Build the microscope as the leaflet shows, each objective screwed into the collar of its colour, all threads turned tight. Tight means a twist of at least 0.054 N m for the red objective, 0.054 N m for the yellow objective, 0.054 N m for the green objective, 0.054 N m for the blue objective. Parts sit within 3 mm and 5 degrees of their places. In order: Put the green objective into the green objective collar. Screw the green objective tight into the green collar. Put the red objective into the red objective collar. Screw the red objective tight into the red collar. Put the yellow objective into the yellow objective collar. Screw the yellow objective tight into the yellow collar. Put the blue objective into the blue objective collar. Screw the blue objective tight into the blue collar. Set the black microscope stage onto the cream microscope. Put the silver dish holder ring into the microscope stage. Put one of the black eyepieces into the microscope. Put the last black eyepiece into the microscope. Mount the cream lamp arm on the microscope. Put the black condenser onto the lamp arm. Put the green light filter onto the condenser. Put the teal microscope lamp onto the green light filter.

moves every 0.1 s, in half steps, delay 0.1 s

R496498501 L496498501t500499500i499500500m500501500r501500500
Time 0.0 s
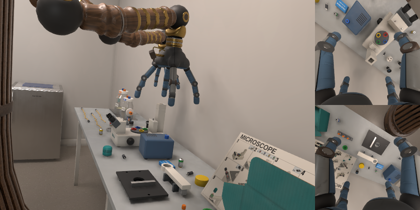C509 R506528486500600500493500600195t500390679i609500679m500609679r391500679e428475419 L505531637503600496404502471196t500610679i610500679m500390679r390500679e434470561

L489498504501502497500t500494500i494500500m500506500r506500500
L478498510502506493500t500488500i488500500m500512500r512500500
R490498497501504496500t500506500i494500500m500494500r506500500 L469500513506510487500t500489500i488500500m500512500r512500500
R481498490499512492500t500512500i489500500m500489500r511500500 L462502513510514481500t500491500i489500500m500511500r511500500
R472502482501518485500t500511500i489500500m500489500r511500500 L458500513516518473500t500494500i489500500m500511500r511500500
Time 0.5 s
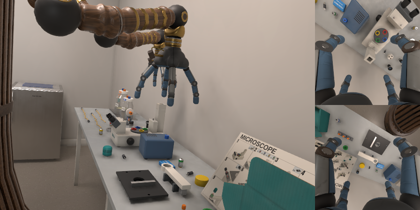C509 R505528485503600500497500600186t500397679i603500679m500603679r397500679e424477418 L499531639513599501403512479172t500596679i596500679m500404679r404500679e427477557

R471502478503522478500t500508500i489500500m500489500r511500500 L456498513521520469500t500495500i489500500m500511500r511500500
R467502478505528471500t500506500i489500500m500489500r511500500 L454498514523522469500t500495500i489500500m500511500r511500500e411564476
R467502478507534466500t500505500i489500500m500489500r511500500 L455500516524522472500t500493500i489500500m500511500r511500500
R467504480511536464500t500506500i489500500m500489500r511500500e390558496 L459502517522522477500t500492500i489500500m500511500r511500500
R467504480511536466500t500507500i489500500m500489500r511500500e401536484 L466502516519518483500t500491500i488500500m500512500r512500500
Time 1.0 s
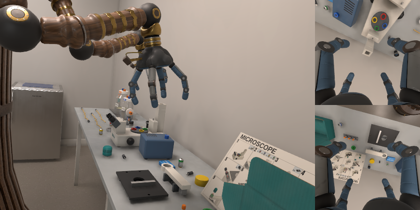C509 R498529479528596502522492597160t500408679i588500679m500588679r412500679e405488414 L490530643538591515408538502148t500587679i580500679m500420679r420500679e406492551

R467504480513538472500t500508500i489500500m500489500r511500500e418510465 L467502516517516488500t500491500i488500500m500512500r512500500
R465504474516540479500t500508500i489500500m500489500r511500500e424504470 L462502518516520497500t500491500i488500500m500512500r512500500
R463504473518540485500t500508500i489500500m500489500r511500500e420518495 L454500520517524505500t500491500i488500500m500512500r512500500
R463504475516536492500t500509500i489500500m500489500r511500500 L450500522517522507500t500491500i488500500m500512500r512500500
R464502477514530497500t500509500i488500500m500488500r512500500 L452500521516518503500t500490500i488500500m500512500r512500500
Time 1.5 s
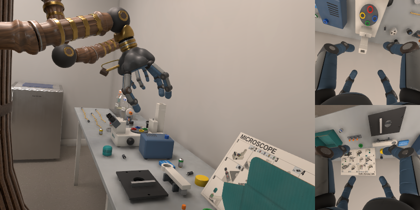C509 R489530471549587500554469578128t500422679i569500679m500569679r431500679e374496410 L478530648546586522413540529113t500572679i561500679m500439679r439500679e383505558

R472500480508522499500t500509500i488500500m500488500r512500500 L462500518509512501500t500488500i488500500m500512500r512500500
R481500488504512499500t500510500i488500500m500488500r512500500 L474500511504508501500t500488500i487500500m500513500r513500500
R492502494502504499500t500511500i487500500m500487500r513500500 Lt500488500i487500500m500513500r513500500
R497500499t500512500i487500500m500487500r513500500 Lt500487500i487500500m500513500r513500500
Rt500513500i487500500m500487500r513500500 L498500501t500487500i487500500m500513500r513500500
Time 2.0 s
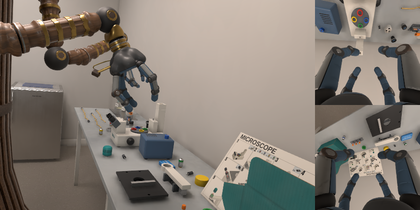C509 R485530468550586499562464570097t500436679i553500679m500553679r447500679e367498410 L473530651548585523415538537079t500555679i544500679m500456679r456500679e376507560

Rt500513500i487500500m500487500r513500500 Lt500487500i494500500m500506500r506500500
Rt500513499i487500499m500487499r513500499 Lt500487500i494500500m500506500r506500500
Rt500513499i493500499m500493499r506500499 Lt500496499i497500499m500503499r503500499
R494498502t500513500i495500500m500495500r506500500 L494498502t500494497i487500495m500513495r513500495
R494498502t500512500i497500500m500497500r503500500 L492498503t500496500i499500500m500501500r501500500
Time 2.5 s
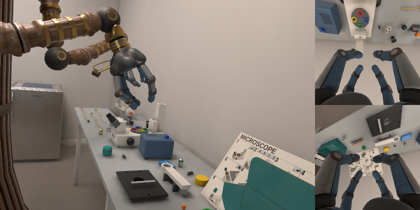C509 R485530468550586499562465570060t500457679i536500679m500536679r463500679e368498410 L473530651548585523415538537052t500538679i533500679m500467679r467500679e377507560

R494496502t500503498i491500497m500491497r509500497 Lt500494499i494500498m500506498r506500498
R496498501t500501500i499500500m500499500r501500500 Lt500488496i485500493m500515493r515500493
Rt500504499i495500498m500495498r505500498 Lt500499500i504500501m500496501r496500501
Rt500512497i487500495m500487495r513500495 Lt500502502
Rt500499501i502500501m500502501r498500501 B501500502
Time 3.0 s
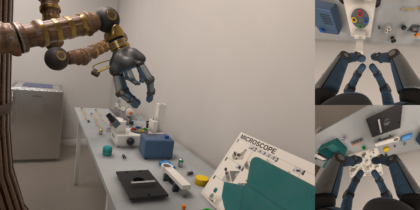C509 R484530468550586499562465570044t500466678i530500677m500530677r470500677e367497410 L472530651548585523415538537034t500529677i524500675m500476675r476500676e376507560

Rt500497502 B503499511
L499500503 B506497525
B509494539
B512493550
Ri501500500m500501500r499500500 B514492559
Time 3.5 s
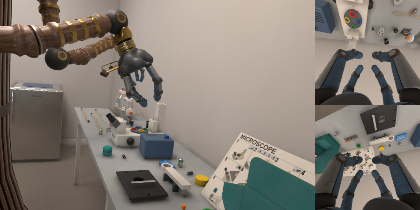C509 R494530483550586505554465577047t500466679i533500679m500533679r467500679e385498413 L461530664545585528411537527046t500533679i533500678m500467678r468500678e377507563

B516492566
B517492570
L494500502500500500500 B517492571
L494500502 B517491568
B515492562
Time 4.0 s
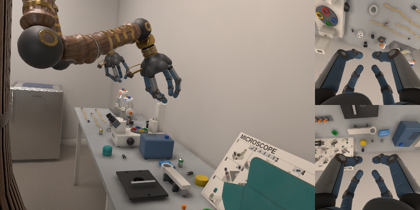C509 R510530524547587518532465588048t500466679i533500679m500533679r467500679e423498427 L431530690535585539407537503046t500533679i533500678m500467678r467500678e376507570

L497498499 B513494553
B510495542
B507496529
B503498515
hold
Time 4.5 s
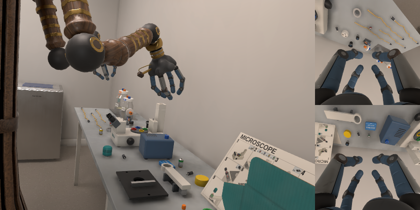C509 R514530547544587524519465592048t500466679i533500679m500533679r467500679e441497439 L412530700530585544408537490046t500533679i533500678m500467678r467500678e374507573

hold
hold
hold
hold
R498500501
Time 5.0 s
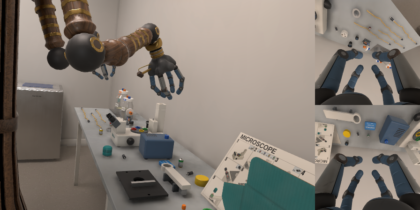C509 R514530547544586524519465592048t500466679i533500679m500533679r467500679e441497438 L412530700530585544408537490046t500533679i533500678m500467678r467500678e374507573

R497506499e501508502 L497506499e501508502
R496516499e501522504 L496518499e501520502
R496530499e503534503 L496532499e501534502
R496540501e503540503 L497542499e500540500
R498550501e501542502 L498552501e499542498
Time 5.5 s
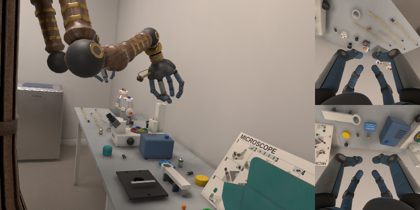C509 R514537547544586524519465592048t500466679i533500679m500533679r467500679e441504438 L412537699530585544408537490046t500533679i533500678m500467678r467500678e374514573

R498548501e499542503 L498550501e499542498
R497542499e501542502 L496542499e498542501
R496536499e501542504 L496536499e499542503
R496536499e501542504 L497536499e501540504
R498538501e503540503 L498538501e501540504
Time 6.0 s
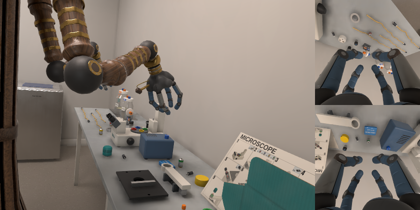C509 R514550547544586524519465592048t500466679i533500679m500533679r467500679e440516438 L412550699530585544408537490046t500533679i533500678m500467678r467500678e374525572

R498538501e503540503 L498540501e501540502
R497538499e501540504 L498540501e501540502
R497536499e501542504 L497538499e501540502
R498536501e501542504 L496538499e499542503
R496538501e503542503 L496538499e499540503
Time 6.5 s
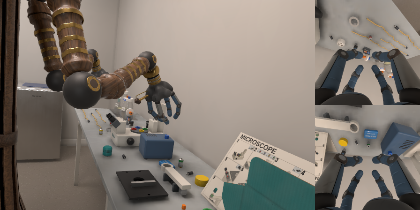C509 R514560547544586524519465592048t500466679i533500679m500533679r467500679e440524438 L412560700530585544408537490046t500533679i533500678m500467678r467500678e374534572

R496536499e503540503 L498536501e501540504
R497528499e504540505 L498528501e502540506
R498514501e504528505 L497516499e502528506
hold
hold
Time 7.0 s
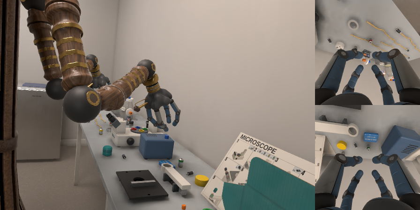C509 R514567547544586524519465592048t500466679i533500679m500533679r467500679e441535438 L412567699530585544408537490046t500533679i533500678m500467678r467500678e374545573

hold
hold
hold
R506512504
R517526511501502502500 L496500501
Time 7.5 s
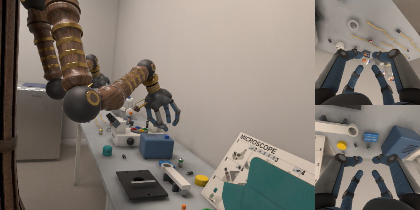C509 R514567547544586524519465592048t500466679i533500679m500533679r467500679e441535438 L412567699530585544408537490046t500533679i533500678m500467678r467500678e374545573

R533542520
R545554526504504499500
R549558531507506495500
R547554530
R540546522501504502500
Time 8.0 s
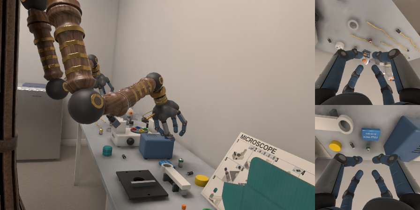C509 R527583554545586525523462590048t500466679i533500679m500533679r467500679e443538448 L412567700530585544408537490046t500533679i533500678m500467678r467500678e374545573

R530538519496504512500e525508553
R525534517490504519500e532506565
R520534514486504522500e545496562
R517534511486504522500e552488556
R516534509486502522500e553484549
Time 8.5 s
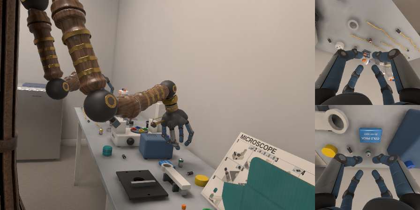C509 R534594558529594515532476592048t500466679i533500679m500533679r467500679e453538463 L412567700530585544408537490046t500533679i533500678m500467678r467500678e374544573

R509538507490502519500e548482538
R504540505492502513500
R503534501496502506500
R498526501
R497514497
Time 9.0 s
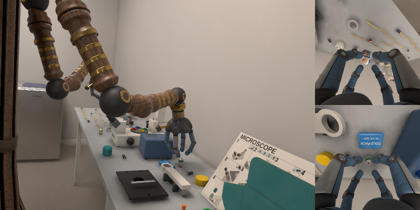C509 R535604559519598508535486592048t500466679i533500679m500533679r466500679e461535469 L412567700530585544408537490046t500533679i533500678m500467678r467500678e374544573

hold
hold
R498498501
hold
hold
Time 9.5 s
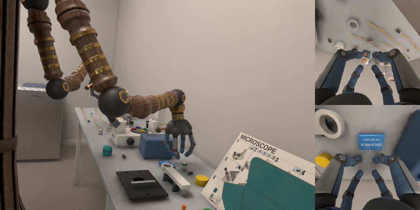C509 R535605559519598508535485592048t500466679i533500679m500533679r466500679e460535469 L412567700530585544408537490046t500533679i533500678m500467678r467500678e374544573

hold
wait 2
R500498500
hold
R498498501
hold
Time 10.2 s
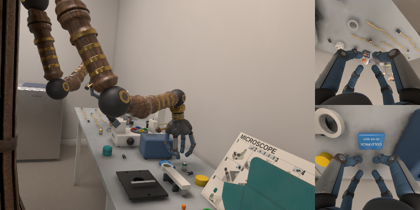C509 R535605559519598508535485592048t500466679i533500679m500533679r466500679e460535469 L412567700530585544408537490046t500533679i533500678m500467678r467500678e374544573

hold
R500492489501498497500
R503486480504494492500
R505480473504490492500
R506476468502488493500
R508480469499488498500
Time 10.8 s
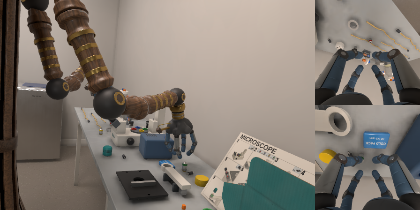C509 R537601554524596512528482594048t500466679i533500679m500533679r466500679e456536464 L412567700530585544408537490046t500533679i533500678m500467678r467500678e374544573

R508488474498490505500
R507504483496492508500
R503520490496494508500
R499522496
R497518499
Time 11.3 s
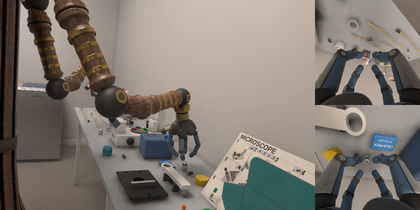C509 R539603550518598511522485596048t500466679i533500679m500533679r466500679e459534462 L412567700530585544408537490046t500533679i533500678m500467678r467500678e374545573

R496510499
hold
hold
R498498501498500501500
hold
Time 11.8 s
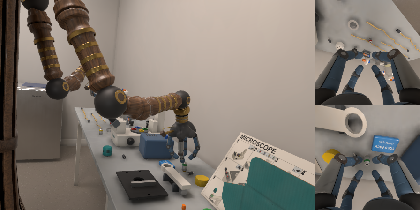C509 R539605550518598511522486596048t500466679i533500679m500533679r466500679e459535462 L412567700530585544408537490046t500533679i533500678m500467678r467500678e374544573

R498498501500500500500
hold
hold
R497510497
R498524494e499500498
R497530497e498500501
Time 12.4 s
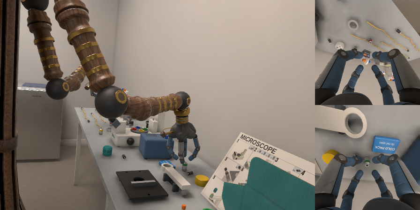C509 R539608549517598511522486596048t500466679i533500679m500533679r466500679e458535462 L412567700530585544408537490046t500533679i533500678m500467678r467500678e374545573

R497530499e498502505
R498526501e498502507
R497518499e499502504
R497508499e501500502
hold
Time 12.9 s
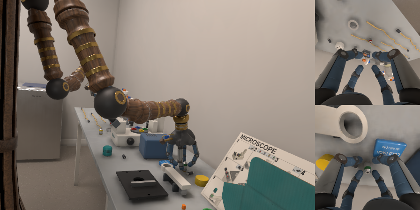C509 R539614549517598511522485596048t500466679i532501678m500533679r466500679e457535463 L412567700530585544408537490046t500533679i533500678m500467678r467500678e374545573

Ri502499501
Ri503499501
Ri503499502
Ri504498502
hold
Ri505498502
Rt500504500i501499502m500498500r502500500
Rt500506500i497499501m500495500r505500500
Rt500506500
Rt500506499i496499500m500495500r505500500
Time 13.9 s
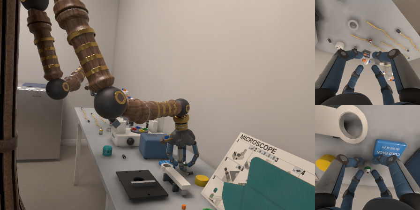C509 R539614549517598511523485596039t500471679i529501679m500530679r470500679e458535463 L412567700530585544408537490046t500533679i533500678m500467678r467500678e374545573

Rt500506499i496499500m500495500r505500500
Rt500505500i496499500m500495500r505500500
Rt500504501i496500501m500501500r500500499
Rt500504500i496500500m499501499r499501499
Rt500505500i495500500
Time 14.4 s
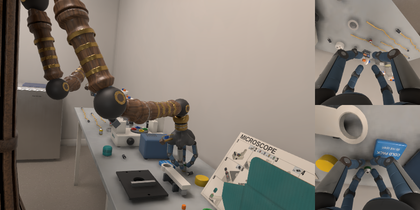C509 R539614549518598511522485596030t500479679i524500679m501528679r472499679e457536463 L412567700530585544408537490046t500533679i533500678m500467678r467500678e374545573

Rt500506500i494500500
R498498501t500505500i495500500
Rt500506499i494500499
Rt500506499i494500499
Rt500505500i495500500
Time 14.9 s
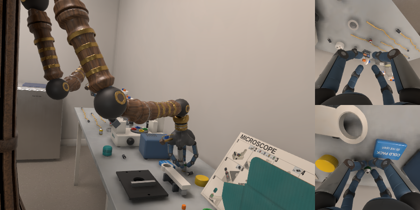C509 R539614549517598511522486596022t500487679i516500679m500528679r472500679e457536463 L412567700530585544408537490046t500533679i533500678m500467678r467500678e374545573

Rt500504500i495500500
Rt500505500i495500500
Ri494500499
Rt500501499i493499499
Rt500503498i495499497m500497499r503500499
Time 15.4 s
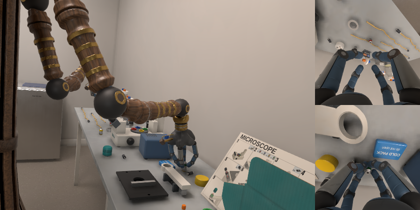C509 R539614549517598511522486596018t500491680i512501681m500529679r472500679e458535463 L412567700530585544408537490046t500533679i533500678m500467678r467500678e374545573

Rt500506496i491499494m500493497r506500497
R498496501t500505497i493499495m500495498r505500498
R498482501t500506497i492498495m500494497r505500498
R497468499i491498495m500493497r505500498
R497456499501500497500t500507497i490498495m500492497r506500498
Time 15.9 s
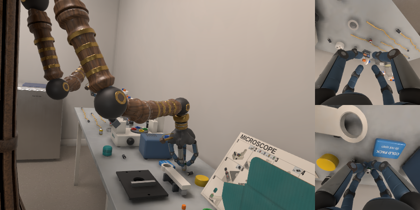C509 R539611549518598511522486596016t500492679i511502679m500527678r474500678e458535463 L412567700530585544408537490046t500533679i533500678m500467678r467500678e374545573

R495446504
R488432515502502495500t500507496i489498494m499491496r507500497
R480422528506502492500t500508495i488498493m499490496r508501497e501498497
R467422550509502484500t500509495i487498492m499489495r508501496e486508503
R456426569514504478500e468520511
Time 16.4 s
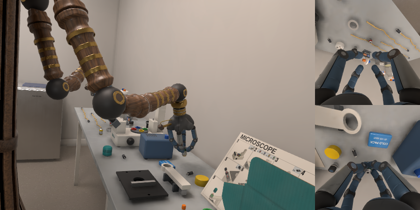C509 R535592555526595515522479595015t500492679i511502679m501527678r475500678e456536461 L412567700530585544408537490046t500533679i533500678m500467678r467500678e374545573

R448434580519504476500e454528520
R446442587524502477500e449528524
R444452592526502482500e454526531
R442458593525502491500
R442462595519502500500
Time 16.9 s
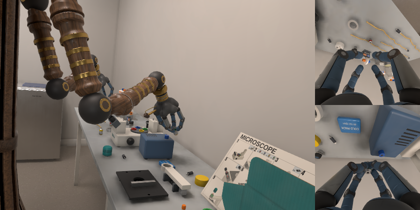C509 R522578578541586531520458589015t500492679i511503679m501527678r475500677e445542466 L412567700530585544408537490046t500533679i533500678m500467678r467500678e374544573

R445466596514500504500
R444472598513500506500e525494553
R445476596512502509500e541486549
R448480586506502511500e577466543
R453486578498500513500e609444544
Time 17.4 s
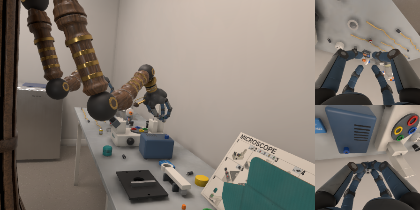C509 R506570607536584540526450583015t500492679i511503679m501527678r475500677e453540483 L412567700530585544408537490046t500533679i533500678m500467678r467500678e374544573

R460490573493500515500r508502497e619428555
R461494571486502515500e616416576
R461496571482504515500e599410594
R463500568479504514500e562424610
R463506568477502514500e527442618
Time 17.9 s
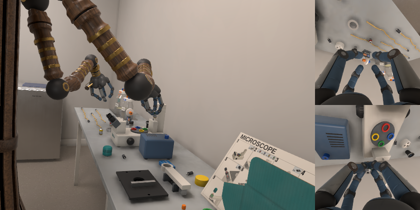C509 R495570627525593526534466588015t500492679i511503679m501527678r475500678e480519506 L412567700530585544408537490046t500533679i533500678m500467678r467500678e374545573

R461514569477502512500e505450621
R464526561478504510500m498489495
R471540549483504506500
R482550532491502503500
R490550514494500502500
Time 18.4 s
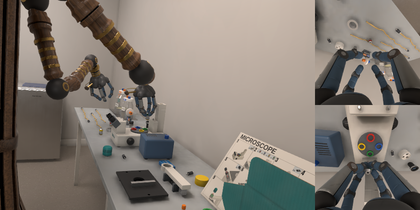C509 R486578642518598508539486591015t500492679i511503679m501527678r475500678e478510530 L412567700530585544408537490046t500533679i533500678m500467678r467500678e374545573

R496540501498500501500
R499528498r508502496
R501514496
hold
hold
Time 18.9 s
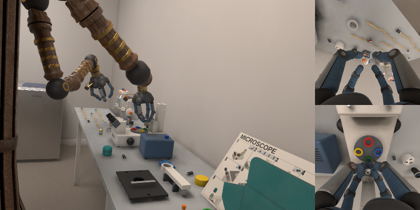C509 R485586643517598506539488591015t500492679i511503679m501527678r475500678e474511535 L412567700530585544408537490046t500533679i533500678m500467678r467500678e374545573

hold
hold
hold
hold
R501498496
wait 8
R497502499501500504500
R496506501500500506500
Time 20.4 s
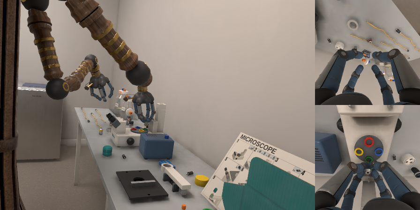C509 R486587643517598506539488591015t500492679i511503679m501527678r475500678e474512534 L412567700530585544408537490046t500533679i533500678m500467678r467500678e374545573

R496510501498500505500
R497512499499500503500r507503496
R499512498
R499510498
R499508498
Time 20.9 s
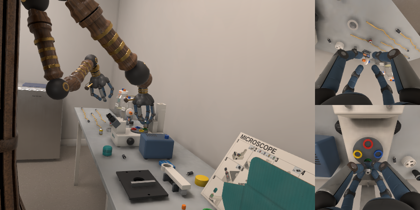C509 R485590644513599505540490591015t500492679i511503679m501527678r475501677e472512536 L412567700530585544408537490046t500533679i533500678m500467678r467500678e374545573

R499508496500502500500
R497504499500512500500e499494509
R496500499500522500500
R496500501500526500500
R496498501500524500500r508501497
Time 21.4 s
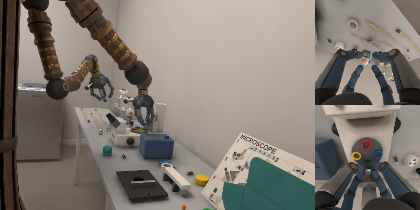C509 R485592644514599504550490586015t500493679i510503679m501528678r474501677e471511538 L412567700530585544408537490046t500533679i533500678m500467678r467500678e374545573

R497494499502516499500
R497490499m496489495
R499490498
R499490498
R499492496500500500500
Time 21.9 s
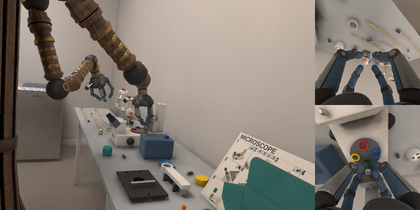C509 R485591644514599503558489581014t500493679i510504679m502527678r474501678e471512538 L412567700530585543408537490046t500533679i533500678m500467678r467500678e374545573

R499492496r509502496
hold
Rm495489494
R499498496
hold
R499496496
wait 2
R499498496
hold
Rt500506495i489496493
Ri489497493r509502495
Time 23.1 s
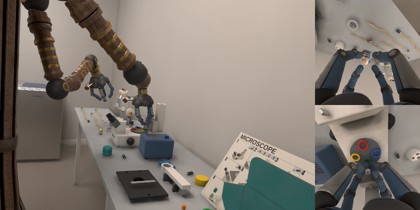C509 R485591644514599503558490581014t500494677i510504678m502527678r474500678e470512538 L412567700530585544408537490046t500533679i533500678m500467678r467500678e374545573

Rm495489495
Ri490497494
Rt500505497
Ri490498494
Rt500502498i496500497m497494497r505501498
Rt500498499i502502500m500499500r501500500
Rt500497500i503502501m500501500r499500500
Rt500496500i504502501m500502500r498500500
Ri503500500m499502499r498500499
Rt500497500i503499500m499503500r497500500
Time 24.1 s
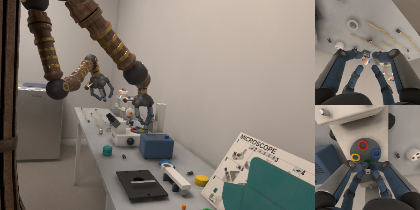C509 R485591644514599503558490581019t500490677i514507679m502529678r473500678e470512538 L412567700530585544408537490046t500533679i533500678m500467678r467500678e374545573

Rt500488501i511497500m498509500r492500500
Rt500481502i517496501m498517501r487500501
Rm497519501r490500501
Rt500491501i509497501m496520502r495500501
R504492501t500497500m496521503r500500501
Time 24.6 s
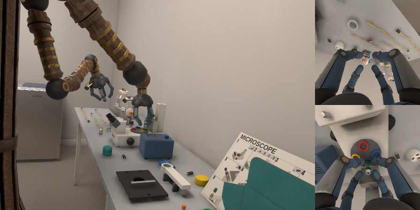C509 R484591644514599503558490581043t500471679i529502679m502534676r461500678e470512538 L412567700530585544408537490046t500533679i533500678m500467678r467500678e374545573

R507482502t500499500i500498500m495521504r503500500
R509474501m495520504r504500500
R504472501r505500500
R508472499501502497500t500505500i494500500m498502502r504500500
R517476500507500491500t500510500i489500500m499491501r508500500
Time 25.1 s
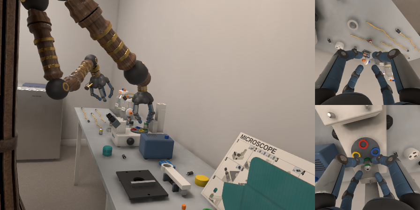C509 R484586644514599503557489581059t500469679i530500679m500548678r465500679e472511537 L412568700530585544408537490046t500533679i533500678m500467678r467500678e374545573

R519482500509500490500t500512500i488500500m500489500r512500500
R508490497t500505500i493500499m501487499r512500500
R501496497499484496500t500505500i493500499m501487500r513500500
R499498498492450494500t500505500i494500499m500488500r511500499
R499500498485422495500i495500500m500488500r506500499e527468505
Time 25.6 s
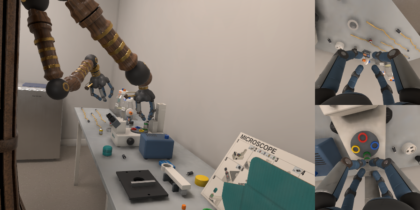C509 R488583645520598508548483586032t500481679i518500679m500533679r480500680e474511535 L412567700530585544408537490046t500533679i533500678m500467678r467500678e374545573

R499502498481408494500t500504500m500487500r505500500
R499502498480404492500t500502500m500487500r502500500
R499504496481402494500t500501499i498500499m500498499r502500499
R501504496481400494500t500499500i500500499m500500499r501500499e525462510 L499498496
R499504498480400492500t500499500i500499500m500495500
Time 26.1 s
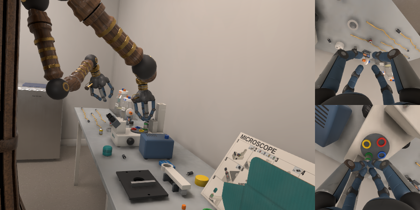C509 R488584645519598508469498595012t500486679i514500679m500519679r486500679e480503536 L412567700530585544408537490046t500533679i533500678m500467678r467500678e374545573

R499502498480402492500t500500501i501500500
R497504497481402494500i500500501m500494500
R499502498481402494500t500501500e516464516
R499500498480402492500
R499498498480402492500
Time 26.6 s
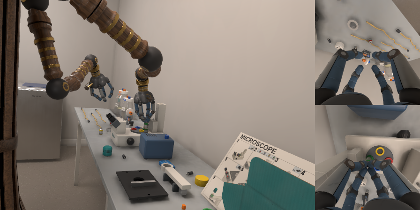C509 R488586645519598508403518519008t500486679i514500679m500514679r486500678e487492539 L412567700530585544408537490046t500533679i533500678m500467678r467500678e374545573

R497498497481402494500e510466516
R499496496481404494500
R499496498480406492500
R499498498481406494500e504470518
R499498498483408493500
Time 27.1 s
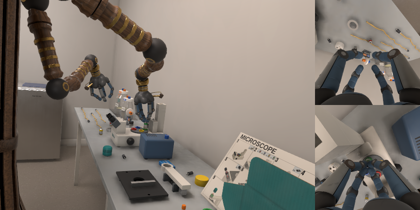C509 R487586645519598507430519431008t500486679i514500679m500514679r486500678e489482543 L412567700530585544408537490046t500533679i533500678m500467678r467500678e374544573

R499498498483412493500
R499502496488436496500
R499512496496472499500
R499514496503514501500e491510505
R501508497510556503500e490518501
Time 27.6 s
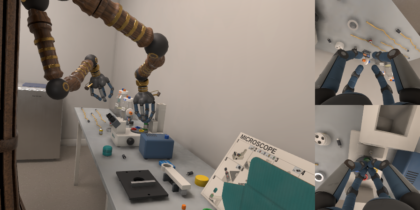C509 R487587645519598507479511403008t500486679i514500679m500514679r487500678e490480544 L412567700530585544408537490046t500533679i533500678m500467678r467500678e374545573

R501508497517582507500r498500502e492528494
R501506496520594508500
R501506497520600508500
R499506498520602508500i500502500
R499506498520600508500e485536493
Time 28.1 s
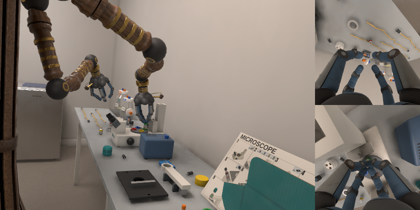C509 R488587645519598507414520453008t500486679i514499679m500514679r485500679e487488541 L412567700530585544408537490046t500533679i533500678m500467678r467500678e374545573

R499506498520600508500i500502499
R499506496519602506500m499500500
R499506496519602506500e482534491
R499504496522600507500r501500500
R499504496522600507500r502500499
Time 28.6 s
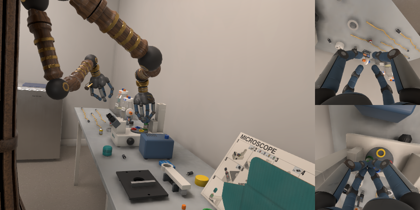C509 R488588645519598507412513546008t500486679i514500678m500514679r485500680e484497538 L412567700530585544408537490046t500533679i533500678m500467678r467500678e374545573

R499506496520600508500i499502500
R499504498520600508500e476532498
R499504498520602508500m500499499
R499506496520602508500
R499506496520602508500i499501500e470534498
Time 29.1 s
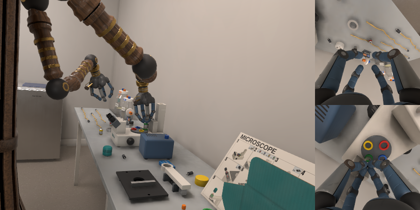C509 R488588645519598508487495599008t500487679i514501679m499514679r486500679e477507536 L412567700530585544408537490046t500533679i533500678m500467678r467500678e374545573

R499504496522604507500t500499500
R499504498521606505500r502499499
R499506498520606508500i499500500e468528505
R499506498522606507500i499499500m501499500
R499504496522606507500
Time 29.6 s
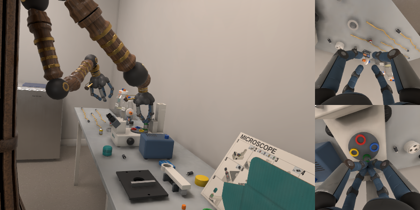C509 R488588645519598508575480563008t500487678i514501679m500514678r486500679e469515535 L412567700530585544408537490046t500533679i533500678m500467678r467500678e374545573

R499504496522606507500t500499501r502498499e468524505
R499506496520604508500
R499506496520604508500t500499501i498499499
R497504499521606505500
R499506496521606505500t500499501i498499499m499500500e470518506
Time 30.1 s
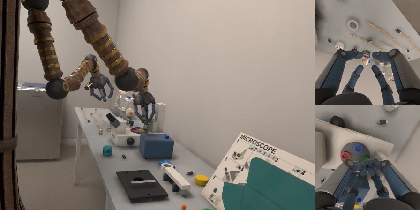C509 R488588645519598507596483478008t500486679i514501679m501514679r486501679e462520536 L412567700530585544408537490046t500533679i533500678m500467678r467500678e374544573

R499506496522604507500
R499504498520600508500r502498499
R499504498519594506500
R499506496511564502500
R499504496504526501500t500501499r502498499
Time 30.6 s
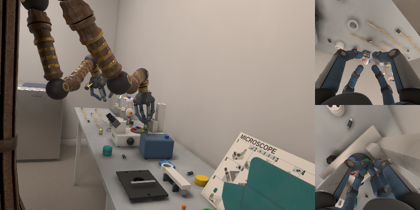C509 R488588645519598507532501405010t500485680i514500679m500514679r486500678e452525538 L412567700530585544408537490046t500533679i533500678m500467678r467500678e374545573

hold
Rr501498500
Rt500501499
R499500496
R499492496t500501500m498499500e508494499
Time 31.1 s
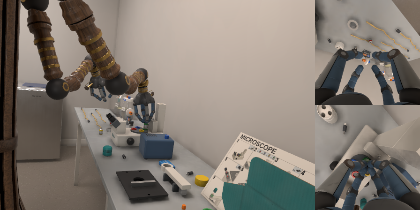C509 R488588645520598507527501404009t500486679i514500679m500514679r487500679e452525538 L412567700530585544408537490046t500533679i533500678m500467678r467500678e374545573

R501490497495476498500e516490498
R501490497488438496500i500500499m500499500r500501500e523488498
R499494496483414495500i501500500m501500500e528484496
R501496496483404493500
R501498496480398492500
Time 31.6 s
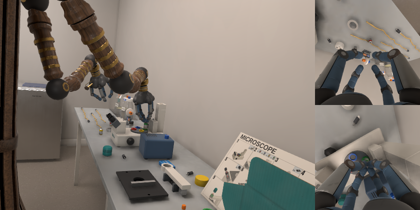C509 R488586645520598507576489436008t500486679i514500679m500514679r487500679e458523536 L412567700530585544408537490046t500533679i533500678m500467678r467500678e374545573

R499496498478398493500e534476499
R499496498478398493500
R501498497481398494500
R499500496481398494500e535472498
R499498496478398493500
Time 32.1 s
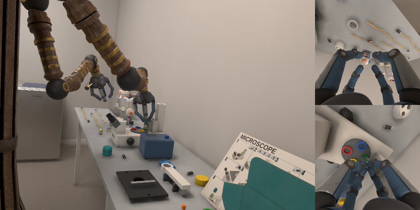C509 R487586645520598508592478531008t500486679i514500679m500514679r487500679e467517535 L412567700530585544408537490046t500533679i533500678m500467678r467500678e374545573

R501496497478398493500
R499498498479398495500e533468503
R499498498481398494500
R499498498481398494500
R499496496478398493500e531462508
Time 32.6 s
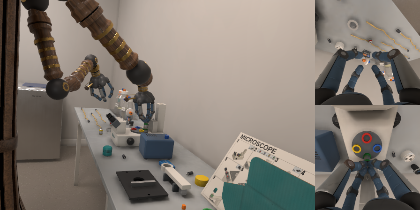C509 R488586645520598508531486594008t500486679i514500679m500514679r487500679e474511535 L412567700530585544408537490046t500533679i533500678m500467678r467500678e374545573

R499496496478400493500
R499498498481402494500
R499498498481402494500e523462511
R499498498481402494500
R501496497481402494500
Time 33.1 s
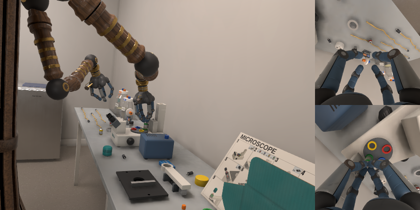C509 R488586645519598508439506579008t500486679i514500679m500514679r487500679e482501536 L412567700530585544408537490046t500533679i533500678m500467678r467500678e374545573

R499498496480402492500e517462513
R499496498480402492500
R499498498481402494500
R499498498481404494500
R499498496480404492500e510464518
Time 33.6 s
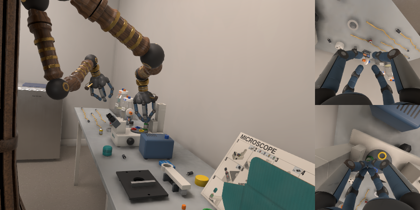C509 R488586645519598507402519495008t500486679i514500679m500514679r487500679e487491539 L412567700530585544408537490046t500533679i533500678m500467678r467500678e374545573

R499496496480402492500
R499496498481402494500
R497498499481402494500e503470516
R499498498483406493500
R499498498483416493500
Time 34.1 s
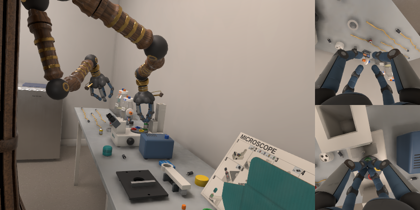C509 R488586645519598507457515411008t500486679i514500679m500514679r487500679e490480543 L412567700530585544408537490046t500533679i533500678m500467678r467500678e374545573

R499506496490448497500
R499516496497486499500
R501512496507532502500e492514503
R499506498515570505500e492520496
R501506497518590509500i500501500r499500500
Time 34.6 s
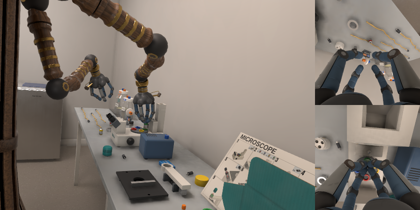C509 R487588645519598507455516412008t500486679i514499679m501514679r487500679e489481544 L412567700530585544408537490046t500533679i533500678m500467678r467500678e374545573

R501506497520596508500
R501506497519600506500
R499506498520600508500e487532494
R499506496520600508500m499500500
R499504498520600508500i499501500r501500500
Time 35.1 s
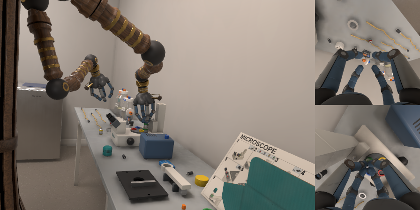C509 R488588645519598507405520478008t500486679i514500679m500514679r485500679e487488541 L412567700530585544408537490046t500533679i533500678m500467678r467500678e374545573

R499504498519600506500
R499504496519602506500e480536492
R499504496522602507500m499500500
R501504496522600507500i499501500
R501506496520600508500e477532495
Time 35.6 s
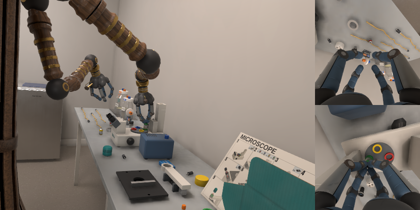C509 R488588645519598508427508568008t500486679i514500679m499514679r486500679e483498538 L412567700530585544408537490046t500533679i533500678m500467678r467500678e374545573

R499506498519600506500i499501500
R499504498519600506500
R499504498520602508500m501499500
R499506498522604507500e471534497
R499506496522604507500
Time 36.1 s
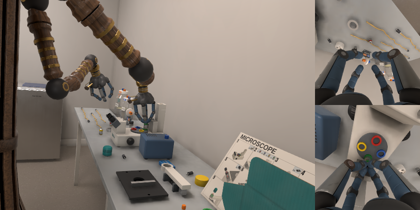C509 R488588645519598507514490599008t500487679i513500679m499514679r486500679e476507536 L412567700530585544408537490046t500533679i533500678m500467678r467500678e374544573

R499504496522604507500r501500499
R501504497522606507500t500499500e467528503
R499504498522606507500r501499500
R499506496520606508500
R499506496520606508500r502498500e469524507
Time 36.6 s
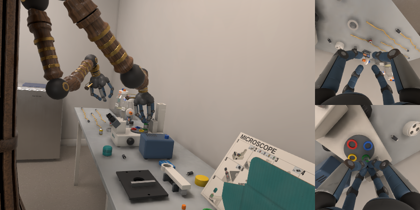C509 R488588645519598508593480529008t500486678i514501679m500514679r486501679e466517535 L412567700530585544408537490046t500533679i533500678m500467678r467500678e374544573

R499504496521604505500
R499504496521604505500i499499499
R499504496522606507500m499499499e467518508
R499504498522606507500r502497499
R499506498522604507500
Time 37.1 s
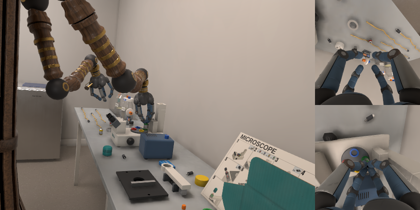C509 R488588645519598507575490434008t500486679i514500679m500514679r486501679e457523537 L412567700530585544408537490046t500533679i533500678m500467678r467500678e374545573

R499504498519596506500e475512509
R499504496517582505500
R501506497510548503500
R499504498
R499504496502504499500r501498500
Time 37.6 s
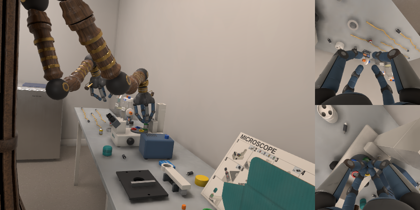C509 R488588645519598507527502404009t500486679i514500679m500514679r487500679e453525538 L412567700530585544408537490046t500533679i533500678m500467678r467500678e374545573

hold
R501504497
R501502497r500499500
R501496497t500501501
R501490497497492499500
R499488496492460496500m499498500
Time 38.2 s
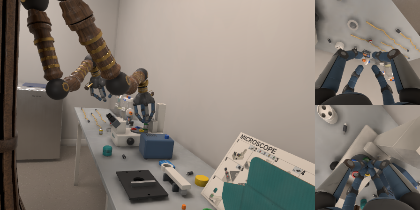C509 R488587645520598507526502404009t500486679i514500679m500514679r487500679e453526538 L412567700530585544408537490046t500533679i533500678m500467678r467500678e374545573

R499490496485428495500t500500499m500499500e527484497
R501494496483410493500i500500501m501500500r500500499e533480497
R501496497481400494500m501501500r500501500
R499498496478398493500
R499498498480398492500i500500499e535476498
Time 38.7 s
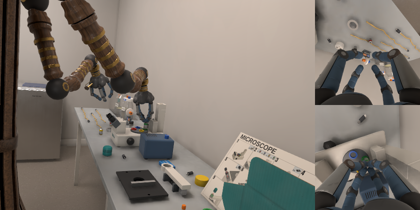C509 R488586645520598507581488443007t500486679i514500679m500513679r486499679e459522536 L412567700530585544408537490046t500533679i533500678m500467678r467500678e374545573

R499498498481398494500i500500499
R501496497479398495500
R499498496478398493500e534472501
R501498496480398492500
R499498498481398494500
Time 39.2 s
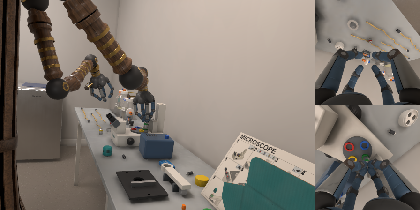C509 R488586645520598507590478539008t500486679i514500679m500514679r486500679e468516535 L412567700530585544408537490046t500533679i533500678m500467678r467500678e374545573

R499498498479398495500e534464505
R499498498478398493500
R501498497478398493500
R499498498481398494500e528462507
R499496496481400494500
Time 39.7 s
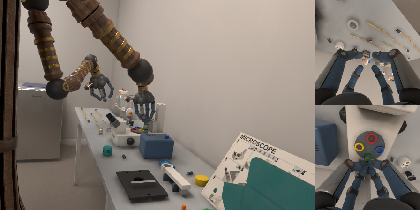C509 R488586645520598508504491600008t500486679i514500679m500514679r486500679e478506535 L412567700530585544408537490046t500533679i533500678m500467678r467500678e374545573

R499496496481402494500
R499498496480402492500e524462513
R499498498480402492500
R499498498481404494500
R499496498481404494500
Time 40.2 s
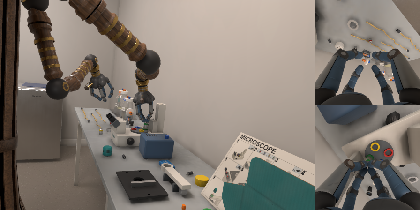C509 R488586645519598508421511560008t500486679i514500679m500514679r486500679e484496537 L412567700530585544408537490046t500533679i533500678m500467678r467500678e374545573

R499496498480402492500e514462516
R499498498480402492500
R499498498481402494500
R499498496481402494500e510466516
R499496498480402492500
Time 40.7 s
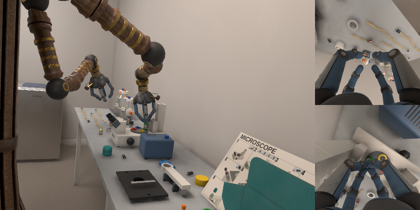C509 R488586645519598507407520469008t500486679i514500679m500514679r486500679e488486541 L412567700530585544408537490046t500533679i533500678m500467678r467500678e374545573

R499496498480402492500
R497498497481404494500
R497498499483410493500e503472516
R499502498485428495500
R499510498493462498500
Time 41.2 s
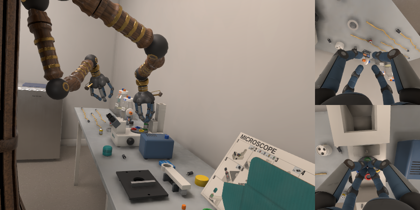C509 R488586645520598507469513406008t500486679i514500679m500514679r486500679e490478544 L412567700530585544408537490046t500533679i533500678m500467678r467500678e374545573

R499514496501504502500
R501510496510548503500
R501508497517578505500m499501501
R501506497520594508500e492530490
R501504497520600508500m499501501
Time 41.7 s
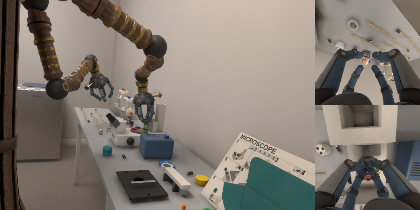C509 R487588645519598507442517421008t500486678i514500679m501514678r486500679e489483543 L412567700530585544408537490046t500533679i533500678m500467678r467500678e374545573

R499504498520600508500
R499504498522600507500m499500501
R499506496521600505500t500500501e487534492
R499506496519602506500i499501500r501499499
R501504497520602508500m499501500
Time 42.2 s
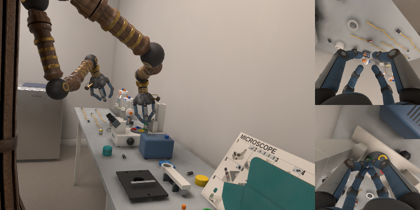C509 R487588645519598508402519505008t500486679i514499679m500513679r486500679e486492539 L412567700530585544408537490046t500533679i533500678m500467678r467500678e374545573

R501504497520600508500i499502500m499501500
R501506496520600508500i499502500e480534492
R499506496520600508500
R499506496521600505500
R499506496519602506500t500500499i499501500e473536495
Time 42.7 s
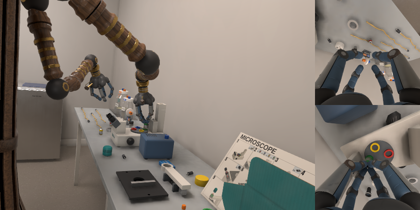C509 R488588645518598508439505579009t500486679i514500679m499515679r486500678e482500537 L412567700530585544408537490046t500533679i533500678m500467678r467500678e374545573

R499504498520602508500m501499499
R499504498522602507500
R499504498522604507500r500500501e471534497
R499504498522606507500
R499504496522606507500
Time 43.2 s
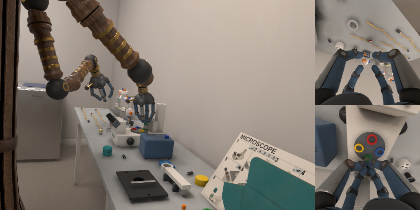C509 R488588645519598508540485590008t500486678i513501679m500514679r486500679e473512535 L412567700530585544408537490046t500533679i533500678m500467678r467500678e374545573

R499506496522606507500e467528503
R499506496520604508500
R499506498520604508500t500500501
R499506498522606507500
R499504496522606507500i500499500e470522504
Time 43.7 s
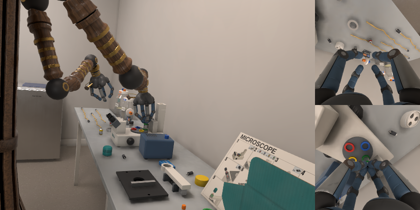C509 R488588645519598507597480512008t500486679i514501679m500514679r486501680e464519536 L412567700530585544408537490046t500533679i533500678m500467678r467500678e374545573

R499504496522606507500r501498499
R501506496521606505500m500499500
R499504496521604505500r501497499e469514509
R499504496520602508500
R501506496519596506500i499500499
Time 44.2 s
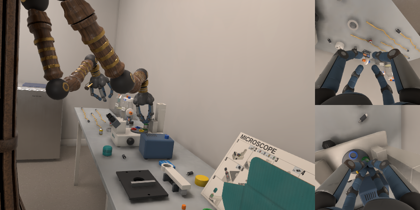C509 R488588645520598507570491429008t500486679i514500679m501514679r486501679e457523537 L412567700530585544408537490046t500533679i533500678m500467678r467500678e374545573

R499506496514570504500t500500499
R499506496507532502500m498500501
hold
Rm498499500
R501504496500502500500t500501500m498499500
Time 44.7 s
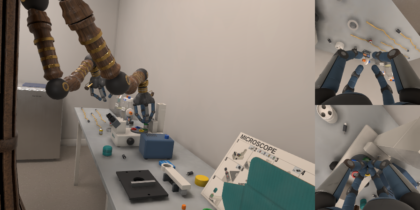C509 R488588645520598507527502404009t500486679i514500679m501514679r486500678e452525538 L412567700530585544408537490046t500533679i533500678m500467678r467500678e374544573

R499500496
R499492498m498499500
R501488497497482499500
R501488496490446495500m498499499r500500501e524488496
R501492496483418493500m500500499r500501500e532484495
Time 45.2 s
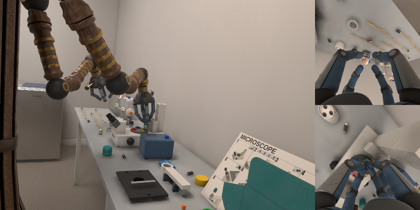C509 R488587645520598507532500405008t500486679i514500679m499514679r486499678e453525538 L412567700530585544408537490046t500533679i533500678m500467678r467500678e374544573

R501496496481404494500m501500500r500501500e533482497
R499498496481400494500
R501496497480398492500m501500500
R499498498478398493500e536472500
R499498498479398495500
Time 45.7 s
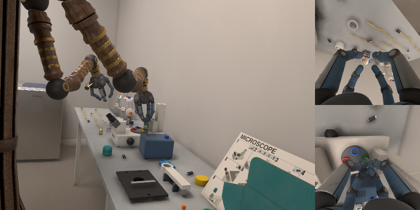C509 R488586645520598508593483468008t500486679i514500679m500514679r486500679e461521536 L412567700530585544408537490046t500533679i533500678m500467678r467500678e374545573

R501498496481398494500
R499498496481398494500e534472499
R499498498478398493500
R501496497478398493500
R499498498481398494500e533466503
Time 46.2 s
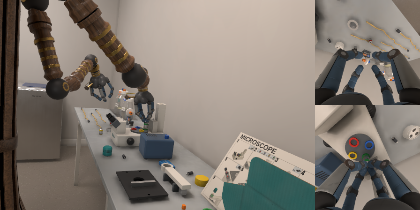C509 R488586645520598507568481571007t500486679i514500679m500513679r486500679e472512535 L412567700530585544408537490046t500533679i533500678m500467678r467500678e374544573

R499498498481398494500
R501498496478398493500
R499498496480400492500e529462509
R499496498481402494500
R499496498481402494500
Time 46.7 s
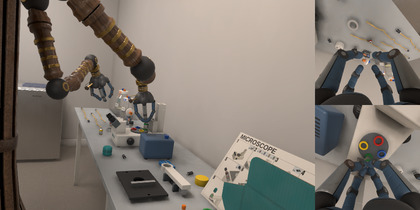C509 R488586645520598508477497597007t500486679i514500679m500513679r486500679e480503536 L412567700530585544408537490046t500533679i533500678m500467678r467500678e374544573

R499498498481402494500
R499498498480402492500e520462514
R499496498480402492500
R499496498480402492500
R499498498481402494500e514464514
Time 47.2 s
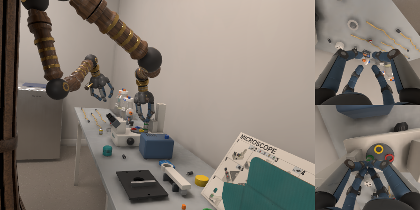C509 R488586645519598508412514545007t500486679i514500679m500513679r486500679e485495538 L412567700530585544408537490046t500533679i533500678m500467678r467500678e374545573

R499498496481404494500
R499496496480404492500
R497498497480402492500
R499498498481402494500e507466519
R499498498481402494500
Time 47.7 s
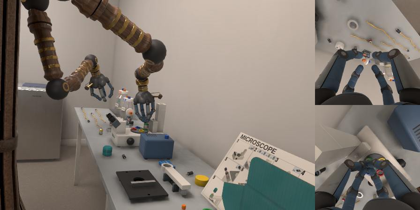C509 R488586645519598507419520444007t500486679i514500679m500513679r486500679e489484542 L412567700530585544408537490046t500533679i533500678m500467678r467500678e374545573

R499496498481406494500
R497498497483412493500
R499508498490440495500e498486513
R499522496
R501518497505522502500
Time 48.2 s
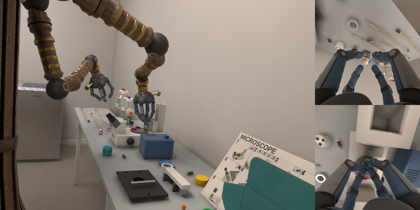C509 R488588645520598507479511403008t500486679i514500679m500514679r486500679e490479545 L412567700530585544408537490046t500533679i533500678m500467678r467500678e374545573

R501510497512562504500
R501512497517588507500
R501512497520598508500i500501501e488534491
R499512498520600508500e487534492
R499512498520600508500i500502501e485538488
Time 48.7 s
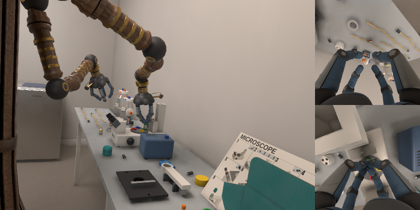C509 R488588645519598507423520440008t500486679i514499679m501514679r486500679e488486542 L412567700530585544408537490046t500533679i533500678m500467678r467500678e374545573

R501510496520600508500e485538488
R501510496520600508500e483538489
R499510496522600507500i500502500m499500501e483540489
R499510496522602507500i500503500e481540490
R499510498520602508500r502500500
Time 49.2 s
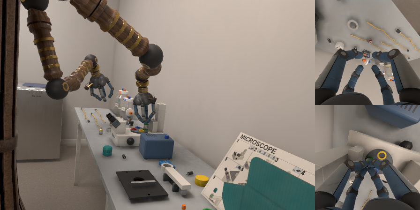C509 R488588645519598508406516531008t500486679i514499679m500514679r485500679e485495539 L412567700530585544408537490046t500533679i533500678m500467678r467500678e374545573

R499510498520600508500i499503500
R499510496520600508500r502500499
R499510496520600508500e476538493
R499510496519600506500m501499499e475534496
R499510498521602505500m501499499e471536495
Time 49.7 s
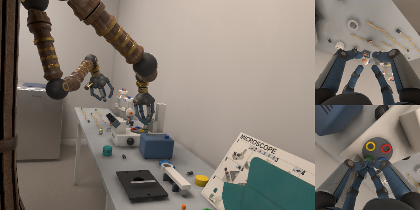C509 R488588645519598508462500593009t500486679i514500679m499514680r485501680e480503537 L412567700530585544408537490046t500533679i533500678m500467678r467500678e374545573

R499510498522604507500r503498499e469536496
R499510498522606507500m500499499e468534499
R501510497522606507500e466534499
R501510496522606507500r503496498e464534500
R499510496522606507500t500502499i499502499m499498499e465532502
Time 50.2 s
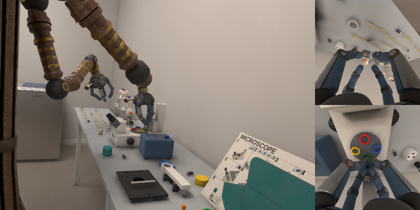C509 R488588645519598508564481575009t500485679i515500680m501514679r486502679e471514535 L412567700530585544408537490046t500533679i533500678m500467678r467500678e374545573

R499510498522606507500m498498499r503495498e463528504
R501508497522606507500t500502499i498502499e463526504
R499508498522606507500m497498499e466524506
R499510496522606507500i498501499
R501508497522604507500t500502499i498500499r503496499
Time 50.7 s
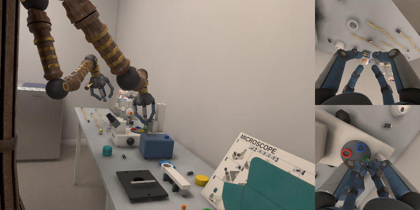C509 R488588645520598508597482483009t500486679i515501679m501514679r486501679e462521536 L412567700530585544408537490046t500533679i533500678m500467678r467500678e374545573

R499508496520604508500
R499510496520606508500m497497499r504495499e471514508
R499510498519600506500i497500499e475512507
R501508497518588504500e475512507
R501510496512556504500
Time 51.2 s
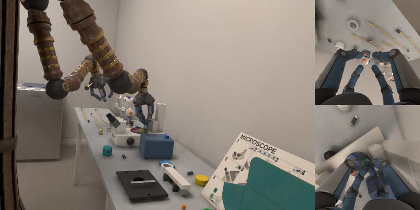C509 R488588645519598507542498409009t500487678i514500679m501515679r486501679e454525538 L412567700530585544408537490046t500533679i533500678m500467678r467500678e374545573

R501510497504522501500t500501500
R501510497i497502498
Rr503495498
R501508496m497496498
R501494496
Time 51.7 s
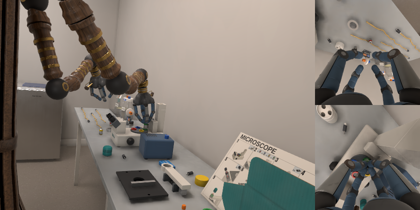C509 R487588645520598507527501404008t500487679i514499679m500515679r486500679e453525538 L412567700530585544408537490046t500533679i533500678m500467678r467500678e374545573

R501478496i497502499
R501462491t500501500r501500500
R498452482502498499500t500498500i503500501m502503501r497502501
R496454453506494498500t500492500i509499501m502509501r492502501
R497460425511490494500t500488499i515499501m502514501r487502500e489546421 L499498496
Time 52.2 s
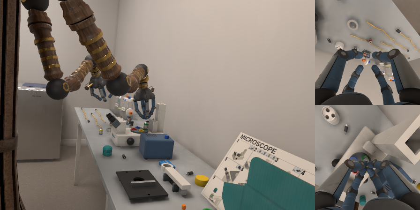C509 R487579641520597510529503404011t500484679i515501679m499515678r484499679e453528532 L412568700530585543408537490046t500533679i533500678m500467678r467500678e374545573

R501470408514486491500t500483500i518499500m501518500r483501500 L503506503
R505480401518484490500t500487500i514500500m501515500r486501500 L506516511499502503500
R508488402519482487500 L507526521
R512490407516482486500 L513534529501502502500
R515492410514482485500 L515538537503504503500
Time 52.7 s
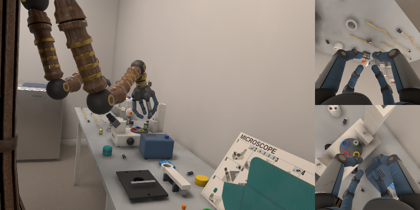C509 R489572616527591530545515412047t500467679i533500679m500534678r467500679e435545504 L414573705529586542407535491046t500533679i533500678m500467678r467500678e373545578

R520494402510482481500 L517538541505504502500
R528496388505480479500 L518538540507504502500
R531496391500480481500 L516534534503506503500e526492520
R529498409492484484500 L514526527496504506500e562476525
R530500422486486486500 L513522525491504510500e583464532
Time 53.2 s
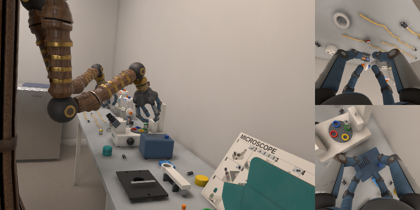C509 R497570590535585540563510423048t500466679i533500679m500534679r467500679e406552492 L418583715527587541405531495046t500533679i533500678m500467678r467500678e379543586

R533502425485486488500 L516524526488504513500e591454542
R536500417483486487500 L514528529480504516500e597442559
R540496409480484486500 L514528529474504518500e597430576
R548496402478482485500 L513530529473504520500e576432590
R554496396473482484500 L511532526472504523500
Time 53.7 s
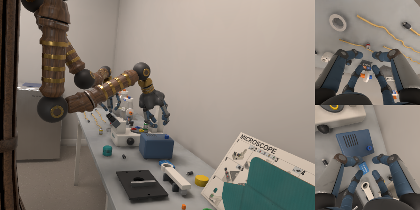C509 R508570566541586532575488435048t500466679i533500679m500534679r467500679e400552490 L422593723514597521401516495046t500533679i533500678m500467678r467500678e403527604

R558496395469482484500 L509534520473504520500
R562496393467482484500 L507536514476502517500e504468583
R563494395470484487500 L503540509483502512500
R561494396473486488500 L499546504489502506500
R558494401477488489500 L500538500
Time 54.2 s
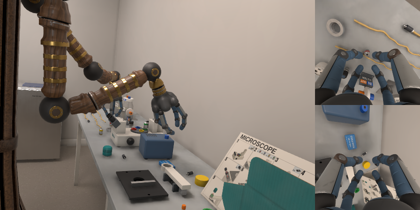C509 R524569539548586517581464453048t500466679i533500679m500534679r467500679e403552489 L423603726500600501400501496046t500533679i533500678m500467678r467500678e405520622

R553492409485488493500 L501528497500500500500
R540492422490490495500 L501514496
R529494437494494496500
R520494455497496497500
R512494468497498499500
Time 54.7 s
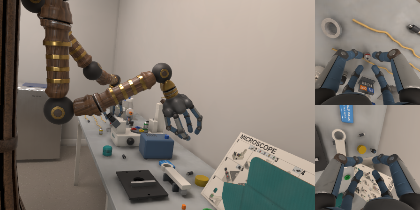C509 R537568517552585512583455466048t500466679i533500679m500534679r467500679e408552488 L423609726500600500400500496046t500533679i533500678m500467678r467500678e404520625

R504496482
R500498494
hold
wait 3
R498500501 L501498497
hold
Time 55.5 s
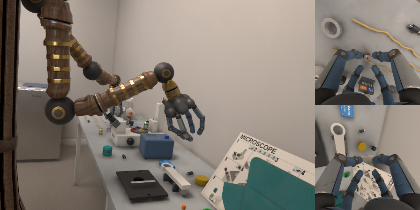C509 R538567515552585511582454467048t500466679i533500679m500534679r467500679e409552487 L424609726500600500400500496046t500533679i533500678m500467678r467500678e404520625

hold
hold
L497508499
L497520499
L497524497
L499524496t500497500i498500500m500502500r502500500
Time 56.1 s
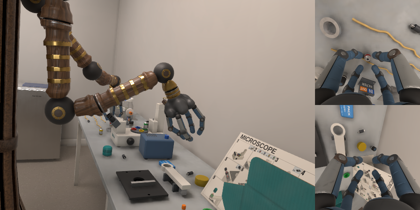C509 R538567515552585511582454467048t500466679i533500679m500534679r467500679e409552487 L424612726500600500400500496046t500533679i533500678m500467678r467500678e403520626

L497520499t500495500i496500500m500504500r504500500
L497516499t500495500
Lt500499500i499500500m500501500r501500500
L499500498t500494498i492500497m500508497r508500497
Lt500499500i498500500m500502500r502500500
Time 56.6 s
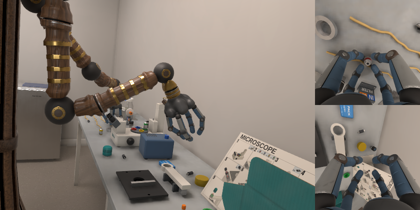C509 R537567515552585511582454467048t500466679i533500679m500534679r467500679e409552487 L424616726500600500400500496038t500528679i529500679m500471679r471500679e401521627

Lt500496498i495500498m500505498r505500498
Lt500492496i489500495m500511495r511500495
Lt500502501i501500501m500499501r499500501
hold
Lt500507503i507500504m500492504r493500504
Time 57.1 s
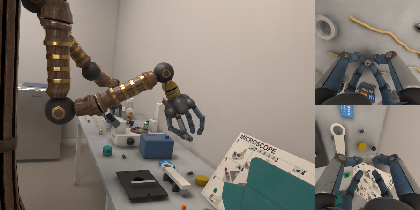C509 R538567515552585511582454467048t500466679i533500679m500534679r467500679e409552487 L424616726500600500400500496023t500522676i521500675m500479675r479500675e402521627

Lt500500501i501500502m500499502r499500502
L497498497t500497499i497500499m500503499r503500499
Lt500498500i498500500m500502500r503500500
Lt500495500i495500500m500505500r505500500
L497498499
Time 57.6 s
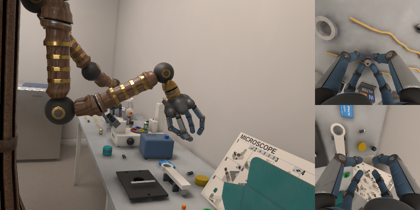C509 R538567515552585511582454467048t500466679i533500679m500534679r467500679e409552487 L424616726500600500400500496030t500525678i524500678m500475678r476500678e401521626

Lt500495500i495500500m500505500r505500500
Lt500495500i494500500m500506500r506500500
Lt500499499i497500498m500503498r503500498
Lt500496498i493500496m500507496r507500496
Lt500493495i489500493m500511493r511500493
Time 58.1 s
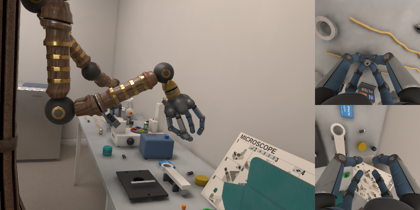C509 R537567515552585511582454467048t500466679i533500679m500534679r467500679e409552487 L424616726500600500400500496021t500520679i520500679m500480679r480500679e401521627

L497496499
L497482499e510492499
L499468498
L501456497r511499494
L502450493502500499500t500493496i489500494m500511494r512499493
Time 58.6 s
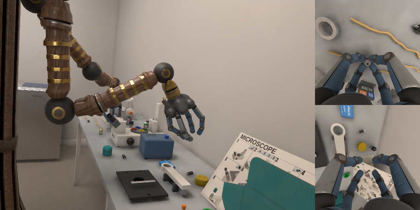C509 R537567515552585511582454467048t500466679i533500679m500534679r467500679e409552487 L423613726500600500400500496019t500519678i519500678m500481678r481500678e403520625

L510446475507498495500t500492496i487500493m500513493r513499493
L518446460512496492500
L522454448517494488500
L524462443520494484500
L523470445521496482500
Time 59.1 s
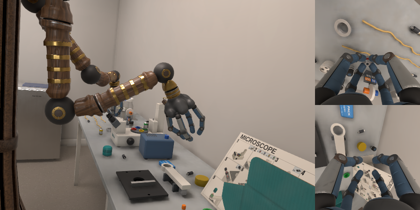C509 R538567515552585511582454467048t500466679i533500679m500534679r467500679e409552487 L428599719506599509400507494019t500519678i519500678m500481678r481500678e404526609

L522476450519496483500
L521482452517496481500
L519482453516496479500
L521482450512496481500
L524480449510496481500e475510435
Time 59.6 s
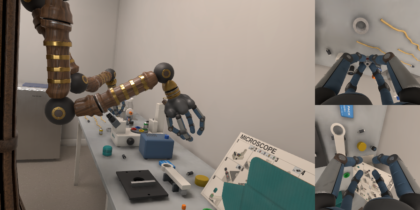C509 R538567515552585511582454467048t500466679i533500679m500534679r467500679e409552487 L435592704524592530404528493019t500519678i519500678m500481678r481500678e390538581

L526480446510496481500e503490425
L534478429502494482500e516480420
L546474409495492485500e519474421
L550472402490492489500e523468426
L551472399485492493500e530462434
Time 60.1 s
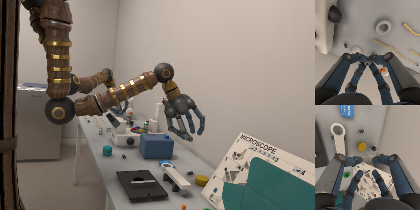C509 R538567515552585511582454467048t500466679i533500679m500534679r467500679e409552487 L446585684537586535411544488019t500519678i519500678m500481678r481500678e391533558

L553476403477492502500e547454454
L553478409471492514500e565446475
L550482419468492524500e574442493
L545486429470494530500e572442506
L542490432473494531500e565446511
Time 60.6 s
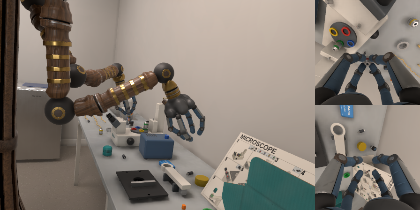C509 R538567515552585511582454467048t500466679i533500679m500534679r467500679e409552487 L460580658526595517409530472019t500519678i519500678m500481678r481500678e406520549

L541494435477494531500e557452512
L536500439484494527500e543462508
L531508444488496521500e529472505
L522522460492498513500e515486505
L513532476496498506500e505498507
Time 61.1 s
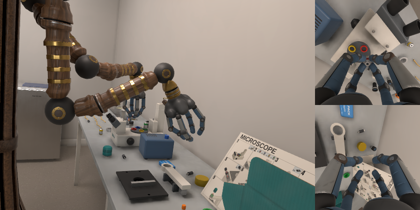C509 R538567515552585511582454467048t500466679i533500679m500534679r467500679e409552487 L470582640501600501406502465019t500519678i519500678m500481678r481500678e415511550

L503530490e498504507
L499522498e498504507
L497512499
L497502499500500500500
L498498501
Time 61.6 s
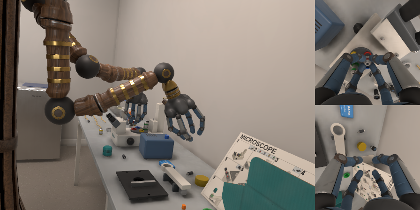C509 R538567515552585511582454467048t500466679i533500679m500534679r467500679e408552487 L471589638500600500407500464019t500519678i519500678m500481678r481500678e415512550

hold
L496498501
Li487501493m501512493
L496498501
L494498502
hold
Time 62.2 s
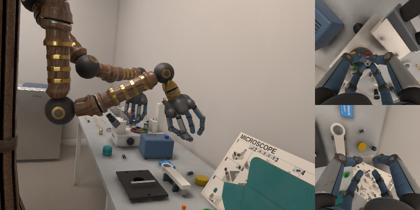C509 R538567515552585511582454467048t500466679i533500679m500534679r467500679e409552487 L471589638499600500407500464019t500519678i519500678m500481678r481500678e415512551

hold
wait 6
L498508501
L501518502497500499500
L501518502
L498514501
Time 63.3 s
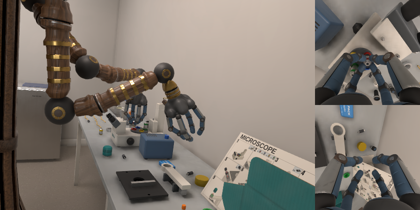C509 R538567515552585511582454467048t500466679i533500679m500534679r467500679e409552487 L471591638500600499407499464019t500519678i519500678m500481678r481500678e415513552

L496510501
L496510501
L498506501502510499500
L497500499502522499500
L498498501499526498500t500491495m500511494
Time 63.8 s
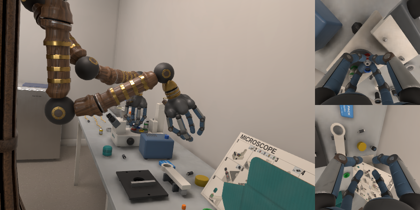C509 R538567515552585511582454467048t500466679i533500679m500534679r467500679e409552487 L471594639500600500405500469019t500519678i519500678m500481678r481500678e413515552

L498498501497526499500e499506509
L498494501500516500500
L498492501
L498490501
hold
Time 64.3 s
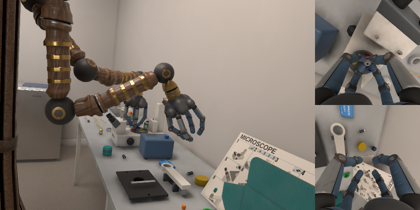C509 R538567515552585511582454467048t500466679i533500679m500534679r467500679e409552487 L471594639500600500401500484019t500519678i519500678m500481678r481500678e412516553

hold
L498494501499540498500
L498496501499580498500e476530523
L498496501499598498500
L498496501499606498500e469538532
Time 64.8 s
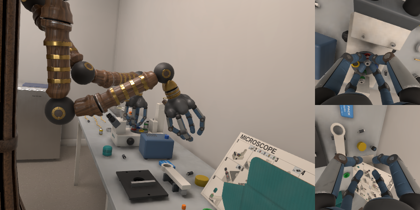C509 R538567515552585511582454467048t500466679i533500679m500534679r467500679e409552487 L471594639500600499405500533019t500519678i519500678m500481678r481500678e407522557

L498496501499610498500
L498496501499610498500e470534536
L498496501499610498500
L498498501499608498500t500492496i488501493m500510495r511499494e473528537
L498496501499604498500t500496498i494500497m500505498r505500497
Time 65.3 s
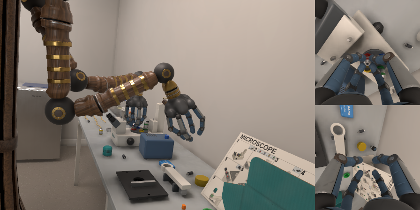C509 R538567515552585511582454467048t500466679i533500679m500534679r467500679e409552487 L471594639499600499472500596019t500519678i519500678m500481678r481500678e399531564

L497496499499596498500t500501500i501500500m499500500r499500500e479518531
L497498499499564498500t500501500m500499500r499500500
Lt500502500i501500500m500498500r498500500
L498496501500476500500t500502500i502500500m500498500r498500500
L496490501502436499500t500504500i503500500m500496500r496500500
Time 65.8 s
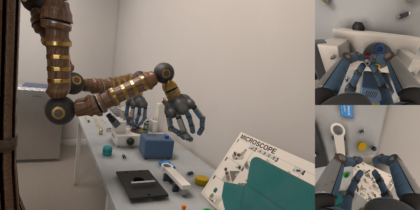C509 R538567515552585511582454467048t500466679i533500679m500534679r467500679e409552487 L471594638499600499522501598024t500522678i522500679m500478678r479500678e394535570

L497490499502410499500t500503500e527476469
L496492501500398500500i503500500r497500500e538468463
L496494501500396500500t500501500m500498500r497500500e540466464
L496496501500396500500t500501500i502500500
L497498499500394500500t500502500m500498500e538460470
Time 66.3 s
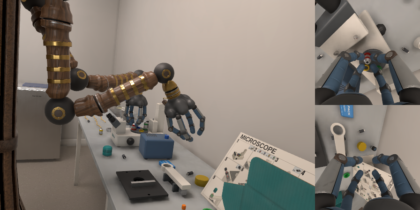C509 R538567515552585511582454467048t500466679i533500679m500534679r467500679e409552487 L471592639501600500434501575031t500525678i525500679m500475678r474500678e402528560

L497500499499394503500i501500500m500499501r499500501
L497498499501396502500t500501501e542456475
L496498501501396502500
L498498501500394500500e539454478
L498498501500394500500
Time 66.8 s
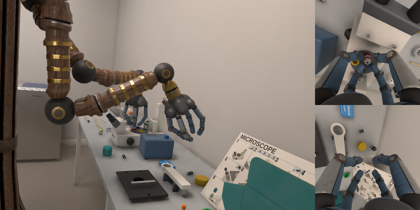C509 R538567515552585511582454467048t500466679i533500679m500534679r467500679e409552487 L471592638500600499400500492034t500527679i526500679m500474679r473500679e410518554

L497498499500396500500e538452482
L496498501501398502500
L498496501501400502500
L498498501500400500500e531454493
L496498499500400500500
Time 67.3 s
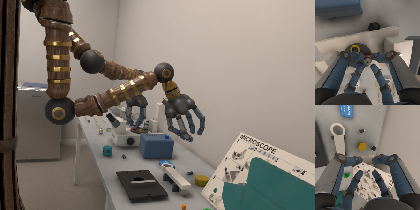C509 R538567515552585511582454467048t500466679i533500679m500534679r467500679e409552487 L471592638500600500452500412034t500527679i526500679m500474679r473500679e420506549

L496498499501400502500
L498498501501400502500e528456501
L498500501502400499500
L498502501502402499500
L496504501500406500500t500495500i496500500m500505500r505500500e524464508
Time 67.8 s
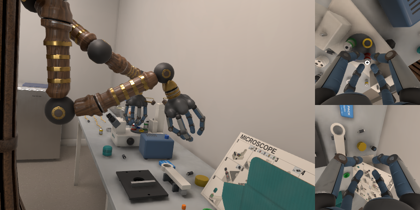C509 R538567515552585511582454467048t500466679i533500679m500534679r467500679e408552487 L471593638500600500554500416034t500527679i526500679m500474679r473500679e428492548

L496506501500410500500t500494500i495500500m500506500r506500500
L497504499500426500500t500494500i495500500m500506500r506500500
L497502499500460500500t500494500i495500500m500506500r506500500
L496498501500504500500i495500500r505500500
L496498501500550500500t500497498i497500498m500504498r504500498
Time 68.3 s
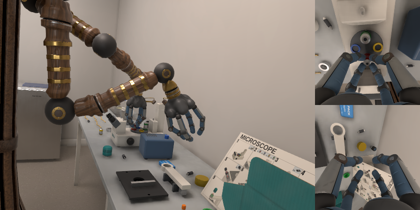C509 R538567515552585511582454467048t500466679i533500679m500534679r467500679e409552487 L471594638500600500587500451021t500520680i521500680m500479680r480500680e432487549

L496500501500580500500t500494496i492500495m500510494r508500495e485528501
L497500499500592500500t500491494i489500493m500513492r512499492
L498498501500596500500t500490494i486500492m500515491r513499492
L498498501500598500500e478538504
L498496501499600498500t500490495
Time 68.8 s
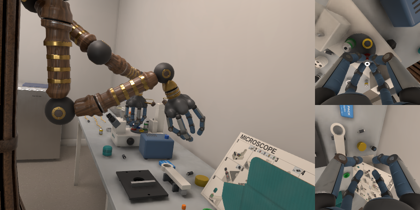C509 R538567515552585511582454467048t500466679i533500679m500534679r467500679e409552487 L471594638499600500519501402019t500519678i520500678m500481679r481500678e426496548

L498496501499600498500
L498496501500600500500m501515492e475540509
L498496501500600500500
L498496501499600498500
L498496501499602498500e472542516
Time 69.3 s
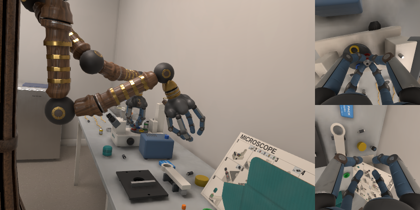C509 R538567515552585511582454467048t500466679i533500679m500534679r467500679e409552487 L471594639500600500430500429019t500519679i520500678m500481679r481501678e417509550

L497496499500604500500
L497496499500604500500e470542523
L498496501498606501500
L498496501497606499500e470540530
L497496499499604498500
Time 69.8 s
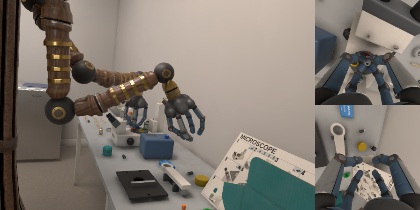C509 R538567515552585511582454467048t500466679i533500679m500534679r467500679e409552487 L471594639500600500403500523019t500519679i520500678m500481679r481501678e408521556

L497496499499604498500e468536530
L497496499500606500500
L497496499500606500500e470530536
L497496499499604498500
L496496501497604499500t500492496i490500495m501512494r510499495e477526536
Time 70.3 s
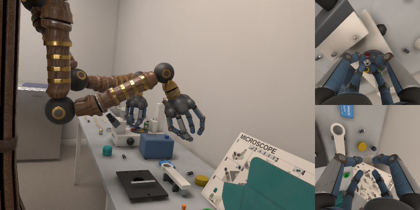C509 R538567515552585511582454467048t500466679i533500679m500534679r467500679e409552487 L471594638499600500468499595019t500519679i520500678m500481679r481501678e397531565

L496496501497598499500t500497498i496500498m500505498r504500498
L498496501499586498500t500501500i501500500m500499500r499500500e483516529
L497496499499554498500t500501500i501500500m500499500r499500500
L496496501500520500500t500502500i501500500m500498500r498500500
L496498501i502500499m500498499r498500499
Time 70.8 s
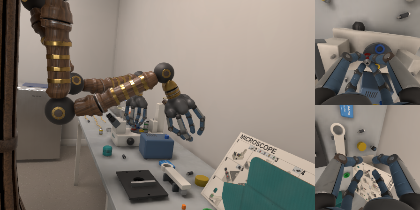C509 R538567515552585511582454467048t500466679i533500679m500534679r467500679e409552487 L471594638500600500531500595023t500521679i522500679m500479679r480501679e393535570

Lt500505500i505500500m500495500r495500500
Lt500505500i505500500m500495500r495499500
Li503500501
L496498501499494498500
L498494501499464498500m500499500
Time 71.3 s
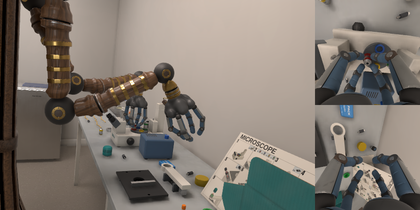C509 R538567515552585511582454467048t500466679i533500679m500534679r467500679e409552487 L471594638500600500529500596033t500527679i527500679m500474679r474500678e393535570

L498490501500430500500e526480478
L497490499500408500500e535472468
L497492499500398500500e537468466
L498496501500396500500e537466468
L498498501500396500500
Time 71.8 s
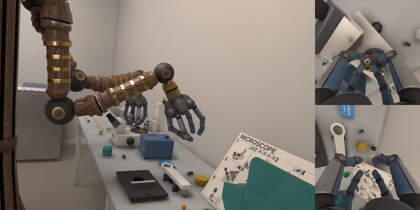C509 R538567515552585511582454467048t500466679i533500679m500534679r467500679e409552487 L471592638501600500455501589034t500527679i527500679m500474679r474500678e399531564

L498498501501394502500e541462471
L497498499501394502500
L497498499500396500500e541456473
L496498501500396500500
L498496501500396500500e539452480
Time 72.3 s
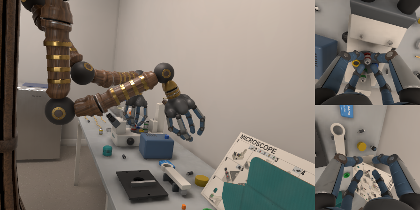C509 R538567515552585511582454467048t500466679i533500679m500534679r467500679e409552487 L471592638501600500400501498034t500527679i527500679m500474679r474500678e411518553

L498498501501396502500
L497498499501396502500e538452487
L496498499500398500500
L498498501500398500500
L498498501500400500500e535452496
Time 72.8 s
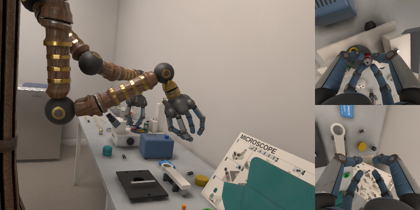C509 R538567515552585511582454467048t500466679i533500679m500534679r467500679e409552487 L471592638500600500448500415034t500527679i527500679m500474679r474500678e420505549

L498498501500400500500
L496498501501400502500
L496498501501400502500e528458501
L497500499500402500500
L497502499500404500500
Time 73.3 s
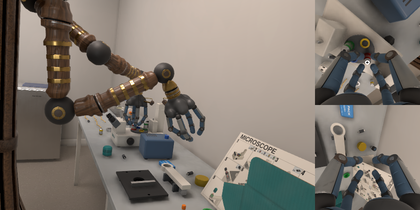C509 R538567515552585511582454467048t500466679i533500679m500534679r467500679e408552487 L471592638500600500532500405034t500527679i527500679m500474679r474500678e427495548

L496504501502406499500t500494500i495500500m500505500r505500501e522466507
L498506501502408499500r509500501
L498504501500432500500t500494500i494500500m500505500r505500500
L498500501500468500500t500494500i494500500m500506500r506500500
L496498501500514500500t500499499i499500499m500501499r503500499
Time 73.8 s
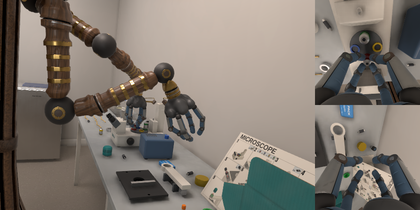C509 R538567515552585511582454467048t500466679i533500679m500534679r467500679e408552487 L472594638500600500589500455022t500520680i521500679m500479679r480500680e432486549

L496498499500558500500t500496497i494500496m500506496r508500496
L496500501500584500500t500494496i490500494m500510494r512500493e485530499
L498498501500596500500t500492495i487500493m500511494r514500492
L498498501500600500500t500491495i486500492m500513493r515499491
L498498501500600500500i486500493r515499492e476540504
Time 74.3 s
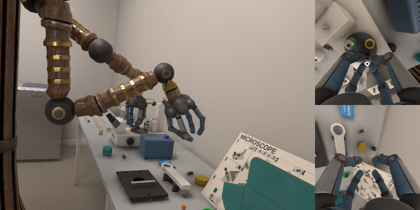C509 R538567515552585511582454467048t500466679i533500679m500534679r467500679e409552487 L471594638500600500542500409019t500519678i520500678m500480678r482500679e428492548

L498496501499600498500
L498496501499602498500
L498498501500602500500e476540511
L498498501500600500500
L498496501499600498500
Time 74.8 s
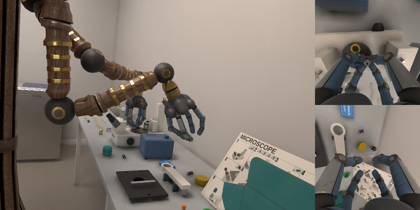C509 R538567515552585511582454467048t500466679i533500679m500534679r467500679e409552487 L471594639500600501440500420019t500519678i520500678m500481678r482500679e419507549

L498496501497602499500e473542518
L498498501498604501500
L497496499500604500500e468542524
L497496499499604498500i487501493m501512494r516499491
L497498499499606498500e468540528
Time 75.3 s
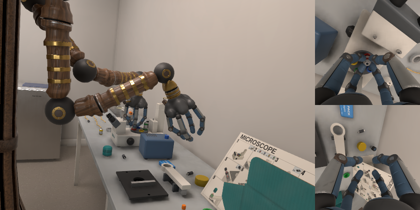C509 R538567515552585511582454467048t500466679i533500679m500534679r467500679e409552487 L471594639500600500400500498019t500519678i519500678m499481678r482500679e411517553

L497496499499606498500
L497496499500604500500e470536534
L497496499500604500500
L497496499497606499500e472530535
L497496499497606499500
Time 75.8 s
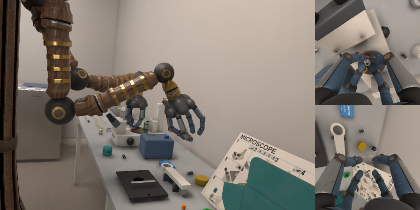C509 R538567515552585511582454467048t500466679i533500679m500534679r467500679e409552487 L471594639500600500455500589019t500519678i520501678m500481678r482500679e399530563

L496496501499602498500t500494497i491500495m501507496r511499494e476524534
L496496501499596498500t500499499i498500499m500502499r502500499
L496496499500580500500t500501500i501500500m500499500r499500500
L496498501500542500500t500501500i501500500m500499500r498500500
L498496501499500498500t500501500i502500500m500498500r498499500e508494497
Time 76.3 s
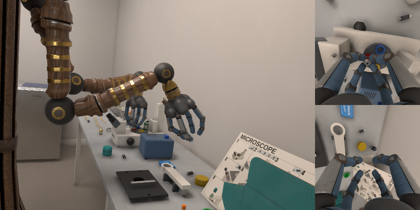C509 R538567515552585511582454467048t500466679i533500679m500534679r467500679e409552487 L471594638499600500529500596022t500521679i521501679m500480678r480501679e393536570

L498492501499454498500t500502500i502500500m500497500r498499500e521484482
L498490501500420500500t500505500i504500500m500495500r494500500e529478475
L496492501500404500500e534472469
L496494501500398500500i503499500r496500500e535468466
L496496501500394500500m500498501
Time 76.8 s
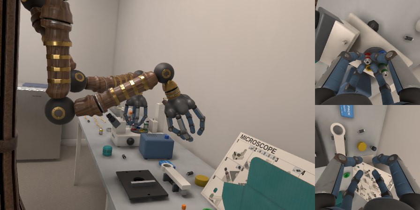C509 R538567515552585511582454467048t500466679i533500679m500534679r467500679e409552487 L471593638500600499459501591032t500526679i525501679m500475678r474500679e399530563

L498496501501394502500e538464470
L498498501501396502500i501500500
L497498499500396500500e541456471
L496498499500394500500
L498498501501394502500e541454477
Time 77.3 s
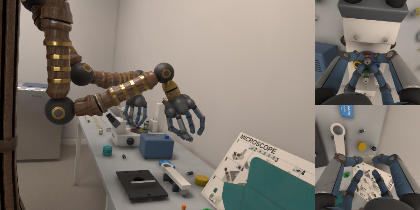C509 R538567515552585511582454467048t500466679i533500679m500534679r467500679e409552487 L471592638501600499401501512033t500526679i527500679m500474679r474500679e409519554

L498498501501396502500
L498496501500396500500e538452482
L496498501500396500500
L497498499501398502500e536452489
L497498499501400502500
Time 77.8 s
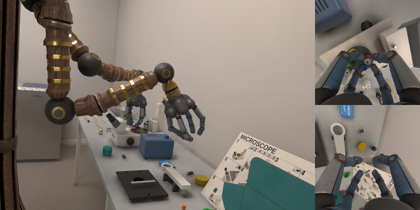C509 R538567515552585511582454467048t500466679i533500679m500534679r467500679e409552487 L471592638500600500437500423033t500526679i527500679m500474679r474500679e419506549

L498498501500400500500
L496498501500400500500e531454498
L496498501500400500500
L498498501501400502500
L498502501501402502500e525460504
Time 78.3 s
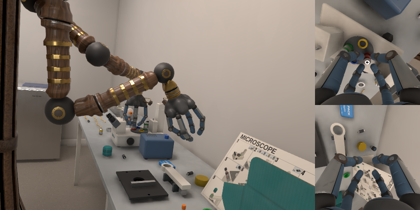C509 R538567515552585511582454467048t500466679i533500679m500534679r467500679e409552487 L471592638500600500528500404033t500526679i527500679m500474679r474500679e427495548

L497504499502404499500t500499500i499500500m500502500r503500500
L497504499502406499500t500493500i493500500m500505500r506500500
L497504499500412500500t500495500i490500500m500505500
L496502501500444500500t500495500i495500500m500505500r506500499e513480508
L496500501500480500500t500495500i498500500m500505500r505500499
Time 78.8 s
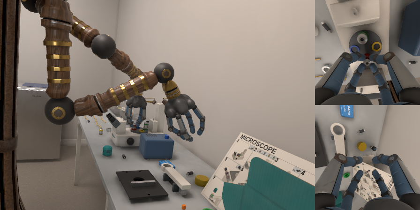C509 R538567515552585511582454467048t500466679i533500679m500534679r467500679e409552487 L472594638500600500588500453023t500521679i521500680m500478679r479500679e432486549

Lt500499500i497500499m500502499r503500499
L496500501500500500500t500497498i492499496m500506497r507500497
Lt500494496i487499493m500510494r511500494
Li488499494
L497498499500502500500
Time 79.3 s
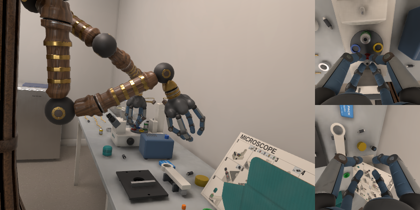C509 R538567515552585511582454467048t500466679i533500679m500534679r467500679e409552487 L471594638500600500589500455020t500519678i520501679m500480678r481501679e432486549

L497498499500530500500m500508496r509499495
L498498501500568500500
L496498501500590500500t500494496i487500493m501510494r511499494e483532500
L496498499500598500500t500493496i486500493m501511494r513499493
L496498501500600500500t500492495i485500492m501513493r514499492
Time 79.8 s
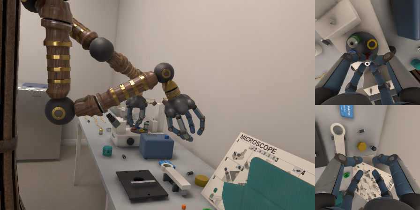C509 R538567515552585511582454467048t500466679i533500679m500534679r467500679e409552487 L471594639500600500553501415019t500519678i519500679m499480678r481501679e429491548

L498498501499600498500e479538505
L498498501499600498500
L498498501500600500500
L498498501500600500500e474542511
L498498501498600501500
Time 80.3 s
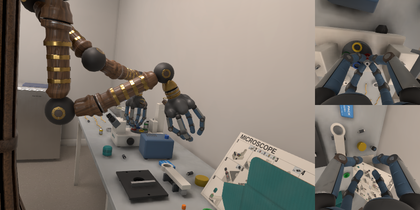C509 R538567515552585511582454467048t500466679i533500679m500534679r467500679e409552487 L471594639500600501452501413019t500519678i519500679m499481678r481501678e420505549

L498496501498602501500
L498496501499604498500e470542517
L497498499499604498500
L497498499500604500500i485501492m502512493e468542524
L498496501500606500500
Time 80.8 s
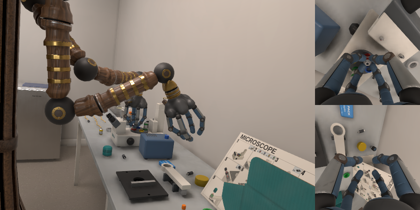C509 R538567515552585511582454467048t500466679i533500679m500534679r467500679e409552487 L471594639500600500400500494019t500519678i519500679m499481678r481501678e410518553

L498496501499606498500e468538530
L498496501499604498500
L498496501500604500500e472536533
L496496501500606500500
L496496501499606498500e472530535
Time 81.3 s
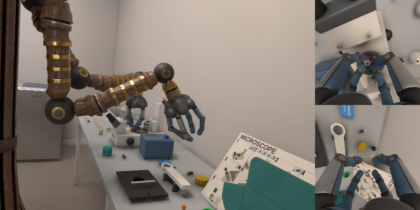C509 R538567515552585511582454467048t500466679i533500679m500534679r467500679e409552487 L471594638499600500443499582019t500519678i519501679m500481678r481501678e400529562

L498496501499604498500
L498496501500600500500t500496498i492500496m501506497r507499496
L498496501500594500500t500501500i499500500m499500500r500501500e482518532
L498496501499570498500i501500500m500499500r499500500
L496498501499532498500t500502500i501500500m500499500r498500500
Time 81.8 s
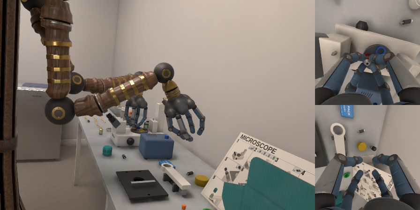C509 R538567515552585511582454467048t500466679i533500679m500534679r467500679e409552487 L471594638499600500523500597021t500521678i521500679m499480678r480501679e394535569

L496496501499486498500t500502500i501501499m500498499r498500500
L496492501498442501500t500503500i502501499m500497499r497500500e523482481
L497490499498414501500i503500500m500496500r497500500e534474469
L497492499500400500500t500502500i504500500m500497500r496500500e535470466
L498494501500396500500t500502500i504499500m500498501r497499500e535468466
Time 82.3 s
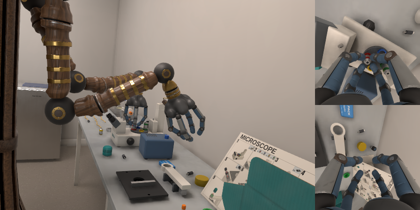C509 R538567515552585511582454467048t500466679i533500679m500534679r467500679e409552487 L471593638500600499473501596029t500524678i524501679m499475678r476501678e398531565

L496496501500394500500t500502501m501498501r497499500
L496498501501394502500e537462468
L496498501501396502500
L499498498501396502500t500501500e541456471
L497498499501394502500
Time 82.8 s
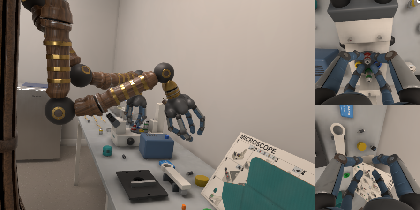C509 R538567515552585511582454467048t500466679i533500679m500534679r467500679e409552487 L471593639500600500407500537033t500526679i527500679m500474679r473500678e405524557

L497498499500394500500e541452477
L496498501500396500500
L498498501501396502500
L498498501501396502500e538452487
L498498501500398500500
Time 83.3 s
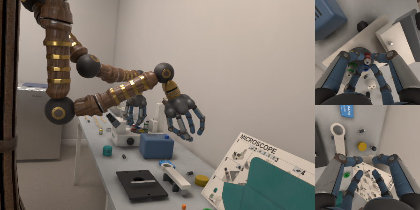C509 R538567515552585511582454467048t500466679i533500679m500534679r467500679e409552487 L471593638500600500420500440034t500527679i527500679m500474679r473500679e416511551

L498498501500400500500
L496498501503400501500e530456496
L496498499501400502500
L497498499500400500500
L498500501500402500500e529456503
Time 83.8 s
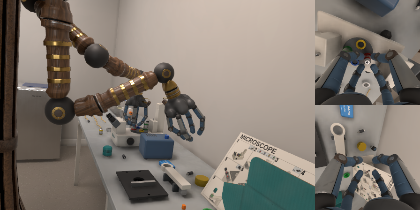C509 R538567515552585511582454467048t500466679i533500679m500534679r467500679e409552487 L471593638500600500515500401034t500527679i527500679m500474679r473500679e426496548

L498500501502404499500
L498504501500404500500t500497500i497500500m500503500r503500500
L496506501500408500500t500491500i492500500m500508500r508500500
L496504499500420500500t500498499i498500499m500502499r502500499e518472509
L497502499500452500500t500495498i492500497m500508497r508500497
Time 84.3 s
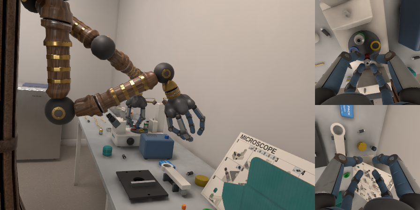C509 R538567515552585511582454467048t500466679i533500679m500534679r467500679e409552487 L471594639500600500582500443024t500522679i523500679m500478679r477500679e431488549

L498500501500494500500t500500501i500500501m500504500r504500500
L498498501500540500500t500502501i502500501m500503501r502500501
L497498499502574499500t500500499i499500500m500500499r500499500
L498500501502592499500t500496497i492500496m500506496r505499496e480534498
L498500501500598500500t500491496i487500493m500512493r511500493
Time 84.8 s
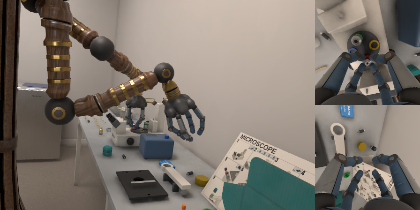C509 R538567515552585511582454467048t500466679i533500679m500534679r467500679e409552487 L471594638500600501558501418022t500521677i521500678m500480678r480500678e429491548

L498498501500598500500t500492496i487500492m500512493
L498498501500598500500i489500494r511500494e479540505
L498498501498600501500
L497498499497600499500m501511494
L497498499499602498500e474542509
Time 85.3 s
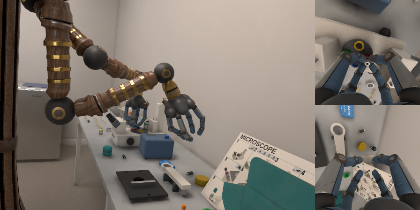C509 R538567515552585511582454467048t500466679i533500679m500534679r467500679e409552487 L471594639499600500475500403019t500519677i520500677m499481677r481500677e423501549

L498496501499602498500
L498496501500602500500
L497498499500602500500e471542519
L497498499499604498500
L497496499499606498500e469540526
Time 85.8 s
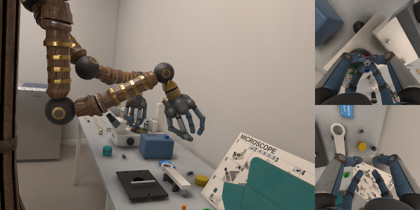C509 R538567515552585511582454467048t500466679i533500679m500534679r467500679e409552487 L471595639500600500403500478019t500519677i520500677m499481677r481500677e412516552

L497496499500608500500
L498498501500608500500e469540532
L498496501497606499500
L498496501497606499500e470536536
L497496499499608498500
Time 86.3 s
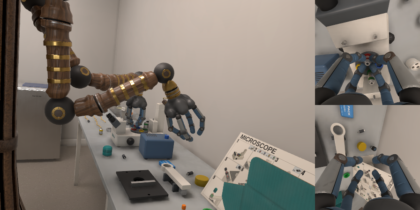C509 R538567515552585511582454467048t500466679i533500679m500534679r467500679e409552487 L471595639500600500424500565019t500520677i520500677m499481677r481501677e404525559

L496496499499608498500e470530534
L496496501500604500500i490501494m503510494r510497494
L498496501500594500500i490503494m505510494r511495494e478520533
L496498501499578498500
L496498501499554498500i490508495m507509495r509493495
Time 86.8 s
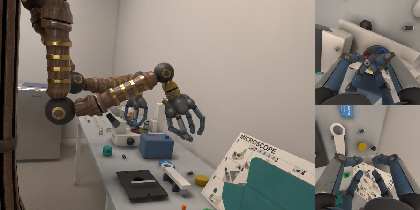C509 R538567515552585511582454467048t500466679i533500679m500534679r467500679e409552487 L472594638499600500511500599018t500520677i520495677m496482676r482502676e395534568

L496498501499530498500
L496498501i490511495m507508496
L496498501500502500500e509494497
hold
Lt499492496r508499496
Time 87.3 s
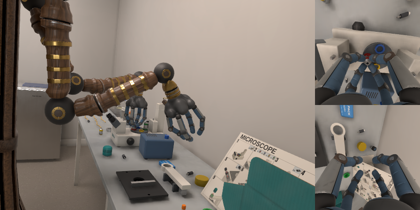C509 R538567515552585511582454467048t500466679i533500679m500534679r467500679e409552487 L471594638500600500530500595019t500520677i520499677m499482676r482498676e393536570

Lt500495498i494504497m503505498r505500498
Lt500499500i499500500m500501500r501500500
Lt500501500i501500500m500499500r499500500
Lt500502500i502500500m500499500r499500500
Lt500502499i502500499m500498499r498500499
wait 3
L498490501
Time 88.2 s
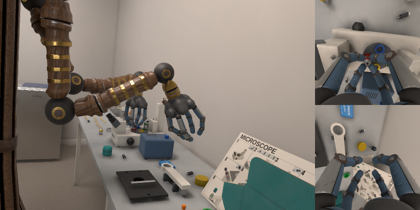C509 R538567515552585511582454467048t500466679i533500679m500534679r467500679e409552487 L471594638500600500530500595025t500523677i523498677m498479676r479498676e393535570

L498476501
L496462501499498498500
L494452506501494497500t500502501i502501501m501497501r497501501
L488448515502490493500t500508501i508501501m501491502r491502502
L479450531505484483500t500509501i509501501m501490502r490502502e489504493
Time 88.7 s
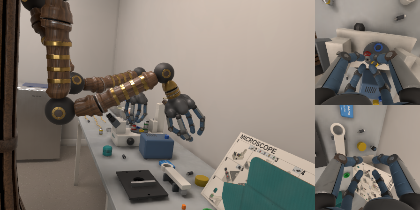C509 R538567515552585511582454467048t500466679i533500679m500534679r467500679e409552487 L471585639502600501527499596027t500524678i524499677m499478677r478498676e394535570

L465460544508476476500i507501501m501492502r492501502e465518491
L455470552512470468500t500503501i504501501e437534497
L450478552511470466500m501498501r498500501e420540501
L450488543508474469500e418536503
L451494536508474474500m500499500
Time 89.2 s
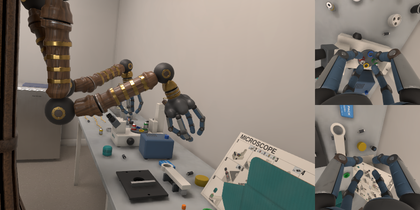C509 R538567515552585511582454467048t500466679i533500679m500534679r467500679e409552487 L462576652526596513501486599045t500533679i532500679m500468679r468500679e375544569

L451498534505472479500r499500500
L444502535500470483500e439518502
L437504533495466487500e467504480
L432508528493462487500e495494455
L418518525490458491500e515484435
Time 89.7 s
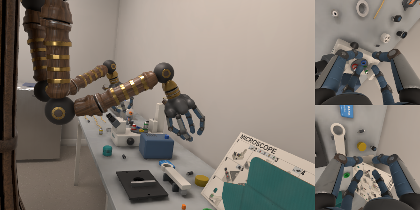C509 R538567515552585511582454467048t500466679i533500679m500534679r467500679e409552487 L449576661537590523473486595046t500533679i532500679m500468679r467500679e361548568

L411526519486456496500
L423530510482460504500
L436534506476466511500
L442538504469470515500
L446548502464472519500
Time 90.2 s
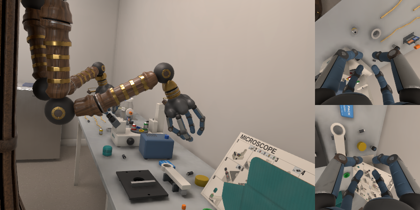C509 R538567514552585511582454467048t500466679i533500679m500534679r467500679e409552487 L428583665530593523439500579046t500533679i532500679m500468679r467500679e367544557

L453560498466472516500
L462566494472474512500
L475562494481480507500
L486552496489486504500
L495538498
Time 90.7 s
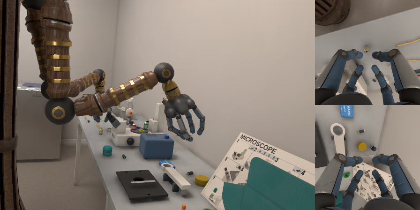C509 R538567515552585511582454467048t500466679i533500679m500534679r467500679e409552487 L417601664515599501420512559046t500533679i532500679m500468679r467500679e372544566

L497524499
L497510499
hold
L500498500
hold
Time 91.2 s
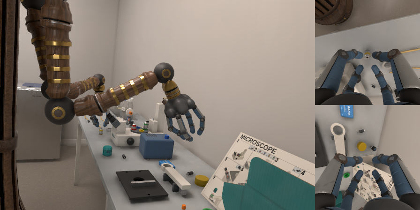C509 R538567515552585511582454467048t500466679i533500679m500534679r467500679e409552487 L416606664514599500419512558046t500533679i532500679m500468679r467500679e372544566

hold
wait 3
L499500498
hold
hold
L497512499
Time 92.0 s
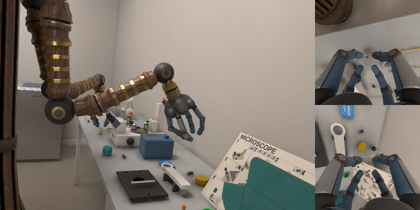C509 R538567515552585511582454467048t500466679i533500679m500534679r467500679e409552487 L417606664514599500419512558046t500533679i532500679m500468679r467500679e372544566

L499524496
L499528498
L497528499t500497500i498500500m500503500r503500500
L496524499t500495500i495500500m500505500r505500500
L497518499t500495500m500505500r505500500
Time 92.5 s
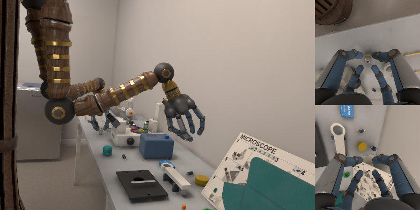C509 R538567515552585511582454467048t500466679i533500679m500534679r467500679e409552487 L416613663514599500419512558041t500530679i531500679m500470679r469500679e371545565

L500508500t500497499i497500499m500503499r504500499
Lt500494497i492500496m500508496r509500496
L497500499t500499500i499500500m500501500r501500500
Lt500501501
hold
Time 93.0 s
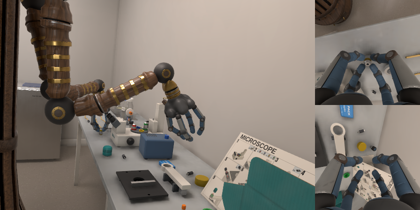C509 R538567515552585511582454467048t500466679i533500679m500534679r467500679e409552487 L417615663514599500419512558032t500526678i526500678m500474678r475500678e371545565

hold
Lt500498500i499500500m500502500r502500500
Lt500492500i493500500m500508500r508500500
Lt500498500i499500500m500501500r502500500
Lt500496498i493500497m500507497r507500497
Lt500496500i497500500m500504500r504500500
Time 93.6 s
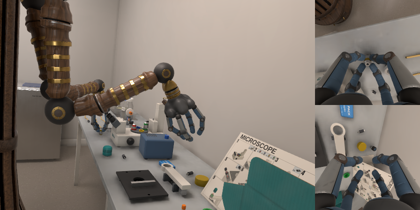C509 R538567515552585511582454467048t500466679i533500679m500534679r467500679e409552487 L417615663514599500419512558025t500523678i523500678m500478678r478500678e371545565

Lt500496501m500503501
Lt500501500i501500500m500499500r500501500
Lt500498497i495500496m500506495r506501495
Lt500494495i490500494m500512493r512500493
Lm500510494r510499494
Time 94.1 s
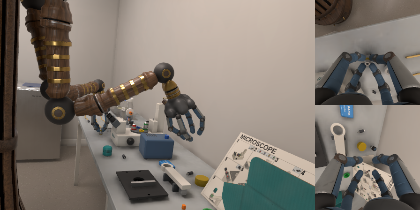C509 R538567515552585511582454467048t500466679i533500679m500534679r467500679e409552487 L417615663514599500419512558020t500520678i520500677m500481677r481500677e371545565

L498496501m500509496
L498482501
L497466499t500494497
L497454499500498500500i490500495m500509495
L502444499502496499500t500493496m500510494r510499494
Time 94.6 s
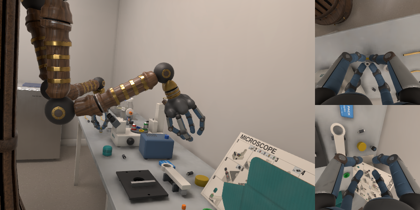C509 R538567515552585511582454467048t500466679i533500679m500534679r467500679e409552487 L417608663514599500419511557019t500520677i520500677m500481677r481500677e372544565

L511428500507488495500
L524416502513480489500
L540418500519476483500r510499495e536472447
L555428500523472475500e539464431
L566440496521470469500
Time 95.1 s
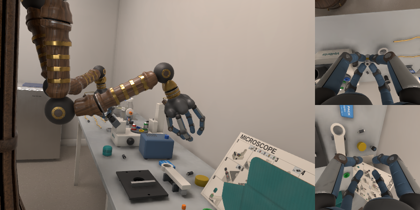C509 R538567515552585511582454467048t500466679i533500679m500534679r467500679e409552487 L426587664526595518411516543019t500520677i520500677m500481677r481500677e379538553

L573452491515470465500
L588460484505468466500
L601466475491466469500e569442456
L608476464479464476500e585430465
L607484454473464484500i489501494m501510495r510498495e588420473
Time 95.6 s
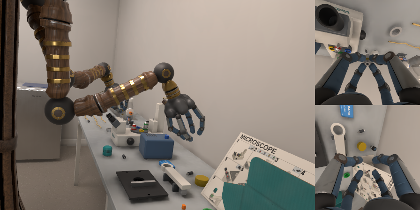C509 R538567515552585511582454467048t500466679i533500679m500534679r467500679e409552487 L453577659543586527410542512019t500520677i520500677m500481677r481500677e396523539

L598490446471468502500e591412482
L586496442470470517500e594408496
L575500444473472526500
L565506443479474531500
L552512443487478530500
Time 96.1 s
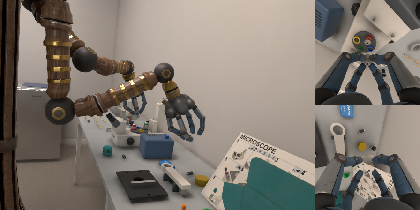C509 R538567515552585511582454467048t500466679i533500679m500534679r467500679e409552487 L476577643522596514406525475019t500520677i520500677m500481677r481500677e418500537

L541518447492482524500
L528526458495488515500
L514532474496492508500e507494508
L504530488499496503500e503502509
L501524497e501506508
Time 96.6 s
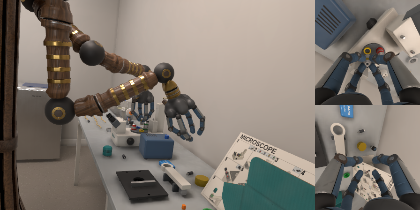C509 R538567515552585511582454467048t500466679i533500679m500534679r467500679e409552487 L483585633507599512407511464019t500520677i520500677m500481677r481500677e421496539

L496514499t500495497i491500495m500508496r508498496
L496502499t500497498i493500496m500506497r506498497
hold
hold
hold
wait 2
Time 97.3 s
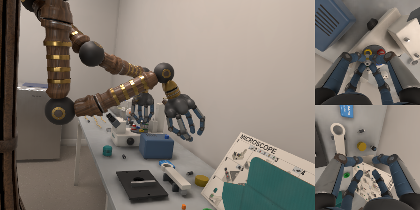C509 R538567515552585511582454467048t500466679i533500679m500534679r467500679e409552487 L483587633508599512407511464020t500520677i520500677m500481677r481500677e421497539

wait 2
L499508503497500499500
L499516503496500499500
L497518503
L497514503t500495498i491500496m500507497r507499497
L496510501t500494498i490500495m500509496r508499496
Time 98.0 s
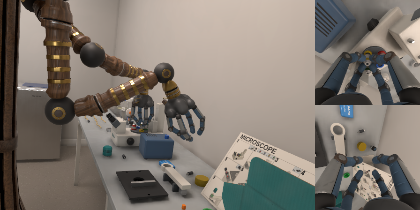C509 R538567515552585511582454467048t500466679i533500679m500534679r467500679e409552487 L483590633507599510407511464020t500520677i520500677m500481677r481500677e421498541

L497508499t500493497i489500494m500510495r510499495
L497506499500510500500
L498500501500522500500i489500494
L498498501499528498500m501511494
L498498501499526498500
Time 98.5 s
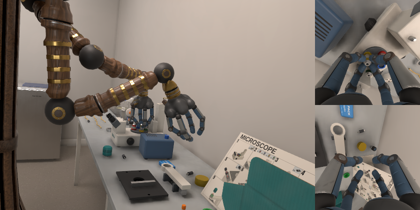C509 R538567515552585511582454467048t500466679i533500679m500534679r467500679e409552487 L483592633509599509403511477019t500520677i519500676m499481677r481500677e420501542

L498494501500514500500
L498490501500504500500e505492502
hold
hold
hold
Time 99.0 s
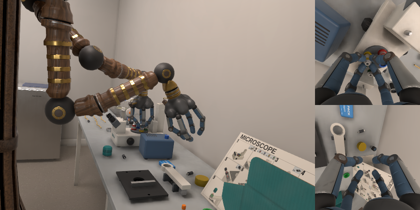C509 R538567515552585511582454467048t500466679i533500679m500534679r467500679e408552487 L483592633509599508402510484019t500520678i520500676m500481677r481500677e420501542

hold
hold
L497494499503538503500
L497498499508578506500e479538512
L497498499508596506500i490500495r511498494
L497496499509604507500e469548521
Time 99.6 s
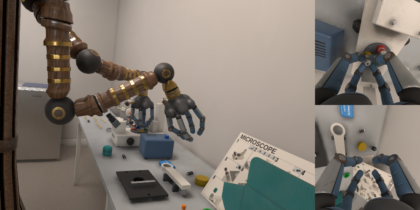C509 R538567515552585511582454467048t500466679i533500679m500534679r467500679e409552487 L483592633509599508405506532019t500520678i519500676m500481677r481500677e415508544

L498498501511606507500
L498498501511606507500e467548527
L497498499509606507500
L497498499510606509500i491500496m500508496r510498495e468542535
L498498501509602507500t500497498i496500498m500504498r504499498
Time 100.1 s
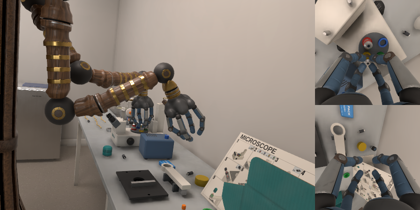C509 R538567515552585511582454467048t500466679i533500679m500534679r467500679e409552487 L483592633509599508479494598019t500521678i520501677m500482676r481500677e405522552

L496498501508592506500t500500499i500499500m500499500r499500500e473534531
L496498501505562502500t500501500i501500500m500499500
L498500501503524501500t500502500i501500499m500498500r498500500
L498496501501478497500t500502500i502501499m500498500r498500500
L496492501501434496500t500502500m500498500r497500500e520476474
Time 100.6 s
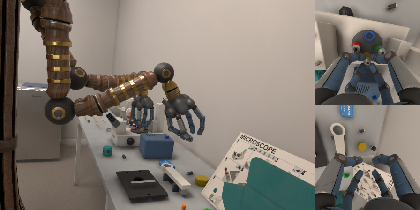C509 R538567515552585511582454467048t500466679i533500679m500534679r467500679e409552487 L483592633509599509518490598024t500523678i522500677m500479677r479500677e401527555

L496490501498410494500r498500500e532462465
L497490499495400491500i499500500e537456468
L497494499493396487500t500502500i501500501m500497501r497500501e536454470
L498498501492394488500t500502501i502499502m500496502r497500501
L496498501492394488500t500502501i503499502r497500501e539450478
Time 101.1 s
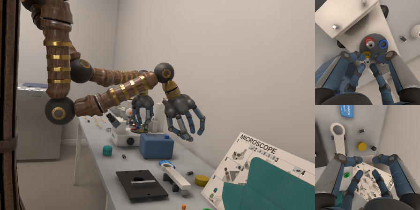C509 R538567515552585511582454467048t500466679i533500679m500534679r467500679e409552487 L483591633508599511430498572030t500525678i524501677m500476678r476500678e409515546

L496498501492396490500m500497501r498500501
L497498499492398490500i502500501e534450484
L497498499493398487500
L497496499493400487500r499500500e532452489
L496498501492400490500
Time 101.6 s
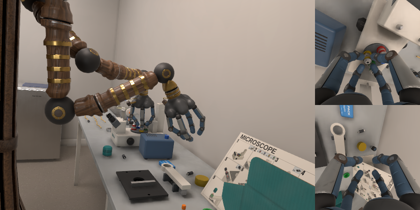C509 R538567515552585511582454467048t500466679i533500679m500534679r467500679e409552487 L483591633508599512402511480033t500526679i526500679m500474679r474500679e418502540

L496498501492400490500
L496498501492402488500e531454498
L498498501492402488500
L497498499492400490500
L497498499494400489500e525456504
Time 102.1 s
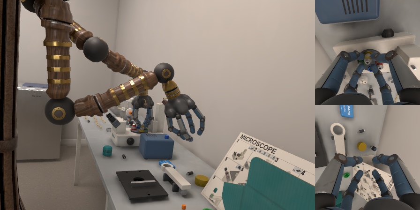C509 R538567515552585511582454467048t500466679i533500679m500534679r467500679e409552487 L483591633508599511462513408033t500526679i526500679m500473679r473500679e426490540

L498498501493402487500
L498496501492404488500
L496498499492404490500e523464511
L496502499494404489500
L498504501494406489500t500497500i497500500m500502500r503500500e517470513
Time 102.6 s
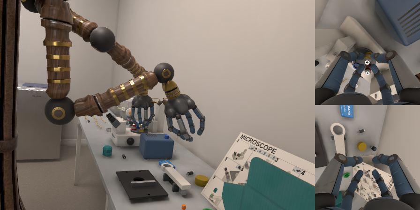C509 R538567515552585511582454467048t500466679i533500679m500534679r467500679e409552487 L483591633508599512553506416033t500526679i526500679m500473679r473500679e432479541

L498506501492408490500t500495500i495500500m500508500r508500500
L496506501492416490500t500495500i495500500m500510500r505500500
L497502499497450492500t500495500i495500500m500505500r505500500
L496498499499490498500t500495500i495500500m500501500r505500500
L497498499504536505500t500498499i496500498m500505498r504500498e499508503
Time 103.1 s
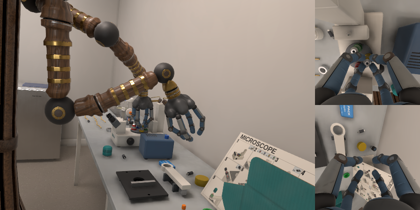C509 R538567515552585511582454467048t500466679i533500679m500534679r467500679e408552487 L483592633508599511591498458022t500520680i521500680m500479680r480500679e434474543

L498500501505574509500t500495496i491500494m499511494r508500495
L496500501506590511500t500492495i487501492m500516491r513500492
L498498501508594510500t500491495i486501492m500517491r514500492
L497496499508596510500m500516492r513499493e483534495
L497496499508596510500t500492496
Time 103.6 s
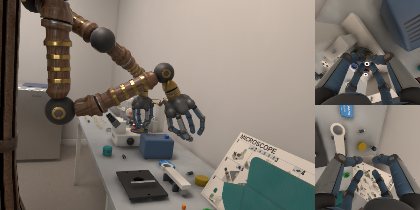C509 R538567515552585511582454467048t500466679i533500679m500534679r467500679e409552487 L483592633507599512530509405019t500519678i520499678m500481679r481500678e430482541

L498496501508596510500m501516491
L498496501508598510500e482538502
L498498501508600512500
L498498501508600512500e479540505
L498496501508600512500t500493496i489502494r514498492
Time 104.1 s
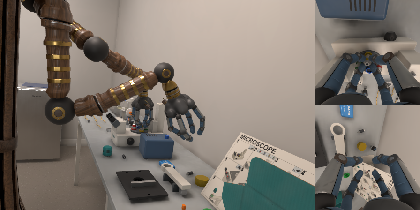C509 R538567515552585511582454467048t500466679i533500679m500534679r467500679e409552487 L483592633508599512439514422019t500519678i519499677m499481679r480500679e424493540

L498498501508600510500
L496498501508598510500e475544509
L496498501508598512500
L496498501508600512500e473544514
L496498501508602512500
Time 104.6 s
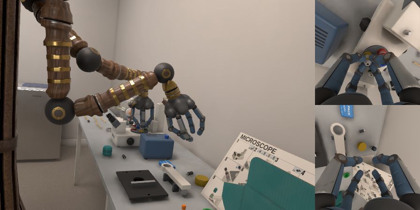C509 R538567515552585511582454467048t500466679i533500679m500534679r467500679e409552487 L483592633507599511400507507019t500520678i518499677m499481679r480500679e416506542

L496498501508602512500e469546521
L496498501508604510500i490502496m502515492r514497492
L496498501508604510500e469544526
L496498501508604512500
L498498501508604512500e471542532
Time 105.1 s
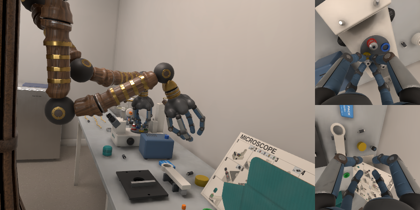C509 R538567515552585511582454467048t500466679i533500679m500534679r467500679e409552487 L483592633507599511453494588019t500521678i519500678m500482678r481500678e407519549

L499498503508602510500t500494497i494501497m501508496r508499496
L497498503507596508500t500499499i499500499m500501499r501500499e473534531
L497498503506576506500t500500499i500499499m499499500r499500500
L497500503503538503500t500501500i500500499m499498500r498500500
L498500501t500502500i501500499m500498500r497500500
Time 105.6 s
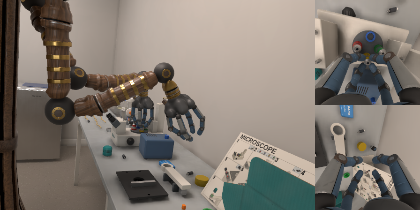C509 R538567515552585511582454467048t500466679i533500679m500534679r467500679e409552487 L483592633507599511525487596022t500522678i521500678m499480678r480499678e400527555

Lt500503500i502500500m500498500r497500500
L498498501t500504500i504500500m500496500r496500500
Lm500497500
Lm500496500r497500500
L498496501499486498500i502500501
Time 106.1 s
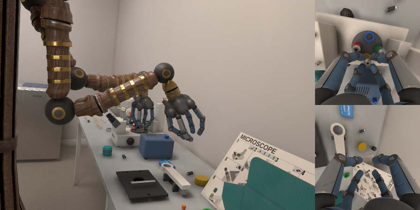C509 R538567515552585511582454467048t500466679i533500679m500534679r467500679e409552487 L483592633507599511526487596031t500526678i524500678m500476678r475499678e400528556

L498492501498452494500i502500501e519478483
L497490499495420491500m500498500e530464470
L496492499492404488500r499501501e535458468
L496494499492398488500t500501500e536456470
L497496499492396488500
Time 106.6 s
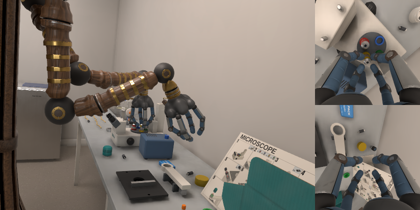C509 R538567515552585511582454467048t500466679i533500679m500534679r467500679e409552487 L483591633508599511453494588034t500526679i526500678m500473678r473500679e407519548

L498498501492396490500e538452476
L496498501492396490500
L498496501492396488500e536450483
L496498501493398487500
L496498501494400489500e534452488
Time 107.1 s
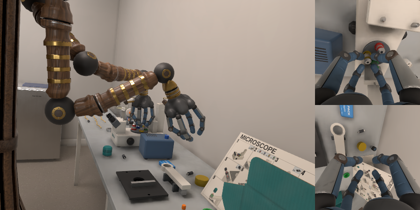C509 R538567515552585511582454467048t500466679i533500679m500534679r467500679e409552487 L483591633508599511401508508034t500527679i526500678m500473678r473500679e416506542

L498498501492400490500
L498496501492400488500e533452497
L498498501492400490500
L497498499492400490500e530454500
L496498499493400487500
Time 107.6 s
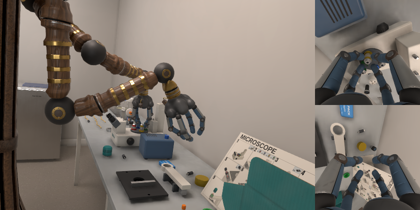C509 R538567515552585511582454467048t500466679i533500679m500534679r467500679e409552487 L483591633508599511432513428034t500527679i526500678m500473678r473500679e423495540

L497498499493400487500e525458504
L498498501492402490500
L498498501492404490500e525460510
L496498501493404487500
L498500501493404487500
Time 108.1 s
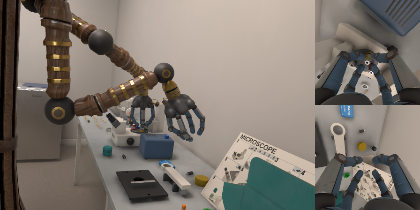C509 R538568515552585511582454467048t500466679i533500679m500534679r467500679e408552487 L483591633507599512521510403035t500527679i526500678m500473678r473500679e429483540

L497504499492406490500r501500499e520466514
L496506499492408490500t500495500i495500500m500505500r506500499
L498504501494410489500t500490501i491500501m500510501r505500500
L498504501495436493500t500493500i495500500r504500500
L497500499499472496500t500495500i494500500m500506500r505500500e507490508
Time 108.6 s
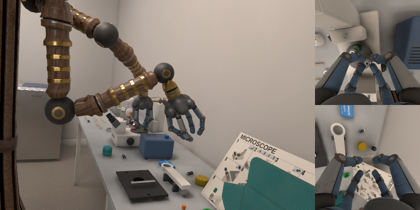C509 R538567515552585511582454467048t500466679i533500679m500534679r467500679e408552487 L484592633507599512590499456021t500520679i521500680m500479680r477500679e434474543

L496498499501518502500t500499499i499500499m500501498r505500500
L496498501505560507500r505500500
L496500501507584508500t500495497i492500496m500510495r504499497e488530496
L496500501508594510500t500491496i487500494m501516494r509499494
L498498501508596510500t500488494i483500491m501519492r513499491
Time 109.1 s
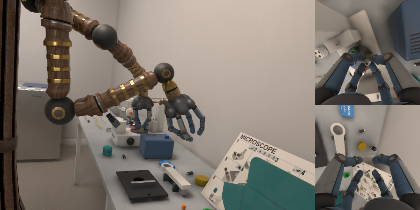C509 R538567514552585511582454467048t500466679i533500679m500534679r467500679e409552487 L483592633508599512554506416019t500519679i520500679m499480679r480501679e432479541

L498498501506596511500e482538498
L498498501507596513500
L498498501508598512500e481538500
L496498501508598510500t500490495m501518490r512499493
L496498501508598510500
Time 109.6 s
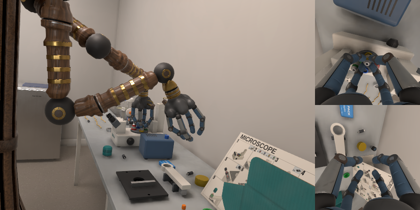C509 R538567515552585511582454467048t500466679i533500679m500534679r467500679e409552487 L483592633507599512472513405018t500518679i519500679m499480680r481500678e427488540

L498500501508600512500e477542506
L498500501508600512500
L498498501508600512500
L498498501508600510500i487500494m503518490r514499493e474544511
L498498501508600510500
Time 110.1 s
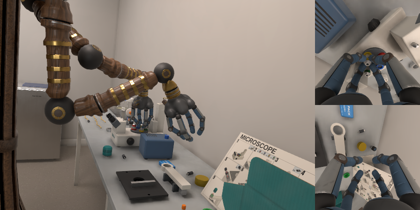C509 R538567515552585511582454467048t500466679i533500679m500534679r467500679e409552487 L483592633508599511403510480018t500519679i518500678m499481680r480501678e418503541

L498498501508600512500e474544518
L498500501508602512500
L499500503508604512500e470546523
L499498503508604512500
L498498501508604510500t500488493i488499494m501516491e468544528
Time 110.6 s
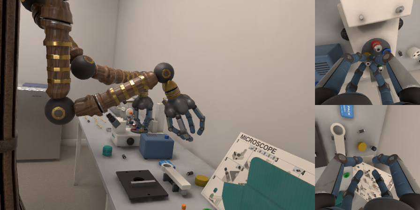C509 R538567515552585511582454467048t500466679i533500679m500534679r467500679e409552487 L483592633507599511423498564018t500520680i518501678m500482679r480501678e411513545

L498500501510604509500
L499500503510604509500t500490495i490498495m501512494r511499494e469540532
L499498503508598510500t500496498i496499498m500504498r504500498
L498498501508588510500t500501500i500499500m500499500r499500500e477530531
L498500501506554504500i500500499m499499500r498500500
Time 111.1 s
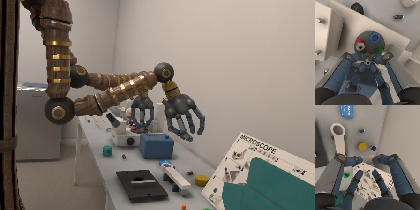C509 R538567515552585511582454467048t500466679i533500679m500534679r467500679e409552487 L483592633507599511518487598020t500521680i520501679m501481679r480501678e401526555

L498500501502514499500t500501499i501500499m499498500r497500500
L498494501496468495500t500502500i501500499m500498500r497500500
L498490501495430491500t500505500i504500500m500494500r495500501e530470477
L496490501494408489500t500505500i507499500m500493500r495499501e537460468
L496492501492398488500i505499500r497499500e537456468
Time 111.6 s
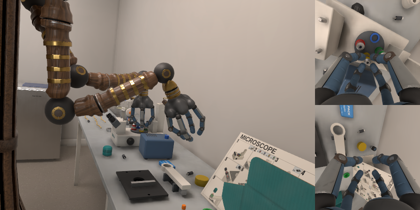C509 R538567515552585511582454467048t500466679i533500679m500534679r467500679e409552487 L483591633508599512480490598031t500526680i524501678m500476679r475501679e404522551

L497496499492396488500t500501499m500498500e539454471
L497498499492396488500
L496498501492396488500e537452478
L496498501492396490500
L498498501492396490500i499500500e535450485
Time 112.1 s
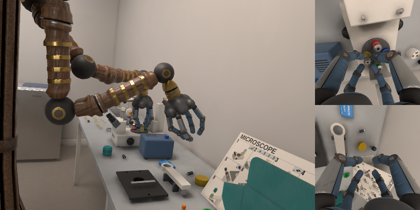C509 R538567515552585511582454467048t500466679i533500679m500534679r467500679e409552487 L483591633508599511406504535034t500527679i527500679m500473679r474500679e414510543

L498498501494398489500
L497498499494400489500e532450489
L496498499492400488500
L497498499492400488500
L496498501492400490500e530454500
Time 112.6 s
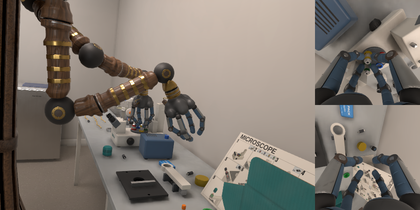C509 R538567515552585511582454467048t500466679i533500679m500534679r467500679e409552487 L483591633508599511415513449034t500527679i526500678m500473679r474500679e420499540

L496498501492402490500
L498498501493402487500e529456503
L497498499493400487500
L497496499492402488500
L496498501492404490500e523462511
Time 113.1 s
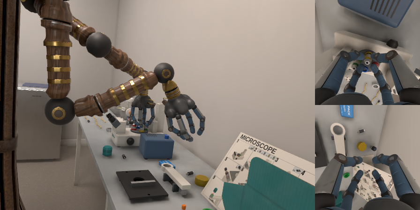C509 R538567515552585511582454467048t500466679i533500679m500534679r467500679e409552487 L483591633508599511504511401034t500527679i526500678m500473679r474500679e429485540

L496500501492404490500
L498502501494404489500e519466512
L498504501494406489500t500496500i497500500m500504500r503500500
L497504499493410487500t500491500i491500500m500506500r509500500
L496506499495422491500t500495500i496500500r504500500e515476514
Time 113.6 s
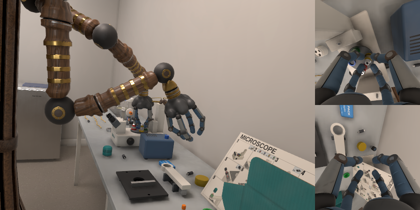C509 R538567515552585511582454467048t500466679i533500679m500534679r467500679e408552487 L483592633508599512582500442027t500523679i524500679m500476679r476500679e433476542

L498502501496458495500t500495500i495500500m500506499r505500500
L498500501499488498500t500499499i498500499m500503499r502500499
Lt500495498i493499497m500507497r507500497
Lt500493496i489499494m500511494r511500494
hold
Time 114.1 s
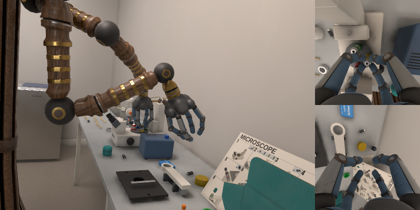C509 R538567515552585511582454467048t500466679i533500679m500534679r467500679e409552487 L483593633508599512591498459020t500519678i520500679m500480679r481500678e435473543

hold
L496496501501538504500
L496496501505576509500i489500495
L496498501508592510500t500493496i488500494m500512494r511499494
L496498499508594510500t500492496i487500493m501514493r513499493e483534495
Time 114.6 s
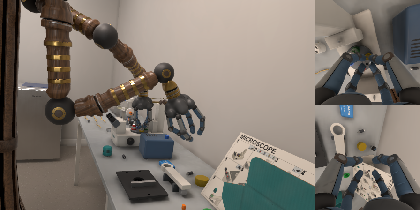C509 R538567515552585511582454467048t500466679i533500679m500534679r467500679e409552487 L483593633508599512563504422019t500519678i519500678m499480679r481501678e432479542

L496498499508594510500i487501493m501514492
L496496501508596512500t500492496
L496496501508598512500e483538500
L498498501508598512500
L498498501508598510500
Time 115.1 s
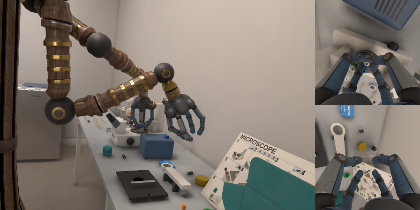C509 R538567515552585511582454467048t500466679i533500679m500534679r467500679e409552487 L483593633508599512474513404019t500518678i519499678m499480679r481501678e426489540

L498498501508600510500e479540505
L498498501508600512500i488502494r514498492
L498498501508600512500
L498498501508600512500e476544511
L498498501508600512500
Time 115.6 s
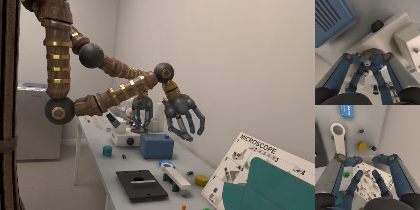C509 R538567515552585511582454467048t500466679i533500679m500534679r467500679e409552487 L483593633507599511406511469019t500518678i518500677m499480678r480501678e419501541

L498498501508600510500
L498498501508600510500e470544517
L498498501508602512500i490502495m502513493r515497492
L498498501508604512500e470544523
L498498501508604510500
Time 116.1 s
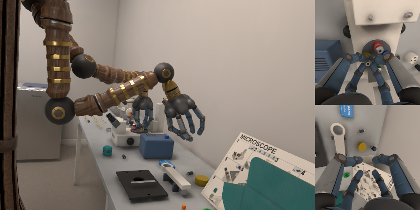C509 R538567515552585511582454467048t500466679i533500679m500534679r467500679e409552487 L483593633507599511416500554019t500519679i518500677m499481678r480501678e412512545

L498498501508604510500e468544528
L498498501508604510500m502511494
L498498501508602510500t500494497i493501497m501507497r509498496e471538532
L498498501508596510500t500499499i498500499m500501499r501500499
L498498501507576508500t500501500i500499500m499499500r499500500e480524526
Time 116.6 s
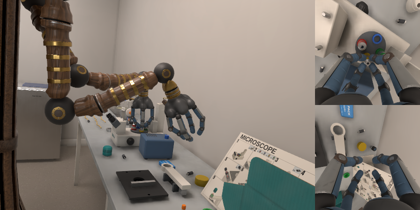C509 R538567515552585511582454467048t500466679i533500679m500534679r467500679e409552487 L483592633507599511509488599020t500521679i520501678m501481678r481500678e401526554

L496500501503538503500t500501500i500499499m499498500r498500500
L496498501499496498500t500502500i501500499m499498500r497500500
L498492501497452492500t500502499i502500499m500497500r497500500e519480483
L498490501494420489500t500505499i505500500m500495500r495500500e530466470
L498492501492402488500t500504500i506500501m500495501e536460470
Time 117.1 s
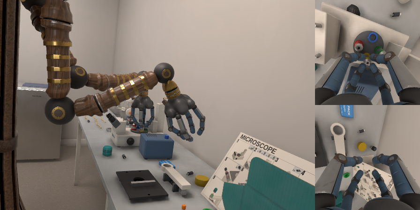C509 R538567515552585511582454467048t500466679i533500679m500534679r467500679e409552487 L483591633508599511492489599027t500524679i523501678m500477678r477500678e403524552

L496494501492396488500i504499501e538456470
L496496499492396490500
L497496499492396490500e536452477
L498498501492396488500
L498498501493396487500e536450481
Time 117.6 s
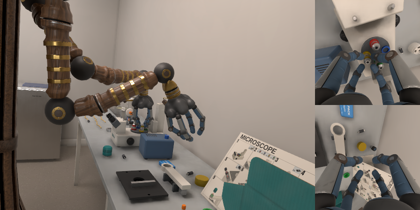C509 R538567515552585511582454467048t500466679i533500679m500534679r467500679e409552487 L484591633508599511411502546033t500527679i527500679m500474679r474500678e412511544

L496498501494398489500
L497498499492400490500e534450488
L496498501492400488500
L498498501492400488500e532454495
L496498501492400490500
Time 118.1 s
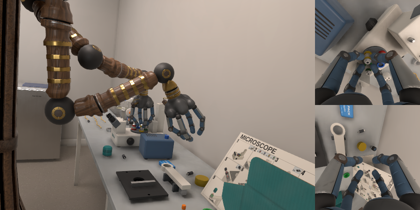C509 R538567515552585511582454467048t500466679i533500679m500534679r467500679e409552487 L483591633508599511409512460033t500527679i527500679m500474679r474500678e419501541

L497496499492400490500e527454497
L497498499494400489500
L498498501493400487500e527456503
L496498501492402488500
L498498501492404490500
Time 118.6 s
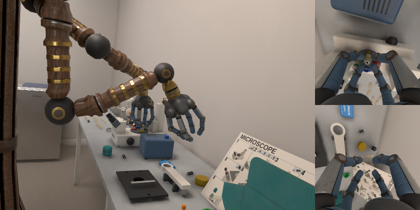C509 R538567515552585511582454467048t500466679i533500679m500534679r467500679e409552487 L483591633508599512483513402033t500527679i527500679m500474679r474500678e427488540

L496498501494404489500e522462509
L497500499493404487500
L497504499492406488500t500499500
L496506499492408490500t500495500i495500500m500505500r505500500e519472517
L498504501494410489500i490500500m500509500r510500500
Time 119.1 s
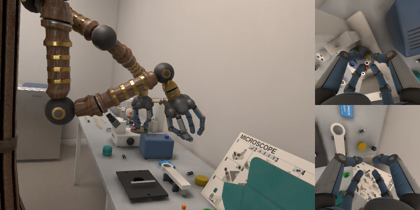C509 R538567515552585511582454467048t500466679i533500679m500534679r467500679e409552487 L483592633508599511569503428033t500526679i527500679m500474679r474500678e432478541

L498502501495436493500t500495500i495500500m500505500r504500500
L496502499497472497500t500495500i495500500m500505500r505500500
L497500499501518502500t500499499i498500499m500502499r502500499
L498498501505560507500t500497497i492500496m500507496r507500496e493516498
L496500501508584510500t500493496i487500493m501513493r512500494
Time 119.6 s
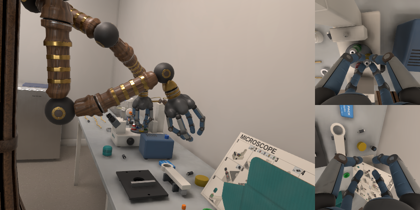C509 R538567515552585511582454467048t500466679i533500679m500534679r467500679e409552487 L483592633507599511585500447022t500520679i521500680m499479679r480500679e434475543

L498498501508594510500t500491495i484500491m501516491r515499492
L497496499508596510500t500492496e483536495
L498498501508596510500i485501492m501515492
L498498501508598510500
L498496501508598512500e482536502
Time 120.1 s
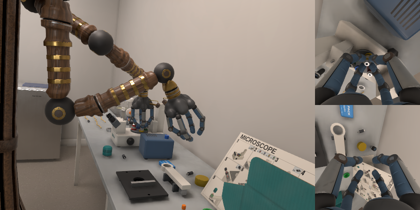C509 R538567515552585511582454467048t500466679i533500679m500534679r467500679e409552487 L483593633508599512500512401019t500518677i519499678m499480679r481500678e428487540

L498496501508596512500t500494497
L498498501506596511500
L498498501506598511500e479542505
L498498501508600512500
L498498501510600511500e473544507
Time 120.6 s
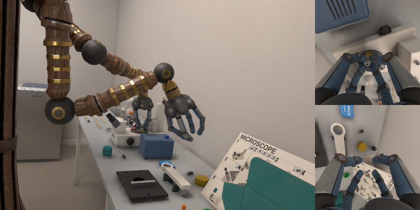C509 R538567515552585511582454467048t500466679i533500679m500534679r467500679e409552487 L483593633508599511425513436019t500519677i518500678m499480679r480501679e423495540

L496498501508600510500i488500494r516499491
L496498501508602510500e473546514
L498498501508602512500
L498498501508602512500e471546519
L498498501508602510500
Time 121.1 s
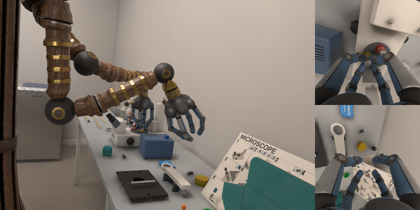C509 R538567515552585511582454467048t500466679i533500679m500534679r467500679e409552487 L483593633507599511407502538019t500520678i518500677m499482678r480501679e413511544

L496498501508602510500e468544524
L496498501510602509500i489500495m503513493r517496490
L499498503510604511500t500493497i491502496m505511494r514495492e468542530
L498498501508604512500t500492496i489505495m506512494r515494491
L496500501506596511500t500493496i490509495m507510494r513493493e473534533
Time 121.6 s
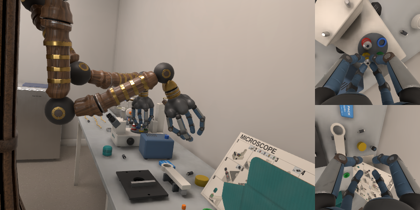C509 R538567515552585511582454467048t500466679i533500679m500534679r467500679e409552487 L484592633507599512481490598018t500521679i519494678m496483677r482502678e404523552

L494500502505578507500t499491495i488512494m508510494r513494493
L495500504504552505500t499490495i488515494
L495498504503530501500m507508496
L496498506502512499500t499490495
hold
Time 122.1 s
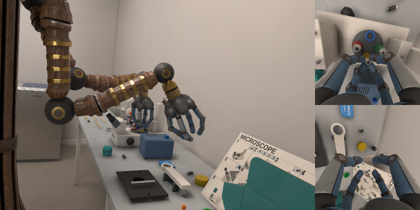C509 R538567514552585511582454467048t500466679i533500679m500534679r467500679e409552487 L483593632507599511526487596019t500522679i518494678m499484677r483498677e399528556

Lt499488493r512499493
hold
L498498501500500500500t499489494m505507496r512500493
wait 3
L498498501t499488494m504506497r512500494
hold
hold
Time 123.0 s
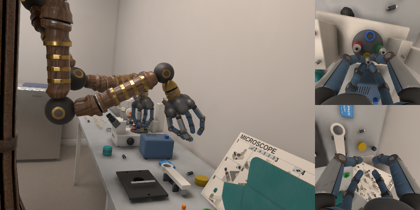C509 R538567515552585511582454467048t500466679i533500679m500534679r467500679e409552487 L483593632507599511526487596019t500523679i518495678m501484677r483499677e399528556

Lm503505498r512500494
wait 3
Li488513493m502504498r511501493
Lt500489494i489510494r510501494
Lt500495498i496504498m501502499r504500498
Lt500501500i501500500m500499500r500500501
Lt500501500i501500500r499500500
Lt500502500i502501500m500498500r498500500
Lt500502500i502501500m500498500r497500500
Lt500504500i505502500m500494500r495500500
Lt500502499i506504500m500493501r494500500
Li505504500m500493501r495500500
Li503503501r496501501
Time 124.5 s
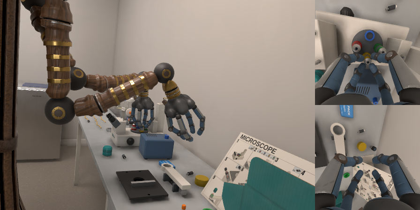C509 R538567515552585511582454467048t500466679i533500679m500534679r467500679e409552487 L484593632507599511526487596031t500528679i525497678m501477677r477499678e399528556

L496498499t500499500i501502501m499497501
L496486501
L496470506
L493458509499496498500
L487450511501490496500t500502500i501501500m500498500r498500500
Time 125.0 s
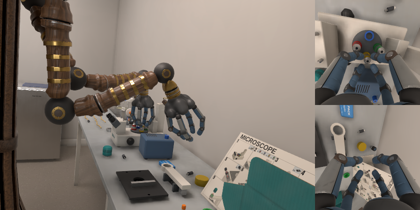C509 R538567515552585511582454467048t500466679i533500679m500534679r467500679e409552487 L483589633507599511526487596034t500527679i527499679m500473679r474500679e400528556

L470450523502482487500t500507500i507501500m500493500r492500500e493500486
R497498499t500501500i499500500m500499500r501500500 L449454541502472476500t500513500i512500500m500487500r487500500e474512482
R495500487498498501500t500502499i497500499m500497499r504500499 L429464557501462466500t500516500i517500500m500484500r483500500e449528482
R493504469496496499500t500501500i499500500m500499500r501500500 L415474566502452457500t500515500i516500500m500484501r484500501e433532479
R496506442491492499500 L408480575498444454500e441522472
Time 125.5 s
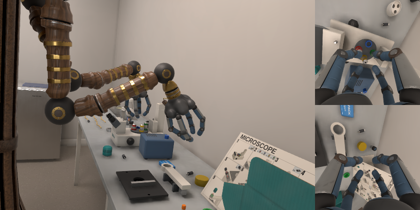C509 R538568512551585511583454468045t500468678i532500678m500533678r468500678e408552487 L471576644526595517496483599062t500542679i540500679m500460678r460500678e389533550

R500508417487490498500 L405484580492438454500i506500500m500494500r494500500e470504468
R506508398478486497500 L407488580487434464500e512484473
R510506386470482498500i501500500r499500500 L407492580482430474500e547470488
R508502380468480499500 L408494581478428480500e568462506
R500498381468478499500 L410494581478428485500e578458523
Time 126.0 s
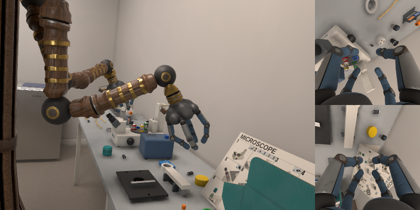C509 R539570489552585503585449486046t500468679i532500679m500533678r468500679e407552486 L449572664543585530441502581077t500548679i549500679m500452679r451500679e389530545

R488498381466476501500 L408492581479428488500e580458535
R473500382468476505500 L406492582481428490500e581456548
R458508388469478507500 L406492582486430490500e573458557
R448516395471478508500 L408490581490434489500e564464562
R441528413476480511500 L415490577493444487500e551472567
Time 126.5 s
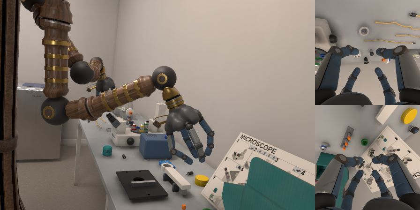C509 R533572453550586488585454524046t500468679i533500679m500533678r467500679e404552485 L421570689530586541405525516078t500548679i549500679m500451679r451500679e414517559

R442540432480484509500 L423490570495454487500e537480568
R452548455486490507500 L434490559498466488500e525486563
R465550474489492504500 L447490548499478490500e517492555
R481542488 L461492533498486494500
R490530497496498501500 L474494522499490496500
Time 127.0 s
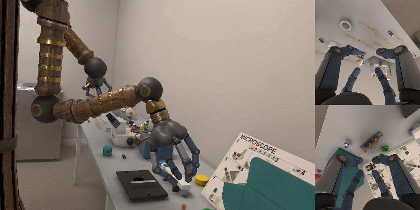C509 R521584438546587482584464542046t500468679i533500679m500533678r467500679e395552488 L402568705525585546409536482078t500548679i549500679m500451679r451500679e420514576

R496514499 L485496512
hold
hold
R498498501
hold
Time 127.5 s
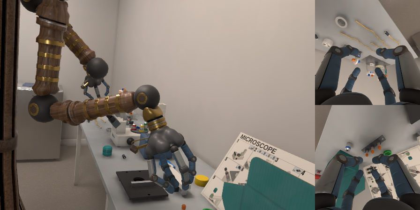C509 R520587437546587481584465542046t500468679i533500679m500533678r467500679e394551488 L400567708524585547410537479078t500548679i549500679m500451679r451500679e420514578

hold
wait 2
R498496501
hold
hold
R497504486497492503500
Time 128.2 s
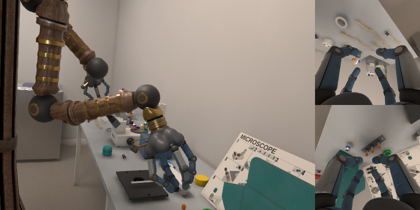C509 R521587438546587481584465542046t500468679i533500679m500533678r467500679e394552488 L400567708524585547410537479078t500548679i549500679m500451679r451500679e420514578

R496512470491482505500
R493514456481472507500
R491514444472462510500
R494512441475454524500
R494512443483452536500
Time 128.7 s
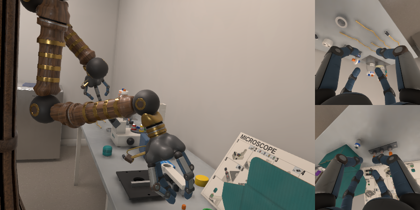C509 R519591425542588479569485571046t500468679i533500679m500533678r467500679e399552485 L400567708524585547410537479078t500548679i549500679m500451679r451500679e420514578

R496514448491456541500
R498516458498462541500
R500516470502470535500
R498520477502476531500
R497526486502480523500
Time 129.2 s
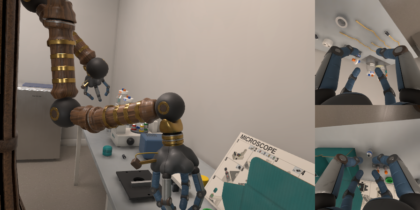C509 R519597415517598486544505590046t500468679i533500679m500533678r467500679e417551477 L400567707524585547410537479078t500548679i549500679m500451679r451500679e420514578

R497530492502484516500
R497528497501492508500
R498520501501498502500
R496512501
hold
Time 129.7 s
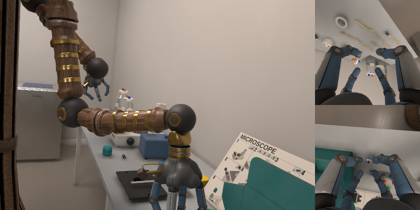C509 R518604414508599489534507594046t500468679i533500679m500533678r467500679e424549474 L400567708524585547410537479078t500548679i549500679m500451679r451500679e420514578

hold
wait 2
R496510501
R496522501
R496526501
R497526499t500502500i498500500m500498500r502500500
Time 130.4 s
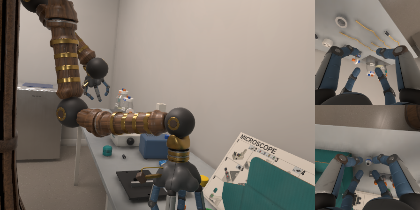C509 R518608414508599489534508594046t500468679i533500679m500533678r467500679e424550475 L400567708524585547410537479078t500548679i549500679m500451679r451500679e420514578

R497522499t500505500i496500500m500496500r505500500
R498516501i496500500
R496508501i496500500m500496500r504500500
Rt500502499i496500499m500496499r504500499
Rt500501500i498500500m500499500r501500500
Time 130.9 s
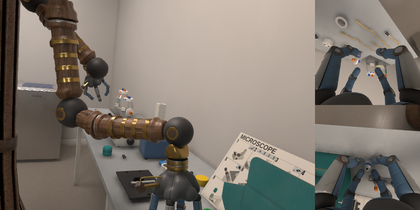C509 R518613414508599489534508594036t500472679i529500679m500529679r472500679e423550475 L400567707524585547410537479078t500548679i549500679m500451679r451500679e420514578

Rt500502499i498500499m500498499r502500499
Rt500504498i494500497m500494497r506500497
Rt500499501i500500501m500500501r499500501
Rt500498501r498500501
Ri503500502
Rt500502500i498500500m500499500r502500500
Rt500508500i495500500m500493500r508500500
R498498501498500501500t500510500m500490500r510500500
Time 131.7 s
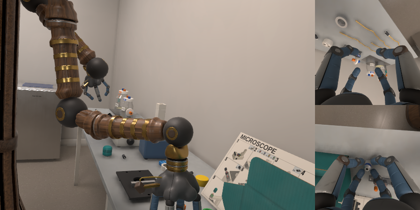C509 R518613413508599489534508594032t500474679i526500679m500526679r475500679e423550475 L400567708524585547410537479078t500548679i549500679m500451679r451500679e420514578

Rt500505500i495500500m500495500r505500500
Ri495500500m500497500
R498498501i497500500
Rt500505497i495500497m500492496r508500496
Rt500509496i491500494m500487493r513500494
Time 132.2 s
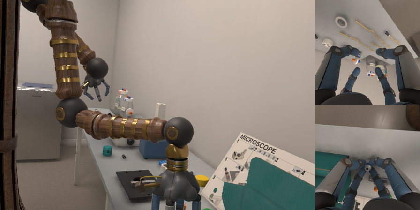C509 R518613414508599488534508594021t500480679i521500680m500521680r479500679e423550475 L400567708524585547410537479078t500548679i549500679m500451679r451500679e420514578

R498494501i491500494
R498480501m499488494
R496466501
R497456503m498488494
R495452510
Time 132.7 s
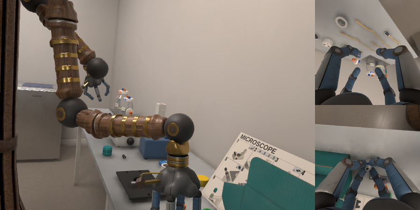C509 R518609414508599488534508594019t500481679i520500678m501520679r481501679e423550475 L400567707524585547410537479078t500548679i549500679m500451679r451500679e420514578

R493452534499498498500t500509495i488501494m498486493r513499493
R487456560499496496500t500510495i487501493m498485492r514499492
R480458588498494494500i486501493m498484492r515499492
R478458605500492494500
R478462616501492491500
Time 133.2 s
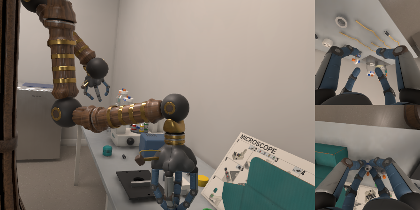C509 R515596429512598487531509595018t500482679i520500678m501520679r482501679e413551481 L400567708524585547410537479078t500548679i549500679m500451679r451500679e420514578

R476468619500492489500
R474472619503490490500
R475472621505488490500
R477474621507488491500
R477476621510488492500e457496517
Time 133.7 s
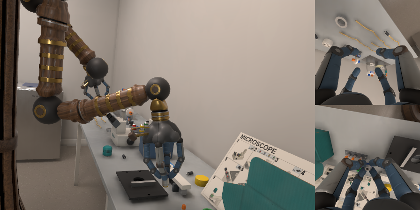C509 R509587463523597490523505597018t500482679i520500678m501520679r482501679e394552486 L400567708524585547410537479078t500548679i549500679m500451679r451500679e420514578

R477476621511488494500
R476478619511488494500
R476480619511486496500
R474480619511484496500
R477478621509486497500
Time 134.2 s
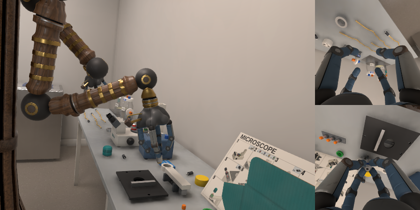C509 R504581497529596501511495599018t500482679i520500678m501520679r482501679e385550488 L400567708524585547410537479078t500548679i549500679m500451679r451500679e420514578

R477480621510486499500
R479482620510486499500
R478482618510486499500
R478482618511484496500t500510494i487501493m497484491r515498492e513502506
R478482618513484495500e513502508
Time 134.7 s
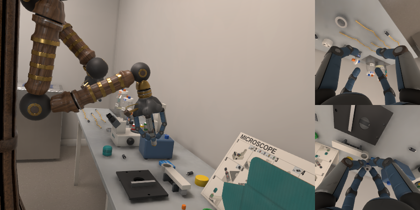C509 R498576527530595511499488599018t500482679i520500678m501520679r482501679e387551487 L400567708524585547410537479078t500548679i549500679m500451679r451500679e420514578

R476484619513486495500
R477486621513486493500
R479486620511486494500
R478486618509486497500
R481488619504486501500
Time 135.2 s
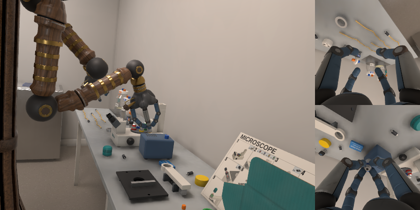C509 R492572562532592525485479597018t500481678i520500678m500519679r482500679e393551489 L400567708524585547410537479078t500548679i549500679m500451679r451500679e420514578

R481488619501488502500
R483490612495490504500
R482492606490490508500
R484492603486490509500
R485492601484492510500
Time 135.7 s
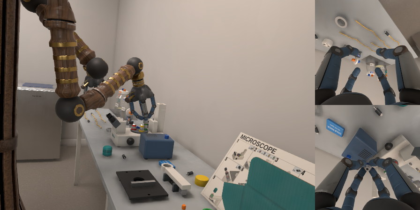C509 R486570597525594523475483595018t500481678i520500678m500519679r482500679e426548500 L400567708524585547410537479078t500548679i549500679m500451679r451500679e420514578

R486494598484492508500
R484498603482492509500e605440592
R482500610480492509500
R483504614481492507500
R481510615483494506500
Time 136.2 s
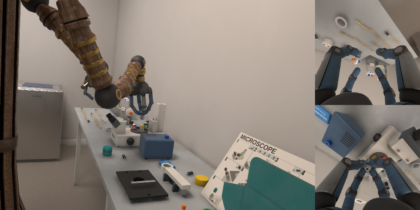C509 R481571626517598506469500595018t500481678i520500678m500519679r482500679e451531528 L400567708524585547410537479078t500548679i549500679m500451679r451500679e420514578

R484518603489496504500
R486528588492496503500
R490538561497496503500
R494544536501496502500
R500540513
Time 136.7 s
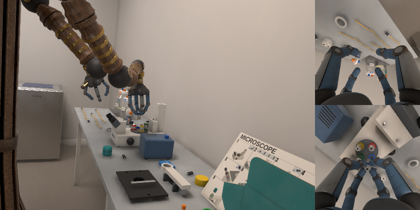C509 R476579650514599495465509593018t500481678i520500678m500519679r482500679e452517550 L400568708524585546410537479078t500548679i549500679m500451679r451500679e420514578

R503528501
R503514497
Rt500509496i489500494m497486493r513499493
R501498497t500507497i492500496m497489495r510499495
hold
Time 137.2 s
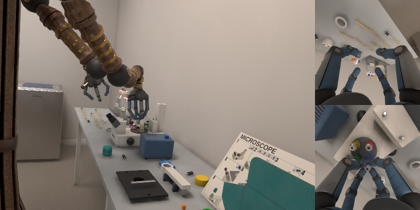C509 R476585651514599496464509593018t500481679i520500678m500519679r481500679e451517550 L400567708524585546410537479078t500548679i549500679m500451679r451500679e420514578

Rm498489494
Rr511499494
hold
R500498494
hold
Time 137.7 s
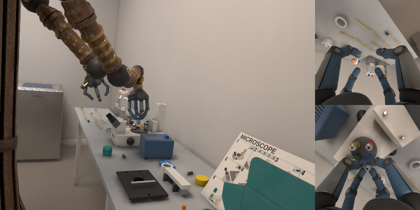C509 R477585651514599497464508593019t500481679i520500678m500520679r481500679e451517550 L400568708524585546410537479078t500548679i549500679m500451679r451500679e420514578

hold
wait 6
R501506496
R501516496
R499518496
R499514496t500509495i491500495m498488494r512499494
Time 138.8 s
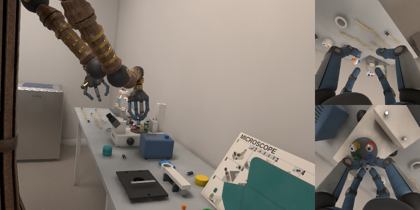C509 R477588650514599496464508593019t500481679i520500678m500520679r481500679e451518549 L400567708524585546410537479078t500548679i549500679m500451679r451500679e420514578

R499510496t500510495i490500495m498487493r513499493
R499508496t500511494i488500494m498485492r515499492
R499504496500510500500
R499500498500522500500
R499498498500526500500
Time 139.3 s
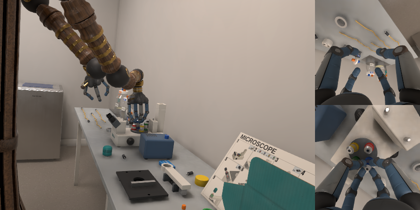C509 R477591650514599496470508595018t500481679i520500678m500519679r481500679e450517551 L400567708524585546410537479078t500548679i549500679m500451679r451500679e420514578

R499496498500526500500
R501494496500516500500
R501490496
hold
hold
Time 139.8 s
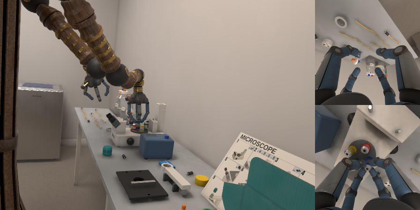C509 R477590650512599493484509598018t500481679i520500678m500520679r481500679e449517552 L400568708524585546410537479078t500548679i549500679m500451679r451500679e420514578

hold
R499494496505538496500
R499496496511576494500
R499496496513592493500
R499496496513596493500
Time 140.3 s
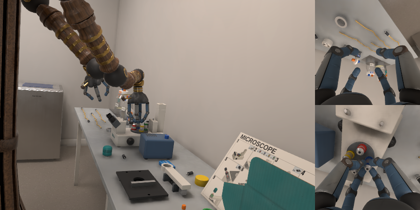C509 R477590650513599494531502595018t500482678i520500678m501520679r482500679e446518552 L400567708524585546410537479078t500548679i549500679m500451679r451500679e420514578

R499496496513592493500
R501496496511584494500
R501496496511580494500e502496506
R499496496511580494500
R501496496511580494500i487500493m498483491e503496503
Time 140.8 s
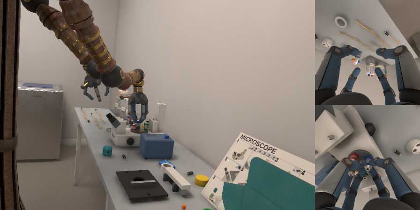C509 R476590650512599493591492541018t500482678i520500679m500520679r482501679e443519553 L400568708524585546410537479078t500548679i549500679m500451679r451500679e420514578

R501498496511580494500e509494501
R501498496511580494500
R501498496511580494500e501498504
R499498496510580492500
R501498496510580492500e501496504
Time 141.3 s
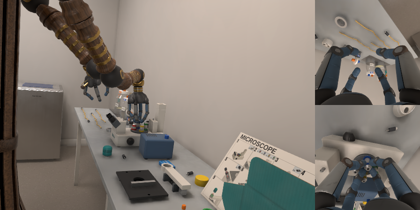C509 R476590650512599493593487465018t500482678i520500679m500520680r482501678e443519553 L400568708524585546410537479078t500548679i549500679m500451679r451500679e420514578

R501498496511580494500e507494502
R501498496511580494500i486502492
R501498496511580494500e499498503
R501498496510580492500t500506497i491501496m499490495r508499496e503496503
R501498496510582492500t500501499i498500499m500498499r501500499e503496503
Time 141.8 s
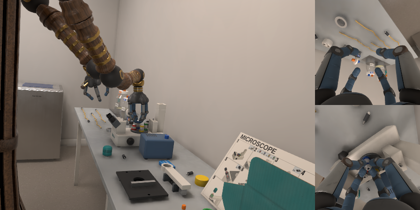C509 R476590650512599494540490409018t500481678i521500679m500520679r482500678e443519553 L400568708524585546410537479078t500548679i549500679m500451679r451500679e420514578

R501498496511572494500t500499500i501500500m500501500r499500500e507496502
R501500496505540496500i501500500m500502500r499500500
R501498496501500497500t500499500i502500500m500502500r498500500
R501494496498458501500t500498499i503500500m500503500r498500500
R501490496496428501500t500494500i505500500m500506500r493500500
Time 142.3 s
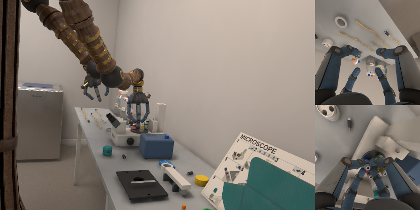C509 R476590650513599495522492403024t500478679i523499679m500522680r479500679e444520551 L400568708524585546410537479078t500548679i549500679m500451679r451500679e420514578

R499490496492410503500t500494500r493500500
R499494496487402505500t500496500r495500500
R499494498486400503500t500499500i501501500m500501499r498500500
R499496498486400503500
R499498496487400505500
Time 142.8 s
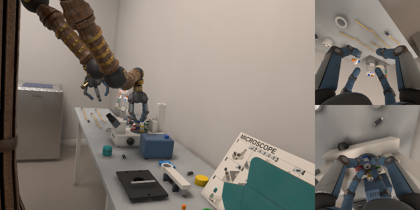C509 R476589650514599497586486451034t500473679i527500679m500527679r473500679e448519550 L400568708524585546410537479078t500548679i549500679m500451679r451500679e420514578

R501498496487400505500
R499498496487398505500
R499498498485400505500e529476505
R499498498486400503500
R501496497486400503500
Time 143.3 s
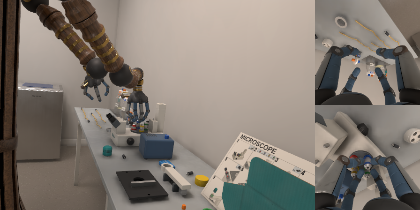C509 R476589650514599497583490555034t500473679i527500679m500527678r473500679e455516549 L400568708524585546410537479078t500548679i549500679m500451679r451500679e420514578

R499496496485400505500
R501496497487400505500
R499498496487400505500e527476503
R499498496487400505500
R501498497486398503500
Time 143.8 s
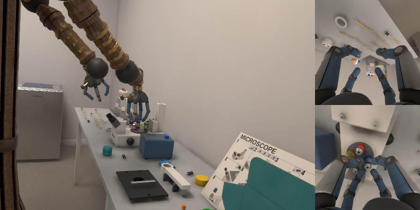C509 R476589650514599497501503600034t500473679i527500679m500527678r473500679e462511548 L400567708524585546410537479078t500548679i549500679m500451679r451500679e420514578

R501498497486398503500
R499496498487400505500
R499498496485400505500e522472507
R499498496486400503500
R499496498486402503500
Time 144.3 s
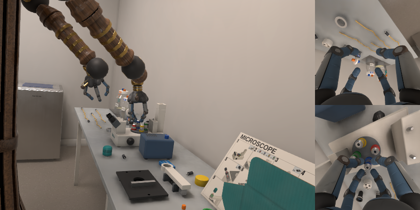C509 R477589650514599497418514555034t500473679i527500679m500527678r473500679e468505549 L400568708524585546410537479078t500548679i549500679m500451679r451500679e420514578

R499498496487404505500
R499498498487404505500
R499498496487404505500e516474509
R499498496487404505500
R499502498489404504500i499500500
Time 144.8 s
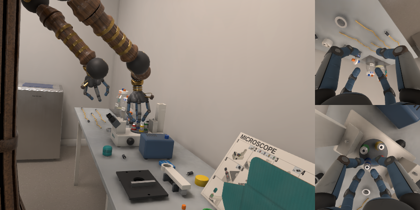C509 R476589650514599496404512474034t500473679i527500679m500527678r473500679e471500550 L400568708524585546410537479078t500548679i549500679m500451679r451500679e420514578

R499504498489408504500t500506500i494500500m500495500r506500500
R499506496488414502500t500510500m500490500r510500500
R499504496492438501500t500505500i494500499m500496500r507500500e503482509
R499500498496474501500t500505500i494500500m500495500r505500500
R499498496503518501500t500503498i496500498m500497498r504500498
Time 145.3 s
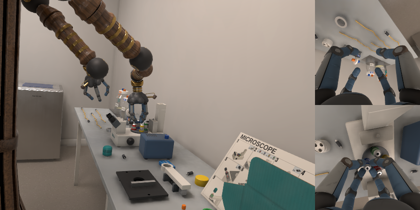C509 R476590650514599497447505416022t500479679i521500679m500521679r479500680e474496551 L400567708524585546410537479078t500548679i549500679m500451679r451500679e420514578

R499498496510558499500t500507496i491500495m500490495r509500495
R499498496512582498500t500510494i487500492m499486492r514499492
R499496496514592497500t500510494i486500492r514499491
R499496496513596495500i487501493r514499492
R499496498513596495500e484514503
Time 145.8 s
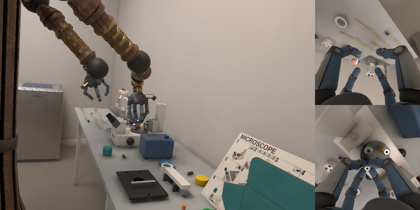C509 R476591650513599497404512475018t500481679i519500678m500519678r480500678e471501550 L400568708524585546410537479078t500548679i549500679m500451679r451500679e420514578

R499496498513596495500
R499496498513596495500i488501494
R499496498513596495500
R501496496513596495500
R501496496513596495500e485514501
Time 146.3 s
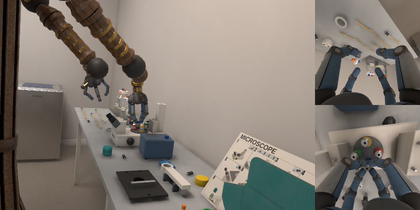C509 R476590650513599496418513556018t500481678i518500678m501519678r480500678e467505549 L400567708524585546410537479078t500548679i549500679m500451679r451500679e420514578

R499496496515598495500
R501496497515600495500
R501498497513602495500
R499498496513602495500e480510505
R501498496515600495500
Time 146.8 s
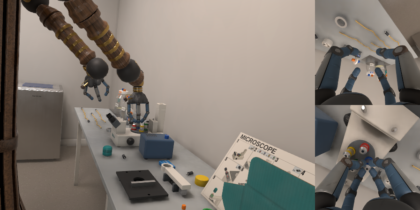C509 R476590650513599496511503599018t500482678i518500677m500520678r480501679e461511549 L400567708524585546410537479078t500548679i549500679m500451679r451500679e420514578

R501498497515600495500
R501498496513600495500
R501498496513600495500
R501498496514602493500t500508496i489501494m498486492r514498492
R501498496514602493500e482508504
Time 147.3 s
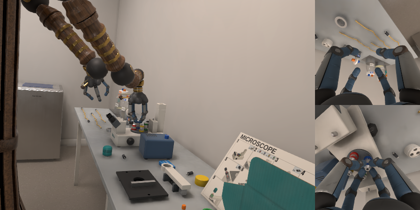C509 R476590650513599496588490546018t500482678i519500678m501520679r481501678e454516549 L400568708524585546410537479078t500548679i549500679m500451679r451500679e420514578

R501498496513600495500
R501498496513600495500
R501498496515600495500
R501498496515600495500i487502493m498485492
R499498496513602493500
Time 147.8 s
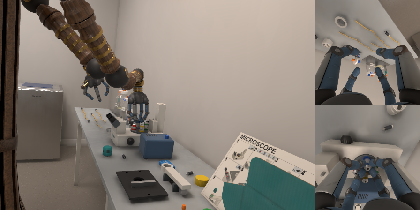C509 R476590650512599497587488452018t500482678i519500678m501520678r481500678e448519550 L400568708524585546410537479078t500548679i549500679m500451679r451500679e420514578

R499498496513602493500e484502508
R499500496515598495500t500506497i490502495m499489494r509499495
R501498496513592495500t500502499i497500498m500496498r503500499
R499498496511582494500t500499500i501500500m500501500r499500500
R499500496507550495500m500502500r499500500
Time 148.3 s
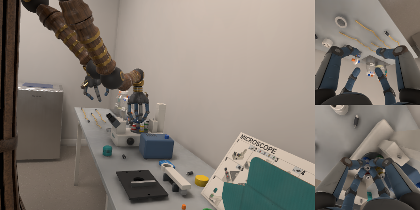C509 R476590650513599497514495401020t500480679i520500679m501520678r480500678e443521551 L400567708524585546410537479078t500548679i549500679m500451679r451500679e420514578

Rt500499499i502500500m500502500r498500500
Rt500498499i502500499m500503500r498500500
Rt500496500i505500500m500505500r495500500
Rt500495500
Rt500496501m499504501r496500501
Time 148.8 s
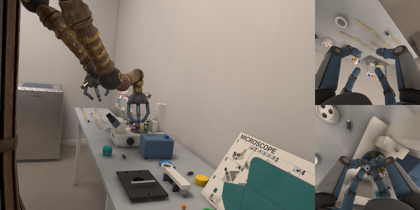C509 R476591650514599497508496400030t500475678i525500678m501524678r476500678e442522551 L400568708524585546410537479078t500548679i549500679m500451679r451500679e420514578

hold
hold
hold
R497498499
hold
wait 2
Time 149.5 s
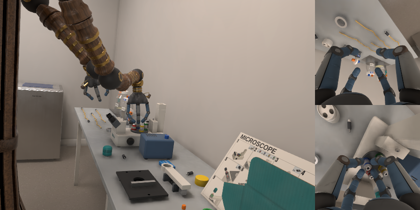C509 R476591651514599497508496400034t500473679i526500679m500526679r474500679e442522551 L400568708524585546410537479078t500548679i549500679m500451679r451500679e420514578

R499492496494464502500
R499488496491426503500
R501490497489410504500
R501492497486402503500e530484502
R501494497486400503500e532482501
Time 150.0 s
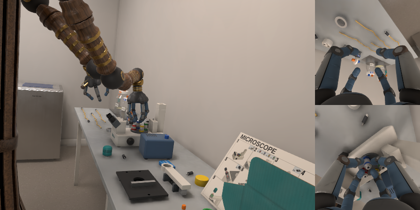C509 R476589651514599497567488427034t500473679i526500679m500527679r474500679e446520550 L400568708524585546410537479078t500548679i549500679m500451679r451500679e420514578

R499498496487400505500
R499498496487400505500
R501496497487400505500
R499498498487398505500
R499498496486398503500e529480503
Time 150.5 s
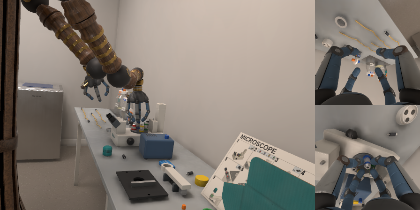C509 R476589650513599497598487516034t500473679i526500679m500527679r474500679e452517549 L400567708524585546410537479078t500548679i549500679m500451679r451500679e420514578

R499498496486400503500
R501498497485400505500
R501498496485400505500
R499496498487400505500
R497498499487400505500e525478504
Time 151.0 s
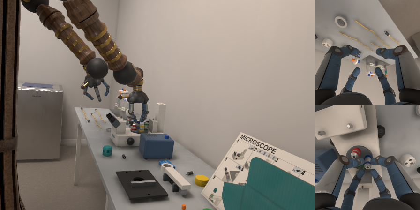C509 R476589650514599496549496587034t500473679i526500679m500527679r474500679e458514549 L400568708524585546410537479078t500548679i549500679m500451679r451500679e420514578

R501496497487400505500
R501496496487400505500
R499498496487400505500
R499498496486400503500e520472508
R499498498486402503500
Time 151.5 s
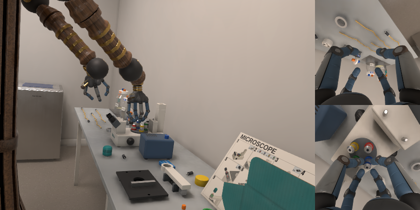C509 R476589650514599496447510584034t500473679i526500679m500527679r474500679e465508549 L400567708524585546410537479078t500548679i549500679m500451679r451500679e420514578

R499498498487404505500
R499498496487404505500
R501496496489404504500
R499496498489404504500e520474508
R499498498486404503500
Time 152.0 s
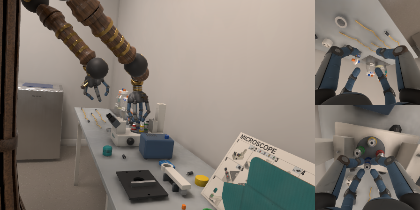C509 R476589651514599497401514506034t500473679i526500679m500527679r474500679e470502549 L400568708524585546410537479078t500548679i549500679m500451679r451500679e420514578

R501500496486404503500
R497502497487404505500e513472508
R499502498489406504500t500505500i495500500m500495500r504500500
R499504498489412504500t500510500r509500500e508476512
R499504496491432503500t500505500i495500500m500494500r505500500
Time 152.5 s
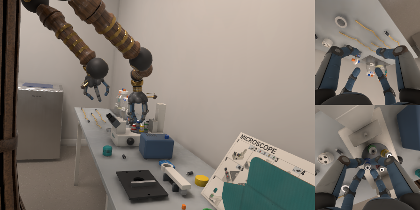C509 R476590651514599497435507424026t500478679i523500679m500524679r477500679e474495551 L400568708524585546410537479078t500548679i549500679m500451679r451500679e420514578

R499500496496466501500t500505500i495500500m500494500r505500500
R499498496502508499500t500500499i495500500m500495500r501500500
R499498496508550499500t500504498i496500498m500495497r505500498
R497500497512580498500t500508496i492500495m500491494r510500495e480526498
R499500496512592498500t500511495i487501492m500487492r515500492e472534499
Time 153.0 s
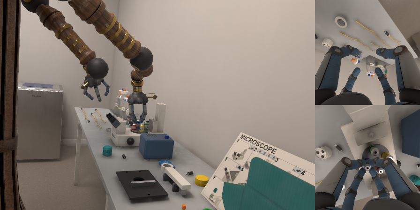C509 R476590650513599497421509439020t500480679i520499679m500519679r480500679e473497551 L400567708524585546410537479078t500548679i549500679m500451679r451500679e420514578

R499498496511596496500t500511494i487501492m499487492r515500491
R497498497513596495500r514499492
R497498497513596495500i488501493
R499496496513596495500m499488494
R499496496513596495500
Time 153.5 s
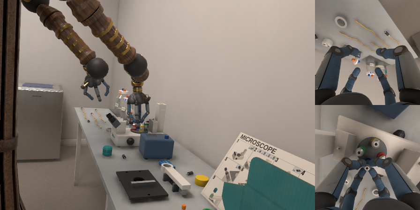C509 R476591650513599496405514527018t500481679i519499677m500519678r481500679e468505549 L400567708524585546410537479078t500548679i549500679m500451679r451500679e420514578

R499496496513598495500
R497498497515600495500e484514502
R499498496515602495500i490501495r516499491
R499496498514600497500
R499496498514600497500
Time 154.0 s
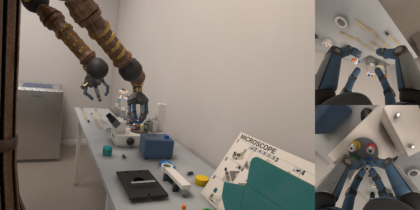C509 R476591650513599496469508595018t500481678i518500677m499519678r480500679e462510549 L400567708524585546410537479078t500548679i549500679m500451679r451500679e420514578

R497498497515602495500
R499498496514600493500
R499498498513600495500e481510507
R499498498513602495500t500509496i491499496m500486492
R499498498515600495500
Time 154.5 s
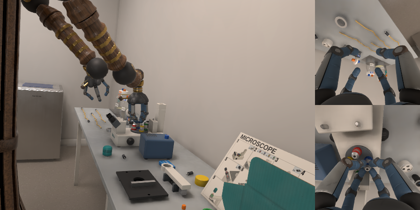C509 R476591650513599496562495578018t500482678i518501677m500520679r480500679e456515549 L400567708524585546410537479078t500548679i549500679m500451679r451500679e420514578

R499498498515600495500
R499498496515600495500
R499498496513600495500e481506507
R499498498513602495500i489500495m498485492r516498491
R499498498514602493500
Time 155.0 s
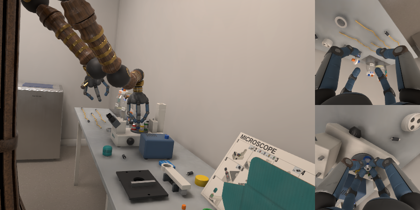C509 R476590650512599496599488491018t500483678i519500678m500520679r481501678e450518550 L400567708524585546410537479078t500548679i549500679m500451679r451500679e420514578

R499498496514600493500
R501498496513600495500e483504506
R499500496513600495500
R499500496513600495500t500506497i490500495m498487493r512498494
R499500496513594495500t500503499i496500498m499495498r505500498
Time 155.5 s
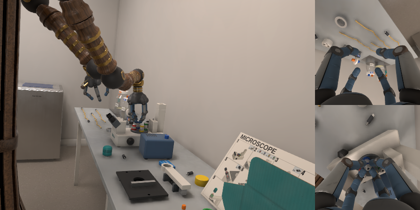C509 R476590651512599497547491412018t500482678i520500679m500520679r482501678e443521551 L400568708524585546410537479078t500548679i549500679m500451679r451500679e420514578

R499500496511584494500t500500499i500501500m500501500r499500500
R499500496507552495500t500499499i501501499m500502500r498500500
R499500496503518497500t500499499i501501499m500503500r498500500
Rt500498500i502501499m500503500r497500500
Rt500495500i505500500m500505500r495500500
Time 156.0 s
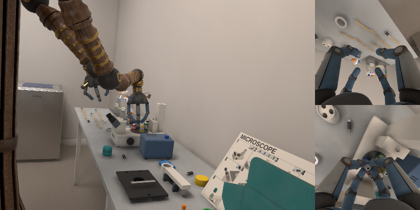C509 R476591651514599497507496400023t500480678i522500679m501522679r480501678e440522551 L400568708524585546410537479078t500548679i549500679m500451679r451500679e420514578

Rt500493500i505500500r495500500
Rt500495501i503500501m499503500r496499501
R499496498500496500500r497499501
R499494498496466501500e518488502
R499490498491432503500
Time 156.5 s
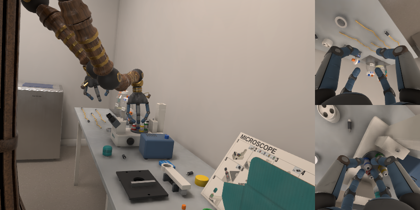C509 R476590651514599497512495401034t500473679i527500679m500527679r474500679e440522551 L400567708524585546410537479078t500548679i549500679m500451679r451500679e420514578

R501488496489412504500
R501490496487404505500
R499494498486400503500
R499498498486400503500
R499498496487400505500e530486500
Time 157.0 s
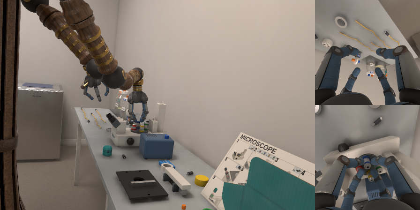C509 R476589651514599497584486448034t500473679i527500679m500527679r474500679e446520550 L400567708524585546410537479078t500548679i549500679m500451679r451500679e420514578

R501498497487400505500
R503498497487400505500
R499498496487398505500
R499496496487398505500
R499496498486400503500e527476505
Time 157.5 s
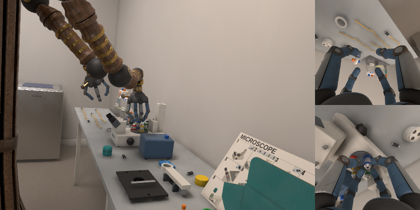C509 R476589650513599497590489543034t500473679i527500679m500527679r474500679e453517549 L400567708524585546410537479078t500548679i549500679m500451679r451500679e420514578

R499498498486400503500
R501498496485400505500
R499498496485400505500
R499498498487400505500
R499496498487400505500
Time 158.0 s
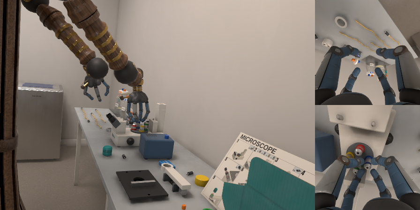C509 R476589651514599496505503600034t500473679i527500679m500527679r474500679e460512549 L400568708524585546410537479078t500548679i549500679m500451679r451500679e420514578

R499496496486400503500e525476506
R499498496486400503500
R501498497487400505500
R501498497487400505500
R501498496487402505500
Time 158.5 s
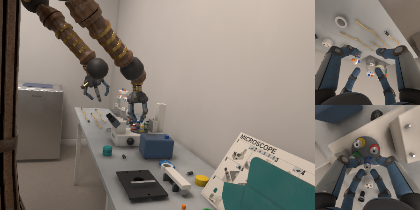C509 R476589650514599497420513559034t500473679i527500679m500527679r474500679e466507549 L400567708524585546410537479078t500548679i549500679m500451679r451500679e420514578

R499496496487402505500e520472508
R497496499486404503500
R499498498488404502500
R499500496487404505500
R501502496487404505500
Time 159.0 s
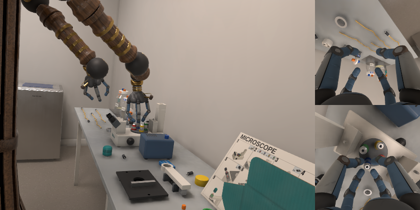C509 R476589650514599496406512469034t500473679i527500679m500527679r474500679e471501550 L400568708524585546410537479078t500548679i549500679m500451679r451500679e420514578

R499504498489406504500t500506500i494500500m500495500r505500500e512476511
R499504498489412504500
R499502498491432503500t500506500i494500500m500495500r505500500
R499502496496466501500t500506500i494500500m500494500r505500500
R499498496502508499500m500494500r505500500
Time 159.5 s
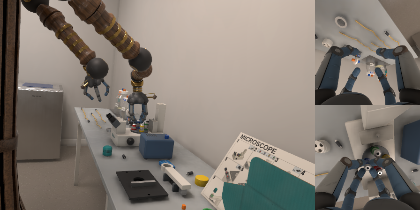C509 R476591651514599497447504415022t500480680i521501680m500521679r479500679e473496551 L400568708524585546410537479078t500548679i549500679m500451679r451500679e420514578

R499498496508554499500t500503498i495499497m500497498r503500498
R497500497512584498500t500505496i491500494m500493495r507500495
R499500496513594495500t500507495i489500493m500492494r509500494
R499498496513596495500t500510495i487501493m500489494r512500494e486514503
R497496497514598497500t500510494i486501492m500488494r513500493
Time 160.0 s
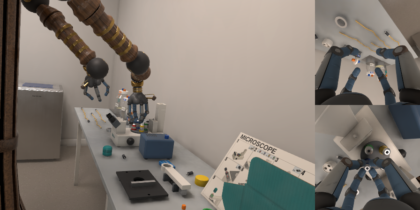C509 R476591650514599497407512465019t500480679i519500679m500519678r480500678e471501550 L400568708524585546410537479078t500548679i549500679m500451679r451500679e420514578

R497496497514598497500
R497496499513598495500t500510494
R499496498513596495500i487501493m500489494
R499496498513596495500
R499496498513598495500e482512504
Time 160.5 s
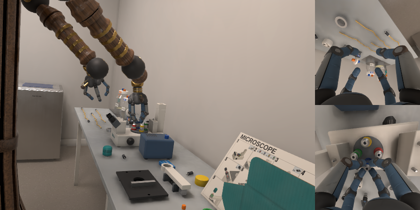C509 R476591650513599496424512563018t500481678i518500678m500519678r480500678e465507549 L400567708524585546410537479078t500548679i549500679m500451679r451500679e420514578

R499496496513598495500
R499496496513596495500i488501494r514499492
R499496498515596495500
R499496498515598495500
R499496498513598495500e483508506
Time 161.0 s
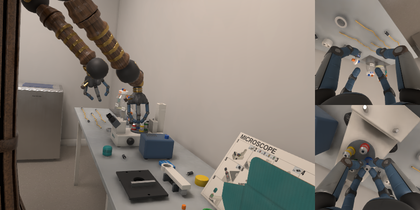C509 R476591650513599496508503600018t500481678i518500677m500519678r480500678e460512549 L400567708524585546410537479078t500548679i549500679m500451679r451500679e420514578

R499496498513596495500
R499496496513596495500
R499496496513598495500
R499498496513598495500
R499496496514596493500t500508496m499486492r515497491
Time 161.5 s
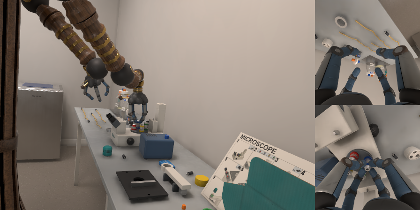C509 R476591651512599496585492552018t500482677i518501678m500520678r480501678e454516549 L400568708524585546410537479078t500548679i549500679m500451679r451500679e420514578

R499498496513596493500e482506504
R499498496513598495500
R499498496513598495500
R499498496513596495500
R499498496513596495500r513497493
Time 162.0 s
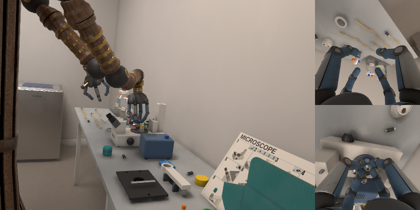C509 R476591651512599496591487461018t500482677i519500679m501520678r481501677e448519550 L400568708524585546410537479078t500548679i549500679m500451679r451500679e420514578

R499498496513598495500e483504506
R499498496513598493500
R499498496513594493500i486506493m493486493r512494494
R499498496513586495500i486509493
R499496496509562497500i486511493m491487493r512492494
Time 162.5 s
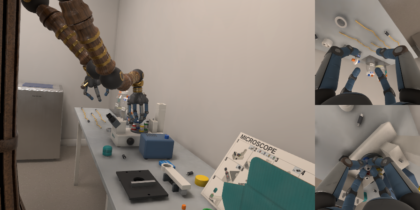C509 R476591651513599497532493406018t500482678i519494678m504520678r482503677e443521551 L400568708524585546410537479078t500548679i549500679m500451679r451500679e420514578

R499496496504538499500i487513493m492486492
R499498496501518497500
hold
Ri486511492m492486492r512492493
hold
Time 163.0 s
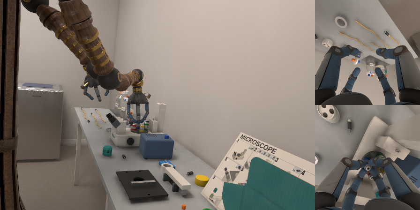C509 R476591651514599497508496400019t500482678i520498679m503520678r482502677e441522551 L400568708524585546410537479078t500548679i549500679m500451679r451500679e420514578

Rt500506498i489504495m496490495r508496496
Rt500502499i497502499m499497499r502498499
Rt500499500i500499500m500501500r499500500
R501498496i501500500m500501500r499500500
Rt500498499i502500499m500502499r498500499
Rt500498499i502501499m500503499r498500499
Rt500495500i506501499m499505500r494500500
Rt500495501i505501500m498504501r494499502
Ri503501500
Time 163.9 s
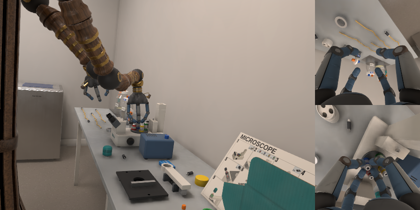C509 R476591650514599497508495400029t500476678i525498679m502525678r477502677e441522551 L400568708524585546410537479078t500548679i549500679m500451679r451500679e420514578

Ri501501500
R499494496i500501500m499501500
R499482496r499499500
R499466496
R501448496503498501500e515492501
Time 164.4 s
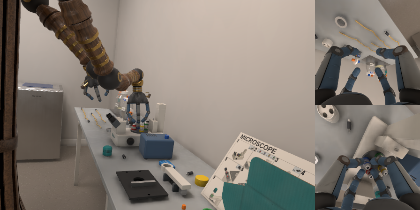C509 R476588650514599497508496400033t500474679i527500679m501526678r474500679e441522551 L400568708524585546410537479078t500548679i549500679m500451679r451500679e420514578

R501436491503496501500t500496500i503500500m500504500r496500500
R508426480506492498500t500493500i507500500m500507500r493500500
R515420465511490496500
R522426443517488494500t500496500
R526440425521484493500
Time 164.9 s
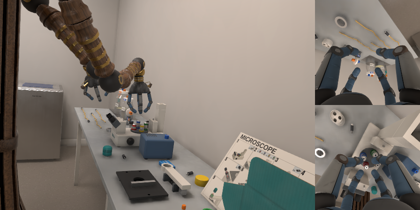C509 R479569645516599506515503401046t500467679i532500679m500532678r467500678e443528541 L400568708524585546410537479078t500548679i549500679m500451679r451500679e420514578

R529458407524482489500
R531474396527482486500
R529488390526480482500
R524498388520480480500
R521506384514482478500
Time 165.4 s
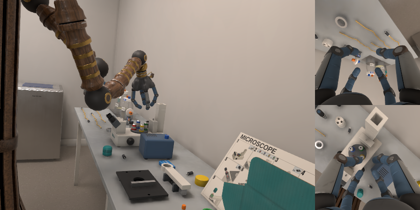C509 R486560623523593530532522408047t500466679i534500679m500533679r466500679e434543516 L400567708524585546410537479078t500548679i549500679m500451679r451500679e420514578

R518512383509480478500
R514516383501480478500
R511520382491482482500
R507522383482482485500
R505524382477480489500
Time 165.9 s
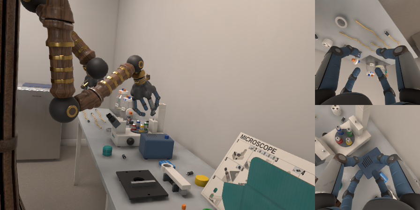C509 R491564588533585540554517418047t500466679i534500679m500533679r466500679e405552489 L400567708524585546410537479078t500548679i549500679m500451679r451500679e420514578

R503524382475480494500
R499524384471480497500
R495524385469480502500
R493526386468480505500
R493526384467480508500
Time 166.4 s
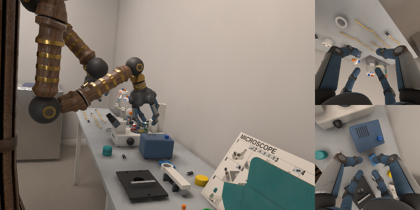C509 R491570555530592525570496429047t500466679i534500679m500533679r466500679e394552483 L400567708524585547410537479078t500548679i549500679m500451679r451500679e420514578

R491524384467482509500
R489522385472482510500
R488522383477482508500
R488518381481482507500
R486516382485484505500e463494492
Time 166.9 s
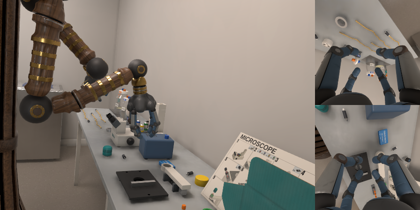C509 R489577523520598506583486446048t500466679i534500679m500533679r466500679e387551479 L400567708524585546410537479078t500548679i549500679m500451679r451500679e420514578

R489514391489486504500
R491510403492488503500
R495506419494490502500
R498502435496494499500
R500500451497496499500
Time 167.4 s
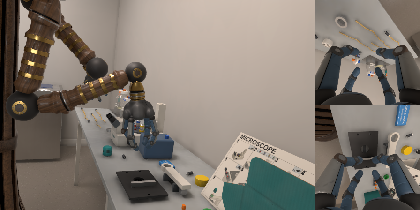C509 R487580498517599502589485457048t500466679i534500679m500533679r466500679e380549477 L400567708524585547410537479078t500548679i549500679m500451679r451500679e420514578

R498500465498498501500
R497500480
R497498492
hold
hold
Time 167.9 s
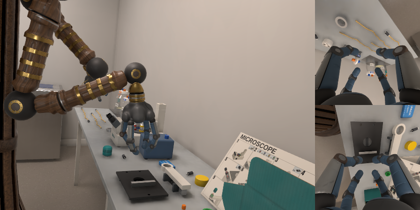C509 R487580489517599501590485459048t500466679i534500679m500533679r466500679e378549477 L400567708524585547410537479078t500548679i549500679m500451679r451500679e420514578

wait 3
R498500501
hold
R498500501
hold
hold
R503512501
R509530501501498502500
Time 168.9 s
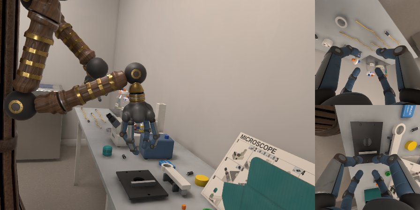C509 R487580490517599501590485459047t500466679i534500679m500533679r466500679e379549477 L400567708524585547410537479078t500548679i549500679m500451679r451500679e420514578

R515550501501498508500
R522566501498500513500
R524576502497500516500
R522580503500498517500
R513572502501498515500
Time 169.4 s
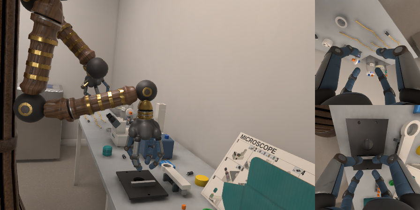C509 R492598490506600500591495460048t500466679i534500679m500533679r466500679e386550478 L400567708524585547410537479078t500548679i549500679m500451679r451500679e420514578

R504560501501500508500
R500546500
R497534499
R497524499499500498500
R498518501
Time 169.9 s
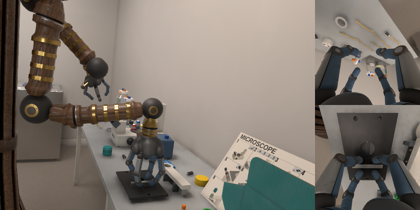C509 R493612490500600500592501460048t500466679i534500679m500533679r466500679e390551480 L400567708524585547410537479078t500548679i549500679m500451679r451500679e420514578

R498510501
hold
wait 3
Rt500505500i495500500m500495500r505500500
Rt500511500i489500500m500490500r510500500
Rt500512500i488500500m500489500r511500500
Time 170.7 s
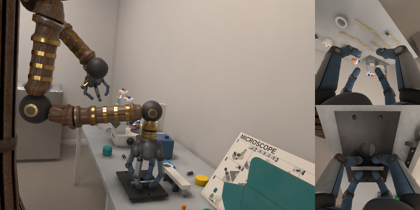C509 R494614490500600500592500460046t500467679i533500679m500533679r467500679e390551479 L400567708524585547410537479078t500548679i549500679m500451679r451500679e420514578

Rt500511500i489500500m500489500r512500500
Rt500506497i490500496m500490496r510500496
Rt500511493i483500490m500482490r517500490
Rt500513491i482501488m500480487r519499487
Rt500509495i489503493m502487492r512497493
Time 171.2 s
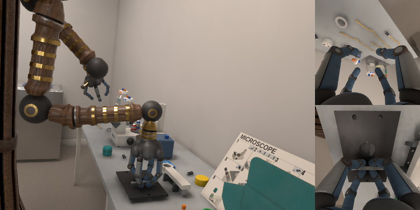C509 R494615490500600500592500460020t500480678i518498677m499520678r480502677e390551479 L400567708524585547410537479078t500548679i549500679m500451679r451500679e420514578

R498488501t500509494i490505494m505488493r511495493
R498472501t500511493i488505493m506487492r514493492
R500456500t500510495i490505495m507489494r511493494
R502446499500498500500t500511494i487506493m507487493r513492493
R512432511500492500500t500513492i484507490m506485492r515491491
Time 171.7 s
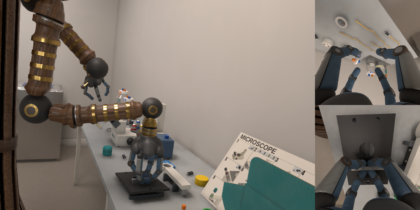C509 R494609490500600500592500460017t500481677i517496676m498517675r483504675e391551480 L400567708524585547410537479078t500548679i549500679m500451679r451500679e420514578

R530426523501488497500t500515491i482508489m506485491r516490491
R542426547501484491500i482509489m507485491r516489491
R542428572503478484500
R534432590505474479500r516488490
R523440600506472475500
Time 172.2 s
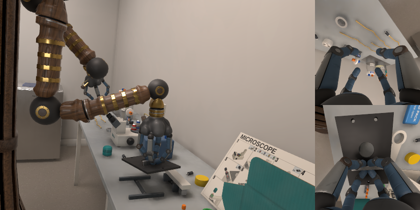C509 R504590503510600501596491475016t500481677i517496676m498517675r483504675e399552482 L400567708524585547410537479078t500548679i549500679m500451679r451500679e420514578

R510446607507470476500i482510489m508485491r516486490
R501450610508468480500
R495454612506466487500i482511488m509485491r516485490
R489458612502464495500
R485460614499462498500i482512488r515484490
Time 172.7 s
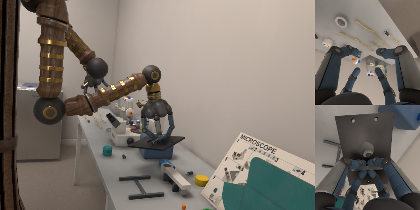C509 R506577534525596511597475504016t500481677i517496676m498517675r483503675e404552485 L400567708524585547410537479078t500548679i549500679m500451679r451500679e420514578

R481464615500462500500
R476466612501462502500
R474468611500462500500t499515490i482513488m510486491
R470470613498460501500
R466472614498460501500
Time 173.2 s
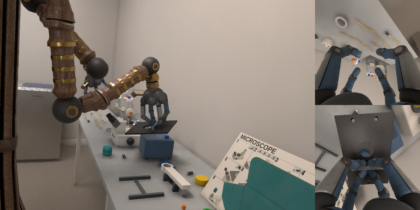C509 R500569566520596517588475540016t500481677i517496676m498517675r483503675e417550496 L400567708524585547410537479078t500548679i549500679m500451679r451500679e420514578

R466476614497462503500t499515491i482514488m511486491
R465478612494464506500
R470480594493470509500
R478486563494480506500t499515491i481515487m512485491
R486490539498486505500
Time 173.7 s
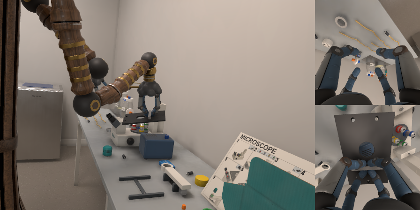C509 R492565593511598516573481566016t500481676i517496676m498517676r483503675e429546509 L400567708524585547410537479078t500548679i549500679m500451679r451500679e420514578

R487492530498490505500
R487492530498490505500
R487490534498490505500t499515491i481516487m513485491e535484521
R486490543496488506500e560476515
R479494567490482508500e583458532
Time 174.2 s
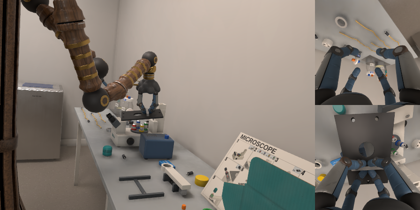C509 R488564604506599513565487575016t500481676i517497676m498517676r483503675e436542516 L400567708524585547410537479078t500548679i549500679m500451679r451500679e420514578

R470496589487476511500t499515490i482516487m514485490e580442563
R467498603487474511500e560436585
R465502606489476510500
R473508592492480507500
R482514576498484505500
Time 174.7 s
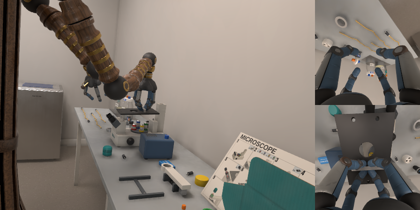C509 R480566631496600499547503588016t500482676i517497676m498517676r483503675e453525538 L400568708524585547410537479078t500548679i549500679m500451679r451500679e420514578

R498522554501490502500
R511526532503494501500
R516522516503496501500
R515514505
R509504501t499515491m515484490
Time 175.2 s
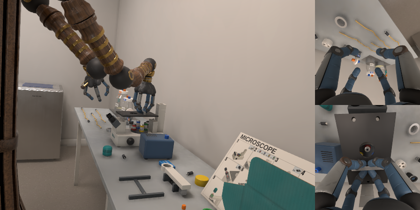C509 R481574643495600497540505592016t500482676i517497676m498518676r483503675e455519545 L400567708524585546410537479078t500548679i549500679m500451679r451500679e420514578

hold
R499494496
hold
hold
hold
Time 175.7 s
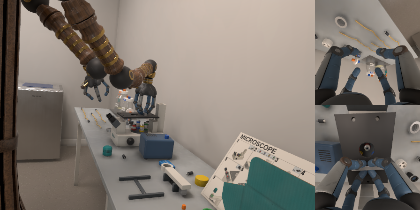C509 R482575643495600498540504592016t500482676i517497676m498517676r483503675e455519545 L400568708524585546410537479078t500548679i549500679m500451679r451500679e420514578

R501492496
hold
R499492496499500503500
hold
Rt499515491
R499494496t499515490
Rt499515490
Rt499515490
Rt499515491
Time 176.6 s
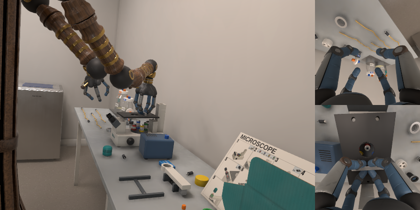C509 R482575643494600498540505592016t500482676i517497676m498517676r483503675e455519545 L400568708524585546410537479078t500548679i549500679m500451679r451500679e420514578

Rt499515491
Rt499515490
R501494497501500502500t499515490
R505496496503502503500t499515490
R509500495504504505500t499515490
R507502495505504507500t499515490
R506502498504504505500t499515490
R506502498504504505500t499515490
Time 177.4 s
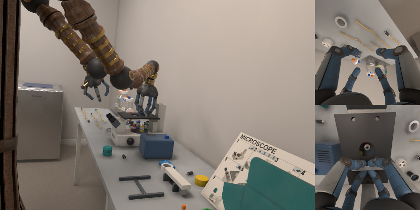C509 R484576643491600501542503591016t500482676i517497676m498517676r483503675e455519544 L400568708524585546410537479078t500548679i549500679m500451679r451500679e420514578

R503504497503502503500t499515490m515483489
R499504496t499515490
R497504497t499515490
R499504496t499515490
R499504496t499515491
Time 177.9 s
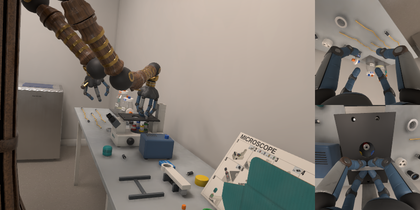C509 R484579643490599503543502590016t500482676i517497676m498517676r483503675e455520543 L400567708524585546410537479078t500548679i549500679m500451679r451500679e420514578

R501506496t499515491
R501506497t499515491
R501502497t499515491
R501498497t499515491
Rt499516490
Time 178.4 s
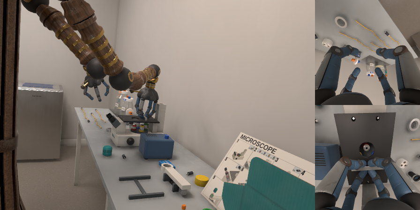C509 R484581643490599503543502590016t500482676i517497676m498517676r483503675e455520543 L400568708524585546410537479078t500548679i549500679m500451679r451500679e420514578

Rt499516490
Rt499516490
R499494496t499516490
Rt499516490
Rt499516490
Rt499516490
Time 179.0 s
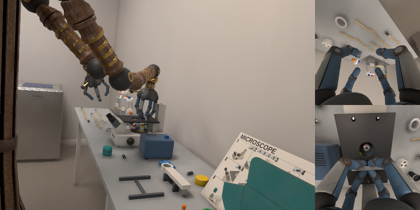C509 R484581643490599503543502590016t500482676i517497676m498518676r483503675e455521543 L400568708524585546410537479078t500548679i549500679m500451679r451500679e420514578

R499494496t499516490
Rt499516490
Rt498516490
Rt498516490
Rt499515491i482513488m512483490r515486491
R499498496500500500500t499507496i491504495m504492496r507496496
Rt500499500i500501500m501500500r500499500
Ri501500500m500501500r499500500
Rt500498500i502501500m501502500r498499500
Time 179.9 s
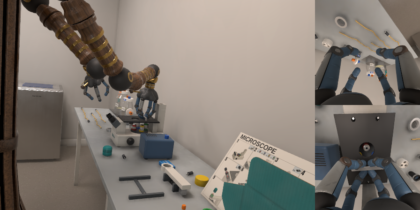C509 R484581643491600503543502590018t500481676i518497676m497519676r482504676e454521543 L400567708524585546410537479078t500548679i549500679m500451679r451500679e420514578

Rt500498500i502501500m501502500r498499500
Rt500497500i503501500m501503500r497499500
Rt500490501i512502501m502511501r489497502
Rt500490502i513503502m502511502r488496503
Ri510502502
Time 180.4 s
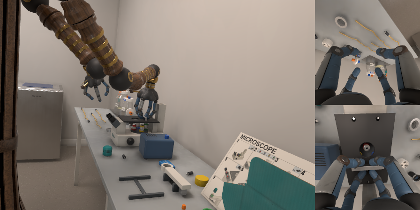C509 R484581643490599503543502590038t500471678i528499677m499528677r474502677e455521543 L400567708524585546410537479078t500548679i549500679m500451679r451500679e420514578

Rt500497501r493498502
R499490498m501502501r494498503
R501476497r493498503
R501460497t500499500r497499501
R501446496502500499500m500501500r500500499
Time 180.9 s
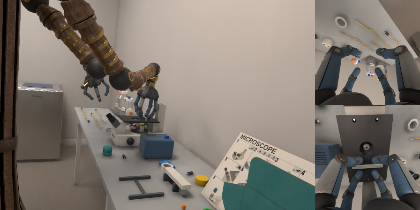C509 R484576643490599503543502590045t500468679i532500678m500532679r465499680e455520543 L400568708524585546410537479078t500548679i549500679m500451679r451500679e420514578

R502428487507500495500t500494500i507500500m500507500r496501499
R505412477513502489500t500494500
R511414460517502483500m500505500 L504504492501502502500
R518428443522502477500 L512514487501506504500
R525448426525504474500 L527526480503516508500
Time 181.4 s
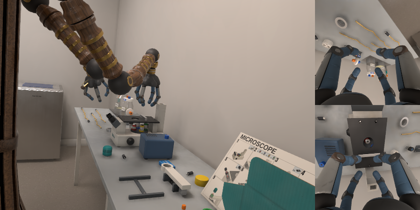C509 R487557637501599515544487589057t500462679i539500678m500538679r462500679e455524537 L401569707524585546409536480078t500548679i549500679m500451679r451500679e420514577

R531466413528504471500 L544540469502528512500
R535480401528504471500 L551546463505536513500e464530458
R535494396524506472500 L548544462510540511500e456532454
R538504393518506474500 L545540465510540511500
R541512388512506479500 L541536473500538519500
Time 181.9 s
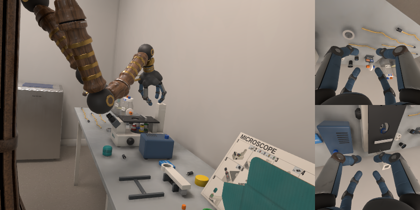C509 R498550609529587539539452579057t500461679i539500678m500539679r462500679e435545505 L415581698529586543404525515078t500548679i549500679m500451679r451500679e408523564

R545520387505506483500 L538534476490534525500
R547524388496506489500 L538534480482534528500
R547526388491508493500 L534536482478532529500e504506547
R545528388489508493500 L529536486476528528500e516498556
R545530387487508494500 L525534487475526526500e518496562
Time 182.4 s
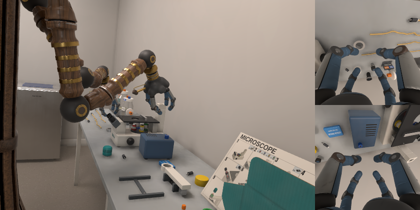C509 R510555581539584537538449577057t500461679i539500678m500539679r462500679e420550495 L424591692517596523409506540078t500548679i549500679m500451679r451500679e405527570

R543528387483508495500 L518534490476522521500e515494560
R543526387482508496500 L513536493479520518500e511494555
R543526389482510496500 L507542495483518512500e503498545
R545524388481510494500 L505548496488514508500e496502536
R545522388483508493500 L501550497e491506522
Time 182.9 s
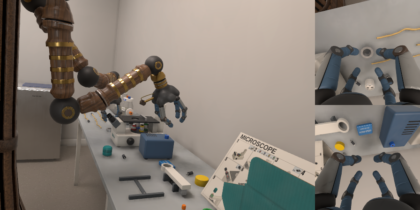C509 R525564547546587519542460582057t500461679i539500678m500539679r462500679e411552489 L427604689500600500419500558078t500548679i549500679m500451679r451500679e408526587

R542520392487506494500 L499546498e491506510
R539514399493504492500 L497534499501500497500e494506506
R534508410495504493500 L500520500
R527504427 L498508501
R521500446499502498500
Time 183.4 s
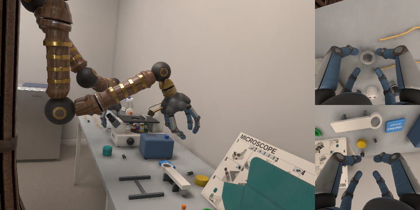C509 R535568520550586512543463583057t500461679i539500678m500539679r462500679e409552487 L428612689500600500419500559078t500548679i549500679m500451679r451500679e406528588

R514498461499502498500
R508498476
R502498489 L497498499
hold
hold
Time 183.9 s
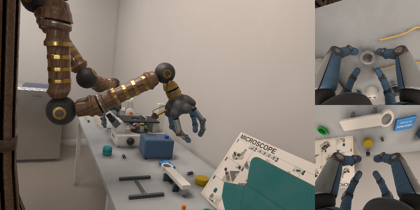C509 R538568514551585512543463582057t500461679i539500678m500539679r462500679e410552487 L428612689500600500419500559078t500548679i549500679m500451679r451500679e406528588

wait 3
R496500501
hold
R496498501
hold
hold
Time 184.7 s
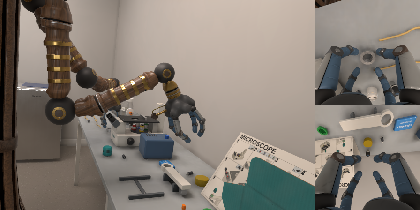C509 R538568515551585512543463582057t500461679i539500678m500539679r462500679e409552487 L428612689500600500419500559078t500548679i549500679m500451679r451500679e406528588

L498512501
L498526501t500497500i497500500m500503500r503500500
L496528501t500498499i497500499m500502499r502500499
L497522499500500500500t500495498i492500497m500507498r507500498
L499512498t500498500i497500500m500503500r503500500
Lt500497500i496500500m500504500r504500500
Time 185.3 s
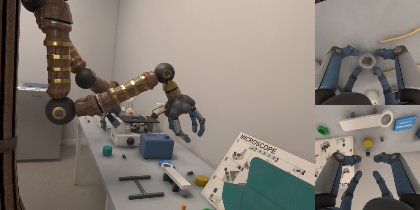C509 R538568515551585512543463582057t500461679i539500678m500539679r462500679e409552487 L427618689500600500419500559072t500545678i545500678m500454678r454500678e404529589

Lt500494499i492500498m500508498r508500498
Lt500500501i499500500m500501500r501500500
Lt500502501i503500501m500497501r497500501
hold
hold
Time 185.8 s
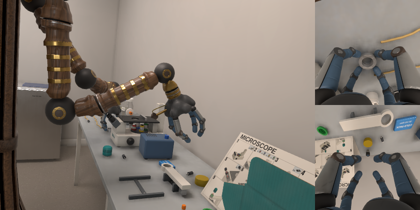C509 R538568515551585512543463582057t500461679i539500678m500539679r462500679e409552487 L427619689500600500419500559066t500543679i542500678m500458678r458500678e404529589

hold
Lt500497500i498500500m500502500r502500500
Lt500492500i492500500m500508500r508500500
Lt500499500i499500500m500501500r501500500
Lt500496498i493500498m500506498r506500498
Lt500496500i497500500m500503500r503500500
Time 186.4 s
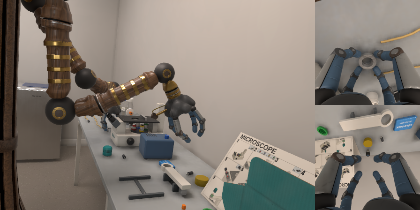C509 R538568515551585512543463582057t500461679i539500678m500539679r462500679e409552487 L427618689500600500419500559060t500540679i539500679m500460678r460500678e404529589

Lt500496501
Lt500497501i498500501m500502501r502500501
Lt500498500i497500500m500503500r504500500
Lt500496498i496500498m500504498r504500498
Lt500493497i491500496m500510496r509500496
L497496499t500490495i487500494m500513494r513500494
L497482499t500491496
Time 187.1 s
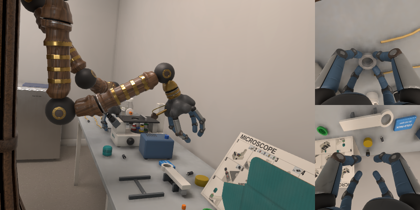C509 R538568515551585512543463582057t500461679i539500678m500539679r462500679e409552487 L427618689500600500419500559050t500534678i534500678m500465678r465500678e404529589

L497466499e514490497
L501450497501500497500e517488488
L506436492506498494500e510492473
L512428479514496486500e499498443
L520424467520496480500e495498419
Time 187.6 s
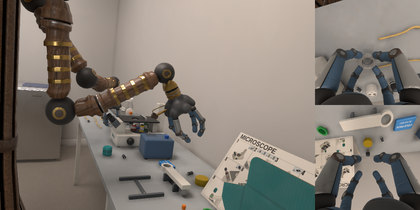C509 R538568515551585511543463582057t500461679i539500678m500539679r462500679e409552487 L428608689503600503419501558049t500534678i534500678m500465678r465500677e406528585

L524428460523496475500e498490405
L528436454523494470500e495488402
L537438449519494470500e489484404
L543436442513494472500e492476412
L551432435503494480500e512462426
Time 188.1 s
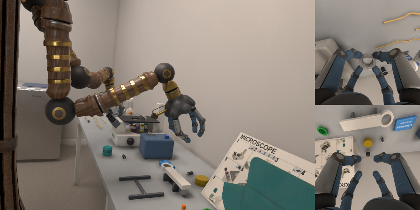C509 R538568515551585512543463582057t500461679i539500678m500539679r462500679e409552487 L439586676529592525417511555049t500534678i534500678m500465678r465500677e403524553

L557432429494494489500e528452441
L565436426487492498500e542442457
L566442428481492507500e551436471
L561452434476494517500e559434492
L557462439473496526500e561434510
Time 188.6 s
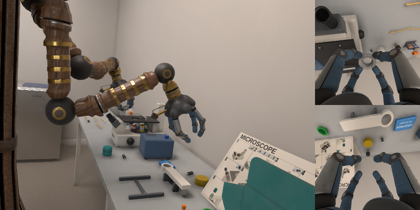C509 R538568515551585512543463582057t500461679i539500678m500539679r462500679e410552487 L454571658532592521414519548049t500534678i534500678m500465678r465500677e411512541

L552472448477496530500e555440517
L545482452481496530500e545450518
L538498457485496524500e533466516
L534512465490498519500e522480514
L523530475492498513500e510496516
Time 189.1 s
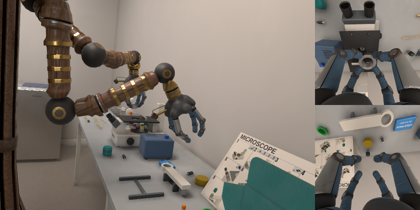C509 R538568515551585512543463582057t500461679i539500678m500539679r462500679e409552487 L468565642507600503409505541049t500534678i534500678m500465678r465500677e423497543

L512542485496498508500e502506516
L502540495e498510511
L497528499
L496514499
L497502499500500500500
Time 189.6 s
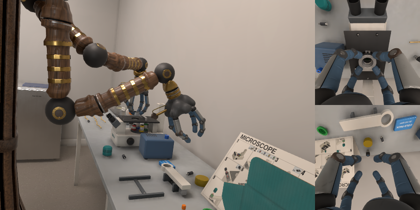C509 R538568515551585512543463582057t500461679i539500678m500539679r462500679e409552487 L471575638500600500408500540049t500534678i534500678m500465678r465500677e423499545

L498498501
R498498501
hold
hold
hold
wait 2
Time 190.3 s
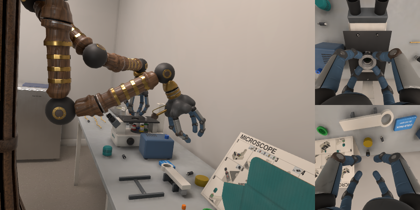C509 R538568515551585512543463582057t500461679i539500678m500539679r462500679e409552487 L471575638500600500408500540049t500534678i534500678m500465678r465500677e423499546

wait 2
L498510501
L498522501
L496522501
L496516501
L498514501
L498512501
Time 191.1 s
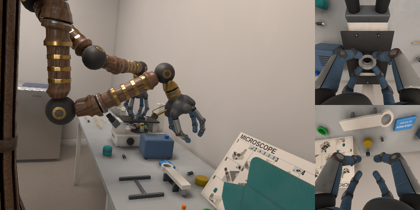C509 R538568515551585512543463582057t500461679i539500678m500539679r462500679e409552487 L471580638500600500408500540049t500534678i534500678m500465678r465500677e422501547

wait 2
Lt500494498i491500497m499510497r509501497
Lt500498499i497500499m500503499r503500499
Lt500501500i501500500m500499500r499500500
Lt500501500i501500500m500499500r499500500
Lt500502500i502500500m500498500r498500500
Lt500503500i502500500m500498500r498500500
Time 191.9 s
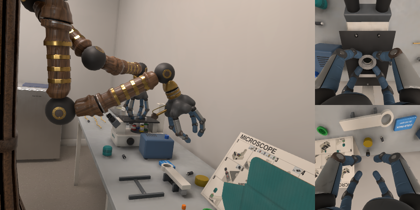C509 R538568515551585512543463582057t500461679i539500678m500539679r462500679e409552487 L472581638500600500408500540052t500535678i536500678m500463678r463500678e422501547

Lt500507500i506500500m500494500r494500500
Lt500509501i508500501m500492501r492500501
Lt500509501i509500501m500491501r491500501
L498502501t500507502i508500502m500491502r491500502
L498500501t500505502i507500502m499492502r492499502
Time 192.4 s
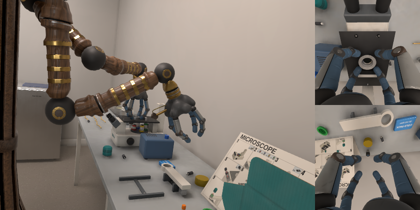C509 R538568515551585512543463582057t500461679i539500678m500539679r462500679e409552487 L471581638500600500408500540067t500544678i543500678m501457678r457501678e422502547

L498488501t500501501i501500501m499498501r499499501
L499472503t500495498i492500498m499507498r507499498e513484500
L495458504500498500500t500490496i485500495m500514495r514500495
L486452509502494495500t500492497i488500496m500512496r511500496
L470458523506492487500t500502502i502500502m500497502r497500502
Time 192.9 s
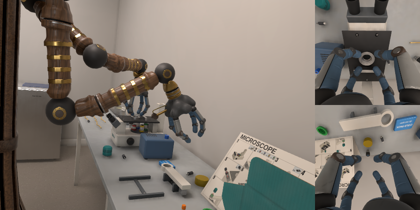C509 R538568515551585512543463582057t500461679i539500678m500539679r462500679e409552487 L471575639501600501408500539056t500539677i536500676m500464676r464500676e423499546

R498498501 L458468536510492480500t500501503i505500504m500496504r496500504
R509508507 L450480543514490474500t500502501i502500502m500497502r497500502e477516478
R524520519 L448488546518488468500t500494498i492500497m500508498r508500498e469522473
R543532538501500502500 L448494544520488465500t500499500i498500500m500501500r501500500e463530475
R555540555503500501500 L450496543518488466500t500496500i495500499m500505499r505500499e463532479
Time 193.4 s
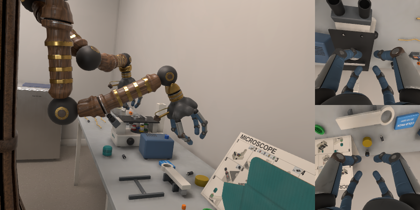C509 R542571518551585512543463582057t500461679i539500678m500539679r462500679e412552487 L460568650524596514407519531053t500538677i534500677m500465677r465500677e418502540

R564548562505498496500 L448498546515486469500t500502501i505500502m500496502r496500502e469530490
R568550559506498494500 L442500552512482474500t500501501e477526502
R567544544501498504500 L428500566509478482500e495520523
R565536528496500518500 L417502578503474490500e512514545
R559532511491500529500 L415504583499470498500r499500500e523510560
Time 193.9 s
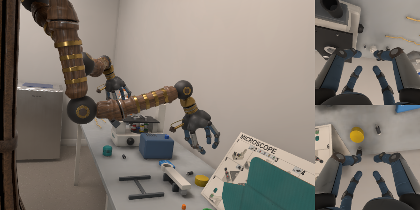C509 R563586532545588513545465582057t500461679i539500678m500539679r462500679e435547490 L442567669541585532409538516057t500539679i538500679m500462679r462500679e412510542

R554530498489500536500 L416504585499470503500e526508567
R549526489488500538500 L416504585499472504500e522510569
R543522485488500538500 L417502583500472506500e518508568
R536522483491500535500 L420500575503476503500e512510564
R533522480494500530500 L429498568504480501500e506514557
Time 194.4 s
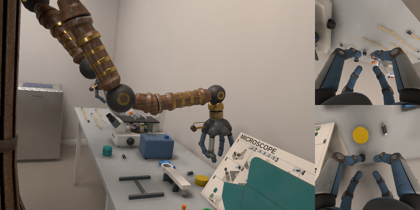C509 R575594530515599503553489584057t500461679i539500678m500539679r462500679e462535493 L421568690530587540407535493057t500539679i538500679m500462679r461500679e417512557

R526528478495500521500 L441498555504486499500e501514551
R517532481496500514500 L454496544503492497500e501510544
R507530489 L466496531503496497500
R499522498 L477498519501496497500
R496510501 L486498509
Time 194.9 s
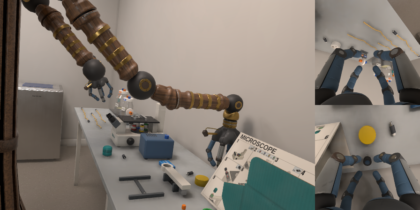C509 R580604525500600500553500584057t500461679i539500678m500539679r462500679e480521496 L408568703527585545408537485057t500539679i538500679m500462679r461500679e417516572

hold
hold
R497498499
hold
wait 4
R496496501
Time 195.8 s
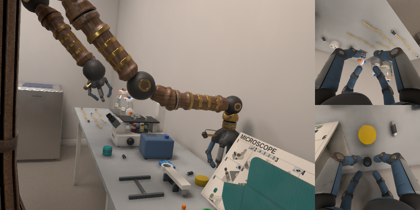C509 R580604525500600500554500584057t500461679i539500678m500539679r462500679e480521496 L408568703527585545409537484057t500539679i538500679m500462679r461500679e417516572

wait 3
R496508499
R496522499
R496526499
R498524501t500502500i498500500m500497500r503500500
R498520501t500504500i496500500m500495500r505500500
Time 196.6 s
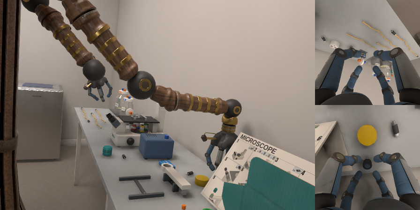C509 R579609525500600500554500584057t500461679i539500678m500538679r462500679e480520497 L408568703527585545409537484057t500539679i538500679m500462679r461500679e417516572

R496514499t500504500m500495500
R496506499t500504500i496500500m500496500r504500500 L496500501
R496500499t500501500i499500500m500499500r501500500
Rt500504498i494500498m500493497r507500497
Rt500501500i499500500m500499500r501500500
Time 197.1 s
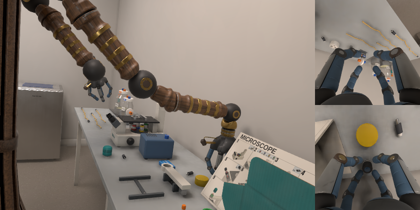C509 R580613525500600500553500584047t500466678i535500678m500533679r467500679e481520497 L408568703527585545409537484057t500539679i538500679m500462679r461500679e417516572

Rt500503499i496500498m500495498r505500498
Rt500507497i489500495m500489495r511500495
Rt500513495i481500492m500481491r519500491
Rt500497502i504500502m500503502r497500502
Ri509501505m500511505r489500505
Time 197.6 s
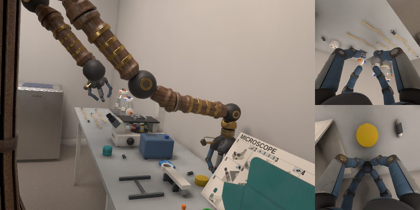C509 R580613525500600500554500584027t500475675i524499674m500522674r478500674e481520497 L408568703527585545409537484057t500539679i538500679m500462679r461500679e417516572

Rt500492503i510501505m500513505r488500505
Rt500502501i500500502m500501502r499500502
Rt500510500i491500500m500491500r510500500
Rt500502500i496500499m500497499r504500499
Rt500506497i490500496m500491496r510500496
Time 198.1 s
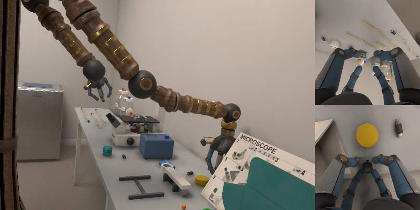C509 R580613525500600500554500584038t500472679i530500679m500529679r471500679e481520497 L408568703527585545409537484057t500539679i538500679m500462679r461500679e417516572

Rt500504500i496500500m500497500r503500500
Rt500504501r503500501
Rt500498500i500500499m500501500r501500500
Rt500503497i492500495m500492495r508500495
Rt500509494i485500491m500485491r515500491
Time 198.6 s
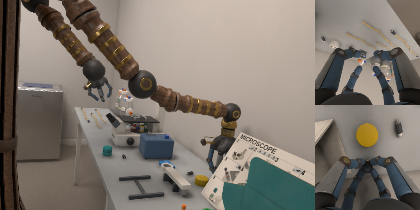C509 R580612525500600500554500584030t500475679i525500678m500525678r476500679e481520497 L408568703527585545409537484057t500539679i538500679m500462679r461500679e417516572

Rt500510494i484500491m500485491r516500490
R498490501m500486493r515500492
R498474501
R496460501t500509496
R494450502
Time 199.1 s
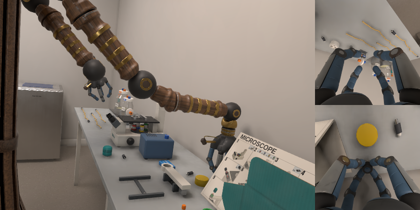C509 R580609525500600500554500584026t500477677i523500677m500522676r478500677e480521496 L408568703527585545409537484057t500539679i538500679m500462679r461500679e417516572

R495436510501498497500
R493422528504496492500
R486414543505494483500
R483412553508492476500
R480414556511492471500e451538492
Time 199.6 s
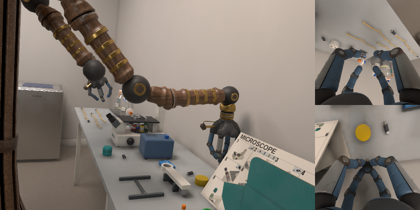C509 R578590532510599503550492586026t500477677i523500677m500522677r478500677e471529495 L408568703527585545409537484057t500539679i538500679m500462679r461500679e417516572

R474412558511490466500
R469412562514488461500
R465410568514488461500
R459408570513488464500
R455406571510486469500
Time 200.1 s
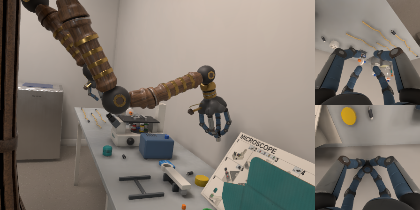C509 R573567547539591516536469588026t500477677i523500677m500522676r478500677e456538494 L407568703527585545409537484057t500539679i538500679m500462679r461500679e417516572

R449410571507486478500
R442414569504486488500
R436418570502484495500
R426424567500484500500
R416432562499484503500
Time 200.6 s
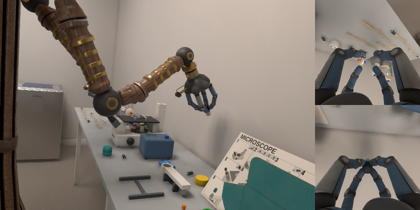C509 R556541569551582528517459590026t500477677i523500677m500522676r478500677e450541498 L408568703527585545409537484057t500539679i538500679m500462679r461500679e417516572

R404444553499484504500
R394460548498484507500
R386482538497484510500
R382502525498484511500
R382528514497486510500
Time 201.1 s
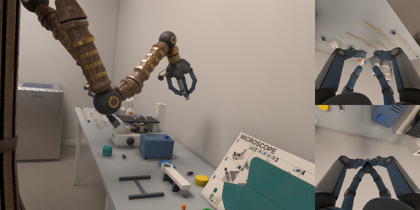C509 R528530581542584533505461592026t500477677i523500677m500522676r478500677e445542502 L407568703527585545409537484057t500539679i538500679m500462679r461500679e417516572

R389550503496486508500
R399570496498486505500
R413584488498488501500
R431590486499492498500
R449586488499494498500
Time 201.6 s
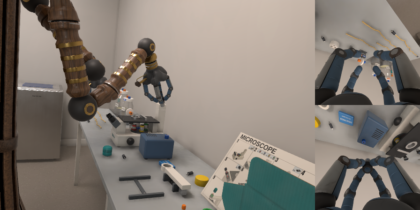C509 R503545581535587536496463593026t500477677i523500677m500522676r478500677e423550496 L407568703527585545409537484057t500539679i538500679m500462679r461500679e417516572

R467576491499494498500
R483562493499496498500
R490546497499498498500
R495530498
R495516498
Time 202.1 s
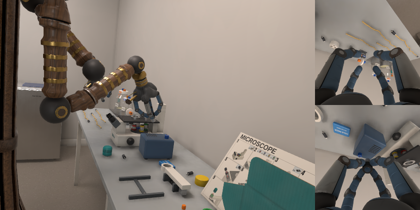C509 R494566580535586537491464593026t500477677i523500677m500522676r478500677e401552489 L407568704527585545409537484057t500539679i538500679m500462679r461500679e417516572

hold
hold
R499498498
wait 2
Rt500509495r514501493
R499500498
hold
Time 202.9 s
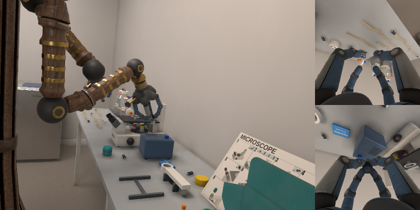C509 R494567579535586537491464593026t500477677i523500677m500522676r478500677e401552489 L407568704527585545409537484057t500539679i538500679m500462679r461500679e417516572

R499498498
hold
hold
B500501499
B498506495
B495514490
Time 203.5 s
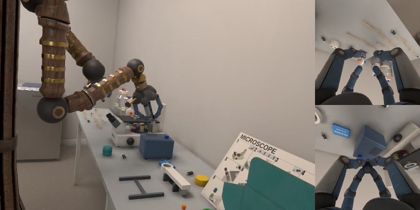C509 R495567579535586537492464593026t500477677i523500677m500523677r478500677e401552489 L408568704527585545408537484057t500539679i538500679m500462679r461500679e417516572

B492522484
B490529479
B488536474
B486542470
B484547466
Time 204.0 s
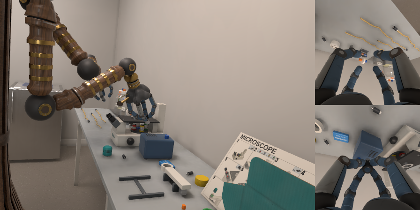C509 R486567578538586534499464593026t500477677i523500677m500523677r478500677e387552494 L409568709530585543408537492057t500539679i538500679m500462679r461500679e409516577

B483552462
B482557458
B481560455
B481563454
B480565453
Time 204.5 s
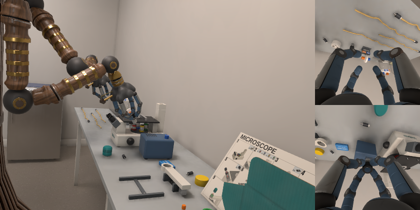C509 R466567578543586527515464592026t500477677i523500677m500523677r478500677e352552514 L413568720537585537408537508057t500539679i538500679m500462679r461500679e389516591

B479566452
B479566452
B480565452
B481563454
B481560456
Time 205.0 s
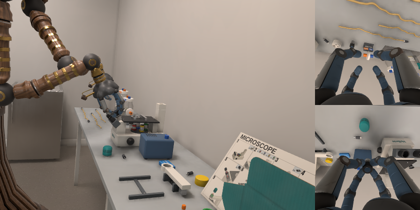C509 R445567582548586518532464587026t500477677i523500677m500523677r478500677e322552540 L420568731544585529411537525057t500539679i538500679m500462679r461500679e373516608

B482556458
Ri484501492 B483552461
B485548465
B486542470
B488535474
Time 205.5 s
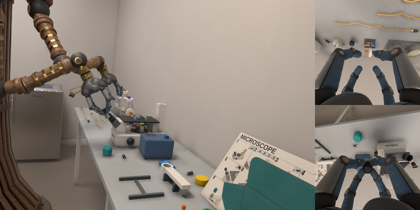C509 R430567587550586511544464582026t500477677i523500677m500523677r478500677e303552563 L427568739547585522415537538057t500539679i538500679m500462679r461500679e362516624

B490528479
B493522484
B495514489
B497507495
hold
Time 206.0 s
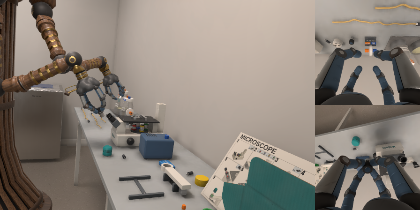C509 R425567590550586508549464579026t500477677i523500677m500523677r478500677e296552573 L430568741548585520417537542057t500539679i538500679m500462679r461500679e359516630

hold
hold
hold
R496498501
hold
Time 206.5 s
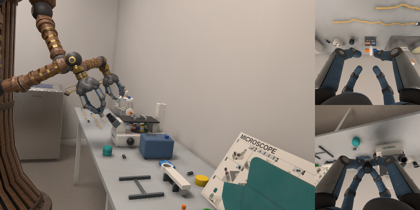C509 R425567589550586508549464579026t500477677i523500677m500523677r478500677e296552573 L429568741548585520417537542057t500539679i538500679m500462679r461500679e359516630

hold
hold
R489492510
R478482521499496498500
R463466528500494500500
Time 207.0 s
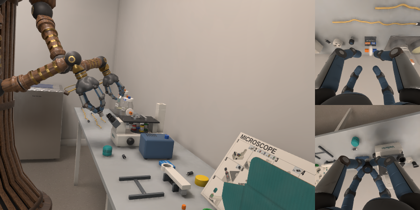C509 R423566592551586509548464580026t500477677i523500677m500523677r478500677e294552574 L429568741548585520417537542057t500539679i538500679m500462679r461500679e359516630

R452454532501492504500
R452454532499490509500
R458462532498488511500
R473474533498490507500
R489488534501492502500
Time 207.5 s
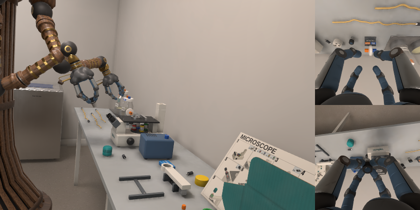C509 R412556599545588512543467584026t500477677i523500677m500523677r478500677e295552574 L429568741549585520417537542057t500539679i538500679m500462679r461500679e359516630

R504508530502492495500
R516522528503492490500
R523530524505492483500
R528534518508492474500
R526536514509494471500
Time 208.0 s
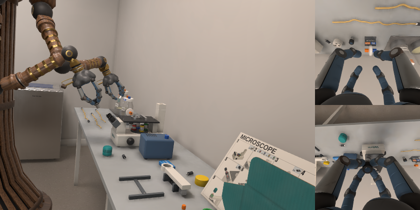C509 R417562608554582519531459586026t500477677i523500677m500523677r478500677e288552575 L429568741548585520417537542057t500539679i538500679m500462679r461500679e359516630

R525534510510496473500
R527534510507496478500
R529532509505496483500
R524526507
R514518504
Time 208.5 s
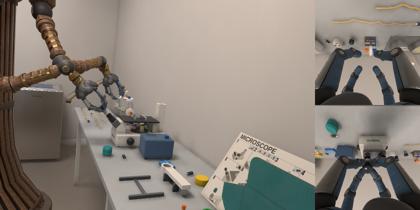C509 R425570611565571526521451584026t500477677i523500677m500523677r478500677e280551577 L429568741548585520417537542057t500539679i538500679m500462679r461500679e359516630

R505508502
hold
hold
hold
hold
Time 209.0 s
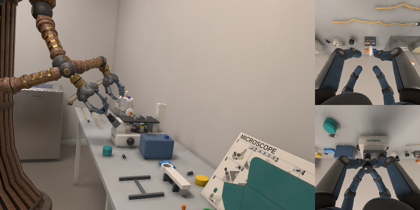C509 R426571612566571526521450584026t500477677i523500677m500523677r478500677e281551577 L429568741548585520417537542057t500539679i538500679m500462679r461500679e359516630

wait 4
R501500502
R505504502502502499500
R507506502
R505504502499500498500
R506504504499500498500
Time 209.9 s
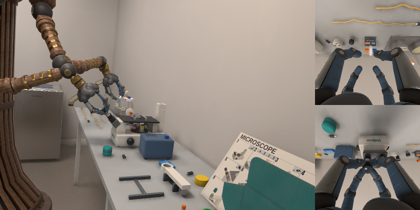C509 R427573612566571526521450584026t500477677i523500677m500523677r478500677e282551577 L429568741548585520417537542057t500539679i538500679m500462679r461500679e359516630

R506504504
R505506502
R505506502
R505506502
R505504502
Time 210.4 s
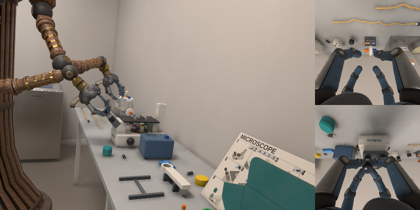C509 R430575613567570525521450584026t500477677i523500677m500523677r478500677e284551576 L429568741548585520417537542057t500539679i538500679m500462679r461500679e359516630

R503504503
R503506503
R505506502
R505506502
R505504502
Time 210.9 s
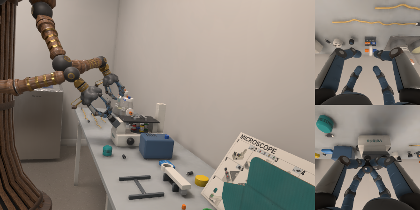C509 R432576614567570525521450584026t500477677i523500677m500523677r478500677e285551576 L429568741548585520417537542057t500539679i538500679m500462679r461500679e359516630

R505504502
R503506501i484500491r514502493
R503506501
R505504502
R503502503
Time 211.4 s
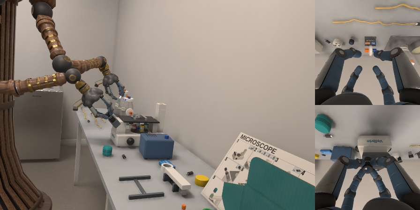C509 R433579614566570525521450584026t500477677i523500677m500523677r477500677e287551576 L429568741548585520417537542057t500539679i538500679m500462679r461500679e359516630

R500500500
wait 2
Rt500504498i492500496m500493497r507501497
Rt500499500i499500500m500499500r501500500
Ri501500500m500501500r499500500
Rt500499500i501500500m500502500r498500500
Rt500498500i502500500m500502500r498500500
Rt500497500i502500500m500503500r497500500
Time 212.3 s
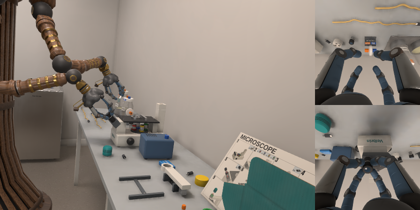C509 R434579615567570525521450584030t500475677i525500677m500525677r476500678e287552575 L429568741548585520417537542057t500539679i538500679m500462679r461500679e359516630

R498500501t500493500i507500500m500506500r493500500
Rt500494501i507500501m500507501r493500501
Rt500495501r494500501
hold
R493492498m500502501
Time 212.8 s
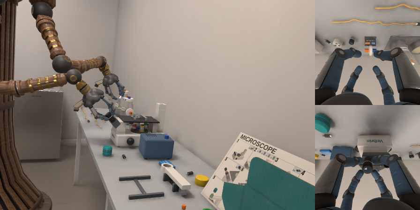C509 R434579615567570525521450584045t500468678i533500678m500532678r468500678e287552575 L429568741549585520417537542057t500539679i538500679m500462679r461500679e359516630

R483482493t500499501
R473474490
R468468488500502500500r499500500
R467466478501504502500t500494500i507500500m500507500r493500500
R468466463500506506500t500489500i512500501m500512500r488500500
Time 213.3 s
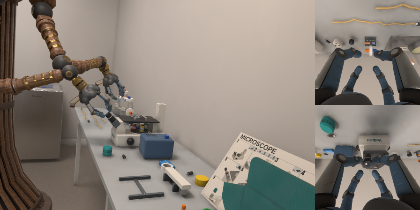C509 R427572611567571524523450583050t500465679i534500678m500534679r466500679e281551577 L429568741549585520417537542057t500539679i538500679m500462679r461500679e359516630

R472468438498510513500t500484500i517500500m500516500r484500500 L505504496
R477476412495516521500t500487500i514500500m500514500r486500500 L516516492501502502500
R484482395492522526500t500492500 L533528484501506502500
R490490387491526529500 L551538476501508502500
R495494385492530524500 L558540471502510499500e502502506
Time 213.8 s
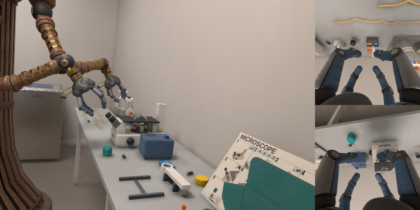C509 R421567587555583511545460580084t500448679i552500679m500552679r448500679e288552575 L437574738548586518418536545057t500539679i538500679m500462679r461500679e358517631

R497498382495532515500 L554536472502512495500e498506505
R495500383499532509500 L549532476500512500500e507504513
R495500383501530504500 L547530477498510513500e531492523
R497502384500530500500 L546530480497510527500e553480530
R498504386499532496500 L545530482494510532500e565472541
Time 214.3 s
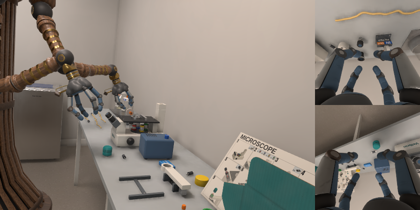C509 R420567554549587495569464563085t500448679i552500679m500552679r448500679e293552572 L451584731541590513421528554057t500539679i538500679m500462679r461500679e364516635

R498502386498530494500 L541530483491510535500e571468549
R495502389497528497500 L536532487490508538500e571468557
R495500396495526498500 L528532490491506535500e564472562
R494498405496520499500 L521534493492506531500e554476562
R493496420497516499500 L513536495493506524500e542484557
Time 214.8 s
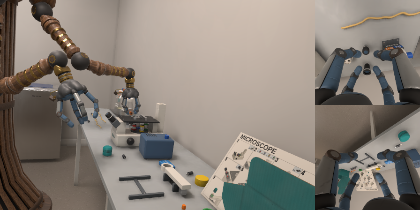C509 R420568526549585482581463546085t500448679i552500679m500552679r448500679e296552570 L459593727512599503419507558057t500539679i538500679m500462679r461500679e379509647

R494496434499512498500 L508540497495504517500e526494550
R494498453500508500500 L504538499497504510500e516500539
R492498467 L500530500
R496496482 L498518501
R498496494
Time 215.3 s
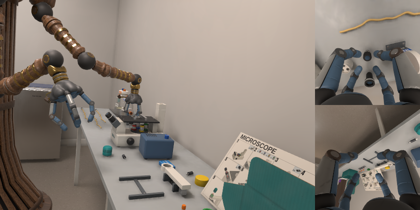C509 R419568511548585478584463540085t500448679i552500679m500552679r448500679e300552567 L461604726500600500420500561057t500539679i538500679m500462679r461500679e385508659

hold
hold
hold
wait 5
L498512501
L497524499
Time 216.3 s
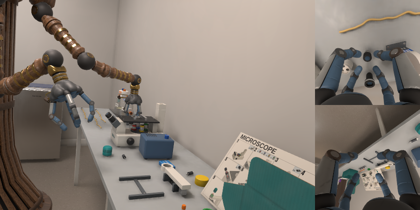C509 R419568511548585478584463540085t500448679i552500679m500552679r448500679e300552567 L461604726500600500420500561057t500539679i538500679m500462679r461500679e385508659

L497528499
L498526501t500497500i497500500m500503500r503500500
L498522501t500494500i495500500m500505500r505500500
L498516501m500505500r505500500
L497508499t500498499i498500499m500502499r502500499
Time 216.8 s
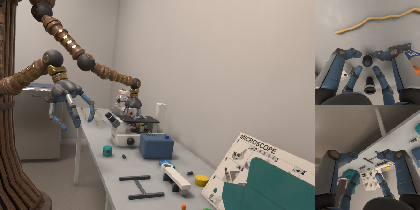C509 R419568511548585478584463540085t500448679i552500679m500552679r448500679e300552567 L461611726500600500420500561052t500536679i536500679m500464679r464500679e384510662

Lt500495498i493500497m500507497r507500497
Lt500498499i498500499m500502499r502500499
Lt500495498i494500498m500506498r506500498
Lt500494498i491500497m500509497r509500497
Lt500492497i489500495m500512495r512500495
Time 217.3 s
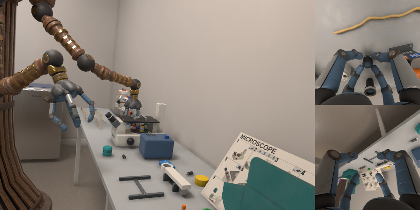C509 R419568511548585478584463540085t500448679i552500679m500552679r448500679e300552567 L461612726500600500420500561038t500529677i529500677m500471677r471500677e384511662

Lt500505503i505500503m500495503r495500503
Li509500504m500491504r491500504
Lt500508503i510500505m500489505r490500505
Lt500502500i504500501m500496501r496500501
Lt500495500i497500500m500504500r504500500
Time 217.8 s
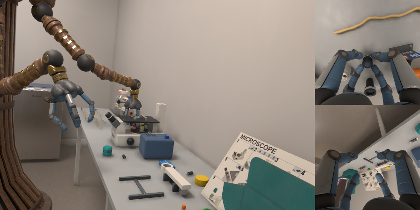C509 R419568511548585478584463540085t500448679i552500679m500552679r448500679e300552567 L461612726500600500420500561045t500532679i532500679m500468679r468500679e384511662

Lt500488500i489500500m500511500r511500500
Lt500498499i496500499m500504499r504500499
Lt500498500i499500500m500502500r502500500
Lt500496500i496500500m500504500r505500500
Lt500496500r505500500
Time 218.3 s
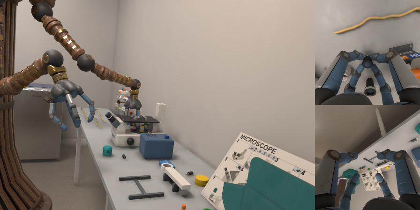C509 R419568511548585478584463540085t500448679i552500679m500552679r448500679e300552567 L461612726500600500420500561034t500526679i528500679m500473679r473500679e384511662

Lt500496500i494500500m500505500r505500500
Lt500496498i495500497m500507497r506500497
Lt500491495i489500493m500513492r512500493
Lt500489494i487500492m500515491r515500491
Lt500490495r513500493
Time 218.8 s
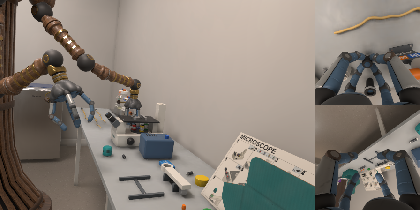C509 R419568511548585478584463540085t500448679i552500679m500552679r448500679e300552567 L461613726500600500420500561027t500523679i523500678m501477679r477500679e384511662

L499498503t500488494i485500492m499517491r516500491e495510515
Lt500488493i484500491m499518490r517500491e484526521
Le479532524
Lt500488493e479530524
Le480528526
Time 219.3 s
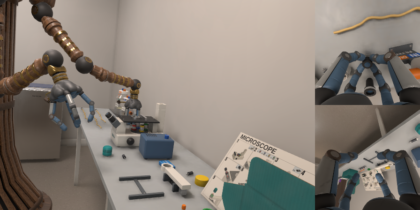C509 R419568511548585478584463540085t500448679i552500679m500552679r448500679e300552567 L461612726500600500420500561026t500522678i523500678m501477678r477500678e380516665

Lt500488494i485499492r516501491e480526528
Lt500490495i487499493m499516492r514501492e482524528
Lt500491496i489499495m499514493r513501494e482522528
Lm499513493r512500494e483522529
Lt500490495i488500494m499514493r513500493e485518531
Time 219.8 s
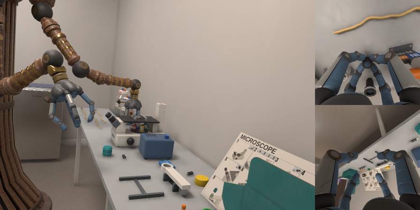C509 R419568511548585478584463540085t500448679i552500679m500552679r448500679e300552567 L461613726500600500420500561026t500522678i523500678m500477678r477500678e374523671

Lr514500493e487516530
Le487516530
L498498501e487514530
Lt500489494i487500493m499516491r515501492e489512529
Le490510531
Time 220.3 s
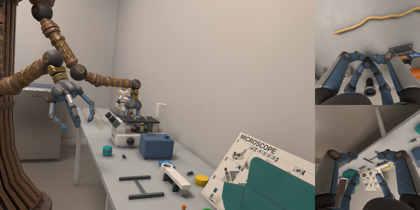C509 R419568511548585478584463540085t500448679i552500679m500552679r448500679e300552567 L461613726500600500420500561026t500522678i523500678m500477678r477500678e368530680

Le492510531
Lm499515492e491508529
Le493508528
Le494506530
L498492501
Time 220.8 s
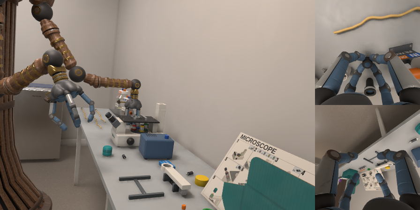C509 R419568511548585478584463540085t500448679i552500679m500552679r448500679e300552567 L461613726500600500420500561026t500522678i523500678m500477678r477500678e364533688

L498476501e500500511
R498500501 L497462499
L495452498
L492446488501498496500
L483442470502496489500t500488494i486500493m499517491r516500492
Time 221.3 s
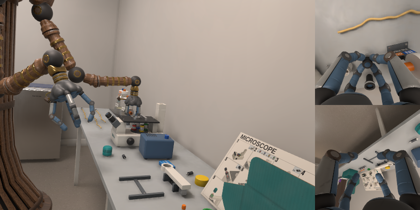C509 R419568511548585478584463540085t500448679i552500679m500552679r448500679e300552567 L461604726501600500420501560026t500522678i523500678m500477678r477500678e361535688

L470444451505496477500t500487493i485500492m499518490r517500491
L463452439506498468500
L460458434504498463500r517501491
L459464432502496459500
L458466428498496458500
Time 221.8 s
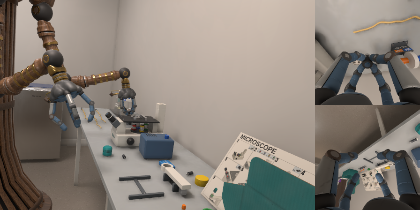C509 R419568511548585478584463540085t500448679i552500679m500552679r448500679e300552567 L453590711528596505421520558026t500522678i523500678m500477678r477500678e331548685

L452464413493496462500
L446460402487496469500
L444460397483496483500
L445462394483498493500
L447464392483498500500
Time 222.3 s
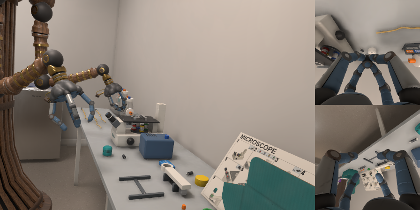C509 R419568511548585478584463540085t500448679i552500679m500552679r448500679e300552567 L440579685552585500427545551026t500522678i523500678m500477678r477500678e304552692

L447466392484496503500
L447468392492494503500
L446470390502492499500
L447472387514488493500
L450476390524486485500
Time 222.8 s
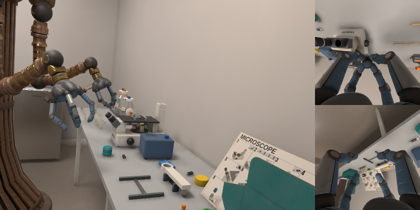C509 R419568511548585478584463540085t500448679i552500679m500552679r448500679e300552567 L427571658552585497424548545026t500522678i523500678m500477678r477500678e300552692

L458480400527486482500
L465488413525488481500
L474494426520492484500
L486502443513496489500
L501512466506498494500
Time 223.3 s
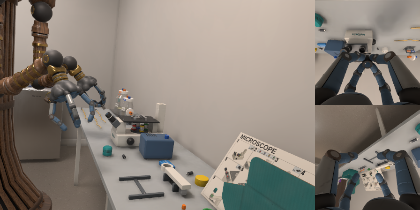C509 R419568511548585478584463540085t500448679i552500679m500552679r448500679e300552567 L417566631564573523427549547026t500522678i523500678m500477678r477500678e305552684

L509518484501498497500
L514520497
L513518506
L506508506
hold
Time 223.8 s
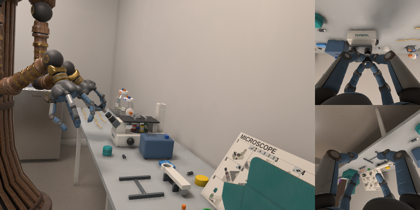C509 R419568511548585478584463540085t500448679i552500679m500552679r448500679e300552567 L420571627565571526427550547026t500522678i523500678m500477678r477500678e307552683

L499498503
hold
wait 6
Lt500486492i486500493
L499500503502500499500
L501504504502498499500
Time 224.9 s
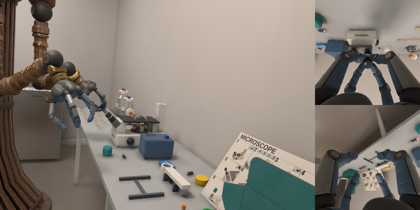C509 R419568511548585478584463540085t500448679i552500679m500552679r448500679e300552567 L420571628565571525427550547026t500522678i523500678m500477678r477500678e307552683

L504506505
L504506505502498499500
L504508505
L504508505
L506506504
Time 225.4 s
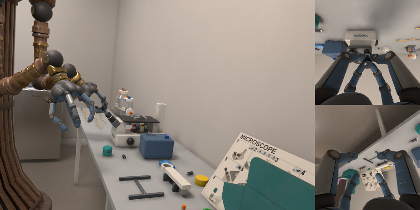C509 R419568511548585478584463540085t500448679i552500679m500552679r448500679e300552567 L422574628565571528427549547026t500522678i523500678m500477678r477500678e307552682

L506504504
L504504505
L504506505
L504506505
L506506504
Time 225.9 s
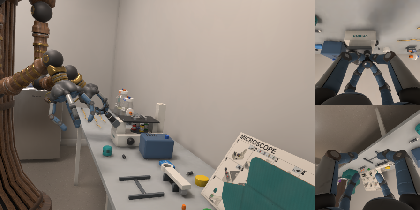C509 R419568511548585478584463540085t500448679i552500679m500552679r448500679e300552567 L424576629565571528427549547026t500522678i523500678m500477678r477500678e307552682

L506506504
L504506505
L504506505
L504506505
L504506505
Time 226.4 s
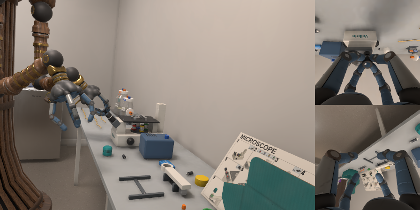C509 R419568511548585478584463540085t500448679i552500679m500552679r448500679e300552567 L426578630565571528427549547026t500522678i523500678m500477678r477500678e308552682

L504506505
L503504503
L501502502
hold
hold
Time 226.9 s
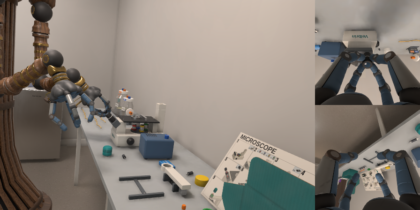C509 R419568511548585478584463540085t500448679i552500679m500552679r448500679e300552567 L427579630565571528427549547026t500522678i523500678m500477678r477500678e308552682

Lt500490494i490500495m499514493r513501493
Lt500496498i496500498m500505498r505500498
Lt500501500i501500500m500499500r499500500
Lt500501500i501500500m500499500r499500500
Lt500502500i502500500m500499500r498500500
Lt500502500i502500500m500498500r498500500
L499498503t500506500i506500500m500494500r494500500
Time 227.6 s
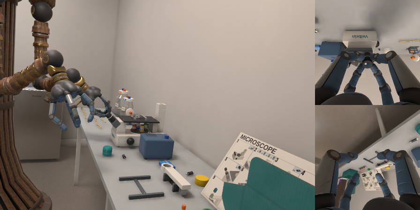C509 R419568511548585478584463540085t500448679i552500679m500552679r448500679e300552567 L427579630565571528427549547031t500525678i526500678m500474679r474500679e308552682

Lt500508500i507500500m500492500r492500500
Li506500500
hold
L496498501t500502500i502500500
L489488498
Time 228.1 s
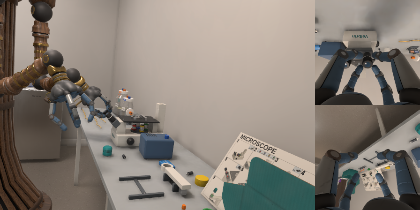C509 R419568511548585478584463540085t500448679i552500679m500552679r448500679e300552567 L427579630565571528427549547047t500533678i533500678m500467679r467500679e308552682

L479476495
L470470494i501500501
L466466495t500503500i504500501m500496500r496500500
L471466508498498501500t500509500i509500500m500491500r491500500
L477470530494500502500t500511500i512500500m500489500r488500500
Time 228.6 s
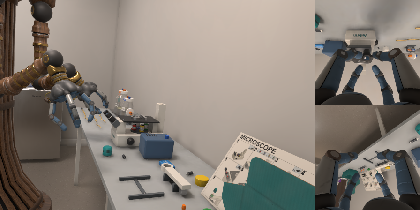C509 R419568511548585478584463540085t500448679i552500679m500552679r448500679e300552567 L420572629565571527427549547052t500536678i535500679m500465679r465500679e307552683

L483476561489502506500i509500500m500491500
L491480588485504512500
L499486611480504516500
L505490621479504518500
L510494624483504517500
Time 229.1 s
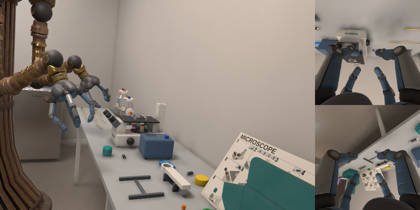C509 R419568511548585478584463540085t500448679i552500679m500552679r448500679e300552567 L418567653557581513422547542072t500545678i546500679m500454679r454500679e296552693

L512498623488502513500
L511500621494500508500
L512500619502498506500
L512502619507496502500
L512502619509496501500
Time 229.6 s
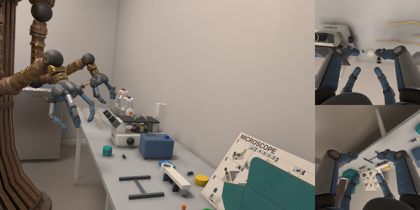C509 R419568511548585478584463540085t500448679i552500679m500552679r448500679e300552567 L421567687550586509419543540072t500545678i546500679m500454679r454500679e293552696

L512502619511496500500
L512502619512494498500
L512502617512494498500
L509500616510496499500
L508498607506498500500
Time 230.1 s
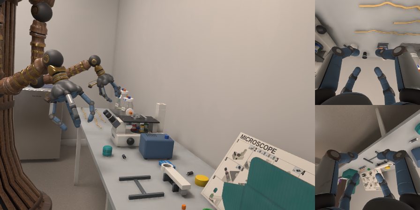C509 R419568511548585478584463540085t500448679i552500679m500552679r448500679e300552567 L425568720550585519418539541072t500545678i546500679m500454679r454500679e296552695

L508498595504498501500
L505498579503498501500
L503496563503498501500
L500496542
L499496526
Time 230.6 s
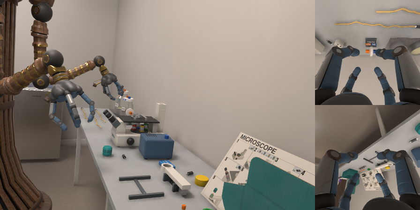C509 R419568511548585478584463540085t500448679i552500679m500552679r448500679e300552567 L427568740548585520417537541072t500545678i546500679m500454679r454500679e304552694

L498498513
hold
hold
hold
hold
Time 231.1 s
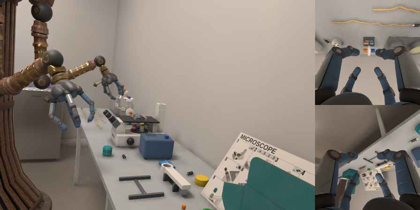C509 R419568511548585478584463540085t500448679i552500679m500552679r448500679e300552567 L427568742548585521417537541072t500545678i546500679m500454679r454500679e305552694

hold
L497498499
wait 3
B505495503
B513488508
L501500496 B521479513
B529472518
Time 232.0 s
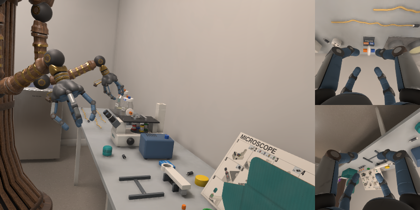C509 R422567511548585478583463541085t500448679i552500679m500552679r448500679e303552564 L427567742548585521416538540072t500545678i546500679m500454679r454500679e306552692

B536465522
B541461525
B544458527
B546457528
B545458527
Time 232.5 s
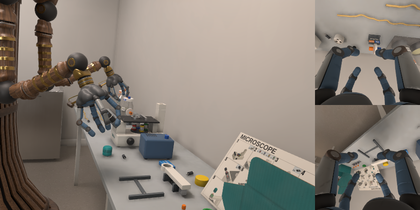C509 R456568502550585483579463549085t500448679i552500679m500552679r448500679e335552542 L439568732546585526413537532072t500545678i546500679m500454679r454500679e324552669

B542460526
L496498501 B538464524
B533469520
B526476515
B517483511
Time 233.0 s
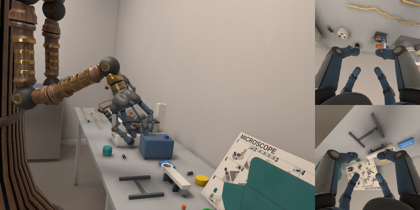C509 R488568498551585488575463556085t500448679i552500679m500552679r448500679e361552528 L450567725543585530410537524072t500545678i546500679m500454679r454500679e340552654

B508492506
hold
hold
hold
hold
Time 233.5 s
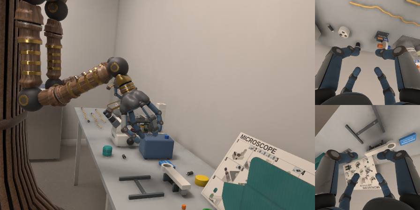C509 R492567498551585489574463557085t500448679i552500679m500552679r448500679e364552527 L450567725543585531410537522072t500545678i546500679m500454679r454500679e341552652

hold
hold
hold
hold
hold
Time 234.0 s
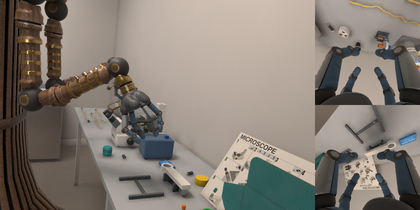C509 R493568498551585489574463557085t500448679i552500679m500552679r448500679e365552527 L451568725543585531410537522072t500545678i546500679m500454679r454500679e341552652

R500500500
R512506504504508501500
R524512508511516500500
R536518511518526496500
R543522512525538493500
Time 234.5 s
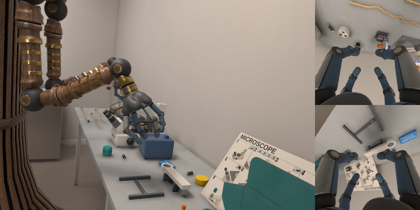C509 R497570499550586489578460548085t500448679i552500679m500552679r448500679e368552526 L451568725543585531410537522072t500545678i546500679m500454679r454500679e342552652

R548522515531548498500
R548524517535554503500
R550524514534556513500
R547520513532552525500
R540514511525542527500
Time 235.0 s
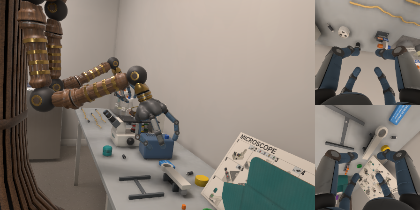C509 R510577504541591493591459492085t500448679i552500679m500552679r448500679e388548521 L451568725543585531410537522072t500545678i546500679m500454679r454500679e341552652

R531512510518532526500
R526510508512526521500
R524508507509520518500
R520508508507514513500
R517506507504512505500
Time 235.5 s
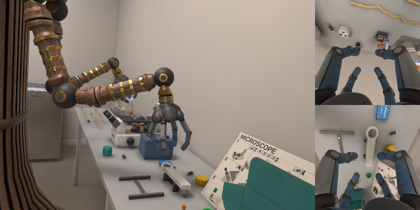C509 R518581507519598497591482463085t500448679i552500679m500552679r448500679e406541518 L451568725543585531410537522072t500545678i546500679m500454679r454500679e341552652

R508504504
hold
hold
hold
hold
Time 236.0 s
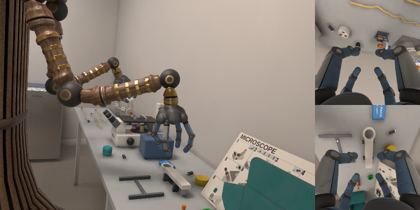C509 R520582507517598497590483459085t500448679i552500679m500552679r448500679e408540518 L451568725543585531410537522072t500545678i546500679m500454679r454500679e341552652

hold
hold
R499498498
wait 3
R504514501501500502500
R511534500502500506500
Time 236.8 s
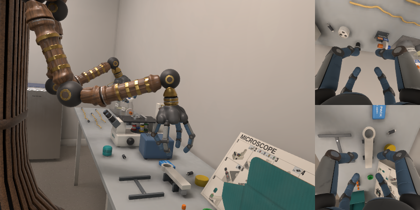C509 R520582507517598498590483459085t500448679i552500679m500552679r448500679e408540518 L451568725543585531410537522072t500545678i546500679m500454679r454500679e341552652

R522556501503500514500
R529574503503500520500
R524576502502500518500
R513572500501500515500
R504558501501500508500
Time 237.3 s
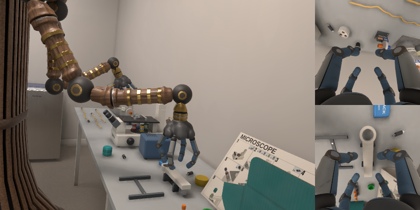C509 R526601508502600500591498459085t500448679i552500679m500552679r448500679e422532517 L451568725543585531410537522072t500545678i546500679m500454679r454500679e341552652

R498542501t500503500i498500500m500498500r502500500
R496530499t500505500i496500500m500495500r504500500
R496524499t500501500i499500500m500499500r501500500
R498512501t500504499i494500499m500494499r506500499
Rt500501500i499500500m500498500r501500500
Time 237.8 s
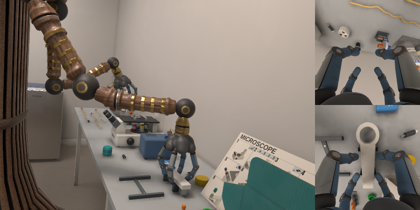C509 R527612507500600500591500459079t500451679i550500678m500549678r450500679e423531517 L451567725543585531410537522072t500545678i546500679m500454679r454500679e341552652

Rt500504499i496500499m500496499r504500499
Rt500505499i494500499m500494499r506500499
Rt500499500i500500501m500501501r500500501
hold
Rt500497501m500503501
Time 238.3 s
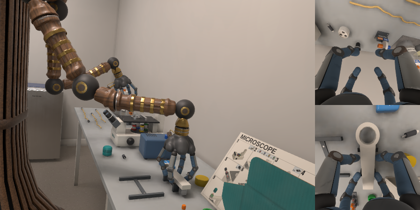C509 R527612508500600500591500459071t500454678i545500678m500545678r454500678e423531517 L451568725543585531410537522072t500545678i546500679m500454679r454500679e341552652

Rm500503501
Rt500502500i499500500m500501501r501500500
R500498500t500503499i495500498m500496499r506500498
Rt500508497i488500496m500490497r512500496
Rt500515495i478500492m500479492r522500492
R498498501t500521492i470500487m500470487r530500487
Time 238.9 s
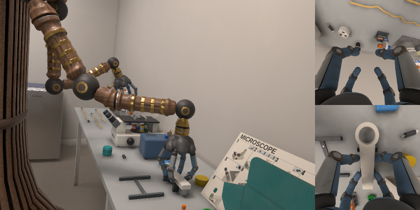C509 R527612508500600500591500459062t500458677i540500676m501540677r460500677e423531517 L451568725543585531410537522072t500545678i546500679m500454679r454500679e341552652

Rt500520491i472499486m498471486r529501486
R498494501t500517492i474495488m495476489r525505488
R498480501i477491489m492479490r522509489
R498464501i478489489r522511489
R497452503500498500500i478488489m491480490r522512489
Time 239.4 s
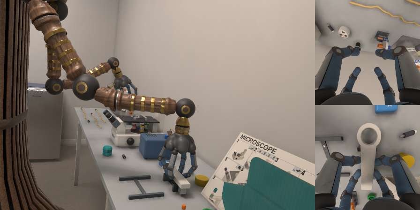C509 R527609508500600500591500459048t500464675i533506674m505532674r468494674e423532517 L451568725543585531410537522072t500545678i546500679m500454679r454500679e341552652

R496444508500496500500i478486489m490480490r522513489
R491436529499492496500
R485432554499486492500i477484489m489480490r522514489
R477432578499478485500
R471430593497472480500i477483488m488480490r522515489
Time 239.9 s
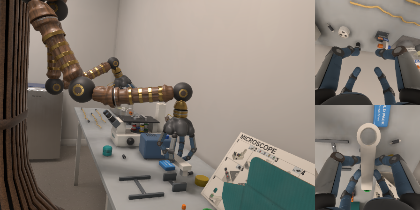C509 R525593516505600500594495467049t500463676i533506675m505532674r468494675e419534519 L451568725543585531410537522072t500545678i546500679m500454679r454500679e341552652

R468434602498470477500i477482487r522516488
R470438602500466475500
R469442604498464475500t500516492i477480487m486480490r522518488
R469444604496462478500
R469444604497460484500i477478486m485480489r523519487
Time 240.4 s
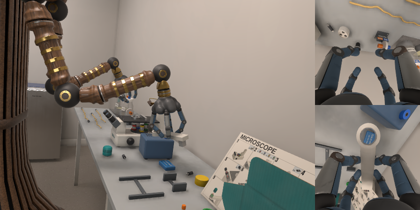C509 R517575548530595503595470502049t500463676i533505675m505532675r467495675e400544528 L451568725543585531410537522072t500545678i546500679m500454679r454500679e341552652

R472446606496460489500
R472448606495460493500m484480489r523520487e510496511
R472448606495458498500e525490510
R474448605493458498500i477478487r523521487
R472450607493458498500m483480489r523522486
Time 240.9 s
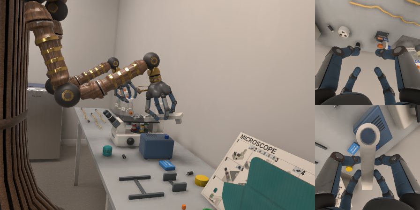C509 R510562575533594510586466537049t500463676i533505675m505532675r467495675e400544531 L451568725543585531410537522072t500545678i546500679m500454679r454500679e341552652

R470450608492460503500
R472450607492460507500t501516492m482480489r523522486
R473452609489460512500
R474454605486464515500t501516492i478478487m481479489
R480464581490472514500e571448534
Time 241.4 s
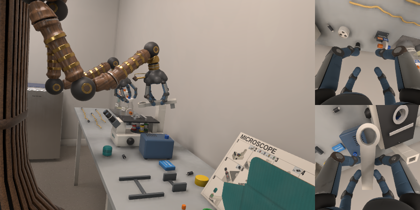C509 R501548609521597511565478572049t500463676i533505675m505532675r467495675e419533543 L451568725543585531410537522072t500545678i546500679m500454679r454500679e341552652

R487474558493482511500t501516492m480479489r523522487e572450500
R488480543495486510500e572448483
R488482538495486510500t501516492m479479488e566446489
R487480547495486510500e560442508
R483476572492482513500e565428532
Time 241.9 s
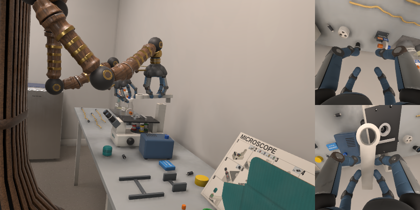C509 R497544622511599506555489582049t500464676i533505675m505532675r467495675e434522542 L451568725543585531410537522072t500545678i546500679m500454679r454500679e341552652

R479474590492478513500t501516492m478479488e567414546
R479482584493482511500e557418541
R483494565496486506500e540434530
R487510541501490502500e526456514
R492520520503494501500e514476504
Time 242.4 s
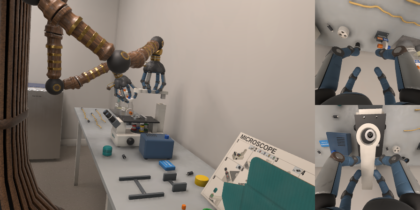C509 R492541645502600499541500591049t500464675i533505675m505532675r467495675e450500553 L451568726543585531410537522072t500545678i546500679m500454679r454500679e341552652

R498524505e504494499
R499520498
hold
hold
hold
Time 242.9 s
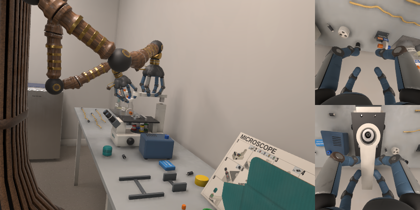C509 R492546646501600500540499592049t500464675i533505675m505532675r467495675e450500552 L451568725543585531410537522072t500545678i546500679m500454679r454500679e341552652

R497498497
Rt501516492
Rt501516492
R498496494t501516492
Rt501516492
Rt501516492
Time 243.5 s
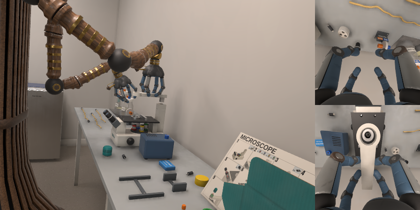C509 R492546645501600500540499592049t500464675i533505675m505532675r467495675e450501552 L451568725543585531410537522072t500545678i546500679m500454679r454500679e341552652

Rt501516492
Rt501516492
Rt501516492
Rt501516492
Rt501516492
Rt501516492
Rt501516492
Rt501516492
R497498499t501516492
R498502501t502516492
R498506501502498499500t502516492
R498508501t502516492i477477487
R498508501501498497500t502516492
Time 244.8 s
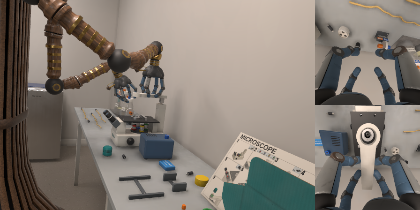C509 R492548646501600501539499592049t500464675i533505675m505532675r467495675e449501552 L451568725543585531410537522072t500545678i546500679m500454679r454500679e341552652

R498506501t502516492
R499506498500498500500t502517492
R499506498t502517492
R497506497t502517492
R497506497t502517492
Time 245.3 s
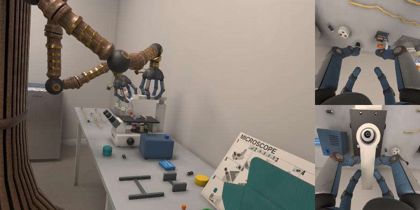C509 R492550647502600501538499592049t500464676i533505675m504532675r467495675e449502553 L451568725543585531410537522072t500545678i546500679m500454679r454500679e341552652

R499508498t502517492
R499508498t502517491i477477486
R497506497t502517491
R497506497t502517492
R499506498t502516492
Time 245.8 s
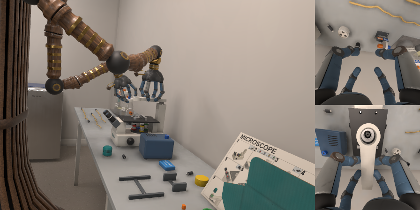C509 R492554646502600501538498592049t500464675i533505675m504532675r467495675e448503552 L451568725543585531410537522072t500545678i546500679m500454679r454500679e341552652

R499508498t502516492
R497508497t502517492
R499508496t502517492
R499506496t502517492
R497504499t502516492
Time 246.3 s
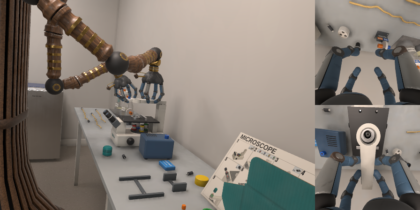C509 R492557646502600501538498592049t500464675i533505675m504532675r467495675e447504552 L451568725543585531410537522072t500545678i546500679m500454679r454500679e341552652

R497502499t502516492
Rt502517492
Rt502517492m478479488
Rt502517492
R499496498t502517492
Rt502517492
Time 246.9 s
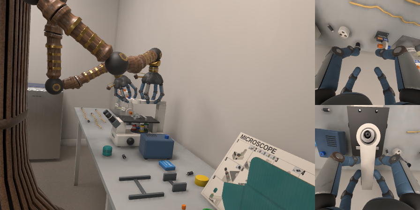C509 R492557647502600501538498592049t500464676i533505675m504532675r467495675e447504552 L451568725543585531410537522072t500545678i546500679m500454679r454500679e341552652

Rt502517492
Rt502517492
Rt502517492
Rt502517491
Rt502517491
Rt502517492
Rt502516492i477480487m481479488r523520487
Rt501508497i488491495m492489495r512509495
R497498497t500499500i500500501m500500501r500500501
Ri501500500m500501500r499500500
Rt500499500i501499500m499502500r498501500
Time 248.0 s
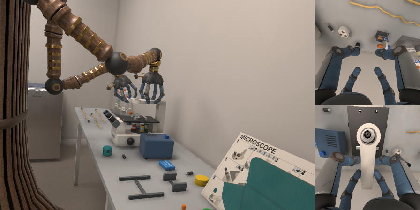C509 R492557647502600501538498592050t500463676i534506675m505533675r467494675e447504552 L451568725543585531410537522072t500545678i546500679m500454679r454500679e341552652

Rt500499500i502498500m498502500r498502500
Rt500497500i503498500m498503500r497502500
Rt500496500i503498500m499503500r496502500
Ri503499499m499503499
Rt500499500m500502500
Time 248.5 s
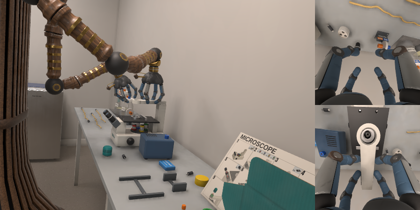C509 R492557647502600501538498593060t500458676i538505675m504537675r462495676e447504552 L451568725543585531410537522072t500545678i546500679m500454679r454500679e341552652

Rt500502500i501500500m500501500r500499500
R499490498t500499501i505498502m498505502r495502502
R499476496t500497502i507497503m497507503r493503503
R498462494t500495502i507496503m497507503r493504503
R498454494i504497502m497504502r497503502
R499456479501502497500t500500501i499498500m498499500r502502500
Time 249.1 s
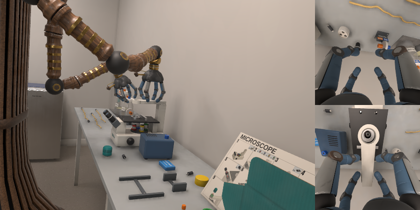C509 R492551646502600501538498592071t500454678i545501678m501545678r455499678e449502552 L451568725543585531410537522072t500545678i546500679m500454679r454500679e341552652

R497464456504504494500t500504499i493499498m499493498r508501498
R498478429509506488500t500501500i498500500m500498500r502500499 L508502497
R496492404514508478500i502500501m500503501r497500501e471558396 L521510499501502502500
R495502396516510473500t500498501 L537520502501506504500
R496506404517510475500 L551524507501508502500
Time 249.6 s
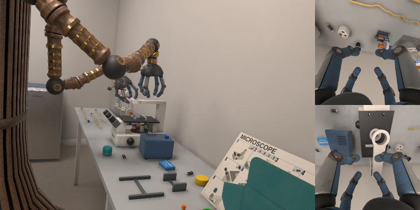C509 R492545629516598509542485590069t500455678i544500678m500544678r456500678e442515529 L454570726542585530410536524072t500545678i546500679m500454679r454500679e346552652

R495510413517508475500 L559526511501508502500
R495512421515508476500 L555524510504508499500
R495512425512510479500 L550520510507510495500
R495512427510510481500e419548446 L548518509507510495500
R495512427509510484500e418542453 L545518507504508499500
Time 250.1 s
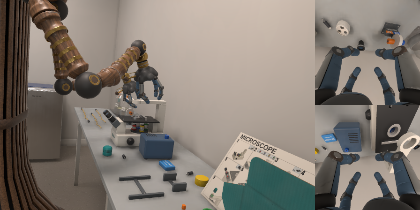C509 R492547609537591521543464583072t500454679i545500679m500546679r454500679e423530512 L469576728545585529412536531072t500545678i546500679m500454679r454500679e356551652

R497514425504510488500 L544518505500508506500
R498516422503510490500 L544516505496508514500
R499516420502512495500 L543516508493508517500
R497518414499514498500e433522484 L541518509491508522500
R497520408497514499500e441516483 L541520509490508527500
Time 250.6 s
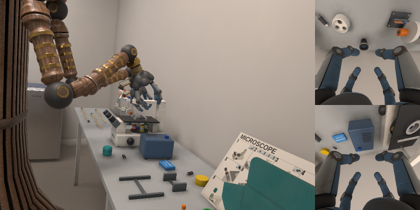C509 R493551585549584522547453575072t500454679i545500679m500546679r454500679e395543502 L482583731538590522412527539072t500545678i546500679m500454679r454500679e378545655

R498520403496514501500 L539520507488508527500
R497520401494516502500e458504472 L534522505485506529500
R498520399494516502500e479486440 L532524506485506529500
R497524391493518505500e485482433 L529530505487506528500
R498524380489520506500 L523536505488506526500
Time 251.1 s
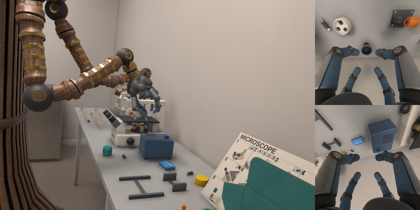C509 R493557558552585512557456569072t500454679i545500679m500546679r454500679e382543490 L492591733513599507410508543072t500545678i546500679m500454679r454500679e404530664

R498524380487520505500 L516542503490506519500
R498524380487518505500 L507542502493504511500
R496522381488518502500 L500534500497502503500
R497520384491516499500 L497522499
R498518393495512498500
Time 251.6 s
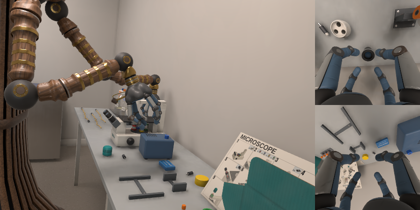C509 R493563527550587495569464562072t500454679i545500679m500546679r454500679e374540480 L495601733500600500411500546072t500545678i546500679m500454679r454500679e412522671

R498514405497508497500
R498510422499506498500e481466441
R498508439501506497500e496452423
R498504458e500460441
R497502473e503476465
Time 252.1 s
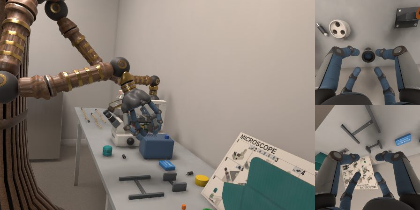C509 R493567503551585489573463557072t500454679i545500679m500546679r454500679e366532465 L495602733500600500411500546072t500545678i546500679m500454679r454500679e411522671

Re505488485
R497498499
hold
L498500501
hold
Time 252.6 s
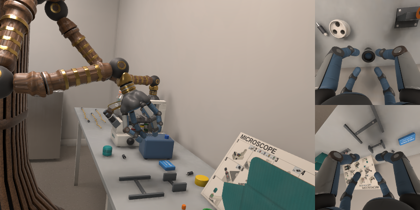C509 R493568499552585489573463557072t500454679i545500679m500546679r454500679e366529460 L495602733500600500411500546072t500545678i546500679m500454679r454500679e411523671

hold
R497498503
L497498503
hold
L498498501
hold
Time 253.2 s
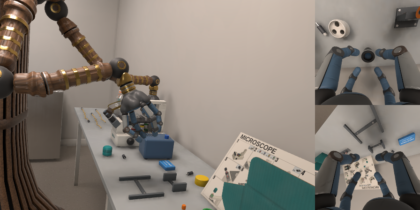C509 R493568500552585489573463557072t500454679i545500679m500546679r454500679e366529460 L495602733500600500411500546072t500545678i546500679m500454679r454500679e411522671

hold
L494504500
L487510500501500502500
L487518500
L494522500i499500500m500501500r501500500
L496520501t500496500i495500500m500505500r505500500
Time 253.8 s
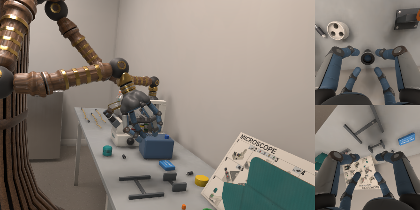C509 R493568500552585489573463557072t500454679i545500679m500546679r454500679e366529460 L494605733499600500411499546072t500545678i546500679m500454679r454500679e410523671

L498518501
L498512501t500496500i496500500m500504500r504500500
Lt500499500i497500499m500503499r503500499
Lt500501500i499500500m500501500r501500500
Lt500498500i496500499m500504499r504500499
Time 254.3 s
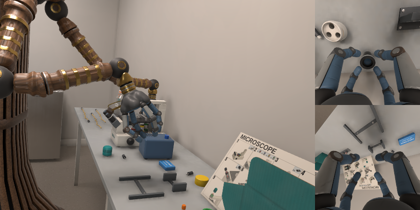C509 R493568500552585489573463557072t500454679i545500679m500546679r454500679e366529460 L493609733499600500411499546062t500542678i540500678m500460678r460500678e410523672

Lt500493498i490500497m500510497r510500497
Lt500489496i484500494m500516494r516500494
Lt500501501i504500501m500497501r497500501
Li509500503m500491503r491500503
Lt500507503i511500504m500488504r490500504
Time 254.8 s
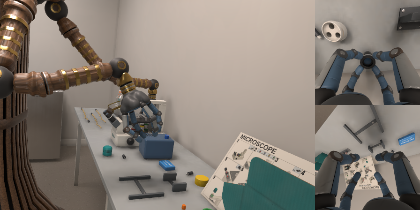C509 R493568500552585489573463557072t500454679i545500679m500546679r454500679e366529460 L493609733499600500411499546055t500538678i537500678m500464678r463500678e410523672

Lt500502501i504500502m500495502r496500502
Lt500497500i497500500m500502500r502500500
Lt500491500i490500500m500510500r509500500
Lt500498499i496500499m500503499r504500499
Lt500494497i490500496m500510496r511500496
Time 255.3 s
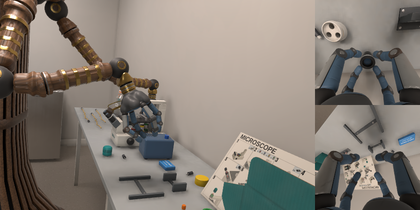C509 R493568500552585489573463557072t500454679i545500679m500546679r454500679e366529460 L493609733499600500411499546050t500534679i535500679m500465679r465500679e410523672

Lt500496500i496500500m500504500r504500500
Lt500497501i497500501r503500501
Lt500502501i501500500m500499501r500499500
Lt500497497i491500495m500508495r509500495
Lt500490494i484500491m500516491r516500491
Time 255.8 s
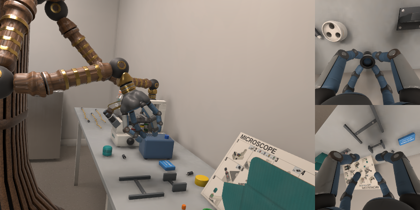C509 R493568500552585489573463557072t500454679i545500679m500546679r454500679e366529460 L493609733499600500411499546046t500533679i532500678m500467679r468500679e410523672

Lt500488494i481500491m500518491r519500491
L498494501
L498482501
L498466501m499515493
L497450499501500497500
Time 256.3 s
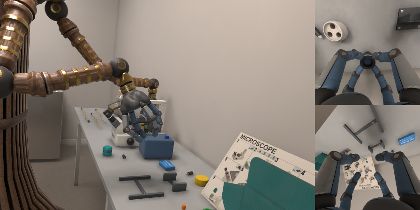C509 R493568500552585489573463557072t500454679i545500679m500546679r454500679e366529460 L493606733499600500411499546041t500531677i530501677m500470676r470500677e410523671

L499440496502502493500
L499434490507502483500e474528463
L497432484512500474500
L496436476515500469500
L497442473517502464500
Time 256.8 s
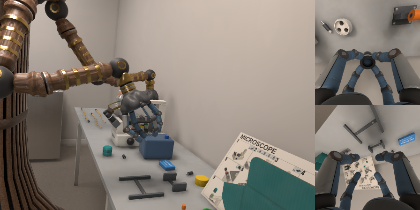C509 R493568500551585489573463557072t500454679i545500679m500546679r454500679e366529460 L494588730518598509413512547041t500531677i530501677m500470676r470500677e399534661

L499448473516502462500
L500452470516502462500
L502454470516502467500
L503454467513502472500
L504450458505502479500
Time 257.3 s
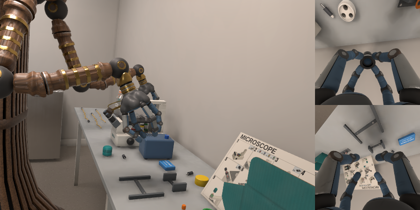C509 R493568500552585489573463557072t500454679i545500679m500546679r454500679e366529460 L496574722548585523420531552041t500531677i530501677m500470676r470500677e378545652

L506440451500504487500
L510428439496506495500
L513418430494506500500
L514412425492506503500
L514414425491506503500
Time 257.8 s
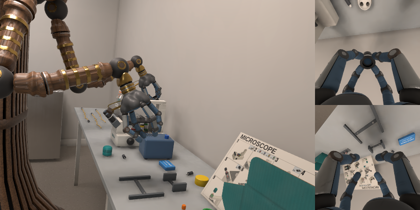C509 R493568500552585489573463557072t500454679i545500679m500546679r454500679e366529460 L499554704553583518425536555041t500531677i530501677m500470676r470500677e380544649

L512420432492504501500e548482481
L509428442495504498500e538484480
L507440455497504497500i482498491r518500491
L505450466499502496500
L502464476
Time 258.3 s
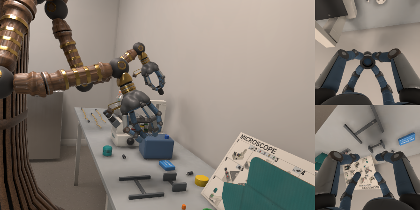C509 R493568499552585489573463557072t500454679i545500679m500546679r454500679e366529460 L502537689555583513427540555041t500531677i530500677m500470676r470500677e387541646

L500476487
L499488496
hold
hold
L496498501
hold
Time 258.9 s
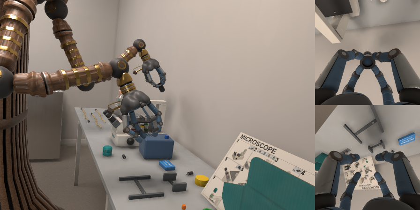C509 R493568499552585489573463557072t500454679i545500679m500546679r454500679e366529460 L503532686555582513427540555041t500531677i530500677m500470677r470500677e390540644

hold
B499498502
B496492508
B492483518
B489474527
B485466535
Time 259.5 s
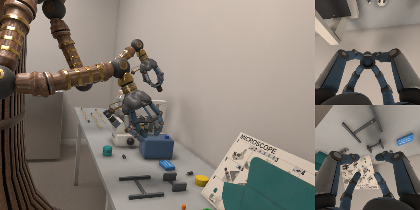C509 R495568501552585491571463560072t500454679i545500679m500546679r454500679e368529457 L497533688554583515425540552041t500531677i530500677m500470677r470500677e387540642

B482459542
B480453549
B478448554
B477444559
B476442562
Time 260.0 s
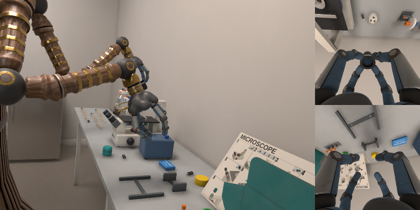C509 R502568506553585502557463573072t500454679i545500679m500546679r454500679e389529436 L466532689550582526416540536041t500531677i530500677m500470677r470500677e367540621

Li482500492m500514494r519499491 B476440563
B476440562
B476442561
B477445558
B478448554
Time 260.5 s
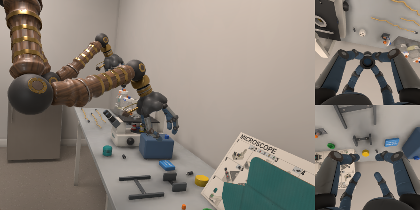C509 R510568514551585515538463584072t500454679i545500679m500546679r454500679e416529420 L432532684543582537410540515041t500531677i530500677m501470677r470500677e352540594

B480453549
Li481499491m499515493r518500491 B483460542
B486468535
B489476527
B492484518
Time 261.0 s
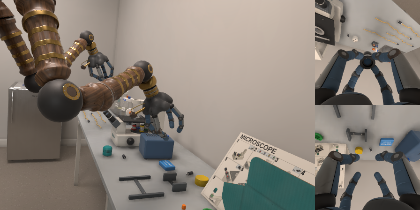C509 R514568520548585522525463589072t500454679i545500679m500546679r454500679e436529413 L411532676537582544408540501041t500531677i530500677m501470677r470500677e345540576

B496492508
hold
hold
hold
hold
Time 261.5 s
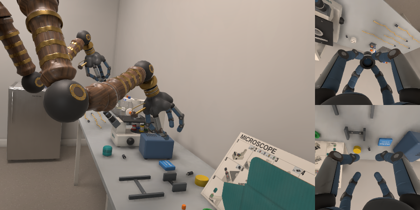C509 R514568522547585523524463590072t500454679i545500679m500546679r454500679e437529413 L409533676536582544408540500041t500531677i530500677m500470677r470500677e344540574

hold
L511496490500502500500
L527498482501504502500
R496498501 L547496471499506504500
L564494460499512504500
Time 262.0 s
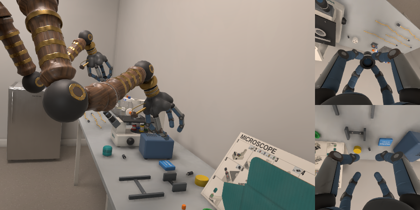C509 R514568521547585523524463590072t500454679i545500679m500546679r454500679e437529412 L415532671536583543408538502041t500531677i530500677m500470677r470500677e347539573

L580490450500518500500
L588486443503522497500
L589484441505524496500
L586486444506524498500
L576486452501522504500
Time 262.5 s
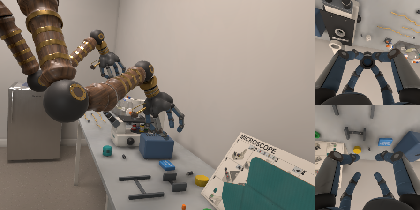C509 R514568521547585523524463590072t500454679i545500679m500546679r454500679e437529412 L438530658543582538410538520041t500531677i530500677m500470677r470500677e352537571

L567488461496520512500e558466507
L560490466488516521500
L554492468484514527500
L549490472481512530500
L546492475480510533500
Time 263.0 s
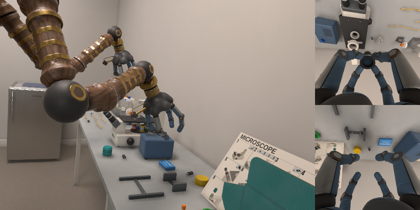C509 R514568521547585523524463590072t500454679i545500679m500546679r454500679e437529412 L458528646530593521408522532041t500531677i530500677m500470677r470500677e372523576

L537494478482510528500t500491496i481499490r518501491e567428521
L529494487488506519500e564436494
L527496486489506517500e576430463
L532504476487508517500e572426464
L538514470487508517500e554432489
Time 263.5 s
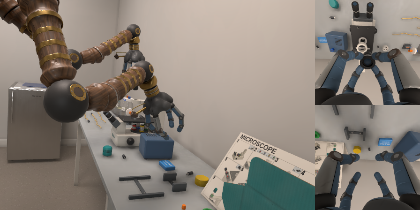C509 R514568521548585523524463590072t500454679i545500679m500546679r454500679e437529412 L466528642511599507407508537041t500531677i530500677m500470677r470500677e387507575

L529522481492506513500
L518530490496504508500
L505528496
L499520498
L497510499
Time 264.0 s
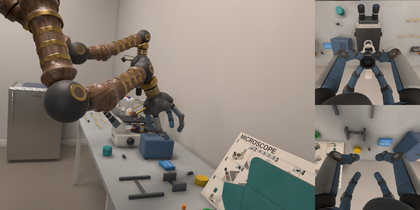C509 R514568521547585523524463590072t500454679i545500679m500546679r454500679e437529412 L472536637502600501408502540041t500531677i530500677m500470677r470500677e394498574

hold
hold
L496498499
hold
Lr519499491
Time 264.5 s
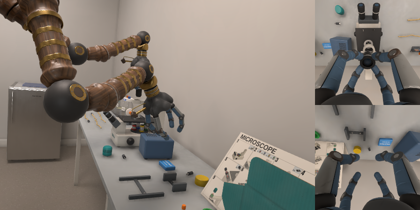C509 R514568521547585523524463590072t500454679i545500679m500546679r454500679e437529412 L472537637502600501408502540041t500531677i530500677m500470677r470500677e394499574

hold
hold
L497496499500502500500
L496498499
L492508503500500500500
L489518506499498503500
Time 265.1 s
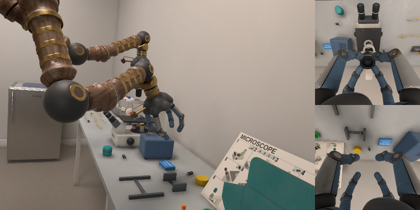C509 R514568521547585523524463590072t500454679i545500679m500546679r454500679e437529412 L472537638502600501409502541041t500531677i530500677m500470677r470500677e394499574

L489524506
L491524503
L494524502
L496522501
L496522499
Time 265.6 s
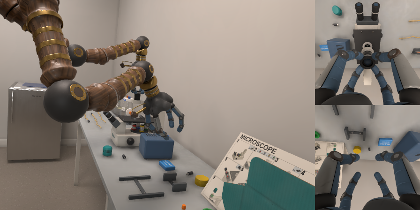C509 R514568521547585523524463590072t500454679i545500679m500546679r454500679e437529412 L471545638501600500409501540041t500531677i530500677m500470677r470500677e392501574

L497524499
L498524501
L496522501
L497520499
L497518499
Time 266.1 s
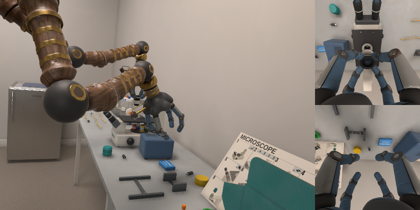C509 R514568521547585523524463590072t500454679i545500679m500546679r454500679e437529412 L471552638501600500408501540041t500531677i530500677m500470677r470500677e391503574

L497510499
hold
hold
L496500501t500492497i483499492m500512495r516500492
Lt500497499i493500497m500505498r507500497
Lt500501500i501500500m500499500r499500500
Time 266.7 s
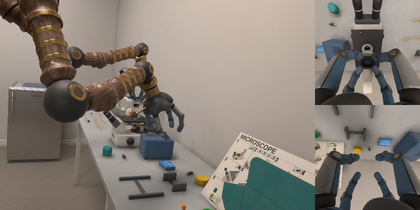C509 R514568521547585523524463590072t500454679i545500679m500546679r454500679e437529412 L471553638501600500408501540042t500531677i530500677m500470677r470500677e390504574

L497500499
Lt500502500i501500500m500498500r498500500
Lt500502500i501500500m500498500r498500500
Lt500504500i505500500m500495500r494500500
Lt500507500i508500500m499491501r490500501
Lt500506501i507500501m499489502r489500502
Lt500504501i505500501m499489502r489500502
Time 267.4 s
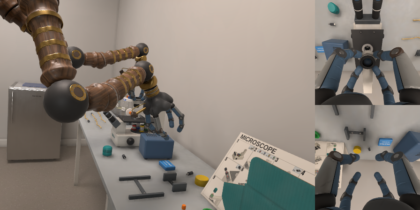C509 R514568521547585523524463590072t500454679i545500679m500546679r454500679e437529412 L471553638501600500408501540056t500539677i538500678m500463677r463500677e390504574

Lt500502501m500496501r492500503
L496486501m500500501r499500501
L496468499r503500500
L492458501500498500500m500502500
R497498499 L485456501t500503501i503500501m500499500r500500499
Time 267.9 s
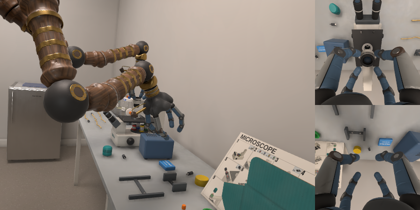C509 R514568521547585523524463590072t500454679i545500679m500546679r454500679e437529412 L471548639501600500408501540064t500541679i541500678m500458679r457500679e391503574

R502502489e515486488 L469462507504496494500i504500501m500498500r498500500e496512489
R512510474e527466469 L447474512509492488500t500503500
R523518456499502503500e521464463 L429488515512490481500
R532522440497502503500e518462460 L421498517517490475500
R539522429494502500500e528448452 L418508521518488472500
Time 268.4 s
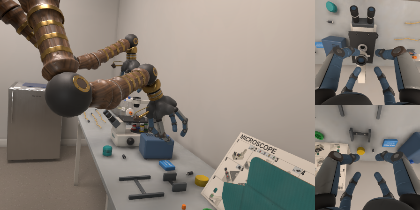C509 R520572512547586521525464590072t500454679i545500679m500546679r454500679e441521404 L457542642515598510407511534070t500545679i544500679m500456679r456500679e381518567

R542522421490504497500e521452457 L422512519520486472500
R545520418489506493500 L424516519520486472500
R546520416488508491500 L417520519517486471500e405572459
R546520416490508491500e496476472 L407522525515482471500
R546520416492506494500e509460467 L396526529511478477500
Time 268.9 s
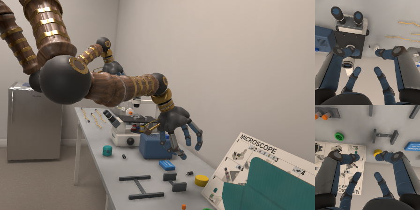C509 R534579489553584510529471591072t500454679i545500679m500546679r454500679e442512393 L436546648538587531408532524070t500545679i545500679m500456679r456500679e354539556

R545520416491504499500e525448468 L388528531505476483500
R539520429494504506500e547430471 L388532531499476492500
R533518444495504517500e571408479 L388532531497476497500
R531520451497502527500e583404496 L388532531496474499500
R529520451497502533500e574424510 L389532533494474502500
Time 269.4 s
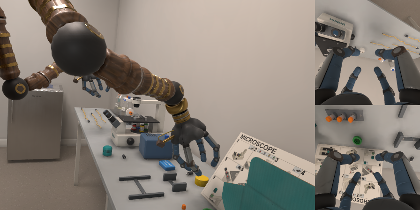C509 R544585470543590504534480592072t500454679i545500679m500546679r454500679e456491386 L405555657537584540408539502070t500545679i545500679m500456679r456500679e329548554

R528522454497502539500 L391532532494474506500
R527526456498502541500 L390530531494474508500
R525534462496502537500 L389528529498474507500
R518542468497500533500 L390528531501476504500
R512552479499500526500 L397526528503482501500
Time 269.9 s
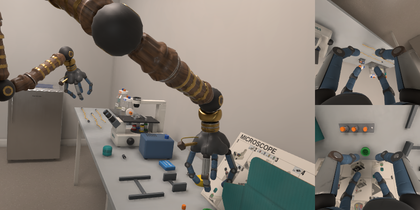C509 R551594459512599500540495592072t500454679i546500679m500546679r454500679e468484393 L378562665523586545408535480070t500545679i545500679m500456679r456500679e317551555

R507562485500502519500 L409520524504486499500
R503562490499502509500e511544549 L424516520501490497500
R499554496 L440512517501494497500
R496540499 L457508511501496497500
R497526499499500498500 L470504506
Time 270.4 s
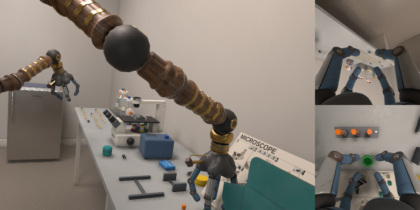C509 R552611456500600500541500591072t500454679i546500679m500546679r454500679e473493407 L356567671520585548412537471070t500545679i545500679m500456679r456500679e300551552

R498512501 L484502502
hold
hold
hold
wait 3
R496496501 L496500501
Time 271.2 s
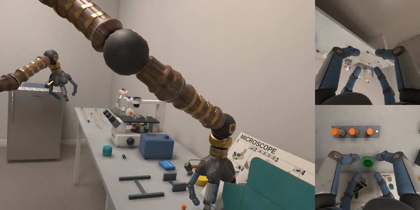C509 R552613456500600500541500591072t500454679i546500679m500546679r454500679e472494408 L354568671520585549412537471070t500545679i545500679m500456679r456500679e299551552

hold
L496500501
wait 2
R498510501
R498524501501500502500t500503500i498500500m500497500r503500500
R496528501t500505500i495500500m500495500r506500500
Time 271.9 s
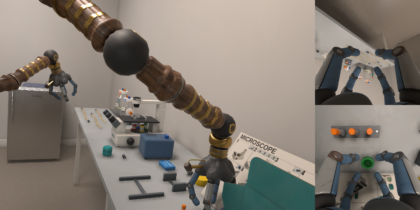C509 R552615456500600500541500591072t500455679i546500679m500546679r454500679e473496410 L354568672520585549412537471070t500545679i545500679m500456679r456500679e299551552

R497524499t500505500
R497512499t500504500i495500500m500496500
R497500499499500498500t500505498i493500498m500492498r508500497
Rt500501500i499500500m500498500r501500500
hold
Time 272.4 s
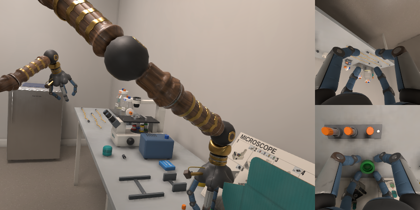C509 R552619456500600500541500591056t500462678i538500678m500538678r463500678e472498412 L354568672520585548412537471070t500545679i545500679m500456679r456500679e299551552

Ri502500501
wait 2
Rt500505500i495500500m500495500r506500500
Rt500511500i489500500m500489500r512500500
Rt500512500i488500500m500488500
Rt500503499i495500499m500495499r505500498
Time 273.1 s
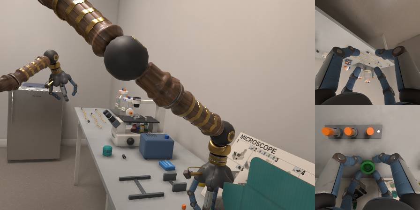C509 R552619456500600500541500591049t500466679i535500679m500535679r466500679e472498412 L354568672520585548412537471070t500545679i545500679m500456679r456500679e299551552

Rt500509495i486500493m500486493r515500492
Rt500517491i476500487m500475486r525500486
Rt500521489i470500483m500470483r530500483
hold
R496488501
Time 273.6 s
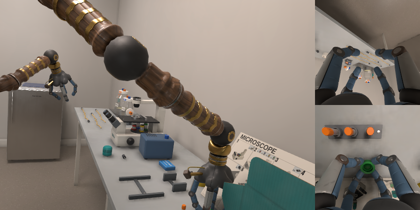C509 R552619456500600500541500591038t500471678i529500678m500529678r472500678e472498412 L354568672520585548412537471070t500545679i545500679m500456679r456500679e299551552

R498472501
R497460503e505478485
R491452512
R482446532499500496500
R473440556499500492500
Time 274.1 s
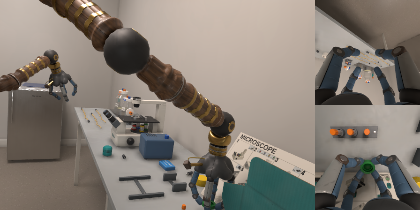C509 R551609460501600500541500591038t500471678i529500678m500529678r472500678e472493406 L354568672520585549412537471070t500545679i545500679m500456679r456500679e299551552

R462438577502500487500
R455438588503500480500e495486479
R451440596504500475500
R450444598508498474500
R448448599512498473500
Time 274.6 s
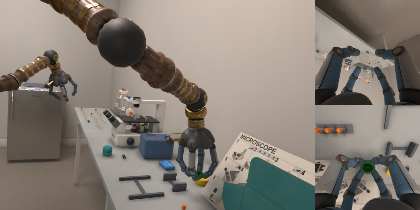C509 R540592484521598503539489591038t500471678i529500678m500529678r472500678e469490400 L354568672520585549412537471070t500545679i545500679m500456679r456500679e299552552

R449450601513498470500
R449450601513498472500
R449452601517498475500e488536519
R451454600518498479500
R451454600516498486500
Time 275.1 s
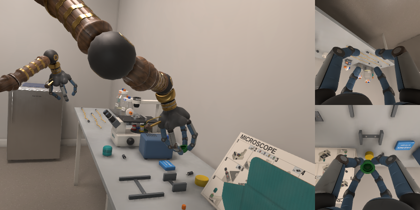C509 R527578513544588516533467589038t500471678i529500678m500529678r472500678e465500403 L354568672520585549412537471070t500545679i545500679m500456679r456500679e299551552

R451454602516496490500
R451454602514496497500
R451454602513496502500e524520562
R451456602512496504500e528516568
R451456602510496505500e526516574
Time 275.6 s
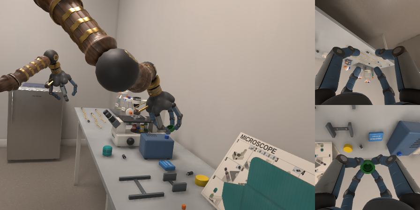C509 R514566542545585529530455585038t500471678i529500678m500529678r472500678e469507418 L354568672520585549412537471070t500545679i545500679m500456679r456500679e299552552

R451454602510496505500e524514579
R452456604509496507500e526512584
R452458604507496508500e528506592
R452458604504496511500e534496602
R452458604497496516500e537484616
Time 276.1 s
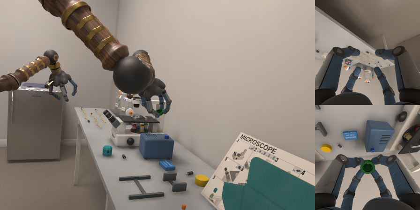C509 R501554571537586535531453583038t500471678i529500678m500529678r472500678e477509443 L354568672520585549412537471070t500545679i545500679m500456679r456500679e299551552

R453458601492498520500e537472627
R456460598490498520500e533462628
R459464593488498519500m499471483r528499484
R461466592483498519500
R459466593481498517500
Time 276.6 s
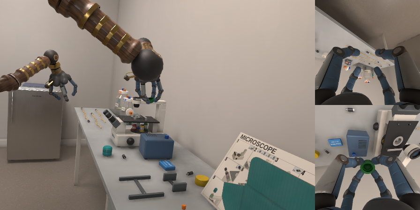C509 R490546596520594526537468587038t500471678i529500678m500529678r472500678e484501471 L354568672520585549412537471070t500545679i545500679m500456679r456500679e299552552

R458466596481498517500e498438643
R456468598480500516500e485432643
R456470598481500513500
R458474596484500510500
R460482584489500506500
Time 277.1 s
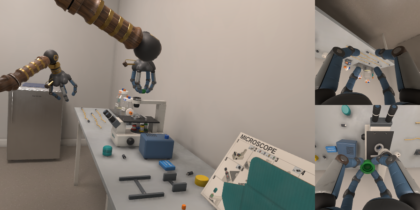C509 R476537625504600505539494592038t500471678i529500678m499529678r471500678e478482518 L354568672520585548412537471070t500545679i545500679m500456679r456500679e299551552

R466490571492500503500
R478504550
R488516532500500500500
R496524512e484496521
R501524502
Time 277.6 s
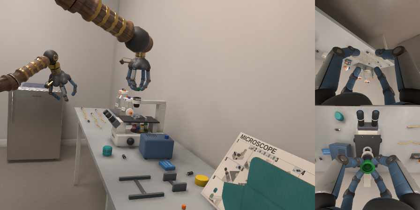C509 R470540639502600500540500592038t500471678i529500678m499529678r471500678e469476534 L353568672520585548412537471070t500545679i545500679m500456679r456500679e299551552

R501514497
hold
hold
Rt500520489i471499483m500471484r528500485
R501500496
R502500493
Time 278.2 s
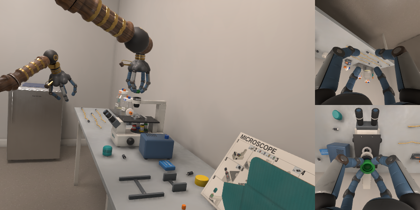C509 R470542639502600501539499592038t500471678i529500678m500529678r471500678e469477534 L354568672520585548412537471070t500545679i545500679m500456679r456500679e299551552

R502500493
hold
hold
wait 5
R499500496
R501510496501500502500
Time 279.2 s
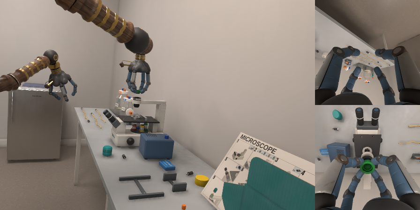C509 R471542639502600501539499592038t500471678i529500678m499529678r471500678e469477533 L354568672520585548412537471070t500545679i545500679m500456679r456500679e299551552

R502522495499500503500
R502524495
R501520497
R501514497
R499512496
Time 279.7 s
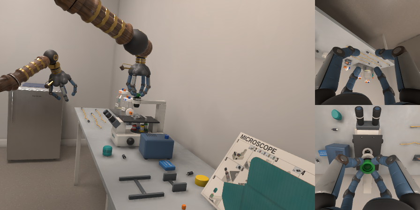C509 R471547638501600500540500592038t500471678i529500678m499529678r471500678e468479534 L354568672520585548412537471070t500545679i545500679m500456679r456500679e299551552

R499510496
R501512496
R501514496
R501516496
hold
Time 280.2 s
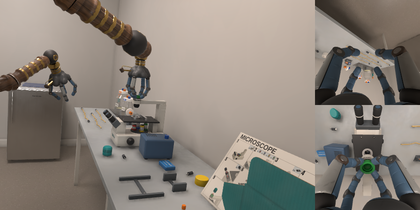C509 R471550638501600500539499592038t500471678i529500677m499529678r471500678e467481534 L353568672520585548412537471070t500545679i545500679m500456679r456500679e299551552

hold
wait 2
R501512496
R501512496501502502500
hold
hold
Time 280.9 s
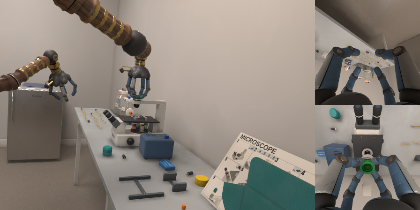C509 R471550638501600501540499592038t500471678i529500677m500529678r471500678e467481533 L353568672520585548412537471070t500545679i545500679m500456679r456500679e299551552

R501506496i473499485m501473485r527501486
R501500496t500515492i479499489m501479489r521501490
R499500496t500505498i493500497m500492497r507500497
R499500496t500499500i501500500m499500500r499500500
Rt500499500m500501500r499500500
Rt500499500i501500500m500502500r498500500
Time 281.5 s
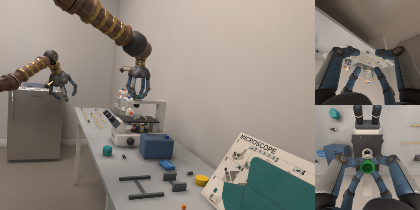C509 R471550638501600501540499592042t500469678i531499678m500531678r469500678e467481533 L354568672520585548412537471070t500545679i545500679m500456679r456500679e299551552

Rt500498500i501500500m500502500r498500500
Rt500494500i505500500m500506500r493500500
Rt500491500i510500500m500510500r490500500
Rt500493500i508500500m500508500r492500500
Rm500505501
R501494496i501500501
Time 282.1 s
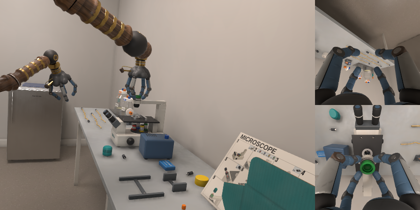C509 R471550638501600500540499592059t500460678i539500678m500539678r461500678e467481533 L354568672520585548412537471070t500545679i545500679m500456679r456500679e299551552

R499482496
R499466496
R497452492502498499500e513478500
R495446487504496499500t500497501i504500500m500503500r497500501
R491454474507496495500t500494501i506500500m500506500r494500501 L499498496500498500500
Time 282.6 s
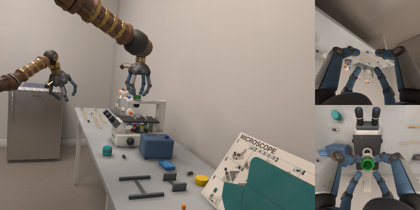C509 R471544638501600501540499592062t500459678i540500679m500541679r459500678e469479532 L354568672520585548412537471070t500545679i545500679m500456679r456500679e299551552

R483472459513496493500t500494500
R478496444520494491500 L501498496500500500500
R475512435524492489500m500501500e534558403
R471526430529492486500e525568391
R470536428533490484500e513578381
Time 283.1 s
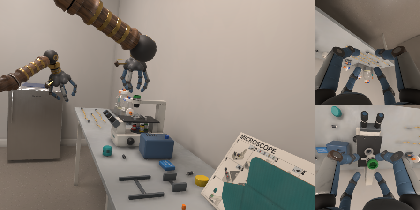C509 R466539627509598517534481592074t500453679i546500679m500547679r453500679e478487514 L353568672520585548412537470070t500545679i545500679m500456679r456500679e299551552

R466550423532488482500e499584373
R464560417527486482500e486582371
R461568414518486485500e480568384
R461572414505484490500e480548403
R462580418495484493500e486530424
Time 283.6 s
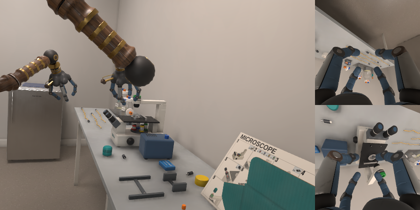C509 R456555604521587545516452586074t500453679i546500679m500547679r453500679e476511473 L354568672520585548412537470070t500545679i545500679m500456679r456500679e299551552

R466584421490484495500e491516439
R468582428477484502500
R474578437465486510500
R479576446460488514500
R480572456459490515500
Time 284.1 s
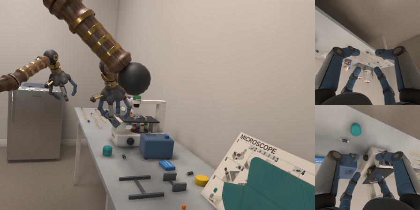C509 R447578584514594531502469595074t500453679i546499679m500547679r453500679e475513466 L354568672520585548412537470070t500545679i545500679m500456679r456500679e299552552

R483572464460492514500
R487574469465492515500e495500544
R489570476474492511500e493502534
R493562486486494507500e489508523 L499498498
R495548491e489512512
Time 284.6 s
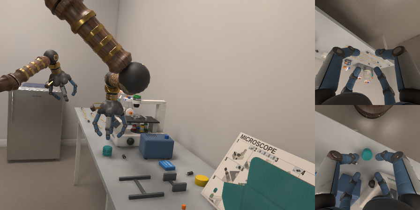C509 R443599574501600501496499600074t500453679i546499679m500547679r453500679e473514475 L354568672520585548412537470070t500545679i545500679m500456679r456500679e299551552

R499532496498500501500
R499518498
hold
hold
hold
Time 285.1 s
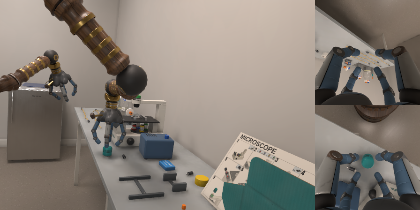C509 R443605574500600500496500600074t500453679i546500679m500547679r453500679e472516476 L354568672520585548412537470070t500545679i545500679m500456679r456500679e299552552

R499498498
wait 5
R498498501
hold
hold
R499502498
R500514500
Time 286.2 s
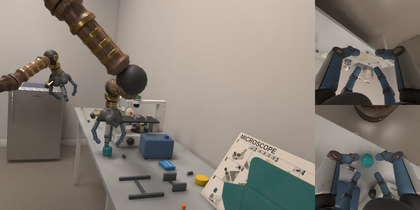C509 R443605574500600500496500600074t500453679i546500679m500547679r453500679e472516476 L354568672520585548412537470070t500545679i545500679m500456679r456500679e299552552

R501528502502500499500
R498534501
R499534498t500502501i497500500m500497500r504500500
R499528498t500504501i494500500m500495500r506500500
R499520498t500505500m500495500
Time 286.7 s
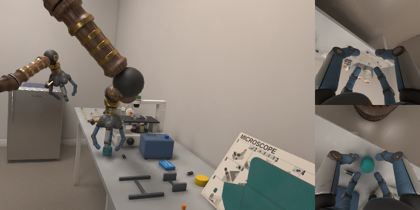C509 R443613575500600500496500600072t500454679i545500679m500545679r455500679e470518476 L354568672520585548412537470070t500545679i545500679m500456679r456500679e299552552

R499510498t500503499i496500499m500496499r504500499
Rt500510497i488500496m500487496r513500496
Rt500503499i496500499m500496499r505500498
Rt500506498i491500497m500492497r509500497
Rt500497501i506500502m500505502r494500502
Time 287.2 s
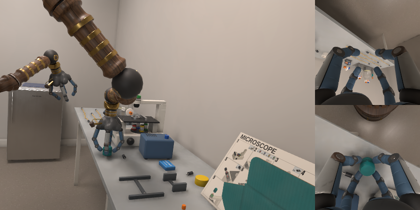C509 R443616575500600500496500600053t500463677i534500677m500535677r466500677e469519476 L354568672520585548412537470070t500545679i545500679m500456679r456500679e299552552

hold
hold
Rt500504501i496500501m500496501r503500501
Rt500510500i490500500m500490500r506500500
Ri494500500m500495500r505500500
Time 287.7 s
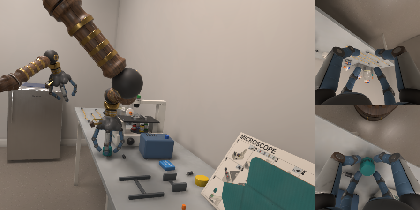C509 R443616575500600500496500600050t500465679i535500679m500535679r464500679e469519476 L354568672520585548412537470070t500545679i545500679m500456679r456500679e299552552

Rt500505500i494500500m500495500r506500500
Rt500500499i498500500r501500500
Rt500504498i492501497m500491497r507500497
Rt500509496i486501493m500485493r513500494
Rt500512495i483501491m500482491r516501492
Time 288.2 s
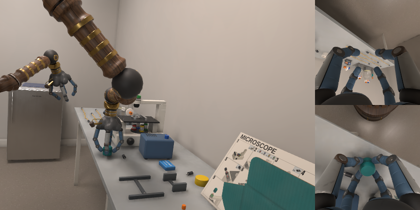C509 R443616575500600500496500600043t500469678i531500679m500531679r468499678e469519476 L354568672520585548412537470070t500545679i545500679m500456679r456500679e299552552

R497490499
R497474499m501483492
R499462498i485500493
R501454497e516482503
R501440502504502499500e519478500
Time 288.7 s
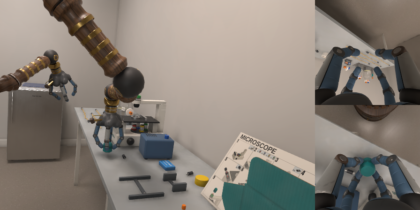C509 R443608575500600501496499600041t500470678i530500678m500531678r469500678e471517476 L354568672520585548412537470070t500545679i545500679m500456679r456500679e299552552

R503424508509504495500
R505418513516506492500
R509416520528508488500
R512418528535508485500
R514424533537510485500
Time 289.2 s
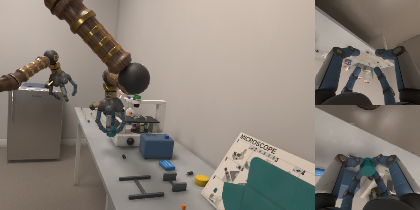C509 R446586580510597521501479598041t500470678i530500678m500531678r469500678e475514468 L354568672520585548412537470070t500545679i545500679m500456679r456500679e299551552

R517424541538512487500e501502472
R520418550538512489500
R525414559531512493500
R528412567519514500500
R528410573508516506500e512478570
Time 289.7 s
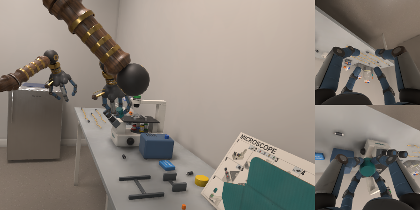C509 R453563596521586546510452587041t500470678i530500678m500531678r469500678e475514468 L354568672520585548412537470070t500545679i545500679m500456679r456500679e299551552

R530412579503516508500e519466584
R534418577495514510500e521452601
R532424573482514515500e521434618
R532428572473512518500e515416633
R527436569468510518500
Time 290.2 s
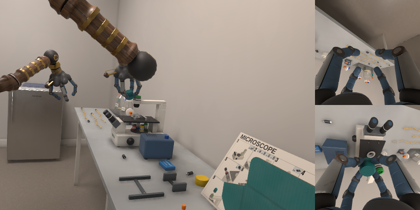C509 R462542617515594531528465590041t500470678i530499678m500531678r469500678e480498498 L354568672520585548412537470070t500545679i545500679m500456679r456500679e299552552

R525442565467510516500
R525450563469510513500
R524458557474508511500
R522470551482506509500
R520488539489504504500
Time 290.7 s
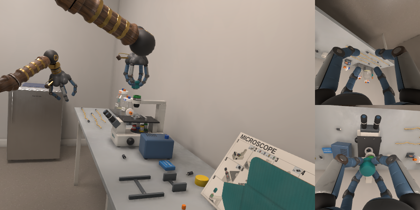C509 R468530634503600503538496592041t500470678i530500678m500531678r469500678e473477529 L354568672520585548412537470070t500545679i545500679m500456679r456500679e299552552

R515510524496504501500
R510524511e488492521
R504526501e494502508
R503518497501500497500m502483491r514501494
R501510496
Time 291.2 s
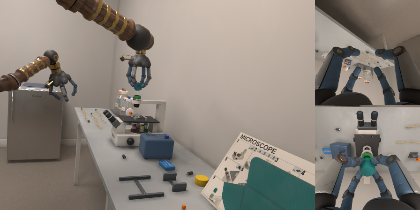C509 R470534639502600501540498592041t500470678i530500678m500531678r469500678e470474534 L354568672520585548412537470070t500545679i545500679m500456679r456500679e299551552

hold
hold
hold
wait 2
R500496494
hold
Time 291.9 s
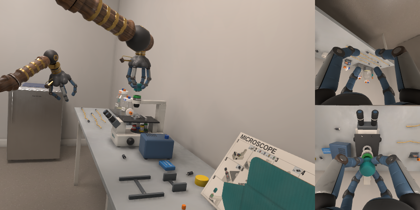C509 R470535638503600501539498592041t500470678i530499678m500531678r469500678e470475533 L354568672520585548412537470070t500545679i545500679m500456679r456500679e299552552

hold
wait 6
R501510497501500502500
R501522497
R501524497
R501518497500500500500
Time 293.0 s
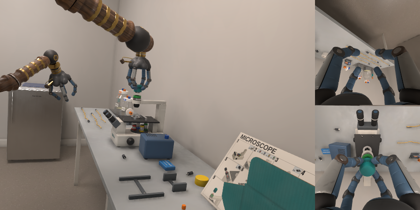C509 R471539638502600501539499592041t500469678i530499678m500531678r469500678e469477533 L354568672520585548412537470070t500545679i545500679m500456679r456500679e299552552

R499514496
R499512496
R499510496
R499508496
R501504497
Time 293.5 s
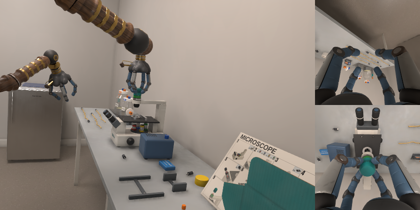C509 R471543638502600501540499592041t500469678i530499678m500531678r469500678e468479533 L354568672520585548412537470070t500545679i545500679m500456679r456500679e299552552

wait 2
R499502496t500509496i488501495m500487495r510500496
Rt500503499i496500499m500496499r503500499
Rt500499500i501500500m500501500r499500500
Rt500499500i501500500r499500500
Rt500498500i502500500m500501500r498500500
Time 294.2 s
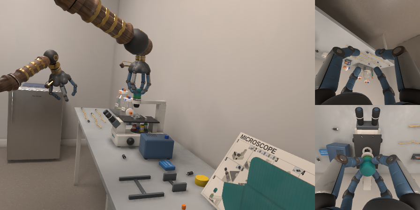C509 R471543638502600501540499592043t500469678i531499679m500532678r468500678e468479533 L354568672520585548412537470070t500545679i545500679m500456679r456500679e299552552

Rt500498500i502500500m500502500r498500500
Rt500494500i506500500m500506500r494500500
Rt500492500i508500500m500509500r493500500
Rm500507500r494500500
hold
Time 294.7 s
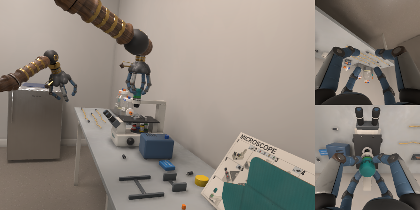C509 R471544638502600501540499592056t500462678i537499678m500537678r462500678e468479533 L354568672520585548412537470070t500545679i545500679m500456679r456500679e299552552

R501494497i502501500
R501480497r499500500
R499466496
R498456494
R497452492t500496500i504500500m500504500r496500500e506474506
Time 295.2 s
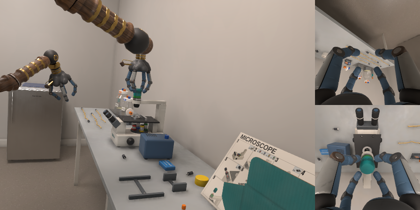C509 R471540639502600501539498592063t500459678i541500679m500541678r459500678e469477533 L354568672520585548412537470070t500545679i545500679m500456679r456500679e299552552

R498458484504496499500t500491500i509500500m500509500r491500500
R498466469507490495500t500486500i514500500m500514500r486500500
R495484451514486493500t500485500i515500500m500515500r485500500
R496498440523482488500t500490500
R494510434528480484500
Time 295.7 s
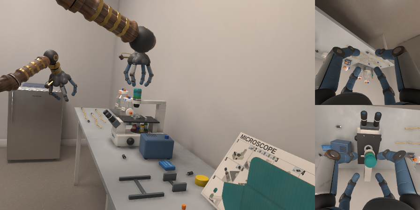C509 R470530631507599510531488594094t500443679i556500679m500556679r444500678e478481518 L354568672520585548412537470070t500545679i545500679m500456679r456500679e299551552

R491516433531478480500e533560384
R491520433532476476500e525558379
R492522435531476474500e514558378
R490522436525474474500e507548387
R490524431516472473500e506534396
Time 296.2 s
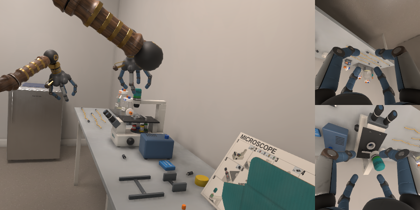C509 R469535616521589540507458591100t500440679i560500679m500560678r441500678e484495491 L354568672520585548412537470070t500545679i545500679m500456679r456500679e299551552

R490532417501466472500e513508404
R488540400486458471500e522480412
R489544391478454474500e527462414
R490546387475454477500e529454413
R491544391483458481500e519458409
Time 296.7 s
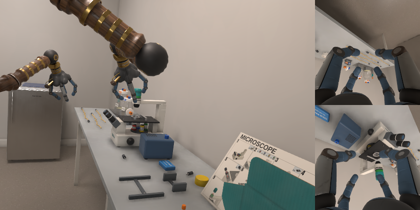C509 R466545589527584548458466584100t500440679i560500679m500560678r441500678e490493458 L354568672520585548412537470070t500545679i545500679m500456679r456500679e299551552

R492538399492464484500
R493530415498472488500
R493524432499482492500
R493516451500488494500
R496508470499494496500
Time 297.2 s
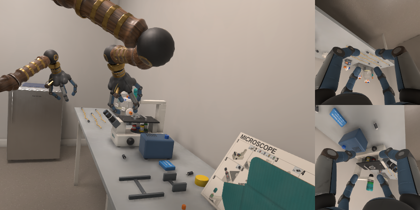C509 R464554565525582551433477570100t500440679i560500679m500560678r441500678e489487434 L354568672520585548412537470070t500545679i545500679m500456679r456500679e300551552

R497504484499498498500
hold
hold
R498498501498500501500
hold
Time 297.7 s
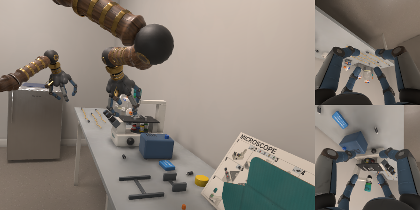C509 R464555563525582552431478569100t500440679i560500679m500560678r441500678e488486432 L354568672520585548412537470070t500545679i545500679m500456679r456500679e300551552

R497498499
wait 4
R496498501
R497500503
hold
R498498501
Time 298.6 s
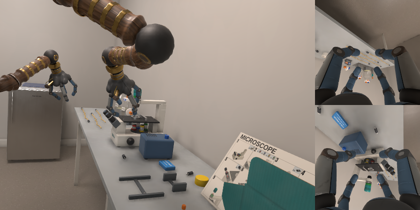C509 R463555563525582551431478569100t500440679i560500679m500560678r441500678e489486433 L354568672520585548412537470070t500545679i545500679m500456679r456500679e299551552

hold
R497498499
hold
hold
hold
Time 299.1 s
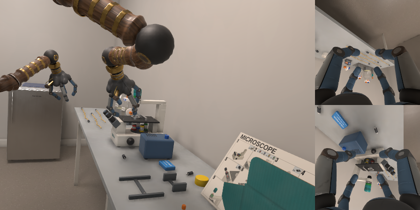C509 R464555563525582551431478569100t500440679i560500679m500560678r441500678e489486433 L354568672520585548412537470070t500545679i545500679m500456679r456500679e299551552

hold
hold
hold
hold
hold
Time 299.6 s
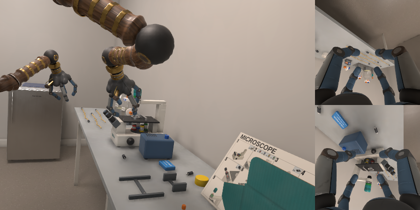C509 R464555563525582551431478569100t500440679i560500679m500560678r441500678e489486433 L354568672520585548412537470070t500545679i545500679m500456679r456500679e299551552

done
